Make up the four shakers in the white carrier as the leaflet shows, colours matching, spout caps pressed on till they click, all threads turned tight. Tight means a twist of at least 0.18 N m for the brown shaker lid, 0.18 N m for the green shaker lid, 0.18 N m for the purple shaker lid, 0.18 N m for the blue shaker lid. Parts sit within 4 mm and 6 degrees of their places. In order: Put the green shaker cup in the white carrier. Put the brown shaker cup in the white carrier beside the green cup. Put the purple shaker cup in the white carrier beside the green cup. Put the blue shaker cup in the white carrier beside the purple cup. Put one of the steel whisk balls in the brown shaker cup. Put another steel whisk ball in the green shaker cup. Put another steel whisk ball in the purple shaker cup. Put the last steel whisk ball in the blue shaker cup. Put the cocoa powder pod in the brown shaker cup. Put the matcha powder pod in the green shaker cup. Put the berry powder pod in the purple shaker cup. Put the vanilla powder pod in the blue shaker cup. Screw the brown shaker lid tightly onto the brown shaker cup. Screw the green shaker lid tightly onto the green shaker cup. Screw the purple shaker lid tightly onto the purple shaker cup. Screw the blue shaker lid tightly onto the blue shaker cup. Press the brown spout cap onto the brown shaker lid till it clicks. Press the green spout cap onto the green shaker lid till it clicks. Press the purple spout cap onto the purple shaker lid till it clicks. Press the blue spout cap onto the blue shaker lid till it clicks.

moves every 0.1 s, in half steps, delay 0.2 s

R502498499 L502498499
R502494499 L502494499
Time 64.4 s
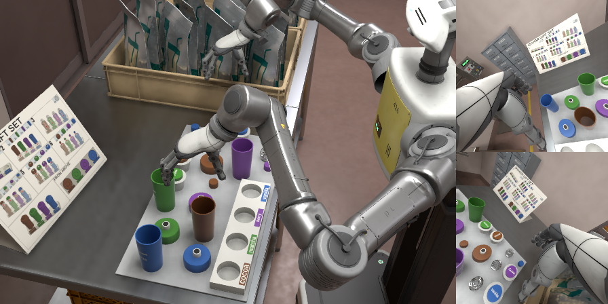C541 R501724598500600500400500496104t509490633i525612635m507613635r489613631e570697671 L485708469500600500600500504104t509510633i525388635m506387635r489387631e554697402

R504480499e495486497 L504482499e499484502
R504464499e495468497 L504464499e499468502
R504452499e495460497 L504450499e497458503
R504450499e495460497 L504450499e497458503
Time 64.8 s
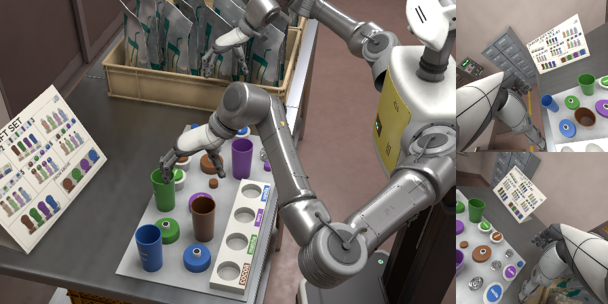C541 R501720598500600500400500496104t509490633i525612635m507613635r489613631e570693671 L485704469500600500600500504104t509510633i525388635m506387635r489387631e554693402

R502456499e495464497 L502456499e495462506
R500462500e495466497 L502462499e497466503
R500460500e495464497 L502460499e498464501
R502458499e495462497 L502460499e498462501
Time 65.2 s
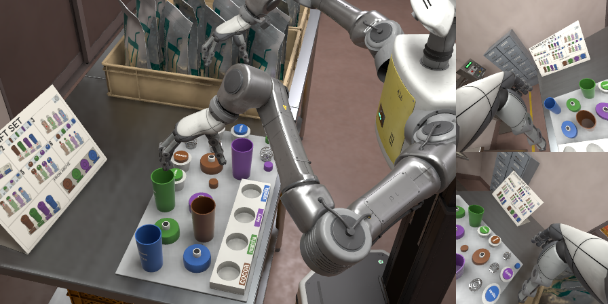C541 R501711598500600500400500496104t509490633i525612635m507613635r489613631e570684671 L485695469500600500600500504104t509510633i525388635m506387635r489387631e554684403

R504464499e498464499 L504464499e498466501
R504478499e498474499 L504478499e500476500
hold
hold
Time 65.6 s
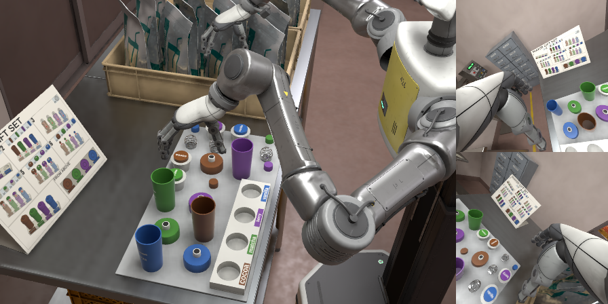C541 R501704598500600500400500496104t509490633i525612635m507613635r489613631e570678671 L485688469500600500600500504104t509510633i525388635m506387635r489387631e554677402

hold
hold
L504496499
B500502499
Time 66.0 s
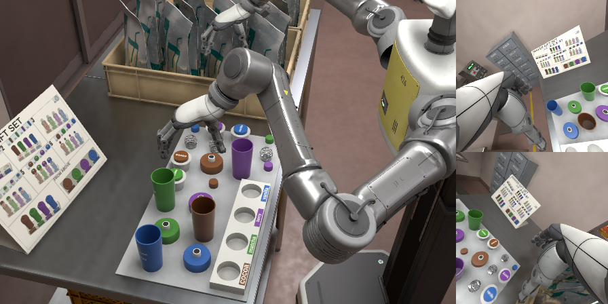C541 R501704598500600500400500496104t509490633i525612635m507613635r489613631e570676671 L485688469500600500600500504104t509510633i525388635m506387635r489387631e554676402

B501509497
B502520493
R502496491 B502532488
B503542485
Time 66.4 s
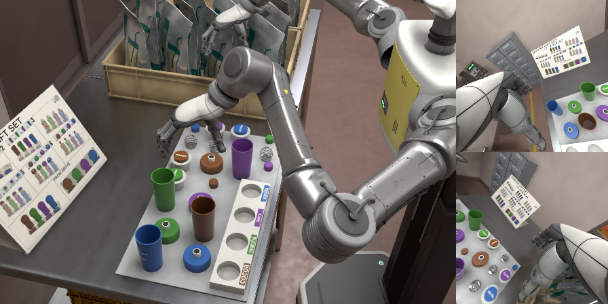C541 R502704597500600499400500496104t509490633i525612635m507613635r489613631e571676670 L485687469500600500600500503104t509510633i525388635m506387635r489387631e553676401

B504550483
B505556480
B505561477
B505564476
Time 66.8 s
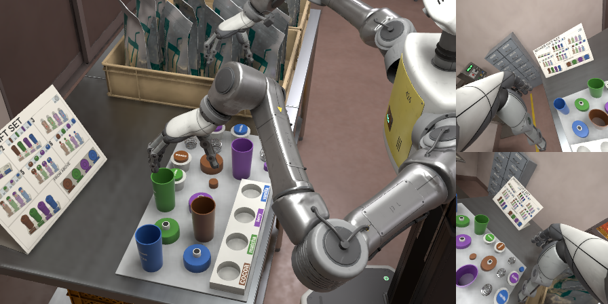C541 R504703581500600500400500502104t509490633i525612635m507613635r489613631e577676649 L480688454500600500600500498104t509510633i525388635m506387635r489387631e545676382

B506565477
B506564477
B505560478
B504555480
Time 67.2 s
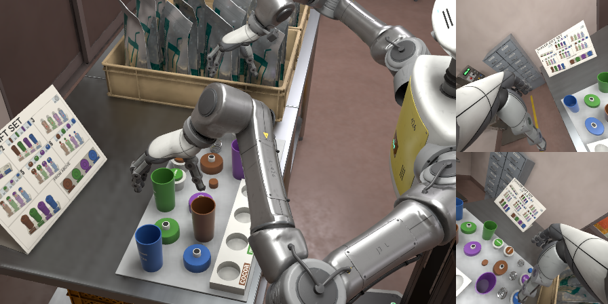C541 R507703563500600500400500509104t509490633i525612635m507613635r489613631e585676626 L473688437500600500600500490104t509510633i525388635m506387635r489387631e532676362

B504548483
B503539486
B502529490
B501519493
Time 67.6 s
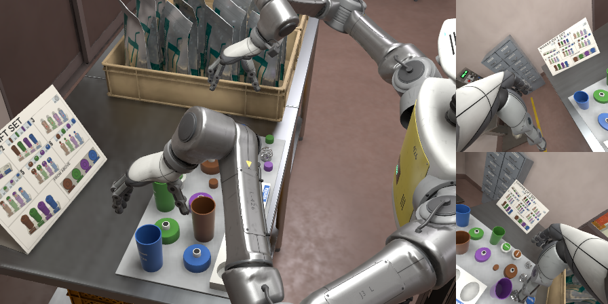C541 R507703548500600500401500515104t509490633i525612635m507613635r489613631e589676607 L467688424500600500599500485104t509510633i525388635m506387635r489387631e522676346

hold
hold
hold
hold
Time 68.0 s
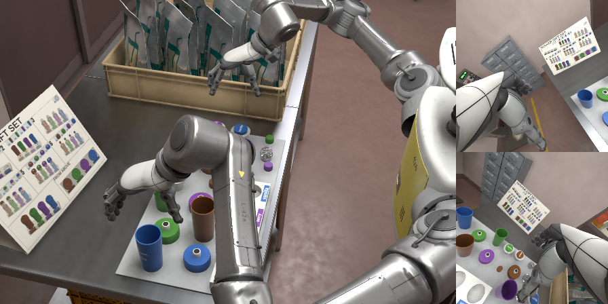C541 R508703545500600500401500516104t509490633i525612635m507613635r489613631e590676603 L466688422500600500599500484104t509510633i525388635m506387635r489387631e520676343

hold
hold
hold
Lr500509501
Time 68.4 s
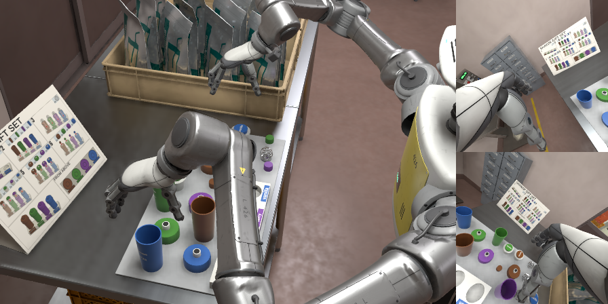C541 R508703545500600500401500516104t509490633i525612635m507613635r489613631e590676603 L466688423500600500599500484104t509510633i525388635m506387635r489387631e520676343

Lr499540495
Li501500500r500566467
Lr500554446
Lr502524453
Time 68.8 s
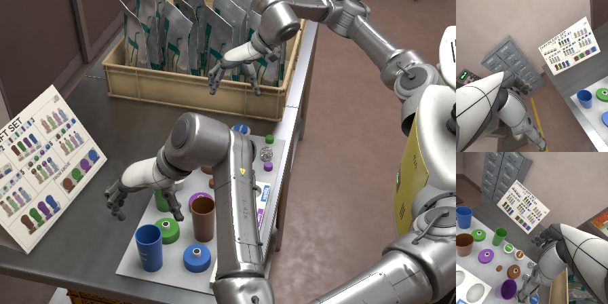C541 R508703546500600500401500516104t509490633i525612635m507613635r489613631e590676603 L466688423500600500599500484104t509510633i525388635m506387635r487433622e520676343

Lr501503475
Lr501500491
Lr500500496
hold
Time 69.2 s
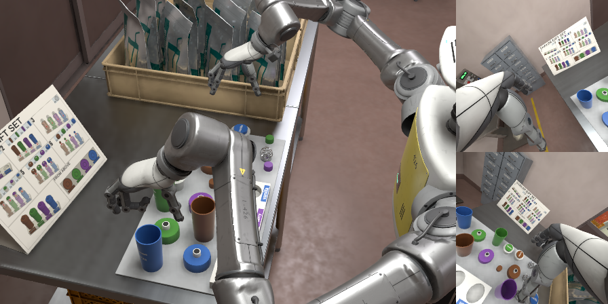C541 R508703545500600500401500516104t509490633i525612635m507613635r489613631e590676603 L466688423500600500599500484104t509510633i526388635m506387635r489457573e520676343

Rr500491501
Rr499460495
Ri501500500r500435467
Rr500446446
Rr502476453
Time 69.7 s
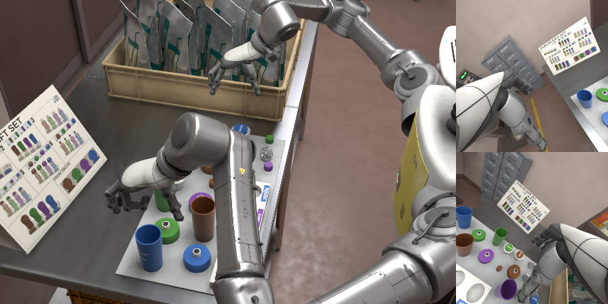C541 R508703545500600500401500516104t509490633i525612635m507613635r488596632e590676603 L466688423500600500599500484104t509510633i526388635m506387635r489457572e520676343

Rr501496477
Rr501500491
Rr500500495
R496504495t501505501i500496501m500497500
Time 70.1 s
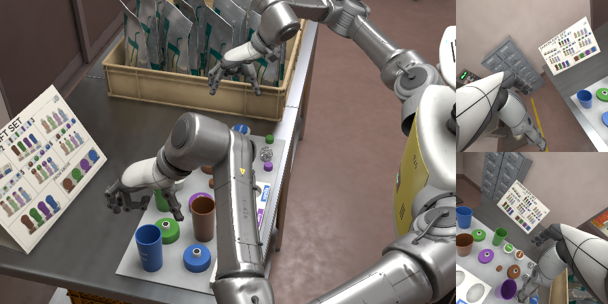C541 R508703545500600500401500516104t509490633i526612635m507613635r489543576e590676603 L466688423500600500599500484104t509510633i526388635m506387635r489457572e520676343

R485512490t501507501i500493501m500493500
R467526480i500490500m500490500
R446542472500498500500t501504500i500497499m500495500
R432556466t501503500i500498500m500495500
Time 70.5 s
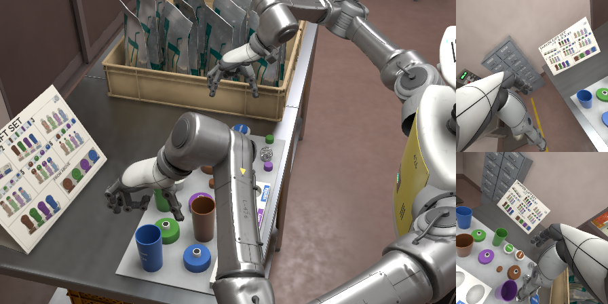C541 R506705545500600500401500516098t509495634i526608636m506609635r489543571e588677602 L466687423500600500599500484104t509510633i526388635m506387635r489457572e520676343

R426562461501498502500t501503500i500498500
R426564459m500498500
R426564459501498502500t500509501i500494500m500495500r500501498
R428566461t500501500i500500499m501500500r500501500
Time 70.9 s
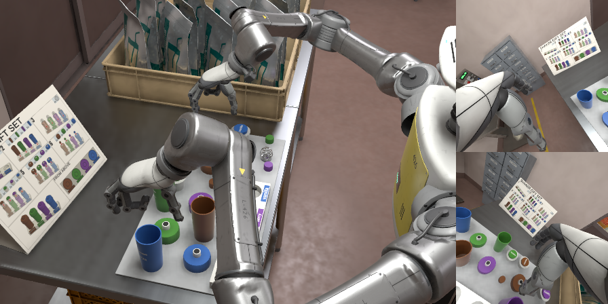C541 R489718537501600500401501515085t510500634i526601636m506601635r489543571e571688594 L466688423500600500599500484104t509510633i526388635m506387635r489457572e520676343

R429568462501498504500t500504500i500498500m500498500r501500500
R427568463501498504500t500497499i500503500m500502500r500500501
R429568462e450548444
R434570465501498502500
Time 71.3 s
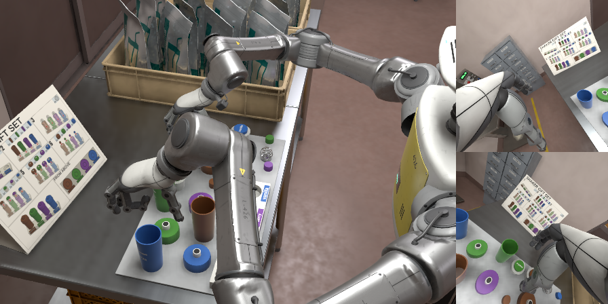C541 R475732529501600500401501513079t511504634i526599635m507599635r489544571e562695586 L466688423500600500599500484104t509510633i526388635m506387635r489457572e520676343

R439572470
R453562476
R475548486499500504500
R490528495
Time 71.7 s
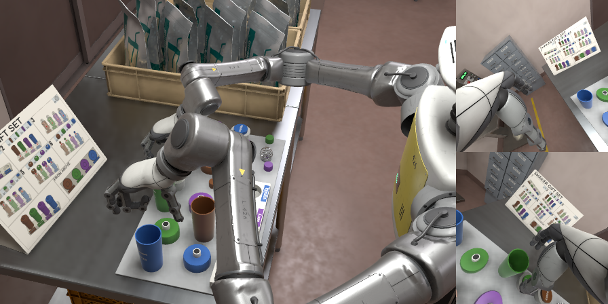C541 R458749521502600500401502512083t511502634i526601635m507601635r489544571e550705572 L466688422500600500599500484104t509510633i526388635m506387635r489457572e520676343

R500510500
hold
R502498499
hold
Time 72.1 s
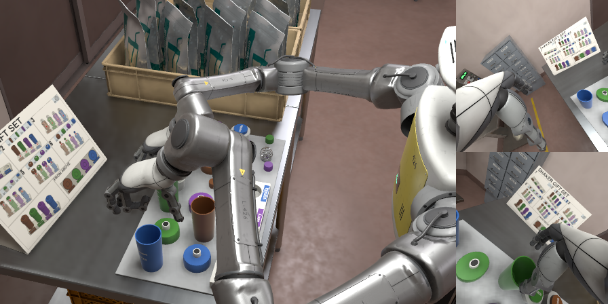C541 R456755520500600500401500512083t511502634i526601635m507601635r489544571e550707571 L466688423500600500599500484104t509510633i526388635m506387635r489457572e520676343

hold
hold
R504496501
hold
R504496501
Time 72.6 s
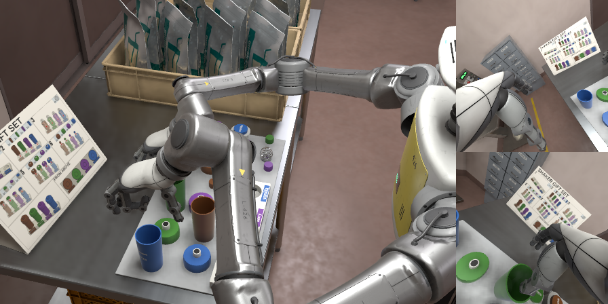C541 R455755520500600500401500512083t511502634i526601635m507601635r489544571e550707571 L466688422500600500599500484104t509510633i526388635m506387635r489457572e520676343

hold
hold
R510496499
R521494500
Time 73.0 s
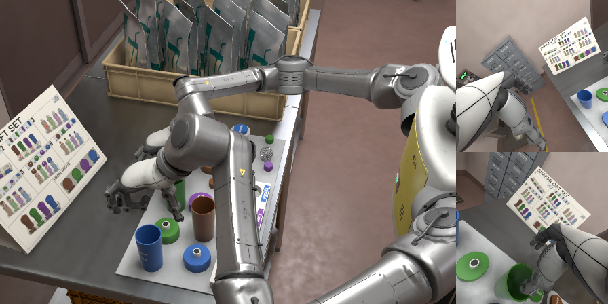C541 R456754520500600500401500512083t511502634i526601635m507601635r489544571e550707571 L466688423500600500599500484104t509510633i526388635m506387635r489457572e520676343

R534496501
R542502500e519512515
R532510501
R515516502
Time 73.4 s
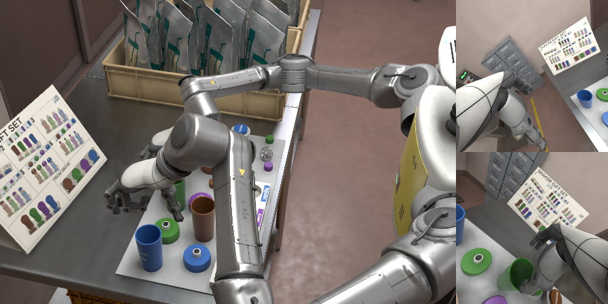C541 R462754520500600500401500512083t511502634i526601635m507601635r489544571e554708575 L466688422500600500599500484104t509510633i526388635m506387635r489457572e520676343

R506520500
R502524499t500502500i500498500m500498500
R502528499t501506500i500495500m500495500
R502532499i500495500m500495500
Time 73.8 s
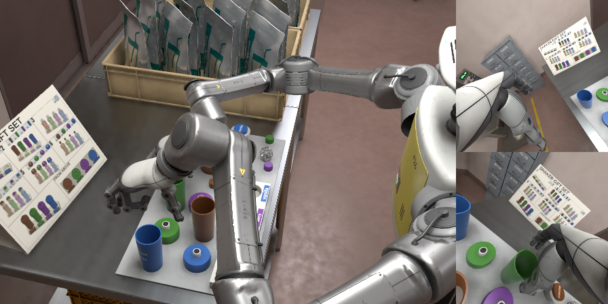C541 R464758520500600500401500512083t511502634i526601635m507600635r489544571e555709575 L466688423500600500599500484104t509510633i526388635m506387635r489457572e520676343

R502528499t501505500i500495500m500495500
R504520501t501505500i500495500m500495500
R504510501t501505500i500495500m500495500
R502502499t501505500i500495500m500495500
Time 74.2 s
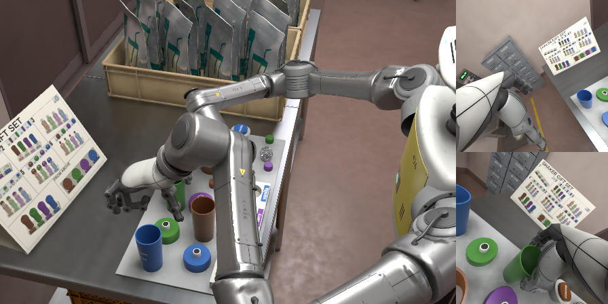C541 R464765520500600500401500512069t512508634i526593635m507593635r489544571e556713575 L466688423500600500599500484104t509510633i526388635m506387635r489457572e520676343

Rt501505500i500495500m500495500
Rt500500501i500495500m500495500
Rt500501500i500499500m500499500
Rt501512499i500496500m500497499r500500499
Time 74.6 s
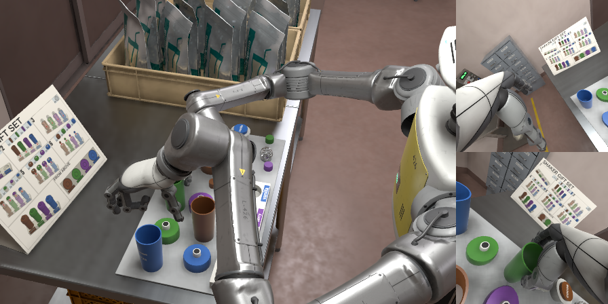C541 R464766520500600500401500512061t512511634i526588635m507588635r489544571e556713574 L466688423500600500599500484104t509510633i526388635m506387635r489457572e520676343

Rt502524497i499493499m500493498r500500497
Rt502528496i499488499m500488498r500500497
Rt502526496i499487499m500488498r500500497
R502496499t502527495i499485498m500486497r500500497
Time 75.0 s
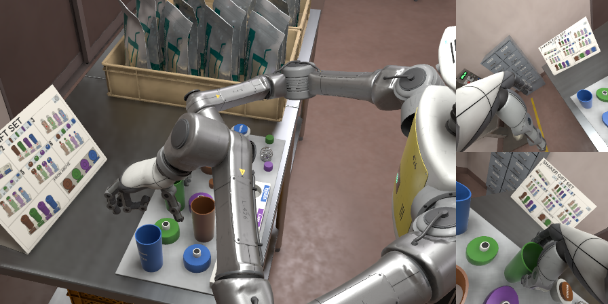C541 R464766520500600500401500512059t513514634i526589635m507588635r489544569e556713574 L466688423500600500599500484104t509510633i526388635m506387635r489457572e520676343

R502488499t502527495r500500497
R502474499t502527495i498485498r500501497
R504454499500498500500t502527495r500501497
R509434495t502527495r500501497e493476504
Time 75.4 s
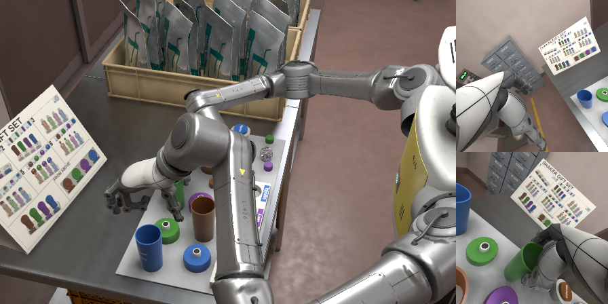C541 R464763520500600500401500512058t513514634i526588635m507588635r489544565e556712575 L466688423500600500599500484104t509510633i526388635m506387635r489457572e520676343

R518414489500496500500t502527495r500501497e491468505
R524406483502494499500t502527495e489462505
R535408471502492499500t502527495r500501498
R545412462500490500500t502527495r500501499
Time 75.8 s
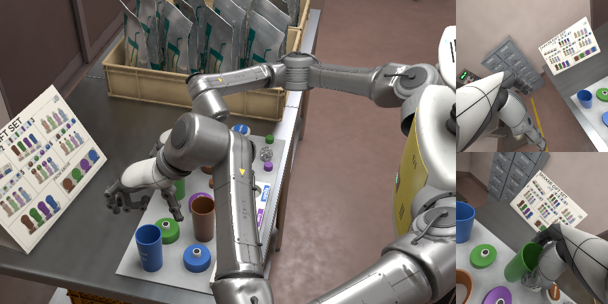C541 R467746518500600501400500509058t513514634i526588635m507588635r489546561e554705577 L466688423500600500599500484104t509510633i526388635m506387635r489457572e520676343

R554422457499488498500t502527495
R565434450499484498500t502527495
R571448442499482498500t502527495
R576464438499482498500t502527495
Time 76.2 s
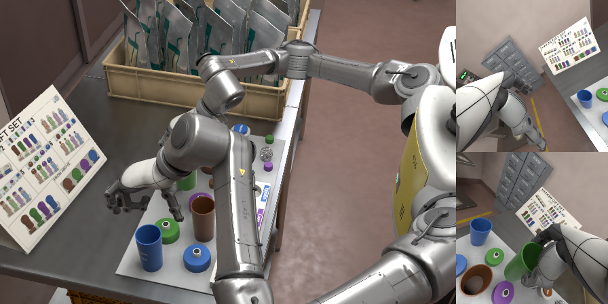C541 R478730508499600501400499499058t513514634i526588635m507588635r489547560e553697578 L466688422500600500599500484104t509510633i526388635m506387635r489457572e520676343

R579484435499480498500t502527495e490504488
R581502435499480498500t502527495e489516482
R578524438499482498500t502527495e491526482
R572544441499482498500t502527495
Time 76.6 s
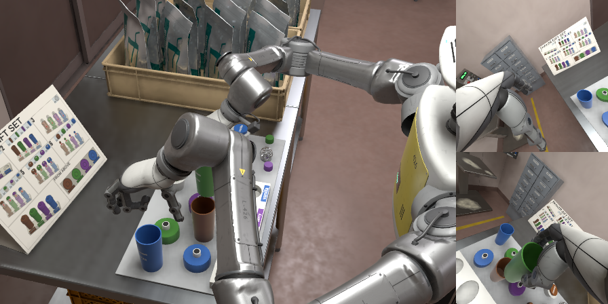C541 R492725496499600500401499487058t513514634i526588635m507588635r489547560e552695578 L466688422500600500599500484104t509510633i526388635m506387635r489457572e520676343

R561564451499484498500t502527495
R548578463499488498500t502527495
R534586475499492498500t502527495
R523582485t502527495e519556494
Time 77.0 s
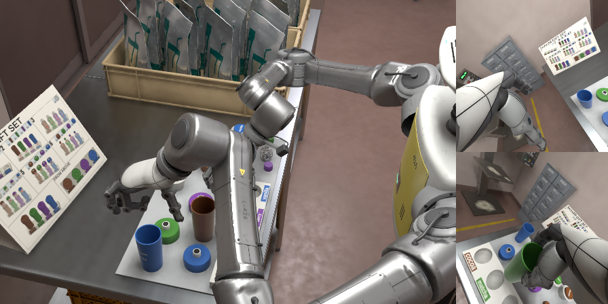C541 R507739484499600501403500474058t513514634i526588635m507588635r489547560e552705574 L466688422500600500599500484104t509510633i526388635m506387635r489457572e520676343

R513562494t502527495e520546496
R506540498500498500500t502527495
R504520499t502527495
Rt502527495
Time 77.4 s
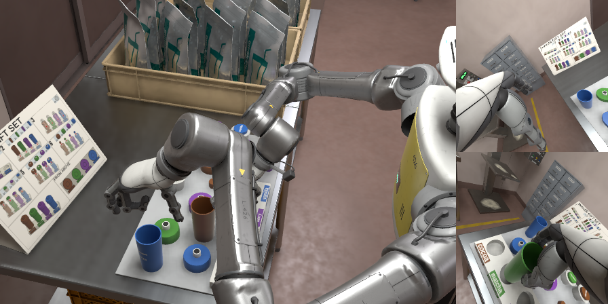C541 R510753482500600501404500472058t513514634i526588635m507588635r489547560e555714573 L466688423500600500599500484104t509510633i526388635m506387635r489457572e520676343

Rt502527495
Rt502527495
R502498501t502527495
R505510503497502503500t502527495
R507524502495502506500t502527495
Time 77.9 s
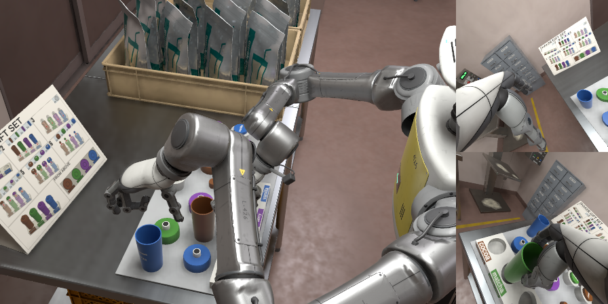C541 R510754482500600501404500472058t513514634i526588635m507588635r489547560e555714573 L466688422500600500599500484104t509510633i526388635m506387635r489457572e520676343

R507534502495500504500t502527495
R504538501t502527495
R502534501t502527495
R501522502t501521497i498489499m500490498
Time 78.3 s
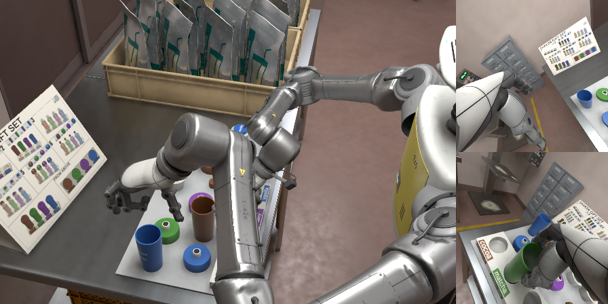C541 R511762482498600498404497472058t513514634i526588635m507588635r489547560e560719574 L466688423500600500599500484104t509510633i526388635m506387635r489457572e520676343

Rt500507500i499496500m500497500
Rt500499500i500501500m500501500 L505500503t501496501i500502501m500502500
L508508512500502500500t501493501i500506501m500505500
Ri500501500m500501500 L510518526500506500500i500509500m500508500
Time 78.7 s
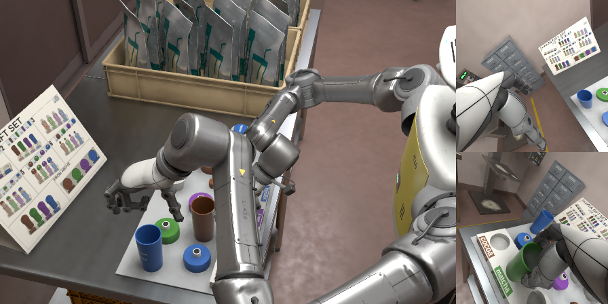C541 R511765482498600498404497472060t512512634i526589635m507588635r489547560e561720574 L466688423500600500599500484104t509509633i526388635m506388635r489457572e520676343

R502498499t500500499i500501500m500501500 L516536547500512500500t501496500i500508499m500505500
Rt500498500i500503500m500503500 L522552567500514500500t501497499m500505500
Rt499493500i500506500m500507500r500499503 L524560576500516500500t501497500i500499499m500505500
R502496501t499491500i500509500m500509500r500499506 L525562580501518502500i500501500m500502500
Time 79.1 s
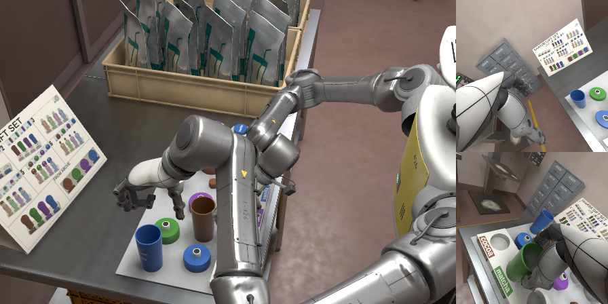C541 R511765482498600498404497472064t512511634i526591635m507591635r489547560e561720574 L469696432501600500597499477088t510501634i526400635m506395635r489457572e517681348

R502484501t499494500i500506500m500506500r500499506 L526564582501518502500t500492501i500504501m500504500r500500498
R502470499i499502500r500499506 L527564580500518500500t500499500i500501500m500501500r500500499
R504456499r500498505 L527566578502518499500i500499500
R504444505502502499500t500499500i500501500m500501500e486478502 L525566578502518499500r500500501
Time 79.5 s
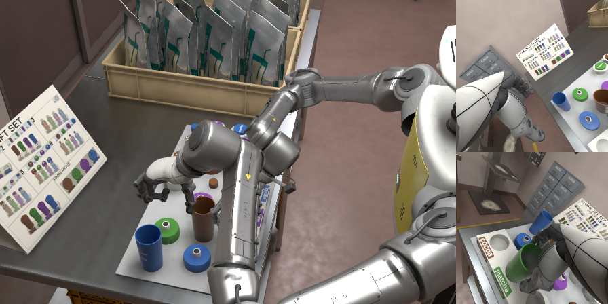C541 R511761482498600497404497472080t511503634i526599635m507599635r489545567e560719575 L474710450500600499593500463079t511496634i526402636m506400635r489457571e513690358

R502438529502506499500i500502500m500502500r500499502 L525566578501518502500
R504440557500508500500t500499500 L525568580501518502500
R505456582499512498500 L527568578502518499500
R507474594499514498500 L527568578502518499500e499540552
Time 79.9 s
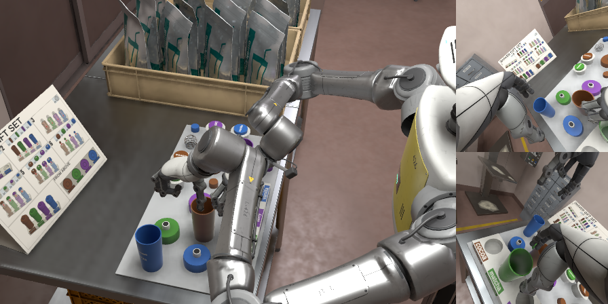C541 R511749488498600498403497476082t511502634i526601635m507600635r489543571e560711579 L479725468500600499587500451083t510499634i526400635m506400635r489457571e511701370

R506484598501516498500 L524570576502516501500e501540554
R506490598502516499500 L523572572502516501500e505542553
R504496599502516499500 L521572565502516501500
R506502598501516498500 L518568555502514501500
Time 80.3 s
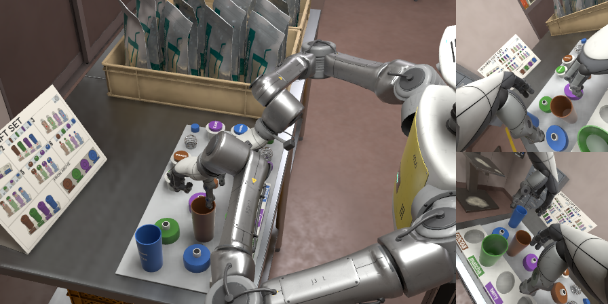C541 R512745510498600498401498487083t511502634i525601635m507601635r489543571e575703593 L484741485500600499580499440083t510499634i526400635m506399635r489457571e511709382

R506504598499516498500 L514554535
R504506599500516500500 L508536519500504500500
R505510596502516499500 L504516505
R505516594502516499500 L501504498
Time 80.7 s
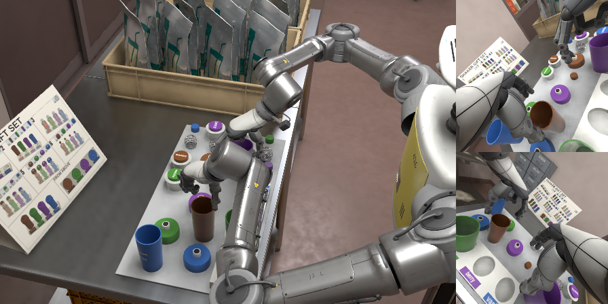C541 R513746530499600498400499498083t511502634i525601635m507601635r489543571e588696601 L487753494500600499576500435083t510499634i526400635m506399635r489457571e513715388

R505522588502514499500
R503526576502512499500e545492512
R502526551502508499500
R503522526500504500500
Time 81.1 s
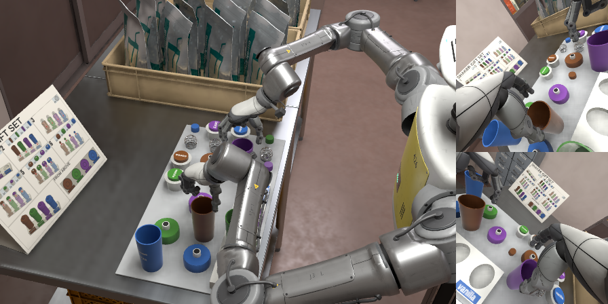C541 R513751552500600499400500510083t511502634i525601635m507601635r489543571e605689606 L487754494500600499575500434083t510499634i526400635m506399635r489457571e513717389

R502512508501502502500
hold
R501498498
hold
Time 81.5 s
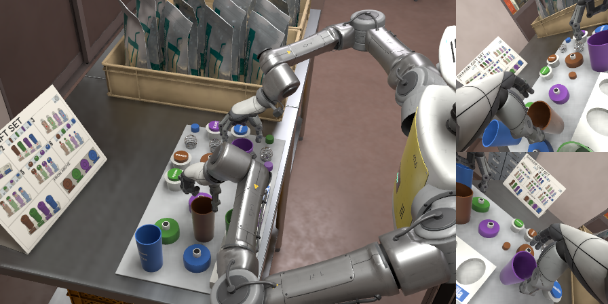C541 R514754556500600499401500512083t511502634i525601635m507601635r489543571e607689607 L487754494500600500575500434083t510499634i526400635m506399635r489457571e513717389

hold
hold
R503498495 L503498497
L503496497
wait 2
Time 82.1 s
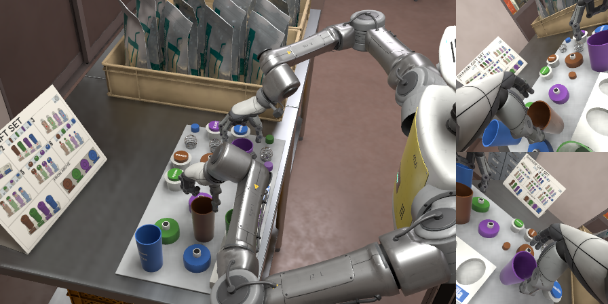C541 R514755556499600499401500512083t511502634i525601635m507601635r489543571e607689607 L487754494500600499575500434083t510499634i526400635m506399635r489457571e513717389

hold
L502512493502500501500
L504528491t500499500i500501500m500502500
L502540493t501496500i500505500m500505500
L501542498
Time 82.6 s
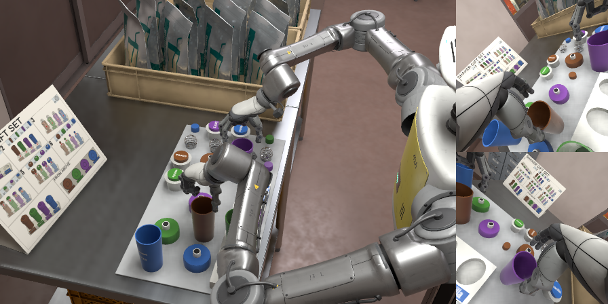C541 R514755556499600499401500512083t511502634i525601635m507601635r489543571e607689607 L487756494500600500575500434083t510499634i526400635m506400635r489457571e514719388

R501498498 L501534498t501496500i500505500m500505500
L501522498t501495500i500505500m500505500
Li500505500m501505500
L503502497t501495500i500505500m501505500
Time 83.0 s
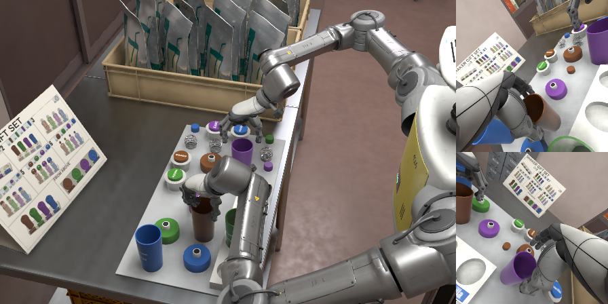C541 R513755556500600500401500512083t511502634i525601635m507601635r489543571e607689607 L487764493500600500575501434073t511494634i526406635m506406635r489457571e516723388

Lt501495500i500505500m500505500
Lt501495500i500505500m500505500
Lt500501500i500505500m500501500
Lt500491500i500504500m500504499r500500499
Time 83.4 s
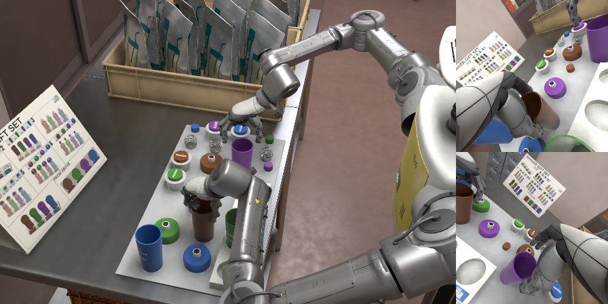C541 R514754556499600500401500512083t511502634i525601635m507601635r489543571e607689606 L487765493500600500575501434062t512490634i526412636m507412635r489457571e517724388

Lt501480498i499507499m500508498r500500497
Lt502471496i499511499m499512498
Lt502473496r500500497
L501496498t502472495i499515498m500514497r500500497
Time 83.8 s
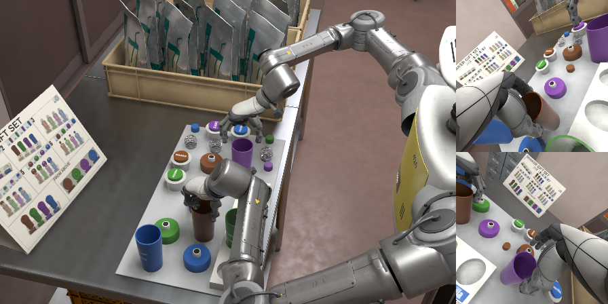C541 R513755556500600500401500512083t511502634i525601635m507601635r489543571e607689606 L487765493500600500575501434059t512488634i526413635m507413635r489457569e517724388

L501488498t502473496r500500497e494486502
L501474498t502473496r500500497
L501452498t502473496r500499497
L503430495t502472495i498514498r500499497
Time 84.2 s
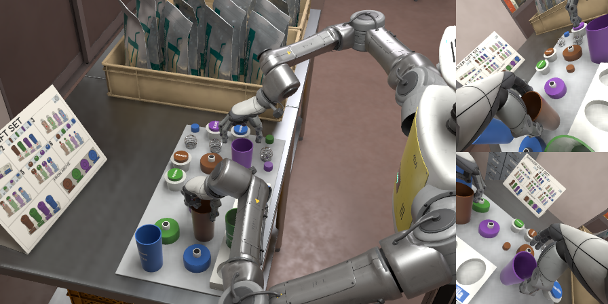C541 R513754556500600500401500512083t511502634i525601635m507601635r489543571e607689606 L487764493499600500575501434058t512487634i526413635m507413635r489457566e516721387

L507408488500504500500t502472495r500499497
L513398480500506500500t502472495r500499498
L518398468500508500500t502472495e480438473
L524404453499514498500t502473495r500498499
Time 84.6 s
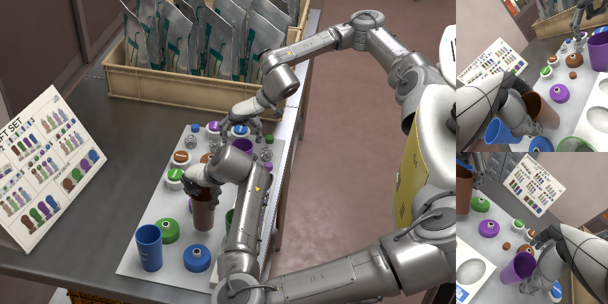C541 R513755556500600499401500512083t511502634i525601635m507601635r489543571e607689606 L487750492499600501575501433058t512487634i526413635m507413635r489456562e513715387

L533422434499518498500t502473495
L543446419499522498500t502473495
L546482409499524498500t502473495
L546518407499526498500t502473496
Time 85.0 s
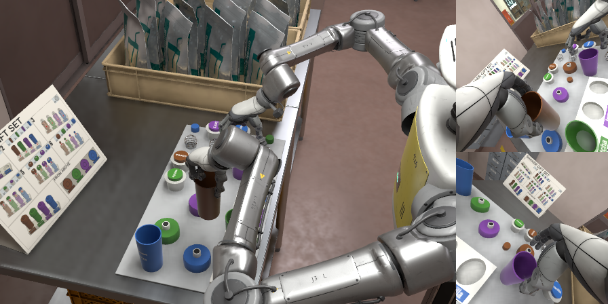C541 R513755556500600499401500512083t511502634i525601635m507601635r489543571e607689606 L494729480499600501566501425058t512487634i526413635m507413635r489453560e511702372

L539552420499522498500t502473496
L533576436499518498500t502473496
L524588455498514499500t502472495
L515588473499508498500t502472495
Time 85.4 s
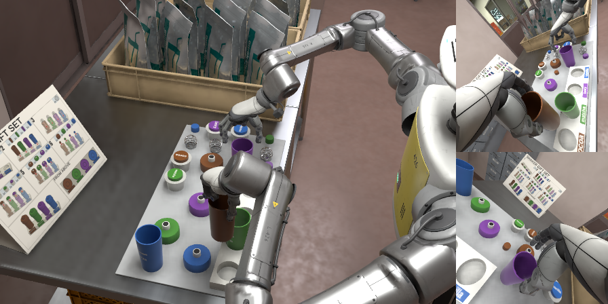C541 R514754556499600500401499512083t511502634i525601635m507601635r489543571e607689606 L502735463499600501553501415058t512487634i526413635m507413635r489453560e520707352

L508570485t502472495
L504544493t502472495
L503520497t502472495
Lt502472495i498514498
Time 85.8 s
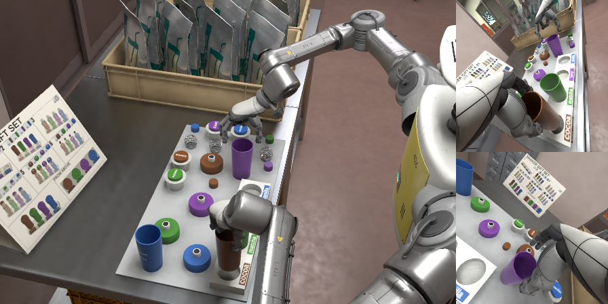C541 R514755556500600500401500512083t511502634i525601635m507601635r489543571e607689607 L505751458500600501548501412058t512487634i526413635m507413635r489453560e526715348

Lt502472495
Lt502472495
R501500498 L501500498t502472495
R501512498 L501512498498500501500t502472495
R501524498502500499500t500502500i500499500m500498500 L502524499t502472495
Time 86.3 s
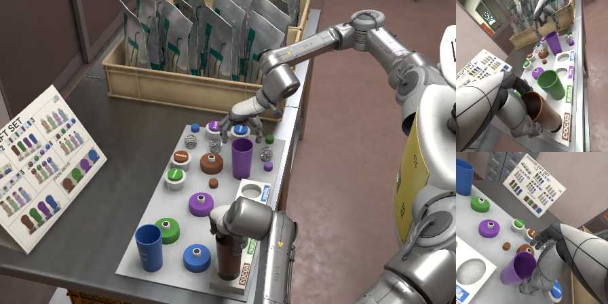C541 R513755556499600500401500512083t511502634i525601635m507601635r489543571e607689606 L505754457500600501548501412058t512487634i526413635m507413635r489453560e527717347

R501536498t501505500i500495500m500495500 L502532499t502472495
R501540498t501505500 L501538498501502502500t502472495
R501532498500500500500t501505500i500495500m500495500 L501532498t502472495
R503520497t501505500i500495500m500495500 L503520497t501479497i498511499m500510498
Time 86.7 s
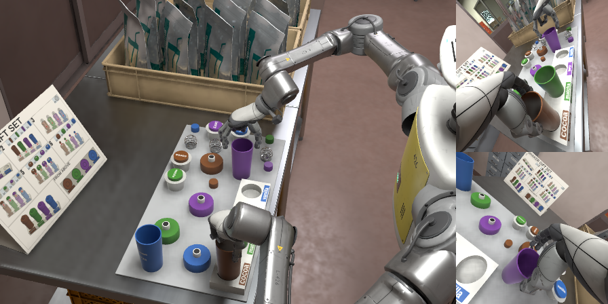C541 R513762556500600500401500512075t511506634i525597635m507596635r489543571e606694606 L505761457500600500548500412058t512487634i526413635m507413635r489453560e529721348

R504508499t501505500i500495500m500495500 L503510497t500493500i499504500m500504500
Rt501505500i500495500m500495500 L501500498t500501500i500499500m500499500
R501498498t501505500i500495500m500495500
Rt501505500i500495500m500495500 Li500499500m500499500
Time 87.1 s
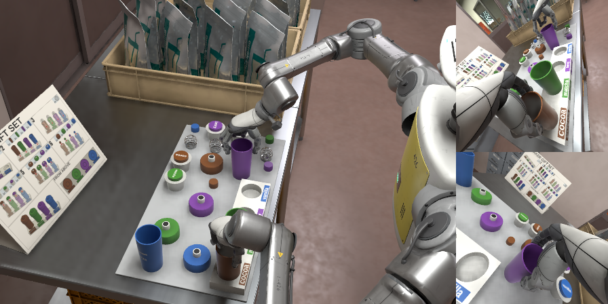C541 R514765556500600500401500512065t512510634i525591635m507591635r489543571e606696605 L505764457499600500547500412060t512489634i526413636m507413635r489453560e530723348

Rt500500501i501500500m500499500 Lt500500499i500499500m500499500
Rt500510500i500496500m500496499r500500499 Lt500502500i500497500m500497500
Rt501521498i499492499m500492498r500500497 Lt499506500i500493500m500493500r500501503
Rt502528495i499487498m500488497 L502496499t499507500i500491500m500491500r500501506
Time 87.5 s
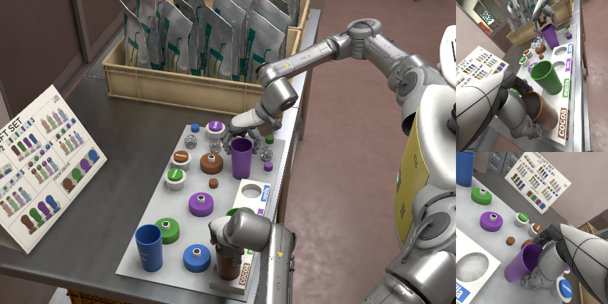C541 R513765556500600500401500512062t512511634i526589636m507588636r489543571e606696605 L505764457500600500547500412063t512490633i526411635m507411635r489453560e530723348

Rt502527495r500500497 L502484499t499505500r500501506
Rt502527495i499486498m499486497r500500497 L501470498r500501506
R502488499t502527495r500500497 L501456498r500502504
R503476495t502527495r500501497 L499444498i500499500m500499500r500502503e476458503
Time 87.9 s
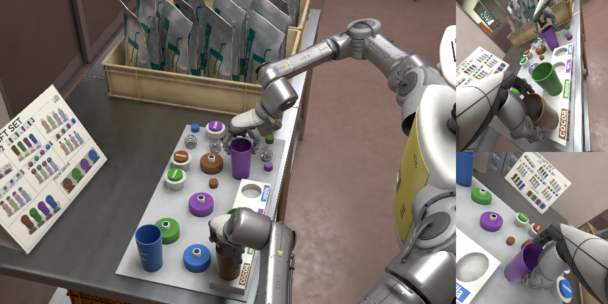C541 R513765556500600500401500512058t513514634i526588635m507588635r489543567e606696605 L505761458499600500547500412079t511497634i526402636m507402635r489455568e529721348

R503458480t502527495m500486497r500501497 L476436503t500501500i500498500m500498500r500501502
R502442464500502500500t502527495r500501497 L446436509
R502442437500504500500t502527495r500501497 L421452515
R503452412500506500500t502527495 L407472517
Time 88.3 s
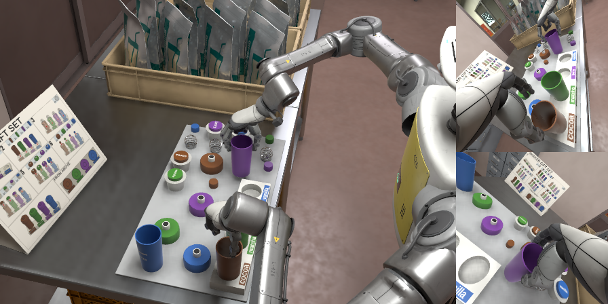C541 R514759553500600500401500512058t513514634i526588635m507588635r489544563e606694606 L501750458499600500547500412082t511498634i526400636m507400635r489457571e525714348

R505464396502506499500t502527495r500501499 L399488517
R506474392502506499500t502527495r500502499 L399498517
R505484390500506500500t502527495 L401506517
R506494392500506500500t501527495 L403514518
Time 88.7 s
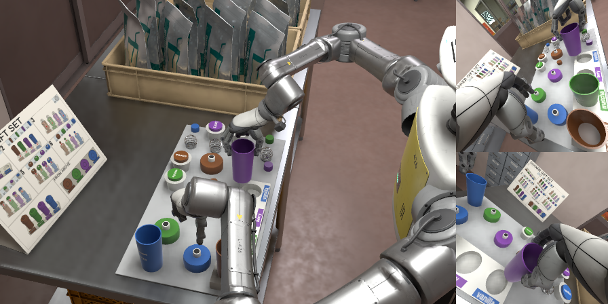C541 R514749531500600500402500517058t513514634i526588635m507588635r489546561e588700600 L477745463500600500547499412082t511498634i526400636m507400635r489457571e517705357

R506504398t501527495e406554429 L411526516
R507514408501504498500t501527495 L422532512
R505522438t501527495 L448532507
R503522466t501527495 L476528503
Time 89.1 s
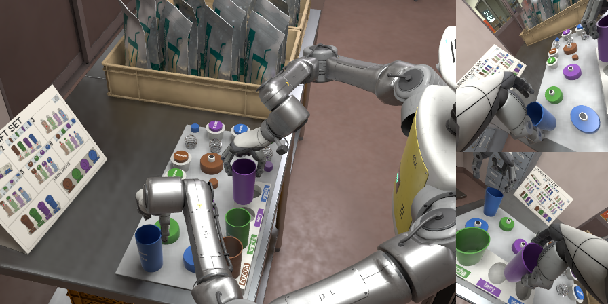C541 R515750512500600500402500521058t513514634i526588635m507588635r489547560e573708590 L459749467501600500547499412082t511498634i526400636m507400635r489457571e513704366

R504514486t501527495 L494516502
Rt501527495
R504498499t501527495
Rt501527495
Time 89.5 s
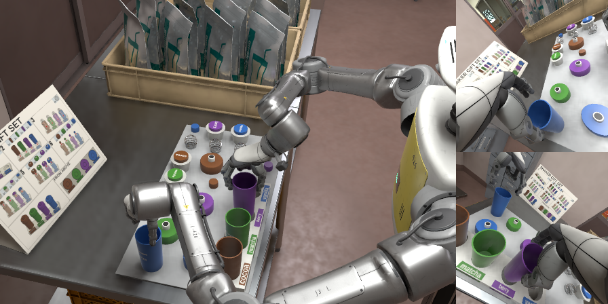C541 R515754505501600501402501522058t513514634i526588635m507588635r489547560e565714582 L453754468500600500547500412082t511498634i526400636m507400635r489457571e512706371

R502500499t501527495 L501502498
R504512501499500502500t501527495 L502514499500498500500
R507526502t501527495 L504528501t500497500i499501500m500502500
R505536503t501527495 L504538501t501494500i499505500m500505500
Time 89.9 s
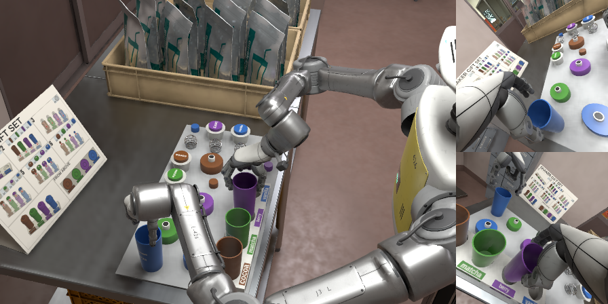C541 R516755505500600500402500522058t513514634i526588635m507588635r489547560e566714583 L453755467500600500548500412082t511498634i526400636m507400635r489457571e513707371

R502538501t501527495 L502544499500500500500t501494500
R502532499t501527495 L502536499t501494500i500504500m500505500
R503522497t501521497i499489499m500490498 L502522499t501495500i500504500m500505500
Rt500507500i500496500m500496500 L504510499t501495501i500505500m500505500
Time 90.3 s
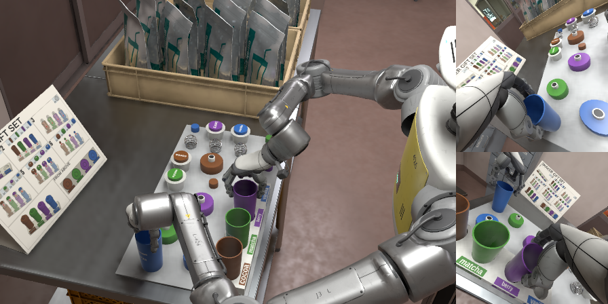C541 R516763506500600500402500522058t513514634i526588635m507588635r489547560e569718583 L453764468500600500548500412071t512492634i525405636m507405635r489457571e514712372

Rt500499500i500501500m500501500 Lt501495501i500505500m500505500
R502500499 Lt501495500i500505500m500505500
Ri500501500m500501500 Lt500501500i500505500m499500500
Rt500500499i500501500m500501500 Li500505500
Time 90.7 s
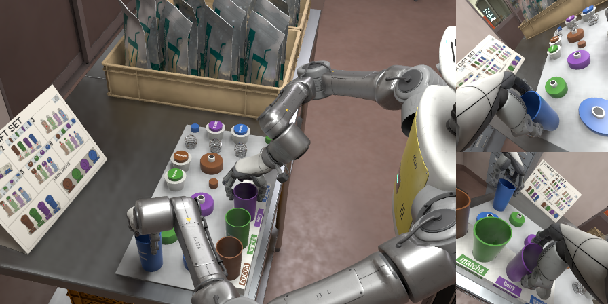C541 R516764506500600500402500522062t512511634i526589635m507589635r489547560e570719583 L454766468500600500548500412061t512488634i525411636m507410636r489457571e514713372

Rt500498500i500503500m500503500 Lt500491499i500503500m500505499r500500499
Rt499494500i500506500m500506500r500499503 Lt502479497i500506499m500510498r500500497
R502494499t499491500i499509500m500509500r500497507 Lt502471496i499510499m500513498
R502484499t499494500i499506500m500506500r500497507e498500499 Lt502474496i499512499r500500497
R501470498r500498506 L502496499t502473495i499514498m500515497r500500497
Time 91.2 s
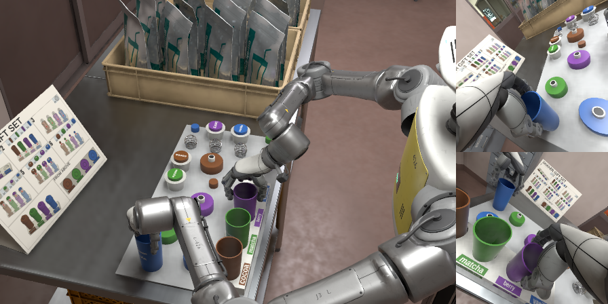C541 R516765506500600500402500522071t511507634i526594635m507594635r489546562e570718583 L453766468500600500548500412059t513486634i526412635m507411635r489457569e514713372

R503454497r500500504 L502488499t502473495r500500497
R504444505500502500500t501503500i500497500m500498500r500500503 L502476499t502473495r500499497
R510446533500508500500t501507500i500494500m500495500r500500502 L507454502t502473496r500499497e491472498
R520458561500514500500t502509500i500494500m500492500 L513434509t502473495r500499497
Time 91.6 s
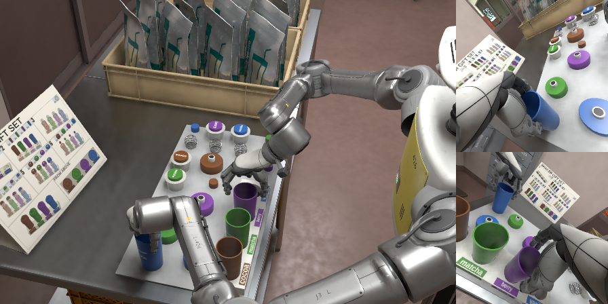C541 R516757506500600500402500522079t511503634i526598635m507598635r489544570e567714584 L453764468500600500548500412058t513486634i526413635m507411635r489457565e514712372

R527480584500516500500t501506500i500494500m500495500e565470552 L530422525t502473495r500499497
R528502596500518500500t501505500i500495500m500495500 L548422542t502472495
R527514598500520500500i500498500m500498500 L559430554t502472495r500499499
R526520597500520500500t500511500i500495500m500494499r500500498 L563438559t502473495r500498499
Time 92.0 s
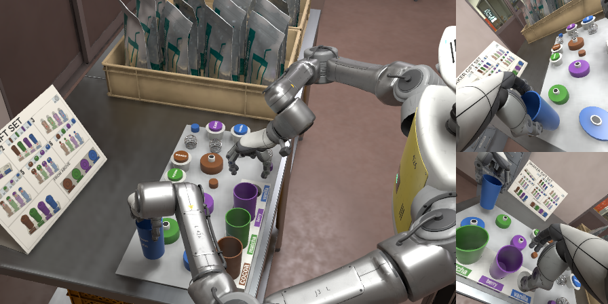C541 R520750521499600499405499532063t512511634i526590635m507591635r489543571e581707595 L458750472500600500548500412058t513486634i526413635m507411635r489455561e511704372

R527526594502520499500t500500501i500499500m500499500r501500500 L565446560t502473495
R527528592502520499500t500498500r500500501 L567450560t503472495
R527532592500520500500m500501500r500500501 L572456562t503472495
R526534590500520500500 L573460564t503473495
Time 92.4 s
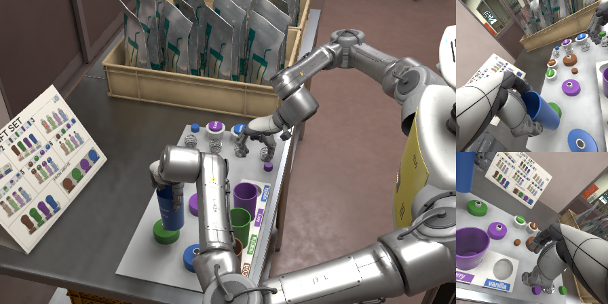C541 R525755540499600500410500544053t513518634i525587635m507587635r489544570e596701602 L470739483499600500548500413058t513486634i526413635m507411635r489453560e509701378

R526538590500520500500 L575466566t503473495
R523542587501518502500 L575470566t503473495
R521544579502516501500 L576476567t503473495e495488570
R520544567502514499500 L576482567t503473495e498488573
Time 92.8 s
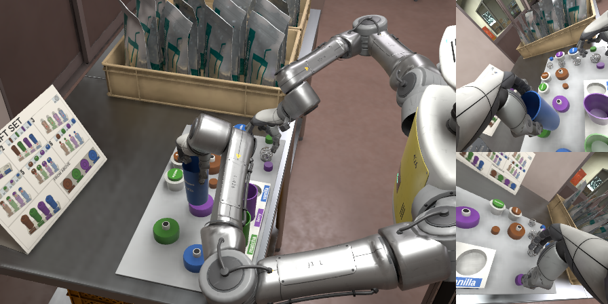C541 R531764563500600499419500559058t513514634i526588635m507588635r489543571e615691607 L488729500500600500548500412058t513486634i526413635m507411635r489453560e507699393

R515538546500510500500 L578490567t503473495e503494574
R509528522501506502500 L578502567t503473495
R504514507 L575514566t503473495
L572532562t503473495
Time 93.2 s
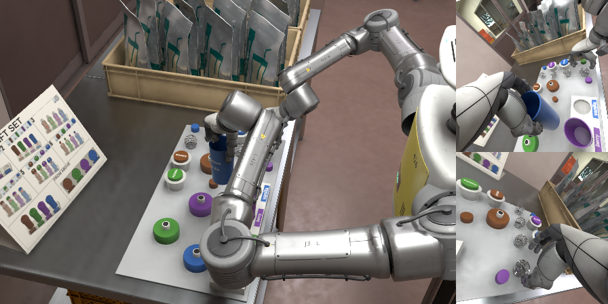C541 R534774576500600499425500566058t513514634i526588635m507588635r489543571e620690608 L504727516500600500548500412058t513486634i526413635m507411635r489453560e507697409

L561554553t503473495i498513499
L547572540t503473495
L530582523502500499500t503473495
L515584508t503473495
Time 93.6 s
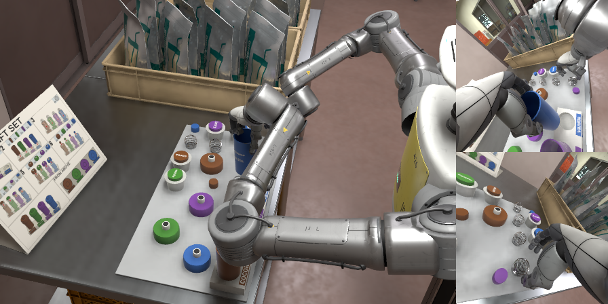C541 R535775577499600500425499566058t513514634i526588635m507588635r489543571e620691608 L518736529500600499548499412058t513486634i526413635m507411635r489453560e512705422

L506566500t503473495
L503542497t503473495
L503520497t503473495
Lt503473495
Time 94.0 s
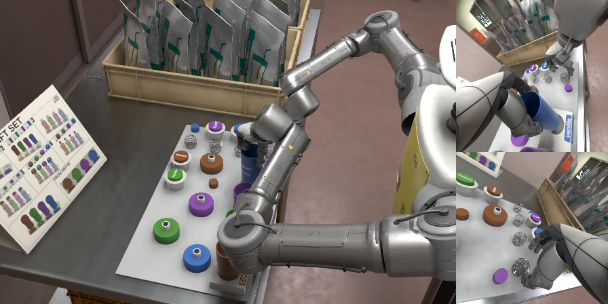C541 R534775577499600500425499566058t513514634i526588635m507588635r489543571e620691607 L521752532500600500548500412058t513486634i526413636m507411635r489453560e516714422

Lt504473495
Lt504473495
Lt504473495
Lt504473495
L503504495501500502500t503474496
L505518490503500503500t503476496i498512498m500514497e502508491
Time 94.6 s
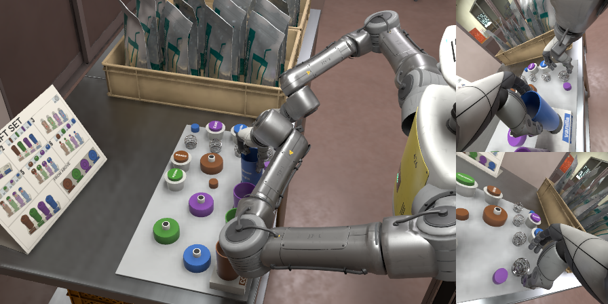C541 R534775577499600500425499566058t513514634i526588635m507588635r489543571e620691608 L521754532500600500548500412058t513486634i526413636m507411635r489453560e516715422

L505530488t503476496m500513497
L502538493t503477497i499511499
R501504498 L503536497t503477497
R501518498501500498500 L501526498
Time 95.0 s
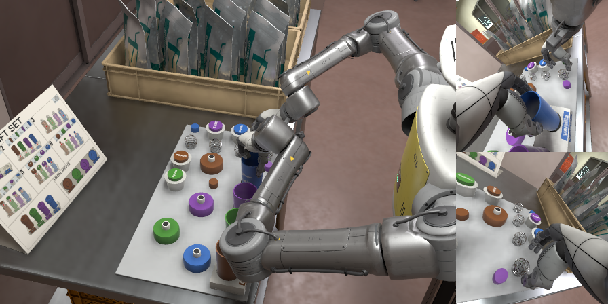C541 R534775577499600500425499566058t513514634i526588635m507588635r489543571e620691607 L522759530499600501548502412058t513486634i525413635m507411635r489453560e517718420

R501530498t501504500i500497500m500497500e496536495 L501514498t502488499i499505499m500506499
R501538498t501506500i500495500m500496500 Lt500499500i499500500m499500500
R501536498i500495500m500496500 L503498497501500502500t500501500i500499500m500499500
R501526498t501504500i500495500m500496500 Li500499500
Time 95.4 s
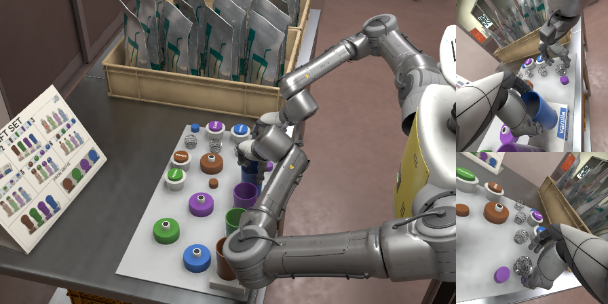C541 R534780576500600500425500566054t513516634i525586635m507586635r489543571e619697607 L522765530499600501548502412059t512487634i526413635m507411635r489453560e518721419

R501514498t500503500i500495500m500496500 Li500499500m500499500
R502504499t500503500i500496500m500496500 L501498498t500501500i500499500m500499500
Rt500503500i500496500m500496500 Lt499504500i500495500m500495500
Rt501503500i500496500m500496500 Lt499508500i500492500m500492500r500502505
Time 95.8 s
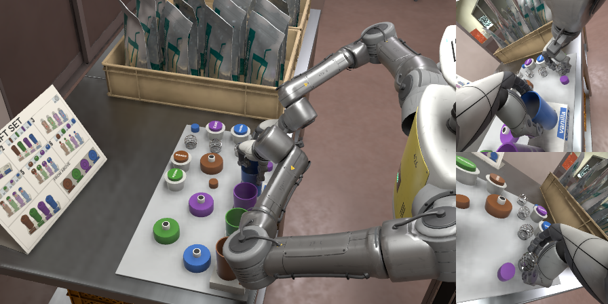C541 R534786576500600500425500566044t514521634i525580635m507581635r489543571e619699606 L522765530498600501548502412062t512489634i526411635m507410635r489453560e518721419

Rt501504500i500496500m500496500 L501490498t499508500i500492500m500492500
Rt500499500i500501500m500496500 L501476498t499504500m500496500r500501506
Rt500502500i500499500m500499500 L501462498r500501506
Rt501511498i499495499m500497499r500500498 L502448499
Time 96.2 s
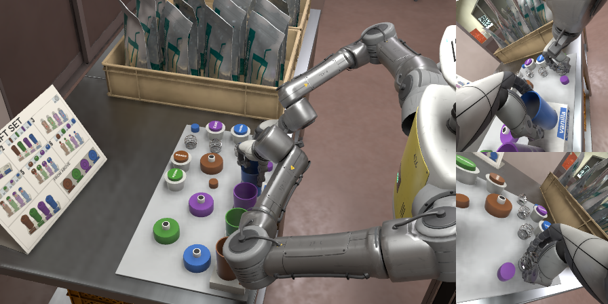C541 R534786577500600500425500566038t514523634i526576635m507577635r489543571e619700606 L522763530498600501548502412079t511497634i526402635m507401635r489455565e518720420

R503492497t501516497i499493498m500495498r500500497 L502440487502504506500r500501504
R501484498t501512498i499494499m500495499r500500497 L506440463503510518500t500496500i500503500m500503500r500501501
R501464496t501513498i499494499m499494499r500500497 L507452444503514526500t500500499i500501500m500501500r500501501e476470455
R500438492500498500500t501513497i499493499m499494498r500500497 L507468438505516530500t500499500i500501500m500501500
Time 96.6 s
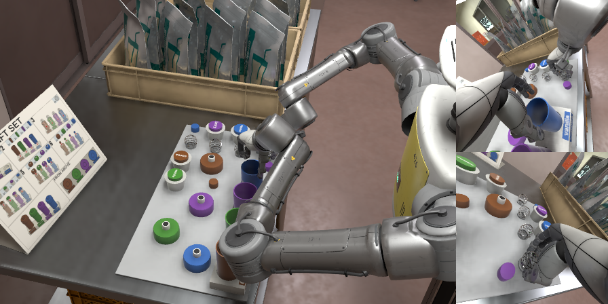C541 R535785577500600500425500566035t514524634i525575635m507576635r489544569e619699606 L522752528495600503546505411079t511497634i526402635m507401635r489456571e514714417

R496418480500496500500t501515497i499491498m500492497r500500497 L506482436503516532500t500501500i500499500
R494408464500492500500t501516496r500500497 L508490435501516533500
R488412445499486498500t501518496i499490498m500491497r500501497 L506494436499516534500
R483422426499482498500t501520495i499489498m500490497r500501497 L506498434499514532500
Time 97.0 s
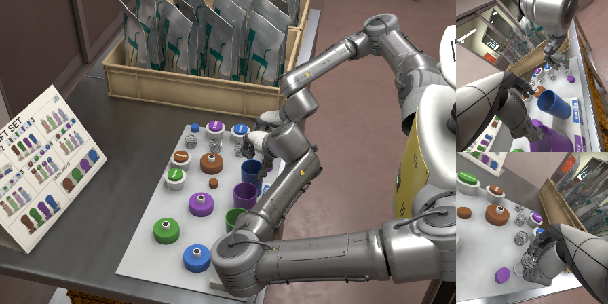C541 R534771574500600500424500564035t514524634i525575635m507576635r489544565e619689608 L522746515472596508533517407077t511496634i526403635m507402635r489457571e511712404

R479432414500480500500t501520495 L506500434499514532500
R477444407500478500500t501520495r500501498 L506504434497514534500e500496444
R477454400499476498500t501520495 L506506436496514535500e501494446
R476460397499476498500t501520495r500501499 L504508436496514535500e505498444
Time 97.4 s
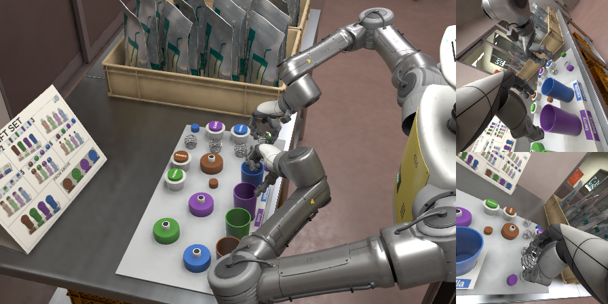C541 R530755558500600501415500553034t514524634i526575636m507575635r489545562e608690607 L522745502450586512517524404077t511496634i526402635m507402635r489457571e511712391

R476466397500476500500t501520495r500501499 L504510436495512533500e508504441
R475472395500474500500t501520495 L504512434495510533500e510504443
R477478392500474500500t501520495 L504514434494510535500e512502442
R477482392500476500500t501520495 L504516436494510535500e515502444
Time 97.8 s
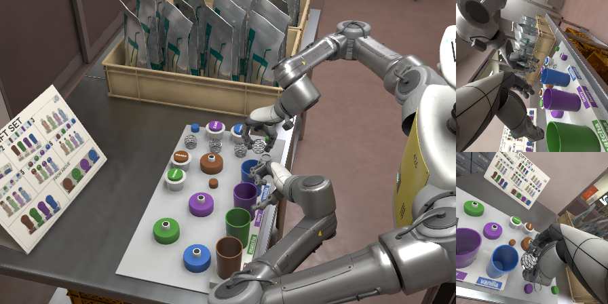C541 R524747535500600501407500537034t514524634i526575636m507575635r489546560e588699600 L522746488431570516501523403077t511496634i526402635m507402635r489457571e513713378

R475484393498476501500t501520495 L504520436493510533500e519502442
R475488393498474501500t501520495 L504524436491508534500e519504442
R477490392500474500500t501520495 L502528437492506536500e522506446
R477494392500474500500t501520495 L502532437492506536500e524504447
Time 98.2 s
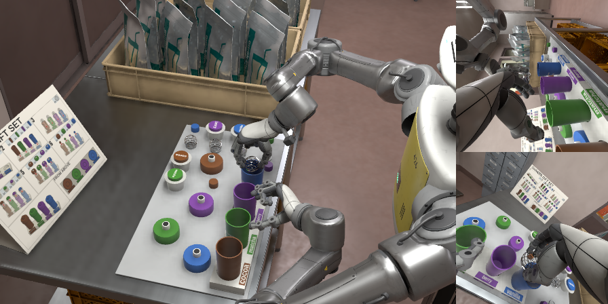C541 R518743512500600500402500518034t514524634i526575636m507575635r489546560e567706587 L522749474416550519488517402077t511496634i526402635m507402635r489457571e517714366

R475498393498474501500t501520495 L502542437491506534500e525506451
R477502394498474501500t501520495 L501554439491504534500e526512455
R478506396498474501500t501520495 L501568448492502529500e526522469
R475510395498476501500t501520495 L502582464494502521500e523532487
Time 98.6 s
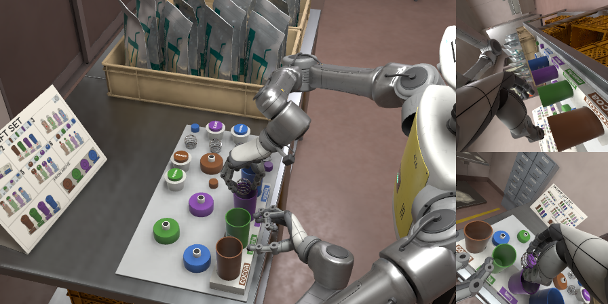C541 R512743488501600501400501498034t514524634i526575636m507575635r489546560e551709570 L522757460406527521480507402077t511496634i526402635m507402635r489457571e523716354

R477518400498476501500t501520495 L502576479495500512500e516532499
R479526406498476501500t501520495 L502556491
R483530428497482503500t501520495 L502532501
R492530457497490503500t501520495 L501512504
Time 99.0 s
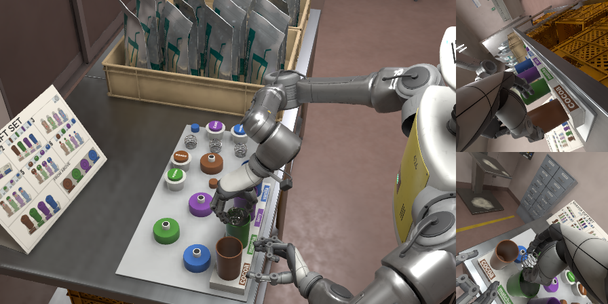C541 R507746465501600501402502479034t514524634i526575636m507575635r489546560e540712553 L522772453403514521478500402077t511496634i526402635m507402635r489457571e527723353

R497522482498496501500t501520495
R501510498498498501500t501520495 L502498501
Rt501520495
Rt501520495
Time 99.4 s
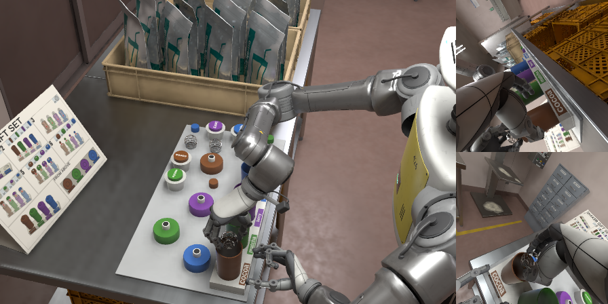C541 R505752456501600501404501472034t514524634i526575636m507575635r489546560e539714549 L522775453403515521479500402077t511496634i526402635m507402635r489457571e527724353

Rt501520495
Rt501520495
Rt501520495 L502498501
R501500504t501520495 L503498503
Rt501520495
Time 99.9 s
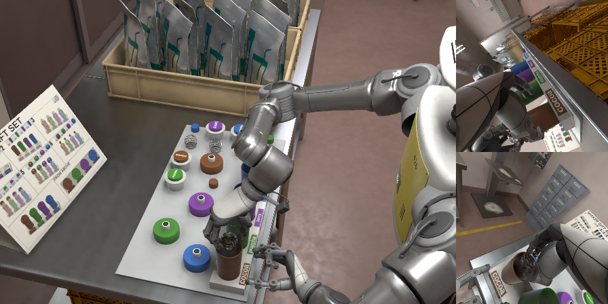C541 R505752456501600500404501472034t514524634i526575636m507575635r489546560e539714549 L522775453403515521479500402077t511496634i526402635m507402635r489457571e527724353

Rt501520495
Rt501520495
Rt501520495
R502500501t501515497i499492498m499493498
R507510502t500505499i500497499m500498499
R509518504t500499500i500501500m501500500
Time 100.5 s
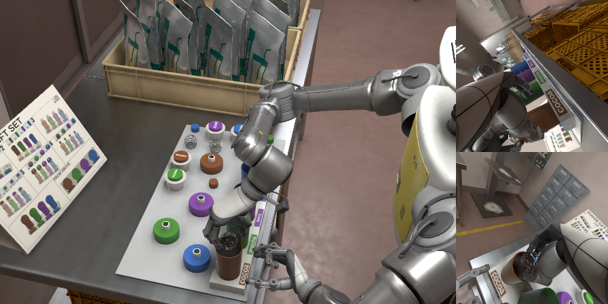C541 R505752457501600500404501472035t514524634i526575636m507576635r489546560e540715550 L522775453403515521479500402077t511496634i526402635m507402635r489457571e527724354

R507512502m500501500e509516502
R502502501i500501500m500501500
Rt500500499i500501500m500501500
Rt500498500i500503500m500503500
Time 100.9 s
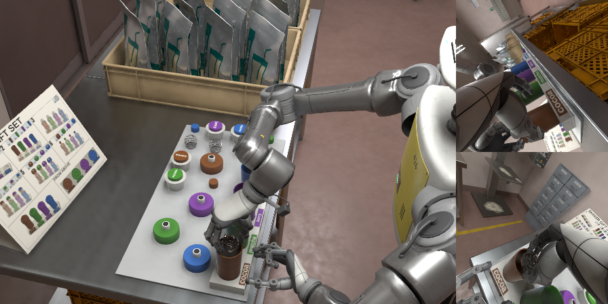C541 R506755457501600500404501472038t514522634i526576636m507577635r489546560e541717550 L522775453403515521479500402077t511496634i526402635m507402635r489457571e527724354

Rt499493500i499508500m500507500r500499503
Rt498491500i499511500m500509500r500497506
R502490501t499494500r500498508
R503478503501502502500r500499506
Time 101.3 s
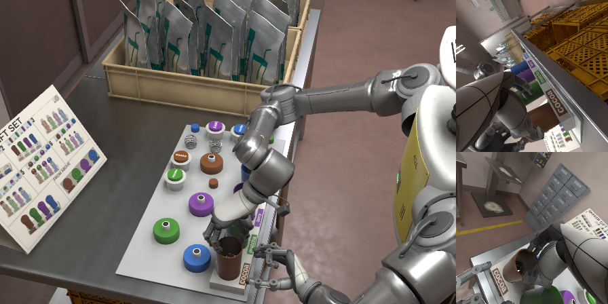C541 R506755457501600500404501472048t513518634i526582636m507583635r489545562e541717550 L522775453403515521479500402077t511496634i526402635m507402635r489457571e527724354

R504462520501504502500i500501500r500500505
R505450540500508500500
R506454569500514500500
R508468591500518500500e532484568
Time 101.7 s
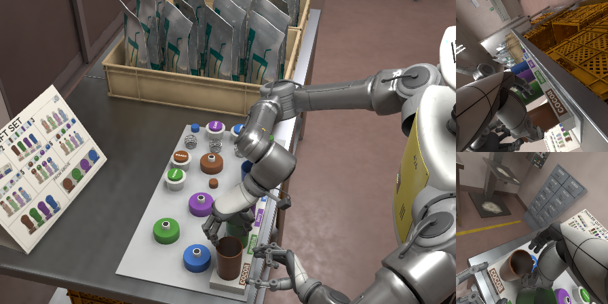C541 R506749460500600500403500474058t513514634i525588636m507587635r489544570e540714551 L522775453403515521478500402077t511496634i526402635m507402635r489457571e527724354

R509480602500520500500e545492576
R508488606500520500500e554490578
R508496606499520498500
R509500604501520498500
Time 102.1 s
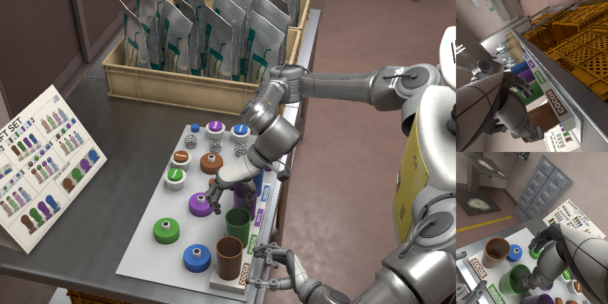C541 R507743483499600500401499489058t513514634i525588636m507587635r489544571e550709570 L522775453403515521478500402077t511496634i526402635m507402635r489457571e527724354

R509502604502522499500
R507506604500522500500e570486563
R507508604500520500500e576488561
R509512604502520499500e577484557
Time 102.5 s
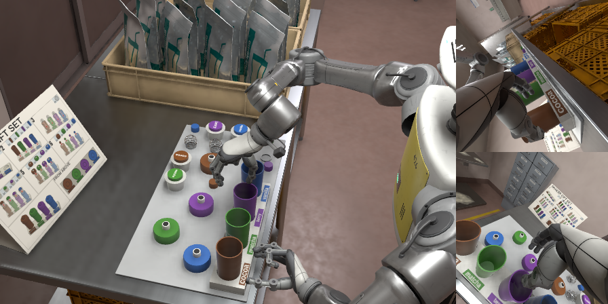C541 R509744506500600499400500506058t513514634i525588636m507587635r489544571e565705586 L522775453403515521478500402077t511496634i526402635m507402635r489457571e527724354

R509514602502520499500e575482549
R509516602500520500500
R508518600500520500500
R508520600502522499500
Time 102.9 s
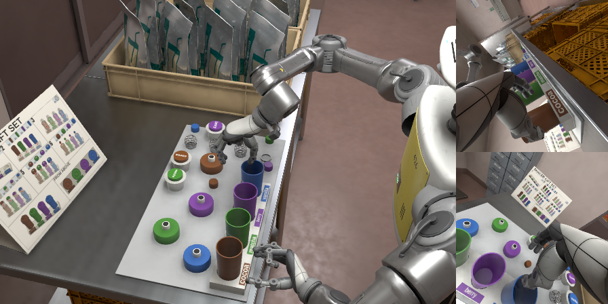C541 R510746526500600500402500519058t513514634i525588636m507587635r489544571e578702595 L522775454403515521478500402077t511496634i526402635m507402635r489457571e527724354

R508524600502522501500
R508528598501520502500
R508532598500518500500
R507534596500520500500
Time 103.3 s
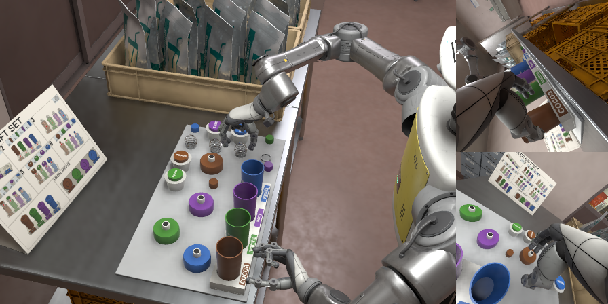C541 R511752548500600500406500534058t513514634i525588636m507587635r489544571e594697603 L522775454403515521478500402077t511496634i526402635m507402635r489457571e527724354

R508540593502520501500
R507548588502518501500
R507556573500516500500
R507560558500512500500
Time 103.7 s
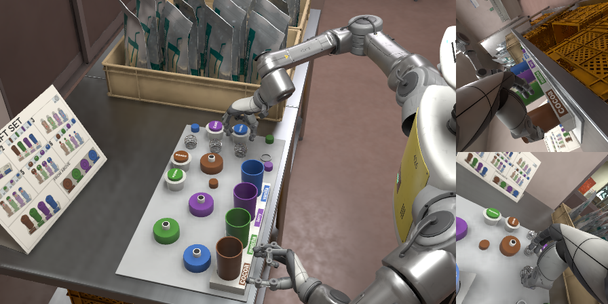C541 R513762572500600500413500549058t513514634i525588636m507587635r489544571e608693606 L522775454403515521478500402077t511496634i526402635m507402635r489457571e527724354

R504552536502506501500
R502536514502504501500e503530495
R502518499
hold
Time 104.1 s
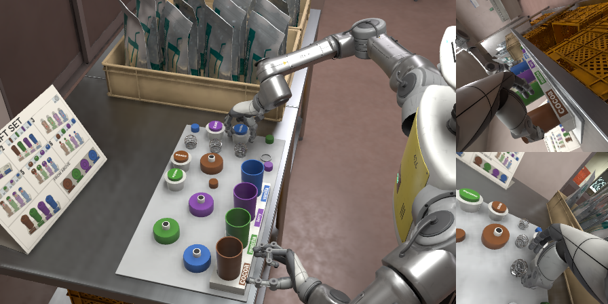C541 R513774582500600500416500554058t513514634i525588636m507587635r489544571e610697606 L522775454403515521479500402077t511496634i526402635m507402635r489457571e527724354

R501498498
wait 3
R501496496
R500496494
hold
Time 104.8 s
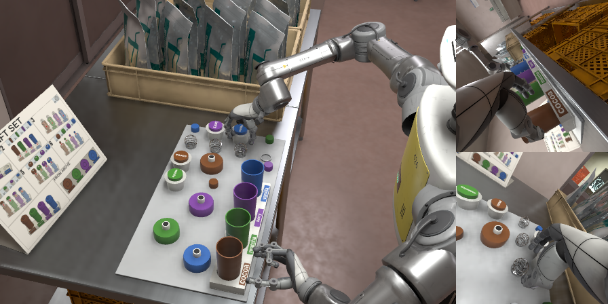C541 R513774582500600500416500554058t513514634i525588636m507587635r489544571e610698606 L522775454403515521479500402077t511496634i526402635m507402635r489457571e527724354

hold
hold
R503512497
R503528497500498500500t500502500i500498500m499498500
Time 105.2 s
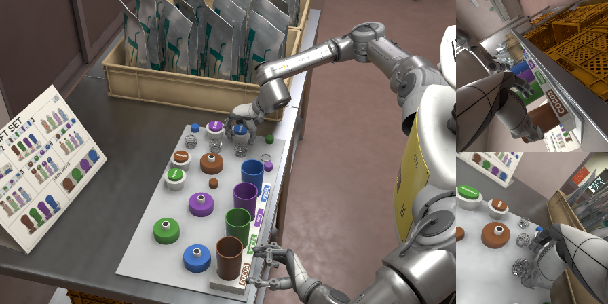C541 R513774581500600500416500554058t513514634i525588636m507587635r489544571e610698605 L522775454403515521479500402077t511496634i526402635m507402635r489457571e527724354

R501538498t501505500i500495500m499495500
R501540498t501505500
R501534498t501504500i500495500m500495500
R502522499t501504500i500494500m500495500
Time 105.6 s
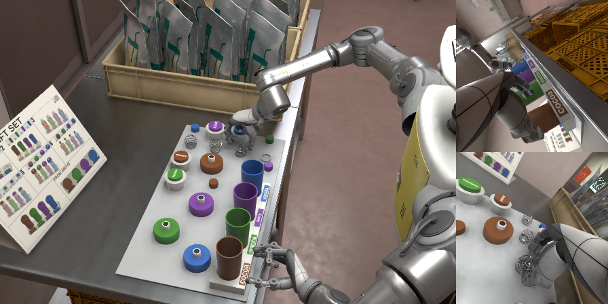C541 R513781581500600500416500554051t513517634i525585636m507584635r489544571e609702605 L522775454403515521479500402077t511496634i526402635m507402635r489457571e527724354

Ri500494500m500495500
R503500497t501503500i500494500m500495500
R501498498t501503500i500494500m500495500
Rt501504500i500494500m500495500
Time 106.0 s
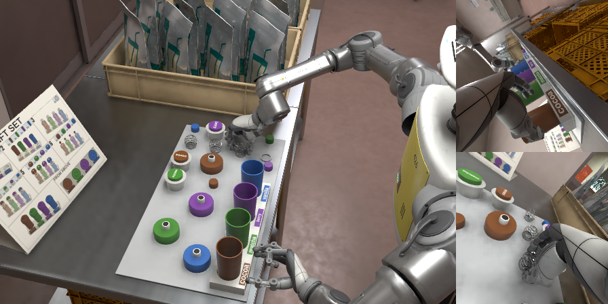C541 R513786581500600500416500554039t514522634i525577636m506577635r489544571e609705604 L522775454403515521479500402077t511496634i526402635m507402635r489457571e527724354

Rt500499500i500499499m500495500
Rt500507499i500496499m500498499
Rt501515497i499493498m500495498r500500497
R501496498t502522495i499490498m500493497
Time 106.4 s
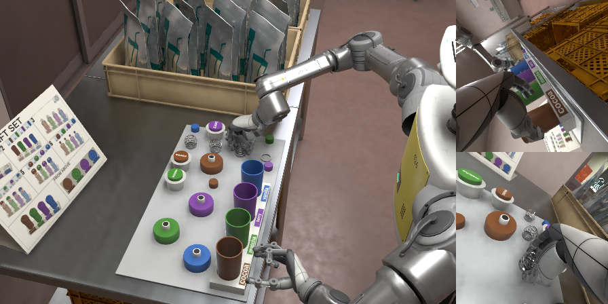C541 R513786581500600500416500554037t514521634i526574635m506573636r489544571e609705604 L522775454403515521479500402077t511496634i526402635m507402635r489457571e527724354

R501488498t502520496m500492497r500500497
R501476498t502520496i499488498m500491497r500500497
R502452493t501520496i498488497r500500497
R502430485500498500500t501520496r500500497
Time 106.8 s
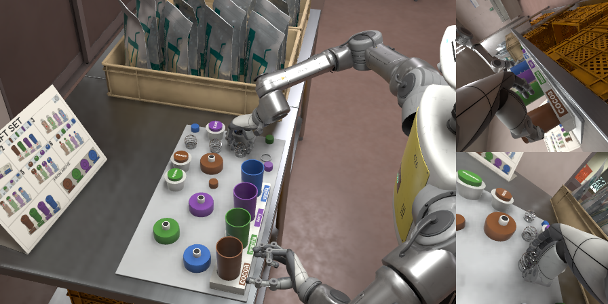C541 R513783581500600500416500554034t514524634i526574636m507573635r489544567e609704604 L522775454403515521479500402077t511496634i526402635m507402635r489457571e527724354

R501414468500494500500t502520495r500501497
R500408450500492500500t502521495r500501497
R499416432500490500500t502521495i499489497r500501497
R499428417499486498500t502521495r500501498
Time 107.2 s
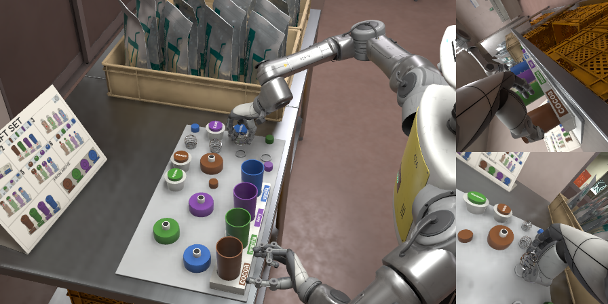C541 R513766574499600500414499551034t514523634i525573636m507573635r489545563e608695606 L522775454403515521479500402077t511496634i526402635m507402635r489457571e527724354

R498440409499484498500t502521495
R499450402499482498500t502521495r500502499
R499458396499482498500t502521495
R498464394500482500500t502521495
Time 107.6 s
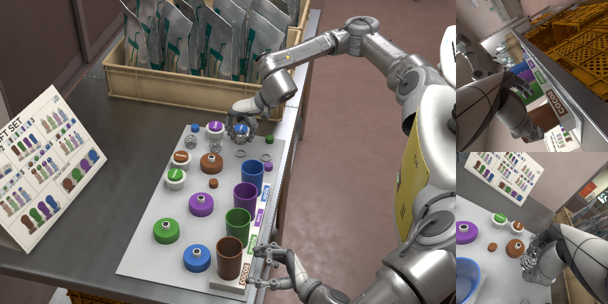C541 R513753555500600500408500540034t514523634i526573636m507573635r489546561e600694605 L522775454403515521479500402077t511496634i526402635m507402635r489457571e527724354

R498472394500482500500t502521495e429536471
R498478392500482500500t502521495
R498484392500480500500t502521495
R499488390499480498500t502521495
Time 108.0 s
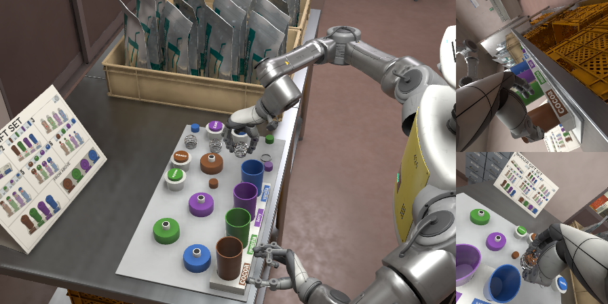C541 R512747535500600500404500529034t514523634i526573636m507573635r489547560e589699600 L522775454403515521479500402077t511496634i526402635m507402635r489457571e527724354

R500492392498482499500t502521495
R500494392498482501500t502521495
R500500392500480500500t502521495e424532431
R500506392500480500500t502521495e429534427
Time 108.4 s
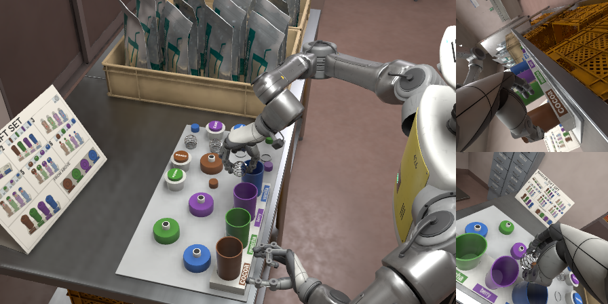C541 R511745508500600500401500514034t514523634i526573636m507573635r489547560e566706586 L522775454403515521479500402077t511496634i526402635m507402635r489457571e527724354

R499512398498482501500t502521495e439530428
R498518409498484501500t502521495e452526435
R500522437500490500500t502521495e470522453
R502520464500494500500t502521495
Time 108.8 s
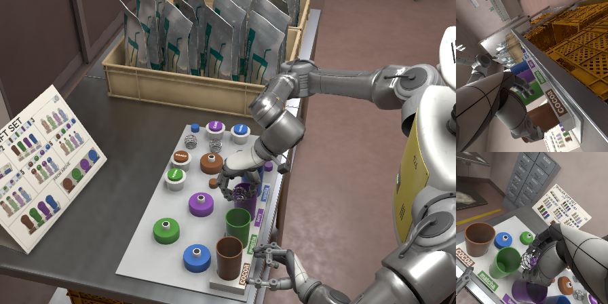C541 R511748488500600500400500501034t514523634i526573636m507573635r489547560e555711574 L522775453403515521479500402077t511496634i526402635m507402635r489457571e527724354

R504512486t502521495
R503504497t502521495
R502500501499500502500t502521495
Rt502521495
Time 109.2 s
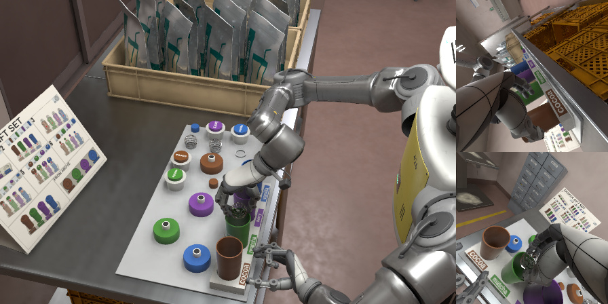C541 R511752481501600500400501497034t514523634i526573636m507573635r489547560e550715567 L522775453403515521479500402077t511496634i526402635m507402635r489457571e527724354

Rt502521495
Rt502521495
Rt502521495
R502498501t502521495
R503498503t502521495
Rt502521495
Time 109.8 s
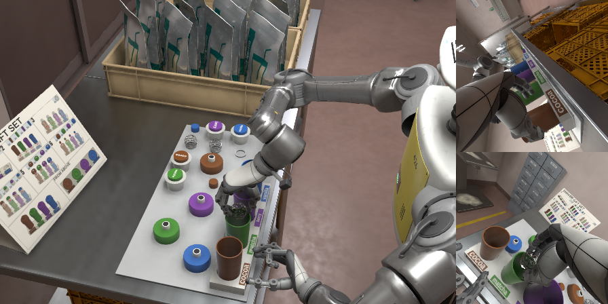C541 R511752481500600500400500497034t514523634i526573636m507573635r489547560e551715567 L522775453403515521479500402077t511496634i526402635m507402635r489457571e527724354

Rt502521495
Rt503521495
Rt503521495
R502506499t501511498i499494499m500496499
R501520502t500499500i500499500m500499500
R501522504i500501500m500501500
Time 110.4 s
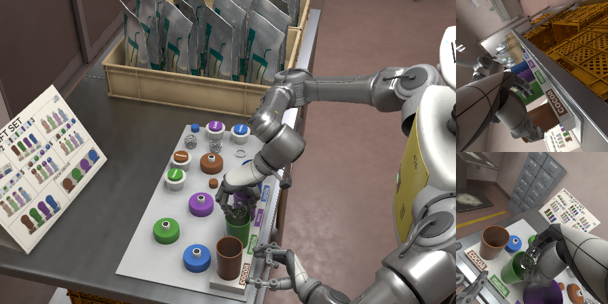C541 R511752482500600500400500497034t514523634i526573636m507573635r489547560e551715568 L522775453403515521479500402077t511496634i526402635m507402635r489457571e527724354

hold
Rt500501500i500501500m500501500
R502498499t500499500i500501500m500501500
Rt499496500i500505500m500506500
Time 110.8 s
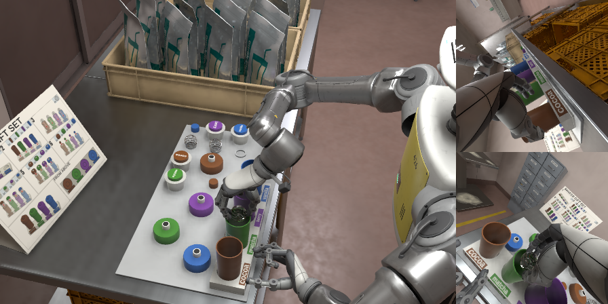C541 R510755482500600500400500497037t514521634i526575636m507574635r489547560e552717568 L522775453403515521479500402077t511496634i526402635m507402635r489457571e527724354

Rt499493500i499510500m500510500r500498505
R502494499t499492500i499512500m500511500
R502484499t499495500r500499506
R501472512500502500500t500499500r500499506
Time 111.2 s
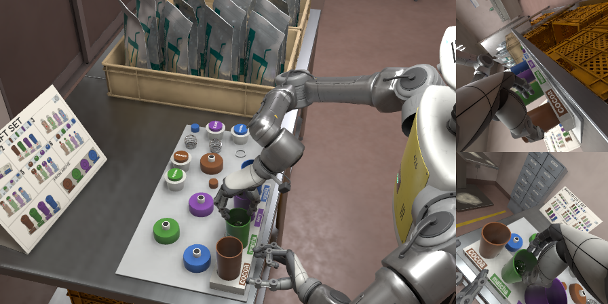C541 R510755482500600500400500497051t513516634i526582636m507583635r489546563e552716568 L522775453403515521479500402077t511496634i526402635m507402635r489457571e527724354

R496464535502506499500t500501500i500500499
R491464561500510500500r500499503e524476541
R488476587500514500500r500499502e544478558
R484488603500516500500e556478565
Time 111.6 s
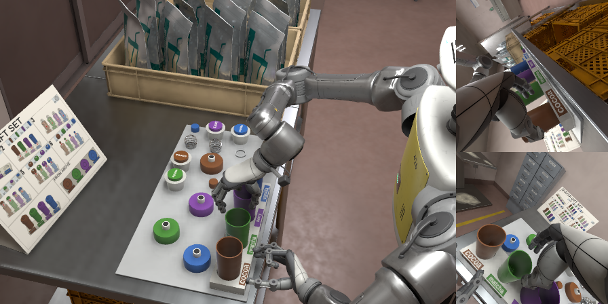C541 R509749487500600500400500500058t512513634i525587635m507588635r489544570e554712573 L522775453403515521478500402077t511496634i526402635m507402635r489457571e527724354

R483496605500516500500
R484502603500518500500
R484506601500518500500
R482510601500516500500
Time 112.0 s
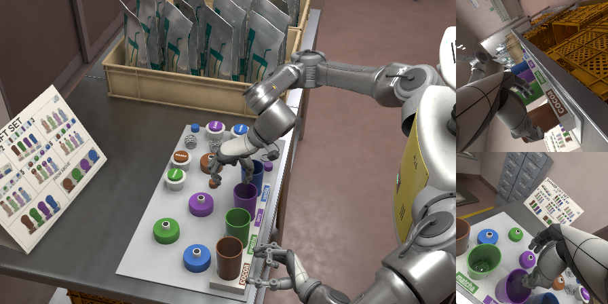C541 R505747509500600500401500512058t513514634i525587635m507588635r489543571e567706587 L522775454403515521478500402077t511496634i526402635m507402635r489457571e527724354

R484512601500516500500e558488535
R484514603501518502500
R485518600502518501500
R484520601502518499500
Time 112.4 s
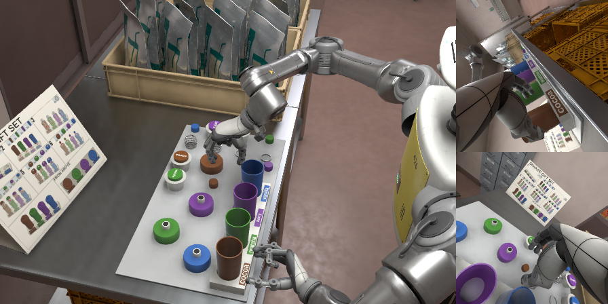C541 R501750532501600499403501525058t513514634i525587635m507588635r489543571e581702596 L522775454403515521478500402077t511496634i526402635m507402635r489457571e527724354

R483522599500516500500
R484526596501516502500
R484528596501518502500
R484532596501518502500
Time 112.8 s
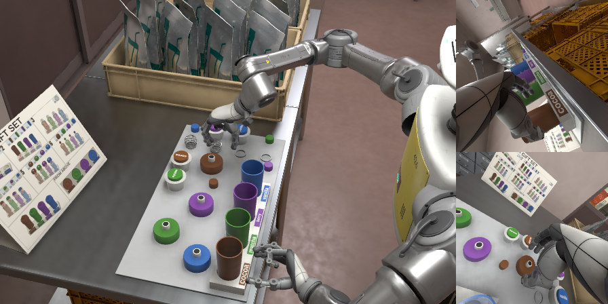C541 R497755554501600500407501537058t513514634i525587635m507588635r489543571e590700601 L522775454403515521478500402077t511496634i526402635m507402635r489457571e527724354

R485540592502516501500e515514502
R487546585502514501500e510524497
R488552574501512502500
R492550552501510502500
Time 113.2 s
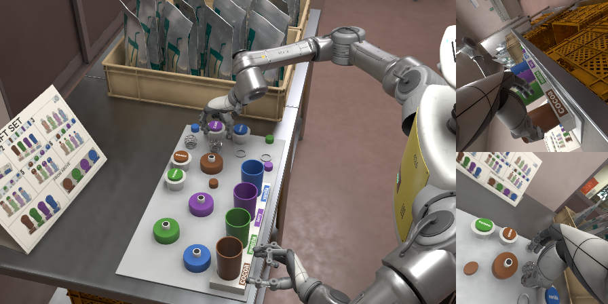C541 R494762573501600500412501547058t513514634i525587635m507588635r489543571e594700602 L522775454403515521478500402077t511496634i526402635m507402635r489457571e527724354

R497544526
R498526507
R499510498
R503500495
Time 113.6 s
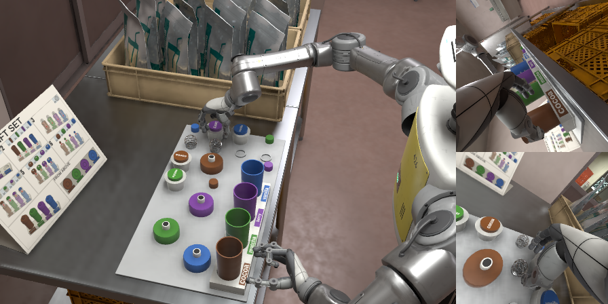C541 R492774586501600500415501553058t513514634i525587635m507588635r489543571e595705601 L522775454403515521479500402077t511496634i526402635m507402635r489457571e527724354

hold
hold
hold
hold
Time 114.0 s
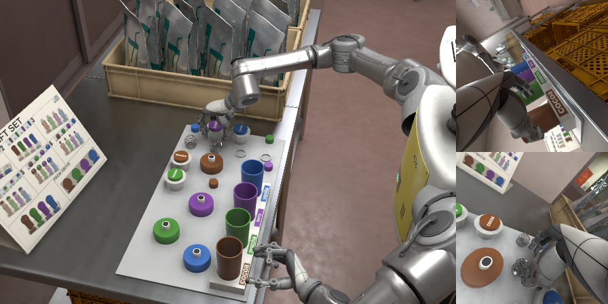C541 R492775586500600500415500553058t513514634i525587635m507588635r489543571e595706601 L522775454403515521479500402077t511496634i526402635m507402635r489457571e527724354

R501496496
hold
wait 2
R501512498
R503528497500502500500t500502500i500498501m500498500
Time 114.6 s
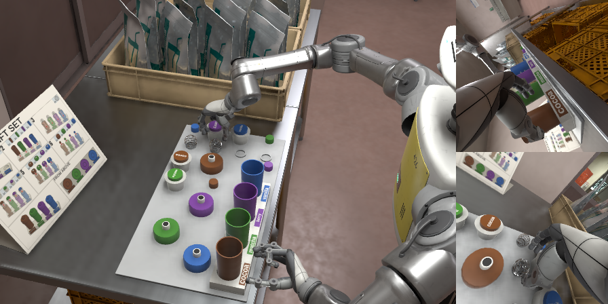C541 R492774586500600500415500553058t513514634i525587635m507588635r489543571e595706601 L522775454403515521479500402077t511496634i526402635m507402635r489457571e527724354

R503538497t501505500i500495501m500495500
R502540499i500495500m500495500
R502532499t501505500i500494500m500495500
R501520498t501504500i500494500m500495500
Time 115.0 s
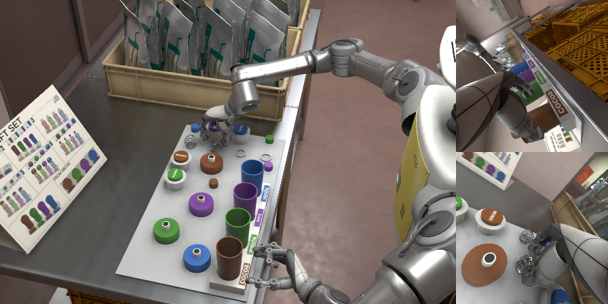C541 R492783586500600500416501554049t513518634i525583636m507583635r489543571e594710599 L522775454403515521479500402077t511496634i526402635m507402635r489457571e527724354

R501508498t501504500i500495500m500495500
Rt501504500i500494500m500495500
Rt501504500i500494500m500495500
Rt500500499i500494500m500495500
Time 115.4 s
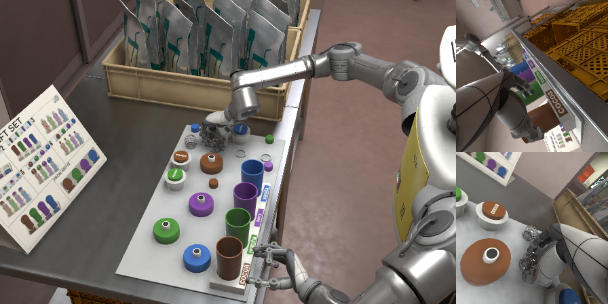C541 R492786586500600500416500554039t514522634i525576636m507577635r489543571e594711598 L522775454403515521479500402077t511496634i526402635m507402635r489457571e527724354

Rt500504499i500497499m500498499
Rt501513498i499495498m500496498r500500498
Rt502521496i499493498m500494498r500500497
Rt502522495i499490497m499492497r500500497
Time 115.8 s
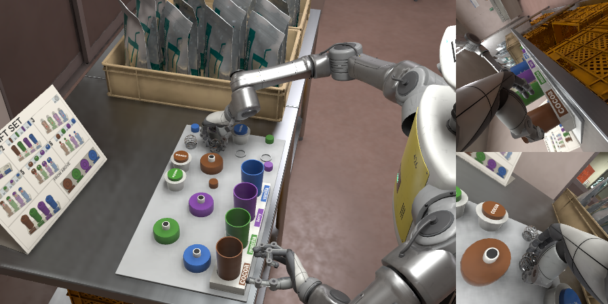C541 R492786586500600500416500554036t514522634i526574636m507575635r489543571e594711598 L522775454403515521479500402077t511496634i526402635m507402635r489457571e527724354

R504488499t501518496r500500497
R503476495t501514497i499491498m500493498r500500497
R507456481500498500500t501514497m500494498r500500497
R512438463502494499500t501515497r500500497
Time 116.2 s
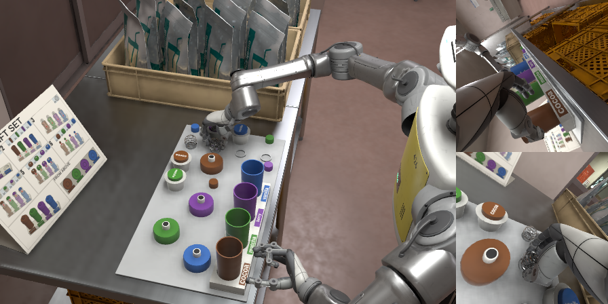C541 R492783586500600500416500554034t514524634i526574635m506574635r489543567e594710599 L522775454403515521479500402077t511496634i526402635m507402635r489457571e527724354

R518430439502492499500t501516497r500501497
R523428420500490500500t501518497i498490498m500492498r500501497
R526434411500490500500t501520495i498489497m500491497
R529438406499488498500t501521495r500501498e482490497
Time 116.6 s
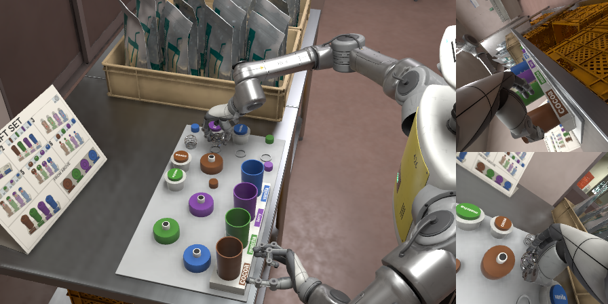C541 R495771576500600501414499550035t514524634i526574636m507575635r489544563e595705601 L522775454403515521479500402077t511496634i526402635m507402635r489457571e527724354

R530444402499488498500t501521495i499488497e477498494
R530448402499488498500t501520495r500501499e470500490
R529452400499486498500t501520495r499502499e463502486
R530454397499486498500t501520495
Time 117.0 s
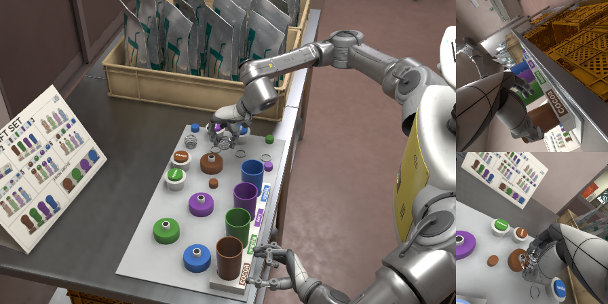C541 R501757553499600501409499542034t514524634i526574636m507574635r489545561e591702600 L522775454403515521479500402077t511496634i526402635m507402635r489457571e527724354

R532458395499488498500t501520495
R531462393499486498500t501520495
R531470393499486498500t501520495
R531478393499486498500t501520495
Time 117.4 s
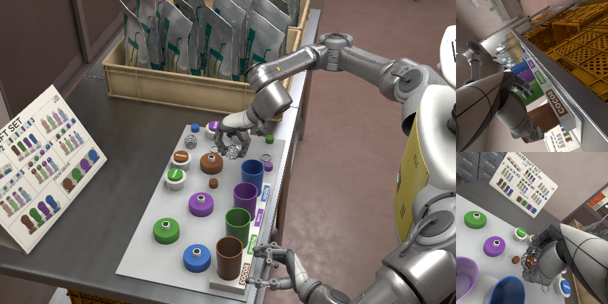C541 R508749531500600501405499533034t514524634i526574636m507574635r488547560e580703596 L522775454403515521479500402077t511496634i526402635m507402635r489457571e527724354

R530494397499486498500t501520495e432532447
R529512408500488500500t501520495e443540446
R520524440500492500500t501520495e468536461
R511528472t501520495
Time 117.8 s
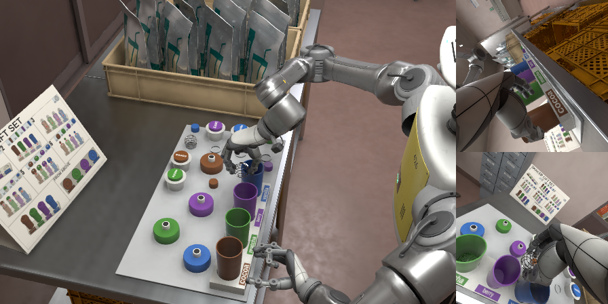C541 R513747511500600500403500524034t514524634i526574636m507574635r488547560e569707588 L522775454403515521479500402077t511496634i526402635m507402635r489457571e527724354

R506520492t501517496i498490498m500493498
Rt501514497i498492498m500494498
Rt501514497
Rt501515497
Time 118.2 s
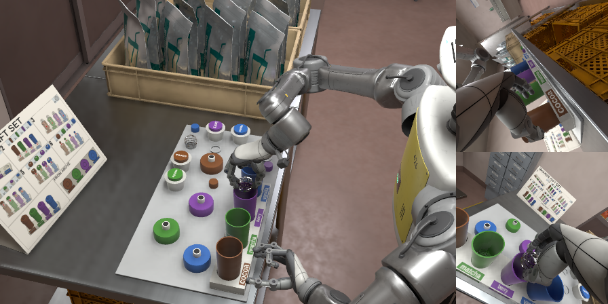C541 R515752506500600500402500522035t514524634i526574636m507575635r488547560e565713583 L522775454403515521479500402077t511496634i526402635m507402635r489457571e527724354

Rt501515497
Rt501515497
Rt501515497
R502500501t501515497
Rt501515497
Rt501515497
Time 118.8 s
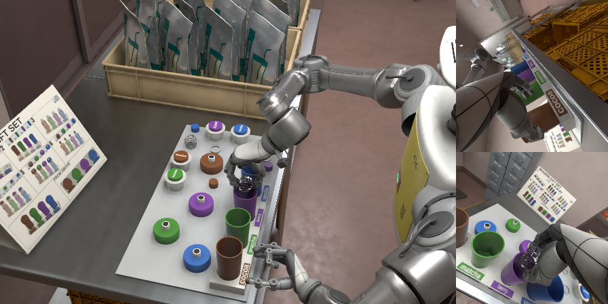C541 R515752506500600500402500522035t514523634i525574636m507575635r488547560e565713583 L522775453403515521479500402077t511496634i526402635m507402635r489457571e527724354

Rt500515497
Rt500515497
R502504501t500507499i500496499m500497499
R504516501t500501500i500499500m500499500
R506520500t500499500i500501500m500501500
R504510501
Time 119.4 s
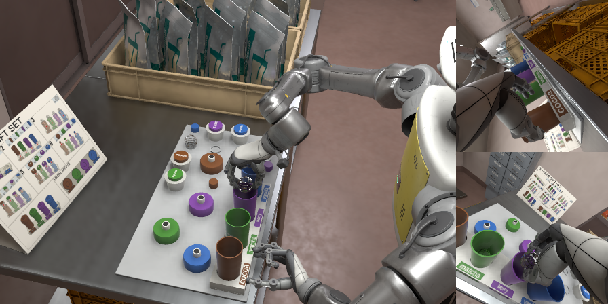C541 R515753506500600500402500522036t514523634i526574636m507575635r488547560e566713583 L522775453403515521479500402077t511496634i526402635m507402635r489457571e527724354

Rt500500499i500501500m500501500
Rt500499500i500501500m500501500
Rt499496500i500505500m500505500
Rt499493500i500510500m500509500r500498505
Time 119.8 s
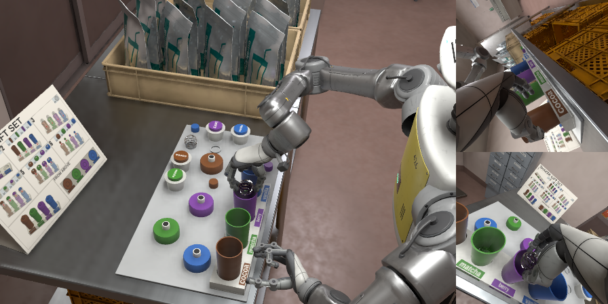C541 R516755506500600500402500522039t514521634i526576636m507576635r488547560e567714583 L522775454403515521479500402077t511496634i526402635m507402635r489457571e527724354

R502492499t499493500i500511500m500510500r501497507
R502484499t499496500r501497507
R497474511t500499500i500503500r500499506
R486466531
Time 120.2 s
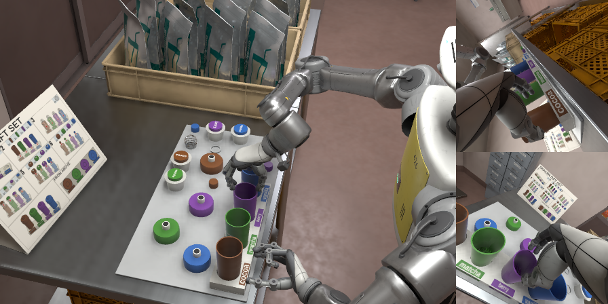C541 R516754506500600500402500522057t513514634i526587636m507587635r489544567e566713583 L522775454403515521479500402077t511496634i526402635m507402635r489457571e527724354

R472470554500502500500r500500503
R462486576
R455500588500504500500e552476541
R454508593e552484535
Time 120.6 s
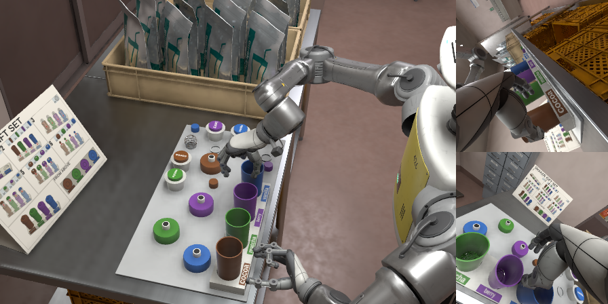C541 R511749515500600501403500523058t513514634i526588636m507588635r489544571e569708588 L522775453403515521478500402077t511496634i526402635m507402635r489457571e527724354

R454512591498504501500e546488528
R454518591
R453520589501504502500
R455522588
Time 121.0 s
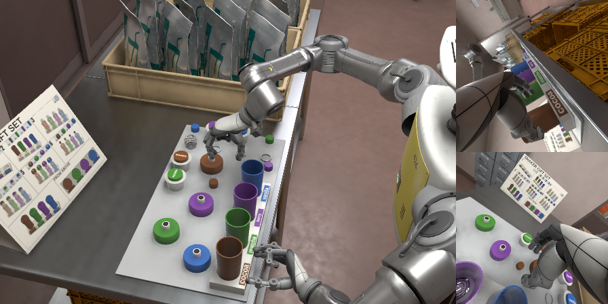C541 R499752538501600500403501525058t513514634i526588636m507588635r489543571e582702597 L522775454403515521479500402077t511496634i526402635m507402635r489457571e527724354

R455524588501504502500
R455526588501504502500
R455528588501504502500
R454530586501504502500
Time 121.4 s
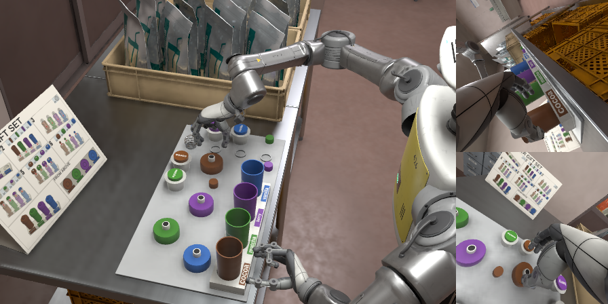C541 R488757558501600500404501528058t513514634i526588636m507588635r489543571e586701599 L522775454403515521479500402077t511496634i526402635m507402635r489457571e527724354

R456534584
R457536581501504504500
R458540579
R461542574501504502500e475530480
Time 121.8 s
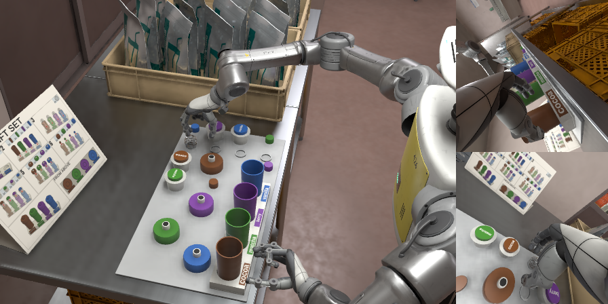C541 R478764577501600499405501530058t513514634i526588636m507588635r489543571e584703598 L522775454403515521479500402077t511496634i526402635m507402635r489457571e527724354

R470540555e475532478
R482534532
R494520514
R501508502
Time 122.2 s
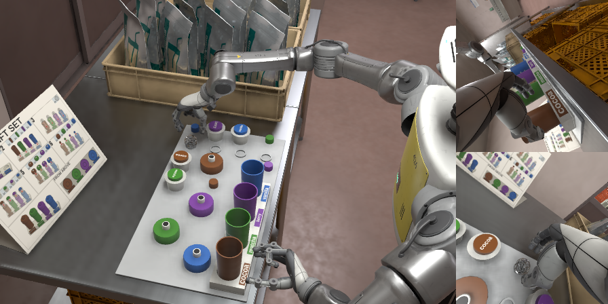C541 R471773590501600499405501532058t513514634i526588636m507588635r489543571e580708594 L522775454403515521479500402077t511496634i526402635m507402635r489457571e527724354

R501500498502500501500
hold
hold
hold
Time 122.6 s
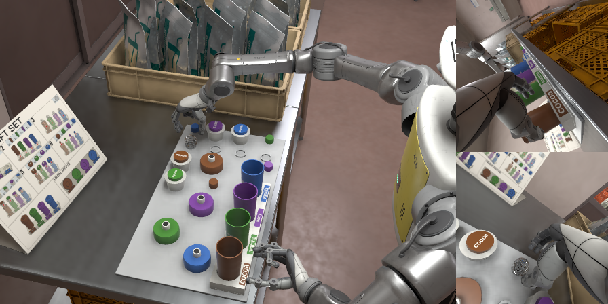C541 R471775591500600500405500532058t513514634i526588636m507588635r489543571e580709594 L522775454403515521479500402077t511496634i526402635m507402635r489457571e527724354

hold
R500496494
hold
hold
hold
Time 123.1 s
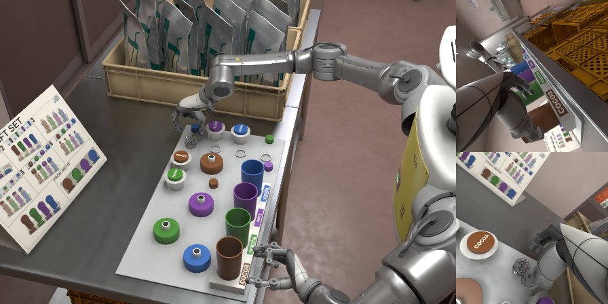C541 R471774590500600500405500532058t513514634i526588636m507588635r489543571e580709594 L522775454403515521479500402077t511496634i526402635m507402635r489457571e527724354

R502510499
R500526500t500502500i500498500m500498500
R500538500t501505500i500495500m500495500
R501542498m500495500
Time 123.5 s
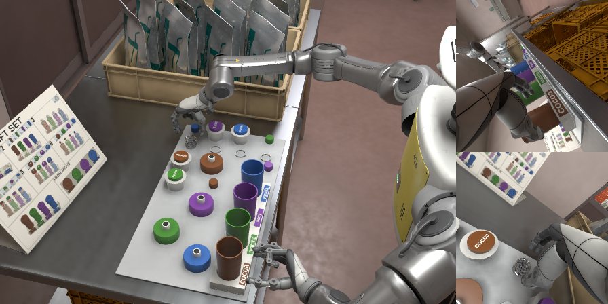C541 R471777591500600500405500532057t513514634i526588636m507587635r489543571e580710593 L522775454403515521479500402077t511496634i526402635m507402635r489457571e527724354

R503534497t501504500i500494500m500495500
R503520497t501504500i500494500m500495500
R503510497i500494500m500495500
Rt501504500i500493500m500495500
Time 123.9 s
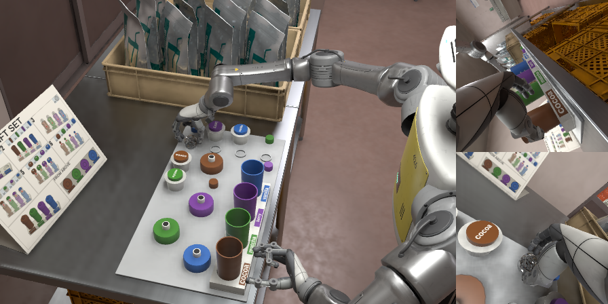C541 R471785591500600500405500532044t514520634i526580636m507580635r489543571e579714591 L522775454403515521479500402077t511496634i526402635m507402635r489457571e527724354

Rt501504500i500493500m500495500
Rt501504500i500493500m500495500
Rt500501500i500497499m500499500
R502496499t501508498i499495498m500497498r500500499
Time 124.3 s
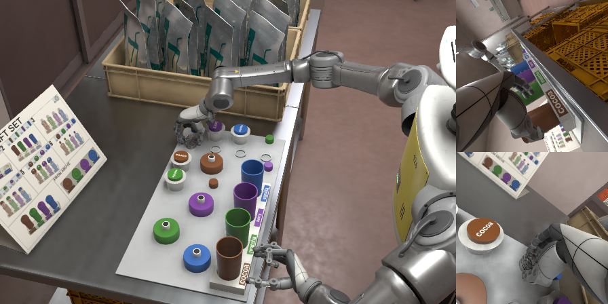C541 R471786590500600500405500532037t514522634i526574636m507575636r489543571e579714591 L522775454403515521479500402077t511496634i526402635m507402635r489457571e527724354

Rt501517496i498492497m500494497r500500497
R501494498t502522495i498489497m499492497
R501486498t502521495r500500497
R503476497t502520496m500492498r500500497
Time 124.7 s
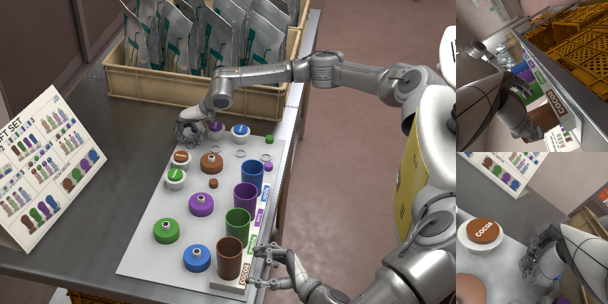C541 R471786591500600500405500532035t514523634i526573635m507574635r489544569e579714591 L522775454403515521479500402077t511496634i526402635m507402635r489457571e527724354

R509456489t501520496r500500497
R519438478500498500500t501520495i499488497r500500497
R534430461500494500500t501520495r500501497
R546432445500490500500t501520495r500501497
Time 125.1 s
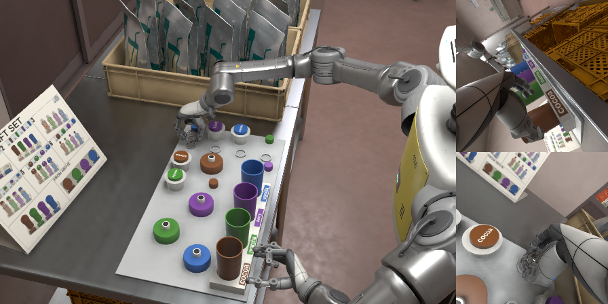C541 R472777588500600500405500531034t514523634i526573635m507574635r489544565e581709594 L522775454403515521479500402077t511496634i526402635m507402635r489457571e527724354

R556438434499488498500t501520495r500501497e533474522
R560444428499488498500t501520495r500501498
R562452426499488498500t501520495
R564456425499486498500t501520495r500502499
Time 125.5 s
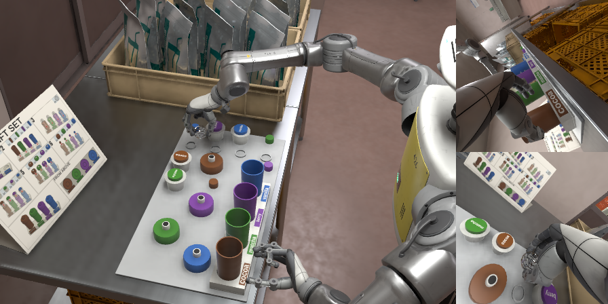C541 R483763575499600501403499524034t514523634i527573635m507574635r489545561e590702600 L522775454403515521479500402077t511496634i526402635m507402635r489457571e527724354

R563460423498486499500t501520495
R564464421497486497500t501520495
R566468420499486496500t501520495
R567472422499486498500t501520495
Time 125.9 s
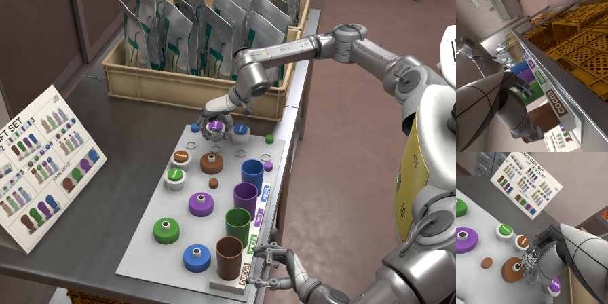C541 R497755559499600500401499514034t514523634i527573635m507574635r489547560e595697603 L522775454403515521479500402077t511496634i526402635m507402635r489457571e527724354

R568476420499486498500t501520495
R568480418499486498500t501520495
R564488421499488498500t501520495
R558496429499488498500t501520495
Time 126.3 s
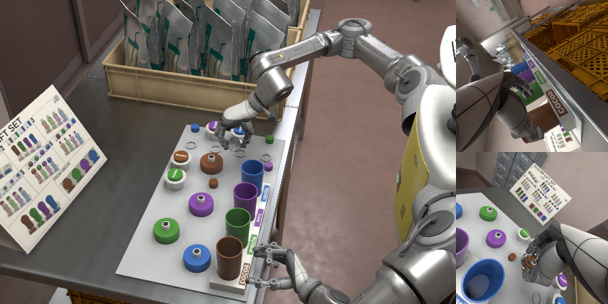C541 R510750544499600501400499505034t514523634i527573635m507574635r489547560e597694604 L522775454403515521479500402077t511496634i526402635m507402635r489457571e527724354

R542506450499490498500t501520495
R525514472t501520495
R513510486498498499500t501520495
Rt501520495
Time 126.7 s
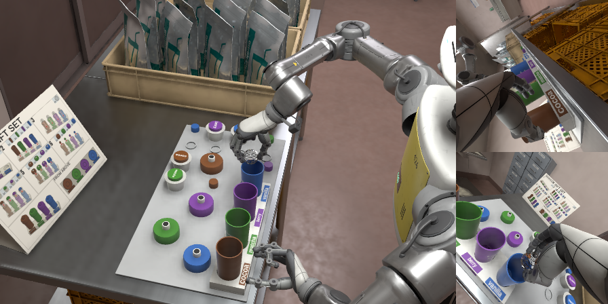C541 R520751531499600501400499497034t514523634i527573635m507574635r489547560e596696603 L522775454403515521479500402077t511496634i526402635m507402635r489457571e527724354

Rt501520495
Rt501520495
Rt501520495
Rt501520495
R502500499t501520495
Rt501520495
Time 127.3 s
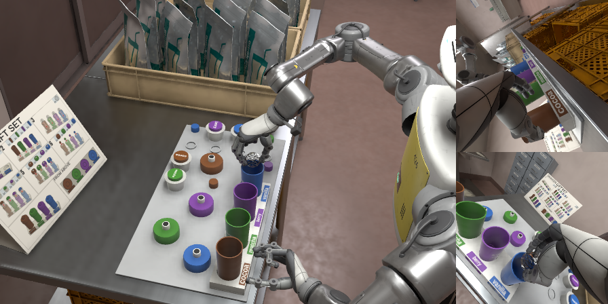C541 R521752530500600500400500497034t514523634i527573635m507574635r489547560e596697603 L522775454403515521479500402077t511496634i526402635m507402635r489457571e527724354

Rt502520495
Rt502520495
Rt502520495
Rt502520495
R504504499t501510498i499494499m500496499
R506518498t500499500i500499500m500499500e503522495
R505520496502500499500i500501500m500501500e501524498
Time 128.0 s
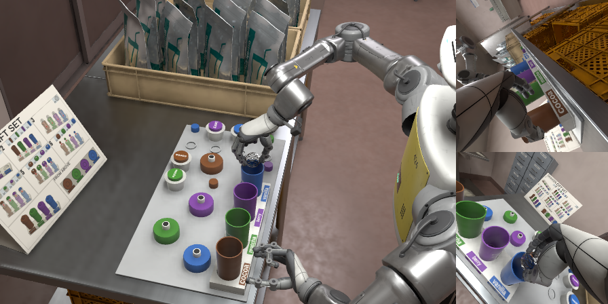C541 R521752530500600500400500497034t514523634i527574636m507574635r489547560e596697603 L522775454403515521479500402077t511496634i526402635m507402635r489457571e527724354

Re498510499
R501500498t500501500i500501500m500501500
Rt500499500i500501500m500501500
Rt499496500i500505500m500506500
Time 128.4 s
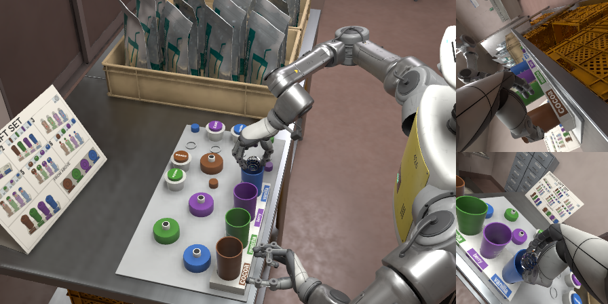C541 R521755530500600501400500497038t514521634i527575636m507576635r489547560e596700603 L522775454403515521479500402077t511496634i526402635m507402635r489457571e527724354

Rt499492500i499510500m500510500r500498505
R502492499t499492500i499511500m500510500
R501484498t499496500r500499506
R491472505t500502500i500501500m499500500r500499506
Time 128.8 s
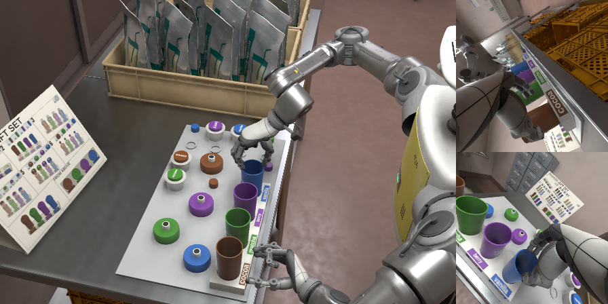C541 R521755530500600501400500497051t513516634i526583636m507584635r489545563e596700603 L522775454403515521479500402077t511496634i526402635m507402635r489457571e527724354

R470460517500502500500t500501500i500501500m499500500
R444466531500504500500t500501500r500499503
R422488546500506500500i500501500m500501500
R409506554500508500500
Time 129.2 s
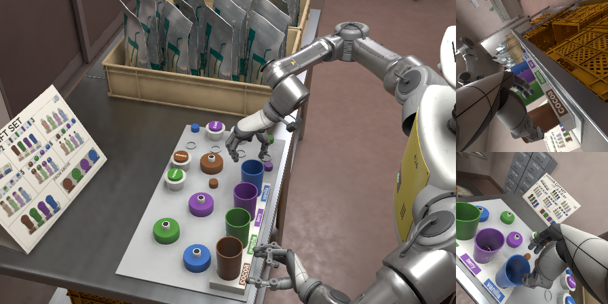C541 R516749533500600501400500498056t513515634i526587636m506586635r489544570e595697603 L522775454403515521479500402077t511496634i526402635m507402635r489457571e527724354

R407518554501508502500r500500501
R409524554501508502500
R411530551501508502500
R411534551501506502500
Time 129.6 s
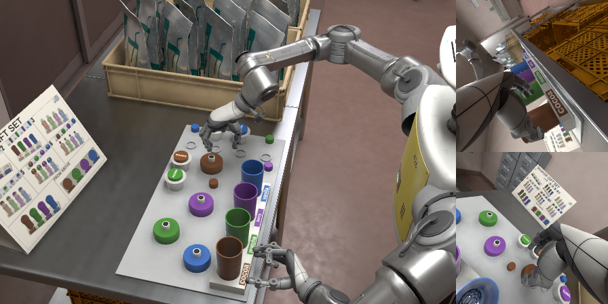C541 R494752546501600500400501504057t513515634i526587636m506587635r489544571e587699600 L522775454403515521479500402077t511496634i526402635m507402635r489457571e527724354

R413540550501506504500
R418546549501508504500
R426550545e454538463
R441546534503506503500
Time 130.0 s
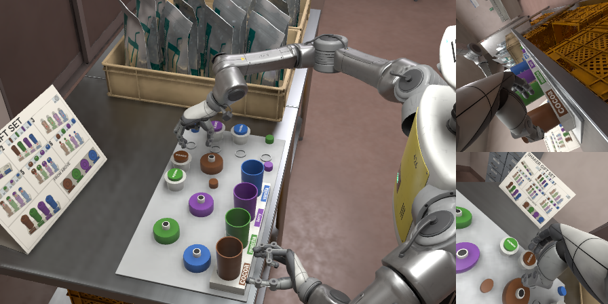C541 R474761557501600500400501509057t513515634i526587636m506587635r489544572e577704594 L522775454403515521479500402077t511496634i526402635m507402635r489457571e527724354

R466540520
R486526508
hold
R504502499501500502500
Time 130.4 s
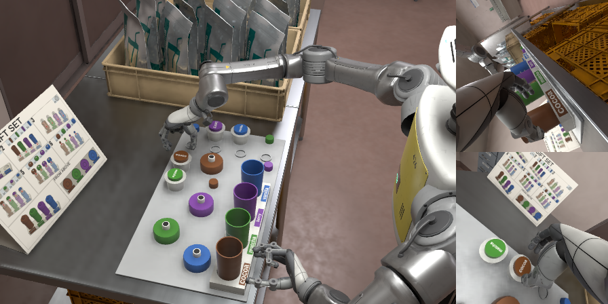C541 R465769563501600500401501512057t513515634i526587636m506587635r489544572e572709589 L522775454403515521479500402077t511496634i526402635m507402635r489457571e527724354

hold
R501498498
R499504498
R502514499
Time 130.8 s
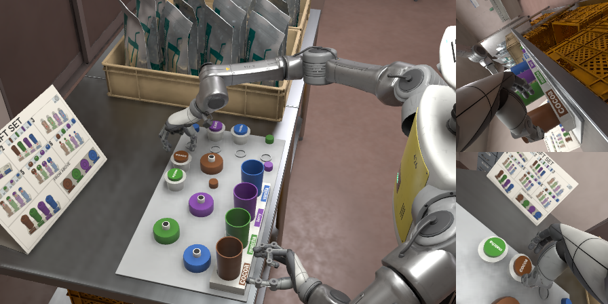C541 R465770563500600500401500512057t513515634i526587636m506587635r489544572e572710589 L522775454403515521479500402077t511496634i526402635m507402635r489457571e527724354

R502524499
R502532499
R501530498t501504500i500496500m500496500
R502524499t501505500i500495500m500495500
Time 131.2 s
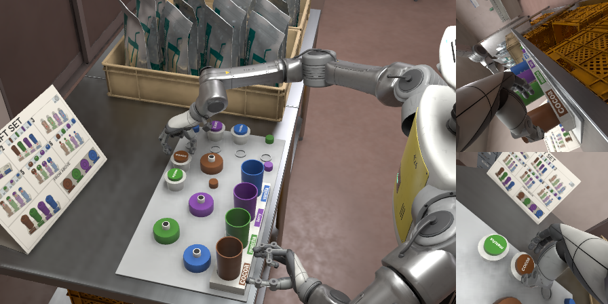C541 R465774563500600500401500512057t513515634i526587636m506587635r489544572e572711588 L522775454403515521479500402077t511496634i526402635m507402635r489457571e527724354

R504514499t501505500i500495500m500495500
Rt500499500i500499500m500498500
Rt500506499i499496499m500497499r500500499
R501506498t500509499i499495499m500495499r500500497
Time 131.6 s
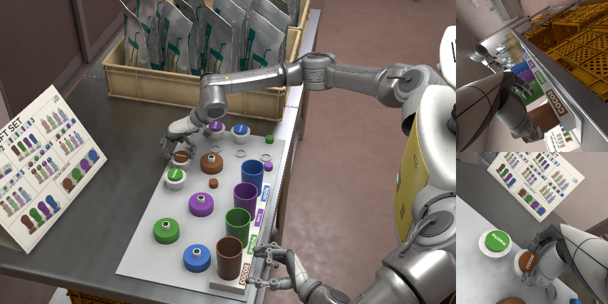C541 R465778563500600500401500512050t513517634i526584636m506584636r489544572e572713587 L522775454403515521479500402077t511496634i526402635m507402635r489457571e527724354

Rt501511499i499494499m500495499
Rt501512499i500494500m500494499r500500497
Rt501513498r500500497
Rt501515498i500494499m500492498r500500497
R504506499t501516498m500491498r500500497
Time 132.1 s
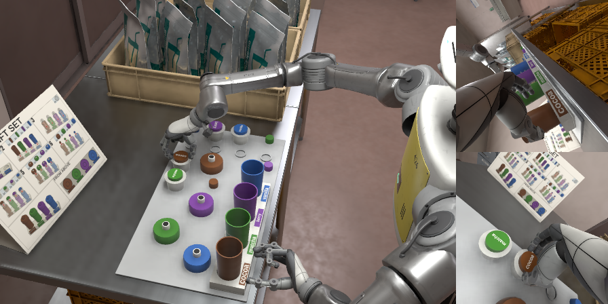C541 R465778563500600500401499512047t513518634i525580635m506583636r489544568e572714587 L522775454403515521479500402077t511496634i526402635m507402635r489457571e527724354

Rt501517497i499493499r500501497
R504500499t501518497m500490498r500501497
R504492499t501519497r500501497
R504472493t501518497m500490497
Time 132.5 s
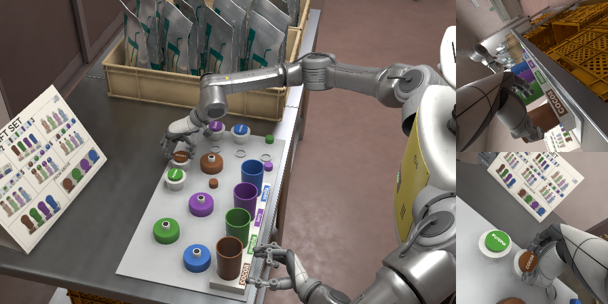C541 R465778563500600500401499512047t513518634i526580635m507583636r489545564e572713587 L522775454403515521479500402077t511496634i526402635m507402635r489457571e527724354

R508444483t501518497r500501498
R515428466t501518497
R522424441500498500500t501518497r500501499e495478506
R528430425499496498500t501518497e492484500
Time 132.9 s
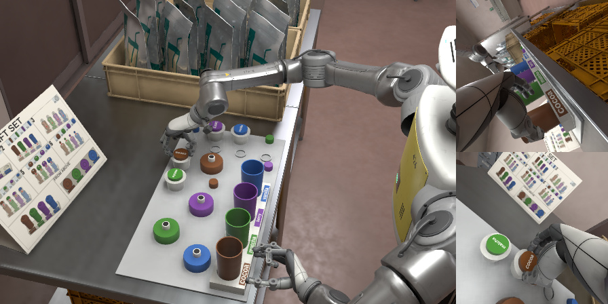C541 R466771561500600501401500512047t513519634i526580635m507583636r489546561e572709589 L522775454403515521479500402077t511496634i526402635m507402635r489457571e527724354

R532438416499496498500t501518497
R534446411500496500500t501518497
R536452408499496498500t501518497
R535458406499496498500t501518497
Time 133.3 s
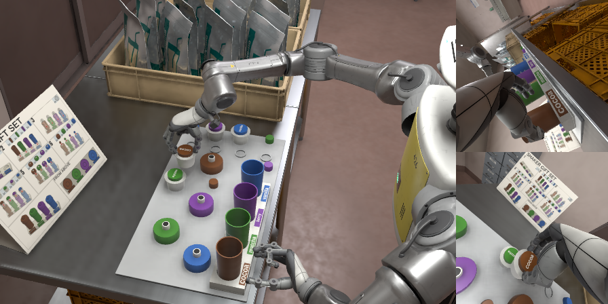C541 R471758547499600500400499510047t513519634i526580635m507583636r489546560e571706590 L522775454403515521479500402077t511496634i526402635m507402635r489457571e527724354

R537460404499496498500t501518497
R538464401499496498500t501518497
R538466401499496498500t501518497e456506465
R536468402500496500500t501518497
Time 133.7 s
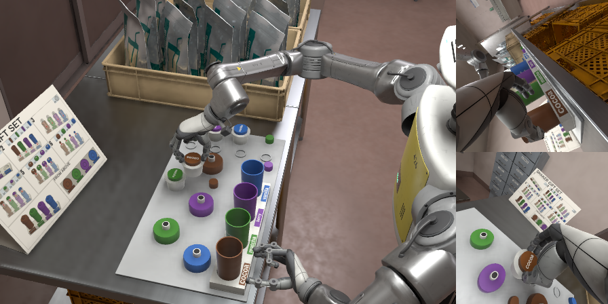C541 R479749527499600500400499507047t513519634i526580635m507583636r489546560e566703587 L522775454403515521479500402077t511496634i526402635m507402635r489457571e527724354

R538472401500496500500t501518497
R538474401499494498500t501518497
R538478401t501518497
R538480401500496500500t501518497e448508436
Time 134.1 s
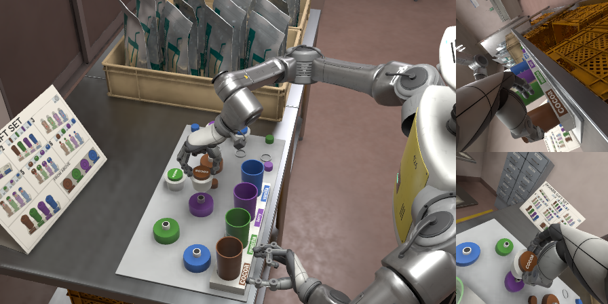C541 R487742503499600500400499504047t513519634i526580635m507583636r489546560e554704577 L522775454403515521479500402077t511496634i526402635m507402635r489457571e527724354

R538484401500496500500t501518497e448510430
R540488401500496500500t501518497e449506425
R538492401502494499500t501518497
R538498403t501518497e450482423
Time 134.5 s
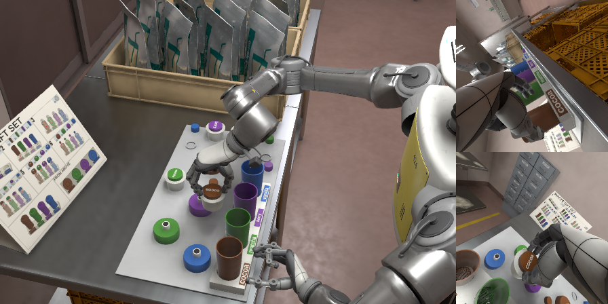C541 R494739484499600500400499501047t513519634i526580635m507583636r489546560e545705566 L522775453403515521479500402077t511496634i526402635m507402635r489457571e527724354

R536506410499496498500t501518497e455466432
R528514431t501518497e467468445
R519520459t501518497e484492467
R510518483498498501500t501518497
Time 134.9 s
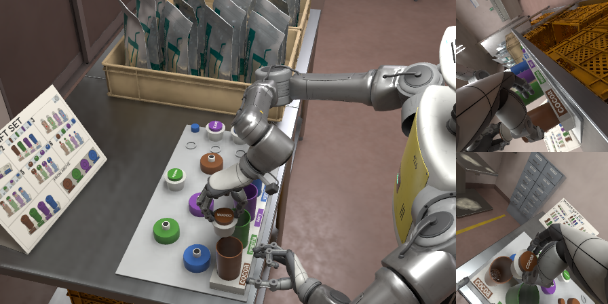C541 R503739461500600501400500498047t513519634i526580635m507583636r489546560e533699546 L522775453403515521479500402077t511496634i526402635m507402635r489457571e527724354

R505508496t501518497
Rt501518497
Rt501518497
Rt501518497
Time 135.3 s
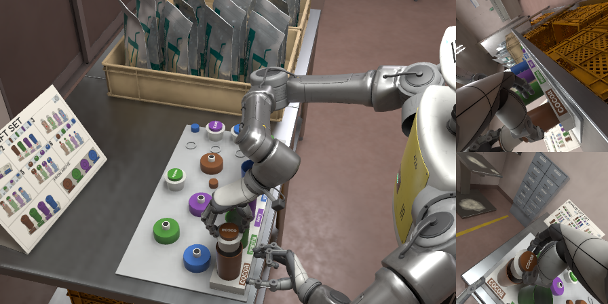C541 R504743457500600500400500497047t513519634i526580635m507583636r489546560e532700544 L522775453403515521479500402077t511496634i526402635m507402635r489457571e527724354

Rt501518497
Rt501518497
R502498506t501518497
Rt501518497
Rt501518497
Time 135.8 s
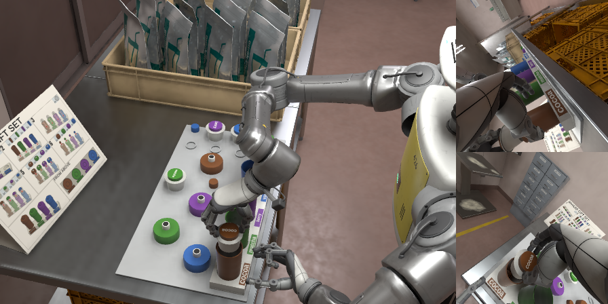C541 R504743457500600500400500497047t513519634i526580635m507583636r489546560e532700545 L522775453403515521479500402077t511496634i526402635m507402635r489457571e527724354

Rt501518497
Rt501518497
R504502501t501518497
R504516501t501518497
R504534499t501518497
R504546499t501518497
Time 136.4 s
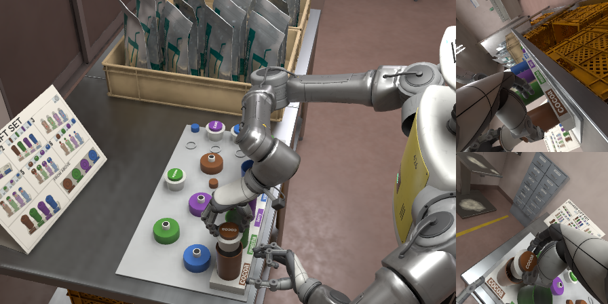C541 R505743457500600500400500497047t513519634i526580635m507583636r489546560e533701545 L522775453403515521479500402077t511496634i526402635m507402635r489457571e527724354

R504552501t501518497
R502540501t501518497
R502524501t501518497
Rt501513498i499496499m500493498r500499502
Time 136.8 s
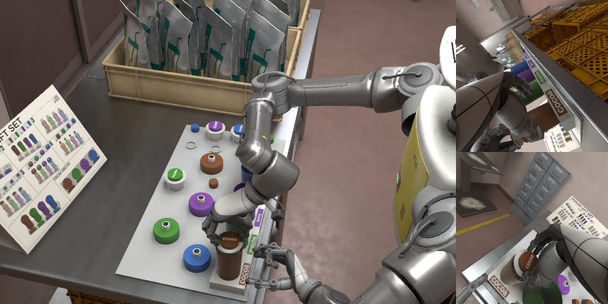C541 R505753457500600500400500497047t513519634i526580635m507583636r489546560e534705545 L522775453403515521479500402077t511496634i526402635m507402635r489457571e527724354

Rt500503499i500503500m500500499r500499506
Rt499496500i500507500m500504500r500496508
Rt499494500i500507500m500504500r500497508
Rt499493500i500507500m500504499r500499505
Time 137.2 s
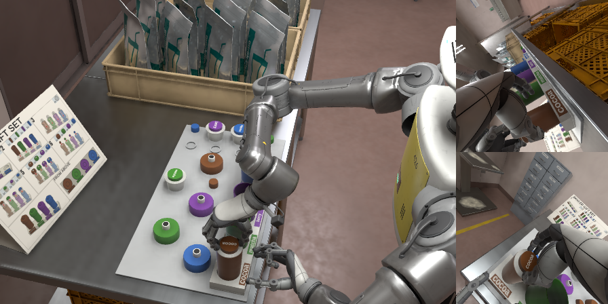C541 R505756457500600500400500497047t513519634i526581635m507584636r489545563e535707545 L522775453403515521479500402077t511496634i526402635m507402635r489457571e527724354

Rt499495500m500502500r500501503
Ri500501500
R502496501i500499500m500499500
R502490501m500499500
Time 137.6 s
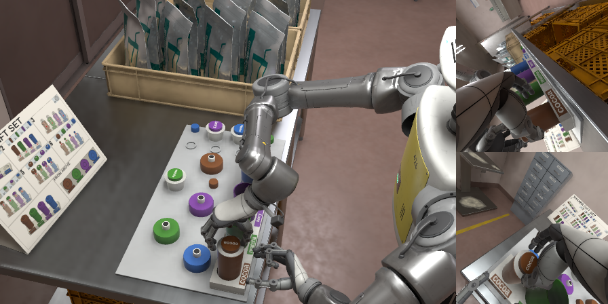C541 R505756457500600500400500497059t512513634i526589635m507589635r489543571e535707545 L522775453403515521479500402077t511496634i526402635m507402635r489457571e527724354

R502484501
R502474501t500502500e498494499
R502468506
R491464526t500504500i500498500m500498500r500500499
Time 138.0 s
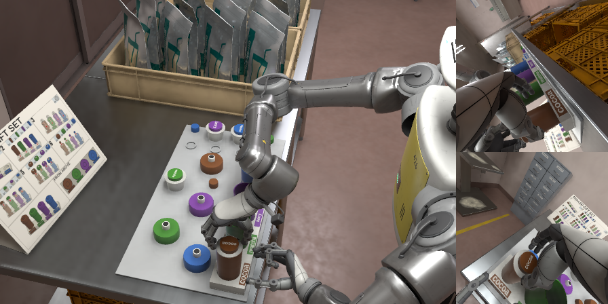C541 R505754457500600500400500497060t512512634i526588635m507588635r489543572e534706545 L522775453403515521479500402077t511496634i526402635m507402635r489457571e527724354

R477462550t500508499i500496500m500496499r500500497
R466476575t500501500i500500501m501500500r499500500
R459492589i500501500m500502500r500500501e536486575
R457502594e545498574
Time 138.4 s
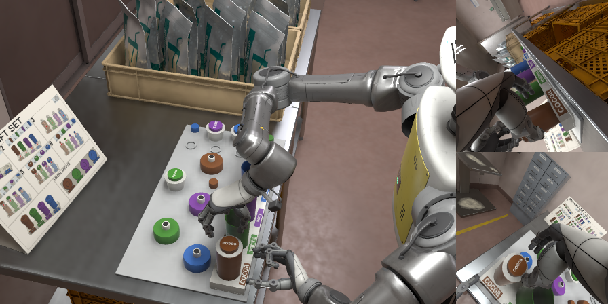C541 R501746464500600500400500497051t513518634i526585635m507585635r489543570e537700555 L522775453403515521478500402077t511496634i526402635m507402635r489457571e527724354

R458510593
R458514591t500499500
R457516590
R457518590
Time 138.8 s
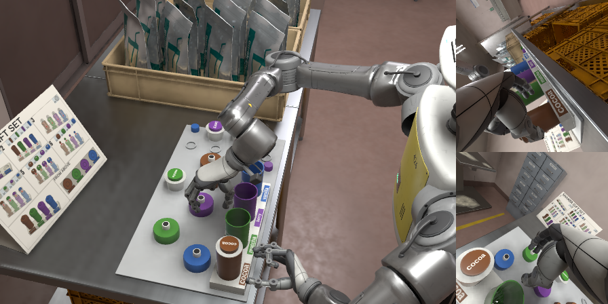C541 R492747482500600500400500497056t513515634i526587635m507588635r489543571e544699567 L522775453403515521478500402077t511496634i526402635m507402635r489457571e527724354

R457520590
R459524589
R459524589
R459526589
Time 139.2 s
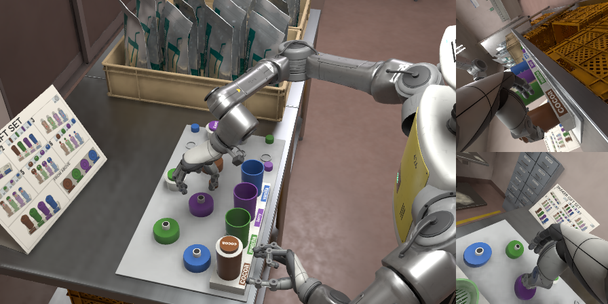C541 R481752505500600500400500497056t513515634i526587635m507588635r489543571e555698580 L522775453403515521478500402077t511496634i526402635m507402635r489457571e527724354

R461528586e526514519
R460532585
R460536583
R462536578
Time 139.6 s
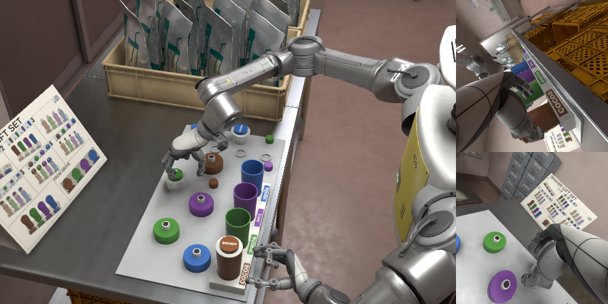C541 R472759524500600500400500497056t513515634i526587635m507588635r489543571e561699585 L522775454403515521479500402077t511496634i526402635m507402635r489457571e527724354

R468538568
R479532544
R490526524
R498514507
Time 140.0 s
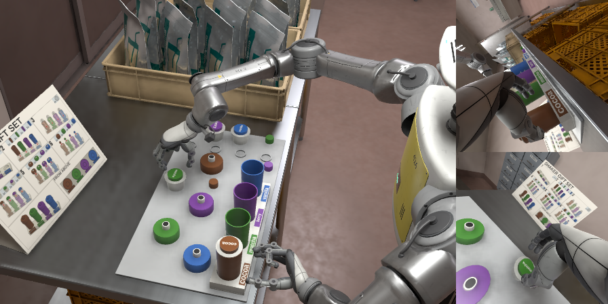C541 R464767541500600500400500497056t513515634i526587635m507588635r489543571e563702585 L522775454403515521479500402077t511496634i526402635m507402635r489457571e527724354

hold
R501498498
hold
R501500498
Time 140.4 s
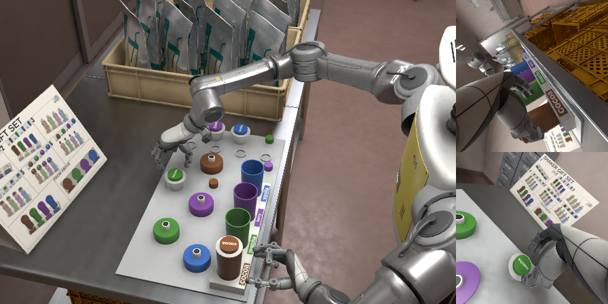C541 R463770543500600500400500497056t513515634i526587635m507588635r489543571e563703585 L522775454403515521479500402077t511496634i526402635m507402635r489457571e527724354

R501508496
R500518494502500499500
R500528494
R501532498t500502500i500498500m500498500
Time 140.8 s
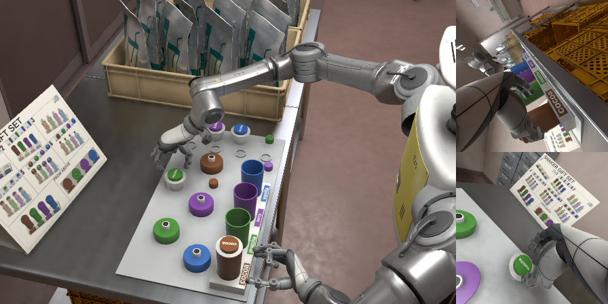C541 R462772543500600500400500497056t513515634i526587635m507588635r489543571e563704585 L522775454403515521479500402077t511496634i526402635m507402635r489457571e527724354

R502526499t501505500i500495500m500495500
R504520499
R504510499t501504500i500495500m500495500
Rt500499500i500495500m500496500
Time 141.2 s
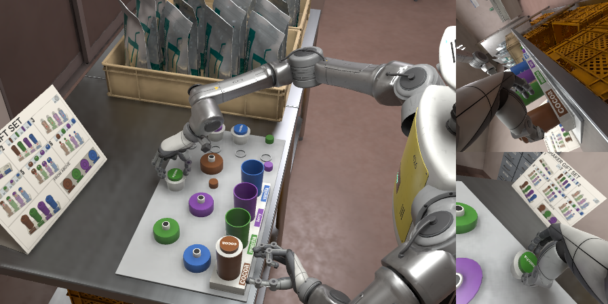C541 R462778542500600501400500497050t513517634i526583635m507584635r489543571e562707583 L522775454403515521479500402077t511496634i526402635m507402635r489457571e527724354

Rm500495500
Ri500495500m501500500
Ri500496500m500501500
Ri500495500
Rt500501500i500499500m499500500
Rt500508499i499497499m500496499r500500499
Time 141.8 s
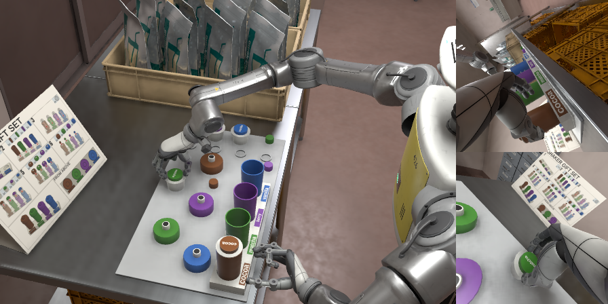C541 R462778542499600501400499497049t513516634i526579636m506583635r489543571e562707583 L522775454403515521479500402077t511496634i526402635m507402635r489457571e527724354

Rt501514499i499493499m500493499r500500497
R504504499t501519497i499491498m500492498
R504496499t501518497r500500497
R506484498t501518497r500500497
R511460488t501518497r500500497
R521438473t501518497r500500497
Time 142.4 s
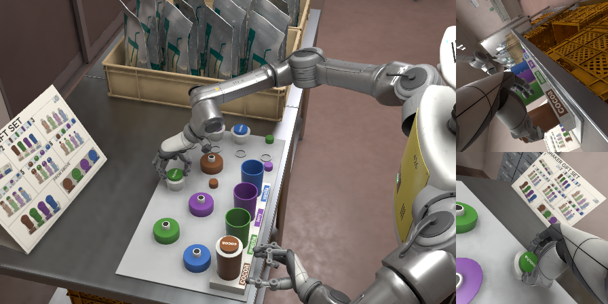C541 R462778542500600501400500497047t513518634i526579635m506583635r489544568e562707583 L522775454403515521479500402077t511496634i526402635m507402635r489457571e527724354

R537430456t501518497r500501497
R547432440t501518497r500501497
R553436432t501518497r500501497
R555442430t501518497r500501498e493488498
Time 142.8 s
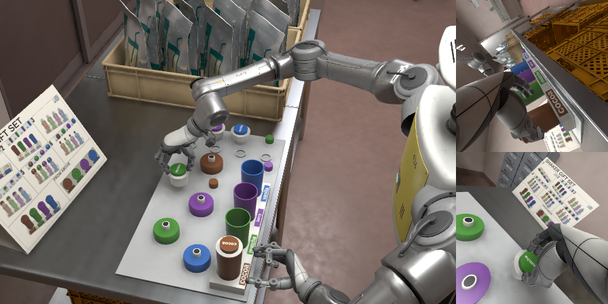C541 R468765535499600501400499497047t513518634i526579635m506583635r489544563e563700586 L522775454403515521479500402077t511496634i526402635m507402635r489457571e527724354

R558446427t501518497e491488496
R560450426t501518497r500502499
R562452426t501518497
R561454422t501518497
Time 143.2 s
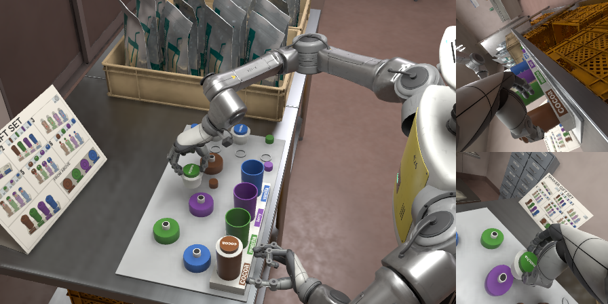C541 R478755522499600501400499497047t513518634i526579635m506583635r489545561e563697587 L522775454403515521479500402077t511496634i526402635m507402635r489457571e527724354

R561458422t501518497
R562460421t501518497
R564466419t501518497
R564472419t501518497
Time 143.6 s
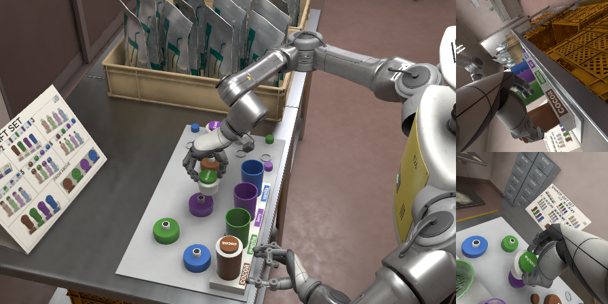C541 R493744503499600501400499497047t513518634i526579635m506583635r489547560e556693582 L522775454403515521479500402077t511496634i526402635m507402635r489457571e527724354

R562482421t501518497
R556496429t501518497e458518448
R540510453t501518497
R522518475t501518497
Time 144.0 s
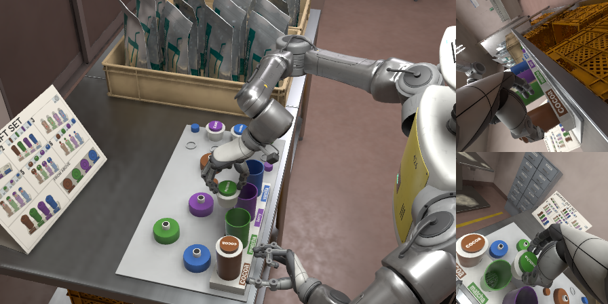C541 R506739486500600501400500497047t513518634i526579635m506583635r489547560e546694571 L522775453403515521479500402077t511496634i526402635m507402635r489457571e527724354

R510514491t501518497
Rt501518497
Rt501518497
Rt501518497
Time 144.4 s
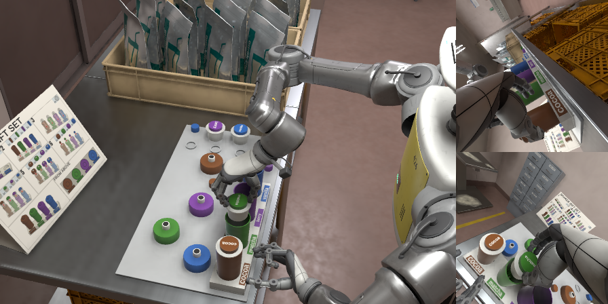C541 R510743481500600501400500497047t513518634i526579635m506583635r489547560e545697568 L522775453403515521479500402077t511496634i526402635m507402635r489457571e527724354

Rt501518497
Rt501518497
Rt501518497
R504498499t501518497
Rt501518497
Rt501518497
R502498499t501518497
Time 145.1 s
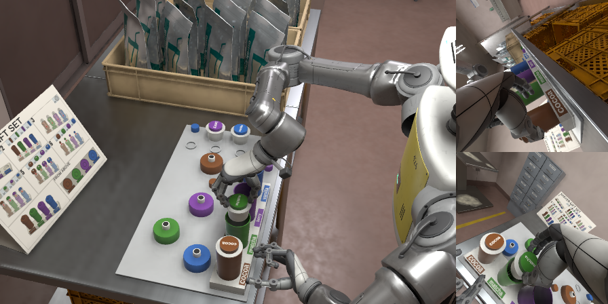C541 R510743481500600501400500497047t513518634i526579635m506583635r489547560e545697568 L522775453403515521479500402077t511496634i526402635m507402635r489457571e527724354

Rt501518497
R502508499t501518497
R502526499499500502500t501518497
R501540502t501518497
R501550502t501518497
R502548501t501518497
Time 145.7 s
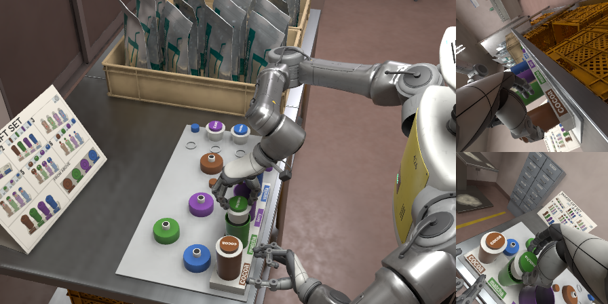C541 R510747481500600500400500497047t513518634i526579635m506583635r489547560e546700569 L522775453403515521479500402077t511496634i526402635m507402635r489457571e527724354

R502532499t501518497
R504516499t501516497i499492498m500493498r500499501
Rt500508499i499499500m500498499r500498504
R502498501t500499500i500506500m500503500r500499506
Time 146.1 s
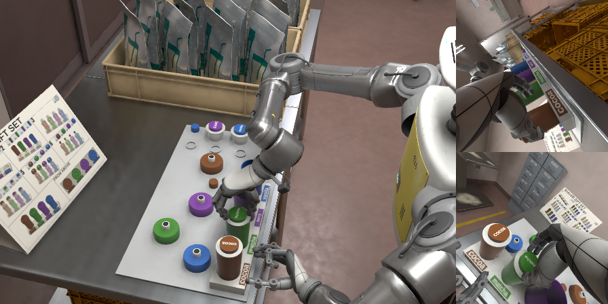C541 R510756481499600500400499497047t513518634i526579635m506583635r489547560e547704569 L522775453403515521479500402077t511496634i526402635m507402635r489457571e527724354

Rt499496500i500508500m500504500r500497508
Rt499495500i500508500m500504500r500498507
Rt499495500i500504500
Ri500501500
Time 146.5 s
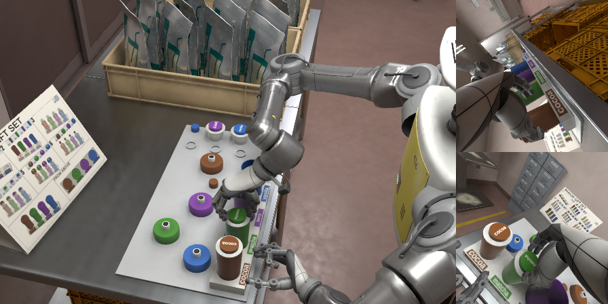C541 R510756481499600500400499497052t513517634i526584635m506585635r489544567e547704569 L522775453403515521479500402077t511496634i526402635m507402635r489457571e527724354

hold
R502494499
R502488499t500501500
R502480499
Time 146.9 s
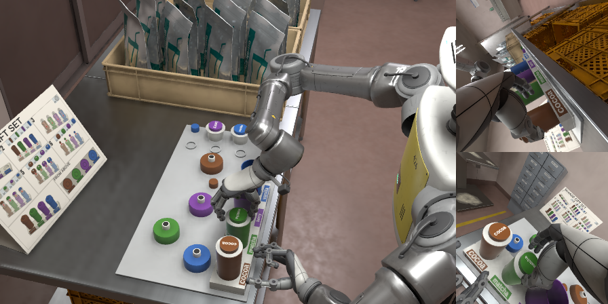C541 R510756481499600500400499497059t512513634i526588635m506588635r489543571e547704569 L522775453403515521479500402077t511496634i526402635m507402635r489457571e527724354

R502472501
R501466516500504500500t500502500i500499500m500499500
R496462545500508500500t500507500i500497500m500497500r500500498e520476534
R492468573500512500500t500501500i500499500m500499500r500500501e540480553
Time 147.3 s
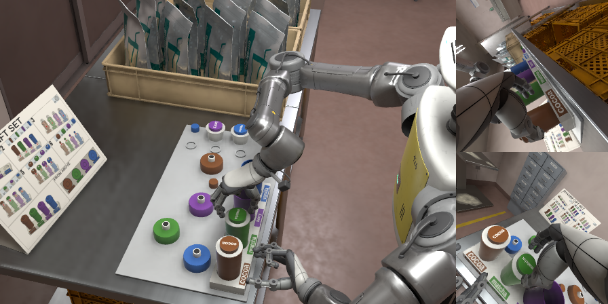C541 R510751482499600500400499497059t512513634i526588635m506588635r489543571e547701570 L522775453403515521479500402077t511496634i526402635m507402635r489457571e527724354

R490484595499516498500r500500501
R487496604499518498500
R485502604500518500500
R487508604500518500500
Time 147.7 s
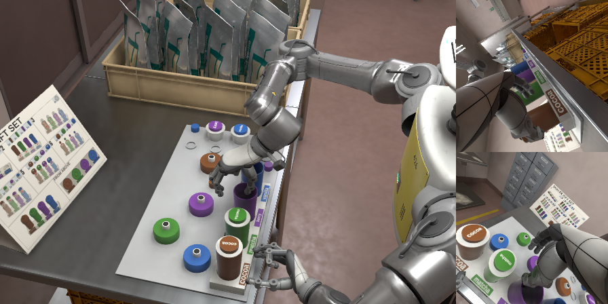C541 R507746499500600500400500508055t513515634i526587635m506587635r489543571e558696583 L522775453403515521478500402077t511496634i526402635m507402635r489457571e527724354

R488510601501520502500
R486510602501520502500
R486512602500518500500
R486514602500518500500
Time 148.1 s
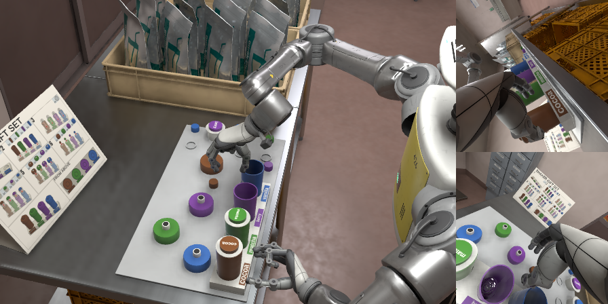C541 R504748522500600500402500522056t513515634i526587635m506587635r489543571e573691594 L522775454403515521478500402077t511496634i526402635m507402635r489457571e527724354

R488516601500518500500
R488518601501518502500
R487518600502518501500
R487520600502518499500
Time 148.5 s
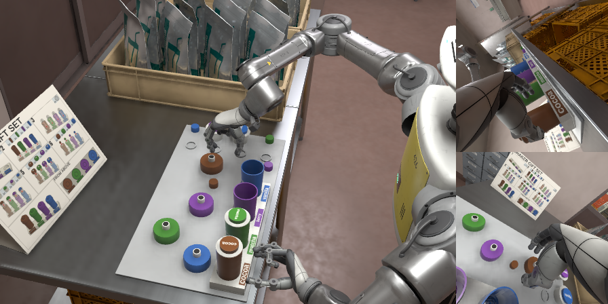C541 R501751542500600499406500533056t513515634i526587635m506587635r489543571e582688599 L522775454403515521478500402077t511496634i526402635m507402635r489457571e527724354

R485520600500518500500
R487522600501520502500
R487524598501518502500
R487526598501518502500
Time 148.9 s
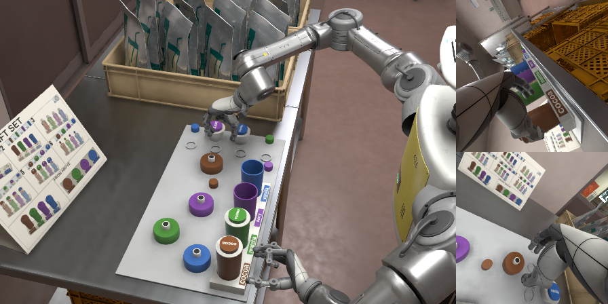C541 R497756565501600499411501546056t513515634i526587635m506587635r489543571e590686603 L522775454403515521478500402077t511496634i526402635m507402635r489457571e527724354

R487526598502518501500
R488530593502518501500
R489534584501516502500
R490532567501512502500
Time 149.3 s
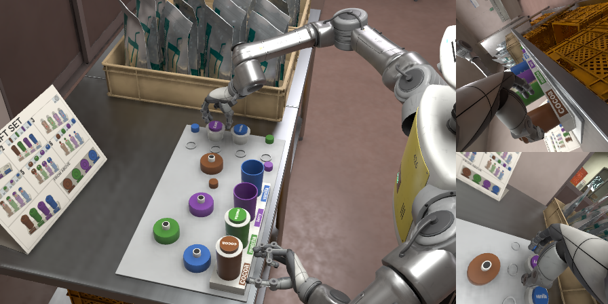C541 R494763590500600500419500559056t513515634i526587635m506587635r489543571e594688604 L522775454403515521478500402077t511496634i526402635m507402635r489457571e527724354

R495528541502508501500
R499518519502504501500
R501506502
hold
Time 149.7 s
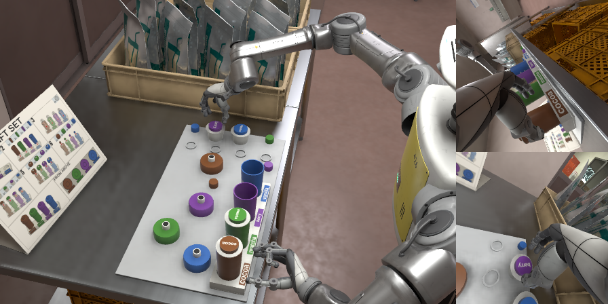C541 R492769603500600499424500565056t513515634i526587635m506587635r489543571e593691603 L522775454403515521479500402077t511496634i526402635m507402635r489457571e527724354

R501498496
hold
R501504498
R501512498
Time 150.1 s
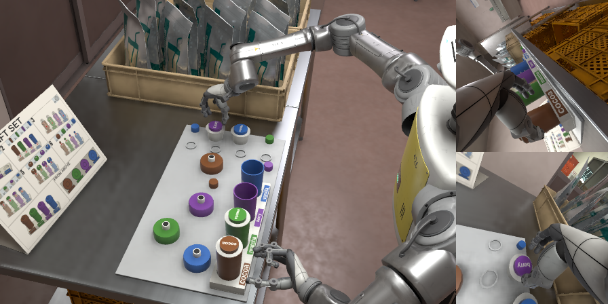C541 R492770603500600500425500566056t513515634i526587635m506587635r489543571e593691603 L522775454403515521479500402077t511496634i526402635m507402635r489457571e527724354

R501522498501500498500
R501528498
R501528498t501503500i500496500m500497500
R501522498t501505500i500495500m500495500
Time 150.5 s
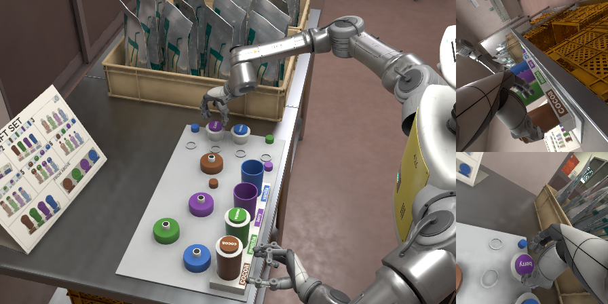C541 R492774603500600500425500566056t513515634i526587635m506587635r489543571e592693603 L522775454403515521479500402077t511496634i526402635m507402635r489457571e527724354

R501514498i500495500
Rt501504500i500495500m500495500
Rt500499500i500495500
Ri500495500
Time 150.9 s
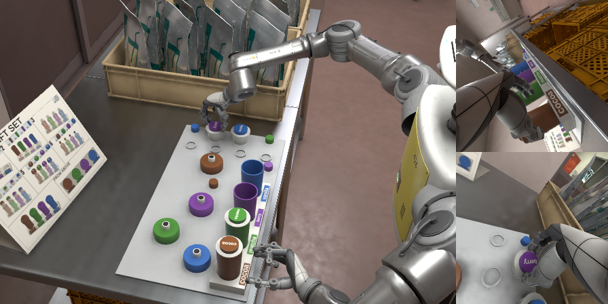C541 R491778603500600500425500566050t513517634i526583635m506584635r489543571e591696602 L522775454403515521479500402077t511496634i526402635m507402635r489457571e527724354

Ri500495500m500495500
Rt500501500i500495500m500495500
Rt500501500i499494500
Ri499494500m500495500
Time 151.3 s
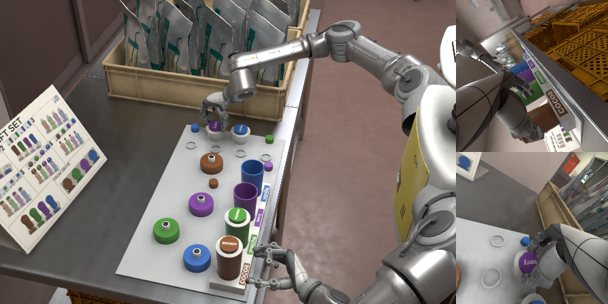C541 R491778603500600501425499566049t513515634i526578636m506582636r489543571e591696602 L522775454403515521479500402077t511496634i526402635m507402635r489457571e527724354

Ri500493500m501499500
Rt500505500i500496499m501497499
R507502496t501512499i499493498m500494498r500501497
R505492496t501518497i498490497m500491497r500500497
R507474488t501519497r500500497
R509450474500496500500t501519497r500500497
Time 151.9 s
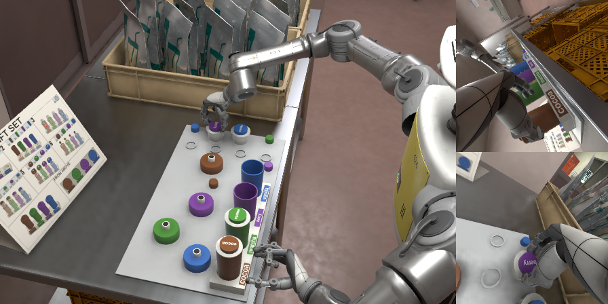C541 R491778603500600501425500566047t513516634i526577636m507581636r489544570e591696602 L522775454403515521479500402077t511496634i526402635m507402635r489457571e527724354

R513436452500492500500t501519497r500500497
R517434430500490500500t501519497r500500497
R522438417500488500500t501519497r500501497
R522442412499488498500t501519497r500501497
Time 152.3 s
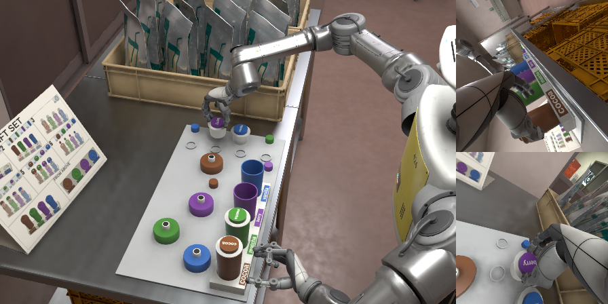C541 R493768596500600501422499563047t513516634i526577636m507581635r489544566e593691603 L522775454403515521479500402077t511496634i526402635m507402635r489457571e527724354

R521446408498488499500t501519497r500501497
R523450408498486499500t501519497
R524454405499486498500t501519497r500501498
R524454403499486498500t501519497
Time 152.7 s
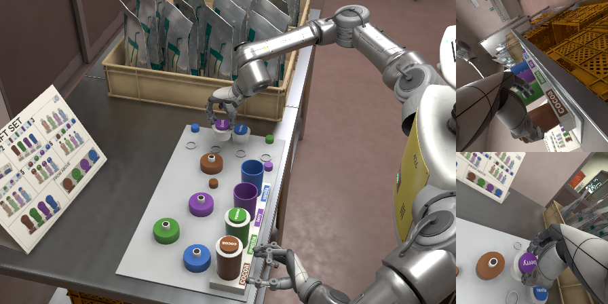C541 R498756577499600501417499555047t513516634i526577636m507581635r489545562e594685604 L522775454403515521479500402077t511496634i526402635m507402635r489457571e527724354

R525458401499486498500t501519497r500501499
R525460401499486498500t501519497
R523462402499486498500t501519497
R525464401499484498500t501519497
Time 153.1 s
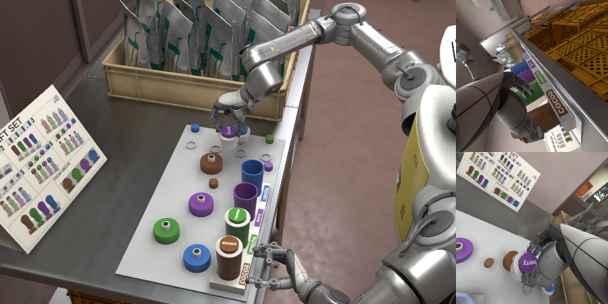C541 R503747556500600501411499546047t513516634i526577636m507581635r489546560e591682603 L522775454403515521479500402077t511496634i526402635m507402635r489457571e527724354

R525468401499484498500t501519497
R525470399500486500500t501519497
R526476397500486500500t501519497
R526482397499484498500t501519497
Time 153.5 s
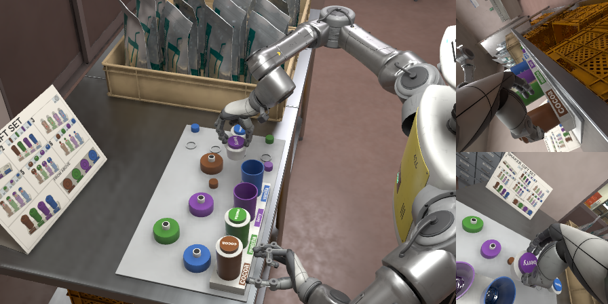C541 R508740535500600501407500536047t513516634i526577636m507581635r489546560e582683600 L522775454403515521479500402077t511496634i526402635m507402635r489457571e527724354

R526494403499484498500t501519497
R524508410499486498500t501519497e437538454
R519518430498490501500t501519497e452540458
R512526461t501519497e476530476
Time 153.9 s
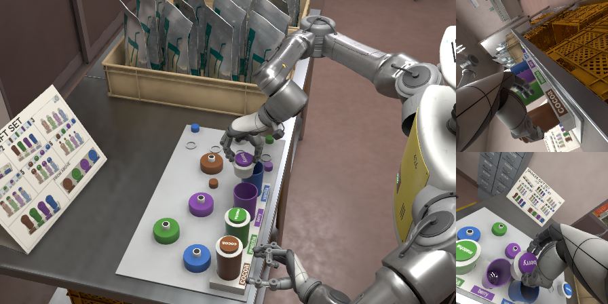C541 R514738511500600501403500524047t513516634i526577636m507581635r489546560e563689588 L522775453403515521479500402077t511496634i526402635m507402635r489457571e527724354

R506522486500498500500t501519497e491516490
R503510497499498498500t501519497
Rt501519497
R502498499t501519497
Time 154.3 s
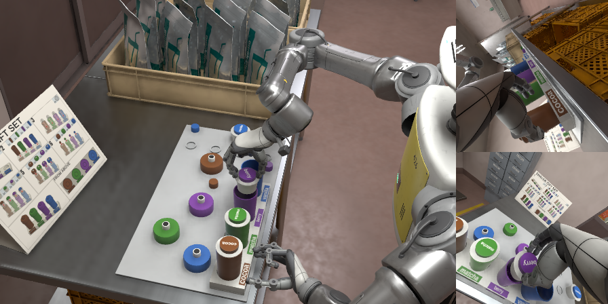C541 R515742506500600500402500522047t513516634i526577636m507581635r489546560e560693585 L522775454403515521479500402077t511496634i526402635m507402635r489457571e527724354

Rt501519497
R500508500t501519497
R498526501501500502500t501519497
R496542501t501519497
R500554500t501519497
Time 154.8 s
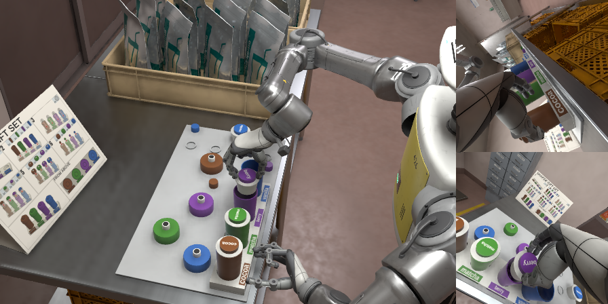C541 R515744506500600500402500521047t513516634i526577636m507581635r489546560e560694585 L522775453403515521479500402077t511496634i526402635m507402635r489457571e527724354

R502548499t501519497
R504534499t501519497
R502516499t501517497i499492498m500492498r500500501
Rt501510499i499499499m500498499r500499504
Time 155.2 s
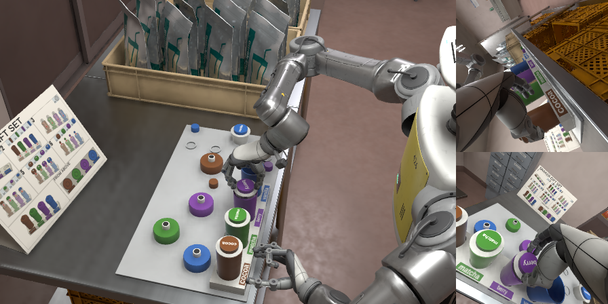C541 R514754506500600500402500521047t513516634i526577636m507581635r489546560e561699585 L522775454403515521479500402077t511496634i526402635m507402635r489457571e527724354

R502502499t500502500i500508500m500505500r500500507
Rt500498500i500510500m500507500r500498509
Ri500510500m500506500r500498507
R502500501t500497500
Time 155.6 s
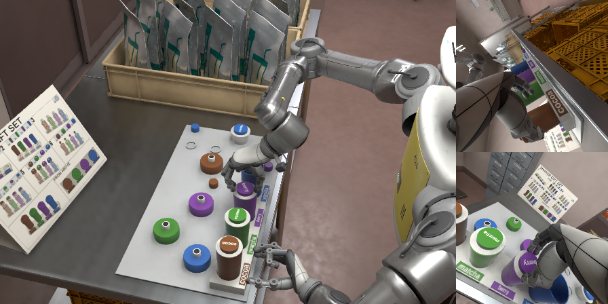C541 R515756506500600500402500521048t513517634i526579635m507582635r489545565e562700585 L522775453403515521479500402077t511496634i526402635m507402635r489457571e527724354

Ri500501500
Rt500498500
R502496499m500499500
R502488499
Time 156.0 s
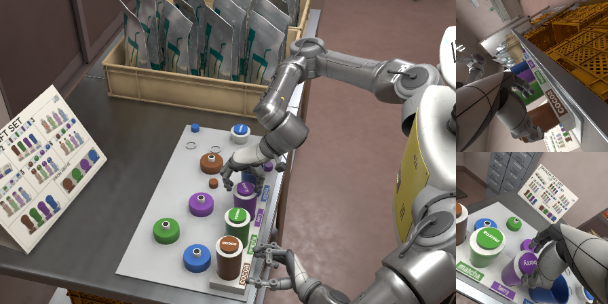C541 R514756506500600500402500521058t513514634i526588635m507588635r489543571e562700585 L522775453403515521479500402077t511496634i526402635m507402635r489457571e527724354

R502480499
R502472499t500501500
R503464516i500499500
R501458548500504500500
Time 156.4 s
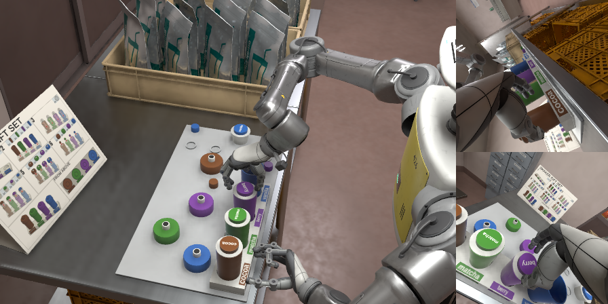C541 R514754506500600500402500522058t512513634i526588635m507588635r489543571e561699585 L522775454403515521479500402077t511496634i526402635m507402635r489457571e527724354

R502468579500506500500
R502486599500506500500
R501502610500506500500
R500510613500508500500
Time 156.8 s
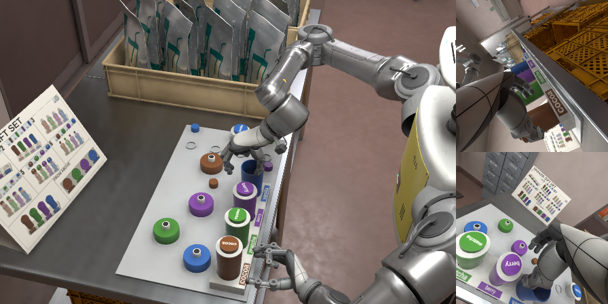C541 R514746518500600501403500524057t513514634i526587635m507587635r489543571e574689595 L522775453403515521478500402077t511496634i526402635m507402635r489457571e527724354

R501514610500508500500
R500518606500506500500
R500522606501506502500
R500524606501508502500
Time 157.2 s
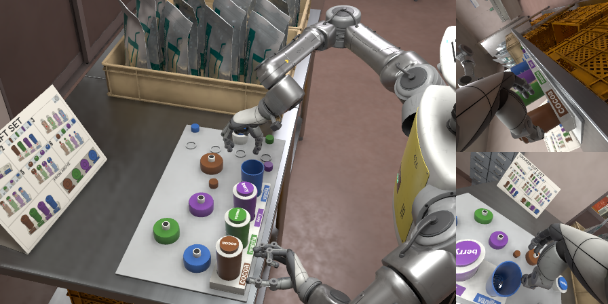C541 R514748540500600500404500529057t513514634i526587635m507587635r489543571e589683603 L522775454403515521478500402077t511496634i526402635m507402635r489457571e527724354

R500526608500508500500
R502528606500506500500
R501532604501506502500
R501534604501508502500
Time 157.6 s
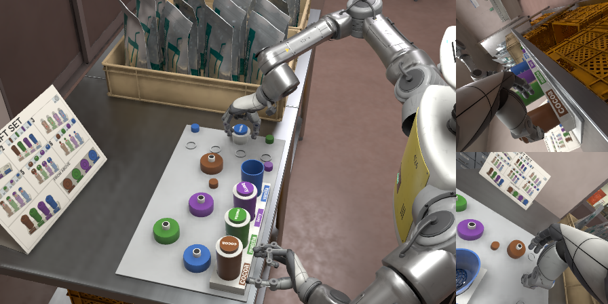C541 R514755567501600500406500534057t513514634i526587635m507587635r489543571e607676607 L522775454403515521478500402077t511496634i526402635m507402635r489457571e527724354

R500538600501508502500
R500542592501506502500
R500540573501504502500
R502534543
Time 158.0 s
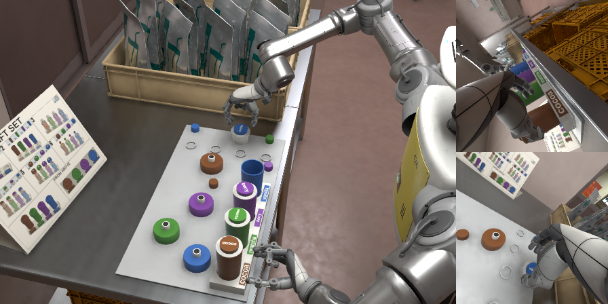C541 R513763590500600500408500538057t513514634i526587635m507587635r489543571e612676608 L522775454403515521478500402077t511496634i526402635m507402635r489457571e527724354

R501522518500502500500
R501508504
R501500498
hold
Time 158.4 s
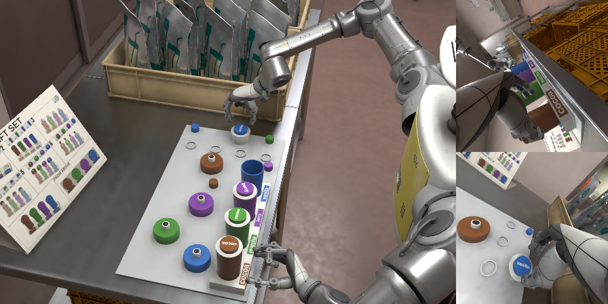C541 R513770599500600500408500540057t513514634i526587635m507587635r489543571e612678608 L522775454403515521479500402077t511496634i526402635m507402635r489457571e527724354

hold
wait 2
R501496496
hold
hold
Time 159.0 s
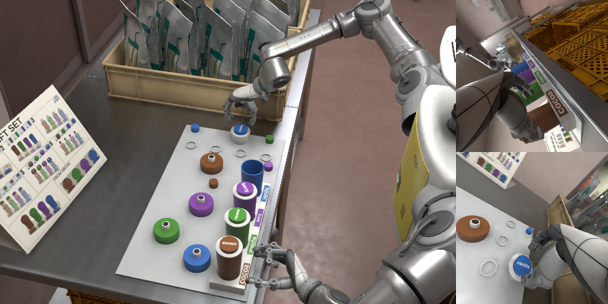C541 R513770599500600500408500540057t513514634i526587635m507587635r489543571e611679608 L522775454403515521479500402077t511496634i526402635m507402635r489457571e527724354

hold
R501508498
R501518498502500501500
R501526498
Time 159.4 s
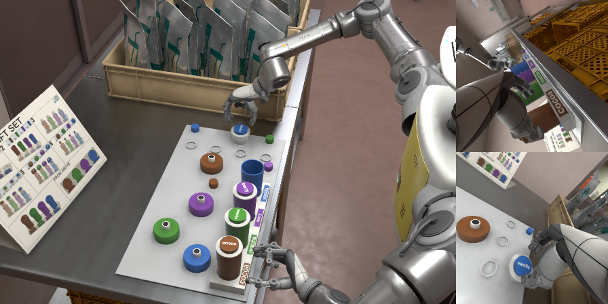C541 R513770599500600500408500540057t513514634i526587635m507587635r489543571e611679608 L522775454403515521479500402077t511496634i526402635m507402635r489457571e527724354

R501530496t500502500i500498500m500498500
R501528498t501505500i500495500m500495500
R501520498i500495500m500495500
R501508498500500500500t501504500i500495500m500495500
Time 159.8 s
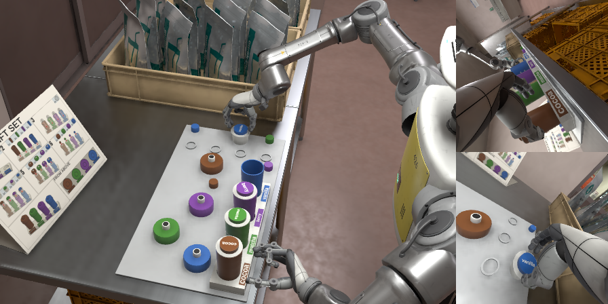C541 R513778599500600501408499540053t513516634i526585635m507585635r489543571e610683607 L522775454403515521479500402077t511496634i526402635m507402635r489457571e527724354

R503504497t500499500i500495500m500495500
Ri500495500
Ri500495500m500495500
Ri500495500m500495500
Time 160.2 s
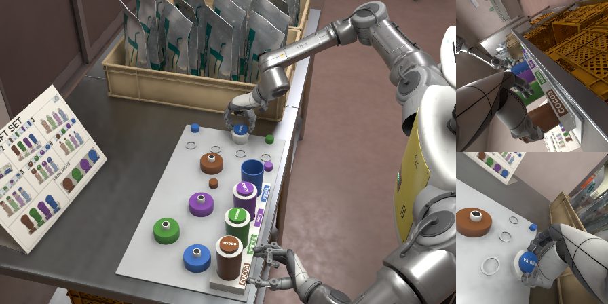C541 R513778599499600501408499540050t513516634i526580635m507583635r489543571e609684607 L522775454403515521479500402077t511496634i526402635m507402635r489457571e527724354

Ri500495500m500495500
Ri500494500m500494500
Rt500504500i499498499m500498499
Rt501511499i499495498m500495498r500500498
R505504496t501518498i499492498m500492497r500500497
R505496496t501519497i499490498m500490497r500500497
R505482494t501518497r500500497
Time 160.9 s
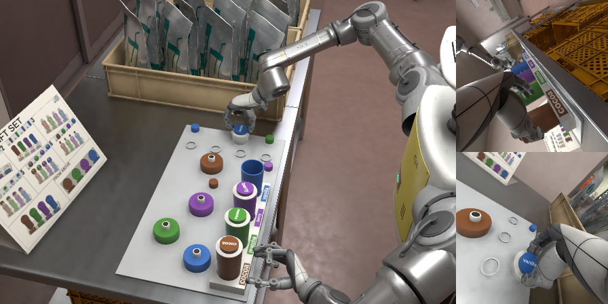C541 R512778599499600501408499540048t513516634i526578635m507581635r489543570e609684607 L522775454403515521479500402077t511496634i526402635m507402635r489457571e527724354

R505456482500498500500t501518497r500500497
R506436465500494500500t501518497r500500497
R508426443500490500500t501518497r500500497
R511426422499486498500t501518497r500501497
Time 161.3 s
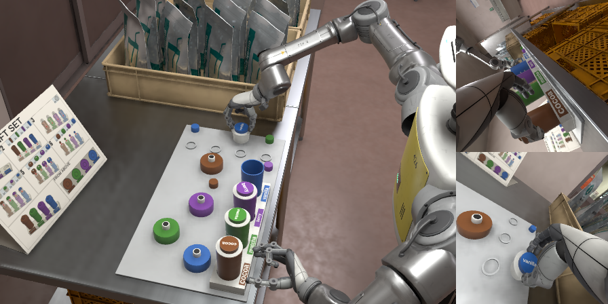C541 R513772597499600501408499539047t513516634i526577635m507581635r489544566e611679608 L522775454403515521479500402077t511496634i526402635m507402635r489457571e527724354

R512432411499484498500t501519497r500501497
R510436407499482498500t501519497
R512442405499482498500t501519497r500501498
R511444403500482500500t501519497
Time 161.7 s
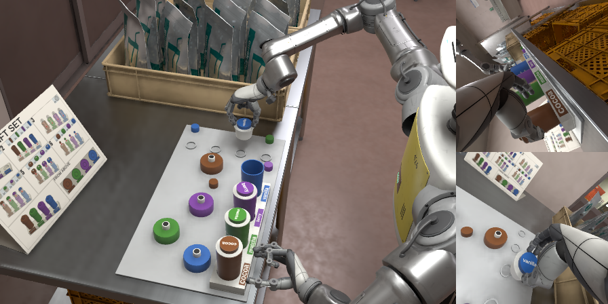C541 R515759582499600501405499531047t513516634i526577635m507581635r489544563e613673607 L522775454403515521479500402077t511496634i526402635m507402635r489457571e527724354

R512448399500480500500t501519497r500501499
R513452396499480498500t501519497r500501499
R513456394499480498500t501519497
R513464394498480499500t501519497
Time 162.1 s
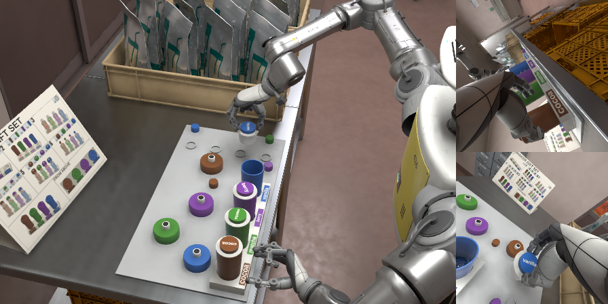C541 R517747562499600501401499517047t513516634i526577635m507581635r489545561e610671607 L522775454403515521479500402077t511496634i526402635m507402635r489457571e527724354

R511476397498482499500t501519497e438520489
R510490405500484500500t501519497
R508508433500488500500t501519497
R506520465500492500500t501519497
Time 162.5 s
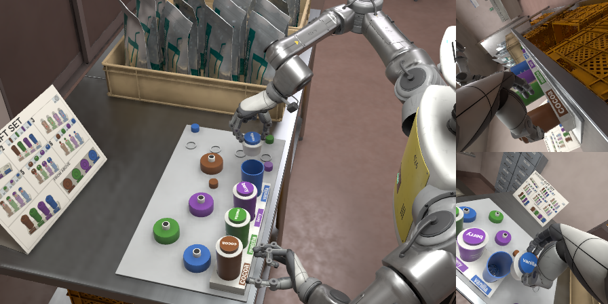C541 R520740539500600501400500503047t513516634i526577635m507581635r489546560e599674606 L522775454403515521479500402077t511496634i526402635m507402635r489457571e527724354

R504514486t501519497
Rt501519497
Rt501519497
Rt501519497
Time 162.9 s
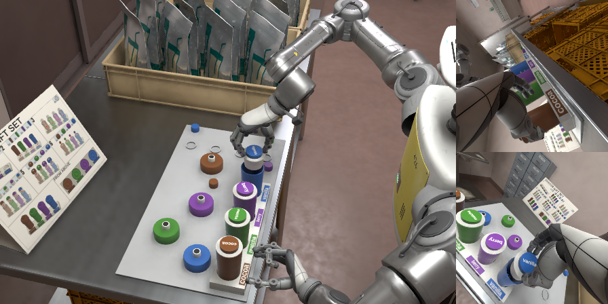C541 R521743530499600501400500497047t513516634i526577635m507581635r489546560e592679604 L522775454403515521479500402077t511496634i526402635m507402635r489457571e527724354

R502500499t501519497
R502516499498500499500t501519497
R502534499t501519497
R499546498t501519497
R499550498t501519497
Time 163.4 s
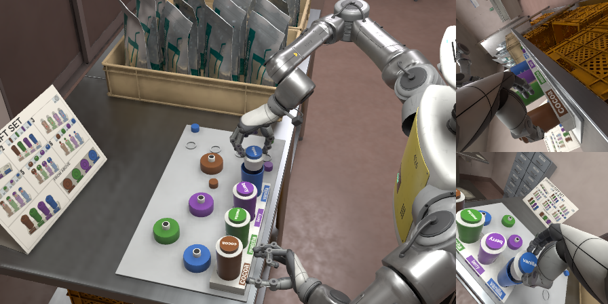C541 R521744530500600500400500496047t513516634i526577635m507581635r489546560e592680604 L522775454403515521479500402077t511496634i526402635m507402635r489457571e527724354

R502540499t501519497
R503522497t501518497
R503508497t501514498i499495499m500494498r500499502
Rt500505500i499504500m500501500r500497506
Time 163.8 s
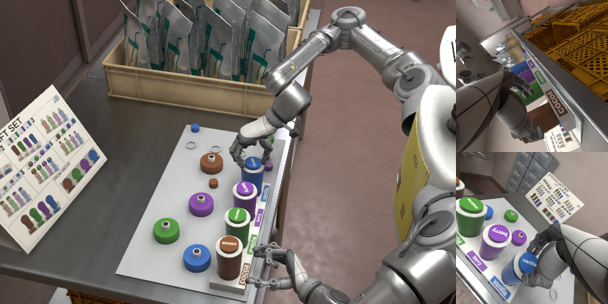C541 R520754530500600500400500496047t513516634i526577635m507581635r489546560e592686603 L522775454403515521479500402077t511496634i526402635m507402635r489457571e527724354

Rt500499500i499509500m500506500r500499508
Rt500497500i499510500m500506500r500500507
Rt499496500i500509500m500505500r500500506
Rt499497500i500503500m500502500r500499503
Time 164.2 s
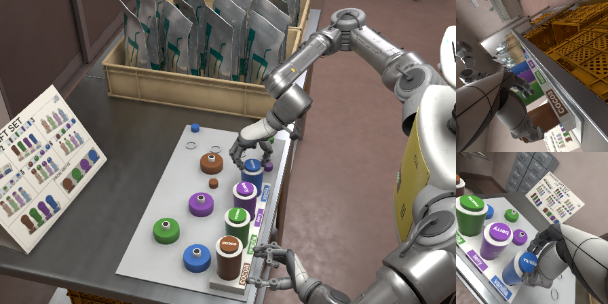C541 R520756530500600500400500496049t513517634i526581635m507584635r489544566e592687603 L522775454403515521479500402077t511496634i526402635m507402635r489457571e527724354

hold
R502496499t500498500i500499500
R502490499i500499500
R501482498t500501500
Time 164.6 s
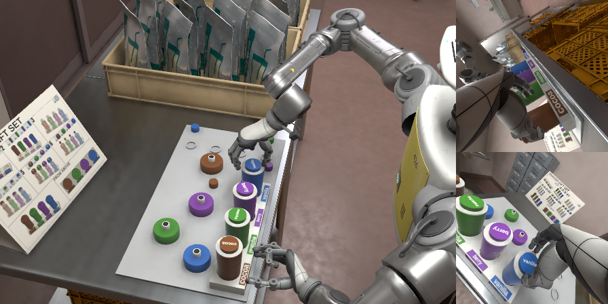C541 R520756530500600500400500496059t513514634i526589635m507588635r489544571e592687603 L522775454403515521479500402077t511496634i526402635m507402635r489457571e527724354

R501474498t500501500
R501468502t500499500i500502500m500502500
R485466519t499495500i500506500m500506500
R464470540t499492500i500509500m500509500
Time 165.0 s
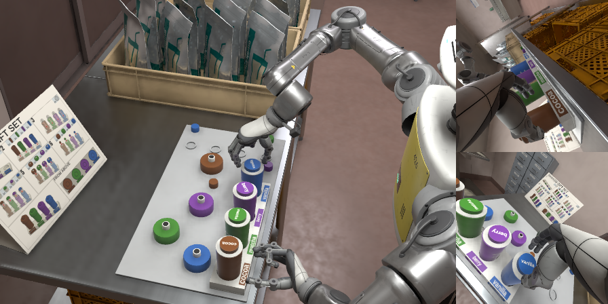C541 R520751530500600500400500497059t512513634i525588635m507588635r489544571e592684604 L522775454403515521479500402077t511496634i526402635m507402635r489457571e527724354

R448494557t498490500i500510500m500510500
R440522567t498490500i500509500m500509500
R439542570
R440552567
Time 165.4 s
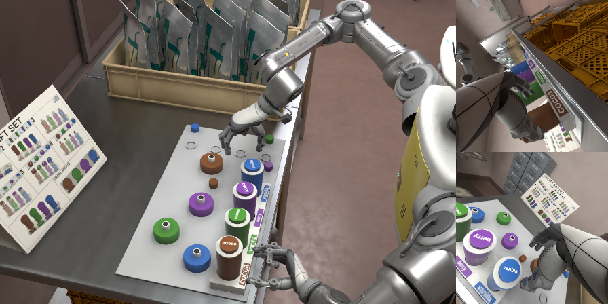C541 R513748538500600500400500496076t511505634i526597636m507597635r489544571e594681604 L522775454403515521479500402077t511496634i526402635m507402635r489457571e527724354

R444556564
R446562559
R451564554
R459564545
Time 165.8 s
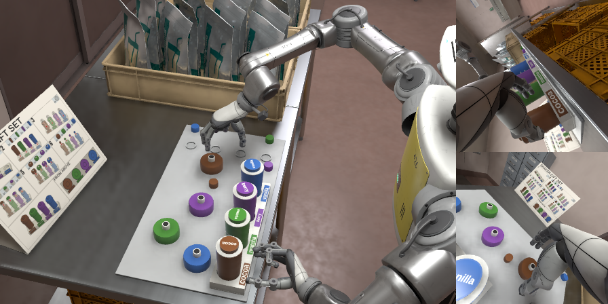C541 R498760555501600499400501496088t510499634i526603635m507603635r489544571e592687603 L522775454403515521479500402077t511496634i526402635m507402635r489457571e527724354

R475552528
R491538513
R499518502
R501504498
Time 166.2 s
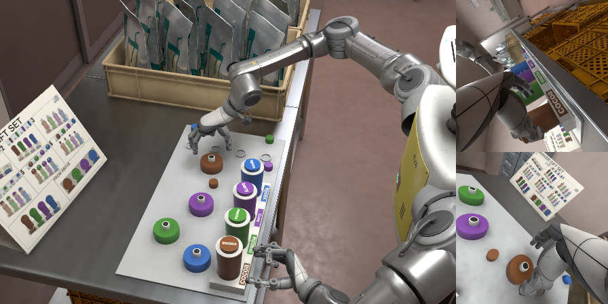C541 R490773564501600499400501496088t510499634i526603635m507603635r489544571e589694601 L522775454403515521479500402077t511496634i526402635m507402635r489457571e527724354

hold
hold
R499512498 L494500502
R498528501502500499500i500499500m500498500 L484500503
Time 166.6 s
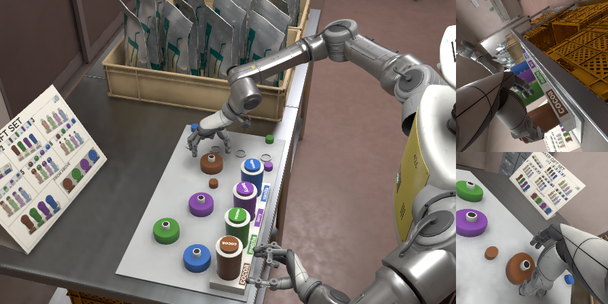C541 R490774564500600500400500497088t510499634i526603635m507603635r489544571e589695601 L522775454403515521479500402077t511496634i526402635m507402635r489457571e527724354

R500538500t501503500i500495500m500495500 L471502506
R501540498 L459504508e482480509
R501534498t501503500i500495500m500495500 L453502510e481478512
R502522499t501503500i500495500m500495500 L455502509t500499500i500502500m500502500e484480511
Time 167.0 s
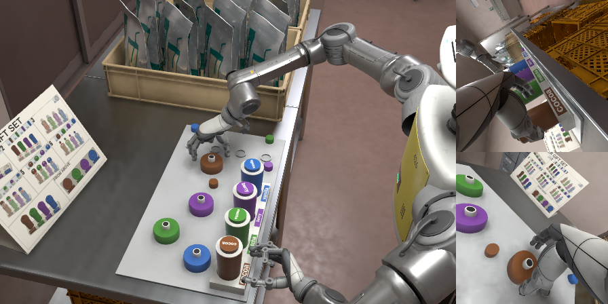C541 R489781564501600500400501497083t510500634i526599635m507599635r489544571e587699600 L517776455403515521479500402077t511496634i526402635m507402635r489457571e525722355

R504508499t501504500i500495500m500495500 L468500505502500499500t501496500i500505500m500505500
R503500497i500495500m500495500 L482502503i500505500m500505500
Rt500499500i500495500m500495500 L492500500t501496500i500505500m500505500
Ri500495500m499500500 Lt501496500i500505500m500505500
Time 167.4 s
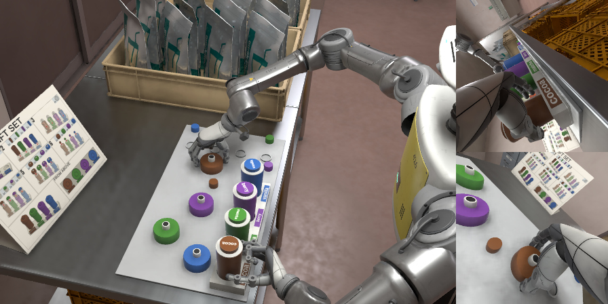C541 R489786564501600500400501497073t511504634i525593635m507593635r489544571e587701599 L508777457403515521479500402072t511494634i526406635m507406635r489457571e523719356

R501498498i500495500m500501500 Lt501496500i500505500m500505500
Rt500506500i500499500m500497500 Lt501496500i500505500m500505500
Rt501518500i499494500m500491499r500500498 Lt501495500i500505500m500505500
Rt502528498i499489499m500486497r500500497 Lt500501500i500505500m501500500
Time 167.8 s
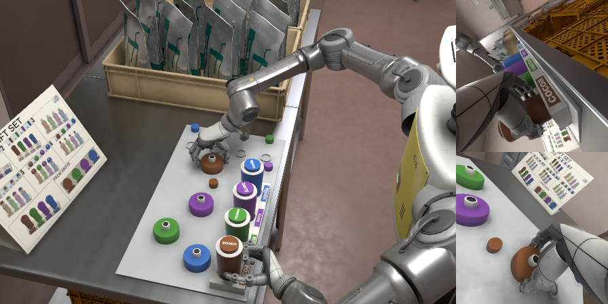C541 R489786564500600500400500497072t511502634i526589636m507592635r489544571e587701599 L508777457403515521479500402061t512490634i526412635m507412635r489457571e523719356

Rt501530498i499485499m500486497r500500497 Lt500498500i500501500m500501500
R501496498t502531497i499483498m500484497r500500497 Lt501487499i499504499m500506498r500499499
R501488498t502530497r500500497 Lt502475497i499509499m499511498r500500497
R503476495t502531497r500500497 Lt502469495i499514498m499514497r500500497
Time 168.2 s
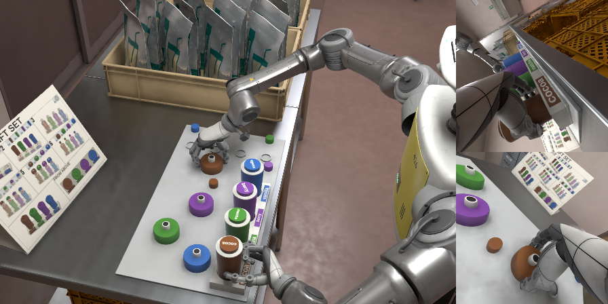C541 R489786564500600500400500497067t511506634i526589636m507590635r489544568e587701599 L508777457403515521479500402060t512490634i526415635m507413636r489457571e523719356

R503454489t502531497r500501497 Lt502470495r500500497
R504436478t502531497r500501497 Lt502469494i499516497m500516496r500500497
R507426454t502531497r500501497 Lt502469494r500500497
R512426434500498500500t502531497 Lt502470494r500499497
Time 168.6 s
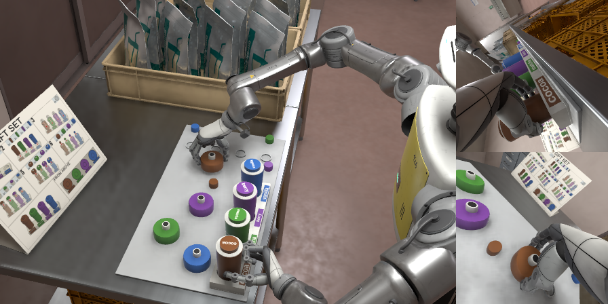C541 R489781563500600500400500497067t511506634i526589636m507589635r489544564e587698600 L508777457403515521479500402056t512487634i526415635m506414635r489457568e523719356

R512430421t502531497r500501498 Lt502469494i498515498r500499497
R512438413t502531497 Lt502469494r500499497
R515444408t502531497r500502499 Lt502470494r500499497
R514448406t502531497 Lt502470494
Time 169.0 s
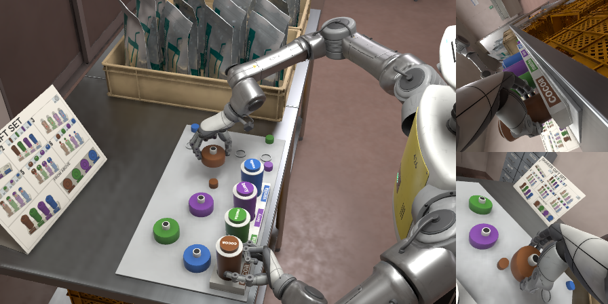C541 R491765551499600500400499496067t511506634i526589636m507589635r489545561e586692600 L508777457403515521479501402056t512487634i526416635m507414635r489456564e523719356

R514452404500498500500t502531497 Lt502470494r500499498
R516456404t502531497 Lt502470494r500499499
R517460401499498498500t502531497 Lt502470494
R515462402t502531497 Lt502470494r500499500
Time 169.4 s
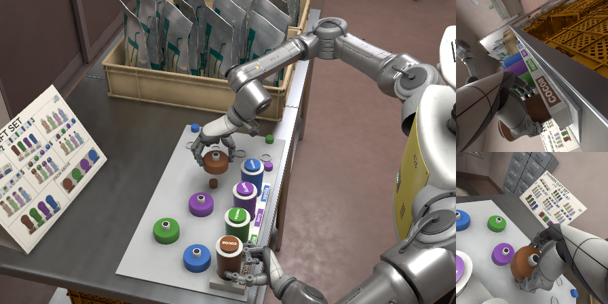C541 R494754530499600500400499495067t511506634i526589636m507589635r489547560e577691597 L508777457403515521479500402056t512487634i526415635m507414635r489454561e523719356

R515464402502498499500t502531497 Lt502470494
R517466401t502531497 Lt502470494
R516470399500498500500t502531497 Lt501470494
R516472399t502531497 Lt501470494
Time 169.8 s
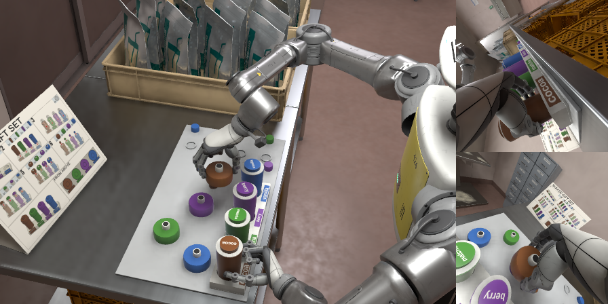C541 R498745506500600501400500494067t511506634i526589636m507589635r489547560e559692585 L508777457403515521479500402056t512487634i526415635m507414635r489453560e523719356

R516474399500498500500t502531497i498484498 Lt501470494
R516478399t502531497 Lt501470494
R516482397500498500500t502531497 Lt501470494
R516486397500498500500t502531497 Lt501470494
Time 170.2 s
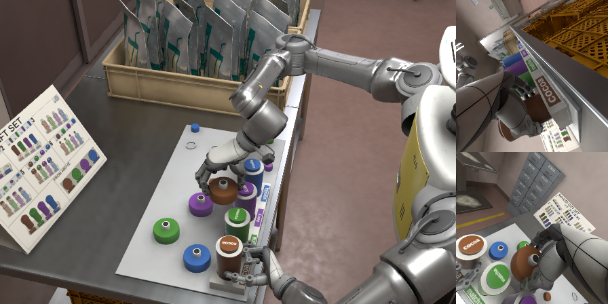C541 R501740484500600500400500493067t511506634i526589635m507589635r489547560e544692569 L508777457403515521479501402056t512487634i526415635m507414635r489453560e523719356

R516496404500498500500t502531497 Lt501470494
R517506414500498500500t502531497e462516421 Lt501470494
R512514442t502531497 Lt501470494
R508520471t502531497 Lt501470494
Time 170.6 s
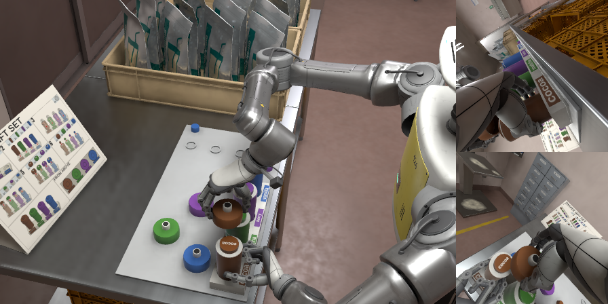C541 R504738462500600501400500492067t511506634i526589635m507589635r489547560e533693549 L508777457403515521479501402056t512487634i526415635m507414635r489453560e523719356

R504514491t502531497 Lt501470494
Rt502531497 Lt501470494
Rt502531497 Lt501470494
Rt502531497 Lt501470494
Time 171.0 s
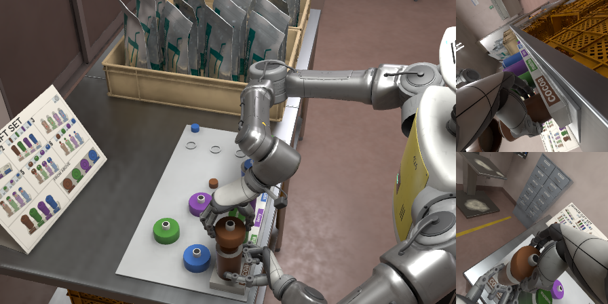C541 R505742456500600501400500492067t511506634i526589635m507589635r489547560e531695545 L508777457403515521479501402056t512487634i526416635m507414635r489453560e523719356

Rt502531497 Lt501470494
Rt502531497 Lt501470494
R503498503t502531497 Lt501470494
R504498505t502531497 Lt501470494
Rt502531497 Lt501470494
Rt502531497 Lt500470494
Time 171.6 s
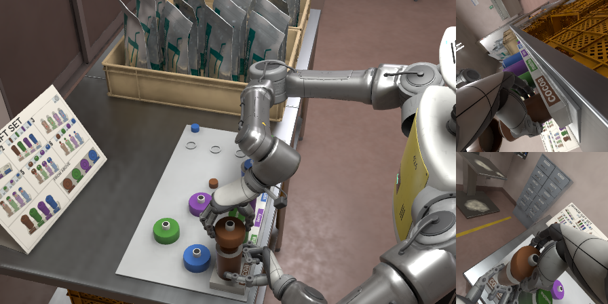C541 R505742456500600501400500492067t511506634i526589635m507589635r489547560e531695545 L508777457403515521479501402056t512487634i526415635m507414635r489453560e523719356

Rt502531497 Lt500470494
Rt502531497 Lt500470494
R502506501t502531497 Lt500470494
R501524504t502531497 Lt500470494
R501542504t502531497 Lt500470494
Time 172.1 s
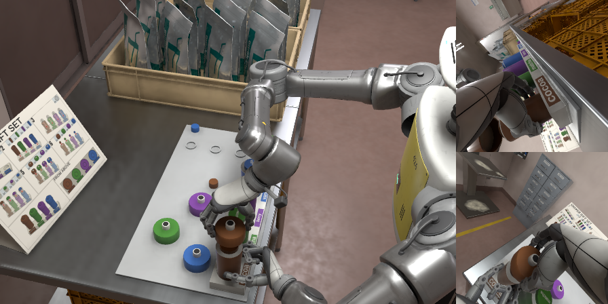C541 R505742457500600501400500492067t511506634i526589635m507589635r489547560e532696546 L508777457403515521479501402056t512487634i526415635m507414635r489453560e523719356

R501552504t502531497 Lt500470494
R502552501t502531497e511538503 Lt500470494
R504540501t502531497 Lt500470494
R504524501498522501500t502531497 Lt500470494
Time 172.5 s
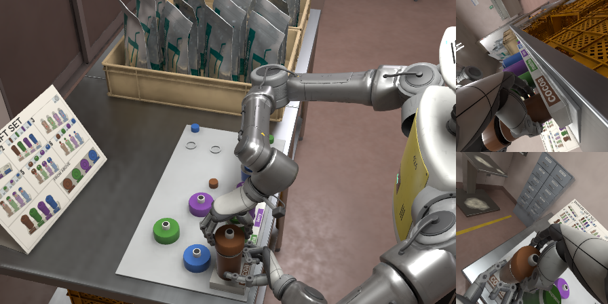C541 R504753457500600501400500492067t511506634i526589635m507589635r489547560e533702546 L508777457403515521479501402056t512487634i526415635m507414635r489453560e523719356

R503508503498564501500t502531497e478492440 Lt500470494
R503508503500596500500t502531497e459454410 Lt500470494
R503508503502608501500t502531497e458436398 Lt500470494
R503506503502610501500t502531497e468440397 Lt500470494
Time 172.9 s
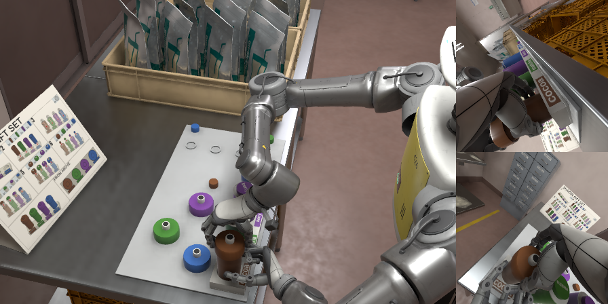C541 R505755457500600499406501533067t511506634i526589635m507589635r489547560e529699536 L508777457403515521479500402056t512487634i526415635m507414635r489453560e523719356

R504506505502610499500t502531496e478448404 Lt500470494i499515497
R504504505502610499500t502531496e486452415 Lt500470494
R504504505504610499500t502531496e491454428 Lt500470494
R503504503502610499500t502531497e496458443 Lt500470494
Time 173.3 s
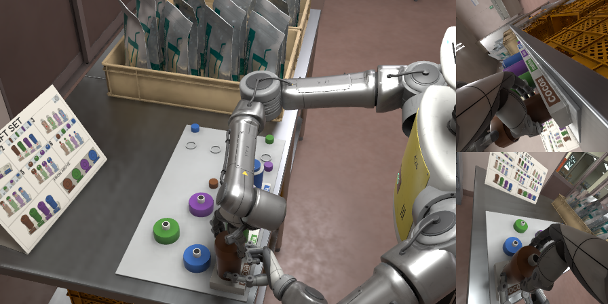C541 R505756457500600499452501588067t511505634i526588635m507589635r489547560e525689520 L508777457403515521479501402056t512487634i526415635m507414635r489453560e523719356

R505504503502610499500t502532497m499486497e499464452 Lt500470494i499515498
R505502503500610500500t502532497e499466469 Lt500470494
R503502503501608502500t502532497e501476489 Lt500470494
R503502503500610500500t502532497 Lt500470494
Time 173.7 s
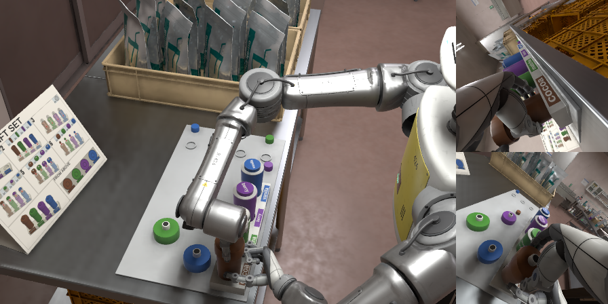C541 R506756458500600500542500591067t511505633i526588635m507589635r489547560e523678506 L508777457403515521479501402056t512487634i526415635m507414635r489453560e523719356

R502502501498610501500t502532497e499534538 Lt499470494
R502502501498610501500t502532497 Lt499470494
R502502501498610501500t502532497 Lt500470494m499515497
R502504501498610499500t502532497 Lt500470494
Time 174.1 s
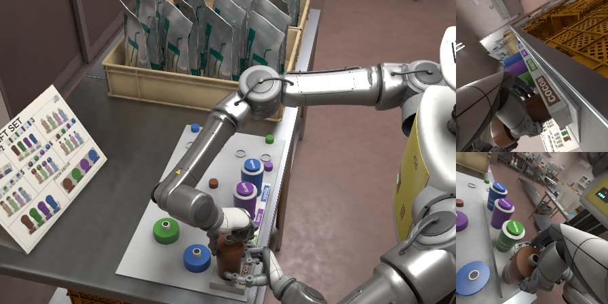C541 R506756457499600501595501530067t511505634i526588635m507589635r489547560e523681514 L508777457403515521478501402056t512487634i526416635m507414635r489453560e523719356

R502504501498610499500t502532497 Lt500470494
R502502501498610501500t502532497m500486498 Lt500470494
R501502502498610501500t502532497 Lt499470494
R501504502496610501500t502532497 Lt499470494
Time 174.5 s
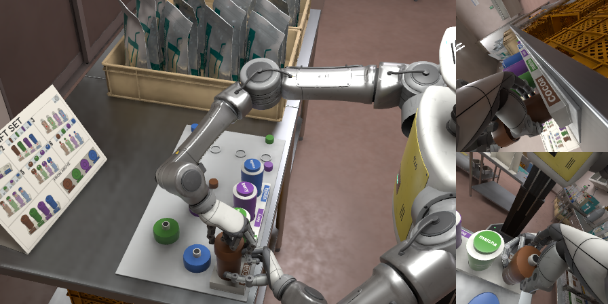C541 R506756457500600501591501459067t511505634i526588635m507589635r489547560e525686528 L508777457404515522478501402056t512487634i526415635m507414636r489453560e523719356

R501504502497610503500t502531497 Lt499470494
R501502504499610502500t502531497 Lt499470494
R501502504498606501500t502531497e517426543 Lt499470494e500500500
R501502502498588501500t502531497e502390501 Lt499470494
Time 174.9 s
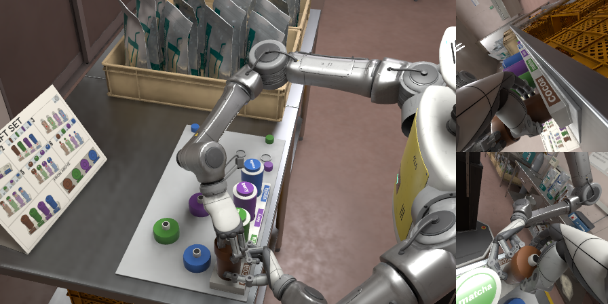C541 R506756456500600501522501402067t511505634i526588635m507589635r489547560e533681553 L508777457404515522478501402056t512487634i526415635m507414636r489453560e523719356

R501502504498548501500t502531497 Lt499470494
R503502503t502531497 Lt499470494
Rt502531497 Lt499470494i498516497m500516496
Rt502531497 Lt499470494
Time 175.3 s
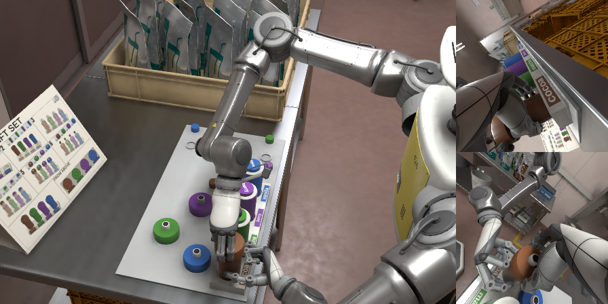C541 R505756456500600500481500402067t511505634i526588635m507589635r489547560e533666553 L508777457404515522478501402056t513486634i526415636m507414636r489453560e523719356

Rt501521499i499490499m500490498 Lt499470494
R503500503t500505500i500498500m500498500 Lt499470494
Rt500499500i500501500m500501500 Lt499470494
Lt499470494
Rt500499500 Lt499470494m499516496
Rt500499500i499500500m499500500 Lt499470494
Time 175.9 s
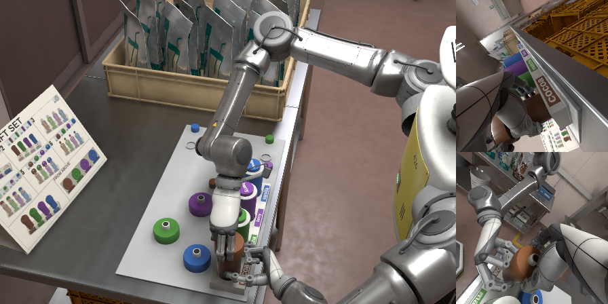C541 R505756457500600500481500402071t511504633i526591635m507592635r489547560e533666553 L508777457403515521478501402056t513486634i526415635m508414636r489453560e523719356

R502494501t499496500i500503500m500503500 Lt499470494
R503478503t499495500i500509500m500509500r500498504 Lt499470494
R503468503500488500500t500498500i500509500m500509500r500497507 Lt499470494
R502478501500450500500t500502500i499505500m500505500r500497507 Lt499470494
R501492502500412500500i499500500m501500500r500499506 Lt499470494
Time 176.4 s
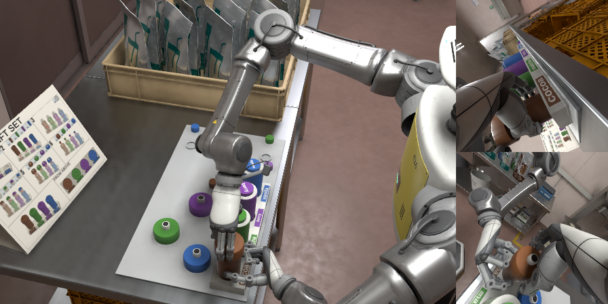C541 R505752457500600500485500401084t510499633i526599635m507600635r489545564e534665554 L508777457403515521478501402056t512487634i526415635m507414636r489453560e523719356

R501498502500396500500t500502500m500498500 Lt499470494
R501498498499392498500i500499500r500500503 Lt499470494
R503498497501390498500t500501500 Lt499470494
R503498497502390499500 Lt499470494
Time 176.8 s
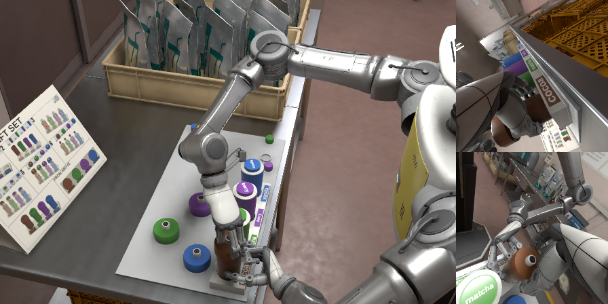C541 R505751458499600500546500411082t511502633i525600635m507599635r489544570e532679552 L507777457403515521479501402056t512487634i526416635m507414635r489453560e523719356

R501496498502392499500 Lt499470494
R502496499502392499500 Lt499470494
R502498499504390501500 Lt499470494
R502498499504390501500 Lt499470494
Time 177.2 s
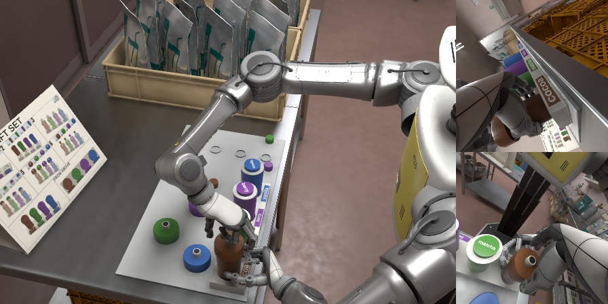C541 R505751457500600498599500484081t511502633i525599635m507599635r489544571e524682526 L508777457403515521479501402056t512487634i526416635m507414635r489453560e523719356

R502496499504392501500 Lt499470494
R502496501502392501500 Lt499470494
R502498501502390501500e503442439 Lt499470494
R502498501502390501500e507426444 Lt499470494
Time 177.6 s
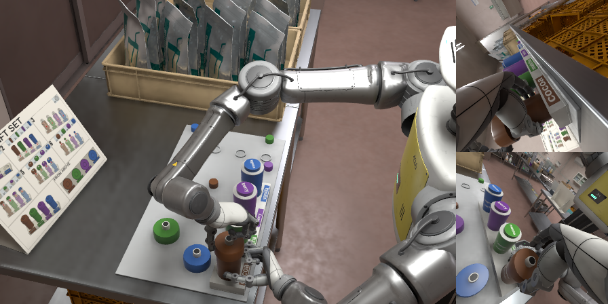C541 R505751457500600499579501562081t511502633i525599635m507599635r489544571e523675509 L508777457403515521479501402056t512487634i526416635m507414635r489453560e523719356

R502496501502392501500 Lt499470494
R502496501502390501500 Lt499470494
R501496502502390501500 Lt499470494
R502498501502392499500e505460517 Lt499470494
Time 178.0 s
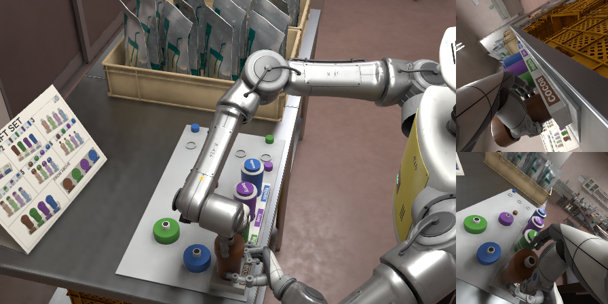C541 R505751457500600499506501600081t511502633i525599635m507599635r489544571e525661502 L508777457403515521479501402056t512487634i526416635m507414635r489453560e523719356

R502498501500392500500 Lt499470494
R501498502501392502500 Lt499470494
R503498503501392502500 Lt499470494
R504496501500392500500 Lt499470494i499515498
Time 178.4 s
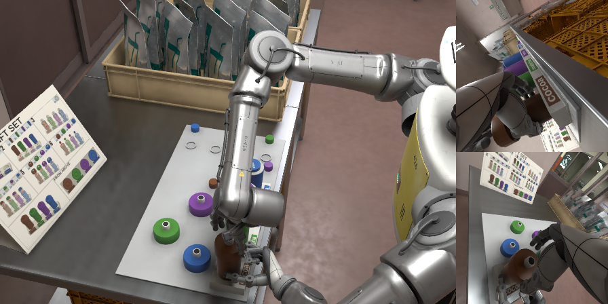C541 R505752457500600500430500572081t511502633i525599635m507599635r489544571e526651507 L508777457403515521478501402056t512487634i526416635m507414635r489453560e523719356

R502496501499392498500 Lt499470494
R502500501498402499500t501504500i500498500m500498500 Lt499470494
R502508499498442501500t501506500i500495500m500495500 Lt499470494
R502516499t501507500i500495500 Lt499470494
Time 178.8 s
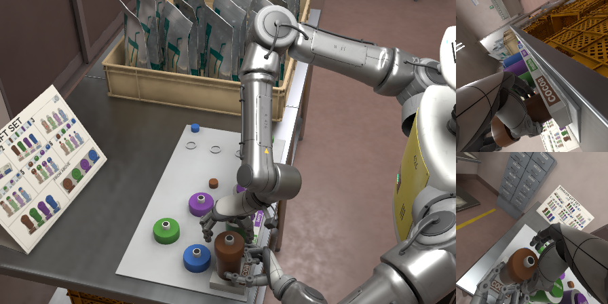C541 R505752457500600501400500500079t511503633i525599635m507599635r489544571e529644522 L508777457403515521478501402056t512487634i526416636m507414635r489453560e523719356

R501518498t501506501i500495500m500495500 Lt499470494
R501514498t500501501i500495500m500495500 Lt499470494
R500508500i500495500m500495500 Lt499470494
R501504502t501509500i500498500m500498499 Lt499470494
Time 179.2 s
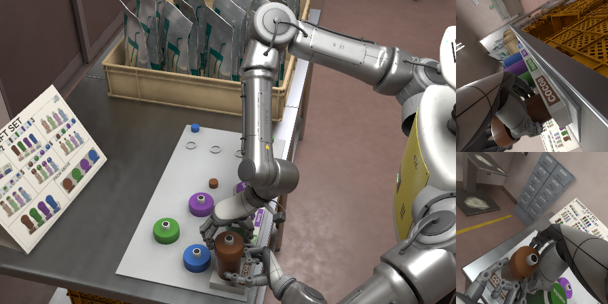C541 R505755457500600501400500491071t511506634i525594635m507593635r489544571e528645523 L507777457403515521478501402056t512487634i526416636m507414635r489453560e523719356

Rt502522499i500494500m500494499r500500497 Lt499470494
Rt503533496i499489499m500489498 Lt499469494
Rt502533496i499487499m500487498r500500497 Lt499469494
Rt502533496i499485499m500486498r500500497 Lt499469494
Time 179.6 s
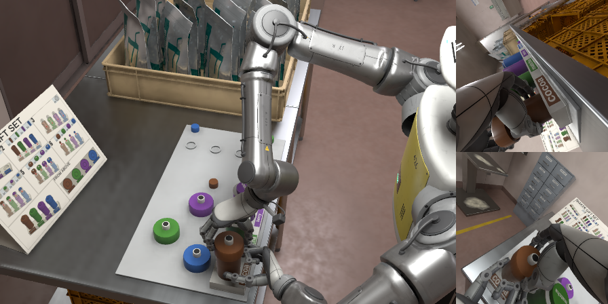C541 R505755457500600501400500492069t511507634i526592635m507592635r489544570e528646523 L507777457403515521479501402056t512487634i526416636m507414635r489453560e523719356

R501504502t502532496r500500497 Lt499469494
R501508502498510501500t502532496r500500497 Lt499469494
R501508502498550501500t502533495r500501497e490524465 Lt499469494
R499506502500592500500t502532496r500501497e485534436 Lt499469494
R498506501500608500500t502532496i498486499r500501497 Lt499469494m500514497
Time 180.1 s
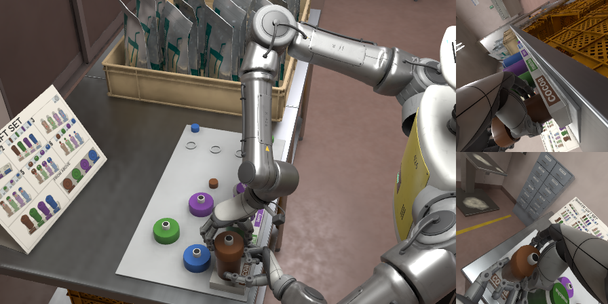C541 R505756457500600500400500500068t512507634i526591635m507591635r489544565e527648520 L507777457403515521479501402056t512487634i526416636m507414635r489453560e523719356

R498506501501610502500t502532496 Lt499469494
R501506504501610502500t503533496r500501498 Lt499469494
R502506506501610502500t503533496 Lt499469494m499515496
R501506504502608499500t503533496r499502499 Lt499469494
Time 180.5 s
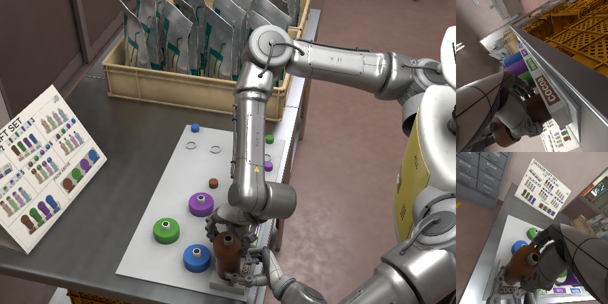C541 R505756457500600499430500572068t511507634i525591635m506591635r489545561e525658507 L507776457403515521479501402056t512487634i526416636m508414636r489453560e523719356

R501506504502608499500t503532495 Lt499469494
R502506506501610502500t502532495 Lt499469494
R502506506501610502500t502532496e498550499 Lt499469494
R502504506500610500500t502532496e499534504 Lt499470494e499496502
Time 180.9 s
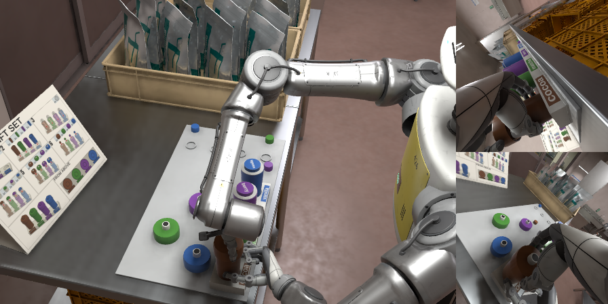C541 R505756457500600500506500600068t512507634i525591635m506591635r488547560e524670503 L507777457403515521478501402056t512487634i526416636m507414636r489453560e523719356

R504504505500610500500t502532496 Lt499470494
R504504505501610502500t502533496 Lt499470494
R504504505501610502500t502533496 Lt499470494
R504504505498610501500t502533496 Lt499470494
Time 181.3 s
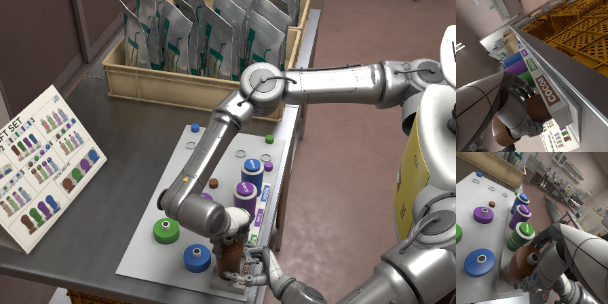C541 R505756457500600500577500563068t512507634i525591635m506591635r488547560e523677508 L507777457404515521478501402056t512487634i526416636m507414636r489453560e523719357

R504504505498610501500t502532496 Lt499470494
R504504505498610501500t502532496e511522595 Lt499470494
R503504503498610501500t502533496 Lt499470494
R503506503498610501500t502532496 Lt499470494
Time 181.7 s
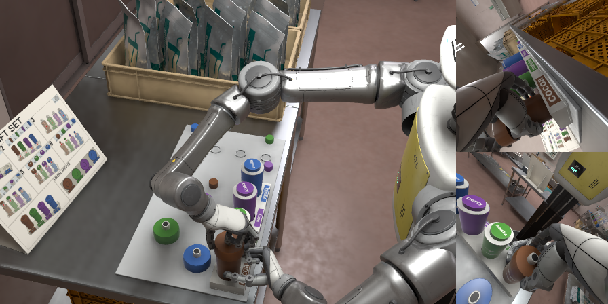C541 R506756457499600501599501485068t512507634i525591635m506591635r488547560e525683526 L508777457404515522478500402056t512487634i526416636m507414636r489453560e523719357

R503504503498610501500t502532496 Lt499470494
R504504505498610501500t502532495 Lt499469494
R503506503499610502500t502532495 Lt499469494
R503506503499606502500t502532496 Lt499469494
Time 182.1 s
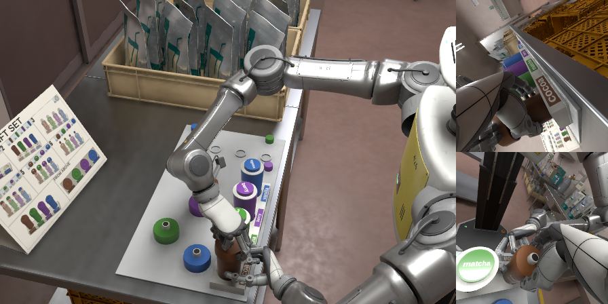C541 R505756457500600501556501417068t512508634i526592635m506592635r488547560e530681547 L508777457404515522478501402056t512487634i526416636m507414636r489453560e523719356

R503504503499598502500t502532496 Lt499469494
R504504501498562501500t502532496 Lt499469494
R504504501498524501500t502532495 Lt499469494m500514497
Rt502532496 Lt499469494
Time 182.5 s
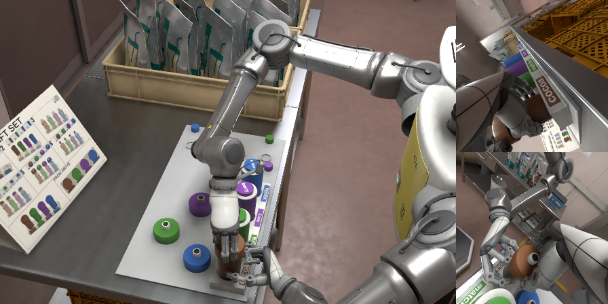C541 R505756457499600500486500401068t512508634i527592635m508592635r488547560e533666553 L508777457404515522478501403055t512487634i526416635m507415635r489453560e523719356

Rt502532496 Lt499469494
R502504501501504498500t502526498i498489500m499488499 Lt499475496i498511498m499511498
R504502501t500510500i499496500m500495500 Lt499490499i499504499m500504499
Rt500499500i500501500m500500501 Lt500501500i500499500m500499500
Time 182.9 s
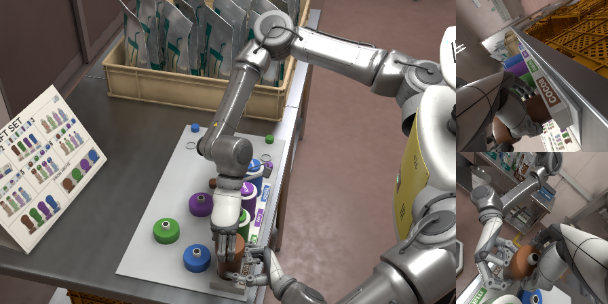C541 R505756457499600499482499402068t512508634i527592635m508592635r488547560e533665553 L508777457404515523477501403055t512487634i526417635m508415635r489453560e523718356

R502502501m500501500 L500498500
Ri500501500
Rt500499500i500501500m500500499 Lt500501500i500499500m500499500
Rt500498500i500503500m500502500 Lt500502500i500498500m500498500
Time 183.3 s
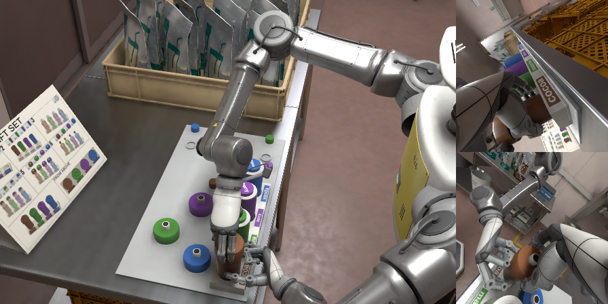C541 R506756457500600500481500402071t511506634i527593635m508594636r488547560e533665553 L508777457404515522478501403059t512489634i526415635m508413635r489453560e523719356

Rt499494500i500506500m500506500r500499503 Lt499505499i500493500m500494500r500501503
R502496501t499496500i499505500m499507500r500499505 L504498499t499506500i500490500m500491500r500501505
R502486501t500498500m499503500r500499506 L514498498t499505500i500491500m499492500r500501506
R502474501t500501500m499499500r501499506 L530496495i499495500r500501506
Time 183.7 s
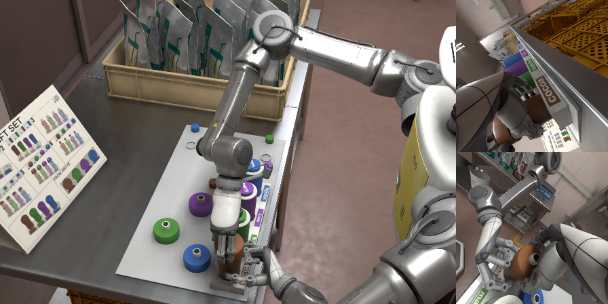C541 R506756457500600500481500402077t511503634i527597635m508597635r488547561e533665552 L508777457404515521478501402064t512492634i526412635m508410635r489453561e523719356

R504460499r501499505 L554494493r500501505e510516497
R504450499500496500500t500499500i500502500m500501500r500498504 L576492495r500502504e515528502
R502456501500462500500t500497500i500504500m500504500 L571492529t500499500e514546527
R499472504500422500500r500499501 L558496569e509560560
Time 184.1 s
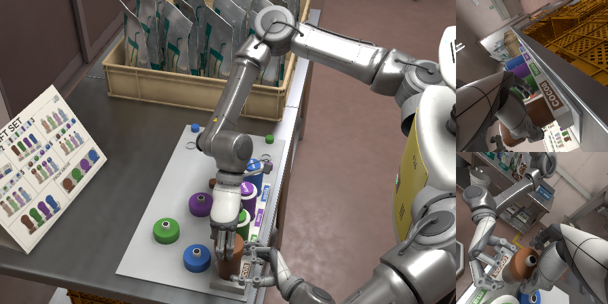C541 R506750457500600500481500402081t511502634i526599635m507600635r489545569e534660553 L516776455404515521478500402078t511497634i525403635m507402635r489455569e526723355

R493484510499402498500m500502500 L536498587e504556578
R487486512499394498500 L521498588e502544579
R486488510499392498500 L515498564500500500500e501528560
R484492511502394499500 L511498538e501514539
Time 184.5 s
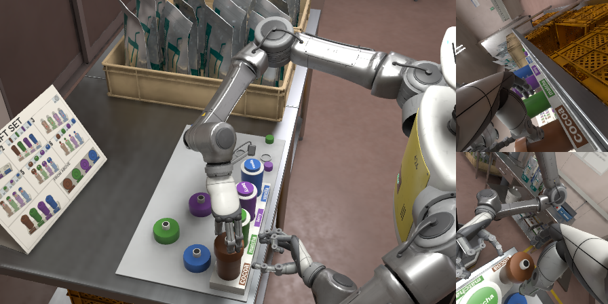C541 R505744458499600500529501404088t510499634i526603635m507603635r489543571e533672553 L526775467403515521479500402077t511496634i525403635m507402635r489457571e527733366

R479494514504396499500 L508498519
R475498520504394499500
R467504524502394499500 L500498500500500500500
R465508529504394501500 L500498500
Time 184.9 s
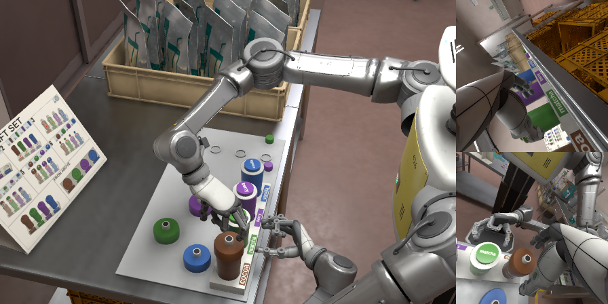C541 R500743461499600499589500455088t510499634i526603635m507603635r489543571e526677535 L528775478403515521479500402077t511496634i525403635m507402635r489457571e528737376

R462512534504394501500e493476412
R457516538504394501500e498464423
R452522541504394501500e501466439
R446526545503394503500e501474466
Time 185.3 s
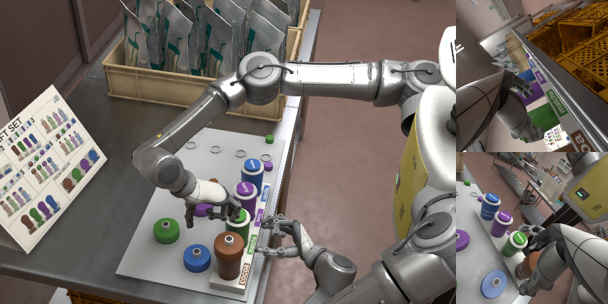C541 R491745468500600498591500542088t510499634i526603635m507603635r489543571e523671512 L528775478403515520479500402077t511496634i525403635m507402635r489457571e527737376

R442532550503394503500e501478489
R437540556502394501500e502480508
R434550559502394501500e503490530
R434556559501398502500e499508546
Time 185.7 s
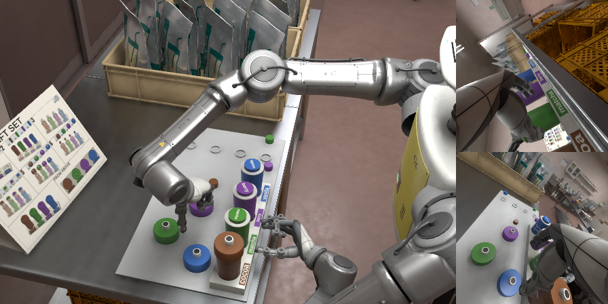C541 R478752478501600499532500595088t510499634i526603635m507603635r489543571e524666510 L528775478403515521479500402077t511496634i525403635m507402635r489457571e527737376

R438564553501410502500
R447568547501426502500
R465560531501450504500
R484544517499474504500
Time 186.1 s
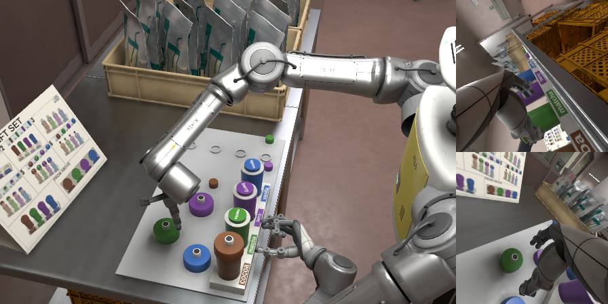C541 R466764489501600500469501595088t510499634i526603635m507603635r489543571e524667518 L528775478403515521479500402077t511496634i525403635m507402635r489457571e527737376

R495522506
R501508502501498502500
hold
hold
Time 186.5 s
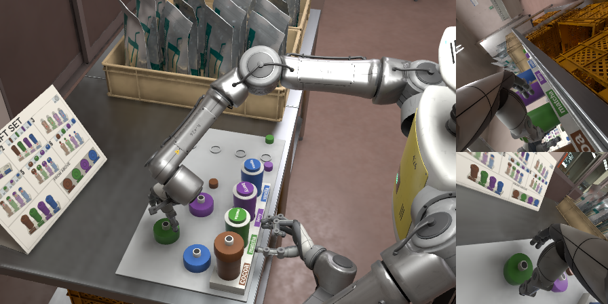C541 R460774493500600500447500585088t510499634i526603635m507603635r489543571e524672521 L528775478403515521479500402077t511496634i525403635m507402635r489457571e527737376

R502512499 L495500504
R501528496t500502500i500498500m500498500 L485500506
R501540496t501505500i500494500m500495500 L469502509
R502544499t501505500m500495500 L456504513e483476505
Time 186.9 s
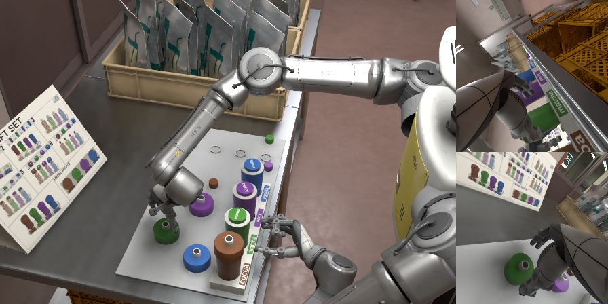C541 R460776493500600500447500585088t510499634i526603635m507603635r489543571e524675520 L527775478403515521479500402077t511496634i525403635m507402635r489457571e527737376

R502534501t501505500i500494500m500495500 L451504512e481474506
R502522501t501505500i500494500m500495500 L453504512t500498500i500502500m500502500e483476505
R504510499t501505500i500494500m500495500 L465502508t501495500i500505500m500505500
Rt500501500i500494500m500495500 L481500506t501495500i500505500m500505500
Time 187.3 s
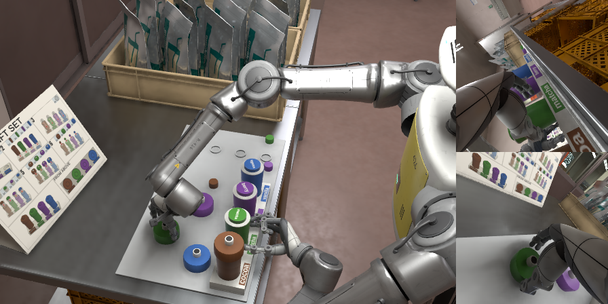C541 R460785493500600500447500585075t511505634i526595635m507597635r489543571e523681518 L517776481403515520479500402077t511496634i525403635m507402635r489457571e523732377

Rt500502500i500499500m500499500 L492500502498500501500t501495500i500505500m500505500
Rt501513500i499494500m500495500r500500499 Lt501495500i500505500m500505500
Rt502525499i499490500m500490499r500500497 Lt501495500i500505500m500505500
Rt502532496i499485499m500486498r500500497 Lt500500501i500505500m500505500
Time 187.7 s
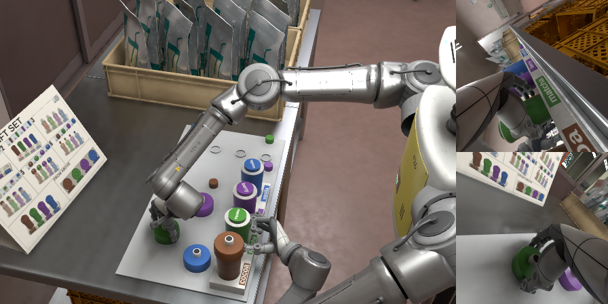C541 R460786492500600500447500585071t511506634i526592635m507594635r489543571e523681518 L513777482403515520479500402066t512491634i525408635m507408635r489457571e523731377

Rt502531496r500500497 Lt500501500i500505500m500505500
Rt502531496i498484499m500485498r500500497 Lt500501500i500505500m500499500
Rt502531496r500500497 Li501500500m501500500
R502496501t502531496r500501497 Lt501488499i500503499m500505499r500500499
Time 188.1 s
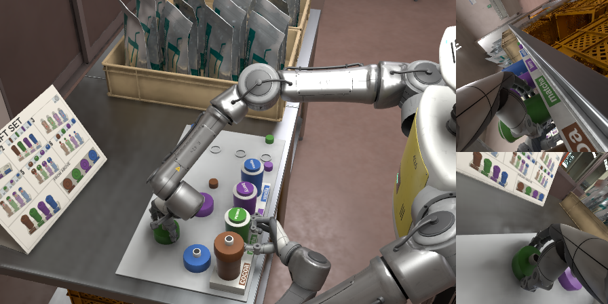C541 R460786492500600500447500585067t512509634i526591635m507594635r489544568e523681518 L513777482403515520479500402060t512490634i525414635m507413635r489457571e523731377

R502490501t502531496r500501497 Lt502477498i499509499m500511498r500500497
R504476501t502531495r500501497 Lt502470495i498514498m499514497
R512452499500494500500t502531495r500501497 Lt502472495r500500497
R522430496500488500500t502531495 Lt502470494i499516497m500516496r500500497
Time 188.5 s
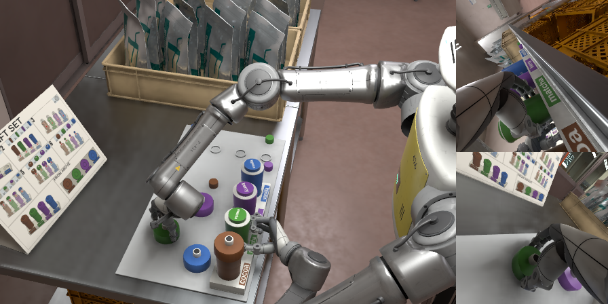C541 R460784492500600500447500585067t512509634i526591636m507593635r489545563e523679519 L513777482403515520479500402057t512488634i526415635m507414635r489457569e523731377

R538418493500478500500t502530495m499485497r500501499 Lt502470495r500500497
R553416489500468500500t502530495r500501499 Lt502470495r500499497
R561422488499464498500t502530496 Lt502470495r500499497
R565432487499462498500t502530496 Lt502470494i498515498r500499497
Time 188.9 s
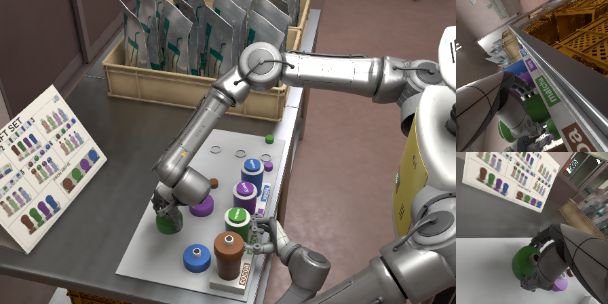C541 R464772491499600500439499579067t512509634i526592636m507594635r489546561e524667524 L513777482403515520479500402056t512487634i526416635m507415635r489457566e523731377

R565440487499462498500t502531496 Lt502470494r500499497
R563446488501462498500t502531496 Lt502470495
R563452488501462498500t502531496 Lt502470494r500499499
R565456487499462498500t501531496 Lt502470494r500498499
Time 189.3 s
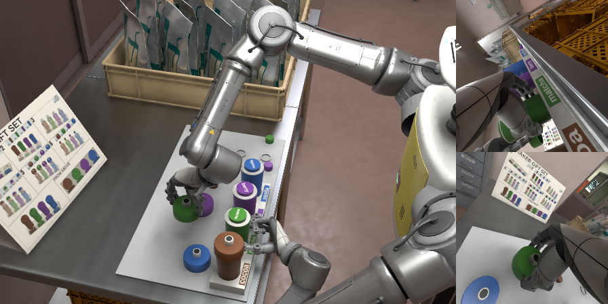C541 R478756489499600500419499559067t512509634i526591636m506593635r489546560e529649532 L513777482403515520479500402056t512487634i525416635m507415635r489455562e523731377

R564458485499462498500t501531496 Lt502470494
R565460487501462498500t501531496 Lt502470494
R563466488499464498500t501531496e527460521 Lt502470494
R563470486499464498500t501531496e525464522 Lt502470494
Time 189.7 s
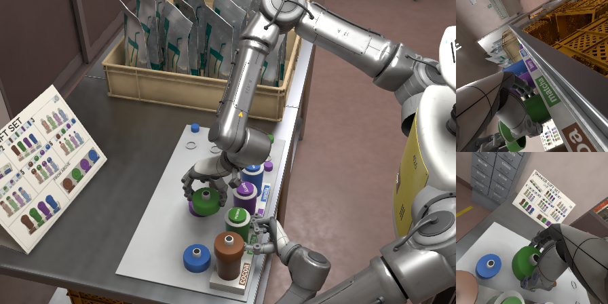C541 R493745485499600500404499529067t512509634i526591636m506593635r489546560e537635540 L513777482403515520479500402056t512487634i525416635m507415635r489453560e523731377

R561478486501464498500t501531496e521476523 Lt502470494
R555486488499466498500t501531496e518484520 Lt502470494
R541500492499476498500t501531496 Lt502470494
R526508495500486500500t501531496 Lt502470495
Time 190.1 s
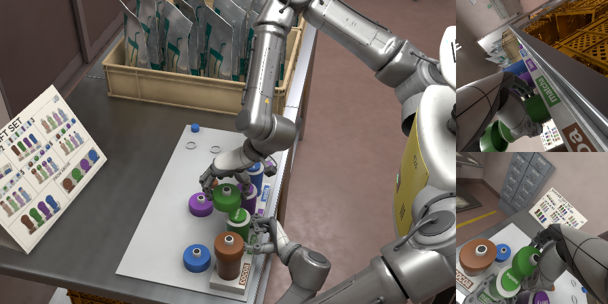C541 R505740483499600500400499505067t512509634i526591636m506593635r489546560e541629543 L513777482403515520479500402056t512487634i525416635m507415635r489453560e523731377

R512508497500494500500t501531496 Lt502470495
Rt501531496 Lt502470494
Rt501531496 L502498499t502470494
R504498501t501531496 Lt502470494
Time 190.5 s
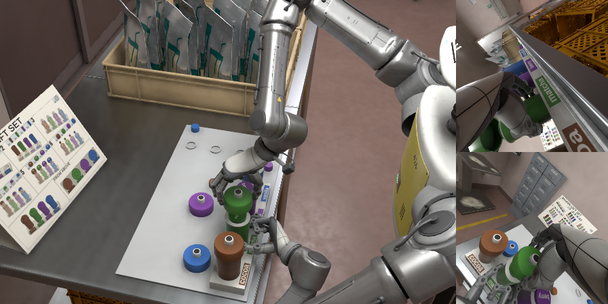C541 R511741481499600500400499492067t512509634i526591636m506593635r489546560e541629545 L513777482403515520479500402056t512487634i525416635m507415635r489453560e523731377

R504502499t501531496 Lt502470494
R503518497t500531496 Lt502470494
R503536495499498498500t500531496m500486498 Lt502470494
R503548495t500531496 Lt502470494
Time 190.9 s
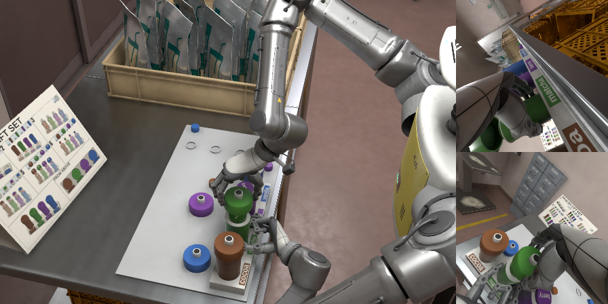C541 R511743481500600500400500492067t512509634i526591636m506593635r489546560e540631544 L513777482403515520479500402056t512487634i525416635m507415635r489453560e523731377

R503554497t500531496 Lt502470494
R502544499t500531496 Lt502470495
R502530501501508502500t500531496 Lt502470495
R502520501500546500500t500531495e476536467 Lt502470494
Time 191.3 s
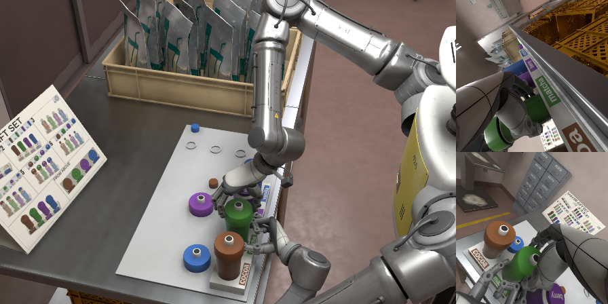C541 R511753480500600500400500491067t512508634i526591635m506593635r489546560e536640543 L513777482403515520479500402056t512487634i525416635m507415635r489453560e523731377

R498512501500588500500t502531496m500486498e467542443 Lt502470494
R498506501500606500500t502531496e466546435 Lt502470494
R501506502500610500500t502531496 Lt501470494
R501504504502610501500t502531496 Lt501470495m499516496
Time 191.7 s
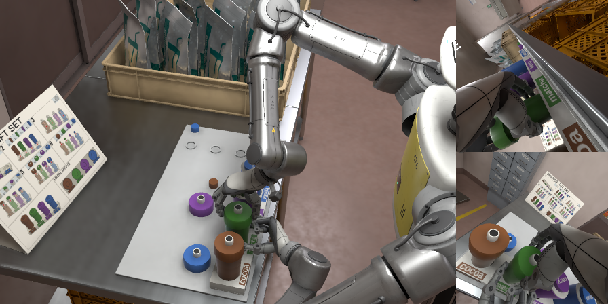C541 R510755480500600499410501545067t512509634i526591636m506593635r489546560e530647534 L513777482403515520479500402056t512487634i525416635m508415635r489453560e523731377

R502504506502610501500t502531496 Lt501470495
R502504506502608499500t502531496 Lt501470495
R504504505502608499500t502531496 Lt501470494
R504504505502608501500t502531496e492550494 Lt501470494
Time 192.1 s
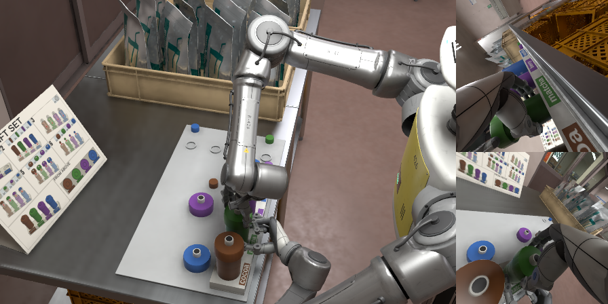C541 R510755481500600499463501593067t512508634i526591636m506593635r489546560e526655527 L513777482403515520479500402056t512487634i525416635m507415635r489453560e523731377

R504504505502610501500t502531496 Lt501470494
R506504505500610500500t502531496 Lt501470495
R506504507500610500500t502531496 Lt501470495i499516497
R506504507500608500500t502531496 Lt501470494
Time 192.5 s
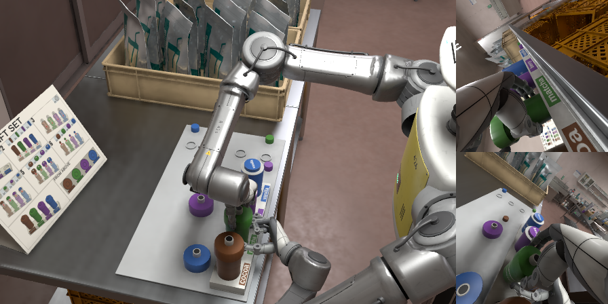C541 R510755481500600499553501585067t512508634i526591636m506593635r489546560e525669528 L513777481403515521479500402056t512487634i525416635m507415635r489453560e523731377

R507504504499608498500t502531496 Lt501470494
R507504504499608498500t502531496e515530560 Lt501470494
R507504502499610498500t502532496 Lt501470495
R509504502499610498500t503532496 Lt501470495
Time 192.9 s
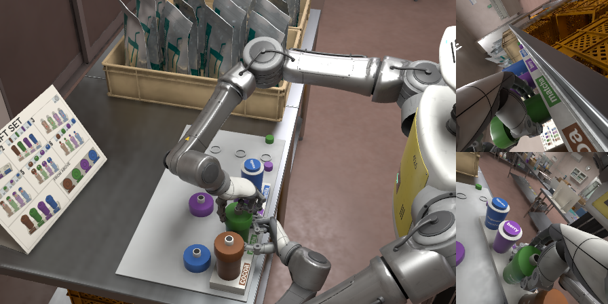C541 R511755482499600500598501519067t512508634i526590636m506593635r489546560e528676540 L513777482403515521479500402056t512487634i526416635m507415635r489453560e523731377

R508502500499610498500t503532496 Lt501470494
R506504500498610499500t503532496 Lt501469494
R506504498498610499500t503532496 Lt501469494m499515496
R506502498498610499500t503532496 Lt501469495
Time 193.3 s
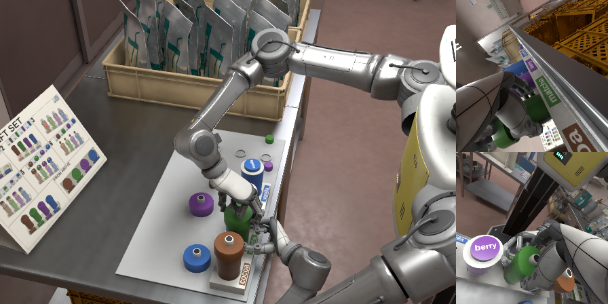C541 R511755482499600501580501440067t512508634i526590636m506592635r489546560e536679559 L513777482403515520479500402056t512488634i526416635m507415635r489453560e523731377

R506504498498610501500t503532496 Lt501469495i499515498
R506504498498610501500t503532496 Lt501469494
R504502499496602501500t503532496e526432526 Lt501469494
R504502499496562501500t503532496 Lt501469494
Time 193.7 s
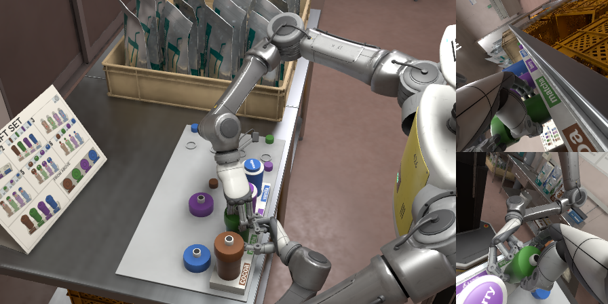C541 R512755481500600502509502400067t512508634i526590636m506593635r489546560e546673573 L513777482403515521479500402056t512488634i526416635m507415635r489453560e523731377

R504502499498520501500t503532496 Lt501469494
R502502499498504501500t502532496 Lt501469494
Rt502531496 Lt501470494
Rt502532496 Lt501469494
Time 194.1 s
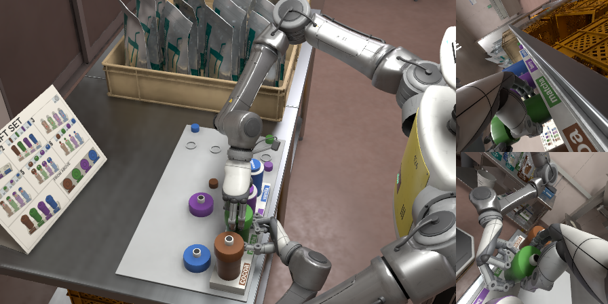C541 R512755481500600500481500402067t512508634i526590636m506593635r489546560e547665574 L513777482403515521479500402056t512488634i526416635m507415635r489453560e523731377

Rt502524498i499489499m500489499 Lt501469494
Rt500508500i500496500m500496500 Lt501469494i498515497
R504500499t500499500i500501500m500501500 Lt501469494
Lt501469494
Ri500501500 Lt501469494
Rt500499500m500501500 Lt501469494
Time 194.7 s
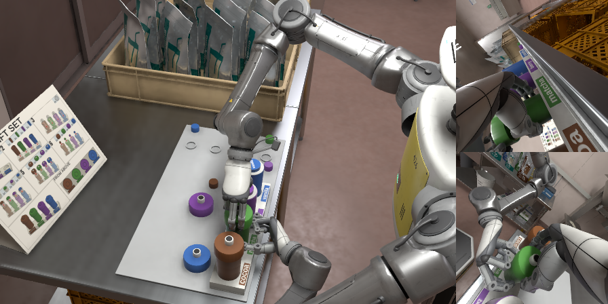C541 R512755481500600500481500402071t511506634i526592636m506594635r489546560e547665574 L513777482403515520479500402056t512488634i526416635m507415635r489453560e523731377

R502496499t500497500i500503500m500502500 Lt501469494
R498482501t499495500i500506500m500506500r500499503 Lt501469494
R494470502502492499500t499497500m501505500r500499506 Lt501469494
R496478501502454499500m501502500r500499506 Lt501469494
R499492498500414500500r500499506 Lt501469494
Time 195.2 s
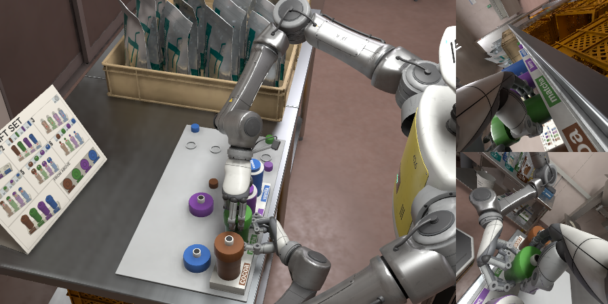C541 R511753482500600499482499402079t511503634i526597636m506599635r489546562e548664575 L513777482403515520479499402056t512488634i526417635m507415635r489453560e523731377

R499500498499394498500m500499500r500499505 Lt501469494
R499500498499390498500t500501500r500499504 Lt501469494m500515496
R501498496500390500500 Lt501469494
R503496495502392499500 Lt501469494
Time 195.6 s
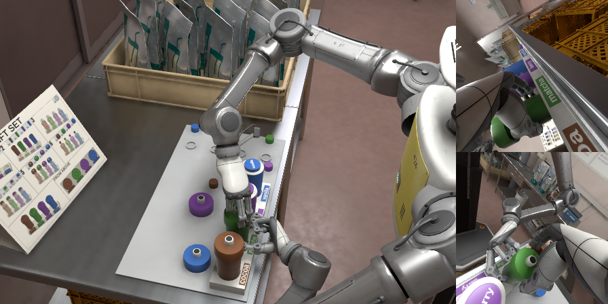C541 R511752482500600500545500411081t511502634i526599636m507600635r489544570e541677567 L513777482403515520479499402056t512488634i526417635m507415635r489453560e523731377

R503496497502392499500 Lt501469494
R501498498502390499500 Lt501469494
R500498500504390501500 Lt501469494
R502498499504390501500e468472411 Lt501469494
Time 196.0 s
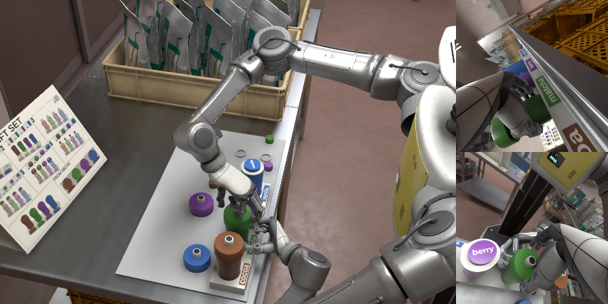C541 R511752482500600498593499463080t511503634i526599636m507600635r489544571e533678554 L513777482403515520479500402056t512488634i526417635m508415635r489453560e523731377

R502498499504392501500 Lt501469494
R501498498502392501500 Lt501469494
R502498499502390501500e489456441 Lt501469494
R502496499502390501500e494434445 Lt501469494
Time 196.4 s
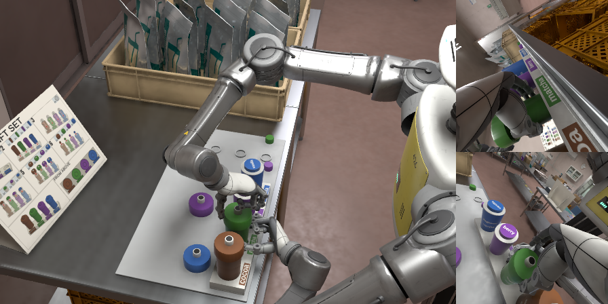C541 R511752482501600499585500552080t511503634i526599636m507600635r489544571e526671533 L513777482403515520479500402056t512488634i526417635m508415635r489453560e523731377

R502496501502392501500 Lt501469494
R502496501502392501500e505444474 Lt501469494
R501498502502392501500 Lt501469494
R501498502501390502500 Lt501469494
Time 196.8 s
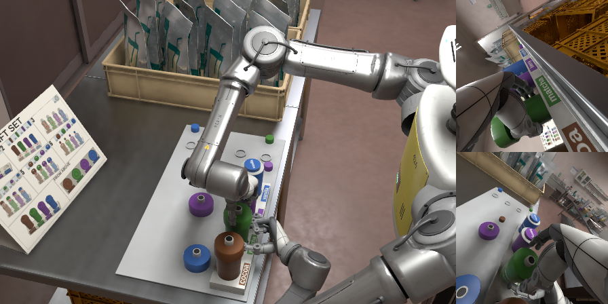C541 R511752481501600499518501598080t511503634i526599636m507600635r489544571e526658525 L513777481403515520479500402056t512488634i526417635m508415635r489453560e523731377

R502498501500390500500e513464530 Lt501469494
R502496501500392500500 Lt501469495
R502496501501394502500 Lt501469495
R502498501501392502500 Lt501469494
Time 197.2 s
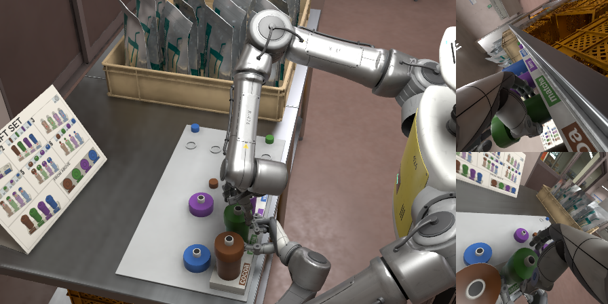C541 R511752481501600500439501579080t511503634i526599636m507600635r489544571e529649530 L513777482403515520479500402056t512488634i526417635m508415635r489453560e523731377

R502498499500392500500 Lt501469494
R504500499498400499500t500502500i500499500m500498500 Lt501469494
R502508499498438501500t501505500i500496500m500495500 Lt501469494
R502516499t501505500m500495500 Lt501469494
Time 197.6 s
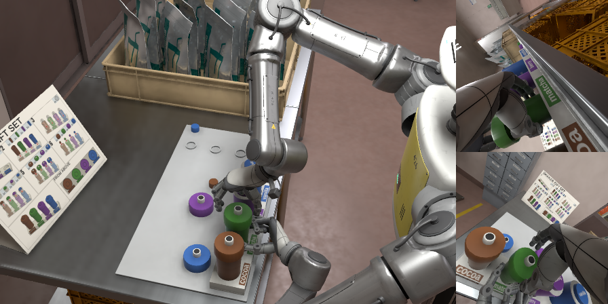C541 R511752481500600501402500519080t511503634i526599636m507600635r489544571e533643540 L513777482403515520479500402056t512488634i526417635m508415635r489453560e523731377

R501516496498498501500t501505500i500496500m500495500 Lt501469494
R499514496t501505500i500496500m500495500 Lt501469494
R502508499t500501500i500496500m500500501 Lt501469494
Rt500506500i499499500m500498500 Lt501469495
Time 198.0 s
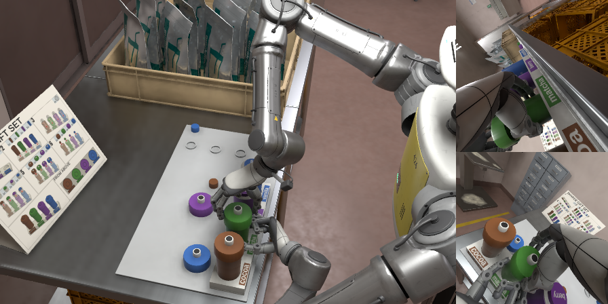C541 R511755481500600500400500491071t511507634i526594636m507594635r489544571e535644546 L513777482403515520479500402056t512488634i526417635m508415635r489453560e523731377

Rt501517500i499494500m500493499r500500498 Lt501469495
Rt502528498i499488500m500487498r500500497 Lt501469494
Rt502531496i499486499m500485497r500500497 Lt501469494
R500502500t502531495i499485499m500484497r500500497 Lt501469494
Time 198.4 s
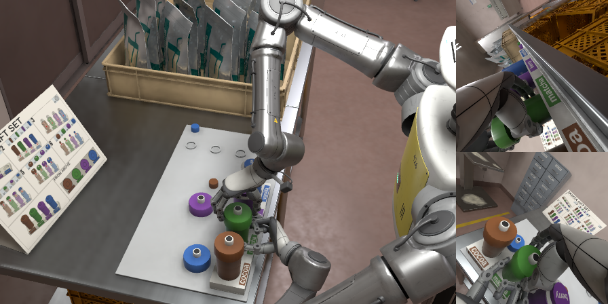C541 R511756481500600500400500491069t512509634i526594636m507593635r489544570e535645546 L513777482403515520479500402056t512488634i526417635m508415635r489453560e523731377

R500504500t502530495r500500497 Lt501469494
R502506499500508500500t502530495r500500497 Lt501469494
R500508500500546500500t502531496r500501497e480522468 Lt501469494
R501506502500586500500t502531496r500501497e469538442 Lt501469495
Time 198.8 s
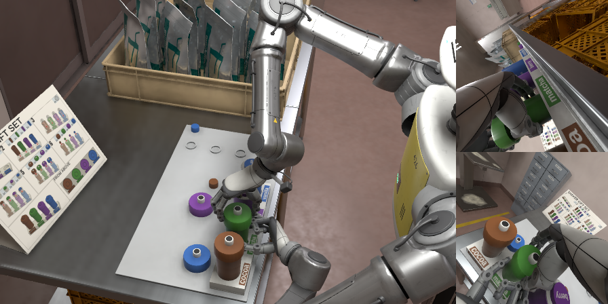C541 R511756481500600500400500492067t512509634i526593635m507593635r489544566e535645546 L513777482403515520479500402056t512488634i526417635m508415635r489453560e523731377

R500506500500606500500t502531496r500501497 Lt501469495
R501506502501610502500t502531496 Lt501469494
R501506504502610501500t502531496m499486498r500501498 Lt501469494
R501506504502610499500t502531496e480552454 Lt501469494
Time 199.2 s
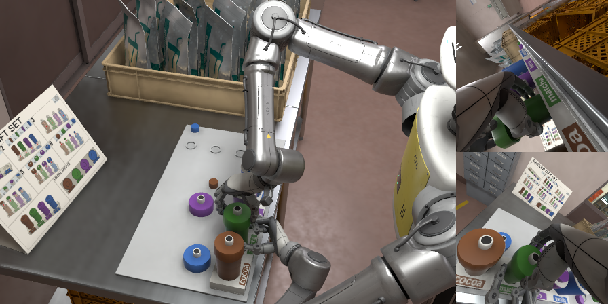C541 R510756481500600499421501562067t512509634i526592635m507592635r489545562e528654534 L513777482403515520479500402056t512488634i526417635m508415635r489453560e523731377

R501506504502610499500t502532496r500501499 Lt501469495
R503506503502610499500t502532496 Lt501469495
R504506505502610499500t502532496e493544490 Lt501469495
R504504507502608499500t502532496e496528493 Lt501469495
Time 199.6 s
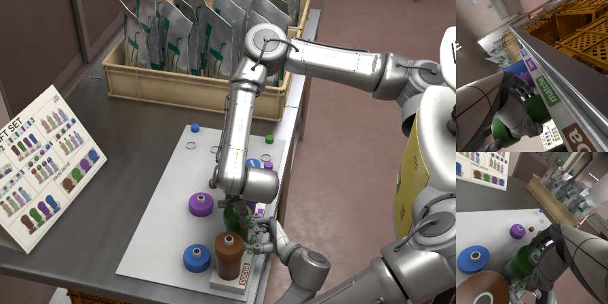C541 R510756481500600499493501600067t512508634i526592635m506592635r489546560e525664527 L513777482403515521479500402056t512488634i526417635m508415635r489453560e523731377

R506504505502610499500t502532496e500536513 Lt501469494
R506504505500610500500t502532496 Lt501469494
R506504505500610500500t502532496 Lt501470495
R506504505500610500500t502532496 Lt501470495
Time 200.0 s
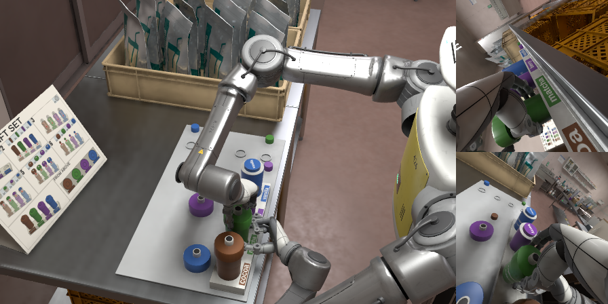C541 R511756481500600499561501579067t512508634i526592635m506592635r489546560e525669528 L513777482403515521479500402056t512487634i526416635m508415635r489453560e523731377

R505504503500610500500t502532496 Lt501470495
R507504502499610498500t502532496e523530572 Lt501470495
R507504502499610498500t502532496 Lt501469495
R507504502499610498500t502532496 Lt501469494
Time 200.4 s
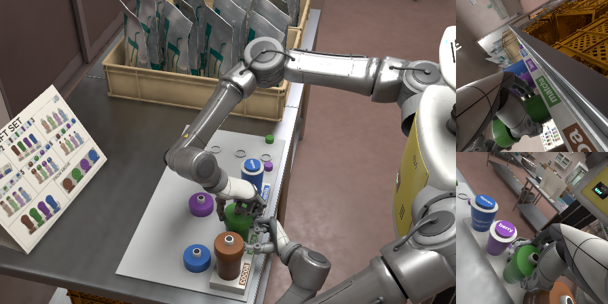C541 R511756482499600500600501498067t512508634i526592635m506592635r489546560e529678544 L513777482403515521479500402056t512488634i526416635m508415635r489453560e523731377

R505504503498610499500t502532496 Lt501469494
R504504501498610499500t502532496 Lt501469494
R504506501498610501500t501532496 Lt501469495
R504506499498610501500t501532496 Lt501469494
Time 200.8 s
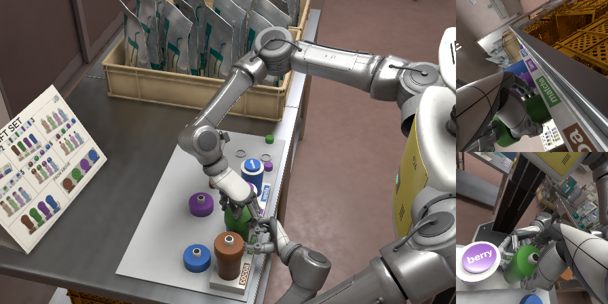C541 R511756482500600501566501425067t512508634i526592635m506592635r489546560e538680563 L513777482403515520479500402056t512488634i526416635m508415635r489453560e522731377

R504504499498610501500t501532496e543460556 Lt501469494
R504504499498602501500t501532496 Lt501469494
R504504499496562501500t501532495m500486498 Lt501469494
R504502499496522501500t501532495 Lt501469494
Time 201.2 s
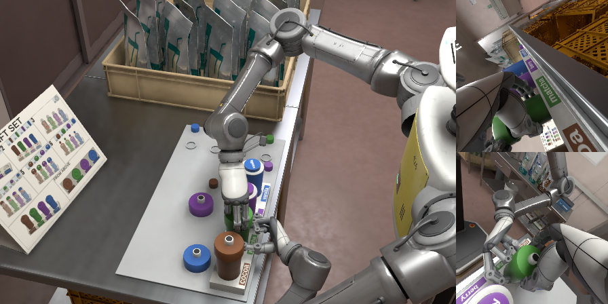C541 R511756481500600501491501400067t512508634i526592635m507592635r489546560e547669574 L513777482403515521479500402056t512488634i526417635m508416635r489453560e523731377

Rt501532496 Lt502469494
Rt501532495 Lt502468494
R504504499499504498500t501524498i498490500m500489499 Lt501476497i499511499m499510498
R504502499t500508500i499497500m500496500 Lt500492500i500504500m500504500
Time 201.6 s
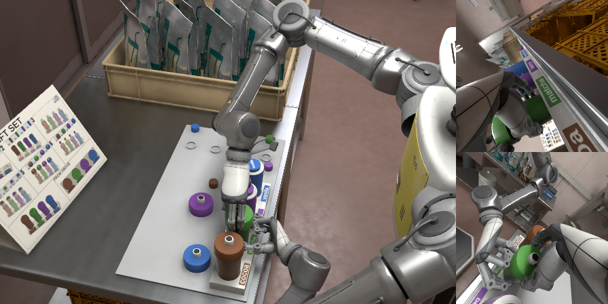C541 R511756481499600500483499401067t512509634i527592635m507592635r489546560e547667574 L513777482404515522478500403056t512488634i526417635m508416634r489453560e522731376

Rt500499500i500501500m499500500 Lt500501500i500499500m500500501
R504502499m499500500 Lm500499500
Ri500501500m500501500 Li500499500
Rt500500499i500501500 Lt500501500m500499499
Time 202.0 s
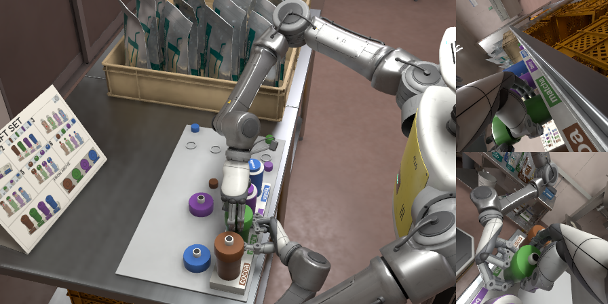C541 R511756481500600499482499402071t511506634i527593635m507594635r489546560e547668575 L513777482403515521478500402059t512491634i526415635m508415635r489453560e522731377

Rt500498500i500503500m500502500 L504498499t500502500i500498500m500497500
Rt499494500i499506500m500506500r500499503 Lt499505499i500492500m500493500r500502503
R502496499i499505500m500507500r500498506 L504498499t499506499i499488500m500490500r500503507
R502486499t500498500i499502500r500497507 L515498496m499492500r500503507
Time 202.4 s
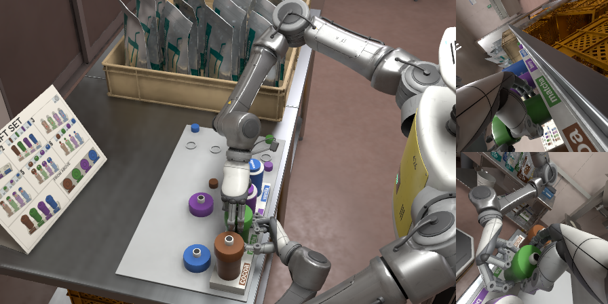C541 R511757481500600499481499402075t511505633i527596635m507596635r489546560e547667575 L513777482403515520479500402063t512492634i526414635m508412635r489453560e523731377

R501472498t500501500i499500500m500501500r500499506 L531496493t500501500m499495501r500501506
R503458497r500500505 L556492492i500499500r500500504e516518504
R504450499502494501500t500499500i499502500m500501500r500500503 L574492497r500500503e520528513
R502458499502460501500t499497500i500504500m500502500 L570494532e521538542
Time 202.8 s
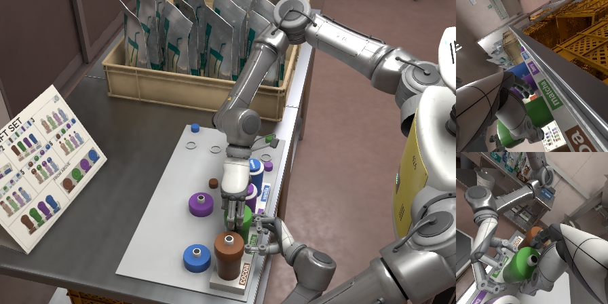C541 R511751481500600499481499402082t511502634i526599635m507601635r489544569e548664575 L520776481403515520479499402078t511496633i525403635m507402635r489456569e525734377

R499472502500424500500r500500501 L554496570e521542571
R494482508499406498500 L532498587500502500500r500500501e515530581
R491486511499402498500 L518500584e511518574
R490488509501400498500 L511500559e507510554
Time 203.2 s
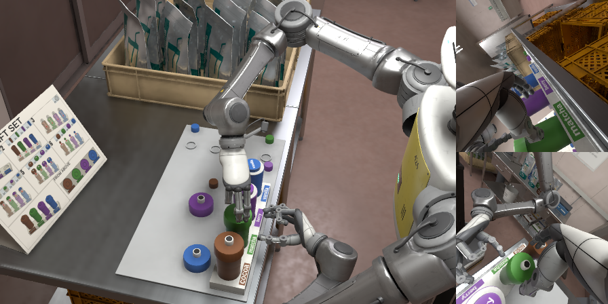C541 R511744482499600500529500404088t510499634i526603635m507603635r489544571e546670573 L531775493403515521479499402078t511496634i525403635m507402636r489456571e529742390

R491490511501400498500 L508498535
R486494515502400499500 L504496515
R483498522502400499500 L503498503
R479502527504400499500e459490418
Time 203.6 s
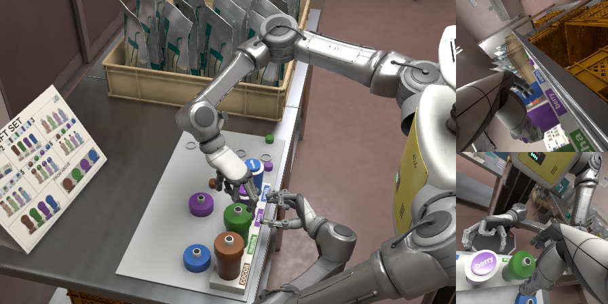C541 R508743486500600498587500450088t510499634i526603635m507603635r489544571e536673559 L533775503403515521479500402078t511496634i525403635m507402636r489456571e531744398

R476508532504400501500e468482426
R475512534504400501500
R471516538504400501500e481472443
R469520542502400501500e486462452
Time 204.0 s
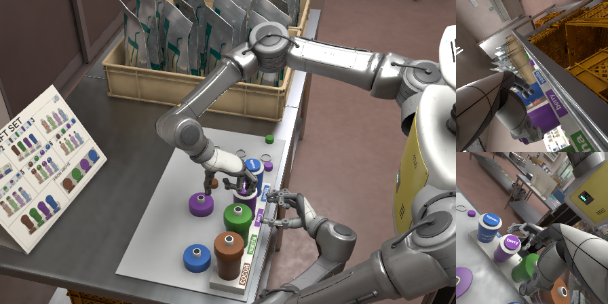C541 R503745493500600498597500524088t510499634i526603635m507603635r489544571e529670545 L533775503403515521478500402078t511496634i525403635m507402636r489456571e531745398

R466528549502400501500e494468471
R464534554502400501500
R459540558502400501500
R457554560502400501500
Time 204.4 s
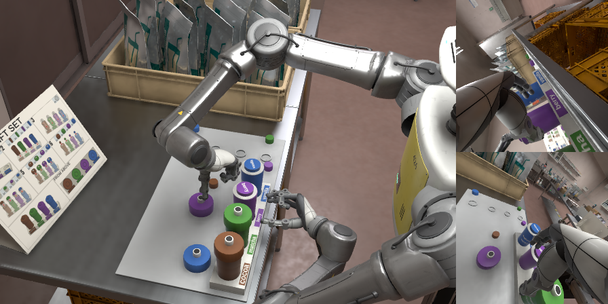C541 R495751504500600498554501584088t510499634i526603635m507603635r489544571e528663540 L533775503403515521478500402078t511496634i525403635m507402636r489456571e531744398

R459564558502406501500
R465570550502422501500
R474572539501442502500
R487560520501468502500
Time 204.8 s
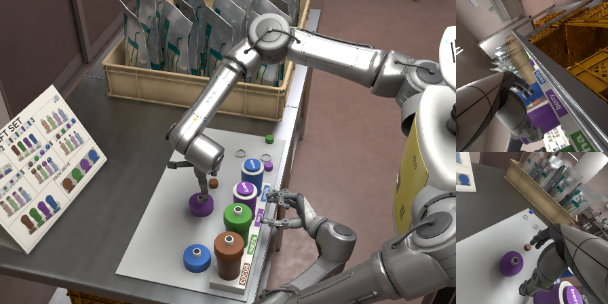C541 R485764516501600499489501599088t510499634i526603635m507603635r489544571e530664545 L533775503403515521478500402078t511496634i525403635m507402636r489456571e531744398

R498542507
R502520499
R502506499
hold
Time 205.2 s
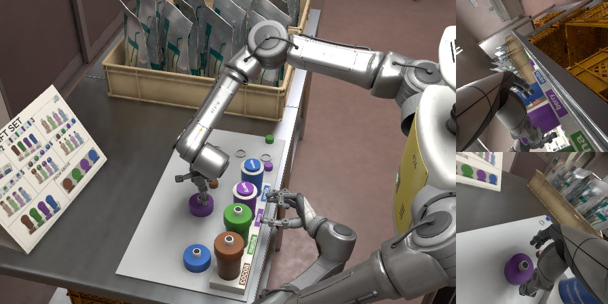C541 R483774519501600500475500597088t510499634i526603635m507603635r489544571e530669546 L533775503403515521478500402078t511496634i525403635m507402636r489456571e531744398

hold
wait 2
R503498495 L501498498
L501500496
R501498498
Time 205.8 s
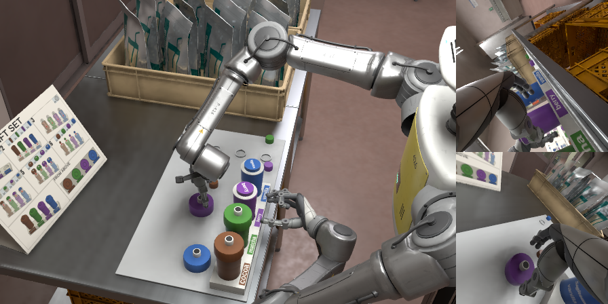C541 R483775519500600500475500597088t510499634i526603635m507603635r489544571e530669546 L533775503403515521478500402078t511496634i525403635m507402636r489456571e531744398

hold
L502498499
hold
R502506499 L498498501
R502520501 L492498500
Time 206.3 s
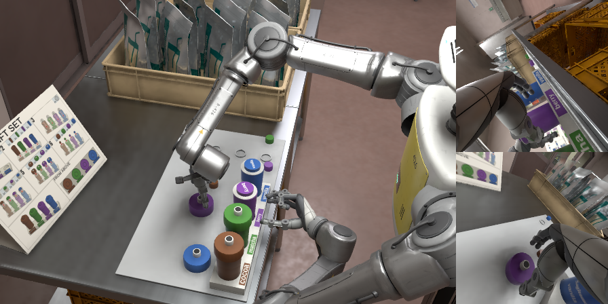C541 R483775519500600500475500597088t510499634i526603635m507603635r489544571e530669546 L533775502403515521478500402078t511496634i525403635m507402636r489456571e531744398

R502532501501500502500t501505500i500497500m500497500 L478500504
R502540501t501506500i500495500m500495500 L462502507
R502538499t501506500i500495500 L455502509e479476498
R502528499t501506500i500495500m500495500 L453502510e477474500
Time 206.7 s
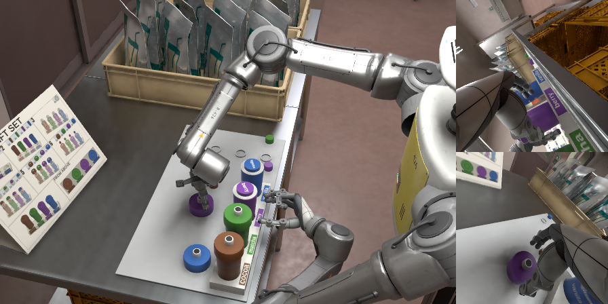C541 R483779519500600500475500597086t510500634i526602635m507602635r489544571e529672545 L530776503403515521478500402078t511496634i525403635m507402636r489456571e530743398

R502516499t501506500i500495500m500495500 L460502507t501495500i500505500m500503500e485480500
Rt500500501i500495500m500495500 L474500505t501494500i500506500m500505499
Rt500498500i500495500m499500500 L488498503t501494500i500506500m500505499
Rt500507500i500498500m500498500 Lt501495500i500506500m500505500
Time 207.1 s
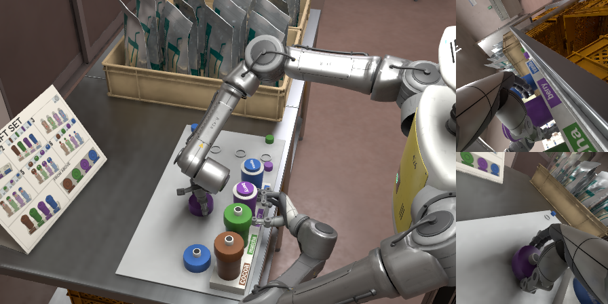C541 R483786519500600500475500597072t512507634i526595635m507595635r489544571e529677544 L519776505403515521479500402073t511493634i525405635m507404635r489456571e526738398

Rt502521499i499495500m500493499r500500497 Lt501495500i500506500m500505500
Rt502531497i499489500m500487498 Lt501495500i500505500m500505500
Rt502531496i499485500m500485498r500500497 Lt500500501i500505500m500505500
Rt502530495i499484499m500484497r500500497 Li500499500m500505500
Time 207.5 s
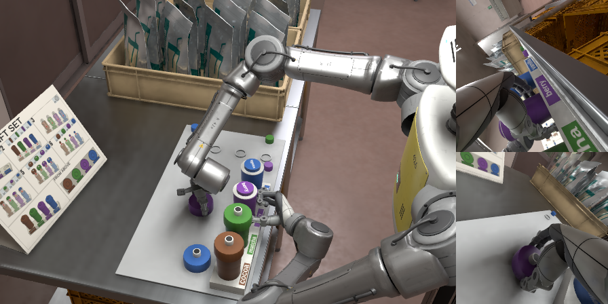C541 R483786519500600500475500597069t512510634i526594635m507595635r489544570e529677544 L518776506403515521478500402060t512488634i525413635m507411635r489456571e526738398

Rt502530495r500500497 Lt501489500i500504500m500503500r500500499
Rt502530495i498484499r500500497 Lt502476497i499508499m500506499r500500497
R501492498t502530496r500501497 Lt503468493i499514498m500511497
R501484498t502530496r500501497 Lt502470494m500513497r500500497
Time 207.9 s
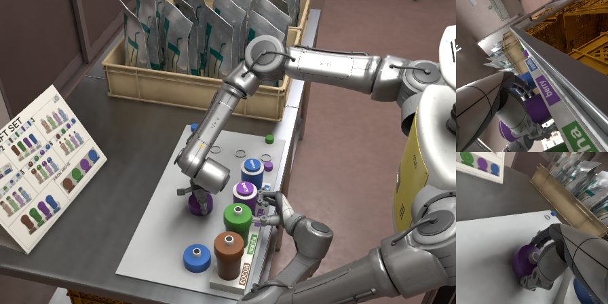C541 R483786519500600500475500597067t512510634i527593636m507594635r489544566e529677544 L518776506403515521478500402058t512487634i525414635m507413635r489456571e526738398

R504466499500498500500t502530495r500501497 Lt502470494i499516498m500515497r500500497
R508444498500496500500t502530495 L502500499t502470494r500500497
R513422494500490500500t502530495r500501498 Lt502470494r500500497
R521408492500482500500t502530495 Lt502470494r500499497
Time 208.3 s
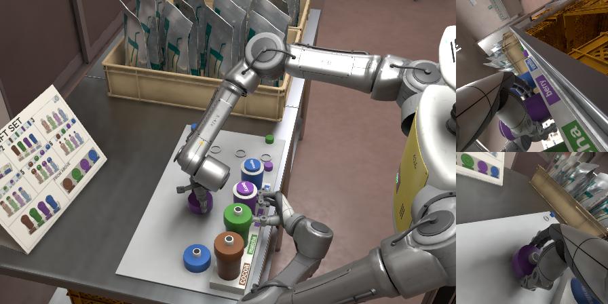C541 R483782519500600500475500597068t512510634i526593636m507594635r489545562e529674545 L518776506403515521478500402056t513485634i526414635m507413635r489456567e526738398

R530408487501474498500t502530495r500501499 Lt502470494r500499497
R535416484501468498500t502530496 Lt502470494r500499497
R537428483499466498500t502530496 Lt502470494
R537440483499464498500t502530495 Lt502470494r500499498
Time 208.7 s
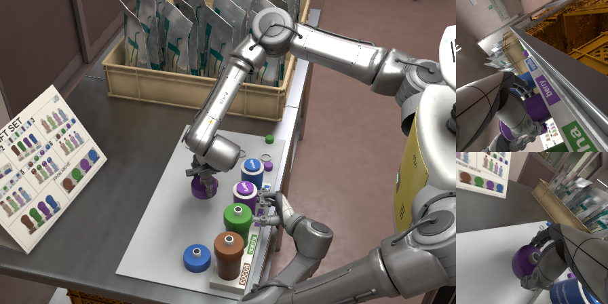C541 R488761517499600500459500591067t512510634i526593636m507594635r489546560e534655551 L518776506403515521478500402056t513486634i526414635m507413635r489455563e526738398

R539448482501464498500t502530495m499485498 Lt502470494
R539456482502466499500t502530495 Lt502470494r500499499
R539462484500466500500t502530496 Lt502469494
R537466485499464498500t502530496 Lt502469494
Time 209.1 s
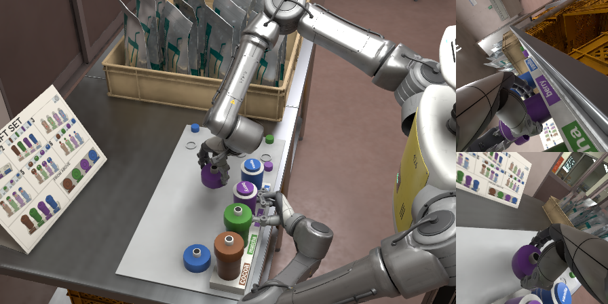C541 R496749513500600500436499577067t512510634i526593636m507594635r489546560e540644556 L518776506403515521478500402056t513486634i526414635m507413635r489454560e526738398

R537470483499464498500t502530496 Lt502470494
R537474483499466498500t502530495 Lt502469494
R537478483500466500500t502530495 Lt502469494
R539482482500464500500t502530495 Lt502469494
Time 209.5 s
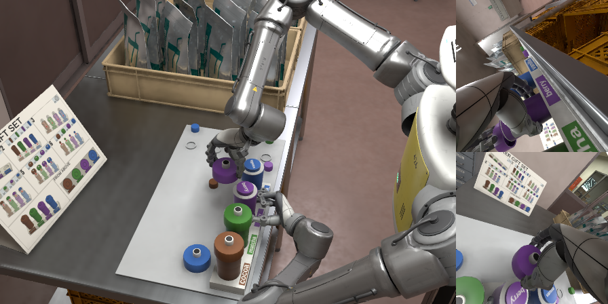C541 R504742510500600500417500556068t512510634i526593636m506594635r489546560e546637561 L518776506403515521478500402056t513486634i526414635m507413635r489454560e526738398

R537488485499466498500t502530496 Lt502469494
R535496486499468498500t502530496m500485498 Lt502469494
R530506487500474500500t502530495 Lt502469494
R520514490500484500500t502530495 Lt502469494
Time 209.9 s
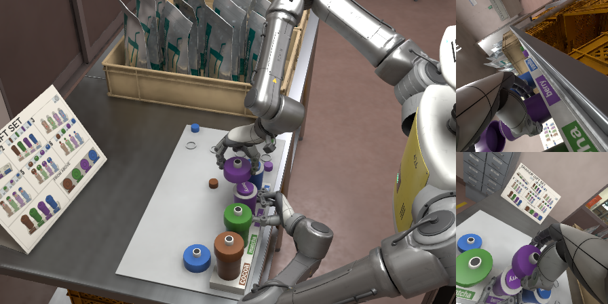C541 R511739507500600500407499536067t512510634i526593636m506594635r489546560e550635564 L518776506403515522478500402056t513486634i526414635m507413635r489454560e526738398

R511514495499492498500t501530495 Lt502469494
Rt501530496 Lt502469494
Rt501530496 Lt502469494
Rt501530495 Lt502469494
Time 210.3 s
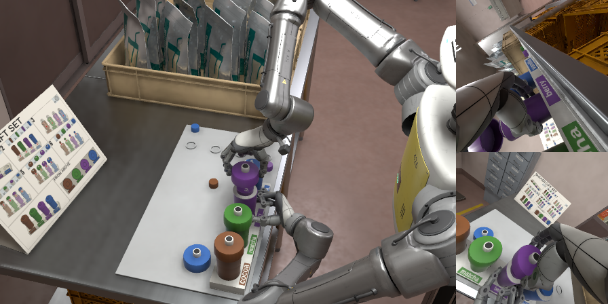C541 R516741505500600500402500522067t512510634i526593636m506594635r489546560e551636566 L518776506403515521478500402056t513486634i526414635m507413635r489454560e526738398

R501498498t501530495 Lt502469494
R501504498t501530495 Lt502469494
R506516498t501530496 Lt502469494
R506528500t501530495 Lt502469494
R504536499501498502500t501530495 Lt502469494
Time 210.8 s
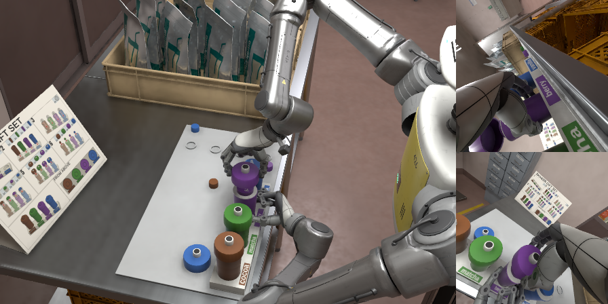C541 R516742505500600500402500522067t512510634i526593636m506594635r489546560e550637566 L518776506403515521478500402056t513486634i526414635m507413635r489454560e526738398

R501538498t501530495 Lt502469494
R502538499t501530495 Lt503469494
R502534499t501530495 Lt503469494
R503530497t501530495 Lt503469494
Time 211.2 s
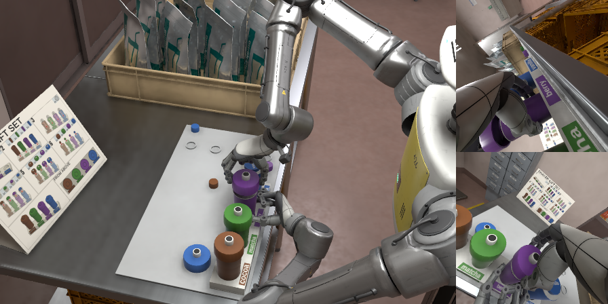C541 R516751505500600500402500521067t512510634i526593636m506594635r489546560e546644565 L518776506403515521478500402056t513486634i526414635m507413635r489454560e526738398

R501520498500526500500t501530495e475526478 Lt503469494
R499508498498570501500t501530495e459532454 Lt503469494
R499508498500598500500t501531495e451546439 Lt503469494
R499506498502608499500t501531495 Lt503469494
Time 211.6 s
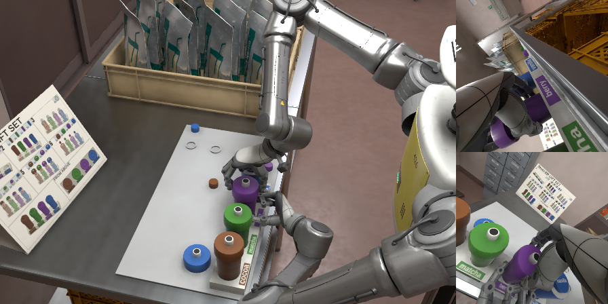C541 R516755505500600500407500536068t512510634i526593635m507593635r489546560e541650560 L518776506403515521478500402056t513486634i526415635m507413635r489454560e526738398

R499506498500610500500t501531495 Lt503469494
R500506500500610500500t501531495 Lt503470494
R500506500500610500500t501531495 Lt503469494
R500506500500608500500t501531495e488544487 Lt503469494
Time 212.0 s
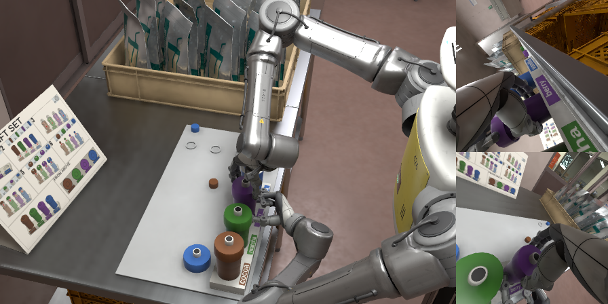C541 R516755505499600500462500593067t512510634i526593635m506593635r489546560e533661551 L518776506404515522478500402056t513486634i526414635m507413635r489454560e526739398

R502506501499608498500t501530495e492522488 Lt503469494
R502506501498610501500t500530495 Lt503469494
R501506502498610501500t500531495 Lt503469494
R502504501498610501500t500530496e511538532 Lt503470494
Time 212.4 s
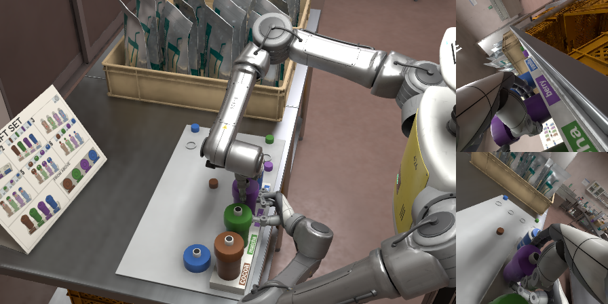C541 R516756506499600500543500590067t512510634i526593635m507594635r489546560e532667550 L518776506404515522478500402056t513486634i526414635m507413635r489454560e526739398

R502506501498608501500t500530496 Lt503469494e498494501
R504506501498608501500t500530495 Lt503469494
R504504501496610501500t500531495m500486498 Lt503469494
R502506501497610503500t500531495 Lt503469494
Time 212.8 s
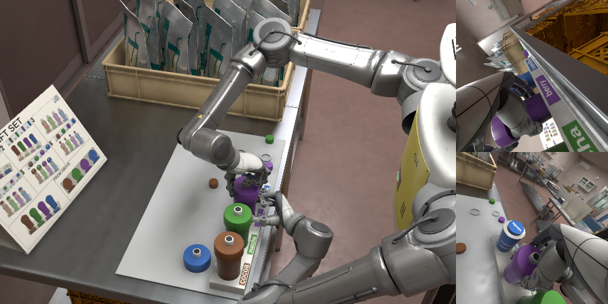C541 R516756506500600501596500529067t512510634i526593635m507593635r489546560e536675559 L518777506403515522478500402056t513486634i526415635m507413635r489454560e526738398

R504504501498610501500t500531495 Lt503469494
R504504501498610501500t500531495 Lt503469494
R504506499497610503500t500531495 Lt503469494
R506506498497610503500t500531495 Lt503469494
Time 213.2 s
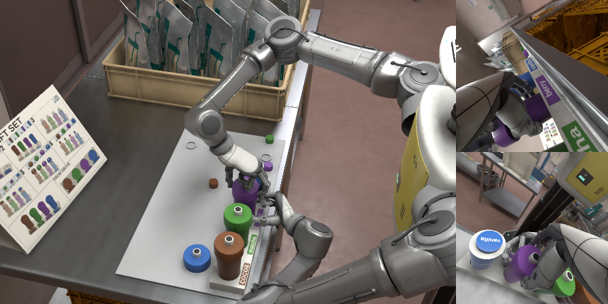C541 R516756506500600501591500458067t512510634i526593635m507593635r489546560e544678571 L518776506404515522478500402056t513486634i526415635m507413635r489454560e526738398

R506504498499610502500t500531495 Lt503469494
R504504499499610502500t500531495i498486499 L499500498500500500500t503469494
R504504499499602502500t500531495 Lt503469494
R503504497499590502500t500531495e527440515 Lt503469494
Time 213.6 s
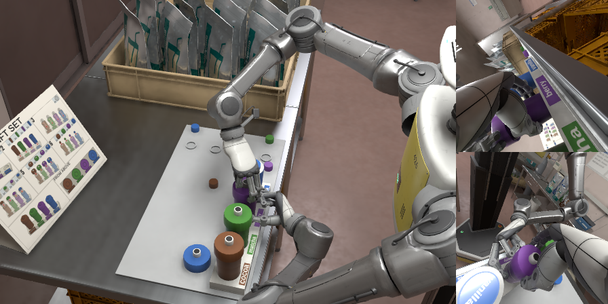C541 R516756506500600501520501402067t512509634i526593635m507593635r489546560e563675589 L518776506404515522478500402056t513486634i526415635m507414635r489454560e526738398

R503504497501582502500t500531495 Lt503469494
R503504497500556500500t500531495 Lt503469493m499514496
R503502497498522501500t500531495 Lt503469493
Rt500531495 Lt503469494
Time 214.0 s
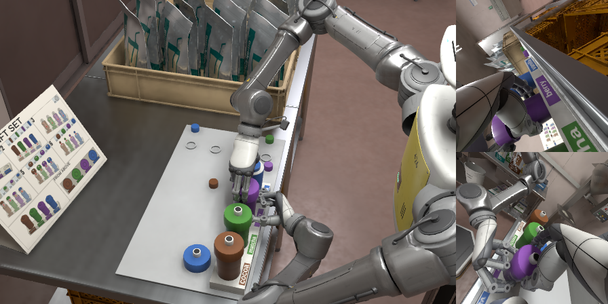C541 R516756506500600500457500410067t512509634i526593635m507593635r489546560e566661590 L518776506404515522478500402056t513486634i526415635m507413635r489454560e526738398

Rt500531495 Lt503469494
R504504499502500499500t500528497i499487500m500487499 Lt503469494
R503502497t500513499i500494500m500494499 Lt503469494
Rt500499500i500499500m500499500 Lt503469494
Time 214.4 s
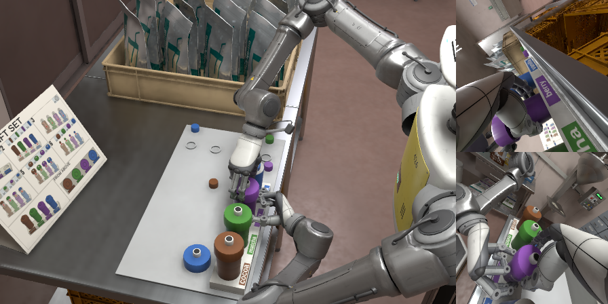C541 R516756506499600499452499412067t512509634i526593635m507593635r489546560e566660590 L518777506404515522478500402056t513486634i526415635m506414635r489454560e526738398

Ri499500500m500501500 Lt503469494
Ri500501500 Lt503469494
Rt500500499i500501500m500501500 Lt503469494
R503498497t500499500i500502500m500501500 Lt502469494
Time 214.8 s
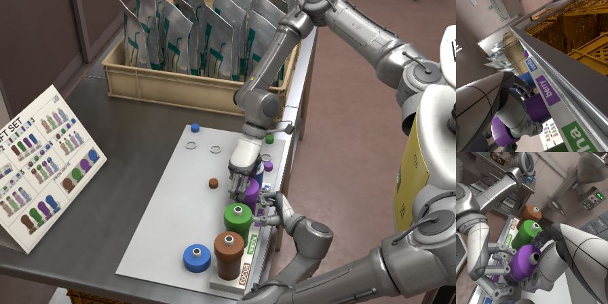C541 R516756506499600500452500412071t512507633i526594635m506595635r489546560e566660589 L518777506404515522478500402056t513486634i526415635m506413635r489454560e526738398

R499484498t499494500i500505500m500505500r500499502 Lt502469494
R495468497t499493500i500506500m500507500r500498505 Lt502469494
R497472497502474499500t499496500i500503500m500505500r500499506 Lt502469494
R499486498502440499500t500500501i500499500m500501500r500499506 Lt502469494
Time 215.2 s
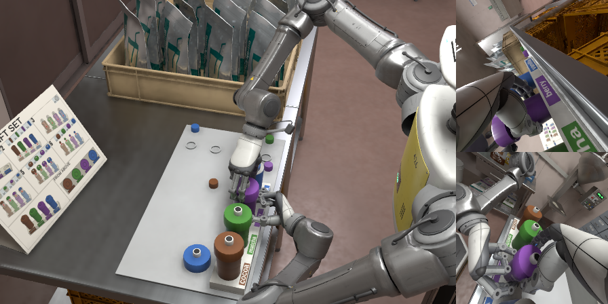C541 R516754506500600500452500412079t511504633i526599635m506599635r489546562e566658590 L518777506404515522478500402056t513486634i526415635m506413635r489454560e526738398

R500496500500418500500m500498500r500499506 Lt502469494
R499500498498404499500i500499500m500497500 Lt502469494
R501500496499396498500t500501500 Lt502469494
R501498496500392500500r500500501 Lt502469494
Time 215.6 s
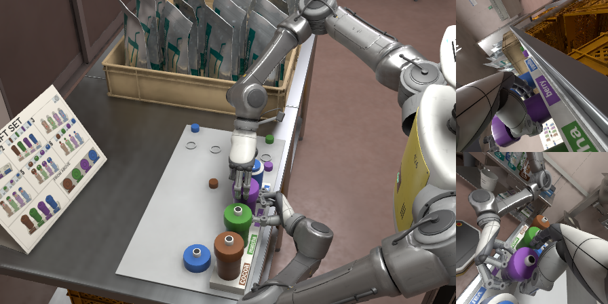C541 R516751506499600501489501401082t511502634i526599635m506601635r489544569e566668591 L518777506404515522478500402056t513486634i526415635m506414635r489454560e526738398

R501498496502390499500 Lt502469494
R501498496501390498500e419504424 Lt502469494
R501498496504392499500 Lt502469494
R501498498504392499500 Lt502469494
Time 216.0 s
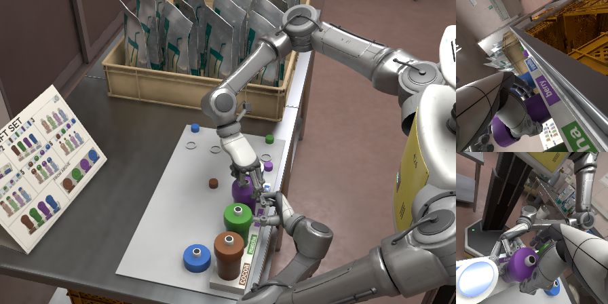C541 R516751506499600499565500424080t511503634i526599635m506599635r489543571e553676581 L518777506404515522478500402056t513486634i526415635m506413635r489454560e526738398

R501498498504390499500 Lt502469494
R499498498504390501500 Lt502469494
R501498498504392501500 Lt502469494
R501498498504392501500e467466437 Lt502469494
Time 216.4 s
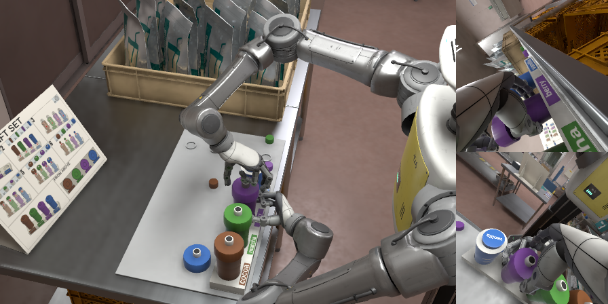C541 R516752506499600498600501506080t511503634i526599635m506599635r489544571e537673562 L518777506404515522478500402056t513486634i526415635m506413635r489454560e526738398

R501498498504390501500e476450445 Lt502469494
R501498498504390501500e480442445 Lt502469494
R500496500504390501500 Lt502469494
R500496500502392501500 Lt502469494
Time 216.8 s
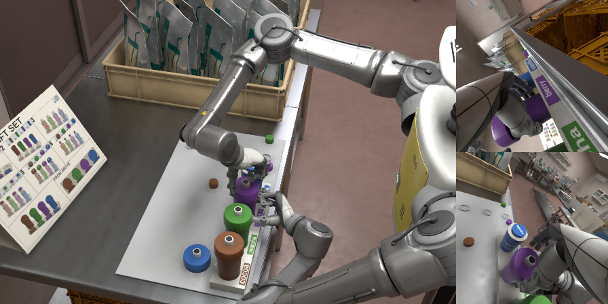C541 R516752506500600499563501578080t511503634i526599635m506599635r489544571e532663551 L518777506404515522478500402056t513486634i525415635m506413635r489454560e526738398

R502498499502392499500e505456490 Lt502469494
R502498499502390499500 Lt502469494
R502498499502390501500 Lt502469494
R502498499501392502500e529472542 Lt502469494
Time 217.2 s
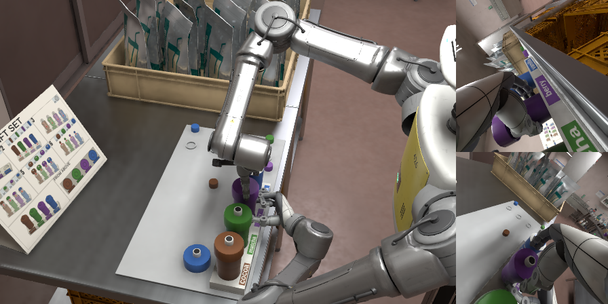C541 R516752506500600500484501599080t511503634i526599635m506599635r489544571e534653549 L518777506404515522478500402056t513486634i526415635m506413635r489454560e526738398

R502498499500392500500 Lt502469494
R502498499500392500500 Lt502469494
R502498499500402500500t500501500i500497500m500498500 Lt502469494
R501508498498442501500t501504500i500494500m500495500 Lt502469494
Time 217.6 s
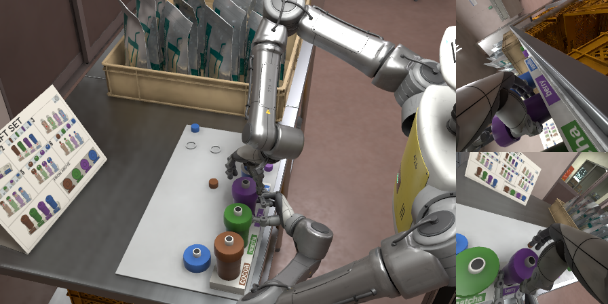C541 R515752506500600500416500555080t511503634i526599635m506599635r489544571e542646560 L518777506404515522478500402056t513486634i526415635m506413635r489454560e526738398

R499516496499482502500i500494500m500495500 Lt501469494m500514497
R499518496t501504500i500494500m500495500 Lt501469494
R501514498t500499500i500494500m500495500 Lt501469494
R500508500i500495500m500495500 Lt501469494
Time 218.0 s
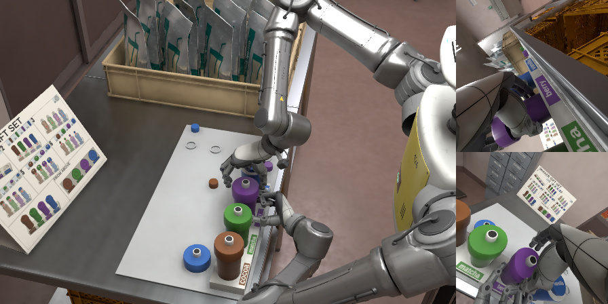C541 R515754505500600501402500521073t511505634i526593635m506594635r489544571e545647565 L518777506404515522478500402056t513486634i526415635m507413635r489454560e526738398

R502502499500500500500i500500501m500495500 Lt501469494
Rt501509500i500498500m500498500 Lt501469494
Rt501521500i499492500m500494499r500500497 Lt501469494
R501500498t502530498i499486499m500488498 Lt501469494
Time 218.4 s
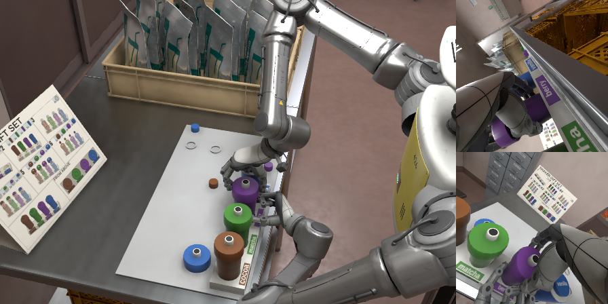C541 R515756506500600500402499521071t511504634i526590636m506591635r489544571e544648565 L518777506404515522478500402056t513486634i526415635m507413635r489454560e526738398

Rt502531497i498484498m500486497r500500497 Lt501469494
R499504498t502531497i498483498m500485497r500500497 Lt501469493
R499506498500510500500t502531496r500500497e490508488 Lt501469493
R500506500500550500500t502532496i499484498r500500497e469522465 Lt501469494
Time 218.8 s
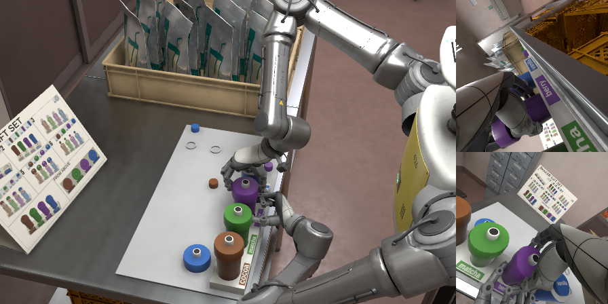C541 R515756506500600500402500521067t511506634i526589635m506590635r489544567e544648565 L518776506404515522478500402056t513486634i526415635m507413635r489454560e526738398

R500506500500590500500t502532496r500501497 Lt501469494
R499506498500608500500t502532496r500501497 Lt501469494
R500506500501610502500t502532497m500487498r500501497e460552449 Lt501469493
R500504500501610502500t502532497 Lt501469493
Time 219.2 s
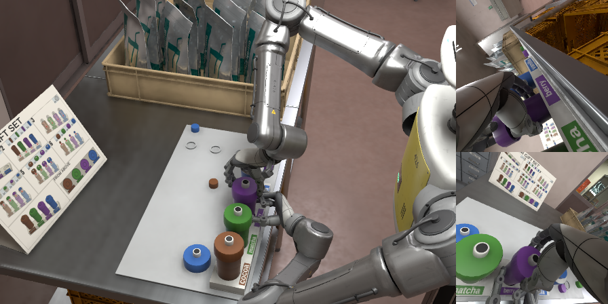C541 R515756506500600500429500571067t511506634i526589635m507589635r489544563e537655556 L518776506404515522478500402056t513486634i526415635m507413635r489454560e526738398

R502504499500608500500t502532497r500501498 Lt501469493
R502504499500608500500t502532497 Lt501469494
R502504499500608500500t502532497r500502499e489530484 Lt501469494
R500504500500610500500t502532497e493520490 Lt501469494
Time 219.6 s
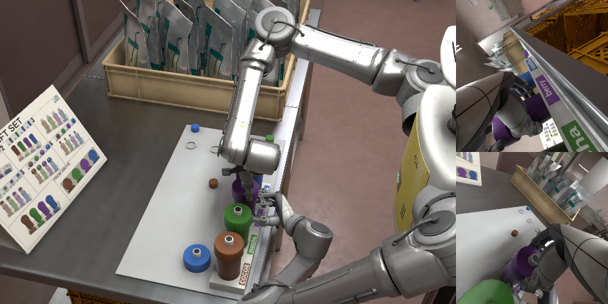C541 R515756506499600500494500600067t511506634i526589635m507589635r489545561e533662551 L518776506404515522478500402056t513486634i526415635m507413635r489454560e526738398

R500504500500610500500t502532497 Lt501469493
R502504499498610501500t502532497 Lt501469493
R502504501499610502500t502531497 Lt501469493
R502504501499608502500t502531496e527530548 Lt501469494
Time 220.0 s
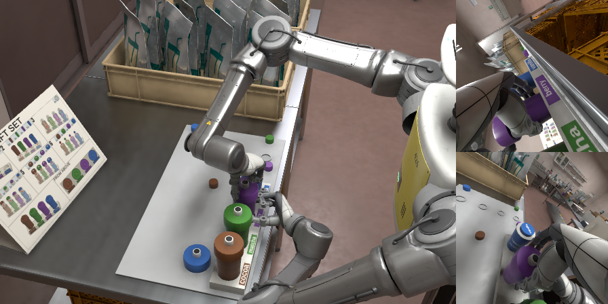C541 R516756506500600500570500571067t511506634i526589635m507590635r489547560e532668551 L518776506404515522478500402056t513486634i526415635m507413635r489454560e526737398

R502504499498610501500t502531496 Lt501469494
R502504499498610501500t502531496e543540569 Lt501469493
R502504499498610501500t502531496 Lt501469493
R502504499499610502500t502531497 Lt501469493
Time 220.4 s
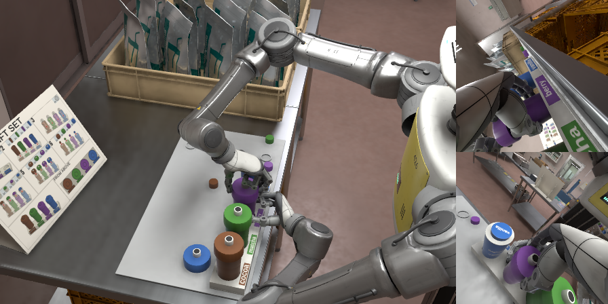C541 R516756506500600501600500496067t511506634i527589635m507590635r489547560e537675561 L518776506404515522478500402056t513486634i526415635m507413635r489454560e526738398

R502504499499610502500t502531497 Lt501469494
R502504499499610502500t502531497 Lt501469494
R502504499499610502500t502531497 Lt501469493
R502504499499610502500t502531497e569478559 Lt501469493
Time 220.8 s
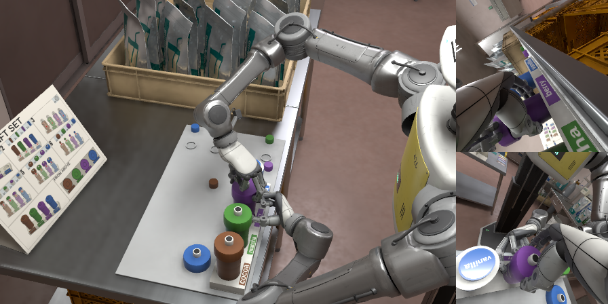C541 R516756506500600501557501418067t511506634i527589635m507590635r489547560e554679581 L518777506404515522478500402056t513486634i526415635m507413635r489454560e526738398

R502502499499606502500t502531497 Lt501469493
R502502499499596502500t502531497 Lt501469493
R501504498501584502500t502531497e511428501 Lt501469494
R501502498501566502500t502531497 Lt501469494
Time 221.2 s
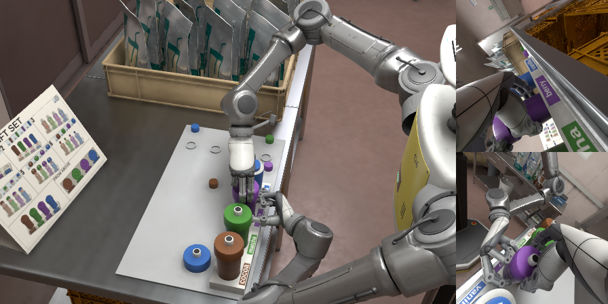C541 R516756506500600500481500402067t511506634i527589635m507590635r489547560e566671591 L518777506404515522478500402056t513486634i526415635m507413635r489454560e526738398

R502502499499536502500t502532497 Lt501469493
R504502499500512500500t502532497 Lt501468493i499514498m500513497
Rt502532497 Lt501468493
R502502499t503532497 Lt501468493
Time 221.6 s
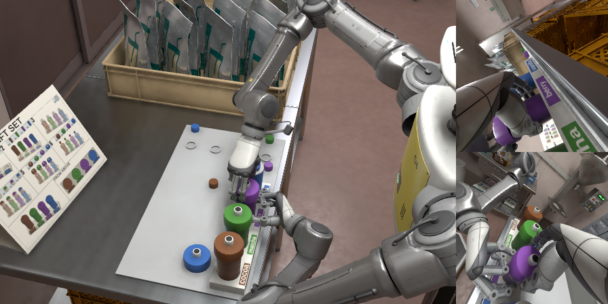C541 R516756505499600500454499411067t511506634i528589635m508590635r489547560e565661589 L519777506404515523477500403056t513486634i526415635m507414635r489454560e525738398

Rt501519499i498491499m499492499 Lt500481497i499508499m500507499
Rt500503500i500498500m500498500 L499498498t500497500i500501500m500501500
R504500499t500499500i500501500m500501500 Lt500501500i500499500m500500501
Lm500499500
Rt500499500i500501500m500501500 Lt500501500
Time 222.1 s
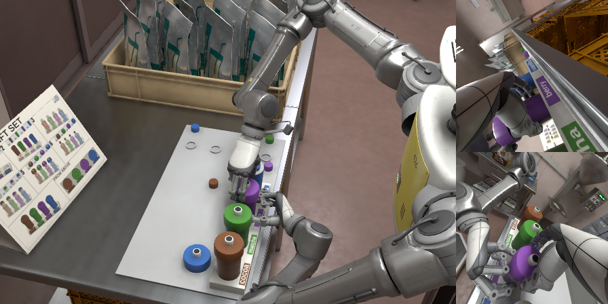C541 R516756505500600500454500411070t511504634i528589635m508591635r489547560e565660589 L519777506404515523477500403058t512488634i526414635m507413635r489454560e525738398

Li500499500
Rt499497500i500504500m500503500 Lt499504500i500496500m500497500
R501498498t499496500i499509500m500508500r500498504 Lt499506499i500492500m500492500r500502504
R501494498t500498500i498508500m499508500r500499505 L507498496t499507499i500490500m500488500r500501506
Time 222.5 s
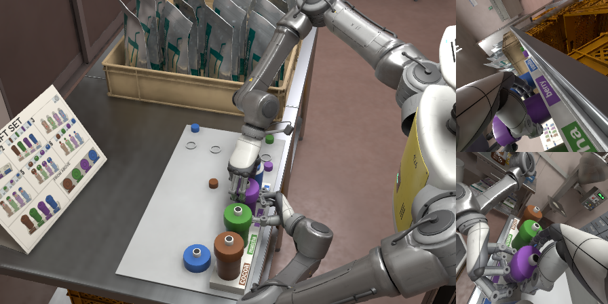C541 R516756505500600500453500412073t511503634i528591635m508593635r489547560e565659589 L518777506404515522478500402061t512489634i526413635m507412635r489454560e526738398

R501482498t500501500i498504500m499504500r500499506 L519496494t499504500i500494500m500492501r500501507
R501466498t500503500m499500500r500499506 L537494491m500498500r500501506
R503452497 L564492490m500501500r500501505
R503452495500488500500t500498500i500503500m500503500r500498504 L574492503499500498500e523526520
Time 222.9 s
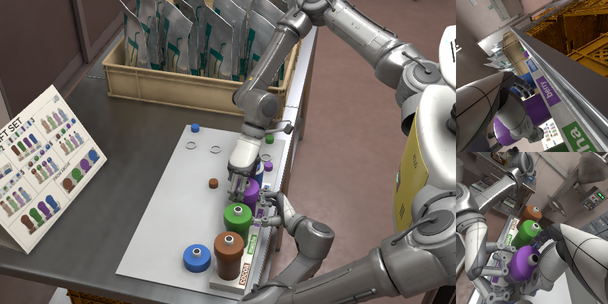C541 R516754506500600500453500412083t510501634i526600635m507600635r489545566e566657589 L521776505404515522478500402078t511496634i526403635m507401635r489455567e527740397

R500464494500454500500 L563492536498500494500e522520548
R498476494500424500500i500503500 L544494566498500492500e523516566
R491482492499406498500t500499500 L528496581499502490500t500499500e523510570
R488482487499398498500 L519496578499502490500e520504567
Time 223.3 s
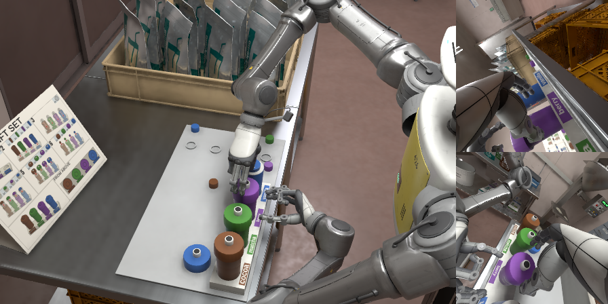C541 R516745505499600501474501403087t510500634i526602635m507603635r489543571e567663591 L535775510404518522478500402078t511496634i526403635m507402635r489456571e533745407

R485484477499394498500 L510496557e513500550
R483486472502394499500 L506496536499502496500e508498533
R478488467502394499500 L504496515e502496514
R473492466502394499500
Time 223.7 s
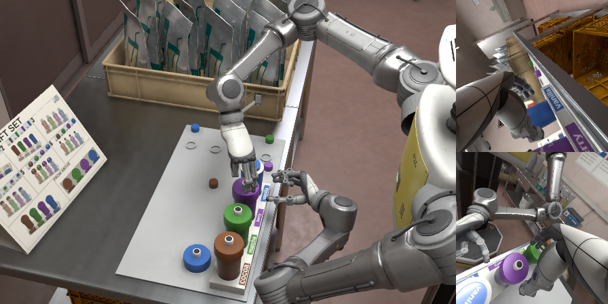C541 R513742503499600499549500413088t510499634i526603635m507603635r489543571e551670579 L538775525405523522477500403077t511496634i526403635m507402635r489456571e536746418

R468498461504396499500
R465500458504396501500
R461504453504394501500
R458510450504394501500e444486358
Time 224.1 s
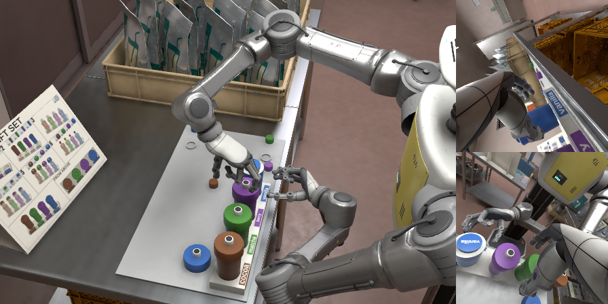C541 R506741496500600498597500475088t510499634i526603635m507603635r489543571e534671555 L538775527406524522477500403077t511496634i526403635m507402635r489456571e536746419

R455516444504394501500e457468352
R451520439503396503500e473456356
R444526435503396503500e483476363
R442536436503398503500e492496381
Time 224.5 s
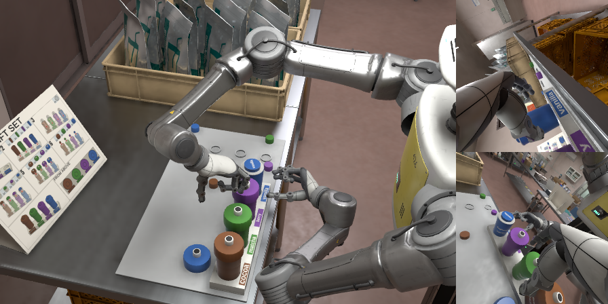C541 R498743486501600499590500543088t510499634i526603635m507603635r489543571e526667533 L538775527406524522477500403077t511496634i526403635m507402635r489456571e536746419

R448558442503410503500
R457576454503430503500
R476588474501460504500
R493592492
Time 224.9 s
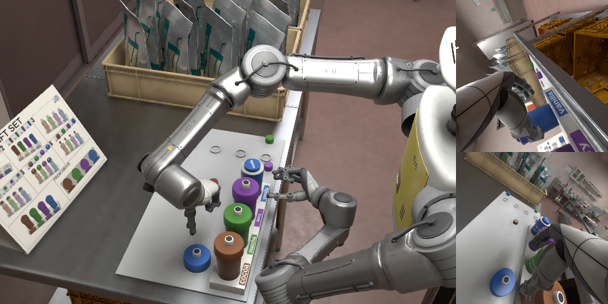C541 R484755472501600500532500595088t510499634i526603635m507603635r489543571e524668504 L538775526406524522477500403077t511496634i526403635m507402635r489456571e536746419

R500574500e503560489
R502550501e502546493
R504524501e501526496
R504506499
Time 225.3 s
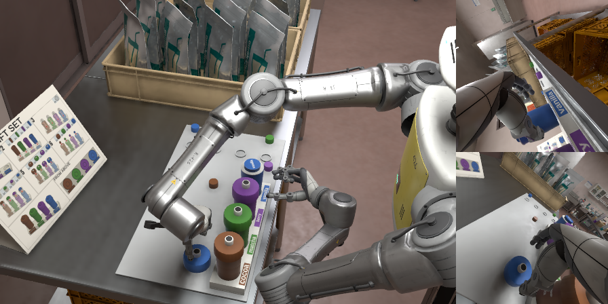C541 R482771470501600500521500598088t510499634i526603635m507603635r489543571e524678501 L538775527406525522477500403077t511496634i526403635m507402635r489456571e536745419

hold
hold
R504514501 L494500502
R507530502t500502500i500498500m500498500 L485502504
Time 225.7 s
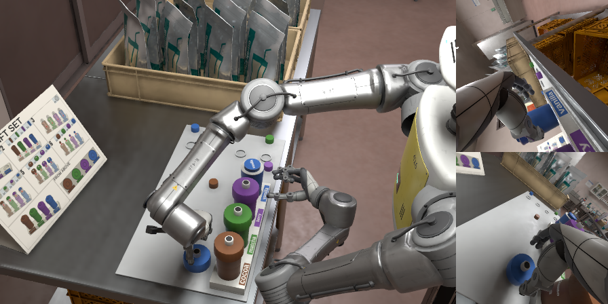C541 R482774470500600500521500598088t510499634i526603635m507603635r489543571e524681501 L538775527406524523477500403077t511496634i526403635m507402635r489456571e536746419

R507540502t501506500i500495500m500495500 L469502507499498498500
R504544501i500495500m500495500 L457504510
R502536499t501505500i500495500m500495500 L453504512e480482497
R504524499t501506500i500494500m500495500 L455504509t500499500i500503500m500502500e481480499
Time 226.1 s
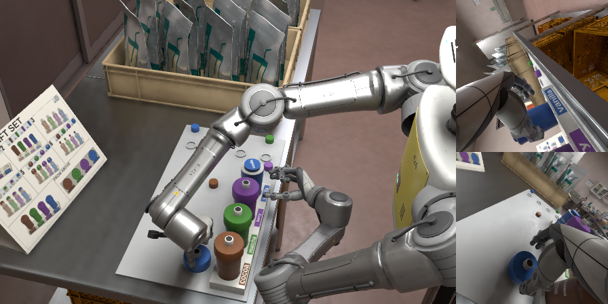C541 R483781470500600500521500598081t511503634i526600635m507599635r489543571e525687499 L533775528406525522478500403077t511496634i526403635m507402635r489456571e535744418

Rt500501500i500494500m500495500 L467502508t501496500i500506500m500505500e487486498
R502500501i500494500m500495500 L481502506i500506500m500505500e491492498
Ri500499500m500500501 L492500502t501496500i500506500m500505500
Rt501514500i499496500m500497500r500500499 Lt501496500i500506500m500505500
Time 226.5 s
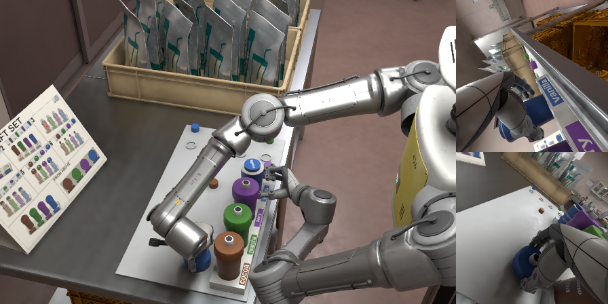C541 R483786470500600500521500598072t511507634i526594635m507595635r489543571e525690498 L524776530406525521478500403073t511494634i526406635m507404635r489456571e532742418

Rt502526499i499492500m500491499r500500497 Lt501496500i500505500m500505500
Rt502533496i499486499m500485497 Lt501496500i500505500m500505500
Rt502530496r500500497 Lt500500501i500505500m500505500
Rt502530496i499484499m499484497r500500497 Lt500501500i500499500m500505500
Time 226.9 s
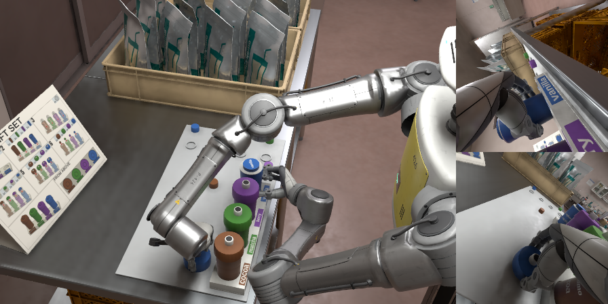C541 R483786470500600500521500598069t512508634i526592635m507594636r489543570e525690498 L523777530406525522478500403061t512490634i526413635m507411635r489456571e532741418

Rt502530496r500500497 Lt500498500i499500500m499500500
Rt502530496r500500497 Lt501486499i499505500m500503500r500500499
R502490499t502530496r500501497 Lt502475497i499512499m500509498r500500497
R504476499t502530496r500501497 Lt502470495i499515498m500514497
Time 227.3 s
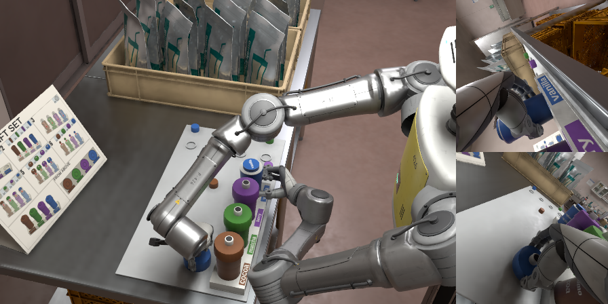C541 R483786470500600500521500598067t512509634i526592635m507594635r489543566e525690498 L523777530406525522477500403060t512490634i526414635m507414635r489456571e532741418

R504450501t502530496 Lt502471495r500500497
R502426501t502530496r500501498 Lt502470494i499517497m499516496r500500497
R502406501t502530496 Lt502470494r500500497
R505396503499498498500t502530496r500501499 Lt502470494r500499497
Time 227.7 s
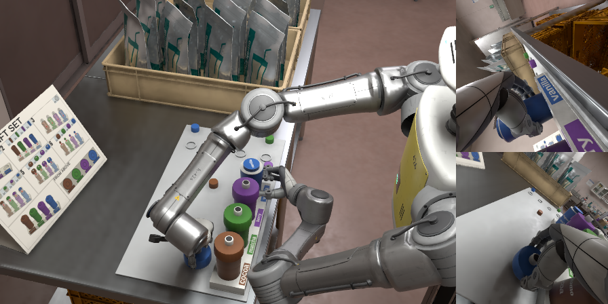C541 R483778470499600500521500598067t512509634i526592635m507594635r489544562e524682501 L523777530406525522477500403056t513486634i526415636m507414635r489456567e532741418

R513394515499490498500t502530496r500502499 Lt502470494r500499497
R522398531499482498500t501530496 Lt502470494r500499497
R530410545501472498500t501530496 Lt502470494r500499497
R536426558501466498500t501530496 Lt502470494
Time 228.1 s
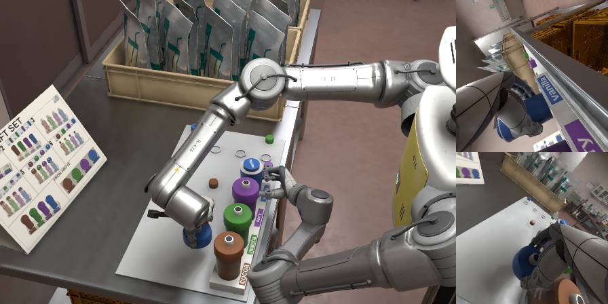C541 R484759471499600500517500599067t512509634i526592635m507594635r489546561e523668507 L523777530406525522477500403055t513487634i526415635m507415635r489455564e532741418

R539444562501464498500t501530496 Lt502470494r500499499
R541454563501462498500t501530496m500484498 Lt502470494r500499499
R541464561501462498500t501530496 Lt502470494
R541470561501464498500t501530496i498485499 Lt502470494
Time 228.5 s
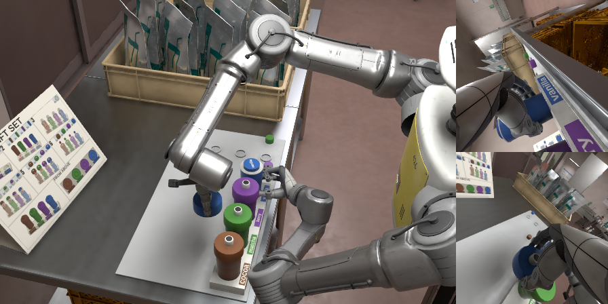C541 R492741485499600500489500599067t512509634i526592635m507593635r489547560e529647527 L523777530406525522477500403055t512487634i526415635m507415635r489454561e532741418

R541476561502464499500t501531495 Lt502470494
R541480561500464500500t501531495e540462572 Lt502470494
R539484562499462498500t501530495e544468573 Lt502470494
R540488559501462498500t501530496 Lt502470494
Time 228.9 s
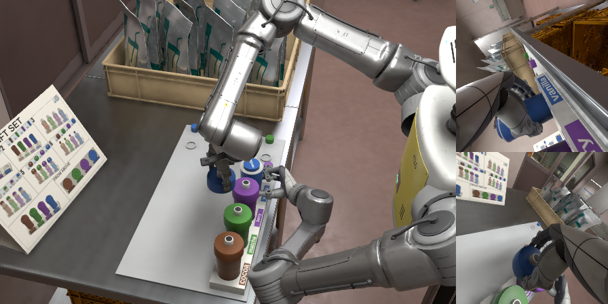C541 R501735499499600500461500592067t512509634i526592635m507593636r489547560e537637544 L523777530406525522477500403055t512487634i526416635m507415635r489453560e532741418

R540492559502464499500t501530496 Lt502470494
R538496560502464499500t501530496 Lt502470494
R541502561501464498500t501531496 Lt502470494
R540506559499464498500t501531496 Lt502470494
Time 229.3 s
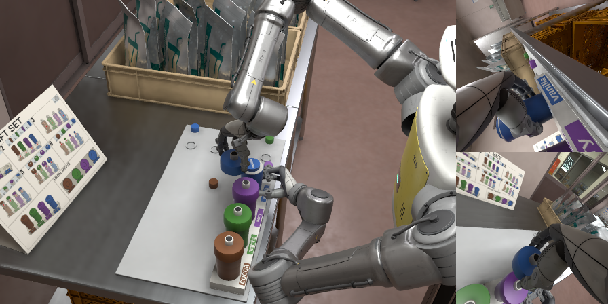C541 R508733511500600500439500579067t512509634i526592635m507593636r489547560e546633556 L523777530406525522477500403055t512487634i526416635m507415635r489453560e532741418

R539514555500466500500t501530496 Lt502470494
R536524552500470500500t501530495e560510562 Lt502470494
R525530534500478500500t501531495 Lt502470494
R513528517500488500500t501531496 Lt502470494
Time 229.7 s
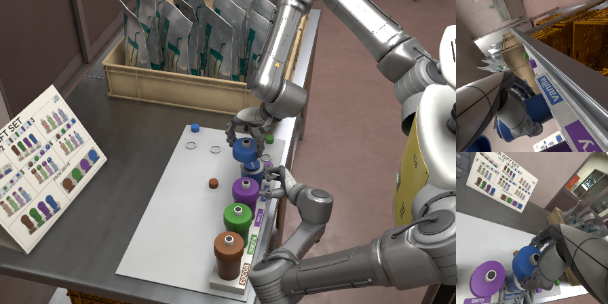C541 R517736526500600500418500557067t512509634i526592635m507593636r489547560e563633577 L523777530406525522477499403055t512487634i526416635m507415635r489453560e532741418

R506516505502494499500t501530496 Lt502470494
R504504499t501530496 Lt502470494i498517497
Rt501531495 Lt502470494
Rt500531495m500485497 Lt502470494
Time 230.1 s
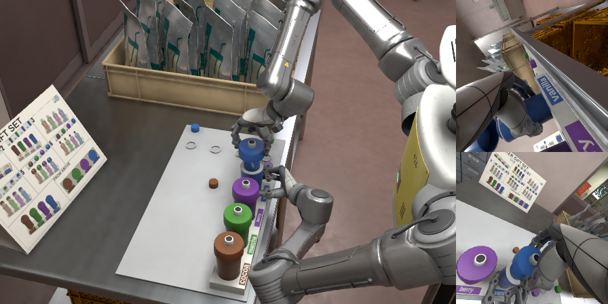C541 R520741530500600500413500549067t512509634i526592635m507593636r489547560e565635580 L523777530406525522477500403055t512487634i526415635m507415635r489453560e532741418

R501500498t500530496 Lt502470494
R505516494499502502500t500530496 Lt502470494
R508536493t500530496 Lt502470494
R507550494t500530496 Lt502470494
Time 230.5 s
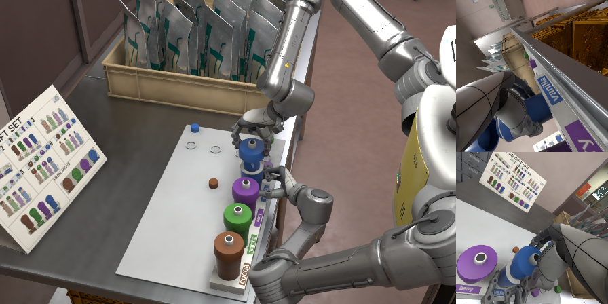C541 R520742530500600500413500549067t512509634i526592635m507593636r489547560e565635580 L523777530406525522477500403055t512487634i526416635m507415635r489453560e532741418

R503554497t500530496 Lt502470494
R501542498t500531496 Lt502470494
R503528497500508500500t500531496 Lt502470494
R501514498500546500500t500531496e458524471 Lt502470494
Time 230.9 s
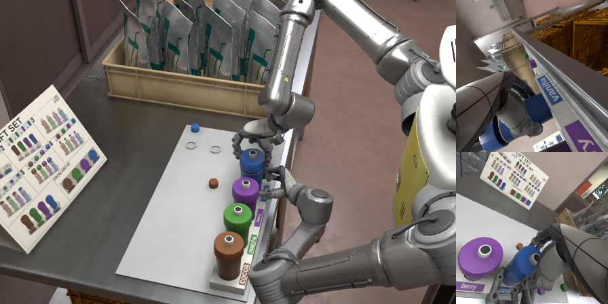C541 R521753529500600500413500550067t512509634i526592635m507593636r489547560e558645578 L523777530406525522477500403055t512487634i526416635m507415635r489453560e532741418

R500506500500588500500t500531495e443532456 Lt502470494
R498506501500606500500t500531495 Lt501470494
R500506500502610499500t500531496 Lt501470494
R501506502501610498500t500531496e462544471 Lt501470494
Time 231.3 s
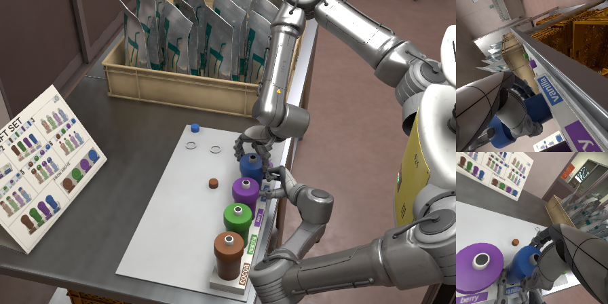C541 R521755530499600499435500576067t512509634i526591635m507593635r489547560e551648573 L523777530406525522478500403055t513487634i526415635m507415635r489453560e532741418

R502506501499608498500t500531496 Lt501470494
R502506501500608500500t500531496i499486499 Lt501470494
R502504501500610500500t500531496 Lt501470494m500515496
R504504501498610501500t500531496e504538513 Lt501470494
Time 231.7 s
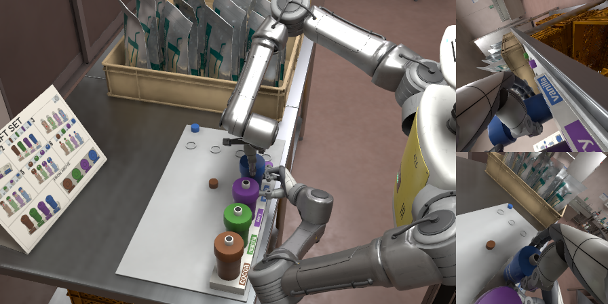C541 R520755530499600500522500598067t512508634i526591635m507593635r489547560e543659568 L523777530406525522477500403055t512487634i526415635m507415635r489453560e532741418

R504504501498610501500t500531496 Lt501470494
R504504501498608501500t500531496 Lt501470494
R504504501498608501500t500531495 Lt501470494
R506504498498610501500t500531495m499486498e538528545 Lt501470494
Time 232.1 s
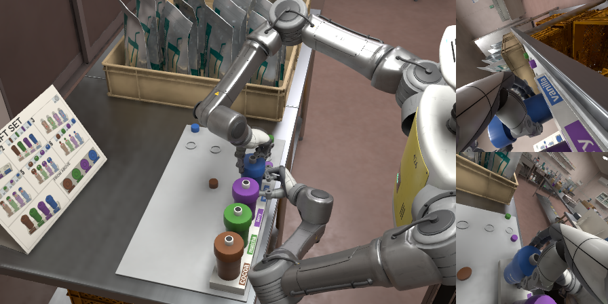C541 R521755531499600500587500549067t512508634i526591635m507593635r489547560e546667573 L523777530406525522477500403055t512487634i526416635m508415635r489453560e532741418

R506504498498610501500t500531496 Lt501470494
R506504498498610501500t500531496 Lt501469494
R506504498497610503500t500531496e569510559 Lt501469494
R505504496497610503500t500531496 Lt501469494
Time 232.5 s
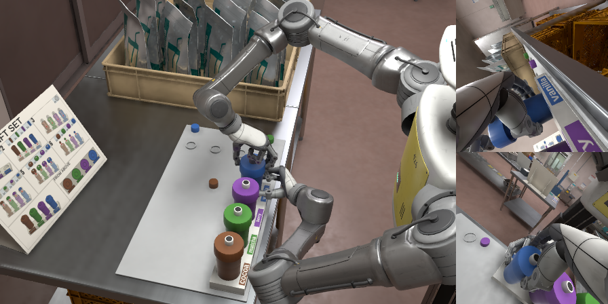C541 R521755531500600501595500469067t512508634i526591635m507593635r489547560e557671584 L523777530406525522477500403055t512487634i526416635m508415635r489453560e532741418

R505504496498610501500t500531495 Lt502469494i498516497
R505504496498610501500t500531495 Lt502469494
R503504495499610502500t500531496 Lt502469494
R503504495499610502500t500531496e577476534 Lt502469494
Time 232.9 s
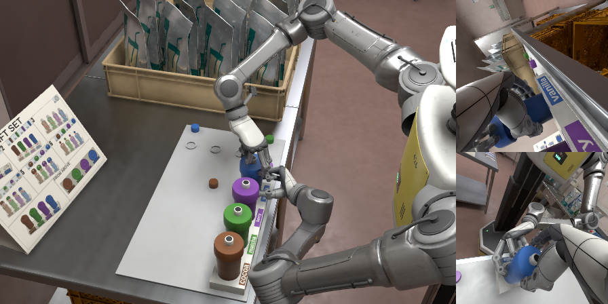C541 R522755531501600501541501409067t512508634i526591635m507593635r489547560e574670596 L523777530406525522477500403055t512487634i526416635m508415635r489453560e532741418

R503504497499606502500t500531496 Lt502469494
R503502497499588502500t500531495 Lt502469494
R503504497501566502500t500531495 Lt502469494
R501504496501556502500t500531496 Lt502469494
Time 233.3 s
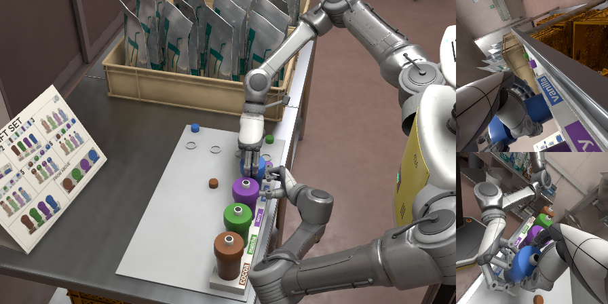C541 R522755530501600500471500404067t512508634i526591635m507593635r489547560e585665600 L524777530406525522477500403055t512487634i526416635m508415635r489453560e532741418

R501502496501552502500t500531496 Lt502469494
R503502497500532500500t500531496 Lt502469494
Rt500531496 Lt502469494
Rt500531496 Lt502469494
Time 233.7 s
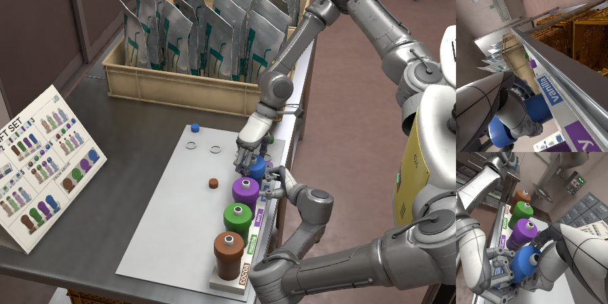C541 R522756530499600499432499427067t512508634i526591635m507593635r489547560e584652597 L523777530406525522477500403055t512487634i526416635m508415635r489453560e532741418

Rt500531496 Lt502469494
R504502499t500523498i499489500m500489499 Lt502469494
Rt500508500i500496500m500496500 Lt502469494
R503500497t500499500i500500499m499500500 Lt502469494
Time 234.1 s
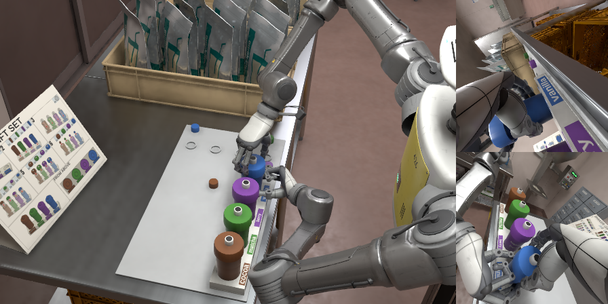C541 R522756530500600499429499430069t512508634i526592635m507594635r489547560e583650596 L523777530406525522477500403055t512487634i526416635m508415635r489453560e532741418

Ri500501500m500501500 Lt502469494
Lt502469494
Rt500499500i500500501m501500500 Lt502469494
R501496498t500497500i500502500m500502500 Lt502469494
R499482498t499493500i499506500m500506500r500499503 Lt502469494
R496468499500496500500t499495500i499506500m500507500r500497506 Lt502469494
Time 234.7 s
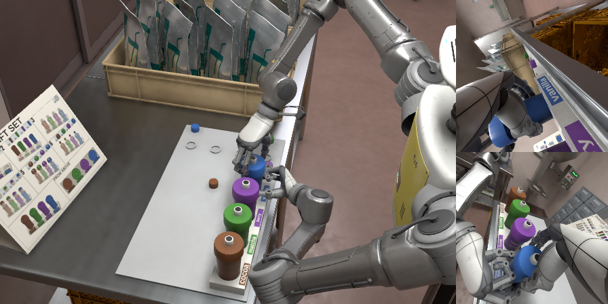C541 R522756530500600499429499430073t511506634i526594636m507596635r489547560e583649596 L523777530406525522478500403055t512487634i526416635m508415635r489453560e532741418

R498476499502472499500t500498500i499503500m500504500r500497507e528540523 Lt502469494
R501492498502448499500t500501500m500499500r500498507e520568525 Lt502469494
R502498499498436501500m500497500e505566517 Lt502469494
R501498498498420501500t500501500r500500503 Lt502469494
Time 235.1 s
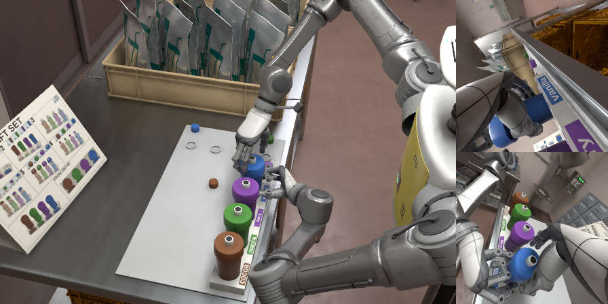C541 R521751530500600501444501417083t511501634i525599636m507602635r489543568e588656600 L523777530406525522478500403055t512487634i526416635m508415635r489453560e532741418

R501498496500404500500t500501500 Lt502469494
R499498496500394500500 Lt502469494
R499498496500392500500 Lt502469494
R501500496502392499500 Lt502469494
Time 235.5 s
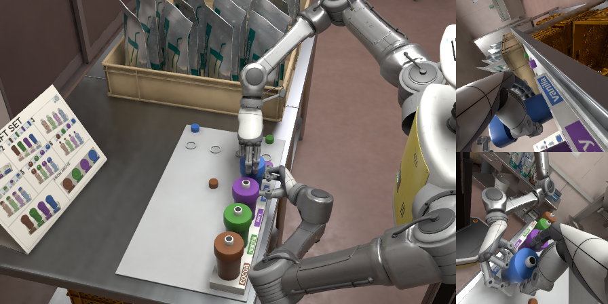C541 R521751530499600500511500401081t511502634i525599636m507599635r489543571e579666598 L523777530406525522477500403055t512487634i526416635m508415635r489453560e532741418

R501500498502392499500e406508442 Lt502469494
R501498498504390499500 Lt502469494
R499496498504392499500 Lt502469494
R499498498506392500500e427488436 Lt502469494
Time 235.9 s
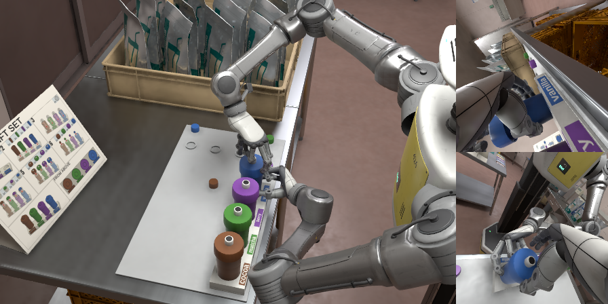C541 R521751530499600498581500441081t511502634i525599636m507599635r489543571e562668588 L523777530406525522478500403055t512487634i526416635m508415635r489453560e532741418

R499498498506392500500e435474436 Lt502469494
R501498498504390501500 Lt502469494
R501498498504390501500 Lt502469494
R500496500504390501500e466470454 Lt502469494
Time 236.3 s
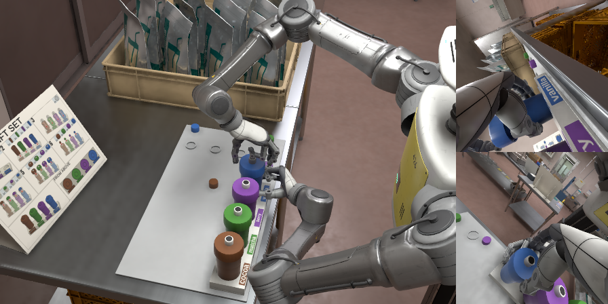C541 R521752530500600498598501520081t511502634i525599636m507599635r489543571e549665576 L523777530406525522478500403055t512487634i526416635m508415635r489453560e532741418

R500496500505390503500 Lt502469494
R500498500505392503500 Lt502469494
R500498500505392503500 Lt502469494
R499496498503390503500e504462491 Lt502469494
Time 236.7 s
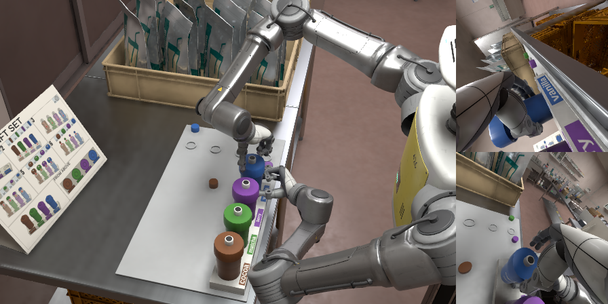C541 R521752530500600498552501586081t511502634i525599636m507599635r489543571e545658569 L523777530406525522478500403055t512487634i526416635m508415635r489453560e532741418

R499496498502392501500 Lt502469494
R499496498502392501500 Lt502469494
R499498498501392502500 Lt502469494
R501498498501390502500 Lt502469494
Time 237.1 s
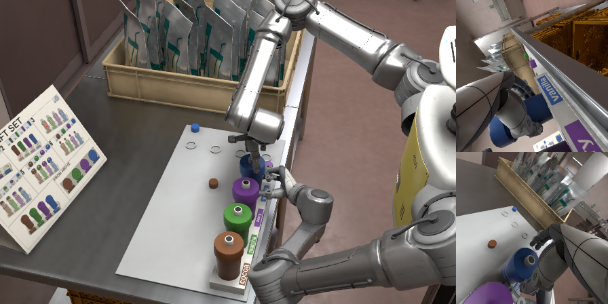C541 R521752530501600499472501596081t511502634i525599636m507599635r489543571e548651571 L523777530406525522477500403055t512487634i526416635m508415635r489453560e532741418

R502496499501392502500t500502500 Lt502469494
R501502498501424502500t501505500i500496500m500496500 Lt502469494
R498512494499468502500t501506500m500495500 Lt502469494
R496518493t501506500i500496500m500495500 Lt502469494
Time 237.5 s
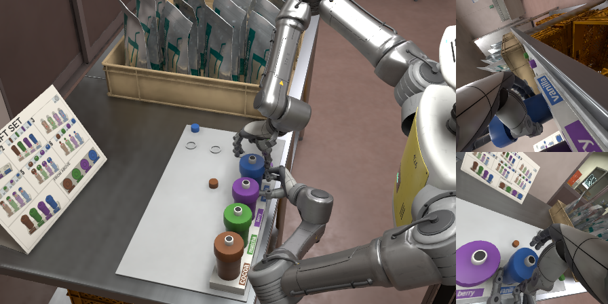C541 R521752530501600501415500552078t511504634i525598636m507598635r489543571e559646580 L524777530406525522477499403055t512487634i526416635m508415635r489453560e532741418

R498516494t500501500i500495500m500495500 Lt502469494
R501508498m500499500 Lt502469494
Ri501500500 Lt502469494
Rt501512500i500498500m500497499 Lt502469494
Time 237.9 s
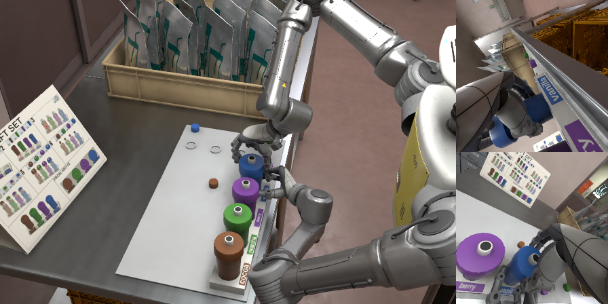C541 R520755530500600500413500550071t511506633i525593635m507594635r489543571e559648580 L523777530406526522477500403055t512487634i526416635m508415635r489453560e532741418

R501500498t502523499i499492500m500491499r500500497 Lt502469494
Rt502532496i499486499m500486498 Lt502469494
Rt502531496i499485499m500485498r500500497 Lt502469494
R502502499t502531496i499484499m500484498r500500497 Lt502469494
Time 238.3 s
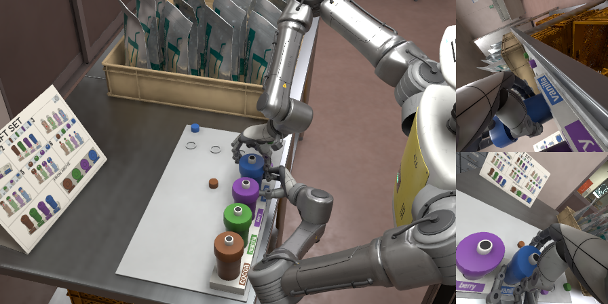C541 R521756530500600499413500550069t512508634i526593635m507594635r489543569e559648580 L523777530406525522477500403055t512487634i526416635m508415635r489453560e532741418

R502506499t502531496r500500497 Lt502469494
R499506498501532502500t502532496i498485499r500500497 Lt502469494
R498506501500578500500t502532496i498486499r500501497 Lt502469494
R498506501500602500500t502532496r500501497e440540453 Lt502469494
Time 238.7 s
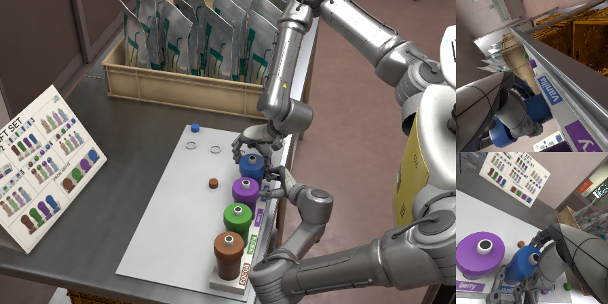C541 R521756530499600499419500558068t512508634i526591635m507593635r489543565e557649579 L523777530406525522478499403055t512487634i526416635m508415635r489453560e532741418

R500506500502608499500t502532496m499486498r500501497 Lt502469494
R502506499502610499500t502532496r500501498 Lt502469494
R502506501500610500500t502532496 Lt502469494
R502506501500610500500t502532496r500502499e479542485 Lt502469494
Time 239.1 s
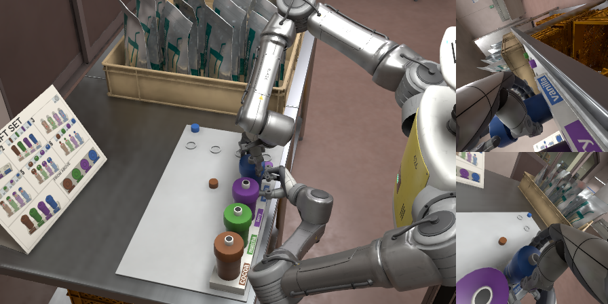C541 R520756530499600499485501599068t512508634i526591635m506592635r489545561e546658571 L523777530406525522477500403055t512487634i526416635m508415635r489453560e532741418

R504504501500610500500t502532495 Lt502469494
R504504499500608500500t502532495 Lt502469494
R504504499500608500500t502532496 Lt502469494
R504504501500610500500t502532496 Lt502469494
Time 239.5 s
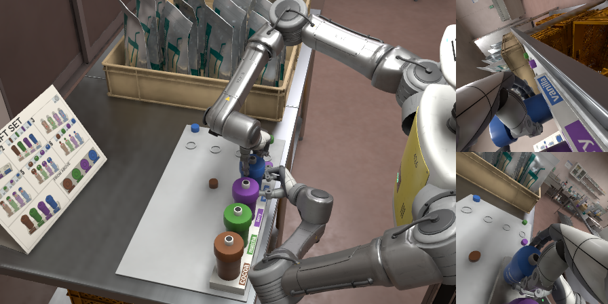C541 R521756530499600500563501578068t512508634i526592635m506593635r489547560e544666571 L523777530406525522477500403055t512487634i526416635m508415635r489453560e532741418

R504504501498610501500t502532496 Lt502469494
R504504499498610501500t502532495e538526543 Lt502469494m498515496
R506504498498610501500t502532495 Lt502469494
R505504496498608501500t502532495 Lt502469494
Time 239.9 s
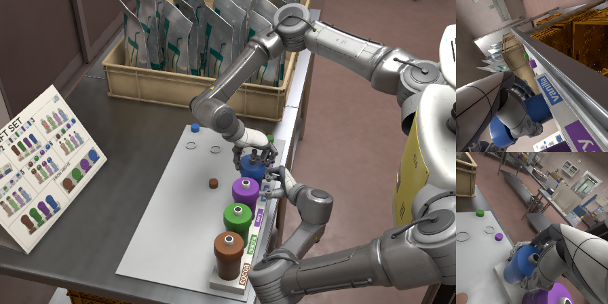C541 R521756531500600500600500505068t512508634i526592635m506593635r489547560e550672578 L523777530406525522477500403055t512487634i526416635m507415635r489453560e532741418

R503504497498610501500t502532496 Lt502469495m499514497
R503504497499610502500t501532496e573504556 Lt502469495
R503504497499610502500t501532496m501486498 Lt502469495m500514497
R503504497498610501500t501532495 Lt502468494
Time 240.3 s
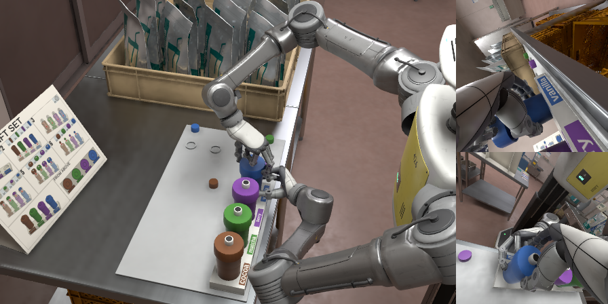C541 R521756530500600501578500438068t512508634i526592635m506593635r489547560e560675587 L523777530406525522477500403055t512487634i525416635m507415635r489453560e532741418

R503504497498610501500t501532495 Lt502468494
R503504497499610502500t501532495 Lt502469494
R503504497499610502500t501532496 Lt502469494
R503502497499594502500t501532496e543460512 Lt502469494
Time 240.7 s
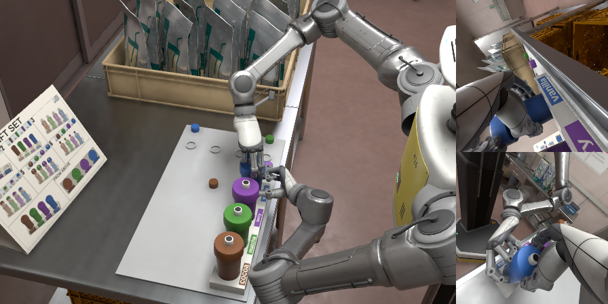C541 R521756530500600501507501400068t512508634i526591635m507593635r489547560e577673598 L523777530406525522477500403055t512487634i525416635m507416635r489453560e532741418

R501502498499572502500t501532495 Lt502468494
R501504496500560500500t501532495 Lt502469494
R501504496500556500500t501532495 Lt502469494
R503502497500536500500t501532496 Lt502469494
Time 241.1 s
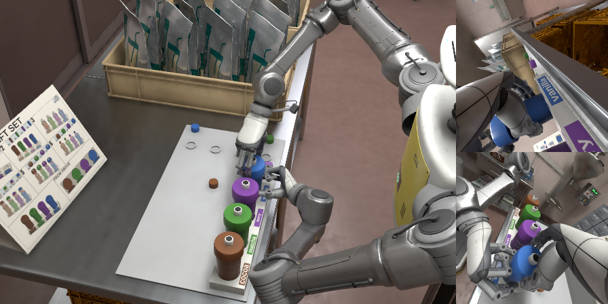C541 R521756530500600500441500419068t512508634i527591635m508593635r489547560e587661601 L523777530406525522477500403055t512488634i526416635m507416635r489453560e532741418

R503502497500514500500t502532496 Lt502468494i499514498
R502502499t502532495m498486498 Lt502468494
Rt502533495 Lt502468494
Rt502528497i497488500m499488499 Lt502468494
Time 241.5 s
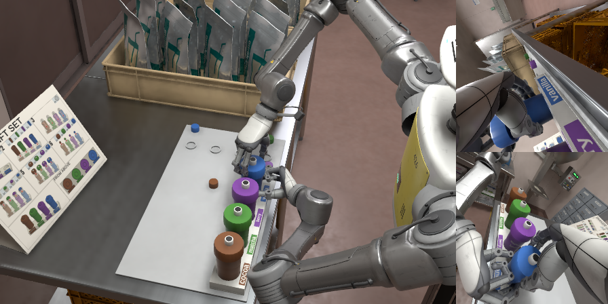C541 R521756530499600500430499429068t512508634i528591635m508592635r489547560e585655598 L524777530406525523476500403055t512488634i526417635m507416634r489453560e531741418

Rt500512500i499495500m500495500 Lt502468494m499512498
R501500498t500499500i500500499m501500500 Lt502472495i499512498m499511498
Ri500501500 Lt500488499i499505499m500505499
Rm500501500 Lt500501500i500501500m500501500
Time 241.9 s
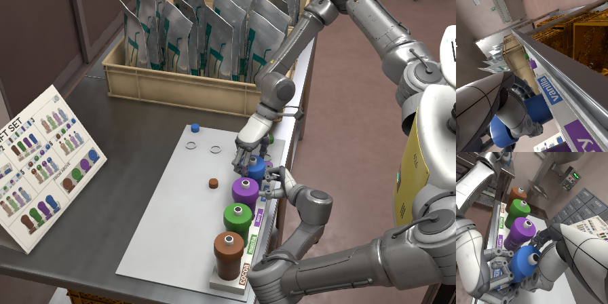C541 R521756530499600499430499429070t511506634i528591635m508593635r489547560e585655598 L523777530406525523476500403055t512488634i526417635m507416635r489453560e531741418

R503498497t500501500i500501500m500501500 Li499500500m500500499
Rt500498500i500502500m500502500 Lt500501500i500499500
Rt499494500i499506500m500506500r500499502 Lm500499500
Rt499495500i498506500m499506500r500498505 Lt500502500i500498500m500498500
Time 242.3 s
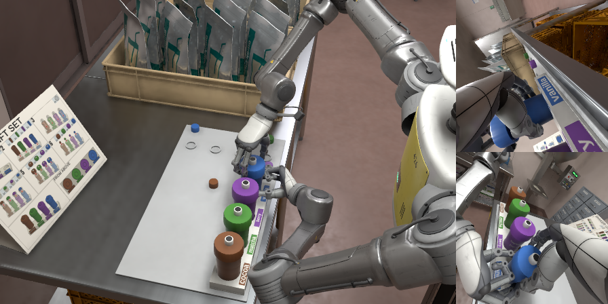C541 R521756530500600499429499430073t511505634i528594635m508595635r489547560e584654598 L523777530406525522477500403059t512491634i526415635m508415634r489453560e532741418

Rt500498500m499503500r500499506 Lt499504500i500493500m500494501r500501502
Rt500501500i499501500m499500500r500499506 Lt499506499i500490500m499490500r500501506
Rr500499505 Lt499505500i500490501m499491501r500501506
Rt500501500r500498504 Lt500502500i500494500r500501506
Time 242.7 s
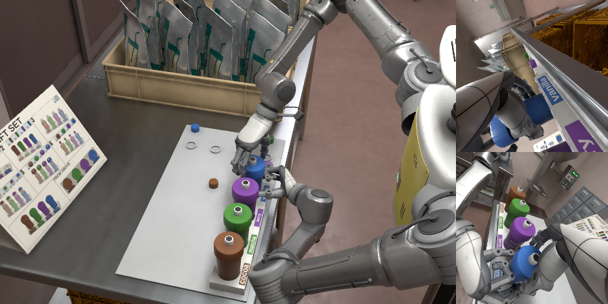C541 R521756530500600499429499430082t511501634i526600635m507600635r489545567e584654598 L523777530406525522478500403070t511494634i526408635m507408635r489454563e532741418

Rt500501500 Lr500501505
Lt500499500m500499500r500502504
Rr500500501 Lr500500502
Lr500501502
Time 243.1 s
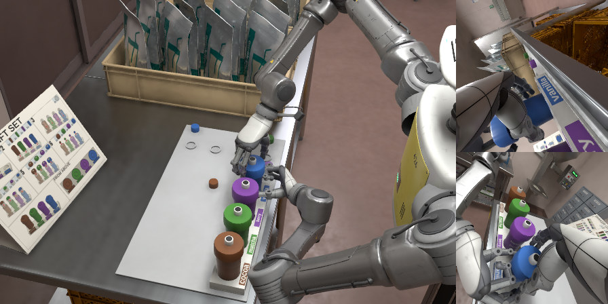C541 R521756530500600499429499430081t511502634i526599635m507600635r489543571e584654598 L523777530406525522477500403078t511496634i526402635m507403635r489456570e532741418

L501498498r500500502
hold
R503488497
R503474497 Lr500500501
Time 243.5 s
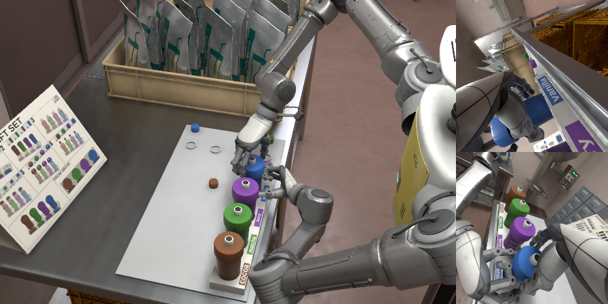C541 R521756530500600499429499430081t511502634i526599635m507600635r489543571e584654598 L524777530406525522477500403078t511496634i526402635m507402635r489457572e532741418

R503460497 L513496496
R501450496t500502500i500499500m500499500 L527496492
R501456496502478499500t501505500i500495500m500496500e525522514 L542492488r500500499
R501470498502450499500t501508500i500492500m500492500e521556521 L554490486
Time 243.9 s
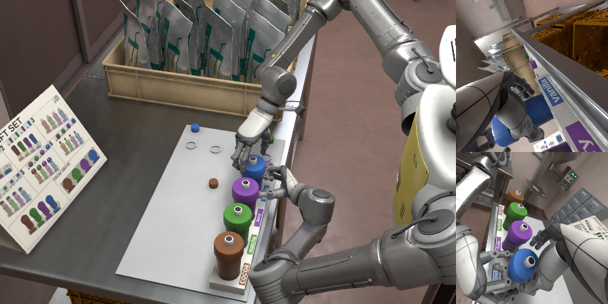C541 R521750530500600500429499430081t511502634i526599635m507600635r489543571e587652598 L525776530406525522478500403078t511496634i526402635m507402635r489457573e532741418

R498478501498434501500t502510500i500490500m500490500e501556512 L557484488
R492480502498420501500t502511500i500490500m500489500 L550460487
R486482502500408500500t502510500i500494500m500489500 L540432486e496492507
R480484504499402498500t500503500i500495500m500495500 L514412483501498498500e480476504
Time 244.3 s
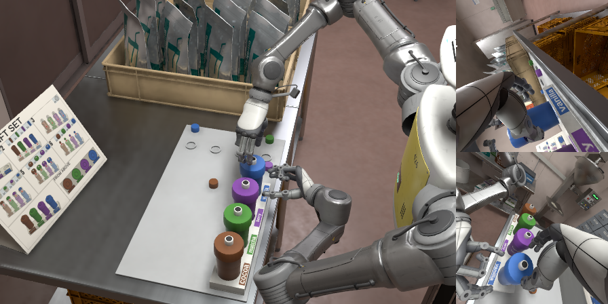C541 R521744530499600500461500408062t512512634i526589635m507590635r489543571e591658601 L536773528406526522477499403078t511496634i526402635m507402635r489457572e535744418

R475488507499402498500t500502501i500495500m500497500 L487406477504498493500e468470491
R470494511502402499500t500501500i499498500m500498500 L464410463504498486500e461468466
R466498512502402499500t500509499i499496500m499494499r500501498 L449420448505496480500e459466445
R462504513504402499500t500501500i500499500m500499500r500501500 L438434437507494473500e460466426
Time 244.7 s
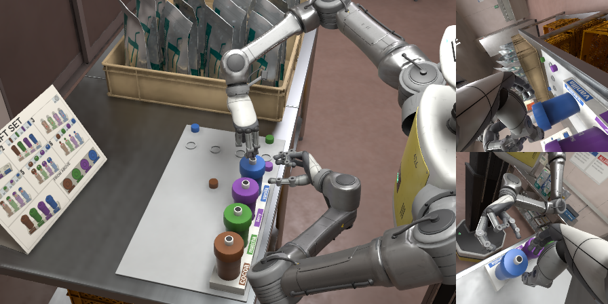C541 R515741533499600499541500409047t513519634i526582635m507582635r489543571e572666594 L536753522408531522478503403078t511496634i526402635m507402635r489457572e529739415

R456512515504402499500t500499500m500501500 L430446431508494471500e464468413
R449522519504400499500r500499501e404508415 L424456426508492471500e468466405
R446530522504400501500 L424466424506490469500
R442544523504404501500 L422474425506490469500
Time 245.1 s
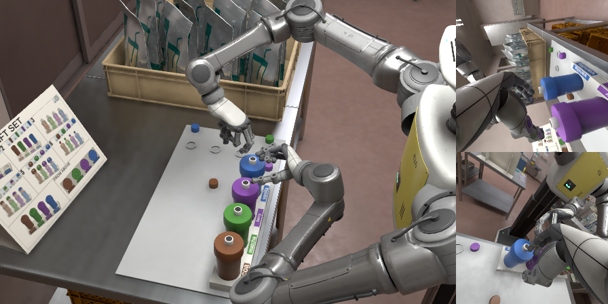C541 R507743536499600498588500453044t514521634i526581635m507580635r489544571e557669584 L523742509415548520483511402078t511496634i526402635m507402635r489457572e522733402

R445562524504412501500 L422480427506490469500
R458580519504434501500 L422482425506490469500e492450402
R474592510505460503500 L419486424505488467500e495442404
R488594503505482503500 L419490424503488468500
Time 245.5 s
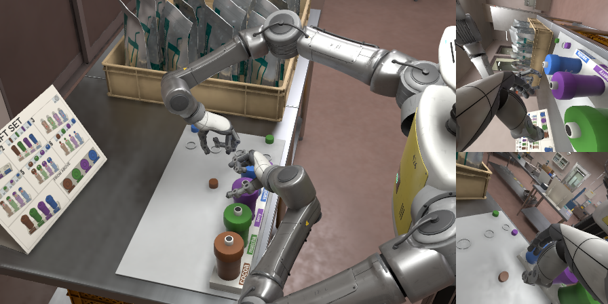C541 R494757542501600498597500523045t514520634i526581635m507581635r489543571e539675565 L503738491429569516495518402078t511496634i526402635m507402635r489457572e518722375

R499588502 L419492424503488468500
R502566501503498503500 L421494423504486470500
R502544499 L419496424502486470500
R503520497 L419500424499486469500
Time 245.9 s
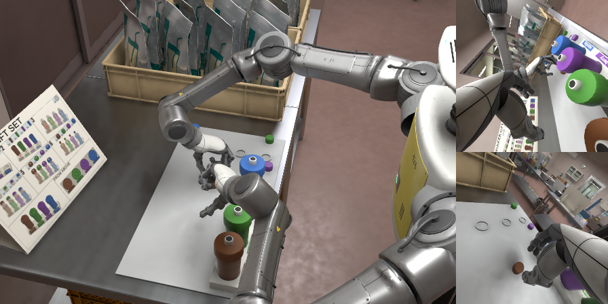C541 R492776543500600500595500531045t514520634i526581635m507581635r489543571e536686559 L486737474447584512509520403078t511496634i526402635m507402635r489457572e519710356

L419502424499484469500
R502498501 L420502425499484469500
L420504425497484470500
L418506426497484470500
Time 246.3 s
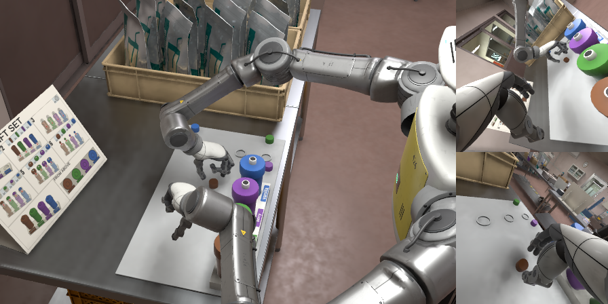C541 R492778542500600500595500531045t514520634i526581635m507581635r489543571e536687559 L468739457467594508524516404078t511496634i526402635m507402635r489457572e520696346

L420508425497484470500
L423508429495484470500
L431508435494486473500
L451504452494490481500
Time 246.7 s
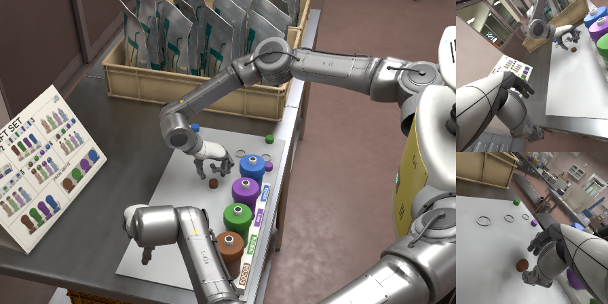C541 R492778543499600500595500531045t514520634i526581635m507581635r489543571e536687559 L451741440490599503538507408078t511496634i526402635m507402635r489457572e519685346

L470502469497494488500
L487500485498496494500
L499498496
hold
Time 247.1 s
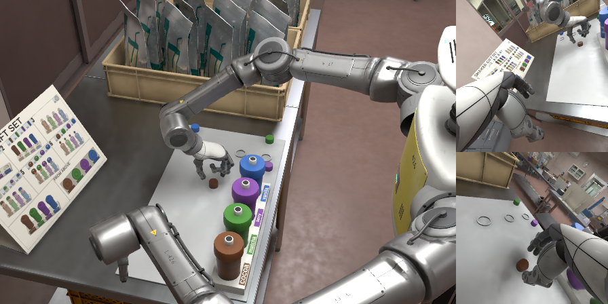C541 R492778543500600500595500531045t514520634i526581635m507581635r489543571e536687559 L443742432501600501543500410078t511496634i526402635m507402635r489457572e517684349

hold
hold
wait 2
L502498501
R502498501
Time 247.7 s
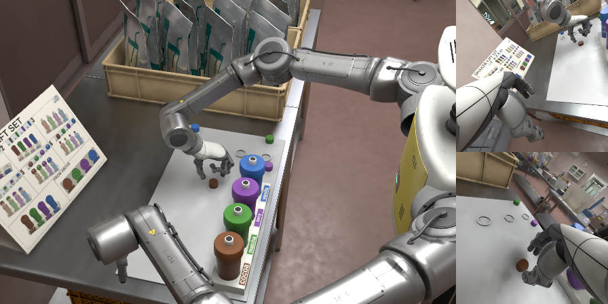C541 R492778543500600500595500531045t514520634i526581635m507581635r489543571e536687559 L443742432501600500544500410078t511496634i526402635m507402635r489457572e517684349

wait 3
R506510500
R509522502499500498500t500502500i500498500m500498500
R507532502t501505500i500495500m500495500
R504534501i500495500m500495500
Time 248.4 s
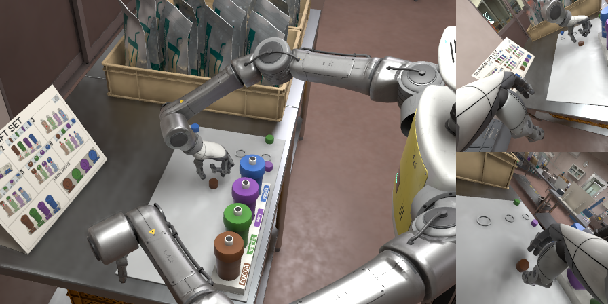C541 R492779543500600500595500531045t514520634i526581635m507581635r489543571e536688559 L443742432501600500544500410078t511496634i526402635m507402635r489457572e517684349

R504530499t501504500i500495500m500495500
R502520499t501503500i500495500m500495500
R502510501t500503500i500495500m500495500
Rt500503500i500495500m500495500
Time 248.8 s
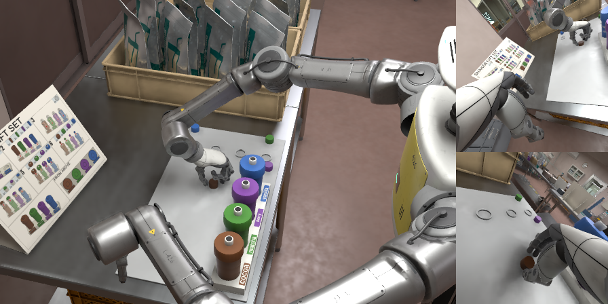C541 R493787543501600500595499531033t514525634i526575635m507575635r489543571e536694556 L443742433501600500544500410078t511496634i526402635m507402635r489457572e517684349

R504498499t500503500i500495500m500495500
Rt501504500i500495500m500495500
Rt500499500i500494500m500500499
Rt500506499i499497499m500497499
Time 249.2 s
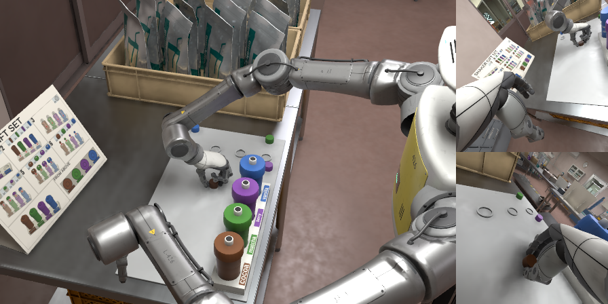C541 R493788543501600500595500531025t515527634i526569636m507569636r489543571e536694556 L443742433501600500544500410078t511496634i526402635m507402635r489457572e517684349

Rt502518495i498493497m499492496r500501497
R502496499t502523493i498492496m499490496r500500497
R502488499t502521494r500500497
R504476499t502520494i499490497m500490496r500500497
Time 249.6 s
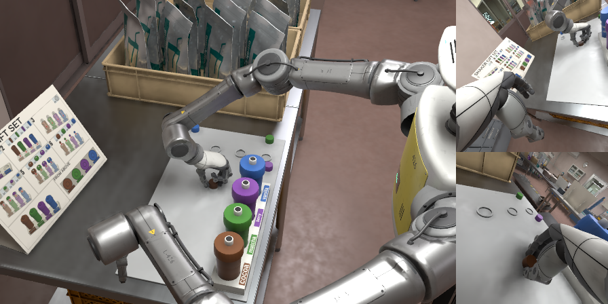C541 R493788543501600500595500531022t515529634i525567635m506568635r489544570e536694556 L443742432501600500544500410078t511496634i526402635m507402635r489457572e517684349

R505454496500498500500t501520494r500500497
R504432493500496500500t501520494r500500497
R506416477500490500500t501521494i498489497m500489496r500501497
R508408462499482498500t502524492i497488496m499488495r500501497
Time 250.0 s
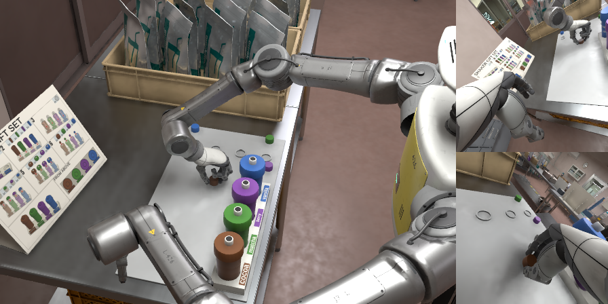C541 R493783542500600500595500532021t515530634i526567635m507568635r489544566e536690558 L443742433501600500544500410078t511496634i526402635m507402635r489457572e517684349

R509412445499474498500t502527491i497487496m499486495r500501497e487436483
R511420432500470500500t502529490i497486495m499486494
R513430423500468500500t502529490i498486495r500501498
R512440421499466498500t502529490
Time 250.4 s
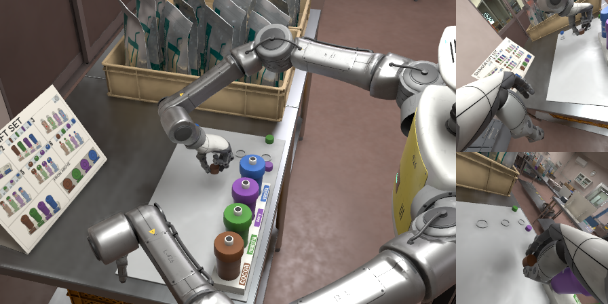C541 R494762533500600500588500547021t515530634i525566635m506567635r489545562e535672558 L443742433501600500544500410078t511496634i526402635m507402635r489457572e517684349

R512450421499464498500t502528490r500502499
R514458421499464498500t502528490
R514466421499464498500t502528490e480460437
R514468421499464498500t502528490e480458431
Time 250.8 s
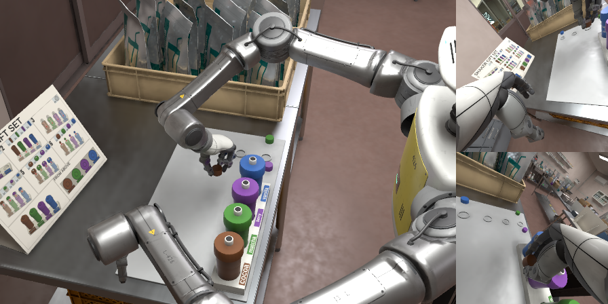C541 R496750515500600500573500569021t515530634i526566635m506567635r489546560e532664549 L443742432501600500544500410078t511496634i526402635m507402635r489457572e517684350

R514472421500464500500t501528490e483470436
R514476421500464500500t501528490
R513480423498464501500t501528490
R513484423498466501500t501528490
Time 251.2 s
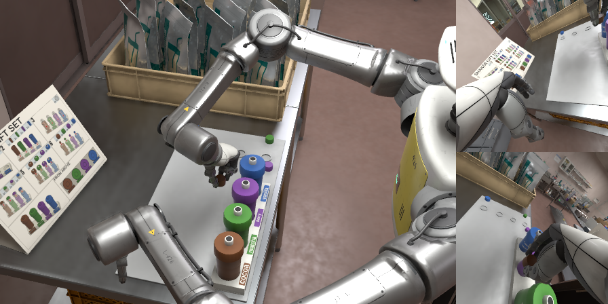C541 R499744500500600500554500584021t515530634i526566635m506567635r489547560e529657539 L443742432501600500544500410078t511496634i526402635m507402635r489457572e517684350

R515488423500466500500t501528490
R515488423500464500500t501528490
R515492423498464501500t501528490
R513498423498464501500t501528490
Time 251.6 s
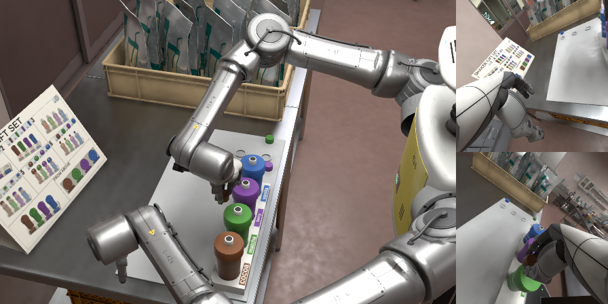C541 R501741482500600500529500596021t515530634i526566635m506567635r489547560e526654525 L443742432501600500544500410078t511496634i526402635m507402635r489457572e517684350

R514504427500466500500t501528490
R512508434500470500500t500528490
R509514452498478501500t500528490
R507518473498486501500t500528490
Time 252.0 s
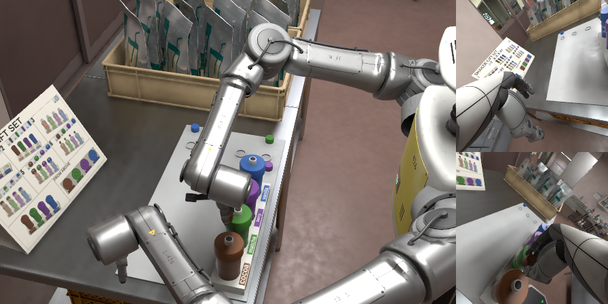C541 R504740465501600500502500600021t515530634i526566635m506567635r489547560e526653511 L443742432501600500544500410078t511496634i526402635m507402635r489457572e516684350

R505512490t500528490
Rt500528490
Rt500528490
Rt500528490
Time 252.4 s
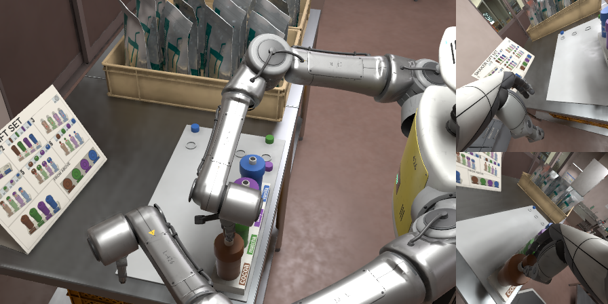C541 R505744457501600500490500600021t515530634i526566635m506567635r489547560e525655504 L443742432501600500544500410078t511496634i526402635m507402635r489457572e516684350

Rt500528490
R502506499501498502500t500528490
R502512499t500528490
R504516501t499528490
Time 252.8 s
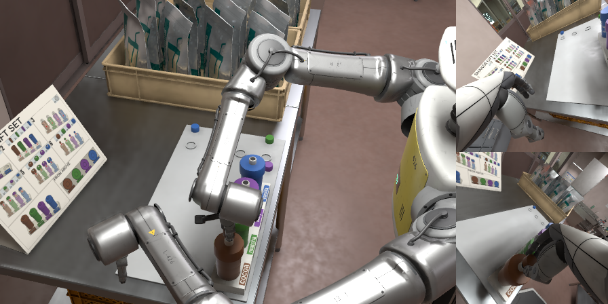C541 R505744457501600500490500600021t515530634i526566635m506567635r489547560e525655504 L443742432501600500544500410078t511496634i526402635m507402635r489457572e516684350

R505520503t499528490
R503524503t499528490
R502524501t499528490
R502522501t499528490
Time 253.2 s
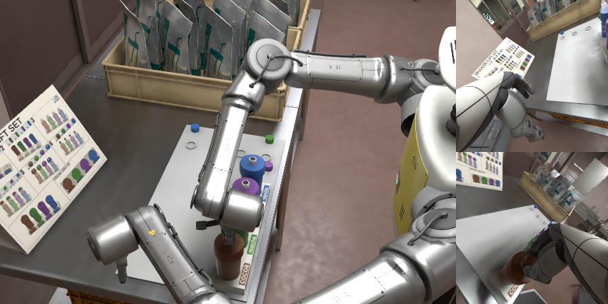C541 R505748457500600500489500599021t515530634i526566635m506567635r489547560e525657503 L443742432501600500544500410078t511496634i526402635m507402635r489457572e516684350

R502518501t499528490
R502514501t499528490
R502516501t499528490
Rt503528490
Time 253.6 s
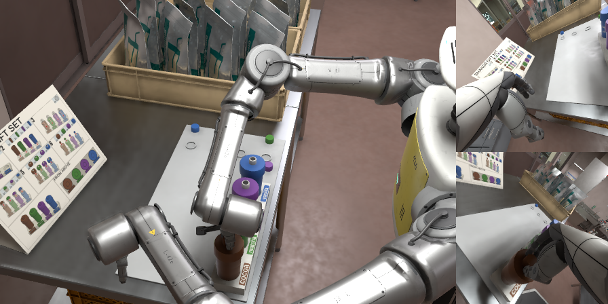C541 R505752457500600500490500599020t515530634i526566635m506567635r489547560e525660502 L443742432500600500544500410078t511496634i526402635m507402635r489457572e516684350

R502514501t503529490
R502502501t503529490 L501500502
R502490501t503529490
R502490501t503529490
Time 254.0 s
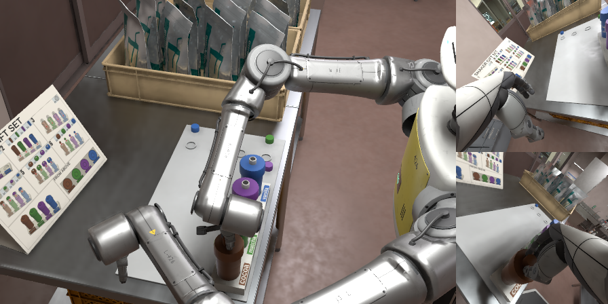C541 R505752457500600500489500599020t515530634i526566635m506567635r489547560e525660503 L443742432501600500544500410078t511496634i526402635m507402635r489457572e516684350

Rt503529490
R505494503t503529490
Rt503529490
Rt503529490
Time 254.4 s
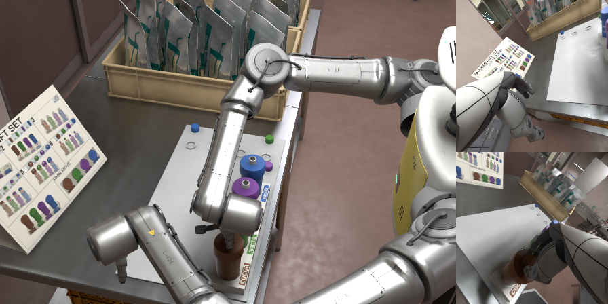C541 R505751457500600500489500599021t515530634i526566635m506567635r489547560e525660503 L443742432501600500544500410078t511496634i526402635m507402635r489457572e516684350

Rt503529490
R502500501t503529490m500486494
R502504501t502527491m500487494
R502504501t501513497i499494498m500493498
Rt500500499i500501500m499500500
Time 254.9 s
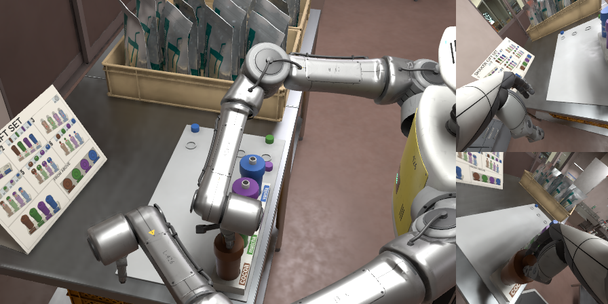C541 R505751457500600500489500599021t515530634i526566635m506567635r489547560e525660503 L443742432501600500544500410078t511496634i526402635m507402635r489457572e516684350

R502498501t500499500m500501500
hold
Ri500501500m500501500
Rt500500499i500502500m500502500
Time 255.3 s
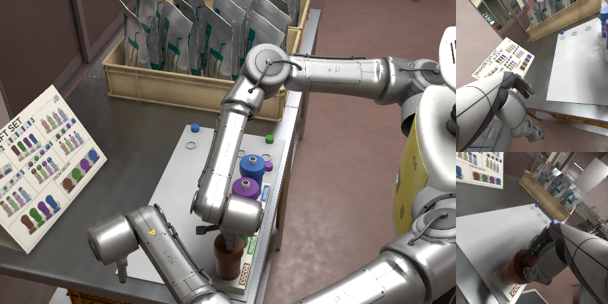C541 R505751457500600500489500599025t515527634i526568635m506569635r489547560e525660503 L443742432501600500544500410078t511496634i526402635m507402635r489457572e516684350

Rt499496500i500506500m500506500r500499501
Rt499492500i500510500m501510500r500498505
R503494503i500509500r500497507
R503486503t500498500r500498507
R504476501r500499506
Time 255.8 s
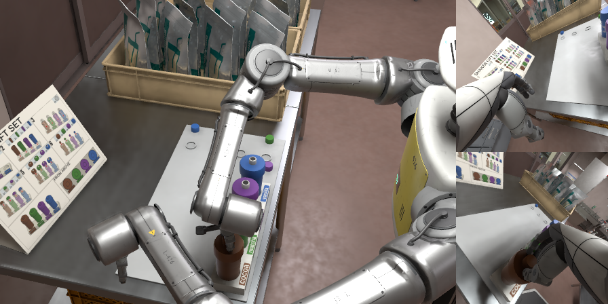C541 R505751457500600500489500599035t514523634i526574635m506575635r489546562e525660503 L443742432501600500544500410078t511496634i526402635m507402635r489457572e516684350

R504468501
R508458519t500499500i500502500m500502500
R514446548r500500501
R520452575500498500500
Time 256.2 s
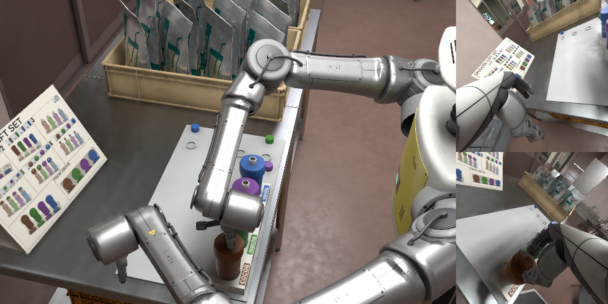C541 R505746457500600500489500599042t514521634i526579635m507580635r489543571e525655505 L443742432501600500544500410078t511496634i526402635m507402635r489457572e516684350

R524468597
R528482609
R528492611e521478594
R528498609e526480590
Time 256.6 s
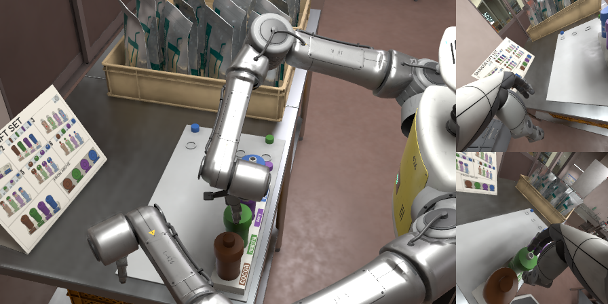C541 R508738472499600499488500599045t514520634i526581636m507581635r489543571e527648519 L443742432501600500544500410078t511496634i526402635m507402635r489457572e516684350

R528502609502500499500
R528506611502498499500
R531508612
R530512610
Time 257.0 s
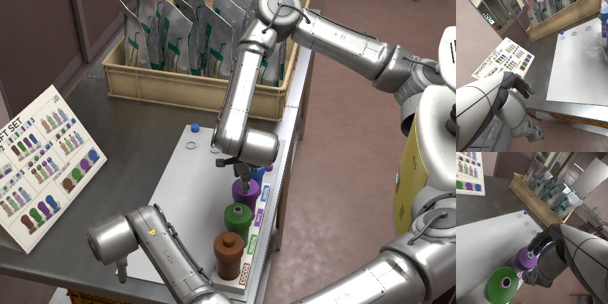C541 R515737498499600499488501599045t514520634i526581636m507581635r489543571e536642546 L443742432501600500544500410078t511496634i526402635m507402635r489457572e517684350

R528514609
R528516609
R529518606502498499500e560498578
R529522606e563502573
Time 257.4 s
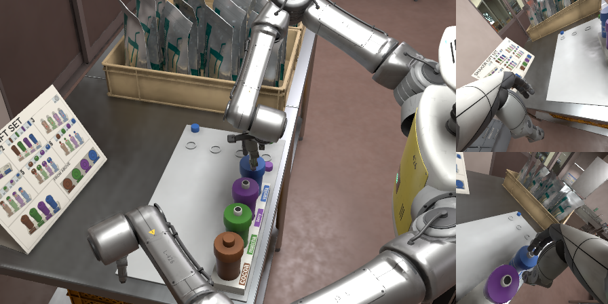C541 R520740523499600499487500599045t514520634i526581636m507581635r489543571e547642566 L443742433501600500544500410078t511496634i526402635m507402635r489457572e517684350

R526522605e567506572
R526524603500500500500e569510565
R526528603e570512561
R528532602e571516556
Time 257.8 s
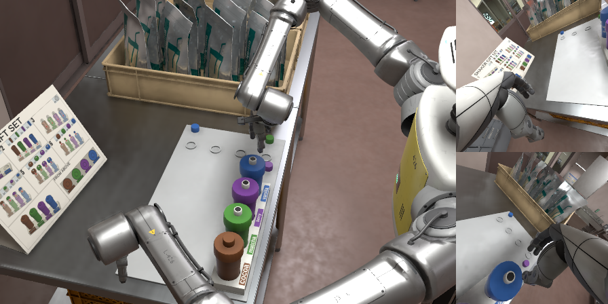C541 R526745546500600500486500599045t514520634i526581636m507581635r489543571e563643582 L443742433501600500544500410078t511496634i526402635m507402635r489457572e516684350

R528534602502500499500e568516549
R527538600e562518540
R524542597502498501500e556520534
R523548593e548524530
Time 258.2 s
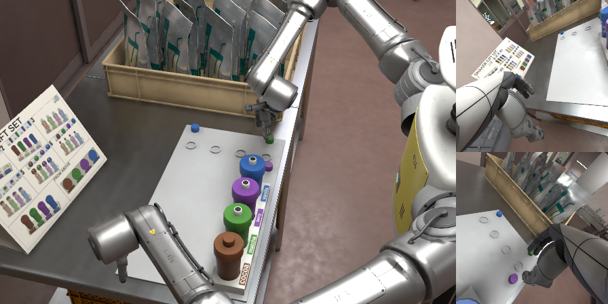C541 R531753569500600499485501599045t514520634i526581636m507581635r489543571e579647594 L443742433501600500544500410078t511496634i526402635m507402635r489457572e516684350

R522554589e544536529
R519564580e530542523
R517572566501500502500 Le497496505
R513566544
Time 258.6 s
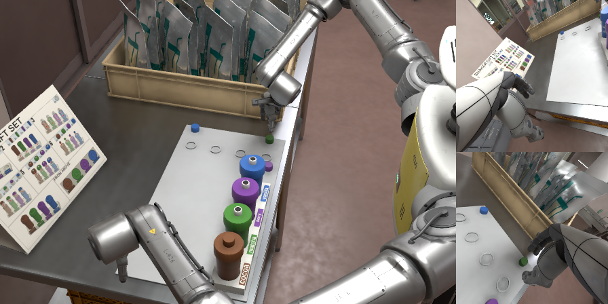C541 R536763587500600500485500599045t514520634i526581636m507581635r489543571e588651599 L443742433500600500544500410078t511496634i526402635m507402635r489457572e516684350

R506550519
R501530504
hold
hold
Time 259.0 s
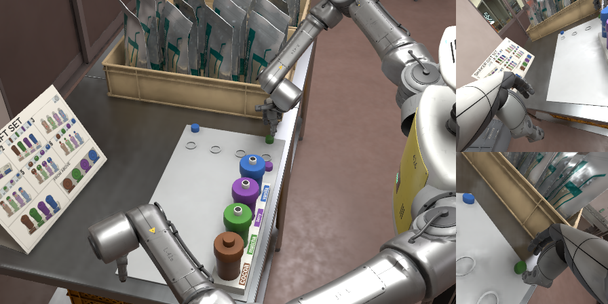C541 R538778598500600500485500599045t514520634i526581636m507582635r489543571e588659601 L443742433500600500544500410078t511496634i526402635m507402635r489457572e516683350

hold
hold
hold
hold
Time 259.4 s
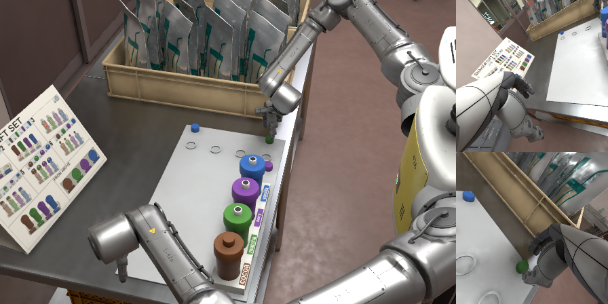C541 R538779598500600500485500599045t514520634i526581636m507582635r489543571e588660600 L443742433500600500544500410078t511496634i526402635m507402635r489457572e516683350

R499498496
hold
hold
hold
R503508497
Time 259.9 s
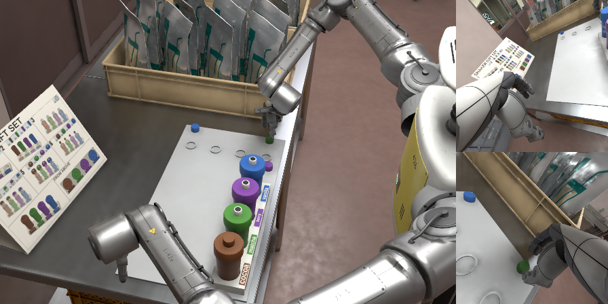C541 R538779598500600500485500599045t514520634i526581636m507582635r489543571e587660600 L443742433501600500544500410078t511496634i526402635m507402635r489457572e516683350

R505520496499500498500t500501500i500498500m500498500
R505528496t501505501i500495500m500495500
R503530497i500495500m500495500
R502526499t501504500i500495500m500495500
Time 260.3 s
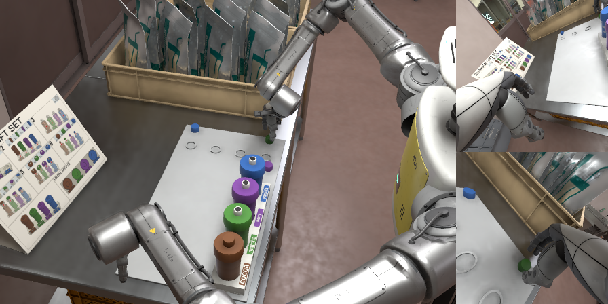C541 R539783598501600500485500599041t514522634i526579636m507579635r489543571e585663600 L443742433500600500544500410078t511496634i526402635m507402635r489457572e516683350

R502520499t501505500i500495500m500495500
R503510497t501505500i500495500m500495500
Rt501504500i500494500m500495500
Rt501505500i500494500m500495500
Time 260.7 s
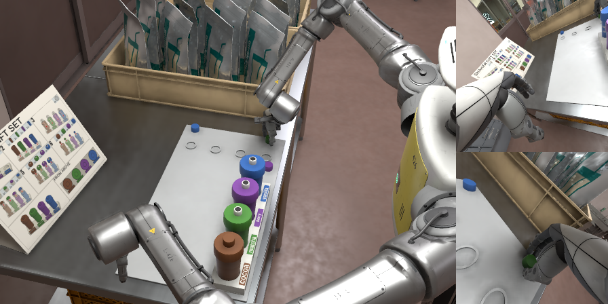C541 R539788598501600500485500599028t515528634i526572636m506573635r489543571e582666599 L443742433501600500544500410078t511496634i526402635m507402635r489457572e516683350

Rt500500499i500494500m500499500
Rt501507498i499497499m500497499
Rt502519494i498493497m500492496r500500497
Rt503528491i498489496m500488495
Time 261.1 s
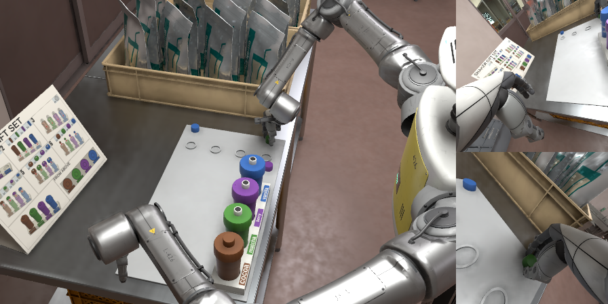C541 R539788598500600500485500599025t515528634i526568636m506570636r489543571e582666599 L443742433501600500544500410078t511496634i526402635m507402635r489457572e516683350

R502496499t502521494i498490497m500491496r500500497
R502488499t502520494m500490496r500500497
R501476498t502520494r500500497
R500452492500498500500t502521494r500500497
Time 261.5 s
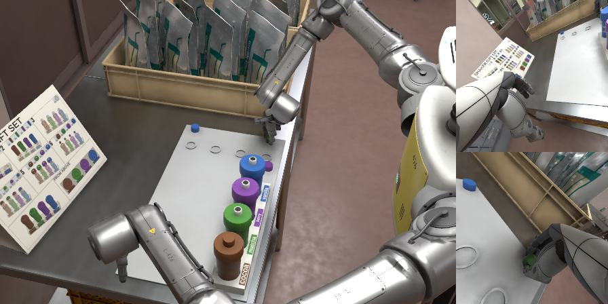C541 R539788598501600500485500599022t515531634i526568635m507570635r489543568e582666599 L443742433501600500544500410078t511496634i526402635m507402635r489457572e516683350

R497432484500496500500t502521494m499490496r500501497
R495418468500494500500t502522493i499489496r500501497e520454498
R490412451500490500500t502525492i498487496m499488495r500501497e513454494
R485416434500484500500t502527490i498486495m500487494
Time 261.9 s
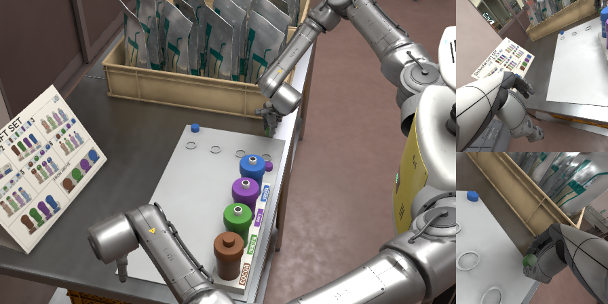C541 R538776595500600500483500598022t515531634i525569635m507570635r489544564e587660600 L443742433501600500544500410078t511496634i526402635m507402635r489457572e516683350

R484426423500482500500t502528490m500486494r500501498
R482436416499480498500t502528490
R480444410499480498500t502528490r499502499
R478450404500478500500t502528490e448476471
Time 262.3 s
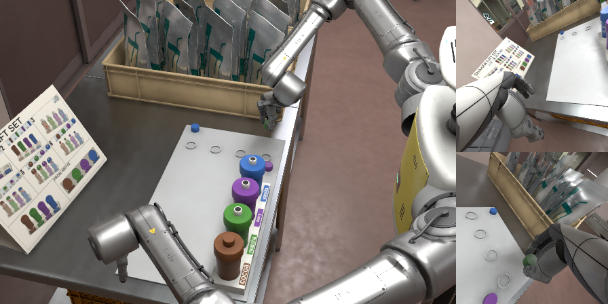C541 R534757578500600500469500595021t515531634i526568635m507570635r489545560e589650599 L443742433501600500544500410078t511496634i526402635m507402635r489457572e516683350

R478456402500478500500t502528490e440476467
R478460402500478500500t502528490e435480463
R477464400500476500500t502528490e434482459
R479468400499476498500t502528490e432484453
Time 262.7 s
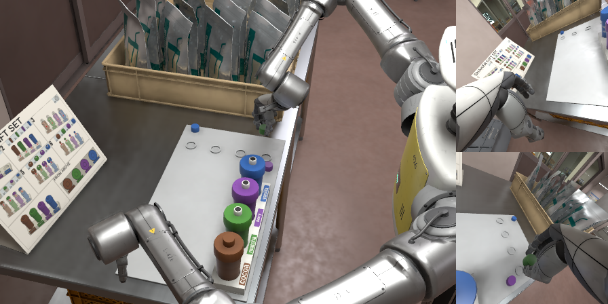C541 R529747558500600500454500589021t515531634i526567635m507570635r488547560e578644592 L443742433501600500544500410078t511496634i526402635m507402635r489457572e516683350

R479472400499476498500t502528490e430486447
R477476398498476501500t502528490e432486445
R476478397498476501500t502528490e432488439
R479482398498476501500t502528490e435490434
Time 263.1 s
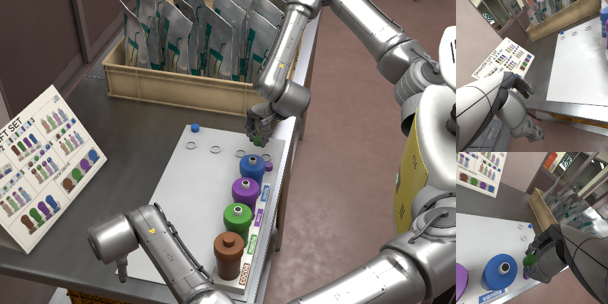C541 R523741535500600501438500579021t515531634i526567635m507570635r488547560e563641580 L443742433501600500544500410078t511496634i526402635m507402635r489457572e516683350

R479486398498476501500t502528490
R479488398500476500500t502528490
R478492396500476500500t502528490
R476498397498476501500t502528490
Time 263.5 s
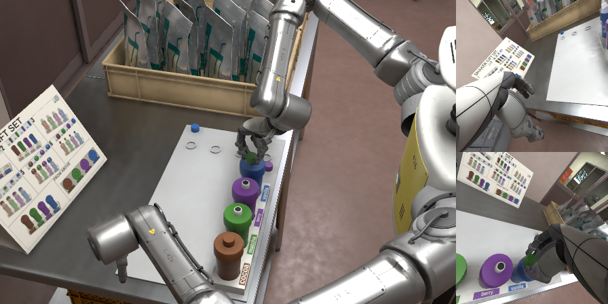C541 R519739515500600501426500568021t515531634i526567635m507569635r488547560e552639569 L443742433501600500544500410078t511496634i526402635m507402635r489457572e516683350

R477502398498476501500t502528490
R479510406498476501500t502528490e458512429
R482518416498478501500t502528490
R489524441498486501500t502528490
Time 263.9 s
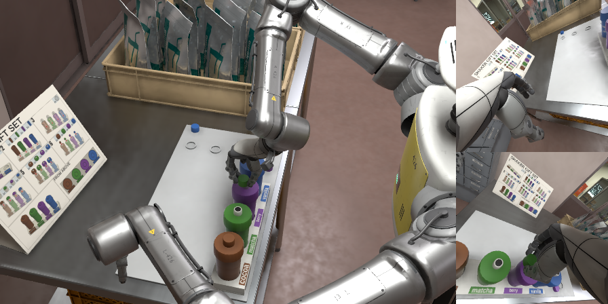C541 R513739492501600501415500553021t515531634i526567635m507569635r488547560e539640552 L443742432501600500544500410078t511496634i526402635m507402635r489457572e516683350

R495526470498492501500t502528490
R500516492t502525491i498489496m499488495
R502504501t501522493i498490497m499489496
Rt501520494i498492497m499490496
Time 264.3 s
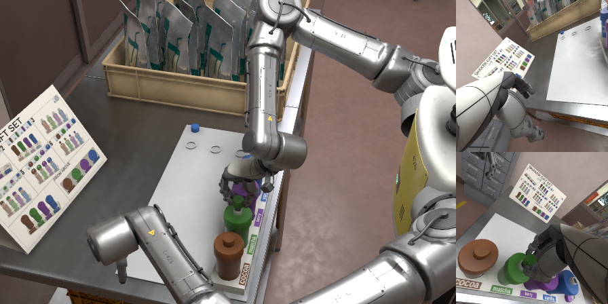C541 R511744481501600501411500545021t515531634i526567635m507570635r488547560e533644540 L443742432501600500544500410078t511496634i526402635m507402635r489457572e516683350

R502498501498500501500t501520494
Rt501520494i498491497
Rt501520494
R501504504t501520494
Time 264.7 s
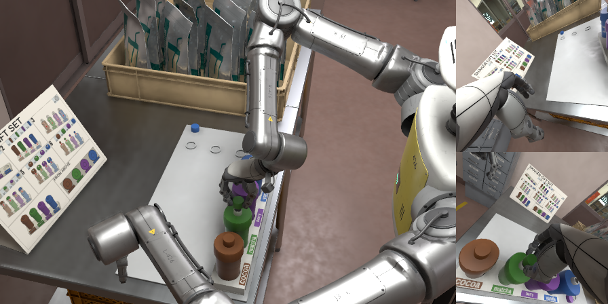C541 R511744481501600500411501545022t515531634i526568635m506570635r488547560e533644540 L443742432501600500544500410078t511496634i526402635m507402635r489457572e516683350

R501512504499500502500t501520494
R502516501t501520494
R502520501t501520494
R502522501t501520494
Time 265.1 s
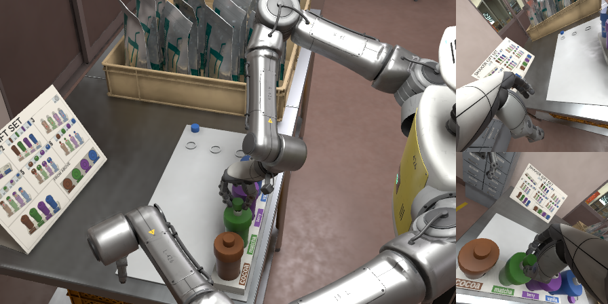C541 R510747481500600499410500545022t515531634i526568635m506570635r488547560e532646540 L443742432501600500544500410078t511496634i526402635m507402635r489457572e516683350

R502524501t500520494
R502522501t500520494
R502518501t500520494
R503516503t500521493
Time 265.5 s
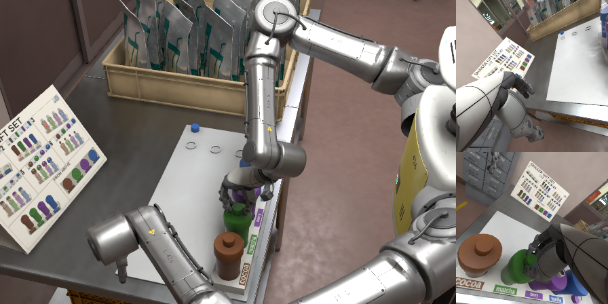C541 R510752481500600499411500545022t515531634i526568635m506569635r488547560e531650539 L443742432501600500544500410078t511496634i526402635m507402635r489457572e516683350

R503518503t501524492i498489497m500489496
R501518504t503527491i498487496m500487495
R501516504t503528490i498486495
R501504504t503528490m500486495
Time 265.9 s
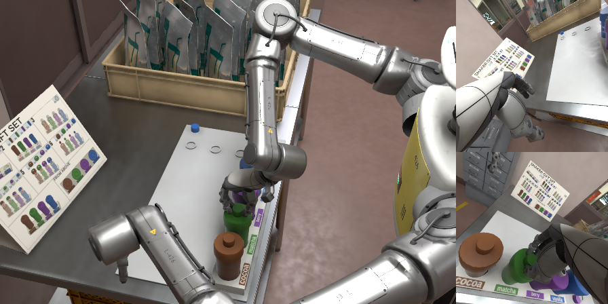C541 R511752481500600499411500545021t515531633i526568635m506570635r488547560e531651539 L443742432500600500544500410078t511496634i526402635m507402635r489457572e516683350

R501492504t503528490
R503490503t503528490i497487496
Rt502525492i497489497m500488495
Rt502520494i498491498m500490496
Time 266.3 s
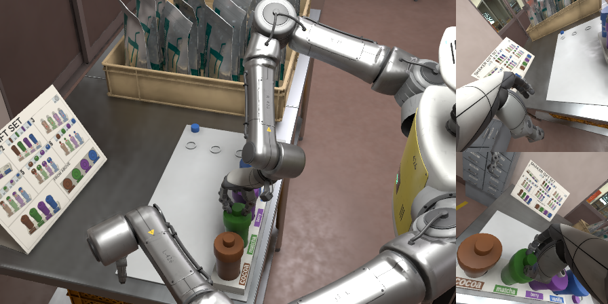C541 R510751481500600499411500545021t515531634i526568635m506570635r488547560e531650539 L442743432501600500544500410078t511496634i526402635m507402635r489457572e516683350

Rt502520494
Rt502520494
R501498502t502520494i498490497
Rt502520494
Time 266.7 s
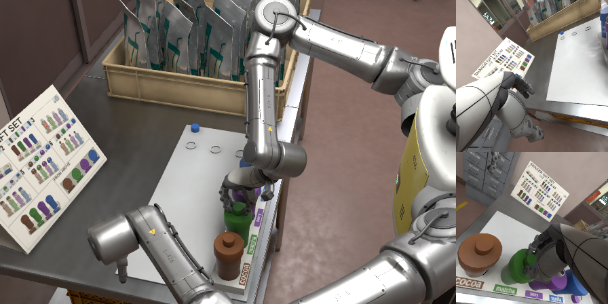C541 R511751481500600499411500545022t515531634i526568636m507570635r488547560e531650539 L443742432500600500544500410078t511496634i526402635m507402635r489457572e516683350

Rt502520494
Rt502520494
R502502501t502520494
R502506501t502516496i499492498m500492497
R502504501t501506499i500497499m500497499
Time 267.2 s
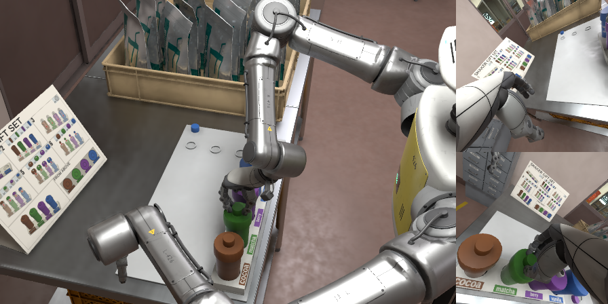C541 R510751481500600499411500545022t515531634i526568636m507570635r488547560e531650539 L443742432501600500544500410078t511496634i526402635m507402635r489457572e516683350

Rt500500499i500501500m500501500
Rt500500499
Ri499501500m500501500
Rt500500501i500501500m500501500
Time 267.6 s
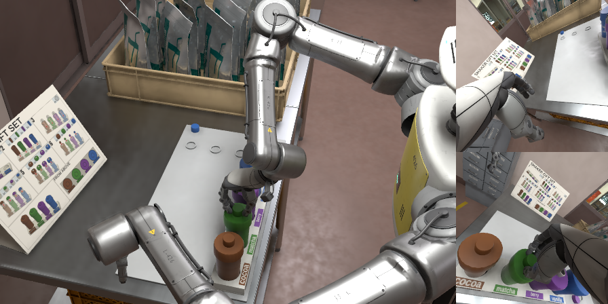C541 R510752481500600499411500545025t515529634i526569636m507571635r488547560e531650539 L443742432501600500544500410078t511496634i526402635m507402635r489457572e516683350

Rt500498500i500503500m500503500
Rt499494500i500509500m500507500r500499503
R502498501t499491500i500510500m500508500r500499505
R502492501t499491500i500508500m500505500r500499506
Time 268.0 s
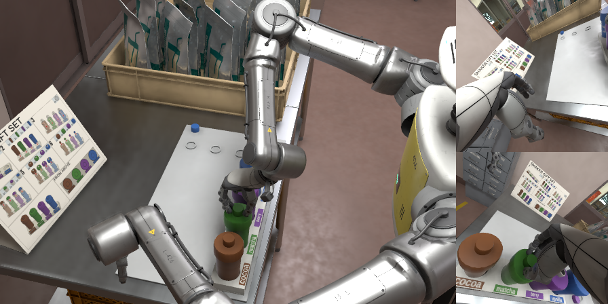C541 R510752481500600499411500545031t515526634i526573635m507574635r488547561e531650539 L443742432501600500544500410078t511496634i526402635m507402635r489457572e516683350

R502482501t499497500m500502500r501499506
R502472501t500501500i500501500r501499505
R506466505500502500500t500501500i500501500m500502500r500498504
R511456524500512500500
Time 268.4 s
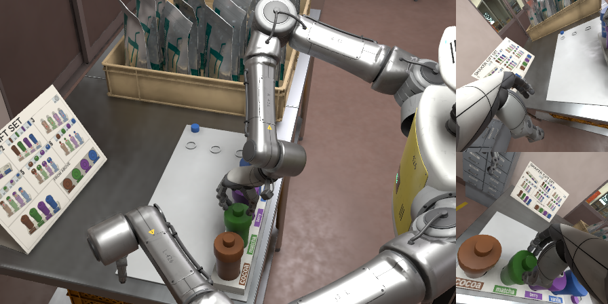C541 R510749481500600499411500545045t513519634i526581635m507580635r489545568e531649540 L443742432501600500544500410078t511496634i526402635m507402635r489457572e516683350

R515450546500522500500
R520458563500530500500r500500501e528470540
R526472574500536500500e527480542
R527484578500540500500
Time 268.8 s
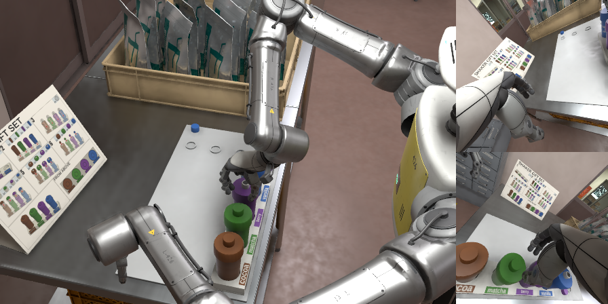C541 R513739489499600499418500557045t514520634i526581635m507581635r489543571e537641546 L443742432501600500544500410078t511496634i526402635m507402635r489457572e516683350

R527490578502540499500
R527496578501538498500
R527502578501538498500
R527506578500540500500
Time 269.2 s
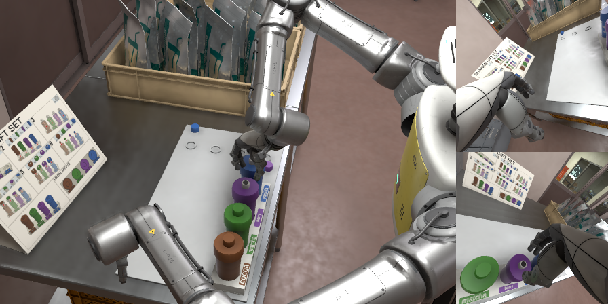C541 R518736504499600499435500576045t514520634i526581635m507581635r489544572e541640554 L443742432501600500544500410078t511496634i526402635m507402635r489457572e516683350

R527508578500540500500
R526510576502538499500e529510544
R526514576502538499500e529512542
R526518576502538499500e531516543
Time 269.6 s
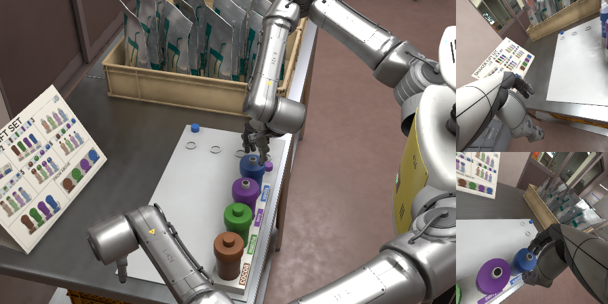C541 R524738523499600499464501593045t514520634i526581635m507581635r489544572e550642568 L443742433501600500544500410078t511496634i526402635m507402635r489457572e516683350

R526524576502538499500e532520545
R526530576500538500500e533524542
R524534576500538500500
R526544576502538499500
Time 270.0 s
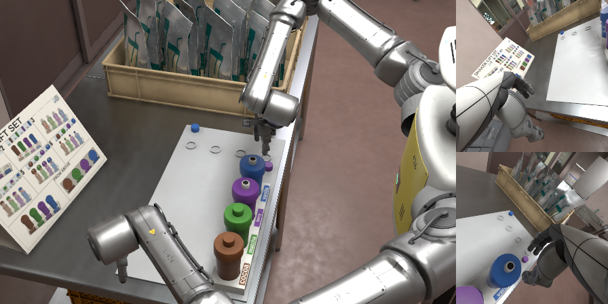C541 R528743538500600500489500599045t514520634i526581635m507581635r489544572e556644576 L443742432501600500544500410078t511496634i526402635m507402635r489457572e516683350

R526554574502538499500
R522568569500536500500
R520582561500532500500
R517590545501524502500
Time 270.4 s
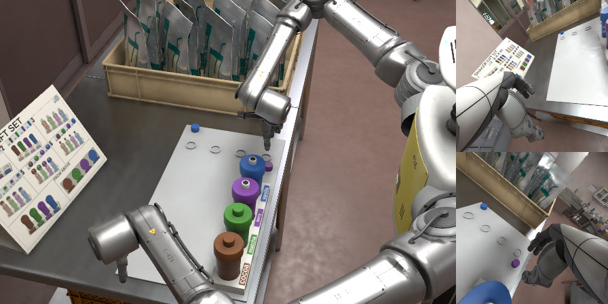C541 R534756556500600499522501598045t514520634i526581635m507581635r489544572e564654587 L443742433500600500544500410078t511496634i526402635m507402635r489457572e516683350

R512592528501514502500e480558497
R506572513
R503548503500502500500
R504524499
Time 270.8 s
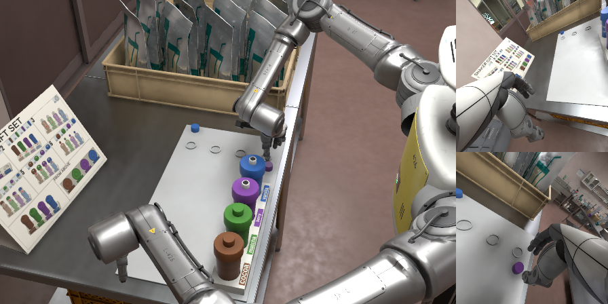C541 R536774563500600500533500594045t514520634i526581635m507581635r489544572e563664588 L443742433500600500544500410078t511496634i526402635m507402635r489457572e516683350

hold
hold
hold
R499508498
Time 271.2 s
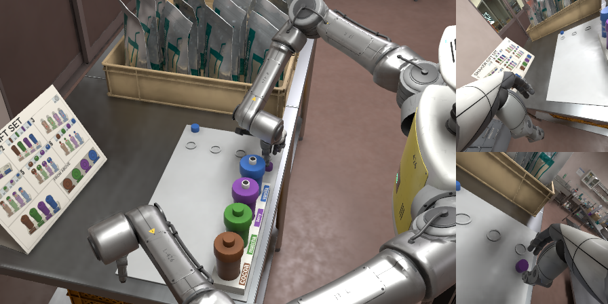C541 R536779563500600500534500594045t514520634i526581635m507581635r489544572e561668587 L443742433501600500544500410078t511496634i526402635m507402635r489457572e516683350

R499520496502498499500t500501500i500498500m500498500
R499530498t501504500i500495500m500495500
R502532499i500495500m500495500
R502526499t501504500i500495500m500495500
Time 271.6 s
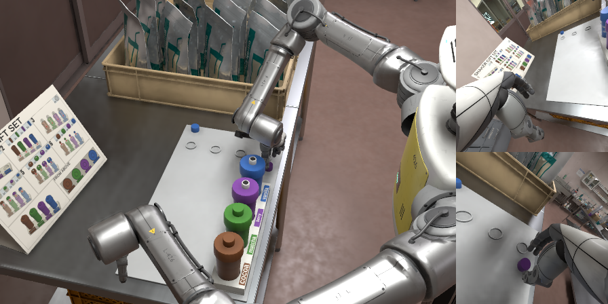C541 R536783563500600500533500594042t514521634i526579635m507579635r489544572e559671586 L443742433501600500544500410078t511496634i526402635m507402635r489457572e516683350

R502520499t501503500i500495500m500495500
R502510499t500503500i500495500m500495500
Rt500503500i500495500m500495500
Rt501503500i500495500m500495500
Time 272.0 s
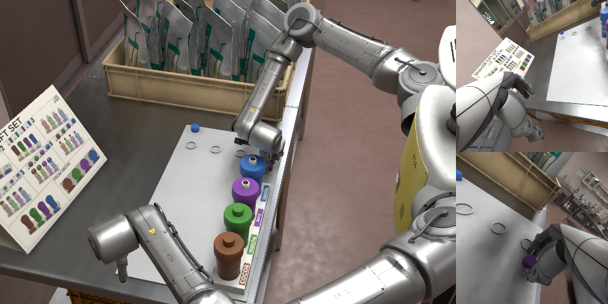C541 R536788563500600500533500594032t514525634i526573636m507573635r489544572e558675585 L443742433501600500544500410078t511496634i526402635m507402635r489457572e516683350

Rt501503500i500495500m500495500
Rt500499500i500494500m500499500
Rt500505499i499497499m500497499
Rt502518495i499493497m500492496r500500497
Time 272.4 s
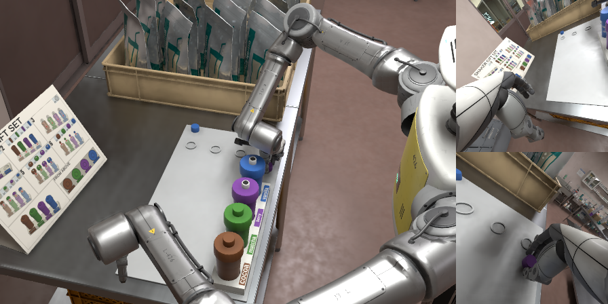C541 R536788563500600500533500594025t515526634i526567636m507568636r489544572e558675585 L443742433501600500544500410078t511496634i526402635m507402635r489457572e516683350

R502496499t503528492i498490496m499488495
R502488499t502526492i498489496r500500497
R502476499t502525492i498487496m499487495r500500497
R501454498t502525492r500500497
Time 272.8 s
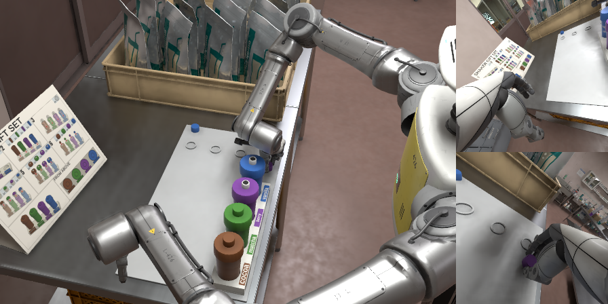C541 R536787563500600500533500594022t515530634i526567635m506567635r489544569e558674585 L443742433501600500544500410078t511496634i526402635m507402635r489457572e516683350

R501432498t502526491m500487494r500500497
R501414496500498500500t502528491i497486495m500486494r500501497e519442507
R499404488500496500500t502528491r500501497e518436503
R494402471500488500500t502528491r500501497
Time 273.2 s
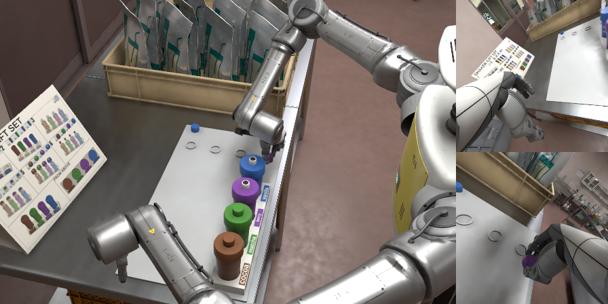C541 R536776563500600500533500594021t515530634i526567635m507567635r489544565e561668587 L443742433501600500544500410078t511496634i526402635m507402635r489457572e516683350

R487408454499480498500t502528490r500501497
R481420441501472498500t502528490
R475432430502468499500t502528490r500501499
R476444424500466500500t502528490r500501499
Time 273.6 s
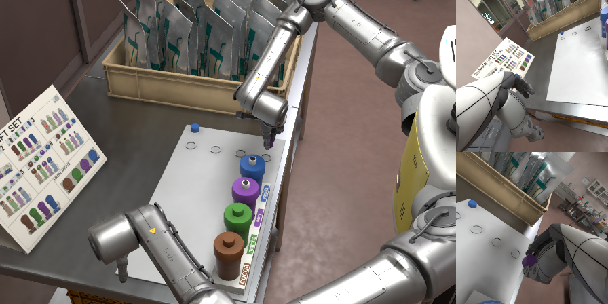C541 R533753554500600500519500598021t515530634i526567635m507567635r489545561e563652586 L443742433501600500544500410078t511496634i526402635m507402635r489457572e516683350

R477456421499464498500t502528490e459470454
R478466423500464500500t502528490
R476472424500464500500t502528490
R476478424500464500500t502528490
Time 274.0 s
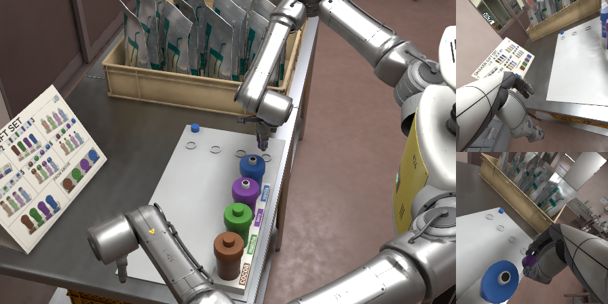C541 R527743537500600501492499600021t515530634i526567635m507567635r489546560e555646576 L443742433501600500544500410078t511496634i526402635m507402635r489457572e516683350

R476482426498464501500t502528490
R476490426498464501500t502528490
R476496426500464500500t502528490
R477502430500466500500t502528490e464498448
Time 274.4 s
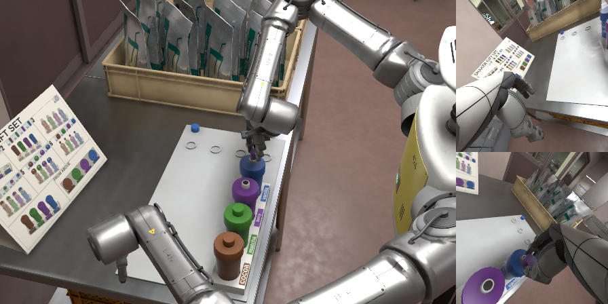C541 R521740520500600501465500594021t515530634i526567635m507567635r489546560e546643565 L443742433501600500544500410078t511496634i526402635m507402635r489457572e516683350

R482510437498470501500t502528490e470502453
R487518456498478501500t502528490
R495522474498488501500t502528490
R500514492t501528490
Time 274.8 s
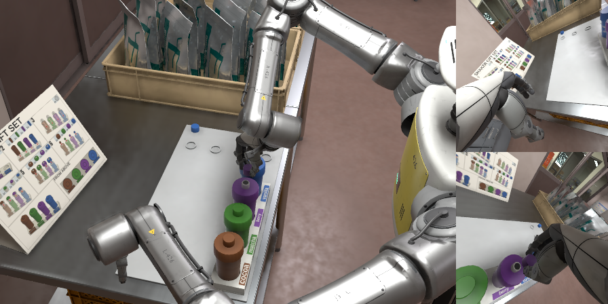C541 R517742507501600501445500583021t515530634i526567635m507567635r489546560e539644555 L443742432501600500544500410078t511496634i526402635m507402635r489457572e516683350

Rt501528490
Rt501528490
Rt501528490
Rt501528490
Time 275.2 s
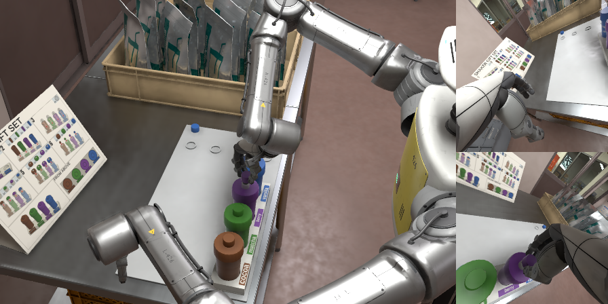C541 R516744505500600500443500582021t515530634i526567635m507567635r489546560e538645553 L443742433501600500544500410078t511496634i526402635m507402635r489457572e516683350

Rt501528490
R502500501500498500500t501528490
R503500503t501528491
Rt501528491
Rt501528490
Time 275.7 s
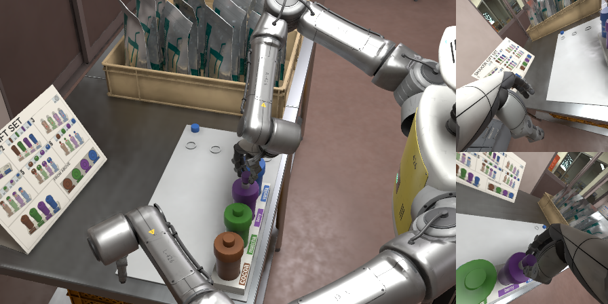C541 R516744506500600500443500582021t515530634i526567635m507567635r489546560e538645554 L443742432501600500544500410078t511496634i526402635m507402635r489457572e516683350

R502498501t501528490
Rt501528490
R502500501t501528490
R501506502501502502500t501528490
R501512502t501528490
R501516502t501528490
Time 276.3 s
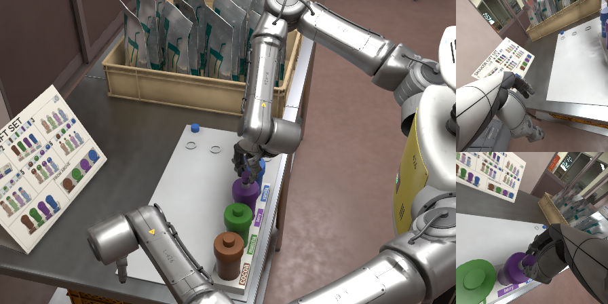C541 R516745506500600500443500582021t515530634i526567635m507567635r489546560e539645554 L443742432501600500544500410078t511496634i526402635m507402635r489457572e516683350

R502518501t501528490
R502522499t501528490
R502524499t501528490
R502520501t501528490
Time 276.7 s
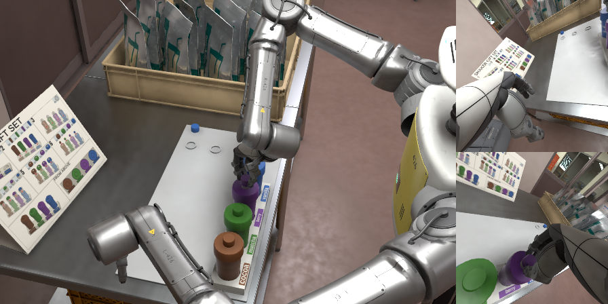C541 R516749506500600501443499582021t515530634i526567635m507567635r489546560e537649553 L443742432501600500544500410078t511496634i526402635m507402635r489457572e516683350

R502516501t500528490
R505516503t500528490
R503516503t500528490
Rt503528490
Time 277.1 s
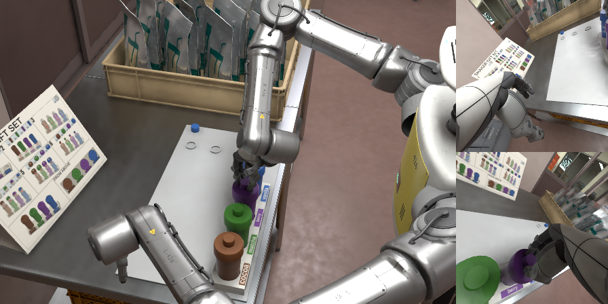C541 R516752506499600501443499582021t515530634i526567635m507567635r489546560e536651552 L443742432500600500544500410078t511496634i526402635m507402635r489457572e516683350

R503506503t503528490
R503494503t503528490
R504488501t503528490
R504490501t503528490
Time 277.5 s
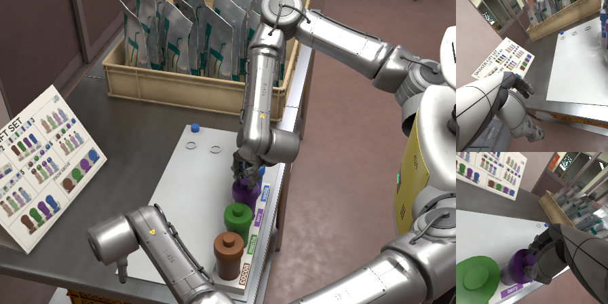C541 R516751506500600500443499582021t515530634i526567635m507567635r489546560e536651553 L443743432501600500544500410078t511496634i526402635m507402635r489457572e516683350

R504492501t503528490
Rt503528490
Rt503528490
Rt503528490
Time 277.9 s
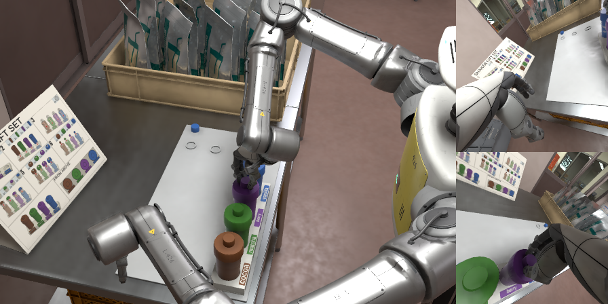C541 R516750506500600501443499582021t515530634i526567635m507567635r489546560e536650553 L443742432500600500544500410078t511496634i526402635m507402635r489457572e516683350

Rt503528490
R502502501t503528490m499486493
R502506501t502521493i498489496m499489495
Rt501507499i499496499m500496499
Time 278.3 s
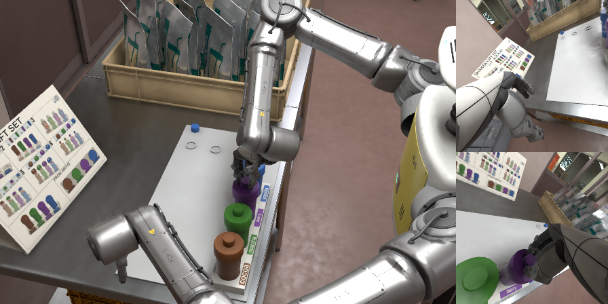C541 R516751506500600501443499582021t515530634i526567635m507567635r489546560e536650553 L443742432501600500544500410078t511496634i526402635m507402635r489457572e516683350

Rt500499500i500501500m501500500
Rm501501500
Ri500501500m500501500
Rt500500499i500501500m500501500
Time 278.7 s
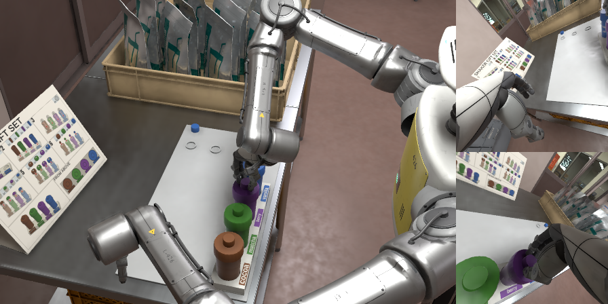C541 R516751506500600501443499582025t515527634i526568636m507568636r489546560e536651553 L443742432501600500544500410078t511496634i526402635m507402635r489457572e516683350

Rt500498500i500503500m500503500
Rt499494500i500509500m500509500r500499503
R504496499t499492500i500510499m500510499r500499506
R504490501t499495500i500507499r500499507
R502482501t500499500i500503500r500499506
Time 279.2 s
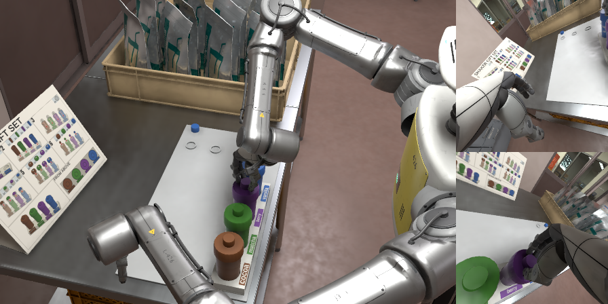C541 R516751506500600501443499582036t514523634i526575636m507575636r489546562e536650553 L443742432501600500544500410078t511496634i526402635m507402635r489457572e516683350

R502474501t500502500r500499505
R500466506t500500501i500501500m500501500r500499504
R491464532500498500500i500501500
R479470562499496498500t500499500
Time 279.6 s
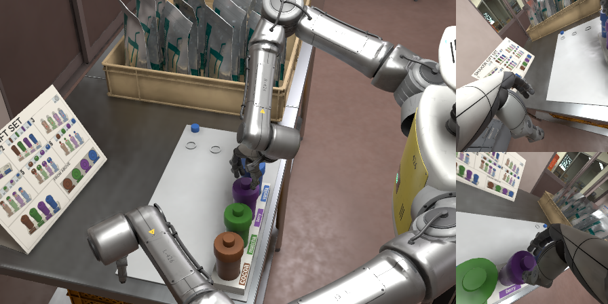C541 R516747506500600501443499582043t514521634i526580635m507580635r489544570e538647554 L443742432501600500544500410078t511496634i526402635m507402635r489457572e516683350

R469488586498494499500
R465504600498494501500
R463516602501494502500e553502566
R463520600501492502500
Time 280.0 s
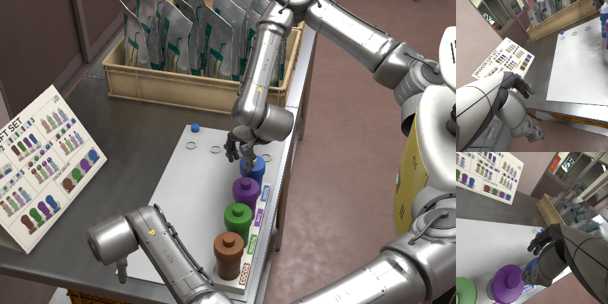C541 R510742520501600500441501580045t514520634i526581635m507581635r489544571e550644570 L443742432501600500544500410078t511496634i526402635m507402635r489457572e516683350

R462524599501492502500
R464526598501494502500
R464528598501494502500
R465530600501494502500
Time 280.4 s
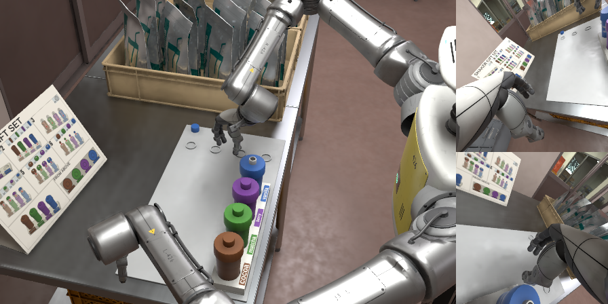C541 R502747540500600500437501577045t514520634i526581635m507581635r489544571e558645579 L443742433501600500544500410078t511496634i526402635m507402635r489457572e516683350

R464530598501494502500e522524525
R463532596501494502500e513522517
R463534596501494502500
R463534596501494502500
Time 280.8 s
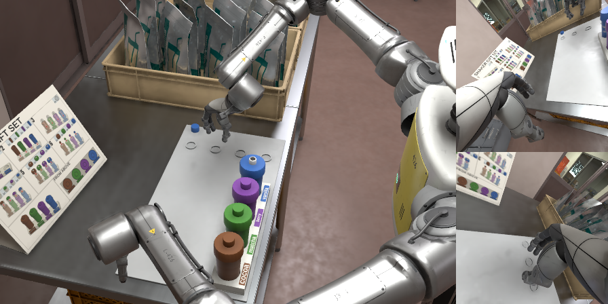C541 R493754564501600500433501574045t514520634i526581635m507581635r489544571e566651587 L443742433500600500544500410078t511496634i526402635m507402635r489457572e516683350

R465538596501494502500
R465540594501494502500
R464540592501492502500
R464542590501492502500
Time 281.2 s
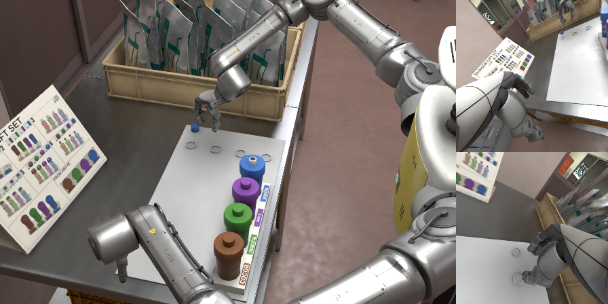C541 R484763586501600500429501571045t514520634i526581635m507581635r489544571e567658590 L443742433500600500544500410078t511496634i526402635m507402635r489457572e516683350

R466546585501494504500
R470548575501496504500
R480540552
R489530528501498504500
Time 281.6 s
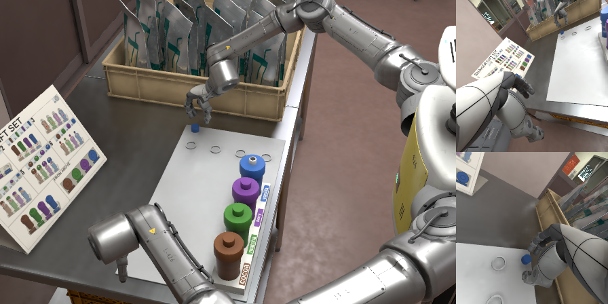C541 R477771603501600500426501567045t514520634i526581635m507581635r489544571e565667590 L443742433500600500544500410078t511496634i526402635m507402635r489457572e516683350

R496516509
hold
hold
hold
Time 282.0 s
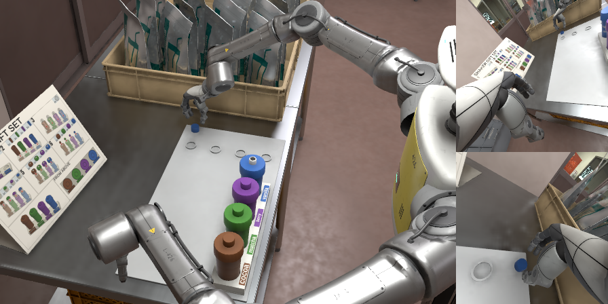C541 R474778612500600500425500566045t514520634i526581635m507581635r489544571e564676590 L443742433500600500544500410078t511496634i526402635m507402635r489457572e516683350

R501498496500500500500
hold
R501504498
R499514496
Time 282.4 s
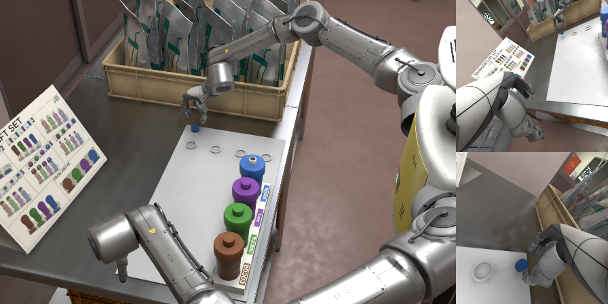C541 R474778612500600500425500566045t514520634i526581635m507581635r489544571e564676590 L443742433501600500544500410078t511496634i526402635m507402635r489457572e516683350

R498524494t501503500i500497500m500497500
R499532498500500500500t501505500i500495500m500496500
R501532498m500496500
R503524497t501504500i500495500m500496500
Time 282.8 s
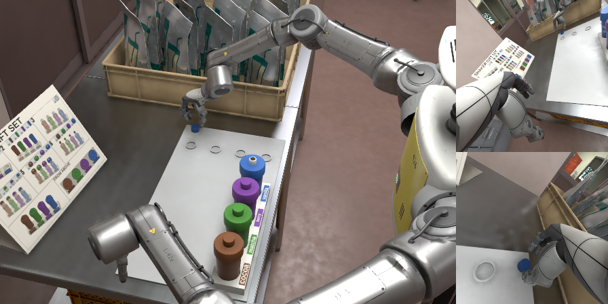C541 R473783611500600500425500566042t514522634i526579635m507579635r489544571e562680588 L443742433501600500544500410078t511496634i526402635m507402635r489457572e516683350

R503514497t501503500i500495500m500496500
Rt501503500i500495500m500496500
Rt501503500i500495500m500496500
Rt501503500i500495500m500496500
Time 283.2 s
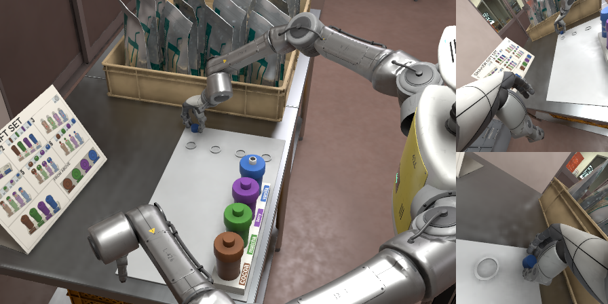C541 R473788611500600500425500566032t515526634i526573635m507575635r489544571e561683587 L443742433501600500544500410078t511496634i526402635m507402635r489457572e516683350

Rt501503500i500495500m500496500
Rt500499500i500495500m500501500
Rt500505499i499498499m500498499
Rt501517495i498494497m499493497r500500497
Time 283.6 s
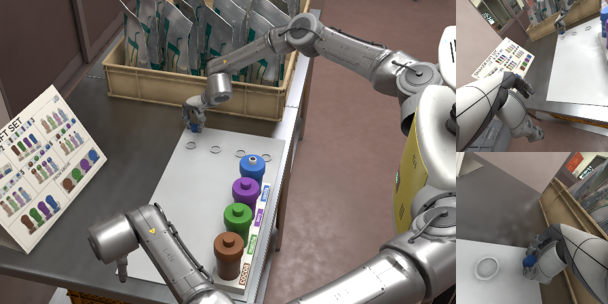C541 R473788611500600500425500566025t515528634i526567636m507570635r489544571e561683587 L443742433501600500544500410078t511496634i526402635m507402635r489457572e516683350

R503492497t502523494i498492497m499490497
R503484497t501517496i499492498m500493498r500500497
R507466490t501519495i499490497m500491497r500500497
R516446475t501518494m500490496r500500497e504450505 Le496502507
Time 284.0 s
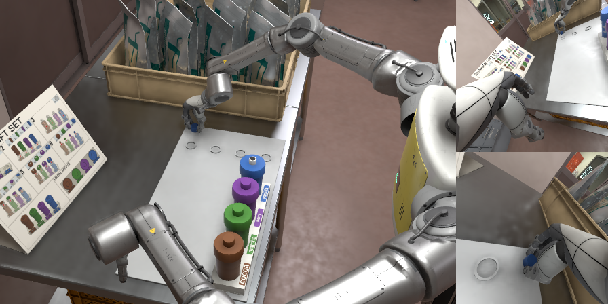C541 R473787611500600500425500566022t515531634i525568635m506570635r489544569e561682588 L443742433501600500544500410078t511496634i526402635m507402635r489457572e516683350

R529436456t502522493i498487496m500488495r500500497e508432506
R540434436t502525492i497486496m499487495r500501497
R546436422499500498500t502528490i497485495m499485494r500501497
R551440416t502528490r500501497
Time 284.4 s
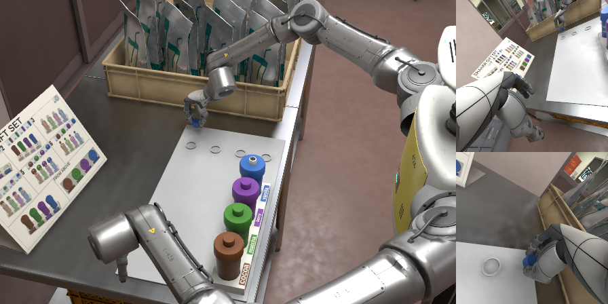C541 R477776605499600500425499566021t515531634i526567635m507570635r489544565e565667590 L443742433501600500544500410078t511496634i526402635m507402635r489457572e516683350

R553444416t502528490r500501497
R553450416t502529490
R552452414t502529490r500501499
R553454412t502529490
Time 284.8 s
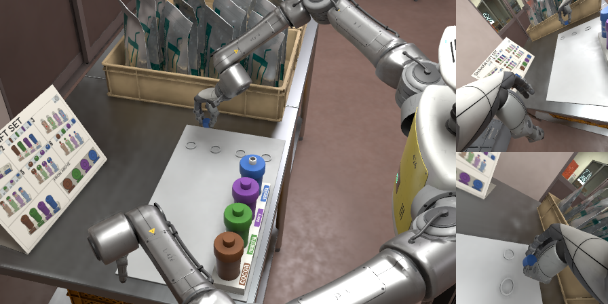C541 R486765589499600500425499566021t515531634i526566635m506569635r489545561e570658592 L443742433501600500544500410078t511496634i526402635m507402635r489457572e516683350

R553456412t502528489
R553458410t502528489
R553460410t502528490e489472484
R555460409t502528490
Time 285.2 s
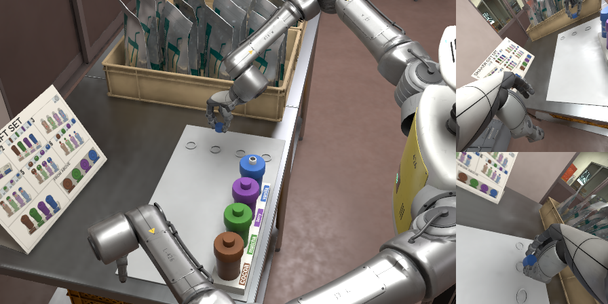C541 R499754568499600500425499566021t515531634i526566635m506569635r489546560e575649592 L443742433501600500544500410078t511496634i526402635m507402635r489457572e516683350

R555462409t501528490
R555466409t501528490
R555474409t501528490
R553480412t501528490
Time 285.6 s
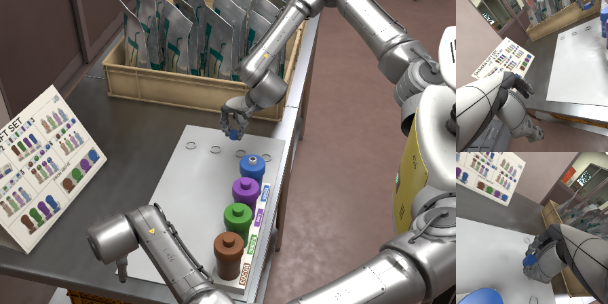C541 R510746549499600500425499566021t515531634i526566635m506569635r489546560e571644588 L443742433501600500544500410078t511496634i526402635m507402635r489457572e516683350

R543490427t501528490e451492462
R530504452t501528490e460498470
R519510474t501528490
Rt501528490
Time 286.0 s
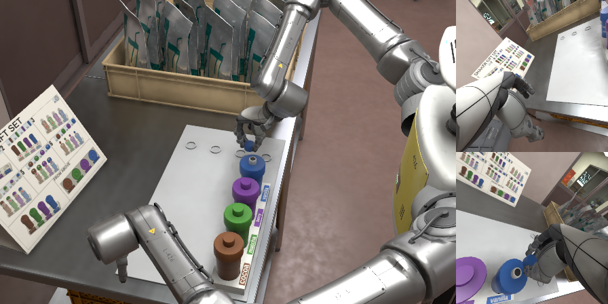C541 R519742533499600500425500566021t515531634i526566635m506569635r489546560e564642583 L443742433501600500544500410078t511496634i526402635m507402635r489457572e516683350

Rt501528490
Rt501528490
Rt501528490
Rt500528490
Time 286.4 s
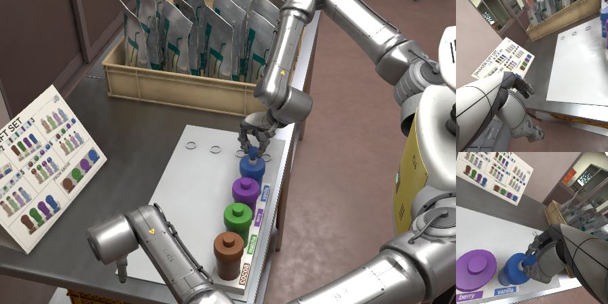C541 R521744530500600500425500566021t515531634i526566635m506569635r489546560e561642580 L443742433501600500544500410078t511496634i526402635m507402635r489457572e516683350

R501498498t500528490
Rt500528490
Rt500528490
Rt500528490
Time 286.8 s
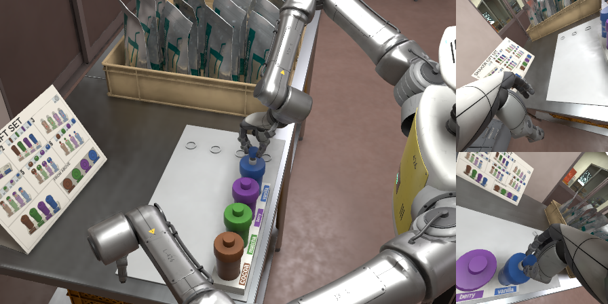C541 R521744530501600500425501566021t515531634i526566635m506569635r489546560e561642580 L443742433501600500544500410078t511496634i526402635m507402635r489457572e516683350

Rt500528490
Rt500528490
R501500498t500528490
R501506498t500528490
R502512499501500502500t500528490
R502516499t499528490
R502518499t499528490
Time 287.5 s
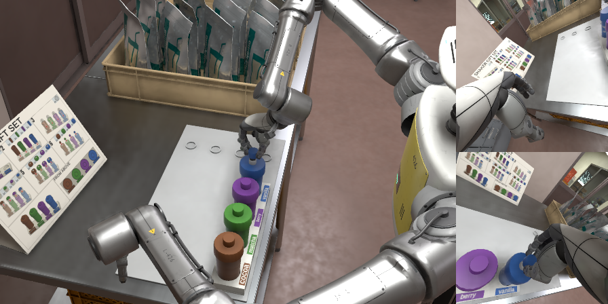C541 R521745530500600500425500566021t515531634i526566635m506569635r489546560e560643580 L443742433501600500544500410078t511496634i526402635m507402635r489457572e516683350

R502522501t499528490
R502524501t499528490i497485494
R502522499t499528490
R502518499t499528490
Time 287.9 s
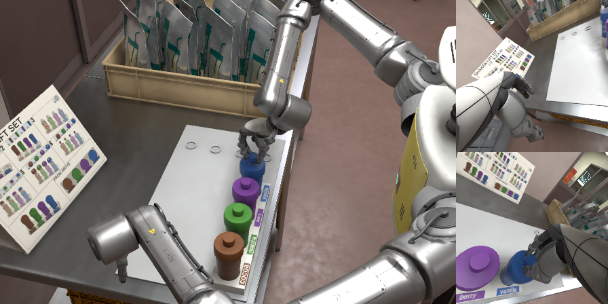C541 R521750530500600500425500566021t515531634i526566635m506569635r489546560e558646579 L443742433501600500544500410078t511496634i526402635m507402635r489457572e516683350

R504514501t499528490i498485495m500487495
R504516501t499528490
Rt499528490
R502514501t503528490
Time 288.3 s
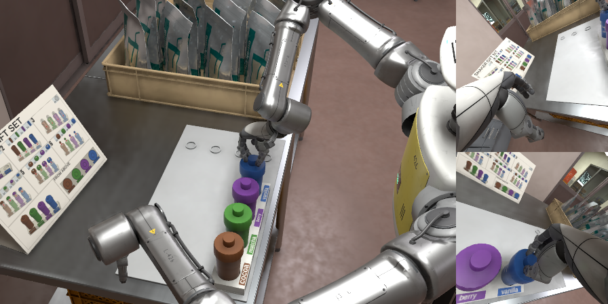C541 R521752530499600500425499566020t515531634i526566635m506569634r489546560e557649579 L443742432500600500544500410078t511496634i526402635m507402635r489457572e516683350

R502502501t503528490
R502490501t503528490
R504490501t503528490
Rt503528490m500486494
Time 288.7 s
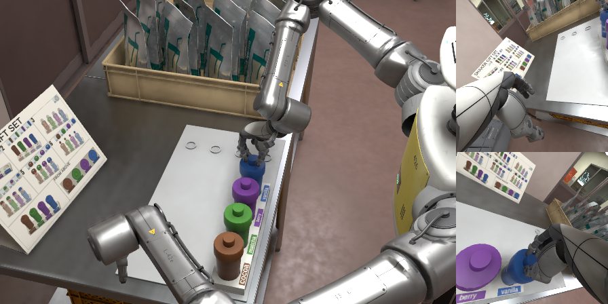C541 R521751530500600500425500566021t515531634i526567635m506569635r489546560e557648579 L443743433501600500544500410078t511496634i526402635m507402635r489457572e516683350

R504494499t503528490
Rt503528490
Rt503528490
Rt503528490
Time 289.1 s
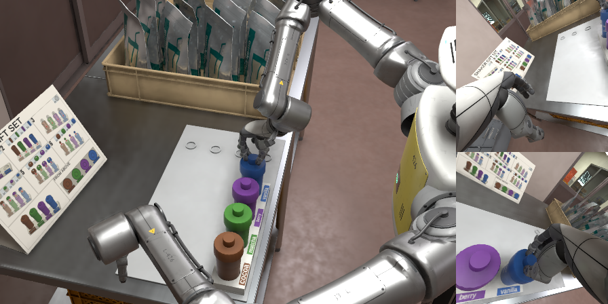C541 R521750530500600500425500566021t515531634i526566635m507569635r489546560e558647579 L443742433500600500544500410078t511496634i526402635m507402635r489457572e516683350

R502502499t503528490
R502506499t503526491i497487495m499487494
Rt501512497i499494498m499494498
Rt500499500i501500500m500500501
Ri500501500m501501500
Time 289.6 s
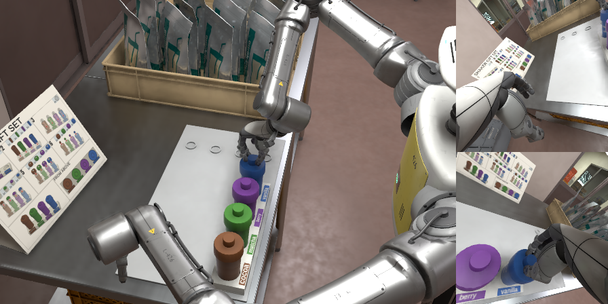C541 R521751530500600500425500566021t515531634i526566635m507569635r489546560e557648579 L443742433501600500544500410078t511496634i526402635m507402635r489457572e516683350

hold
Rt500501500i500501500m500501500
Rt500499500i500502500m500502500
Rt499496500i500507500m500506500r500499502
Rt499492500i500511500m500509500r500499505
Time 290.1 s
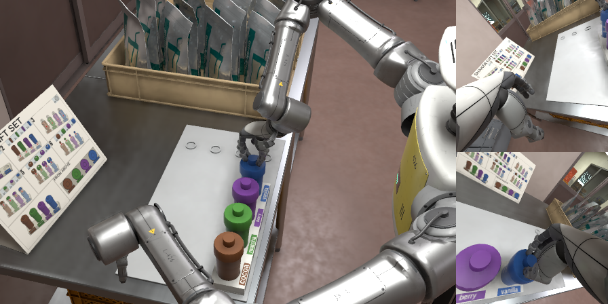C541 R521751530500600500425500566026t515528634i526568636m507571635r489546560e557648579 L443742433501600500544500410078t511496634i526402635m507402635r489457572e516683350

R504492499t499492500r500499506
R504484499t499496500m500503500r500499506
R502476499t500501500i499501500r500499505
R502468501t500502500r500499504
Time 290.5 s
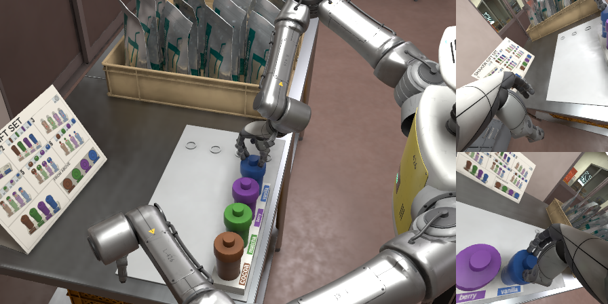C541 R521750530500600500425500566043t514520634i526579636m507580635r489545566e558647579 L443742433501600500544500410078t511496634i526402635m507402635r489457572e516683350

R500452506500492500500e529464506
R497438511500482500500
R495440518500474500500
R493450525500468500500
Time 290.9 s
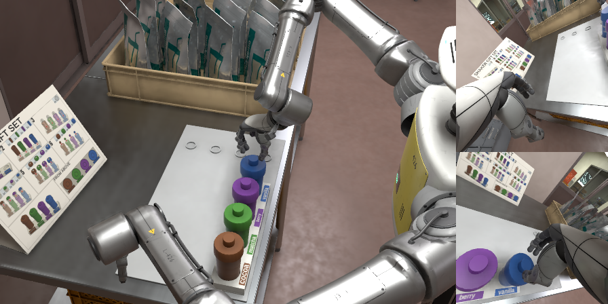C541 R520742531500600500422500562042t514522634i525579636m507580635r489544571e565639582 L443742433501600500544500410078t511496634i526402635m507402635r489457572e516683350

R489460528500466500500
R489466528500466500500
R489472526499466498500
R491474526499466498500
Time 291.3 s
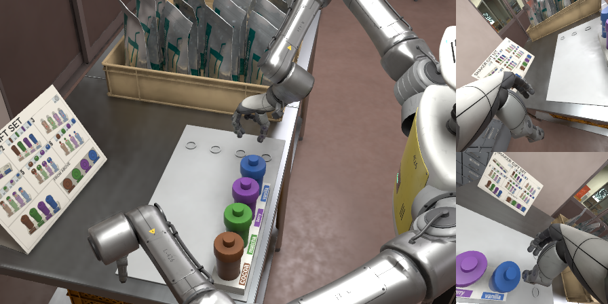C541 R518731536500600501409500542042t514522634i525579636m507580635r489544571e582636590 L443742433501600500544500410078t511496634i526402635m507402635r489457572e516683350

R491476526498466501500
R492478523498470501500
R495484518498476501500
R495490512499484502500
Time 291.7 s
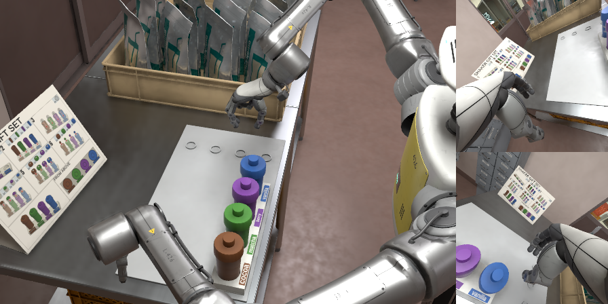C541 R516726542500600501401500517042t514522634i525579636m507580635r489544571e595637596 L443742433501600500544500410078t511496634i526402635m507402635r489457572e516683350

R498494507501492502500
hold
hold
hold
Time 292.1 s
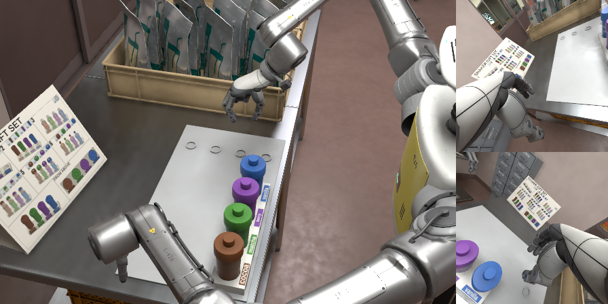C541 R514724544500600501400500506042t514522634i525579636m507580635r489544571e598638597 L443742433501600500544500410078t511496634i526402635m507402635r489457572e516683350

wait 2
R503500497
hold
R503498497
hold
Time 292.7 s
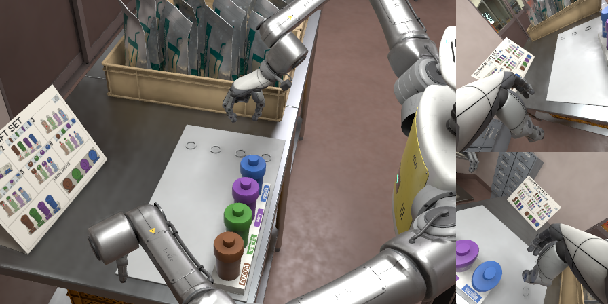C541 R514724544500600500400499507042t514522634i525579636m507580635r489544571e598638597 L443742433501600500544500410078t511496634i526402635m507402635r489457572e516683350

hold
hold
hold
hold
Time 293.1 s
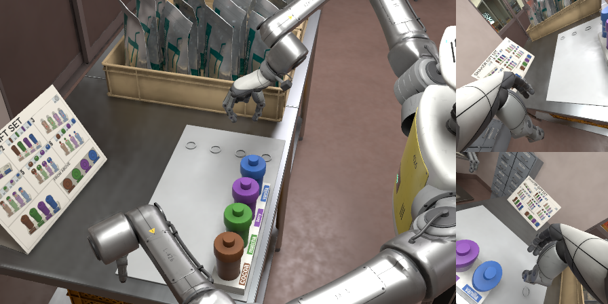C541 R515724544499600501400499506042t514522634i525579636m507580635r489544571e598638597 L443742433501600500544500410078t511496634i526402635m507402635r489457572e516683350

hold
hold
hold
hold
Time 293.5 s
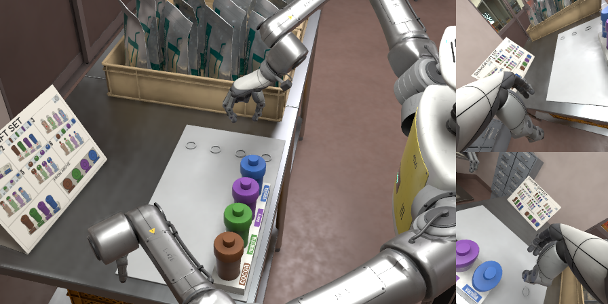C541 R515724544500600501400499506042t514522634i525579636m507580635r489544571e598638597 L443742433501600500544500410078t511496634i526402635m507402635r489457572e516683350

done
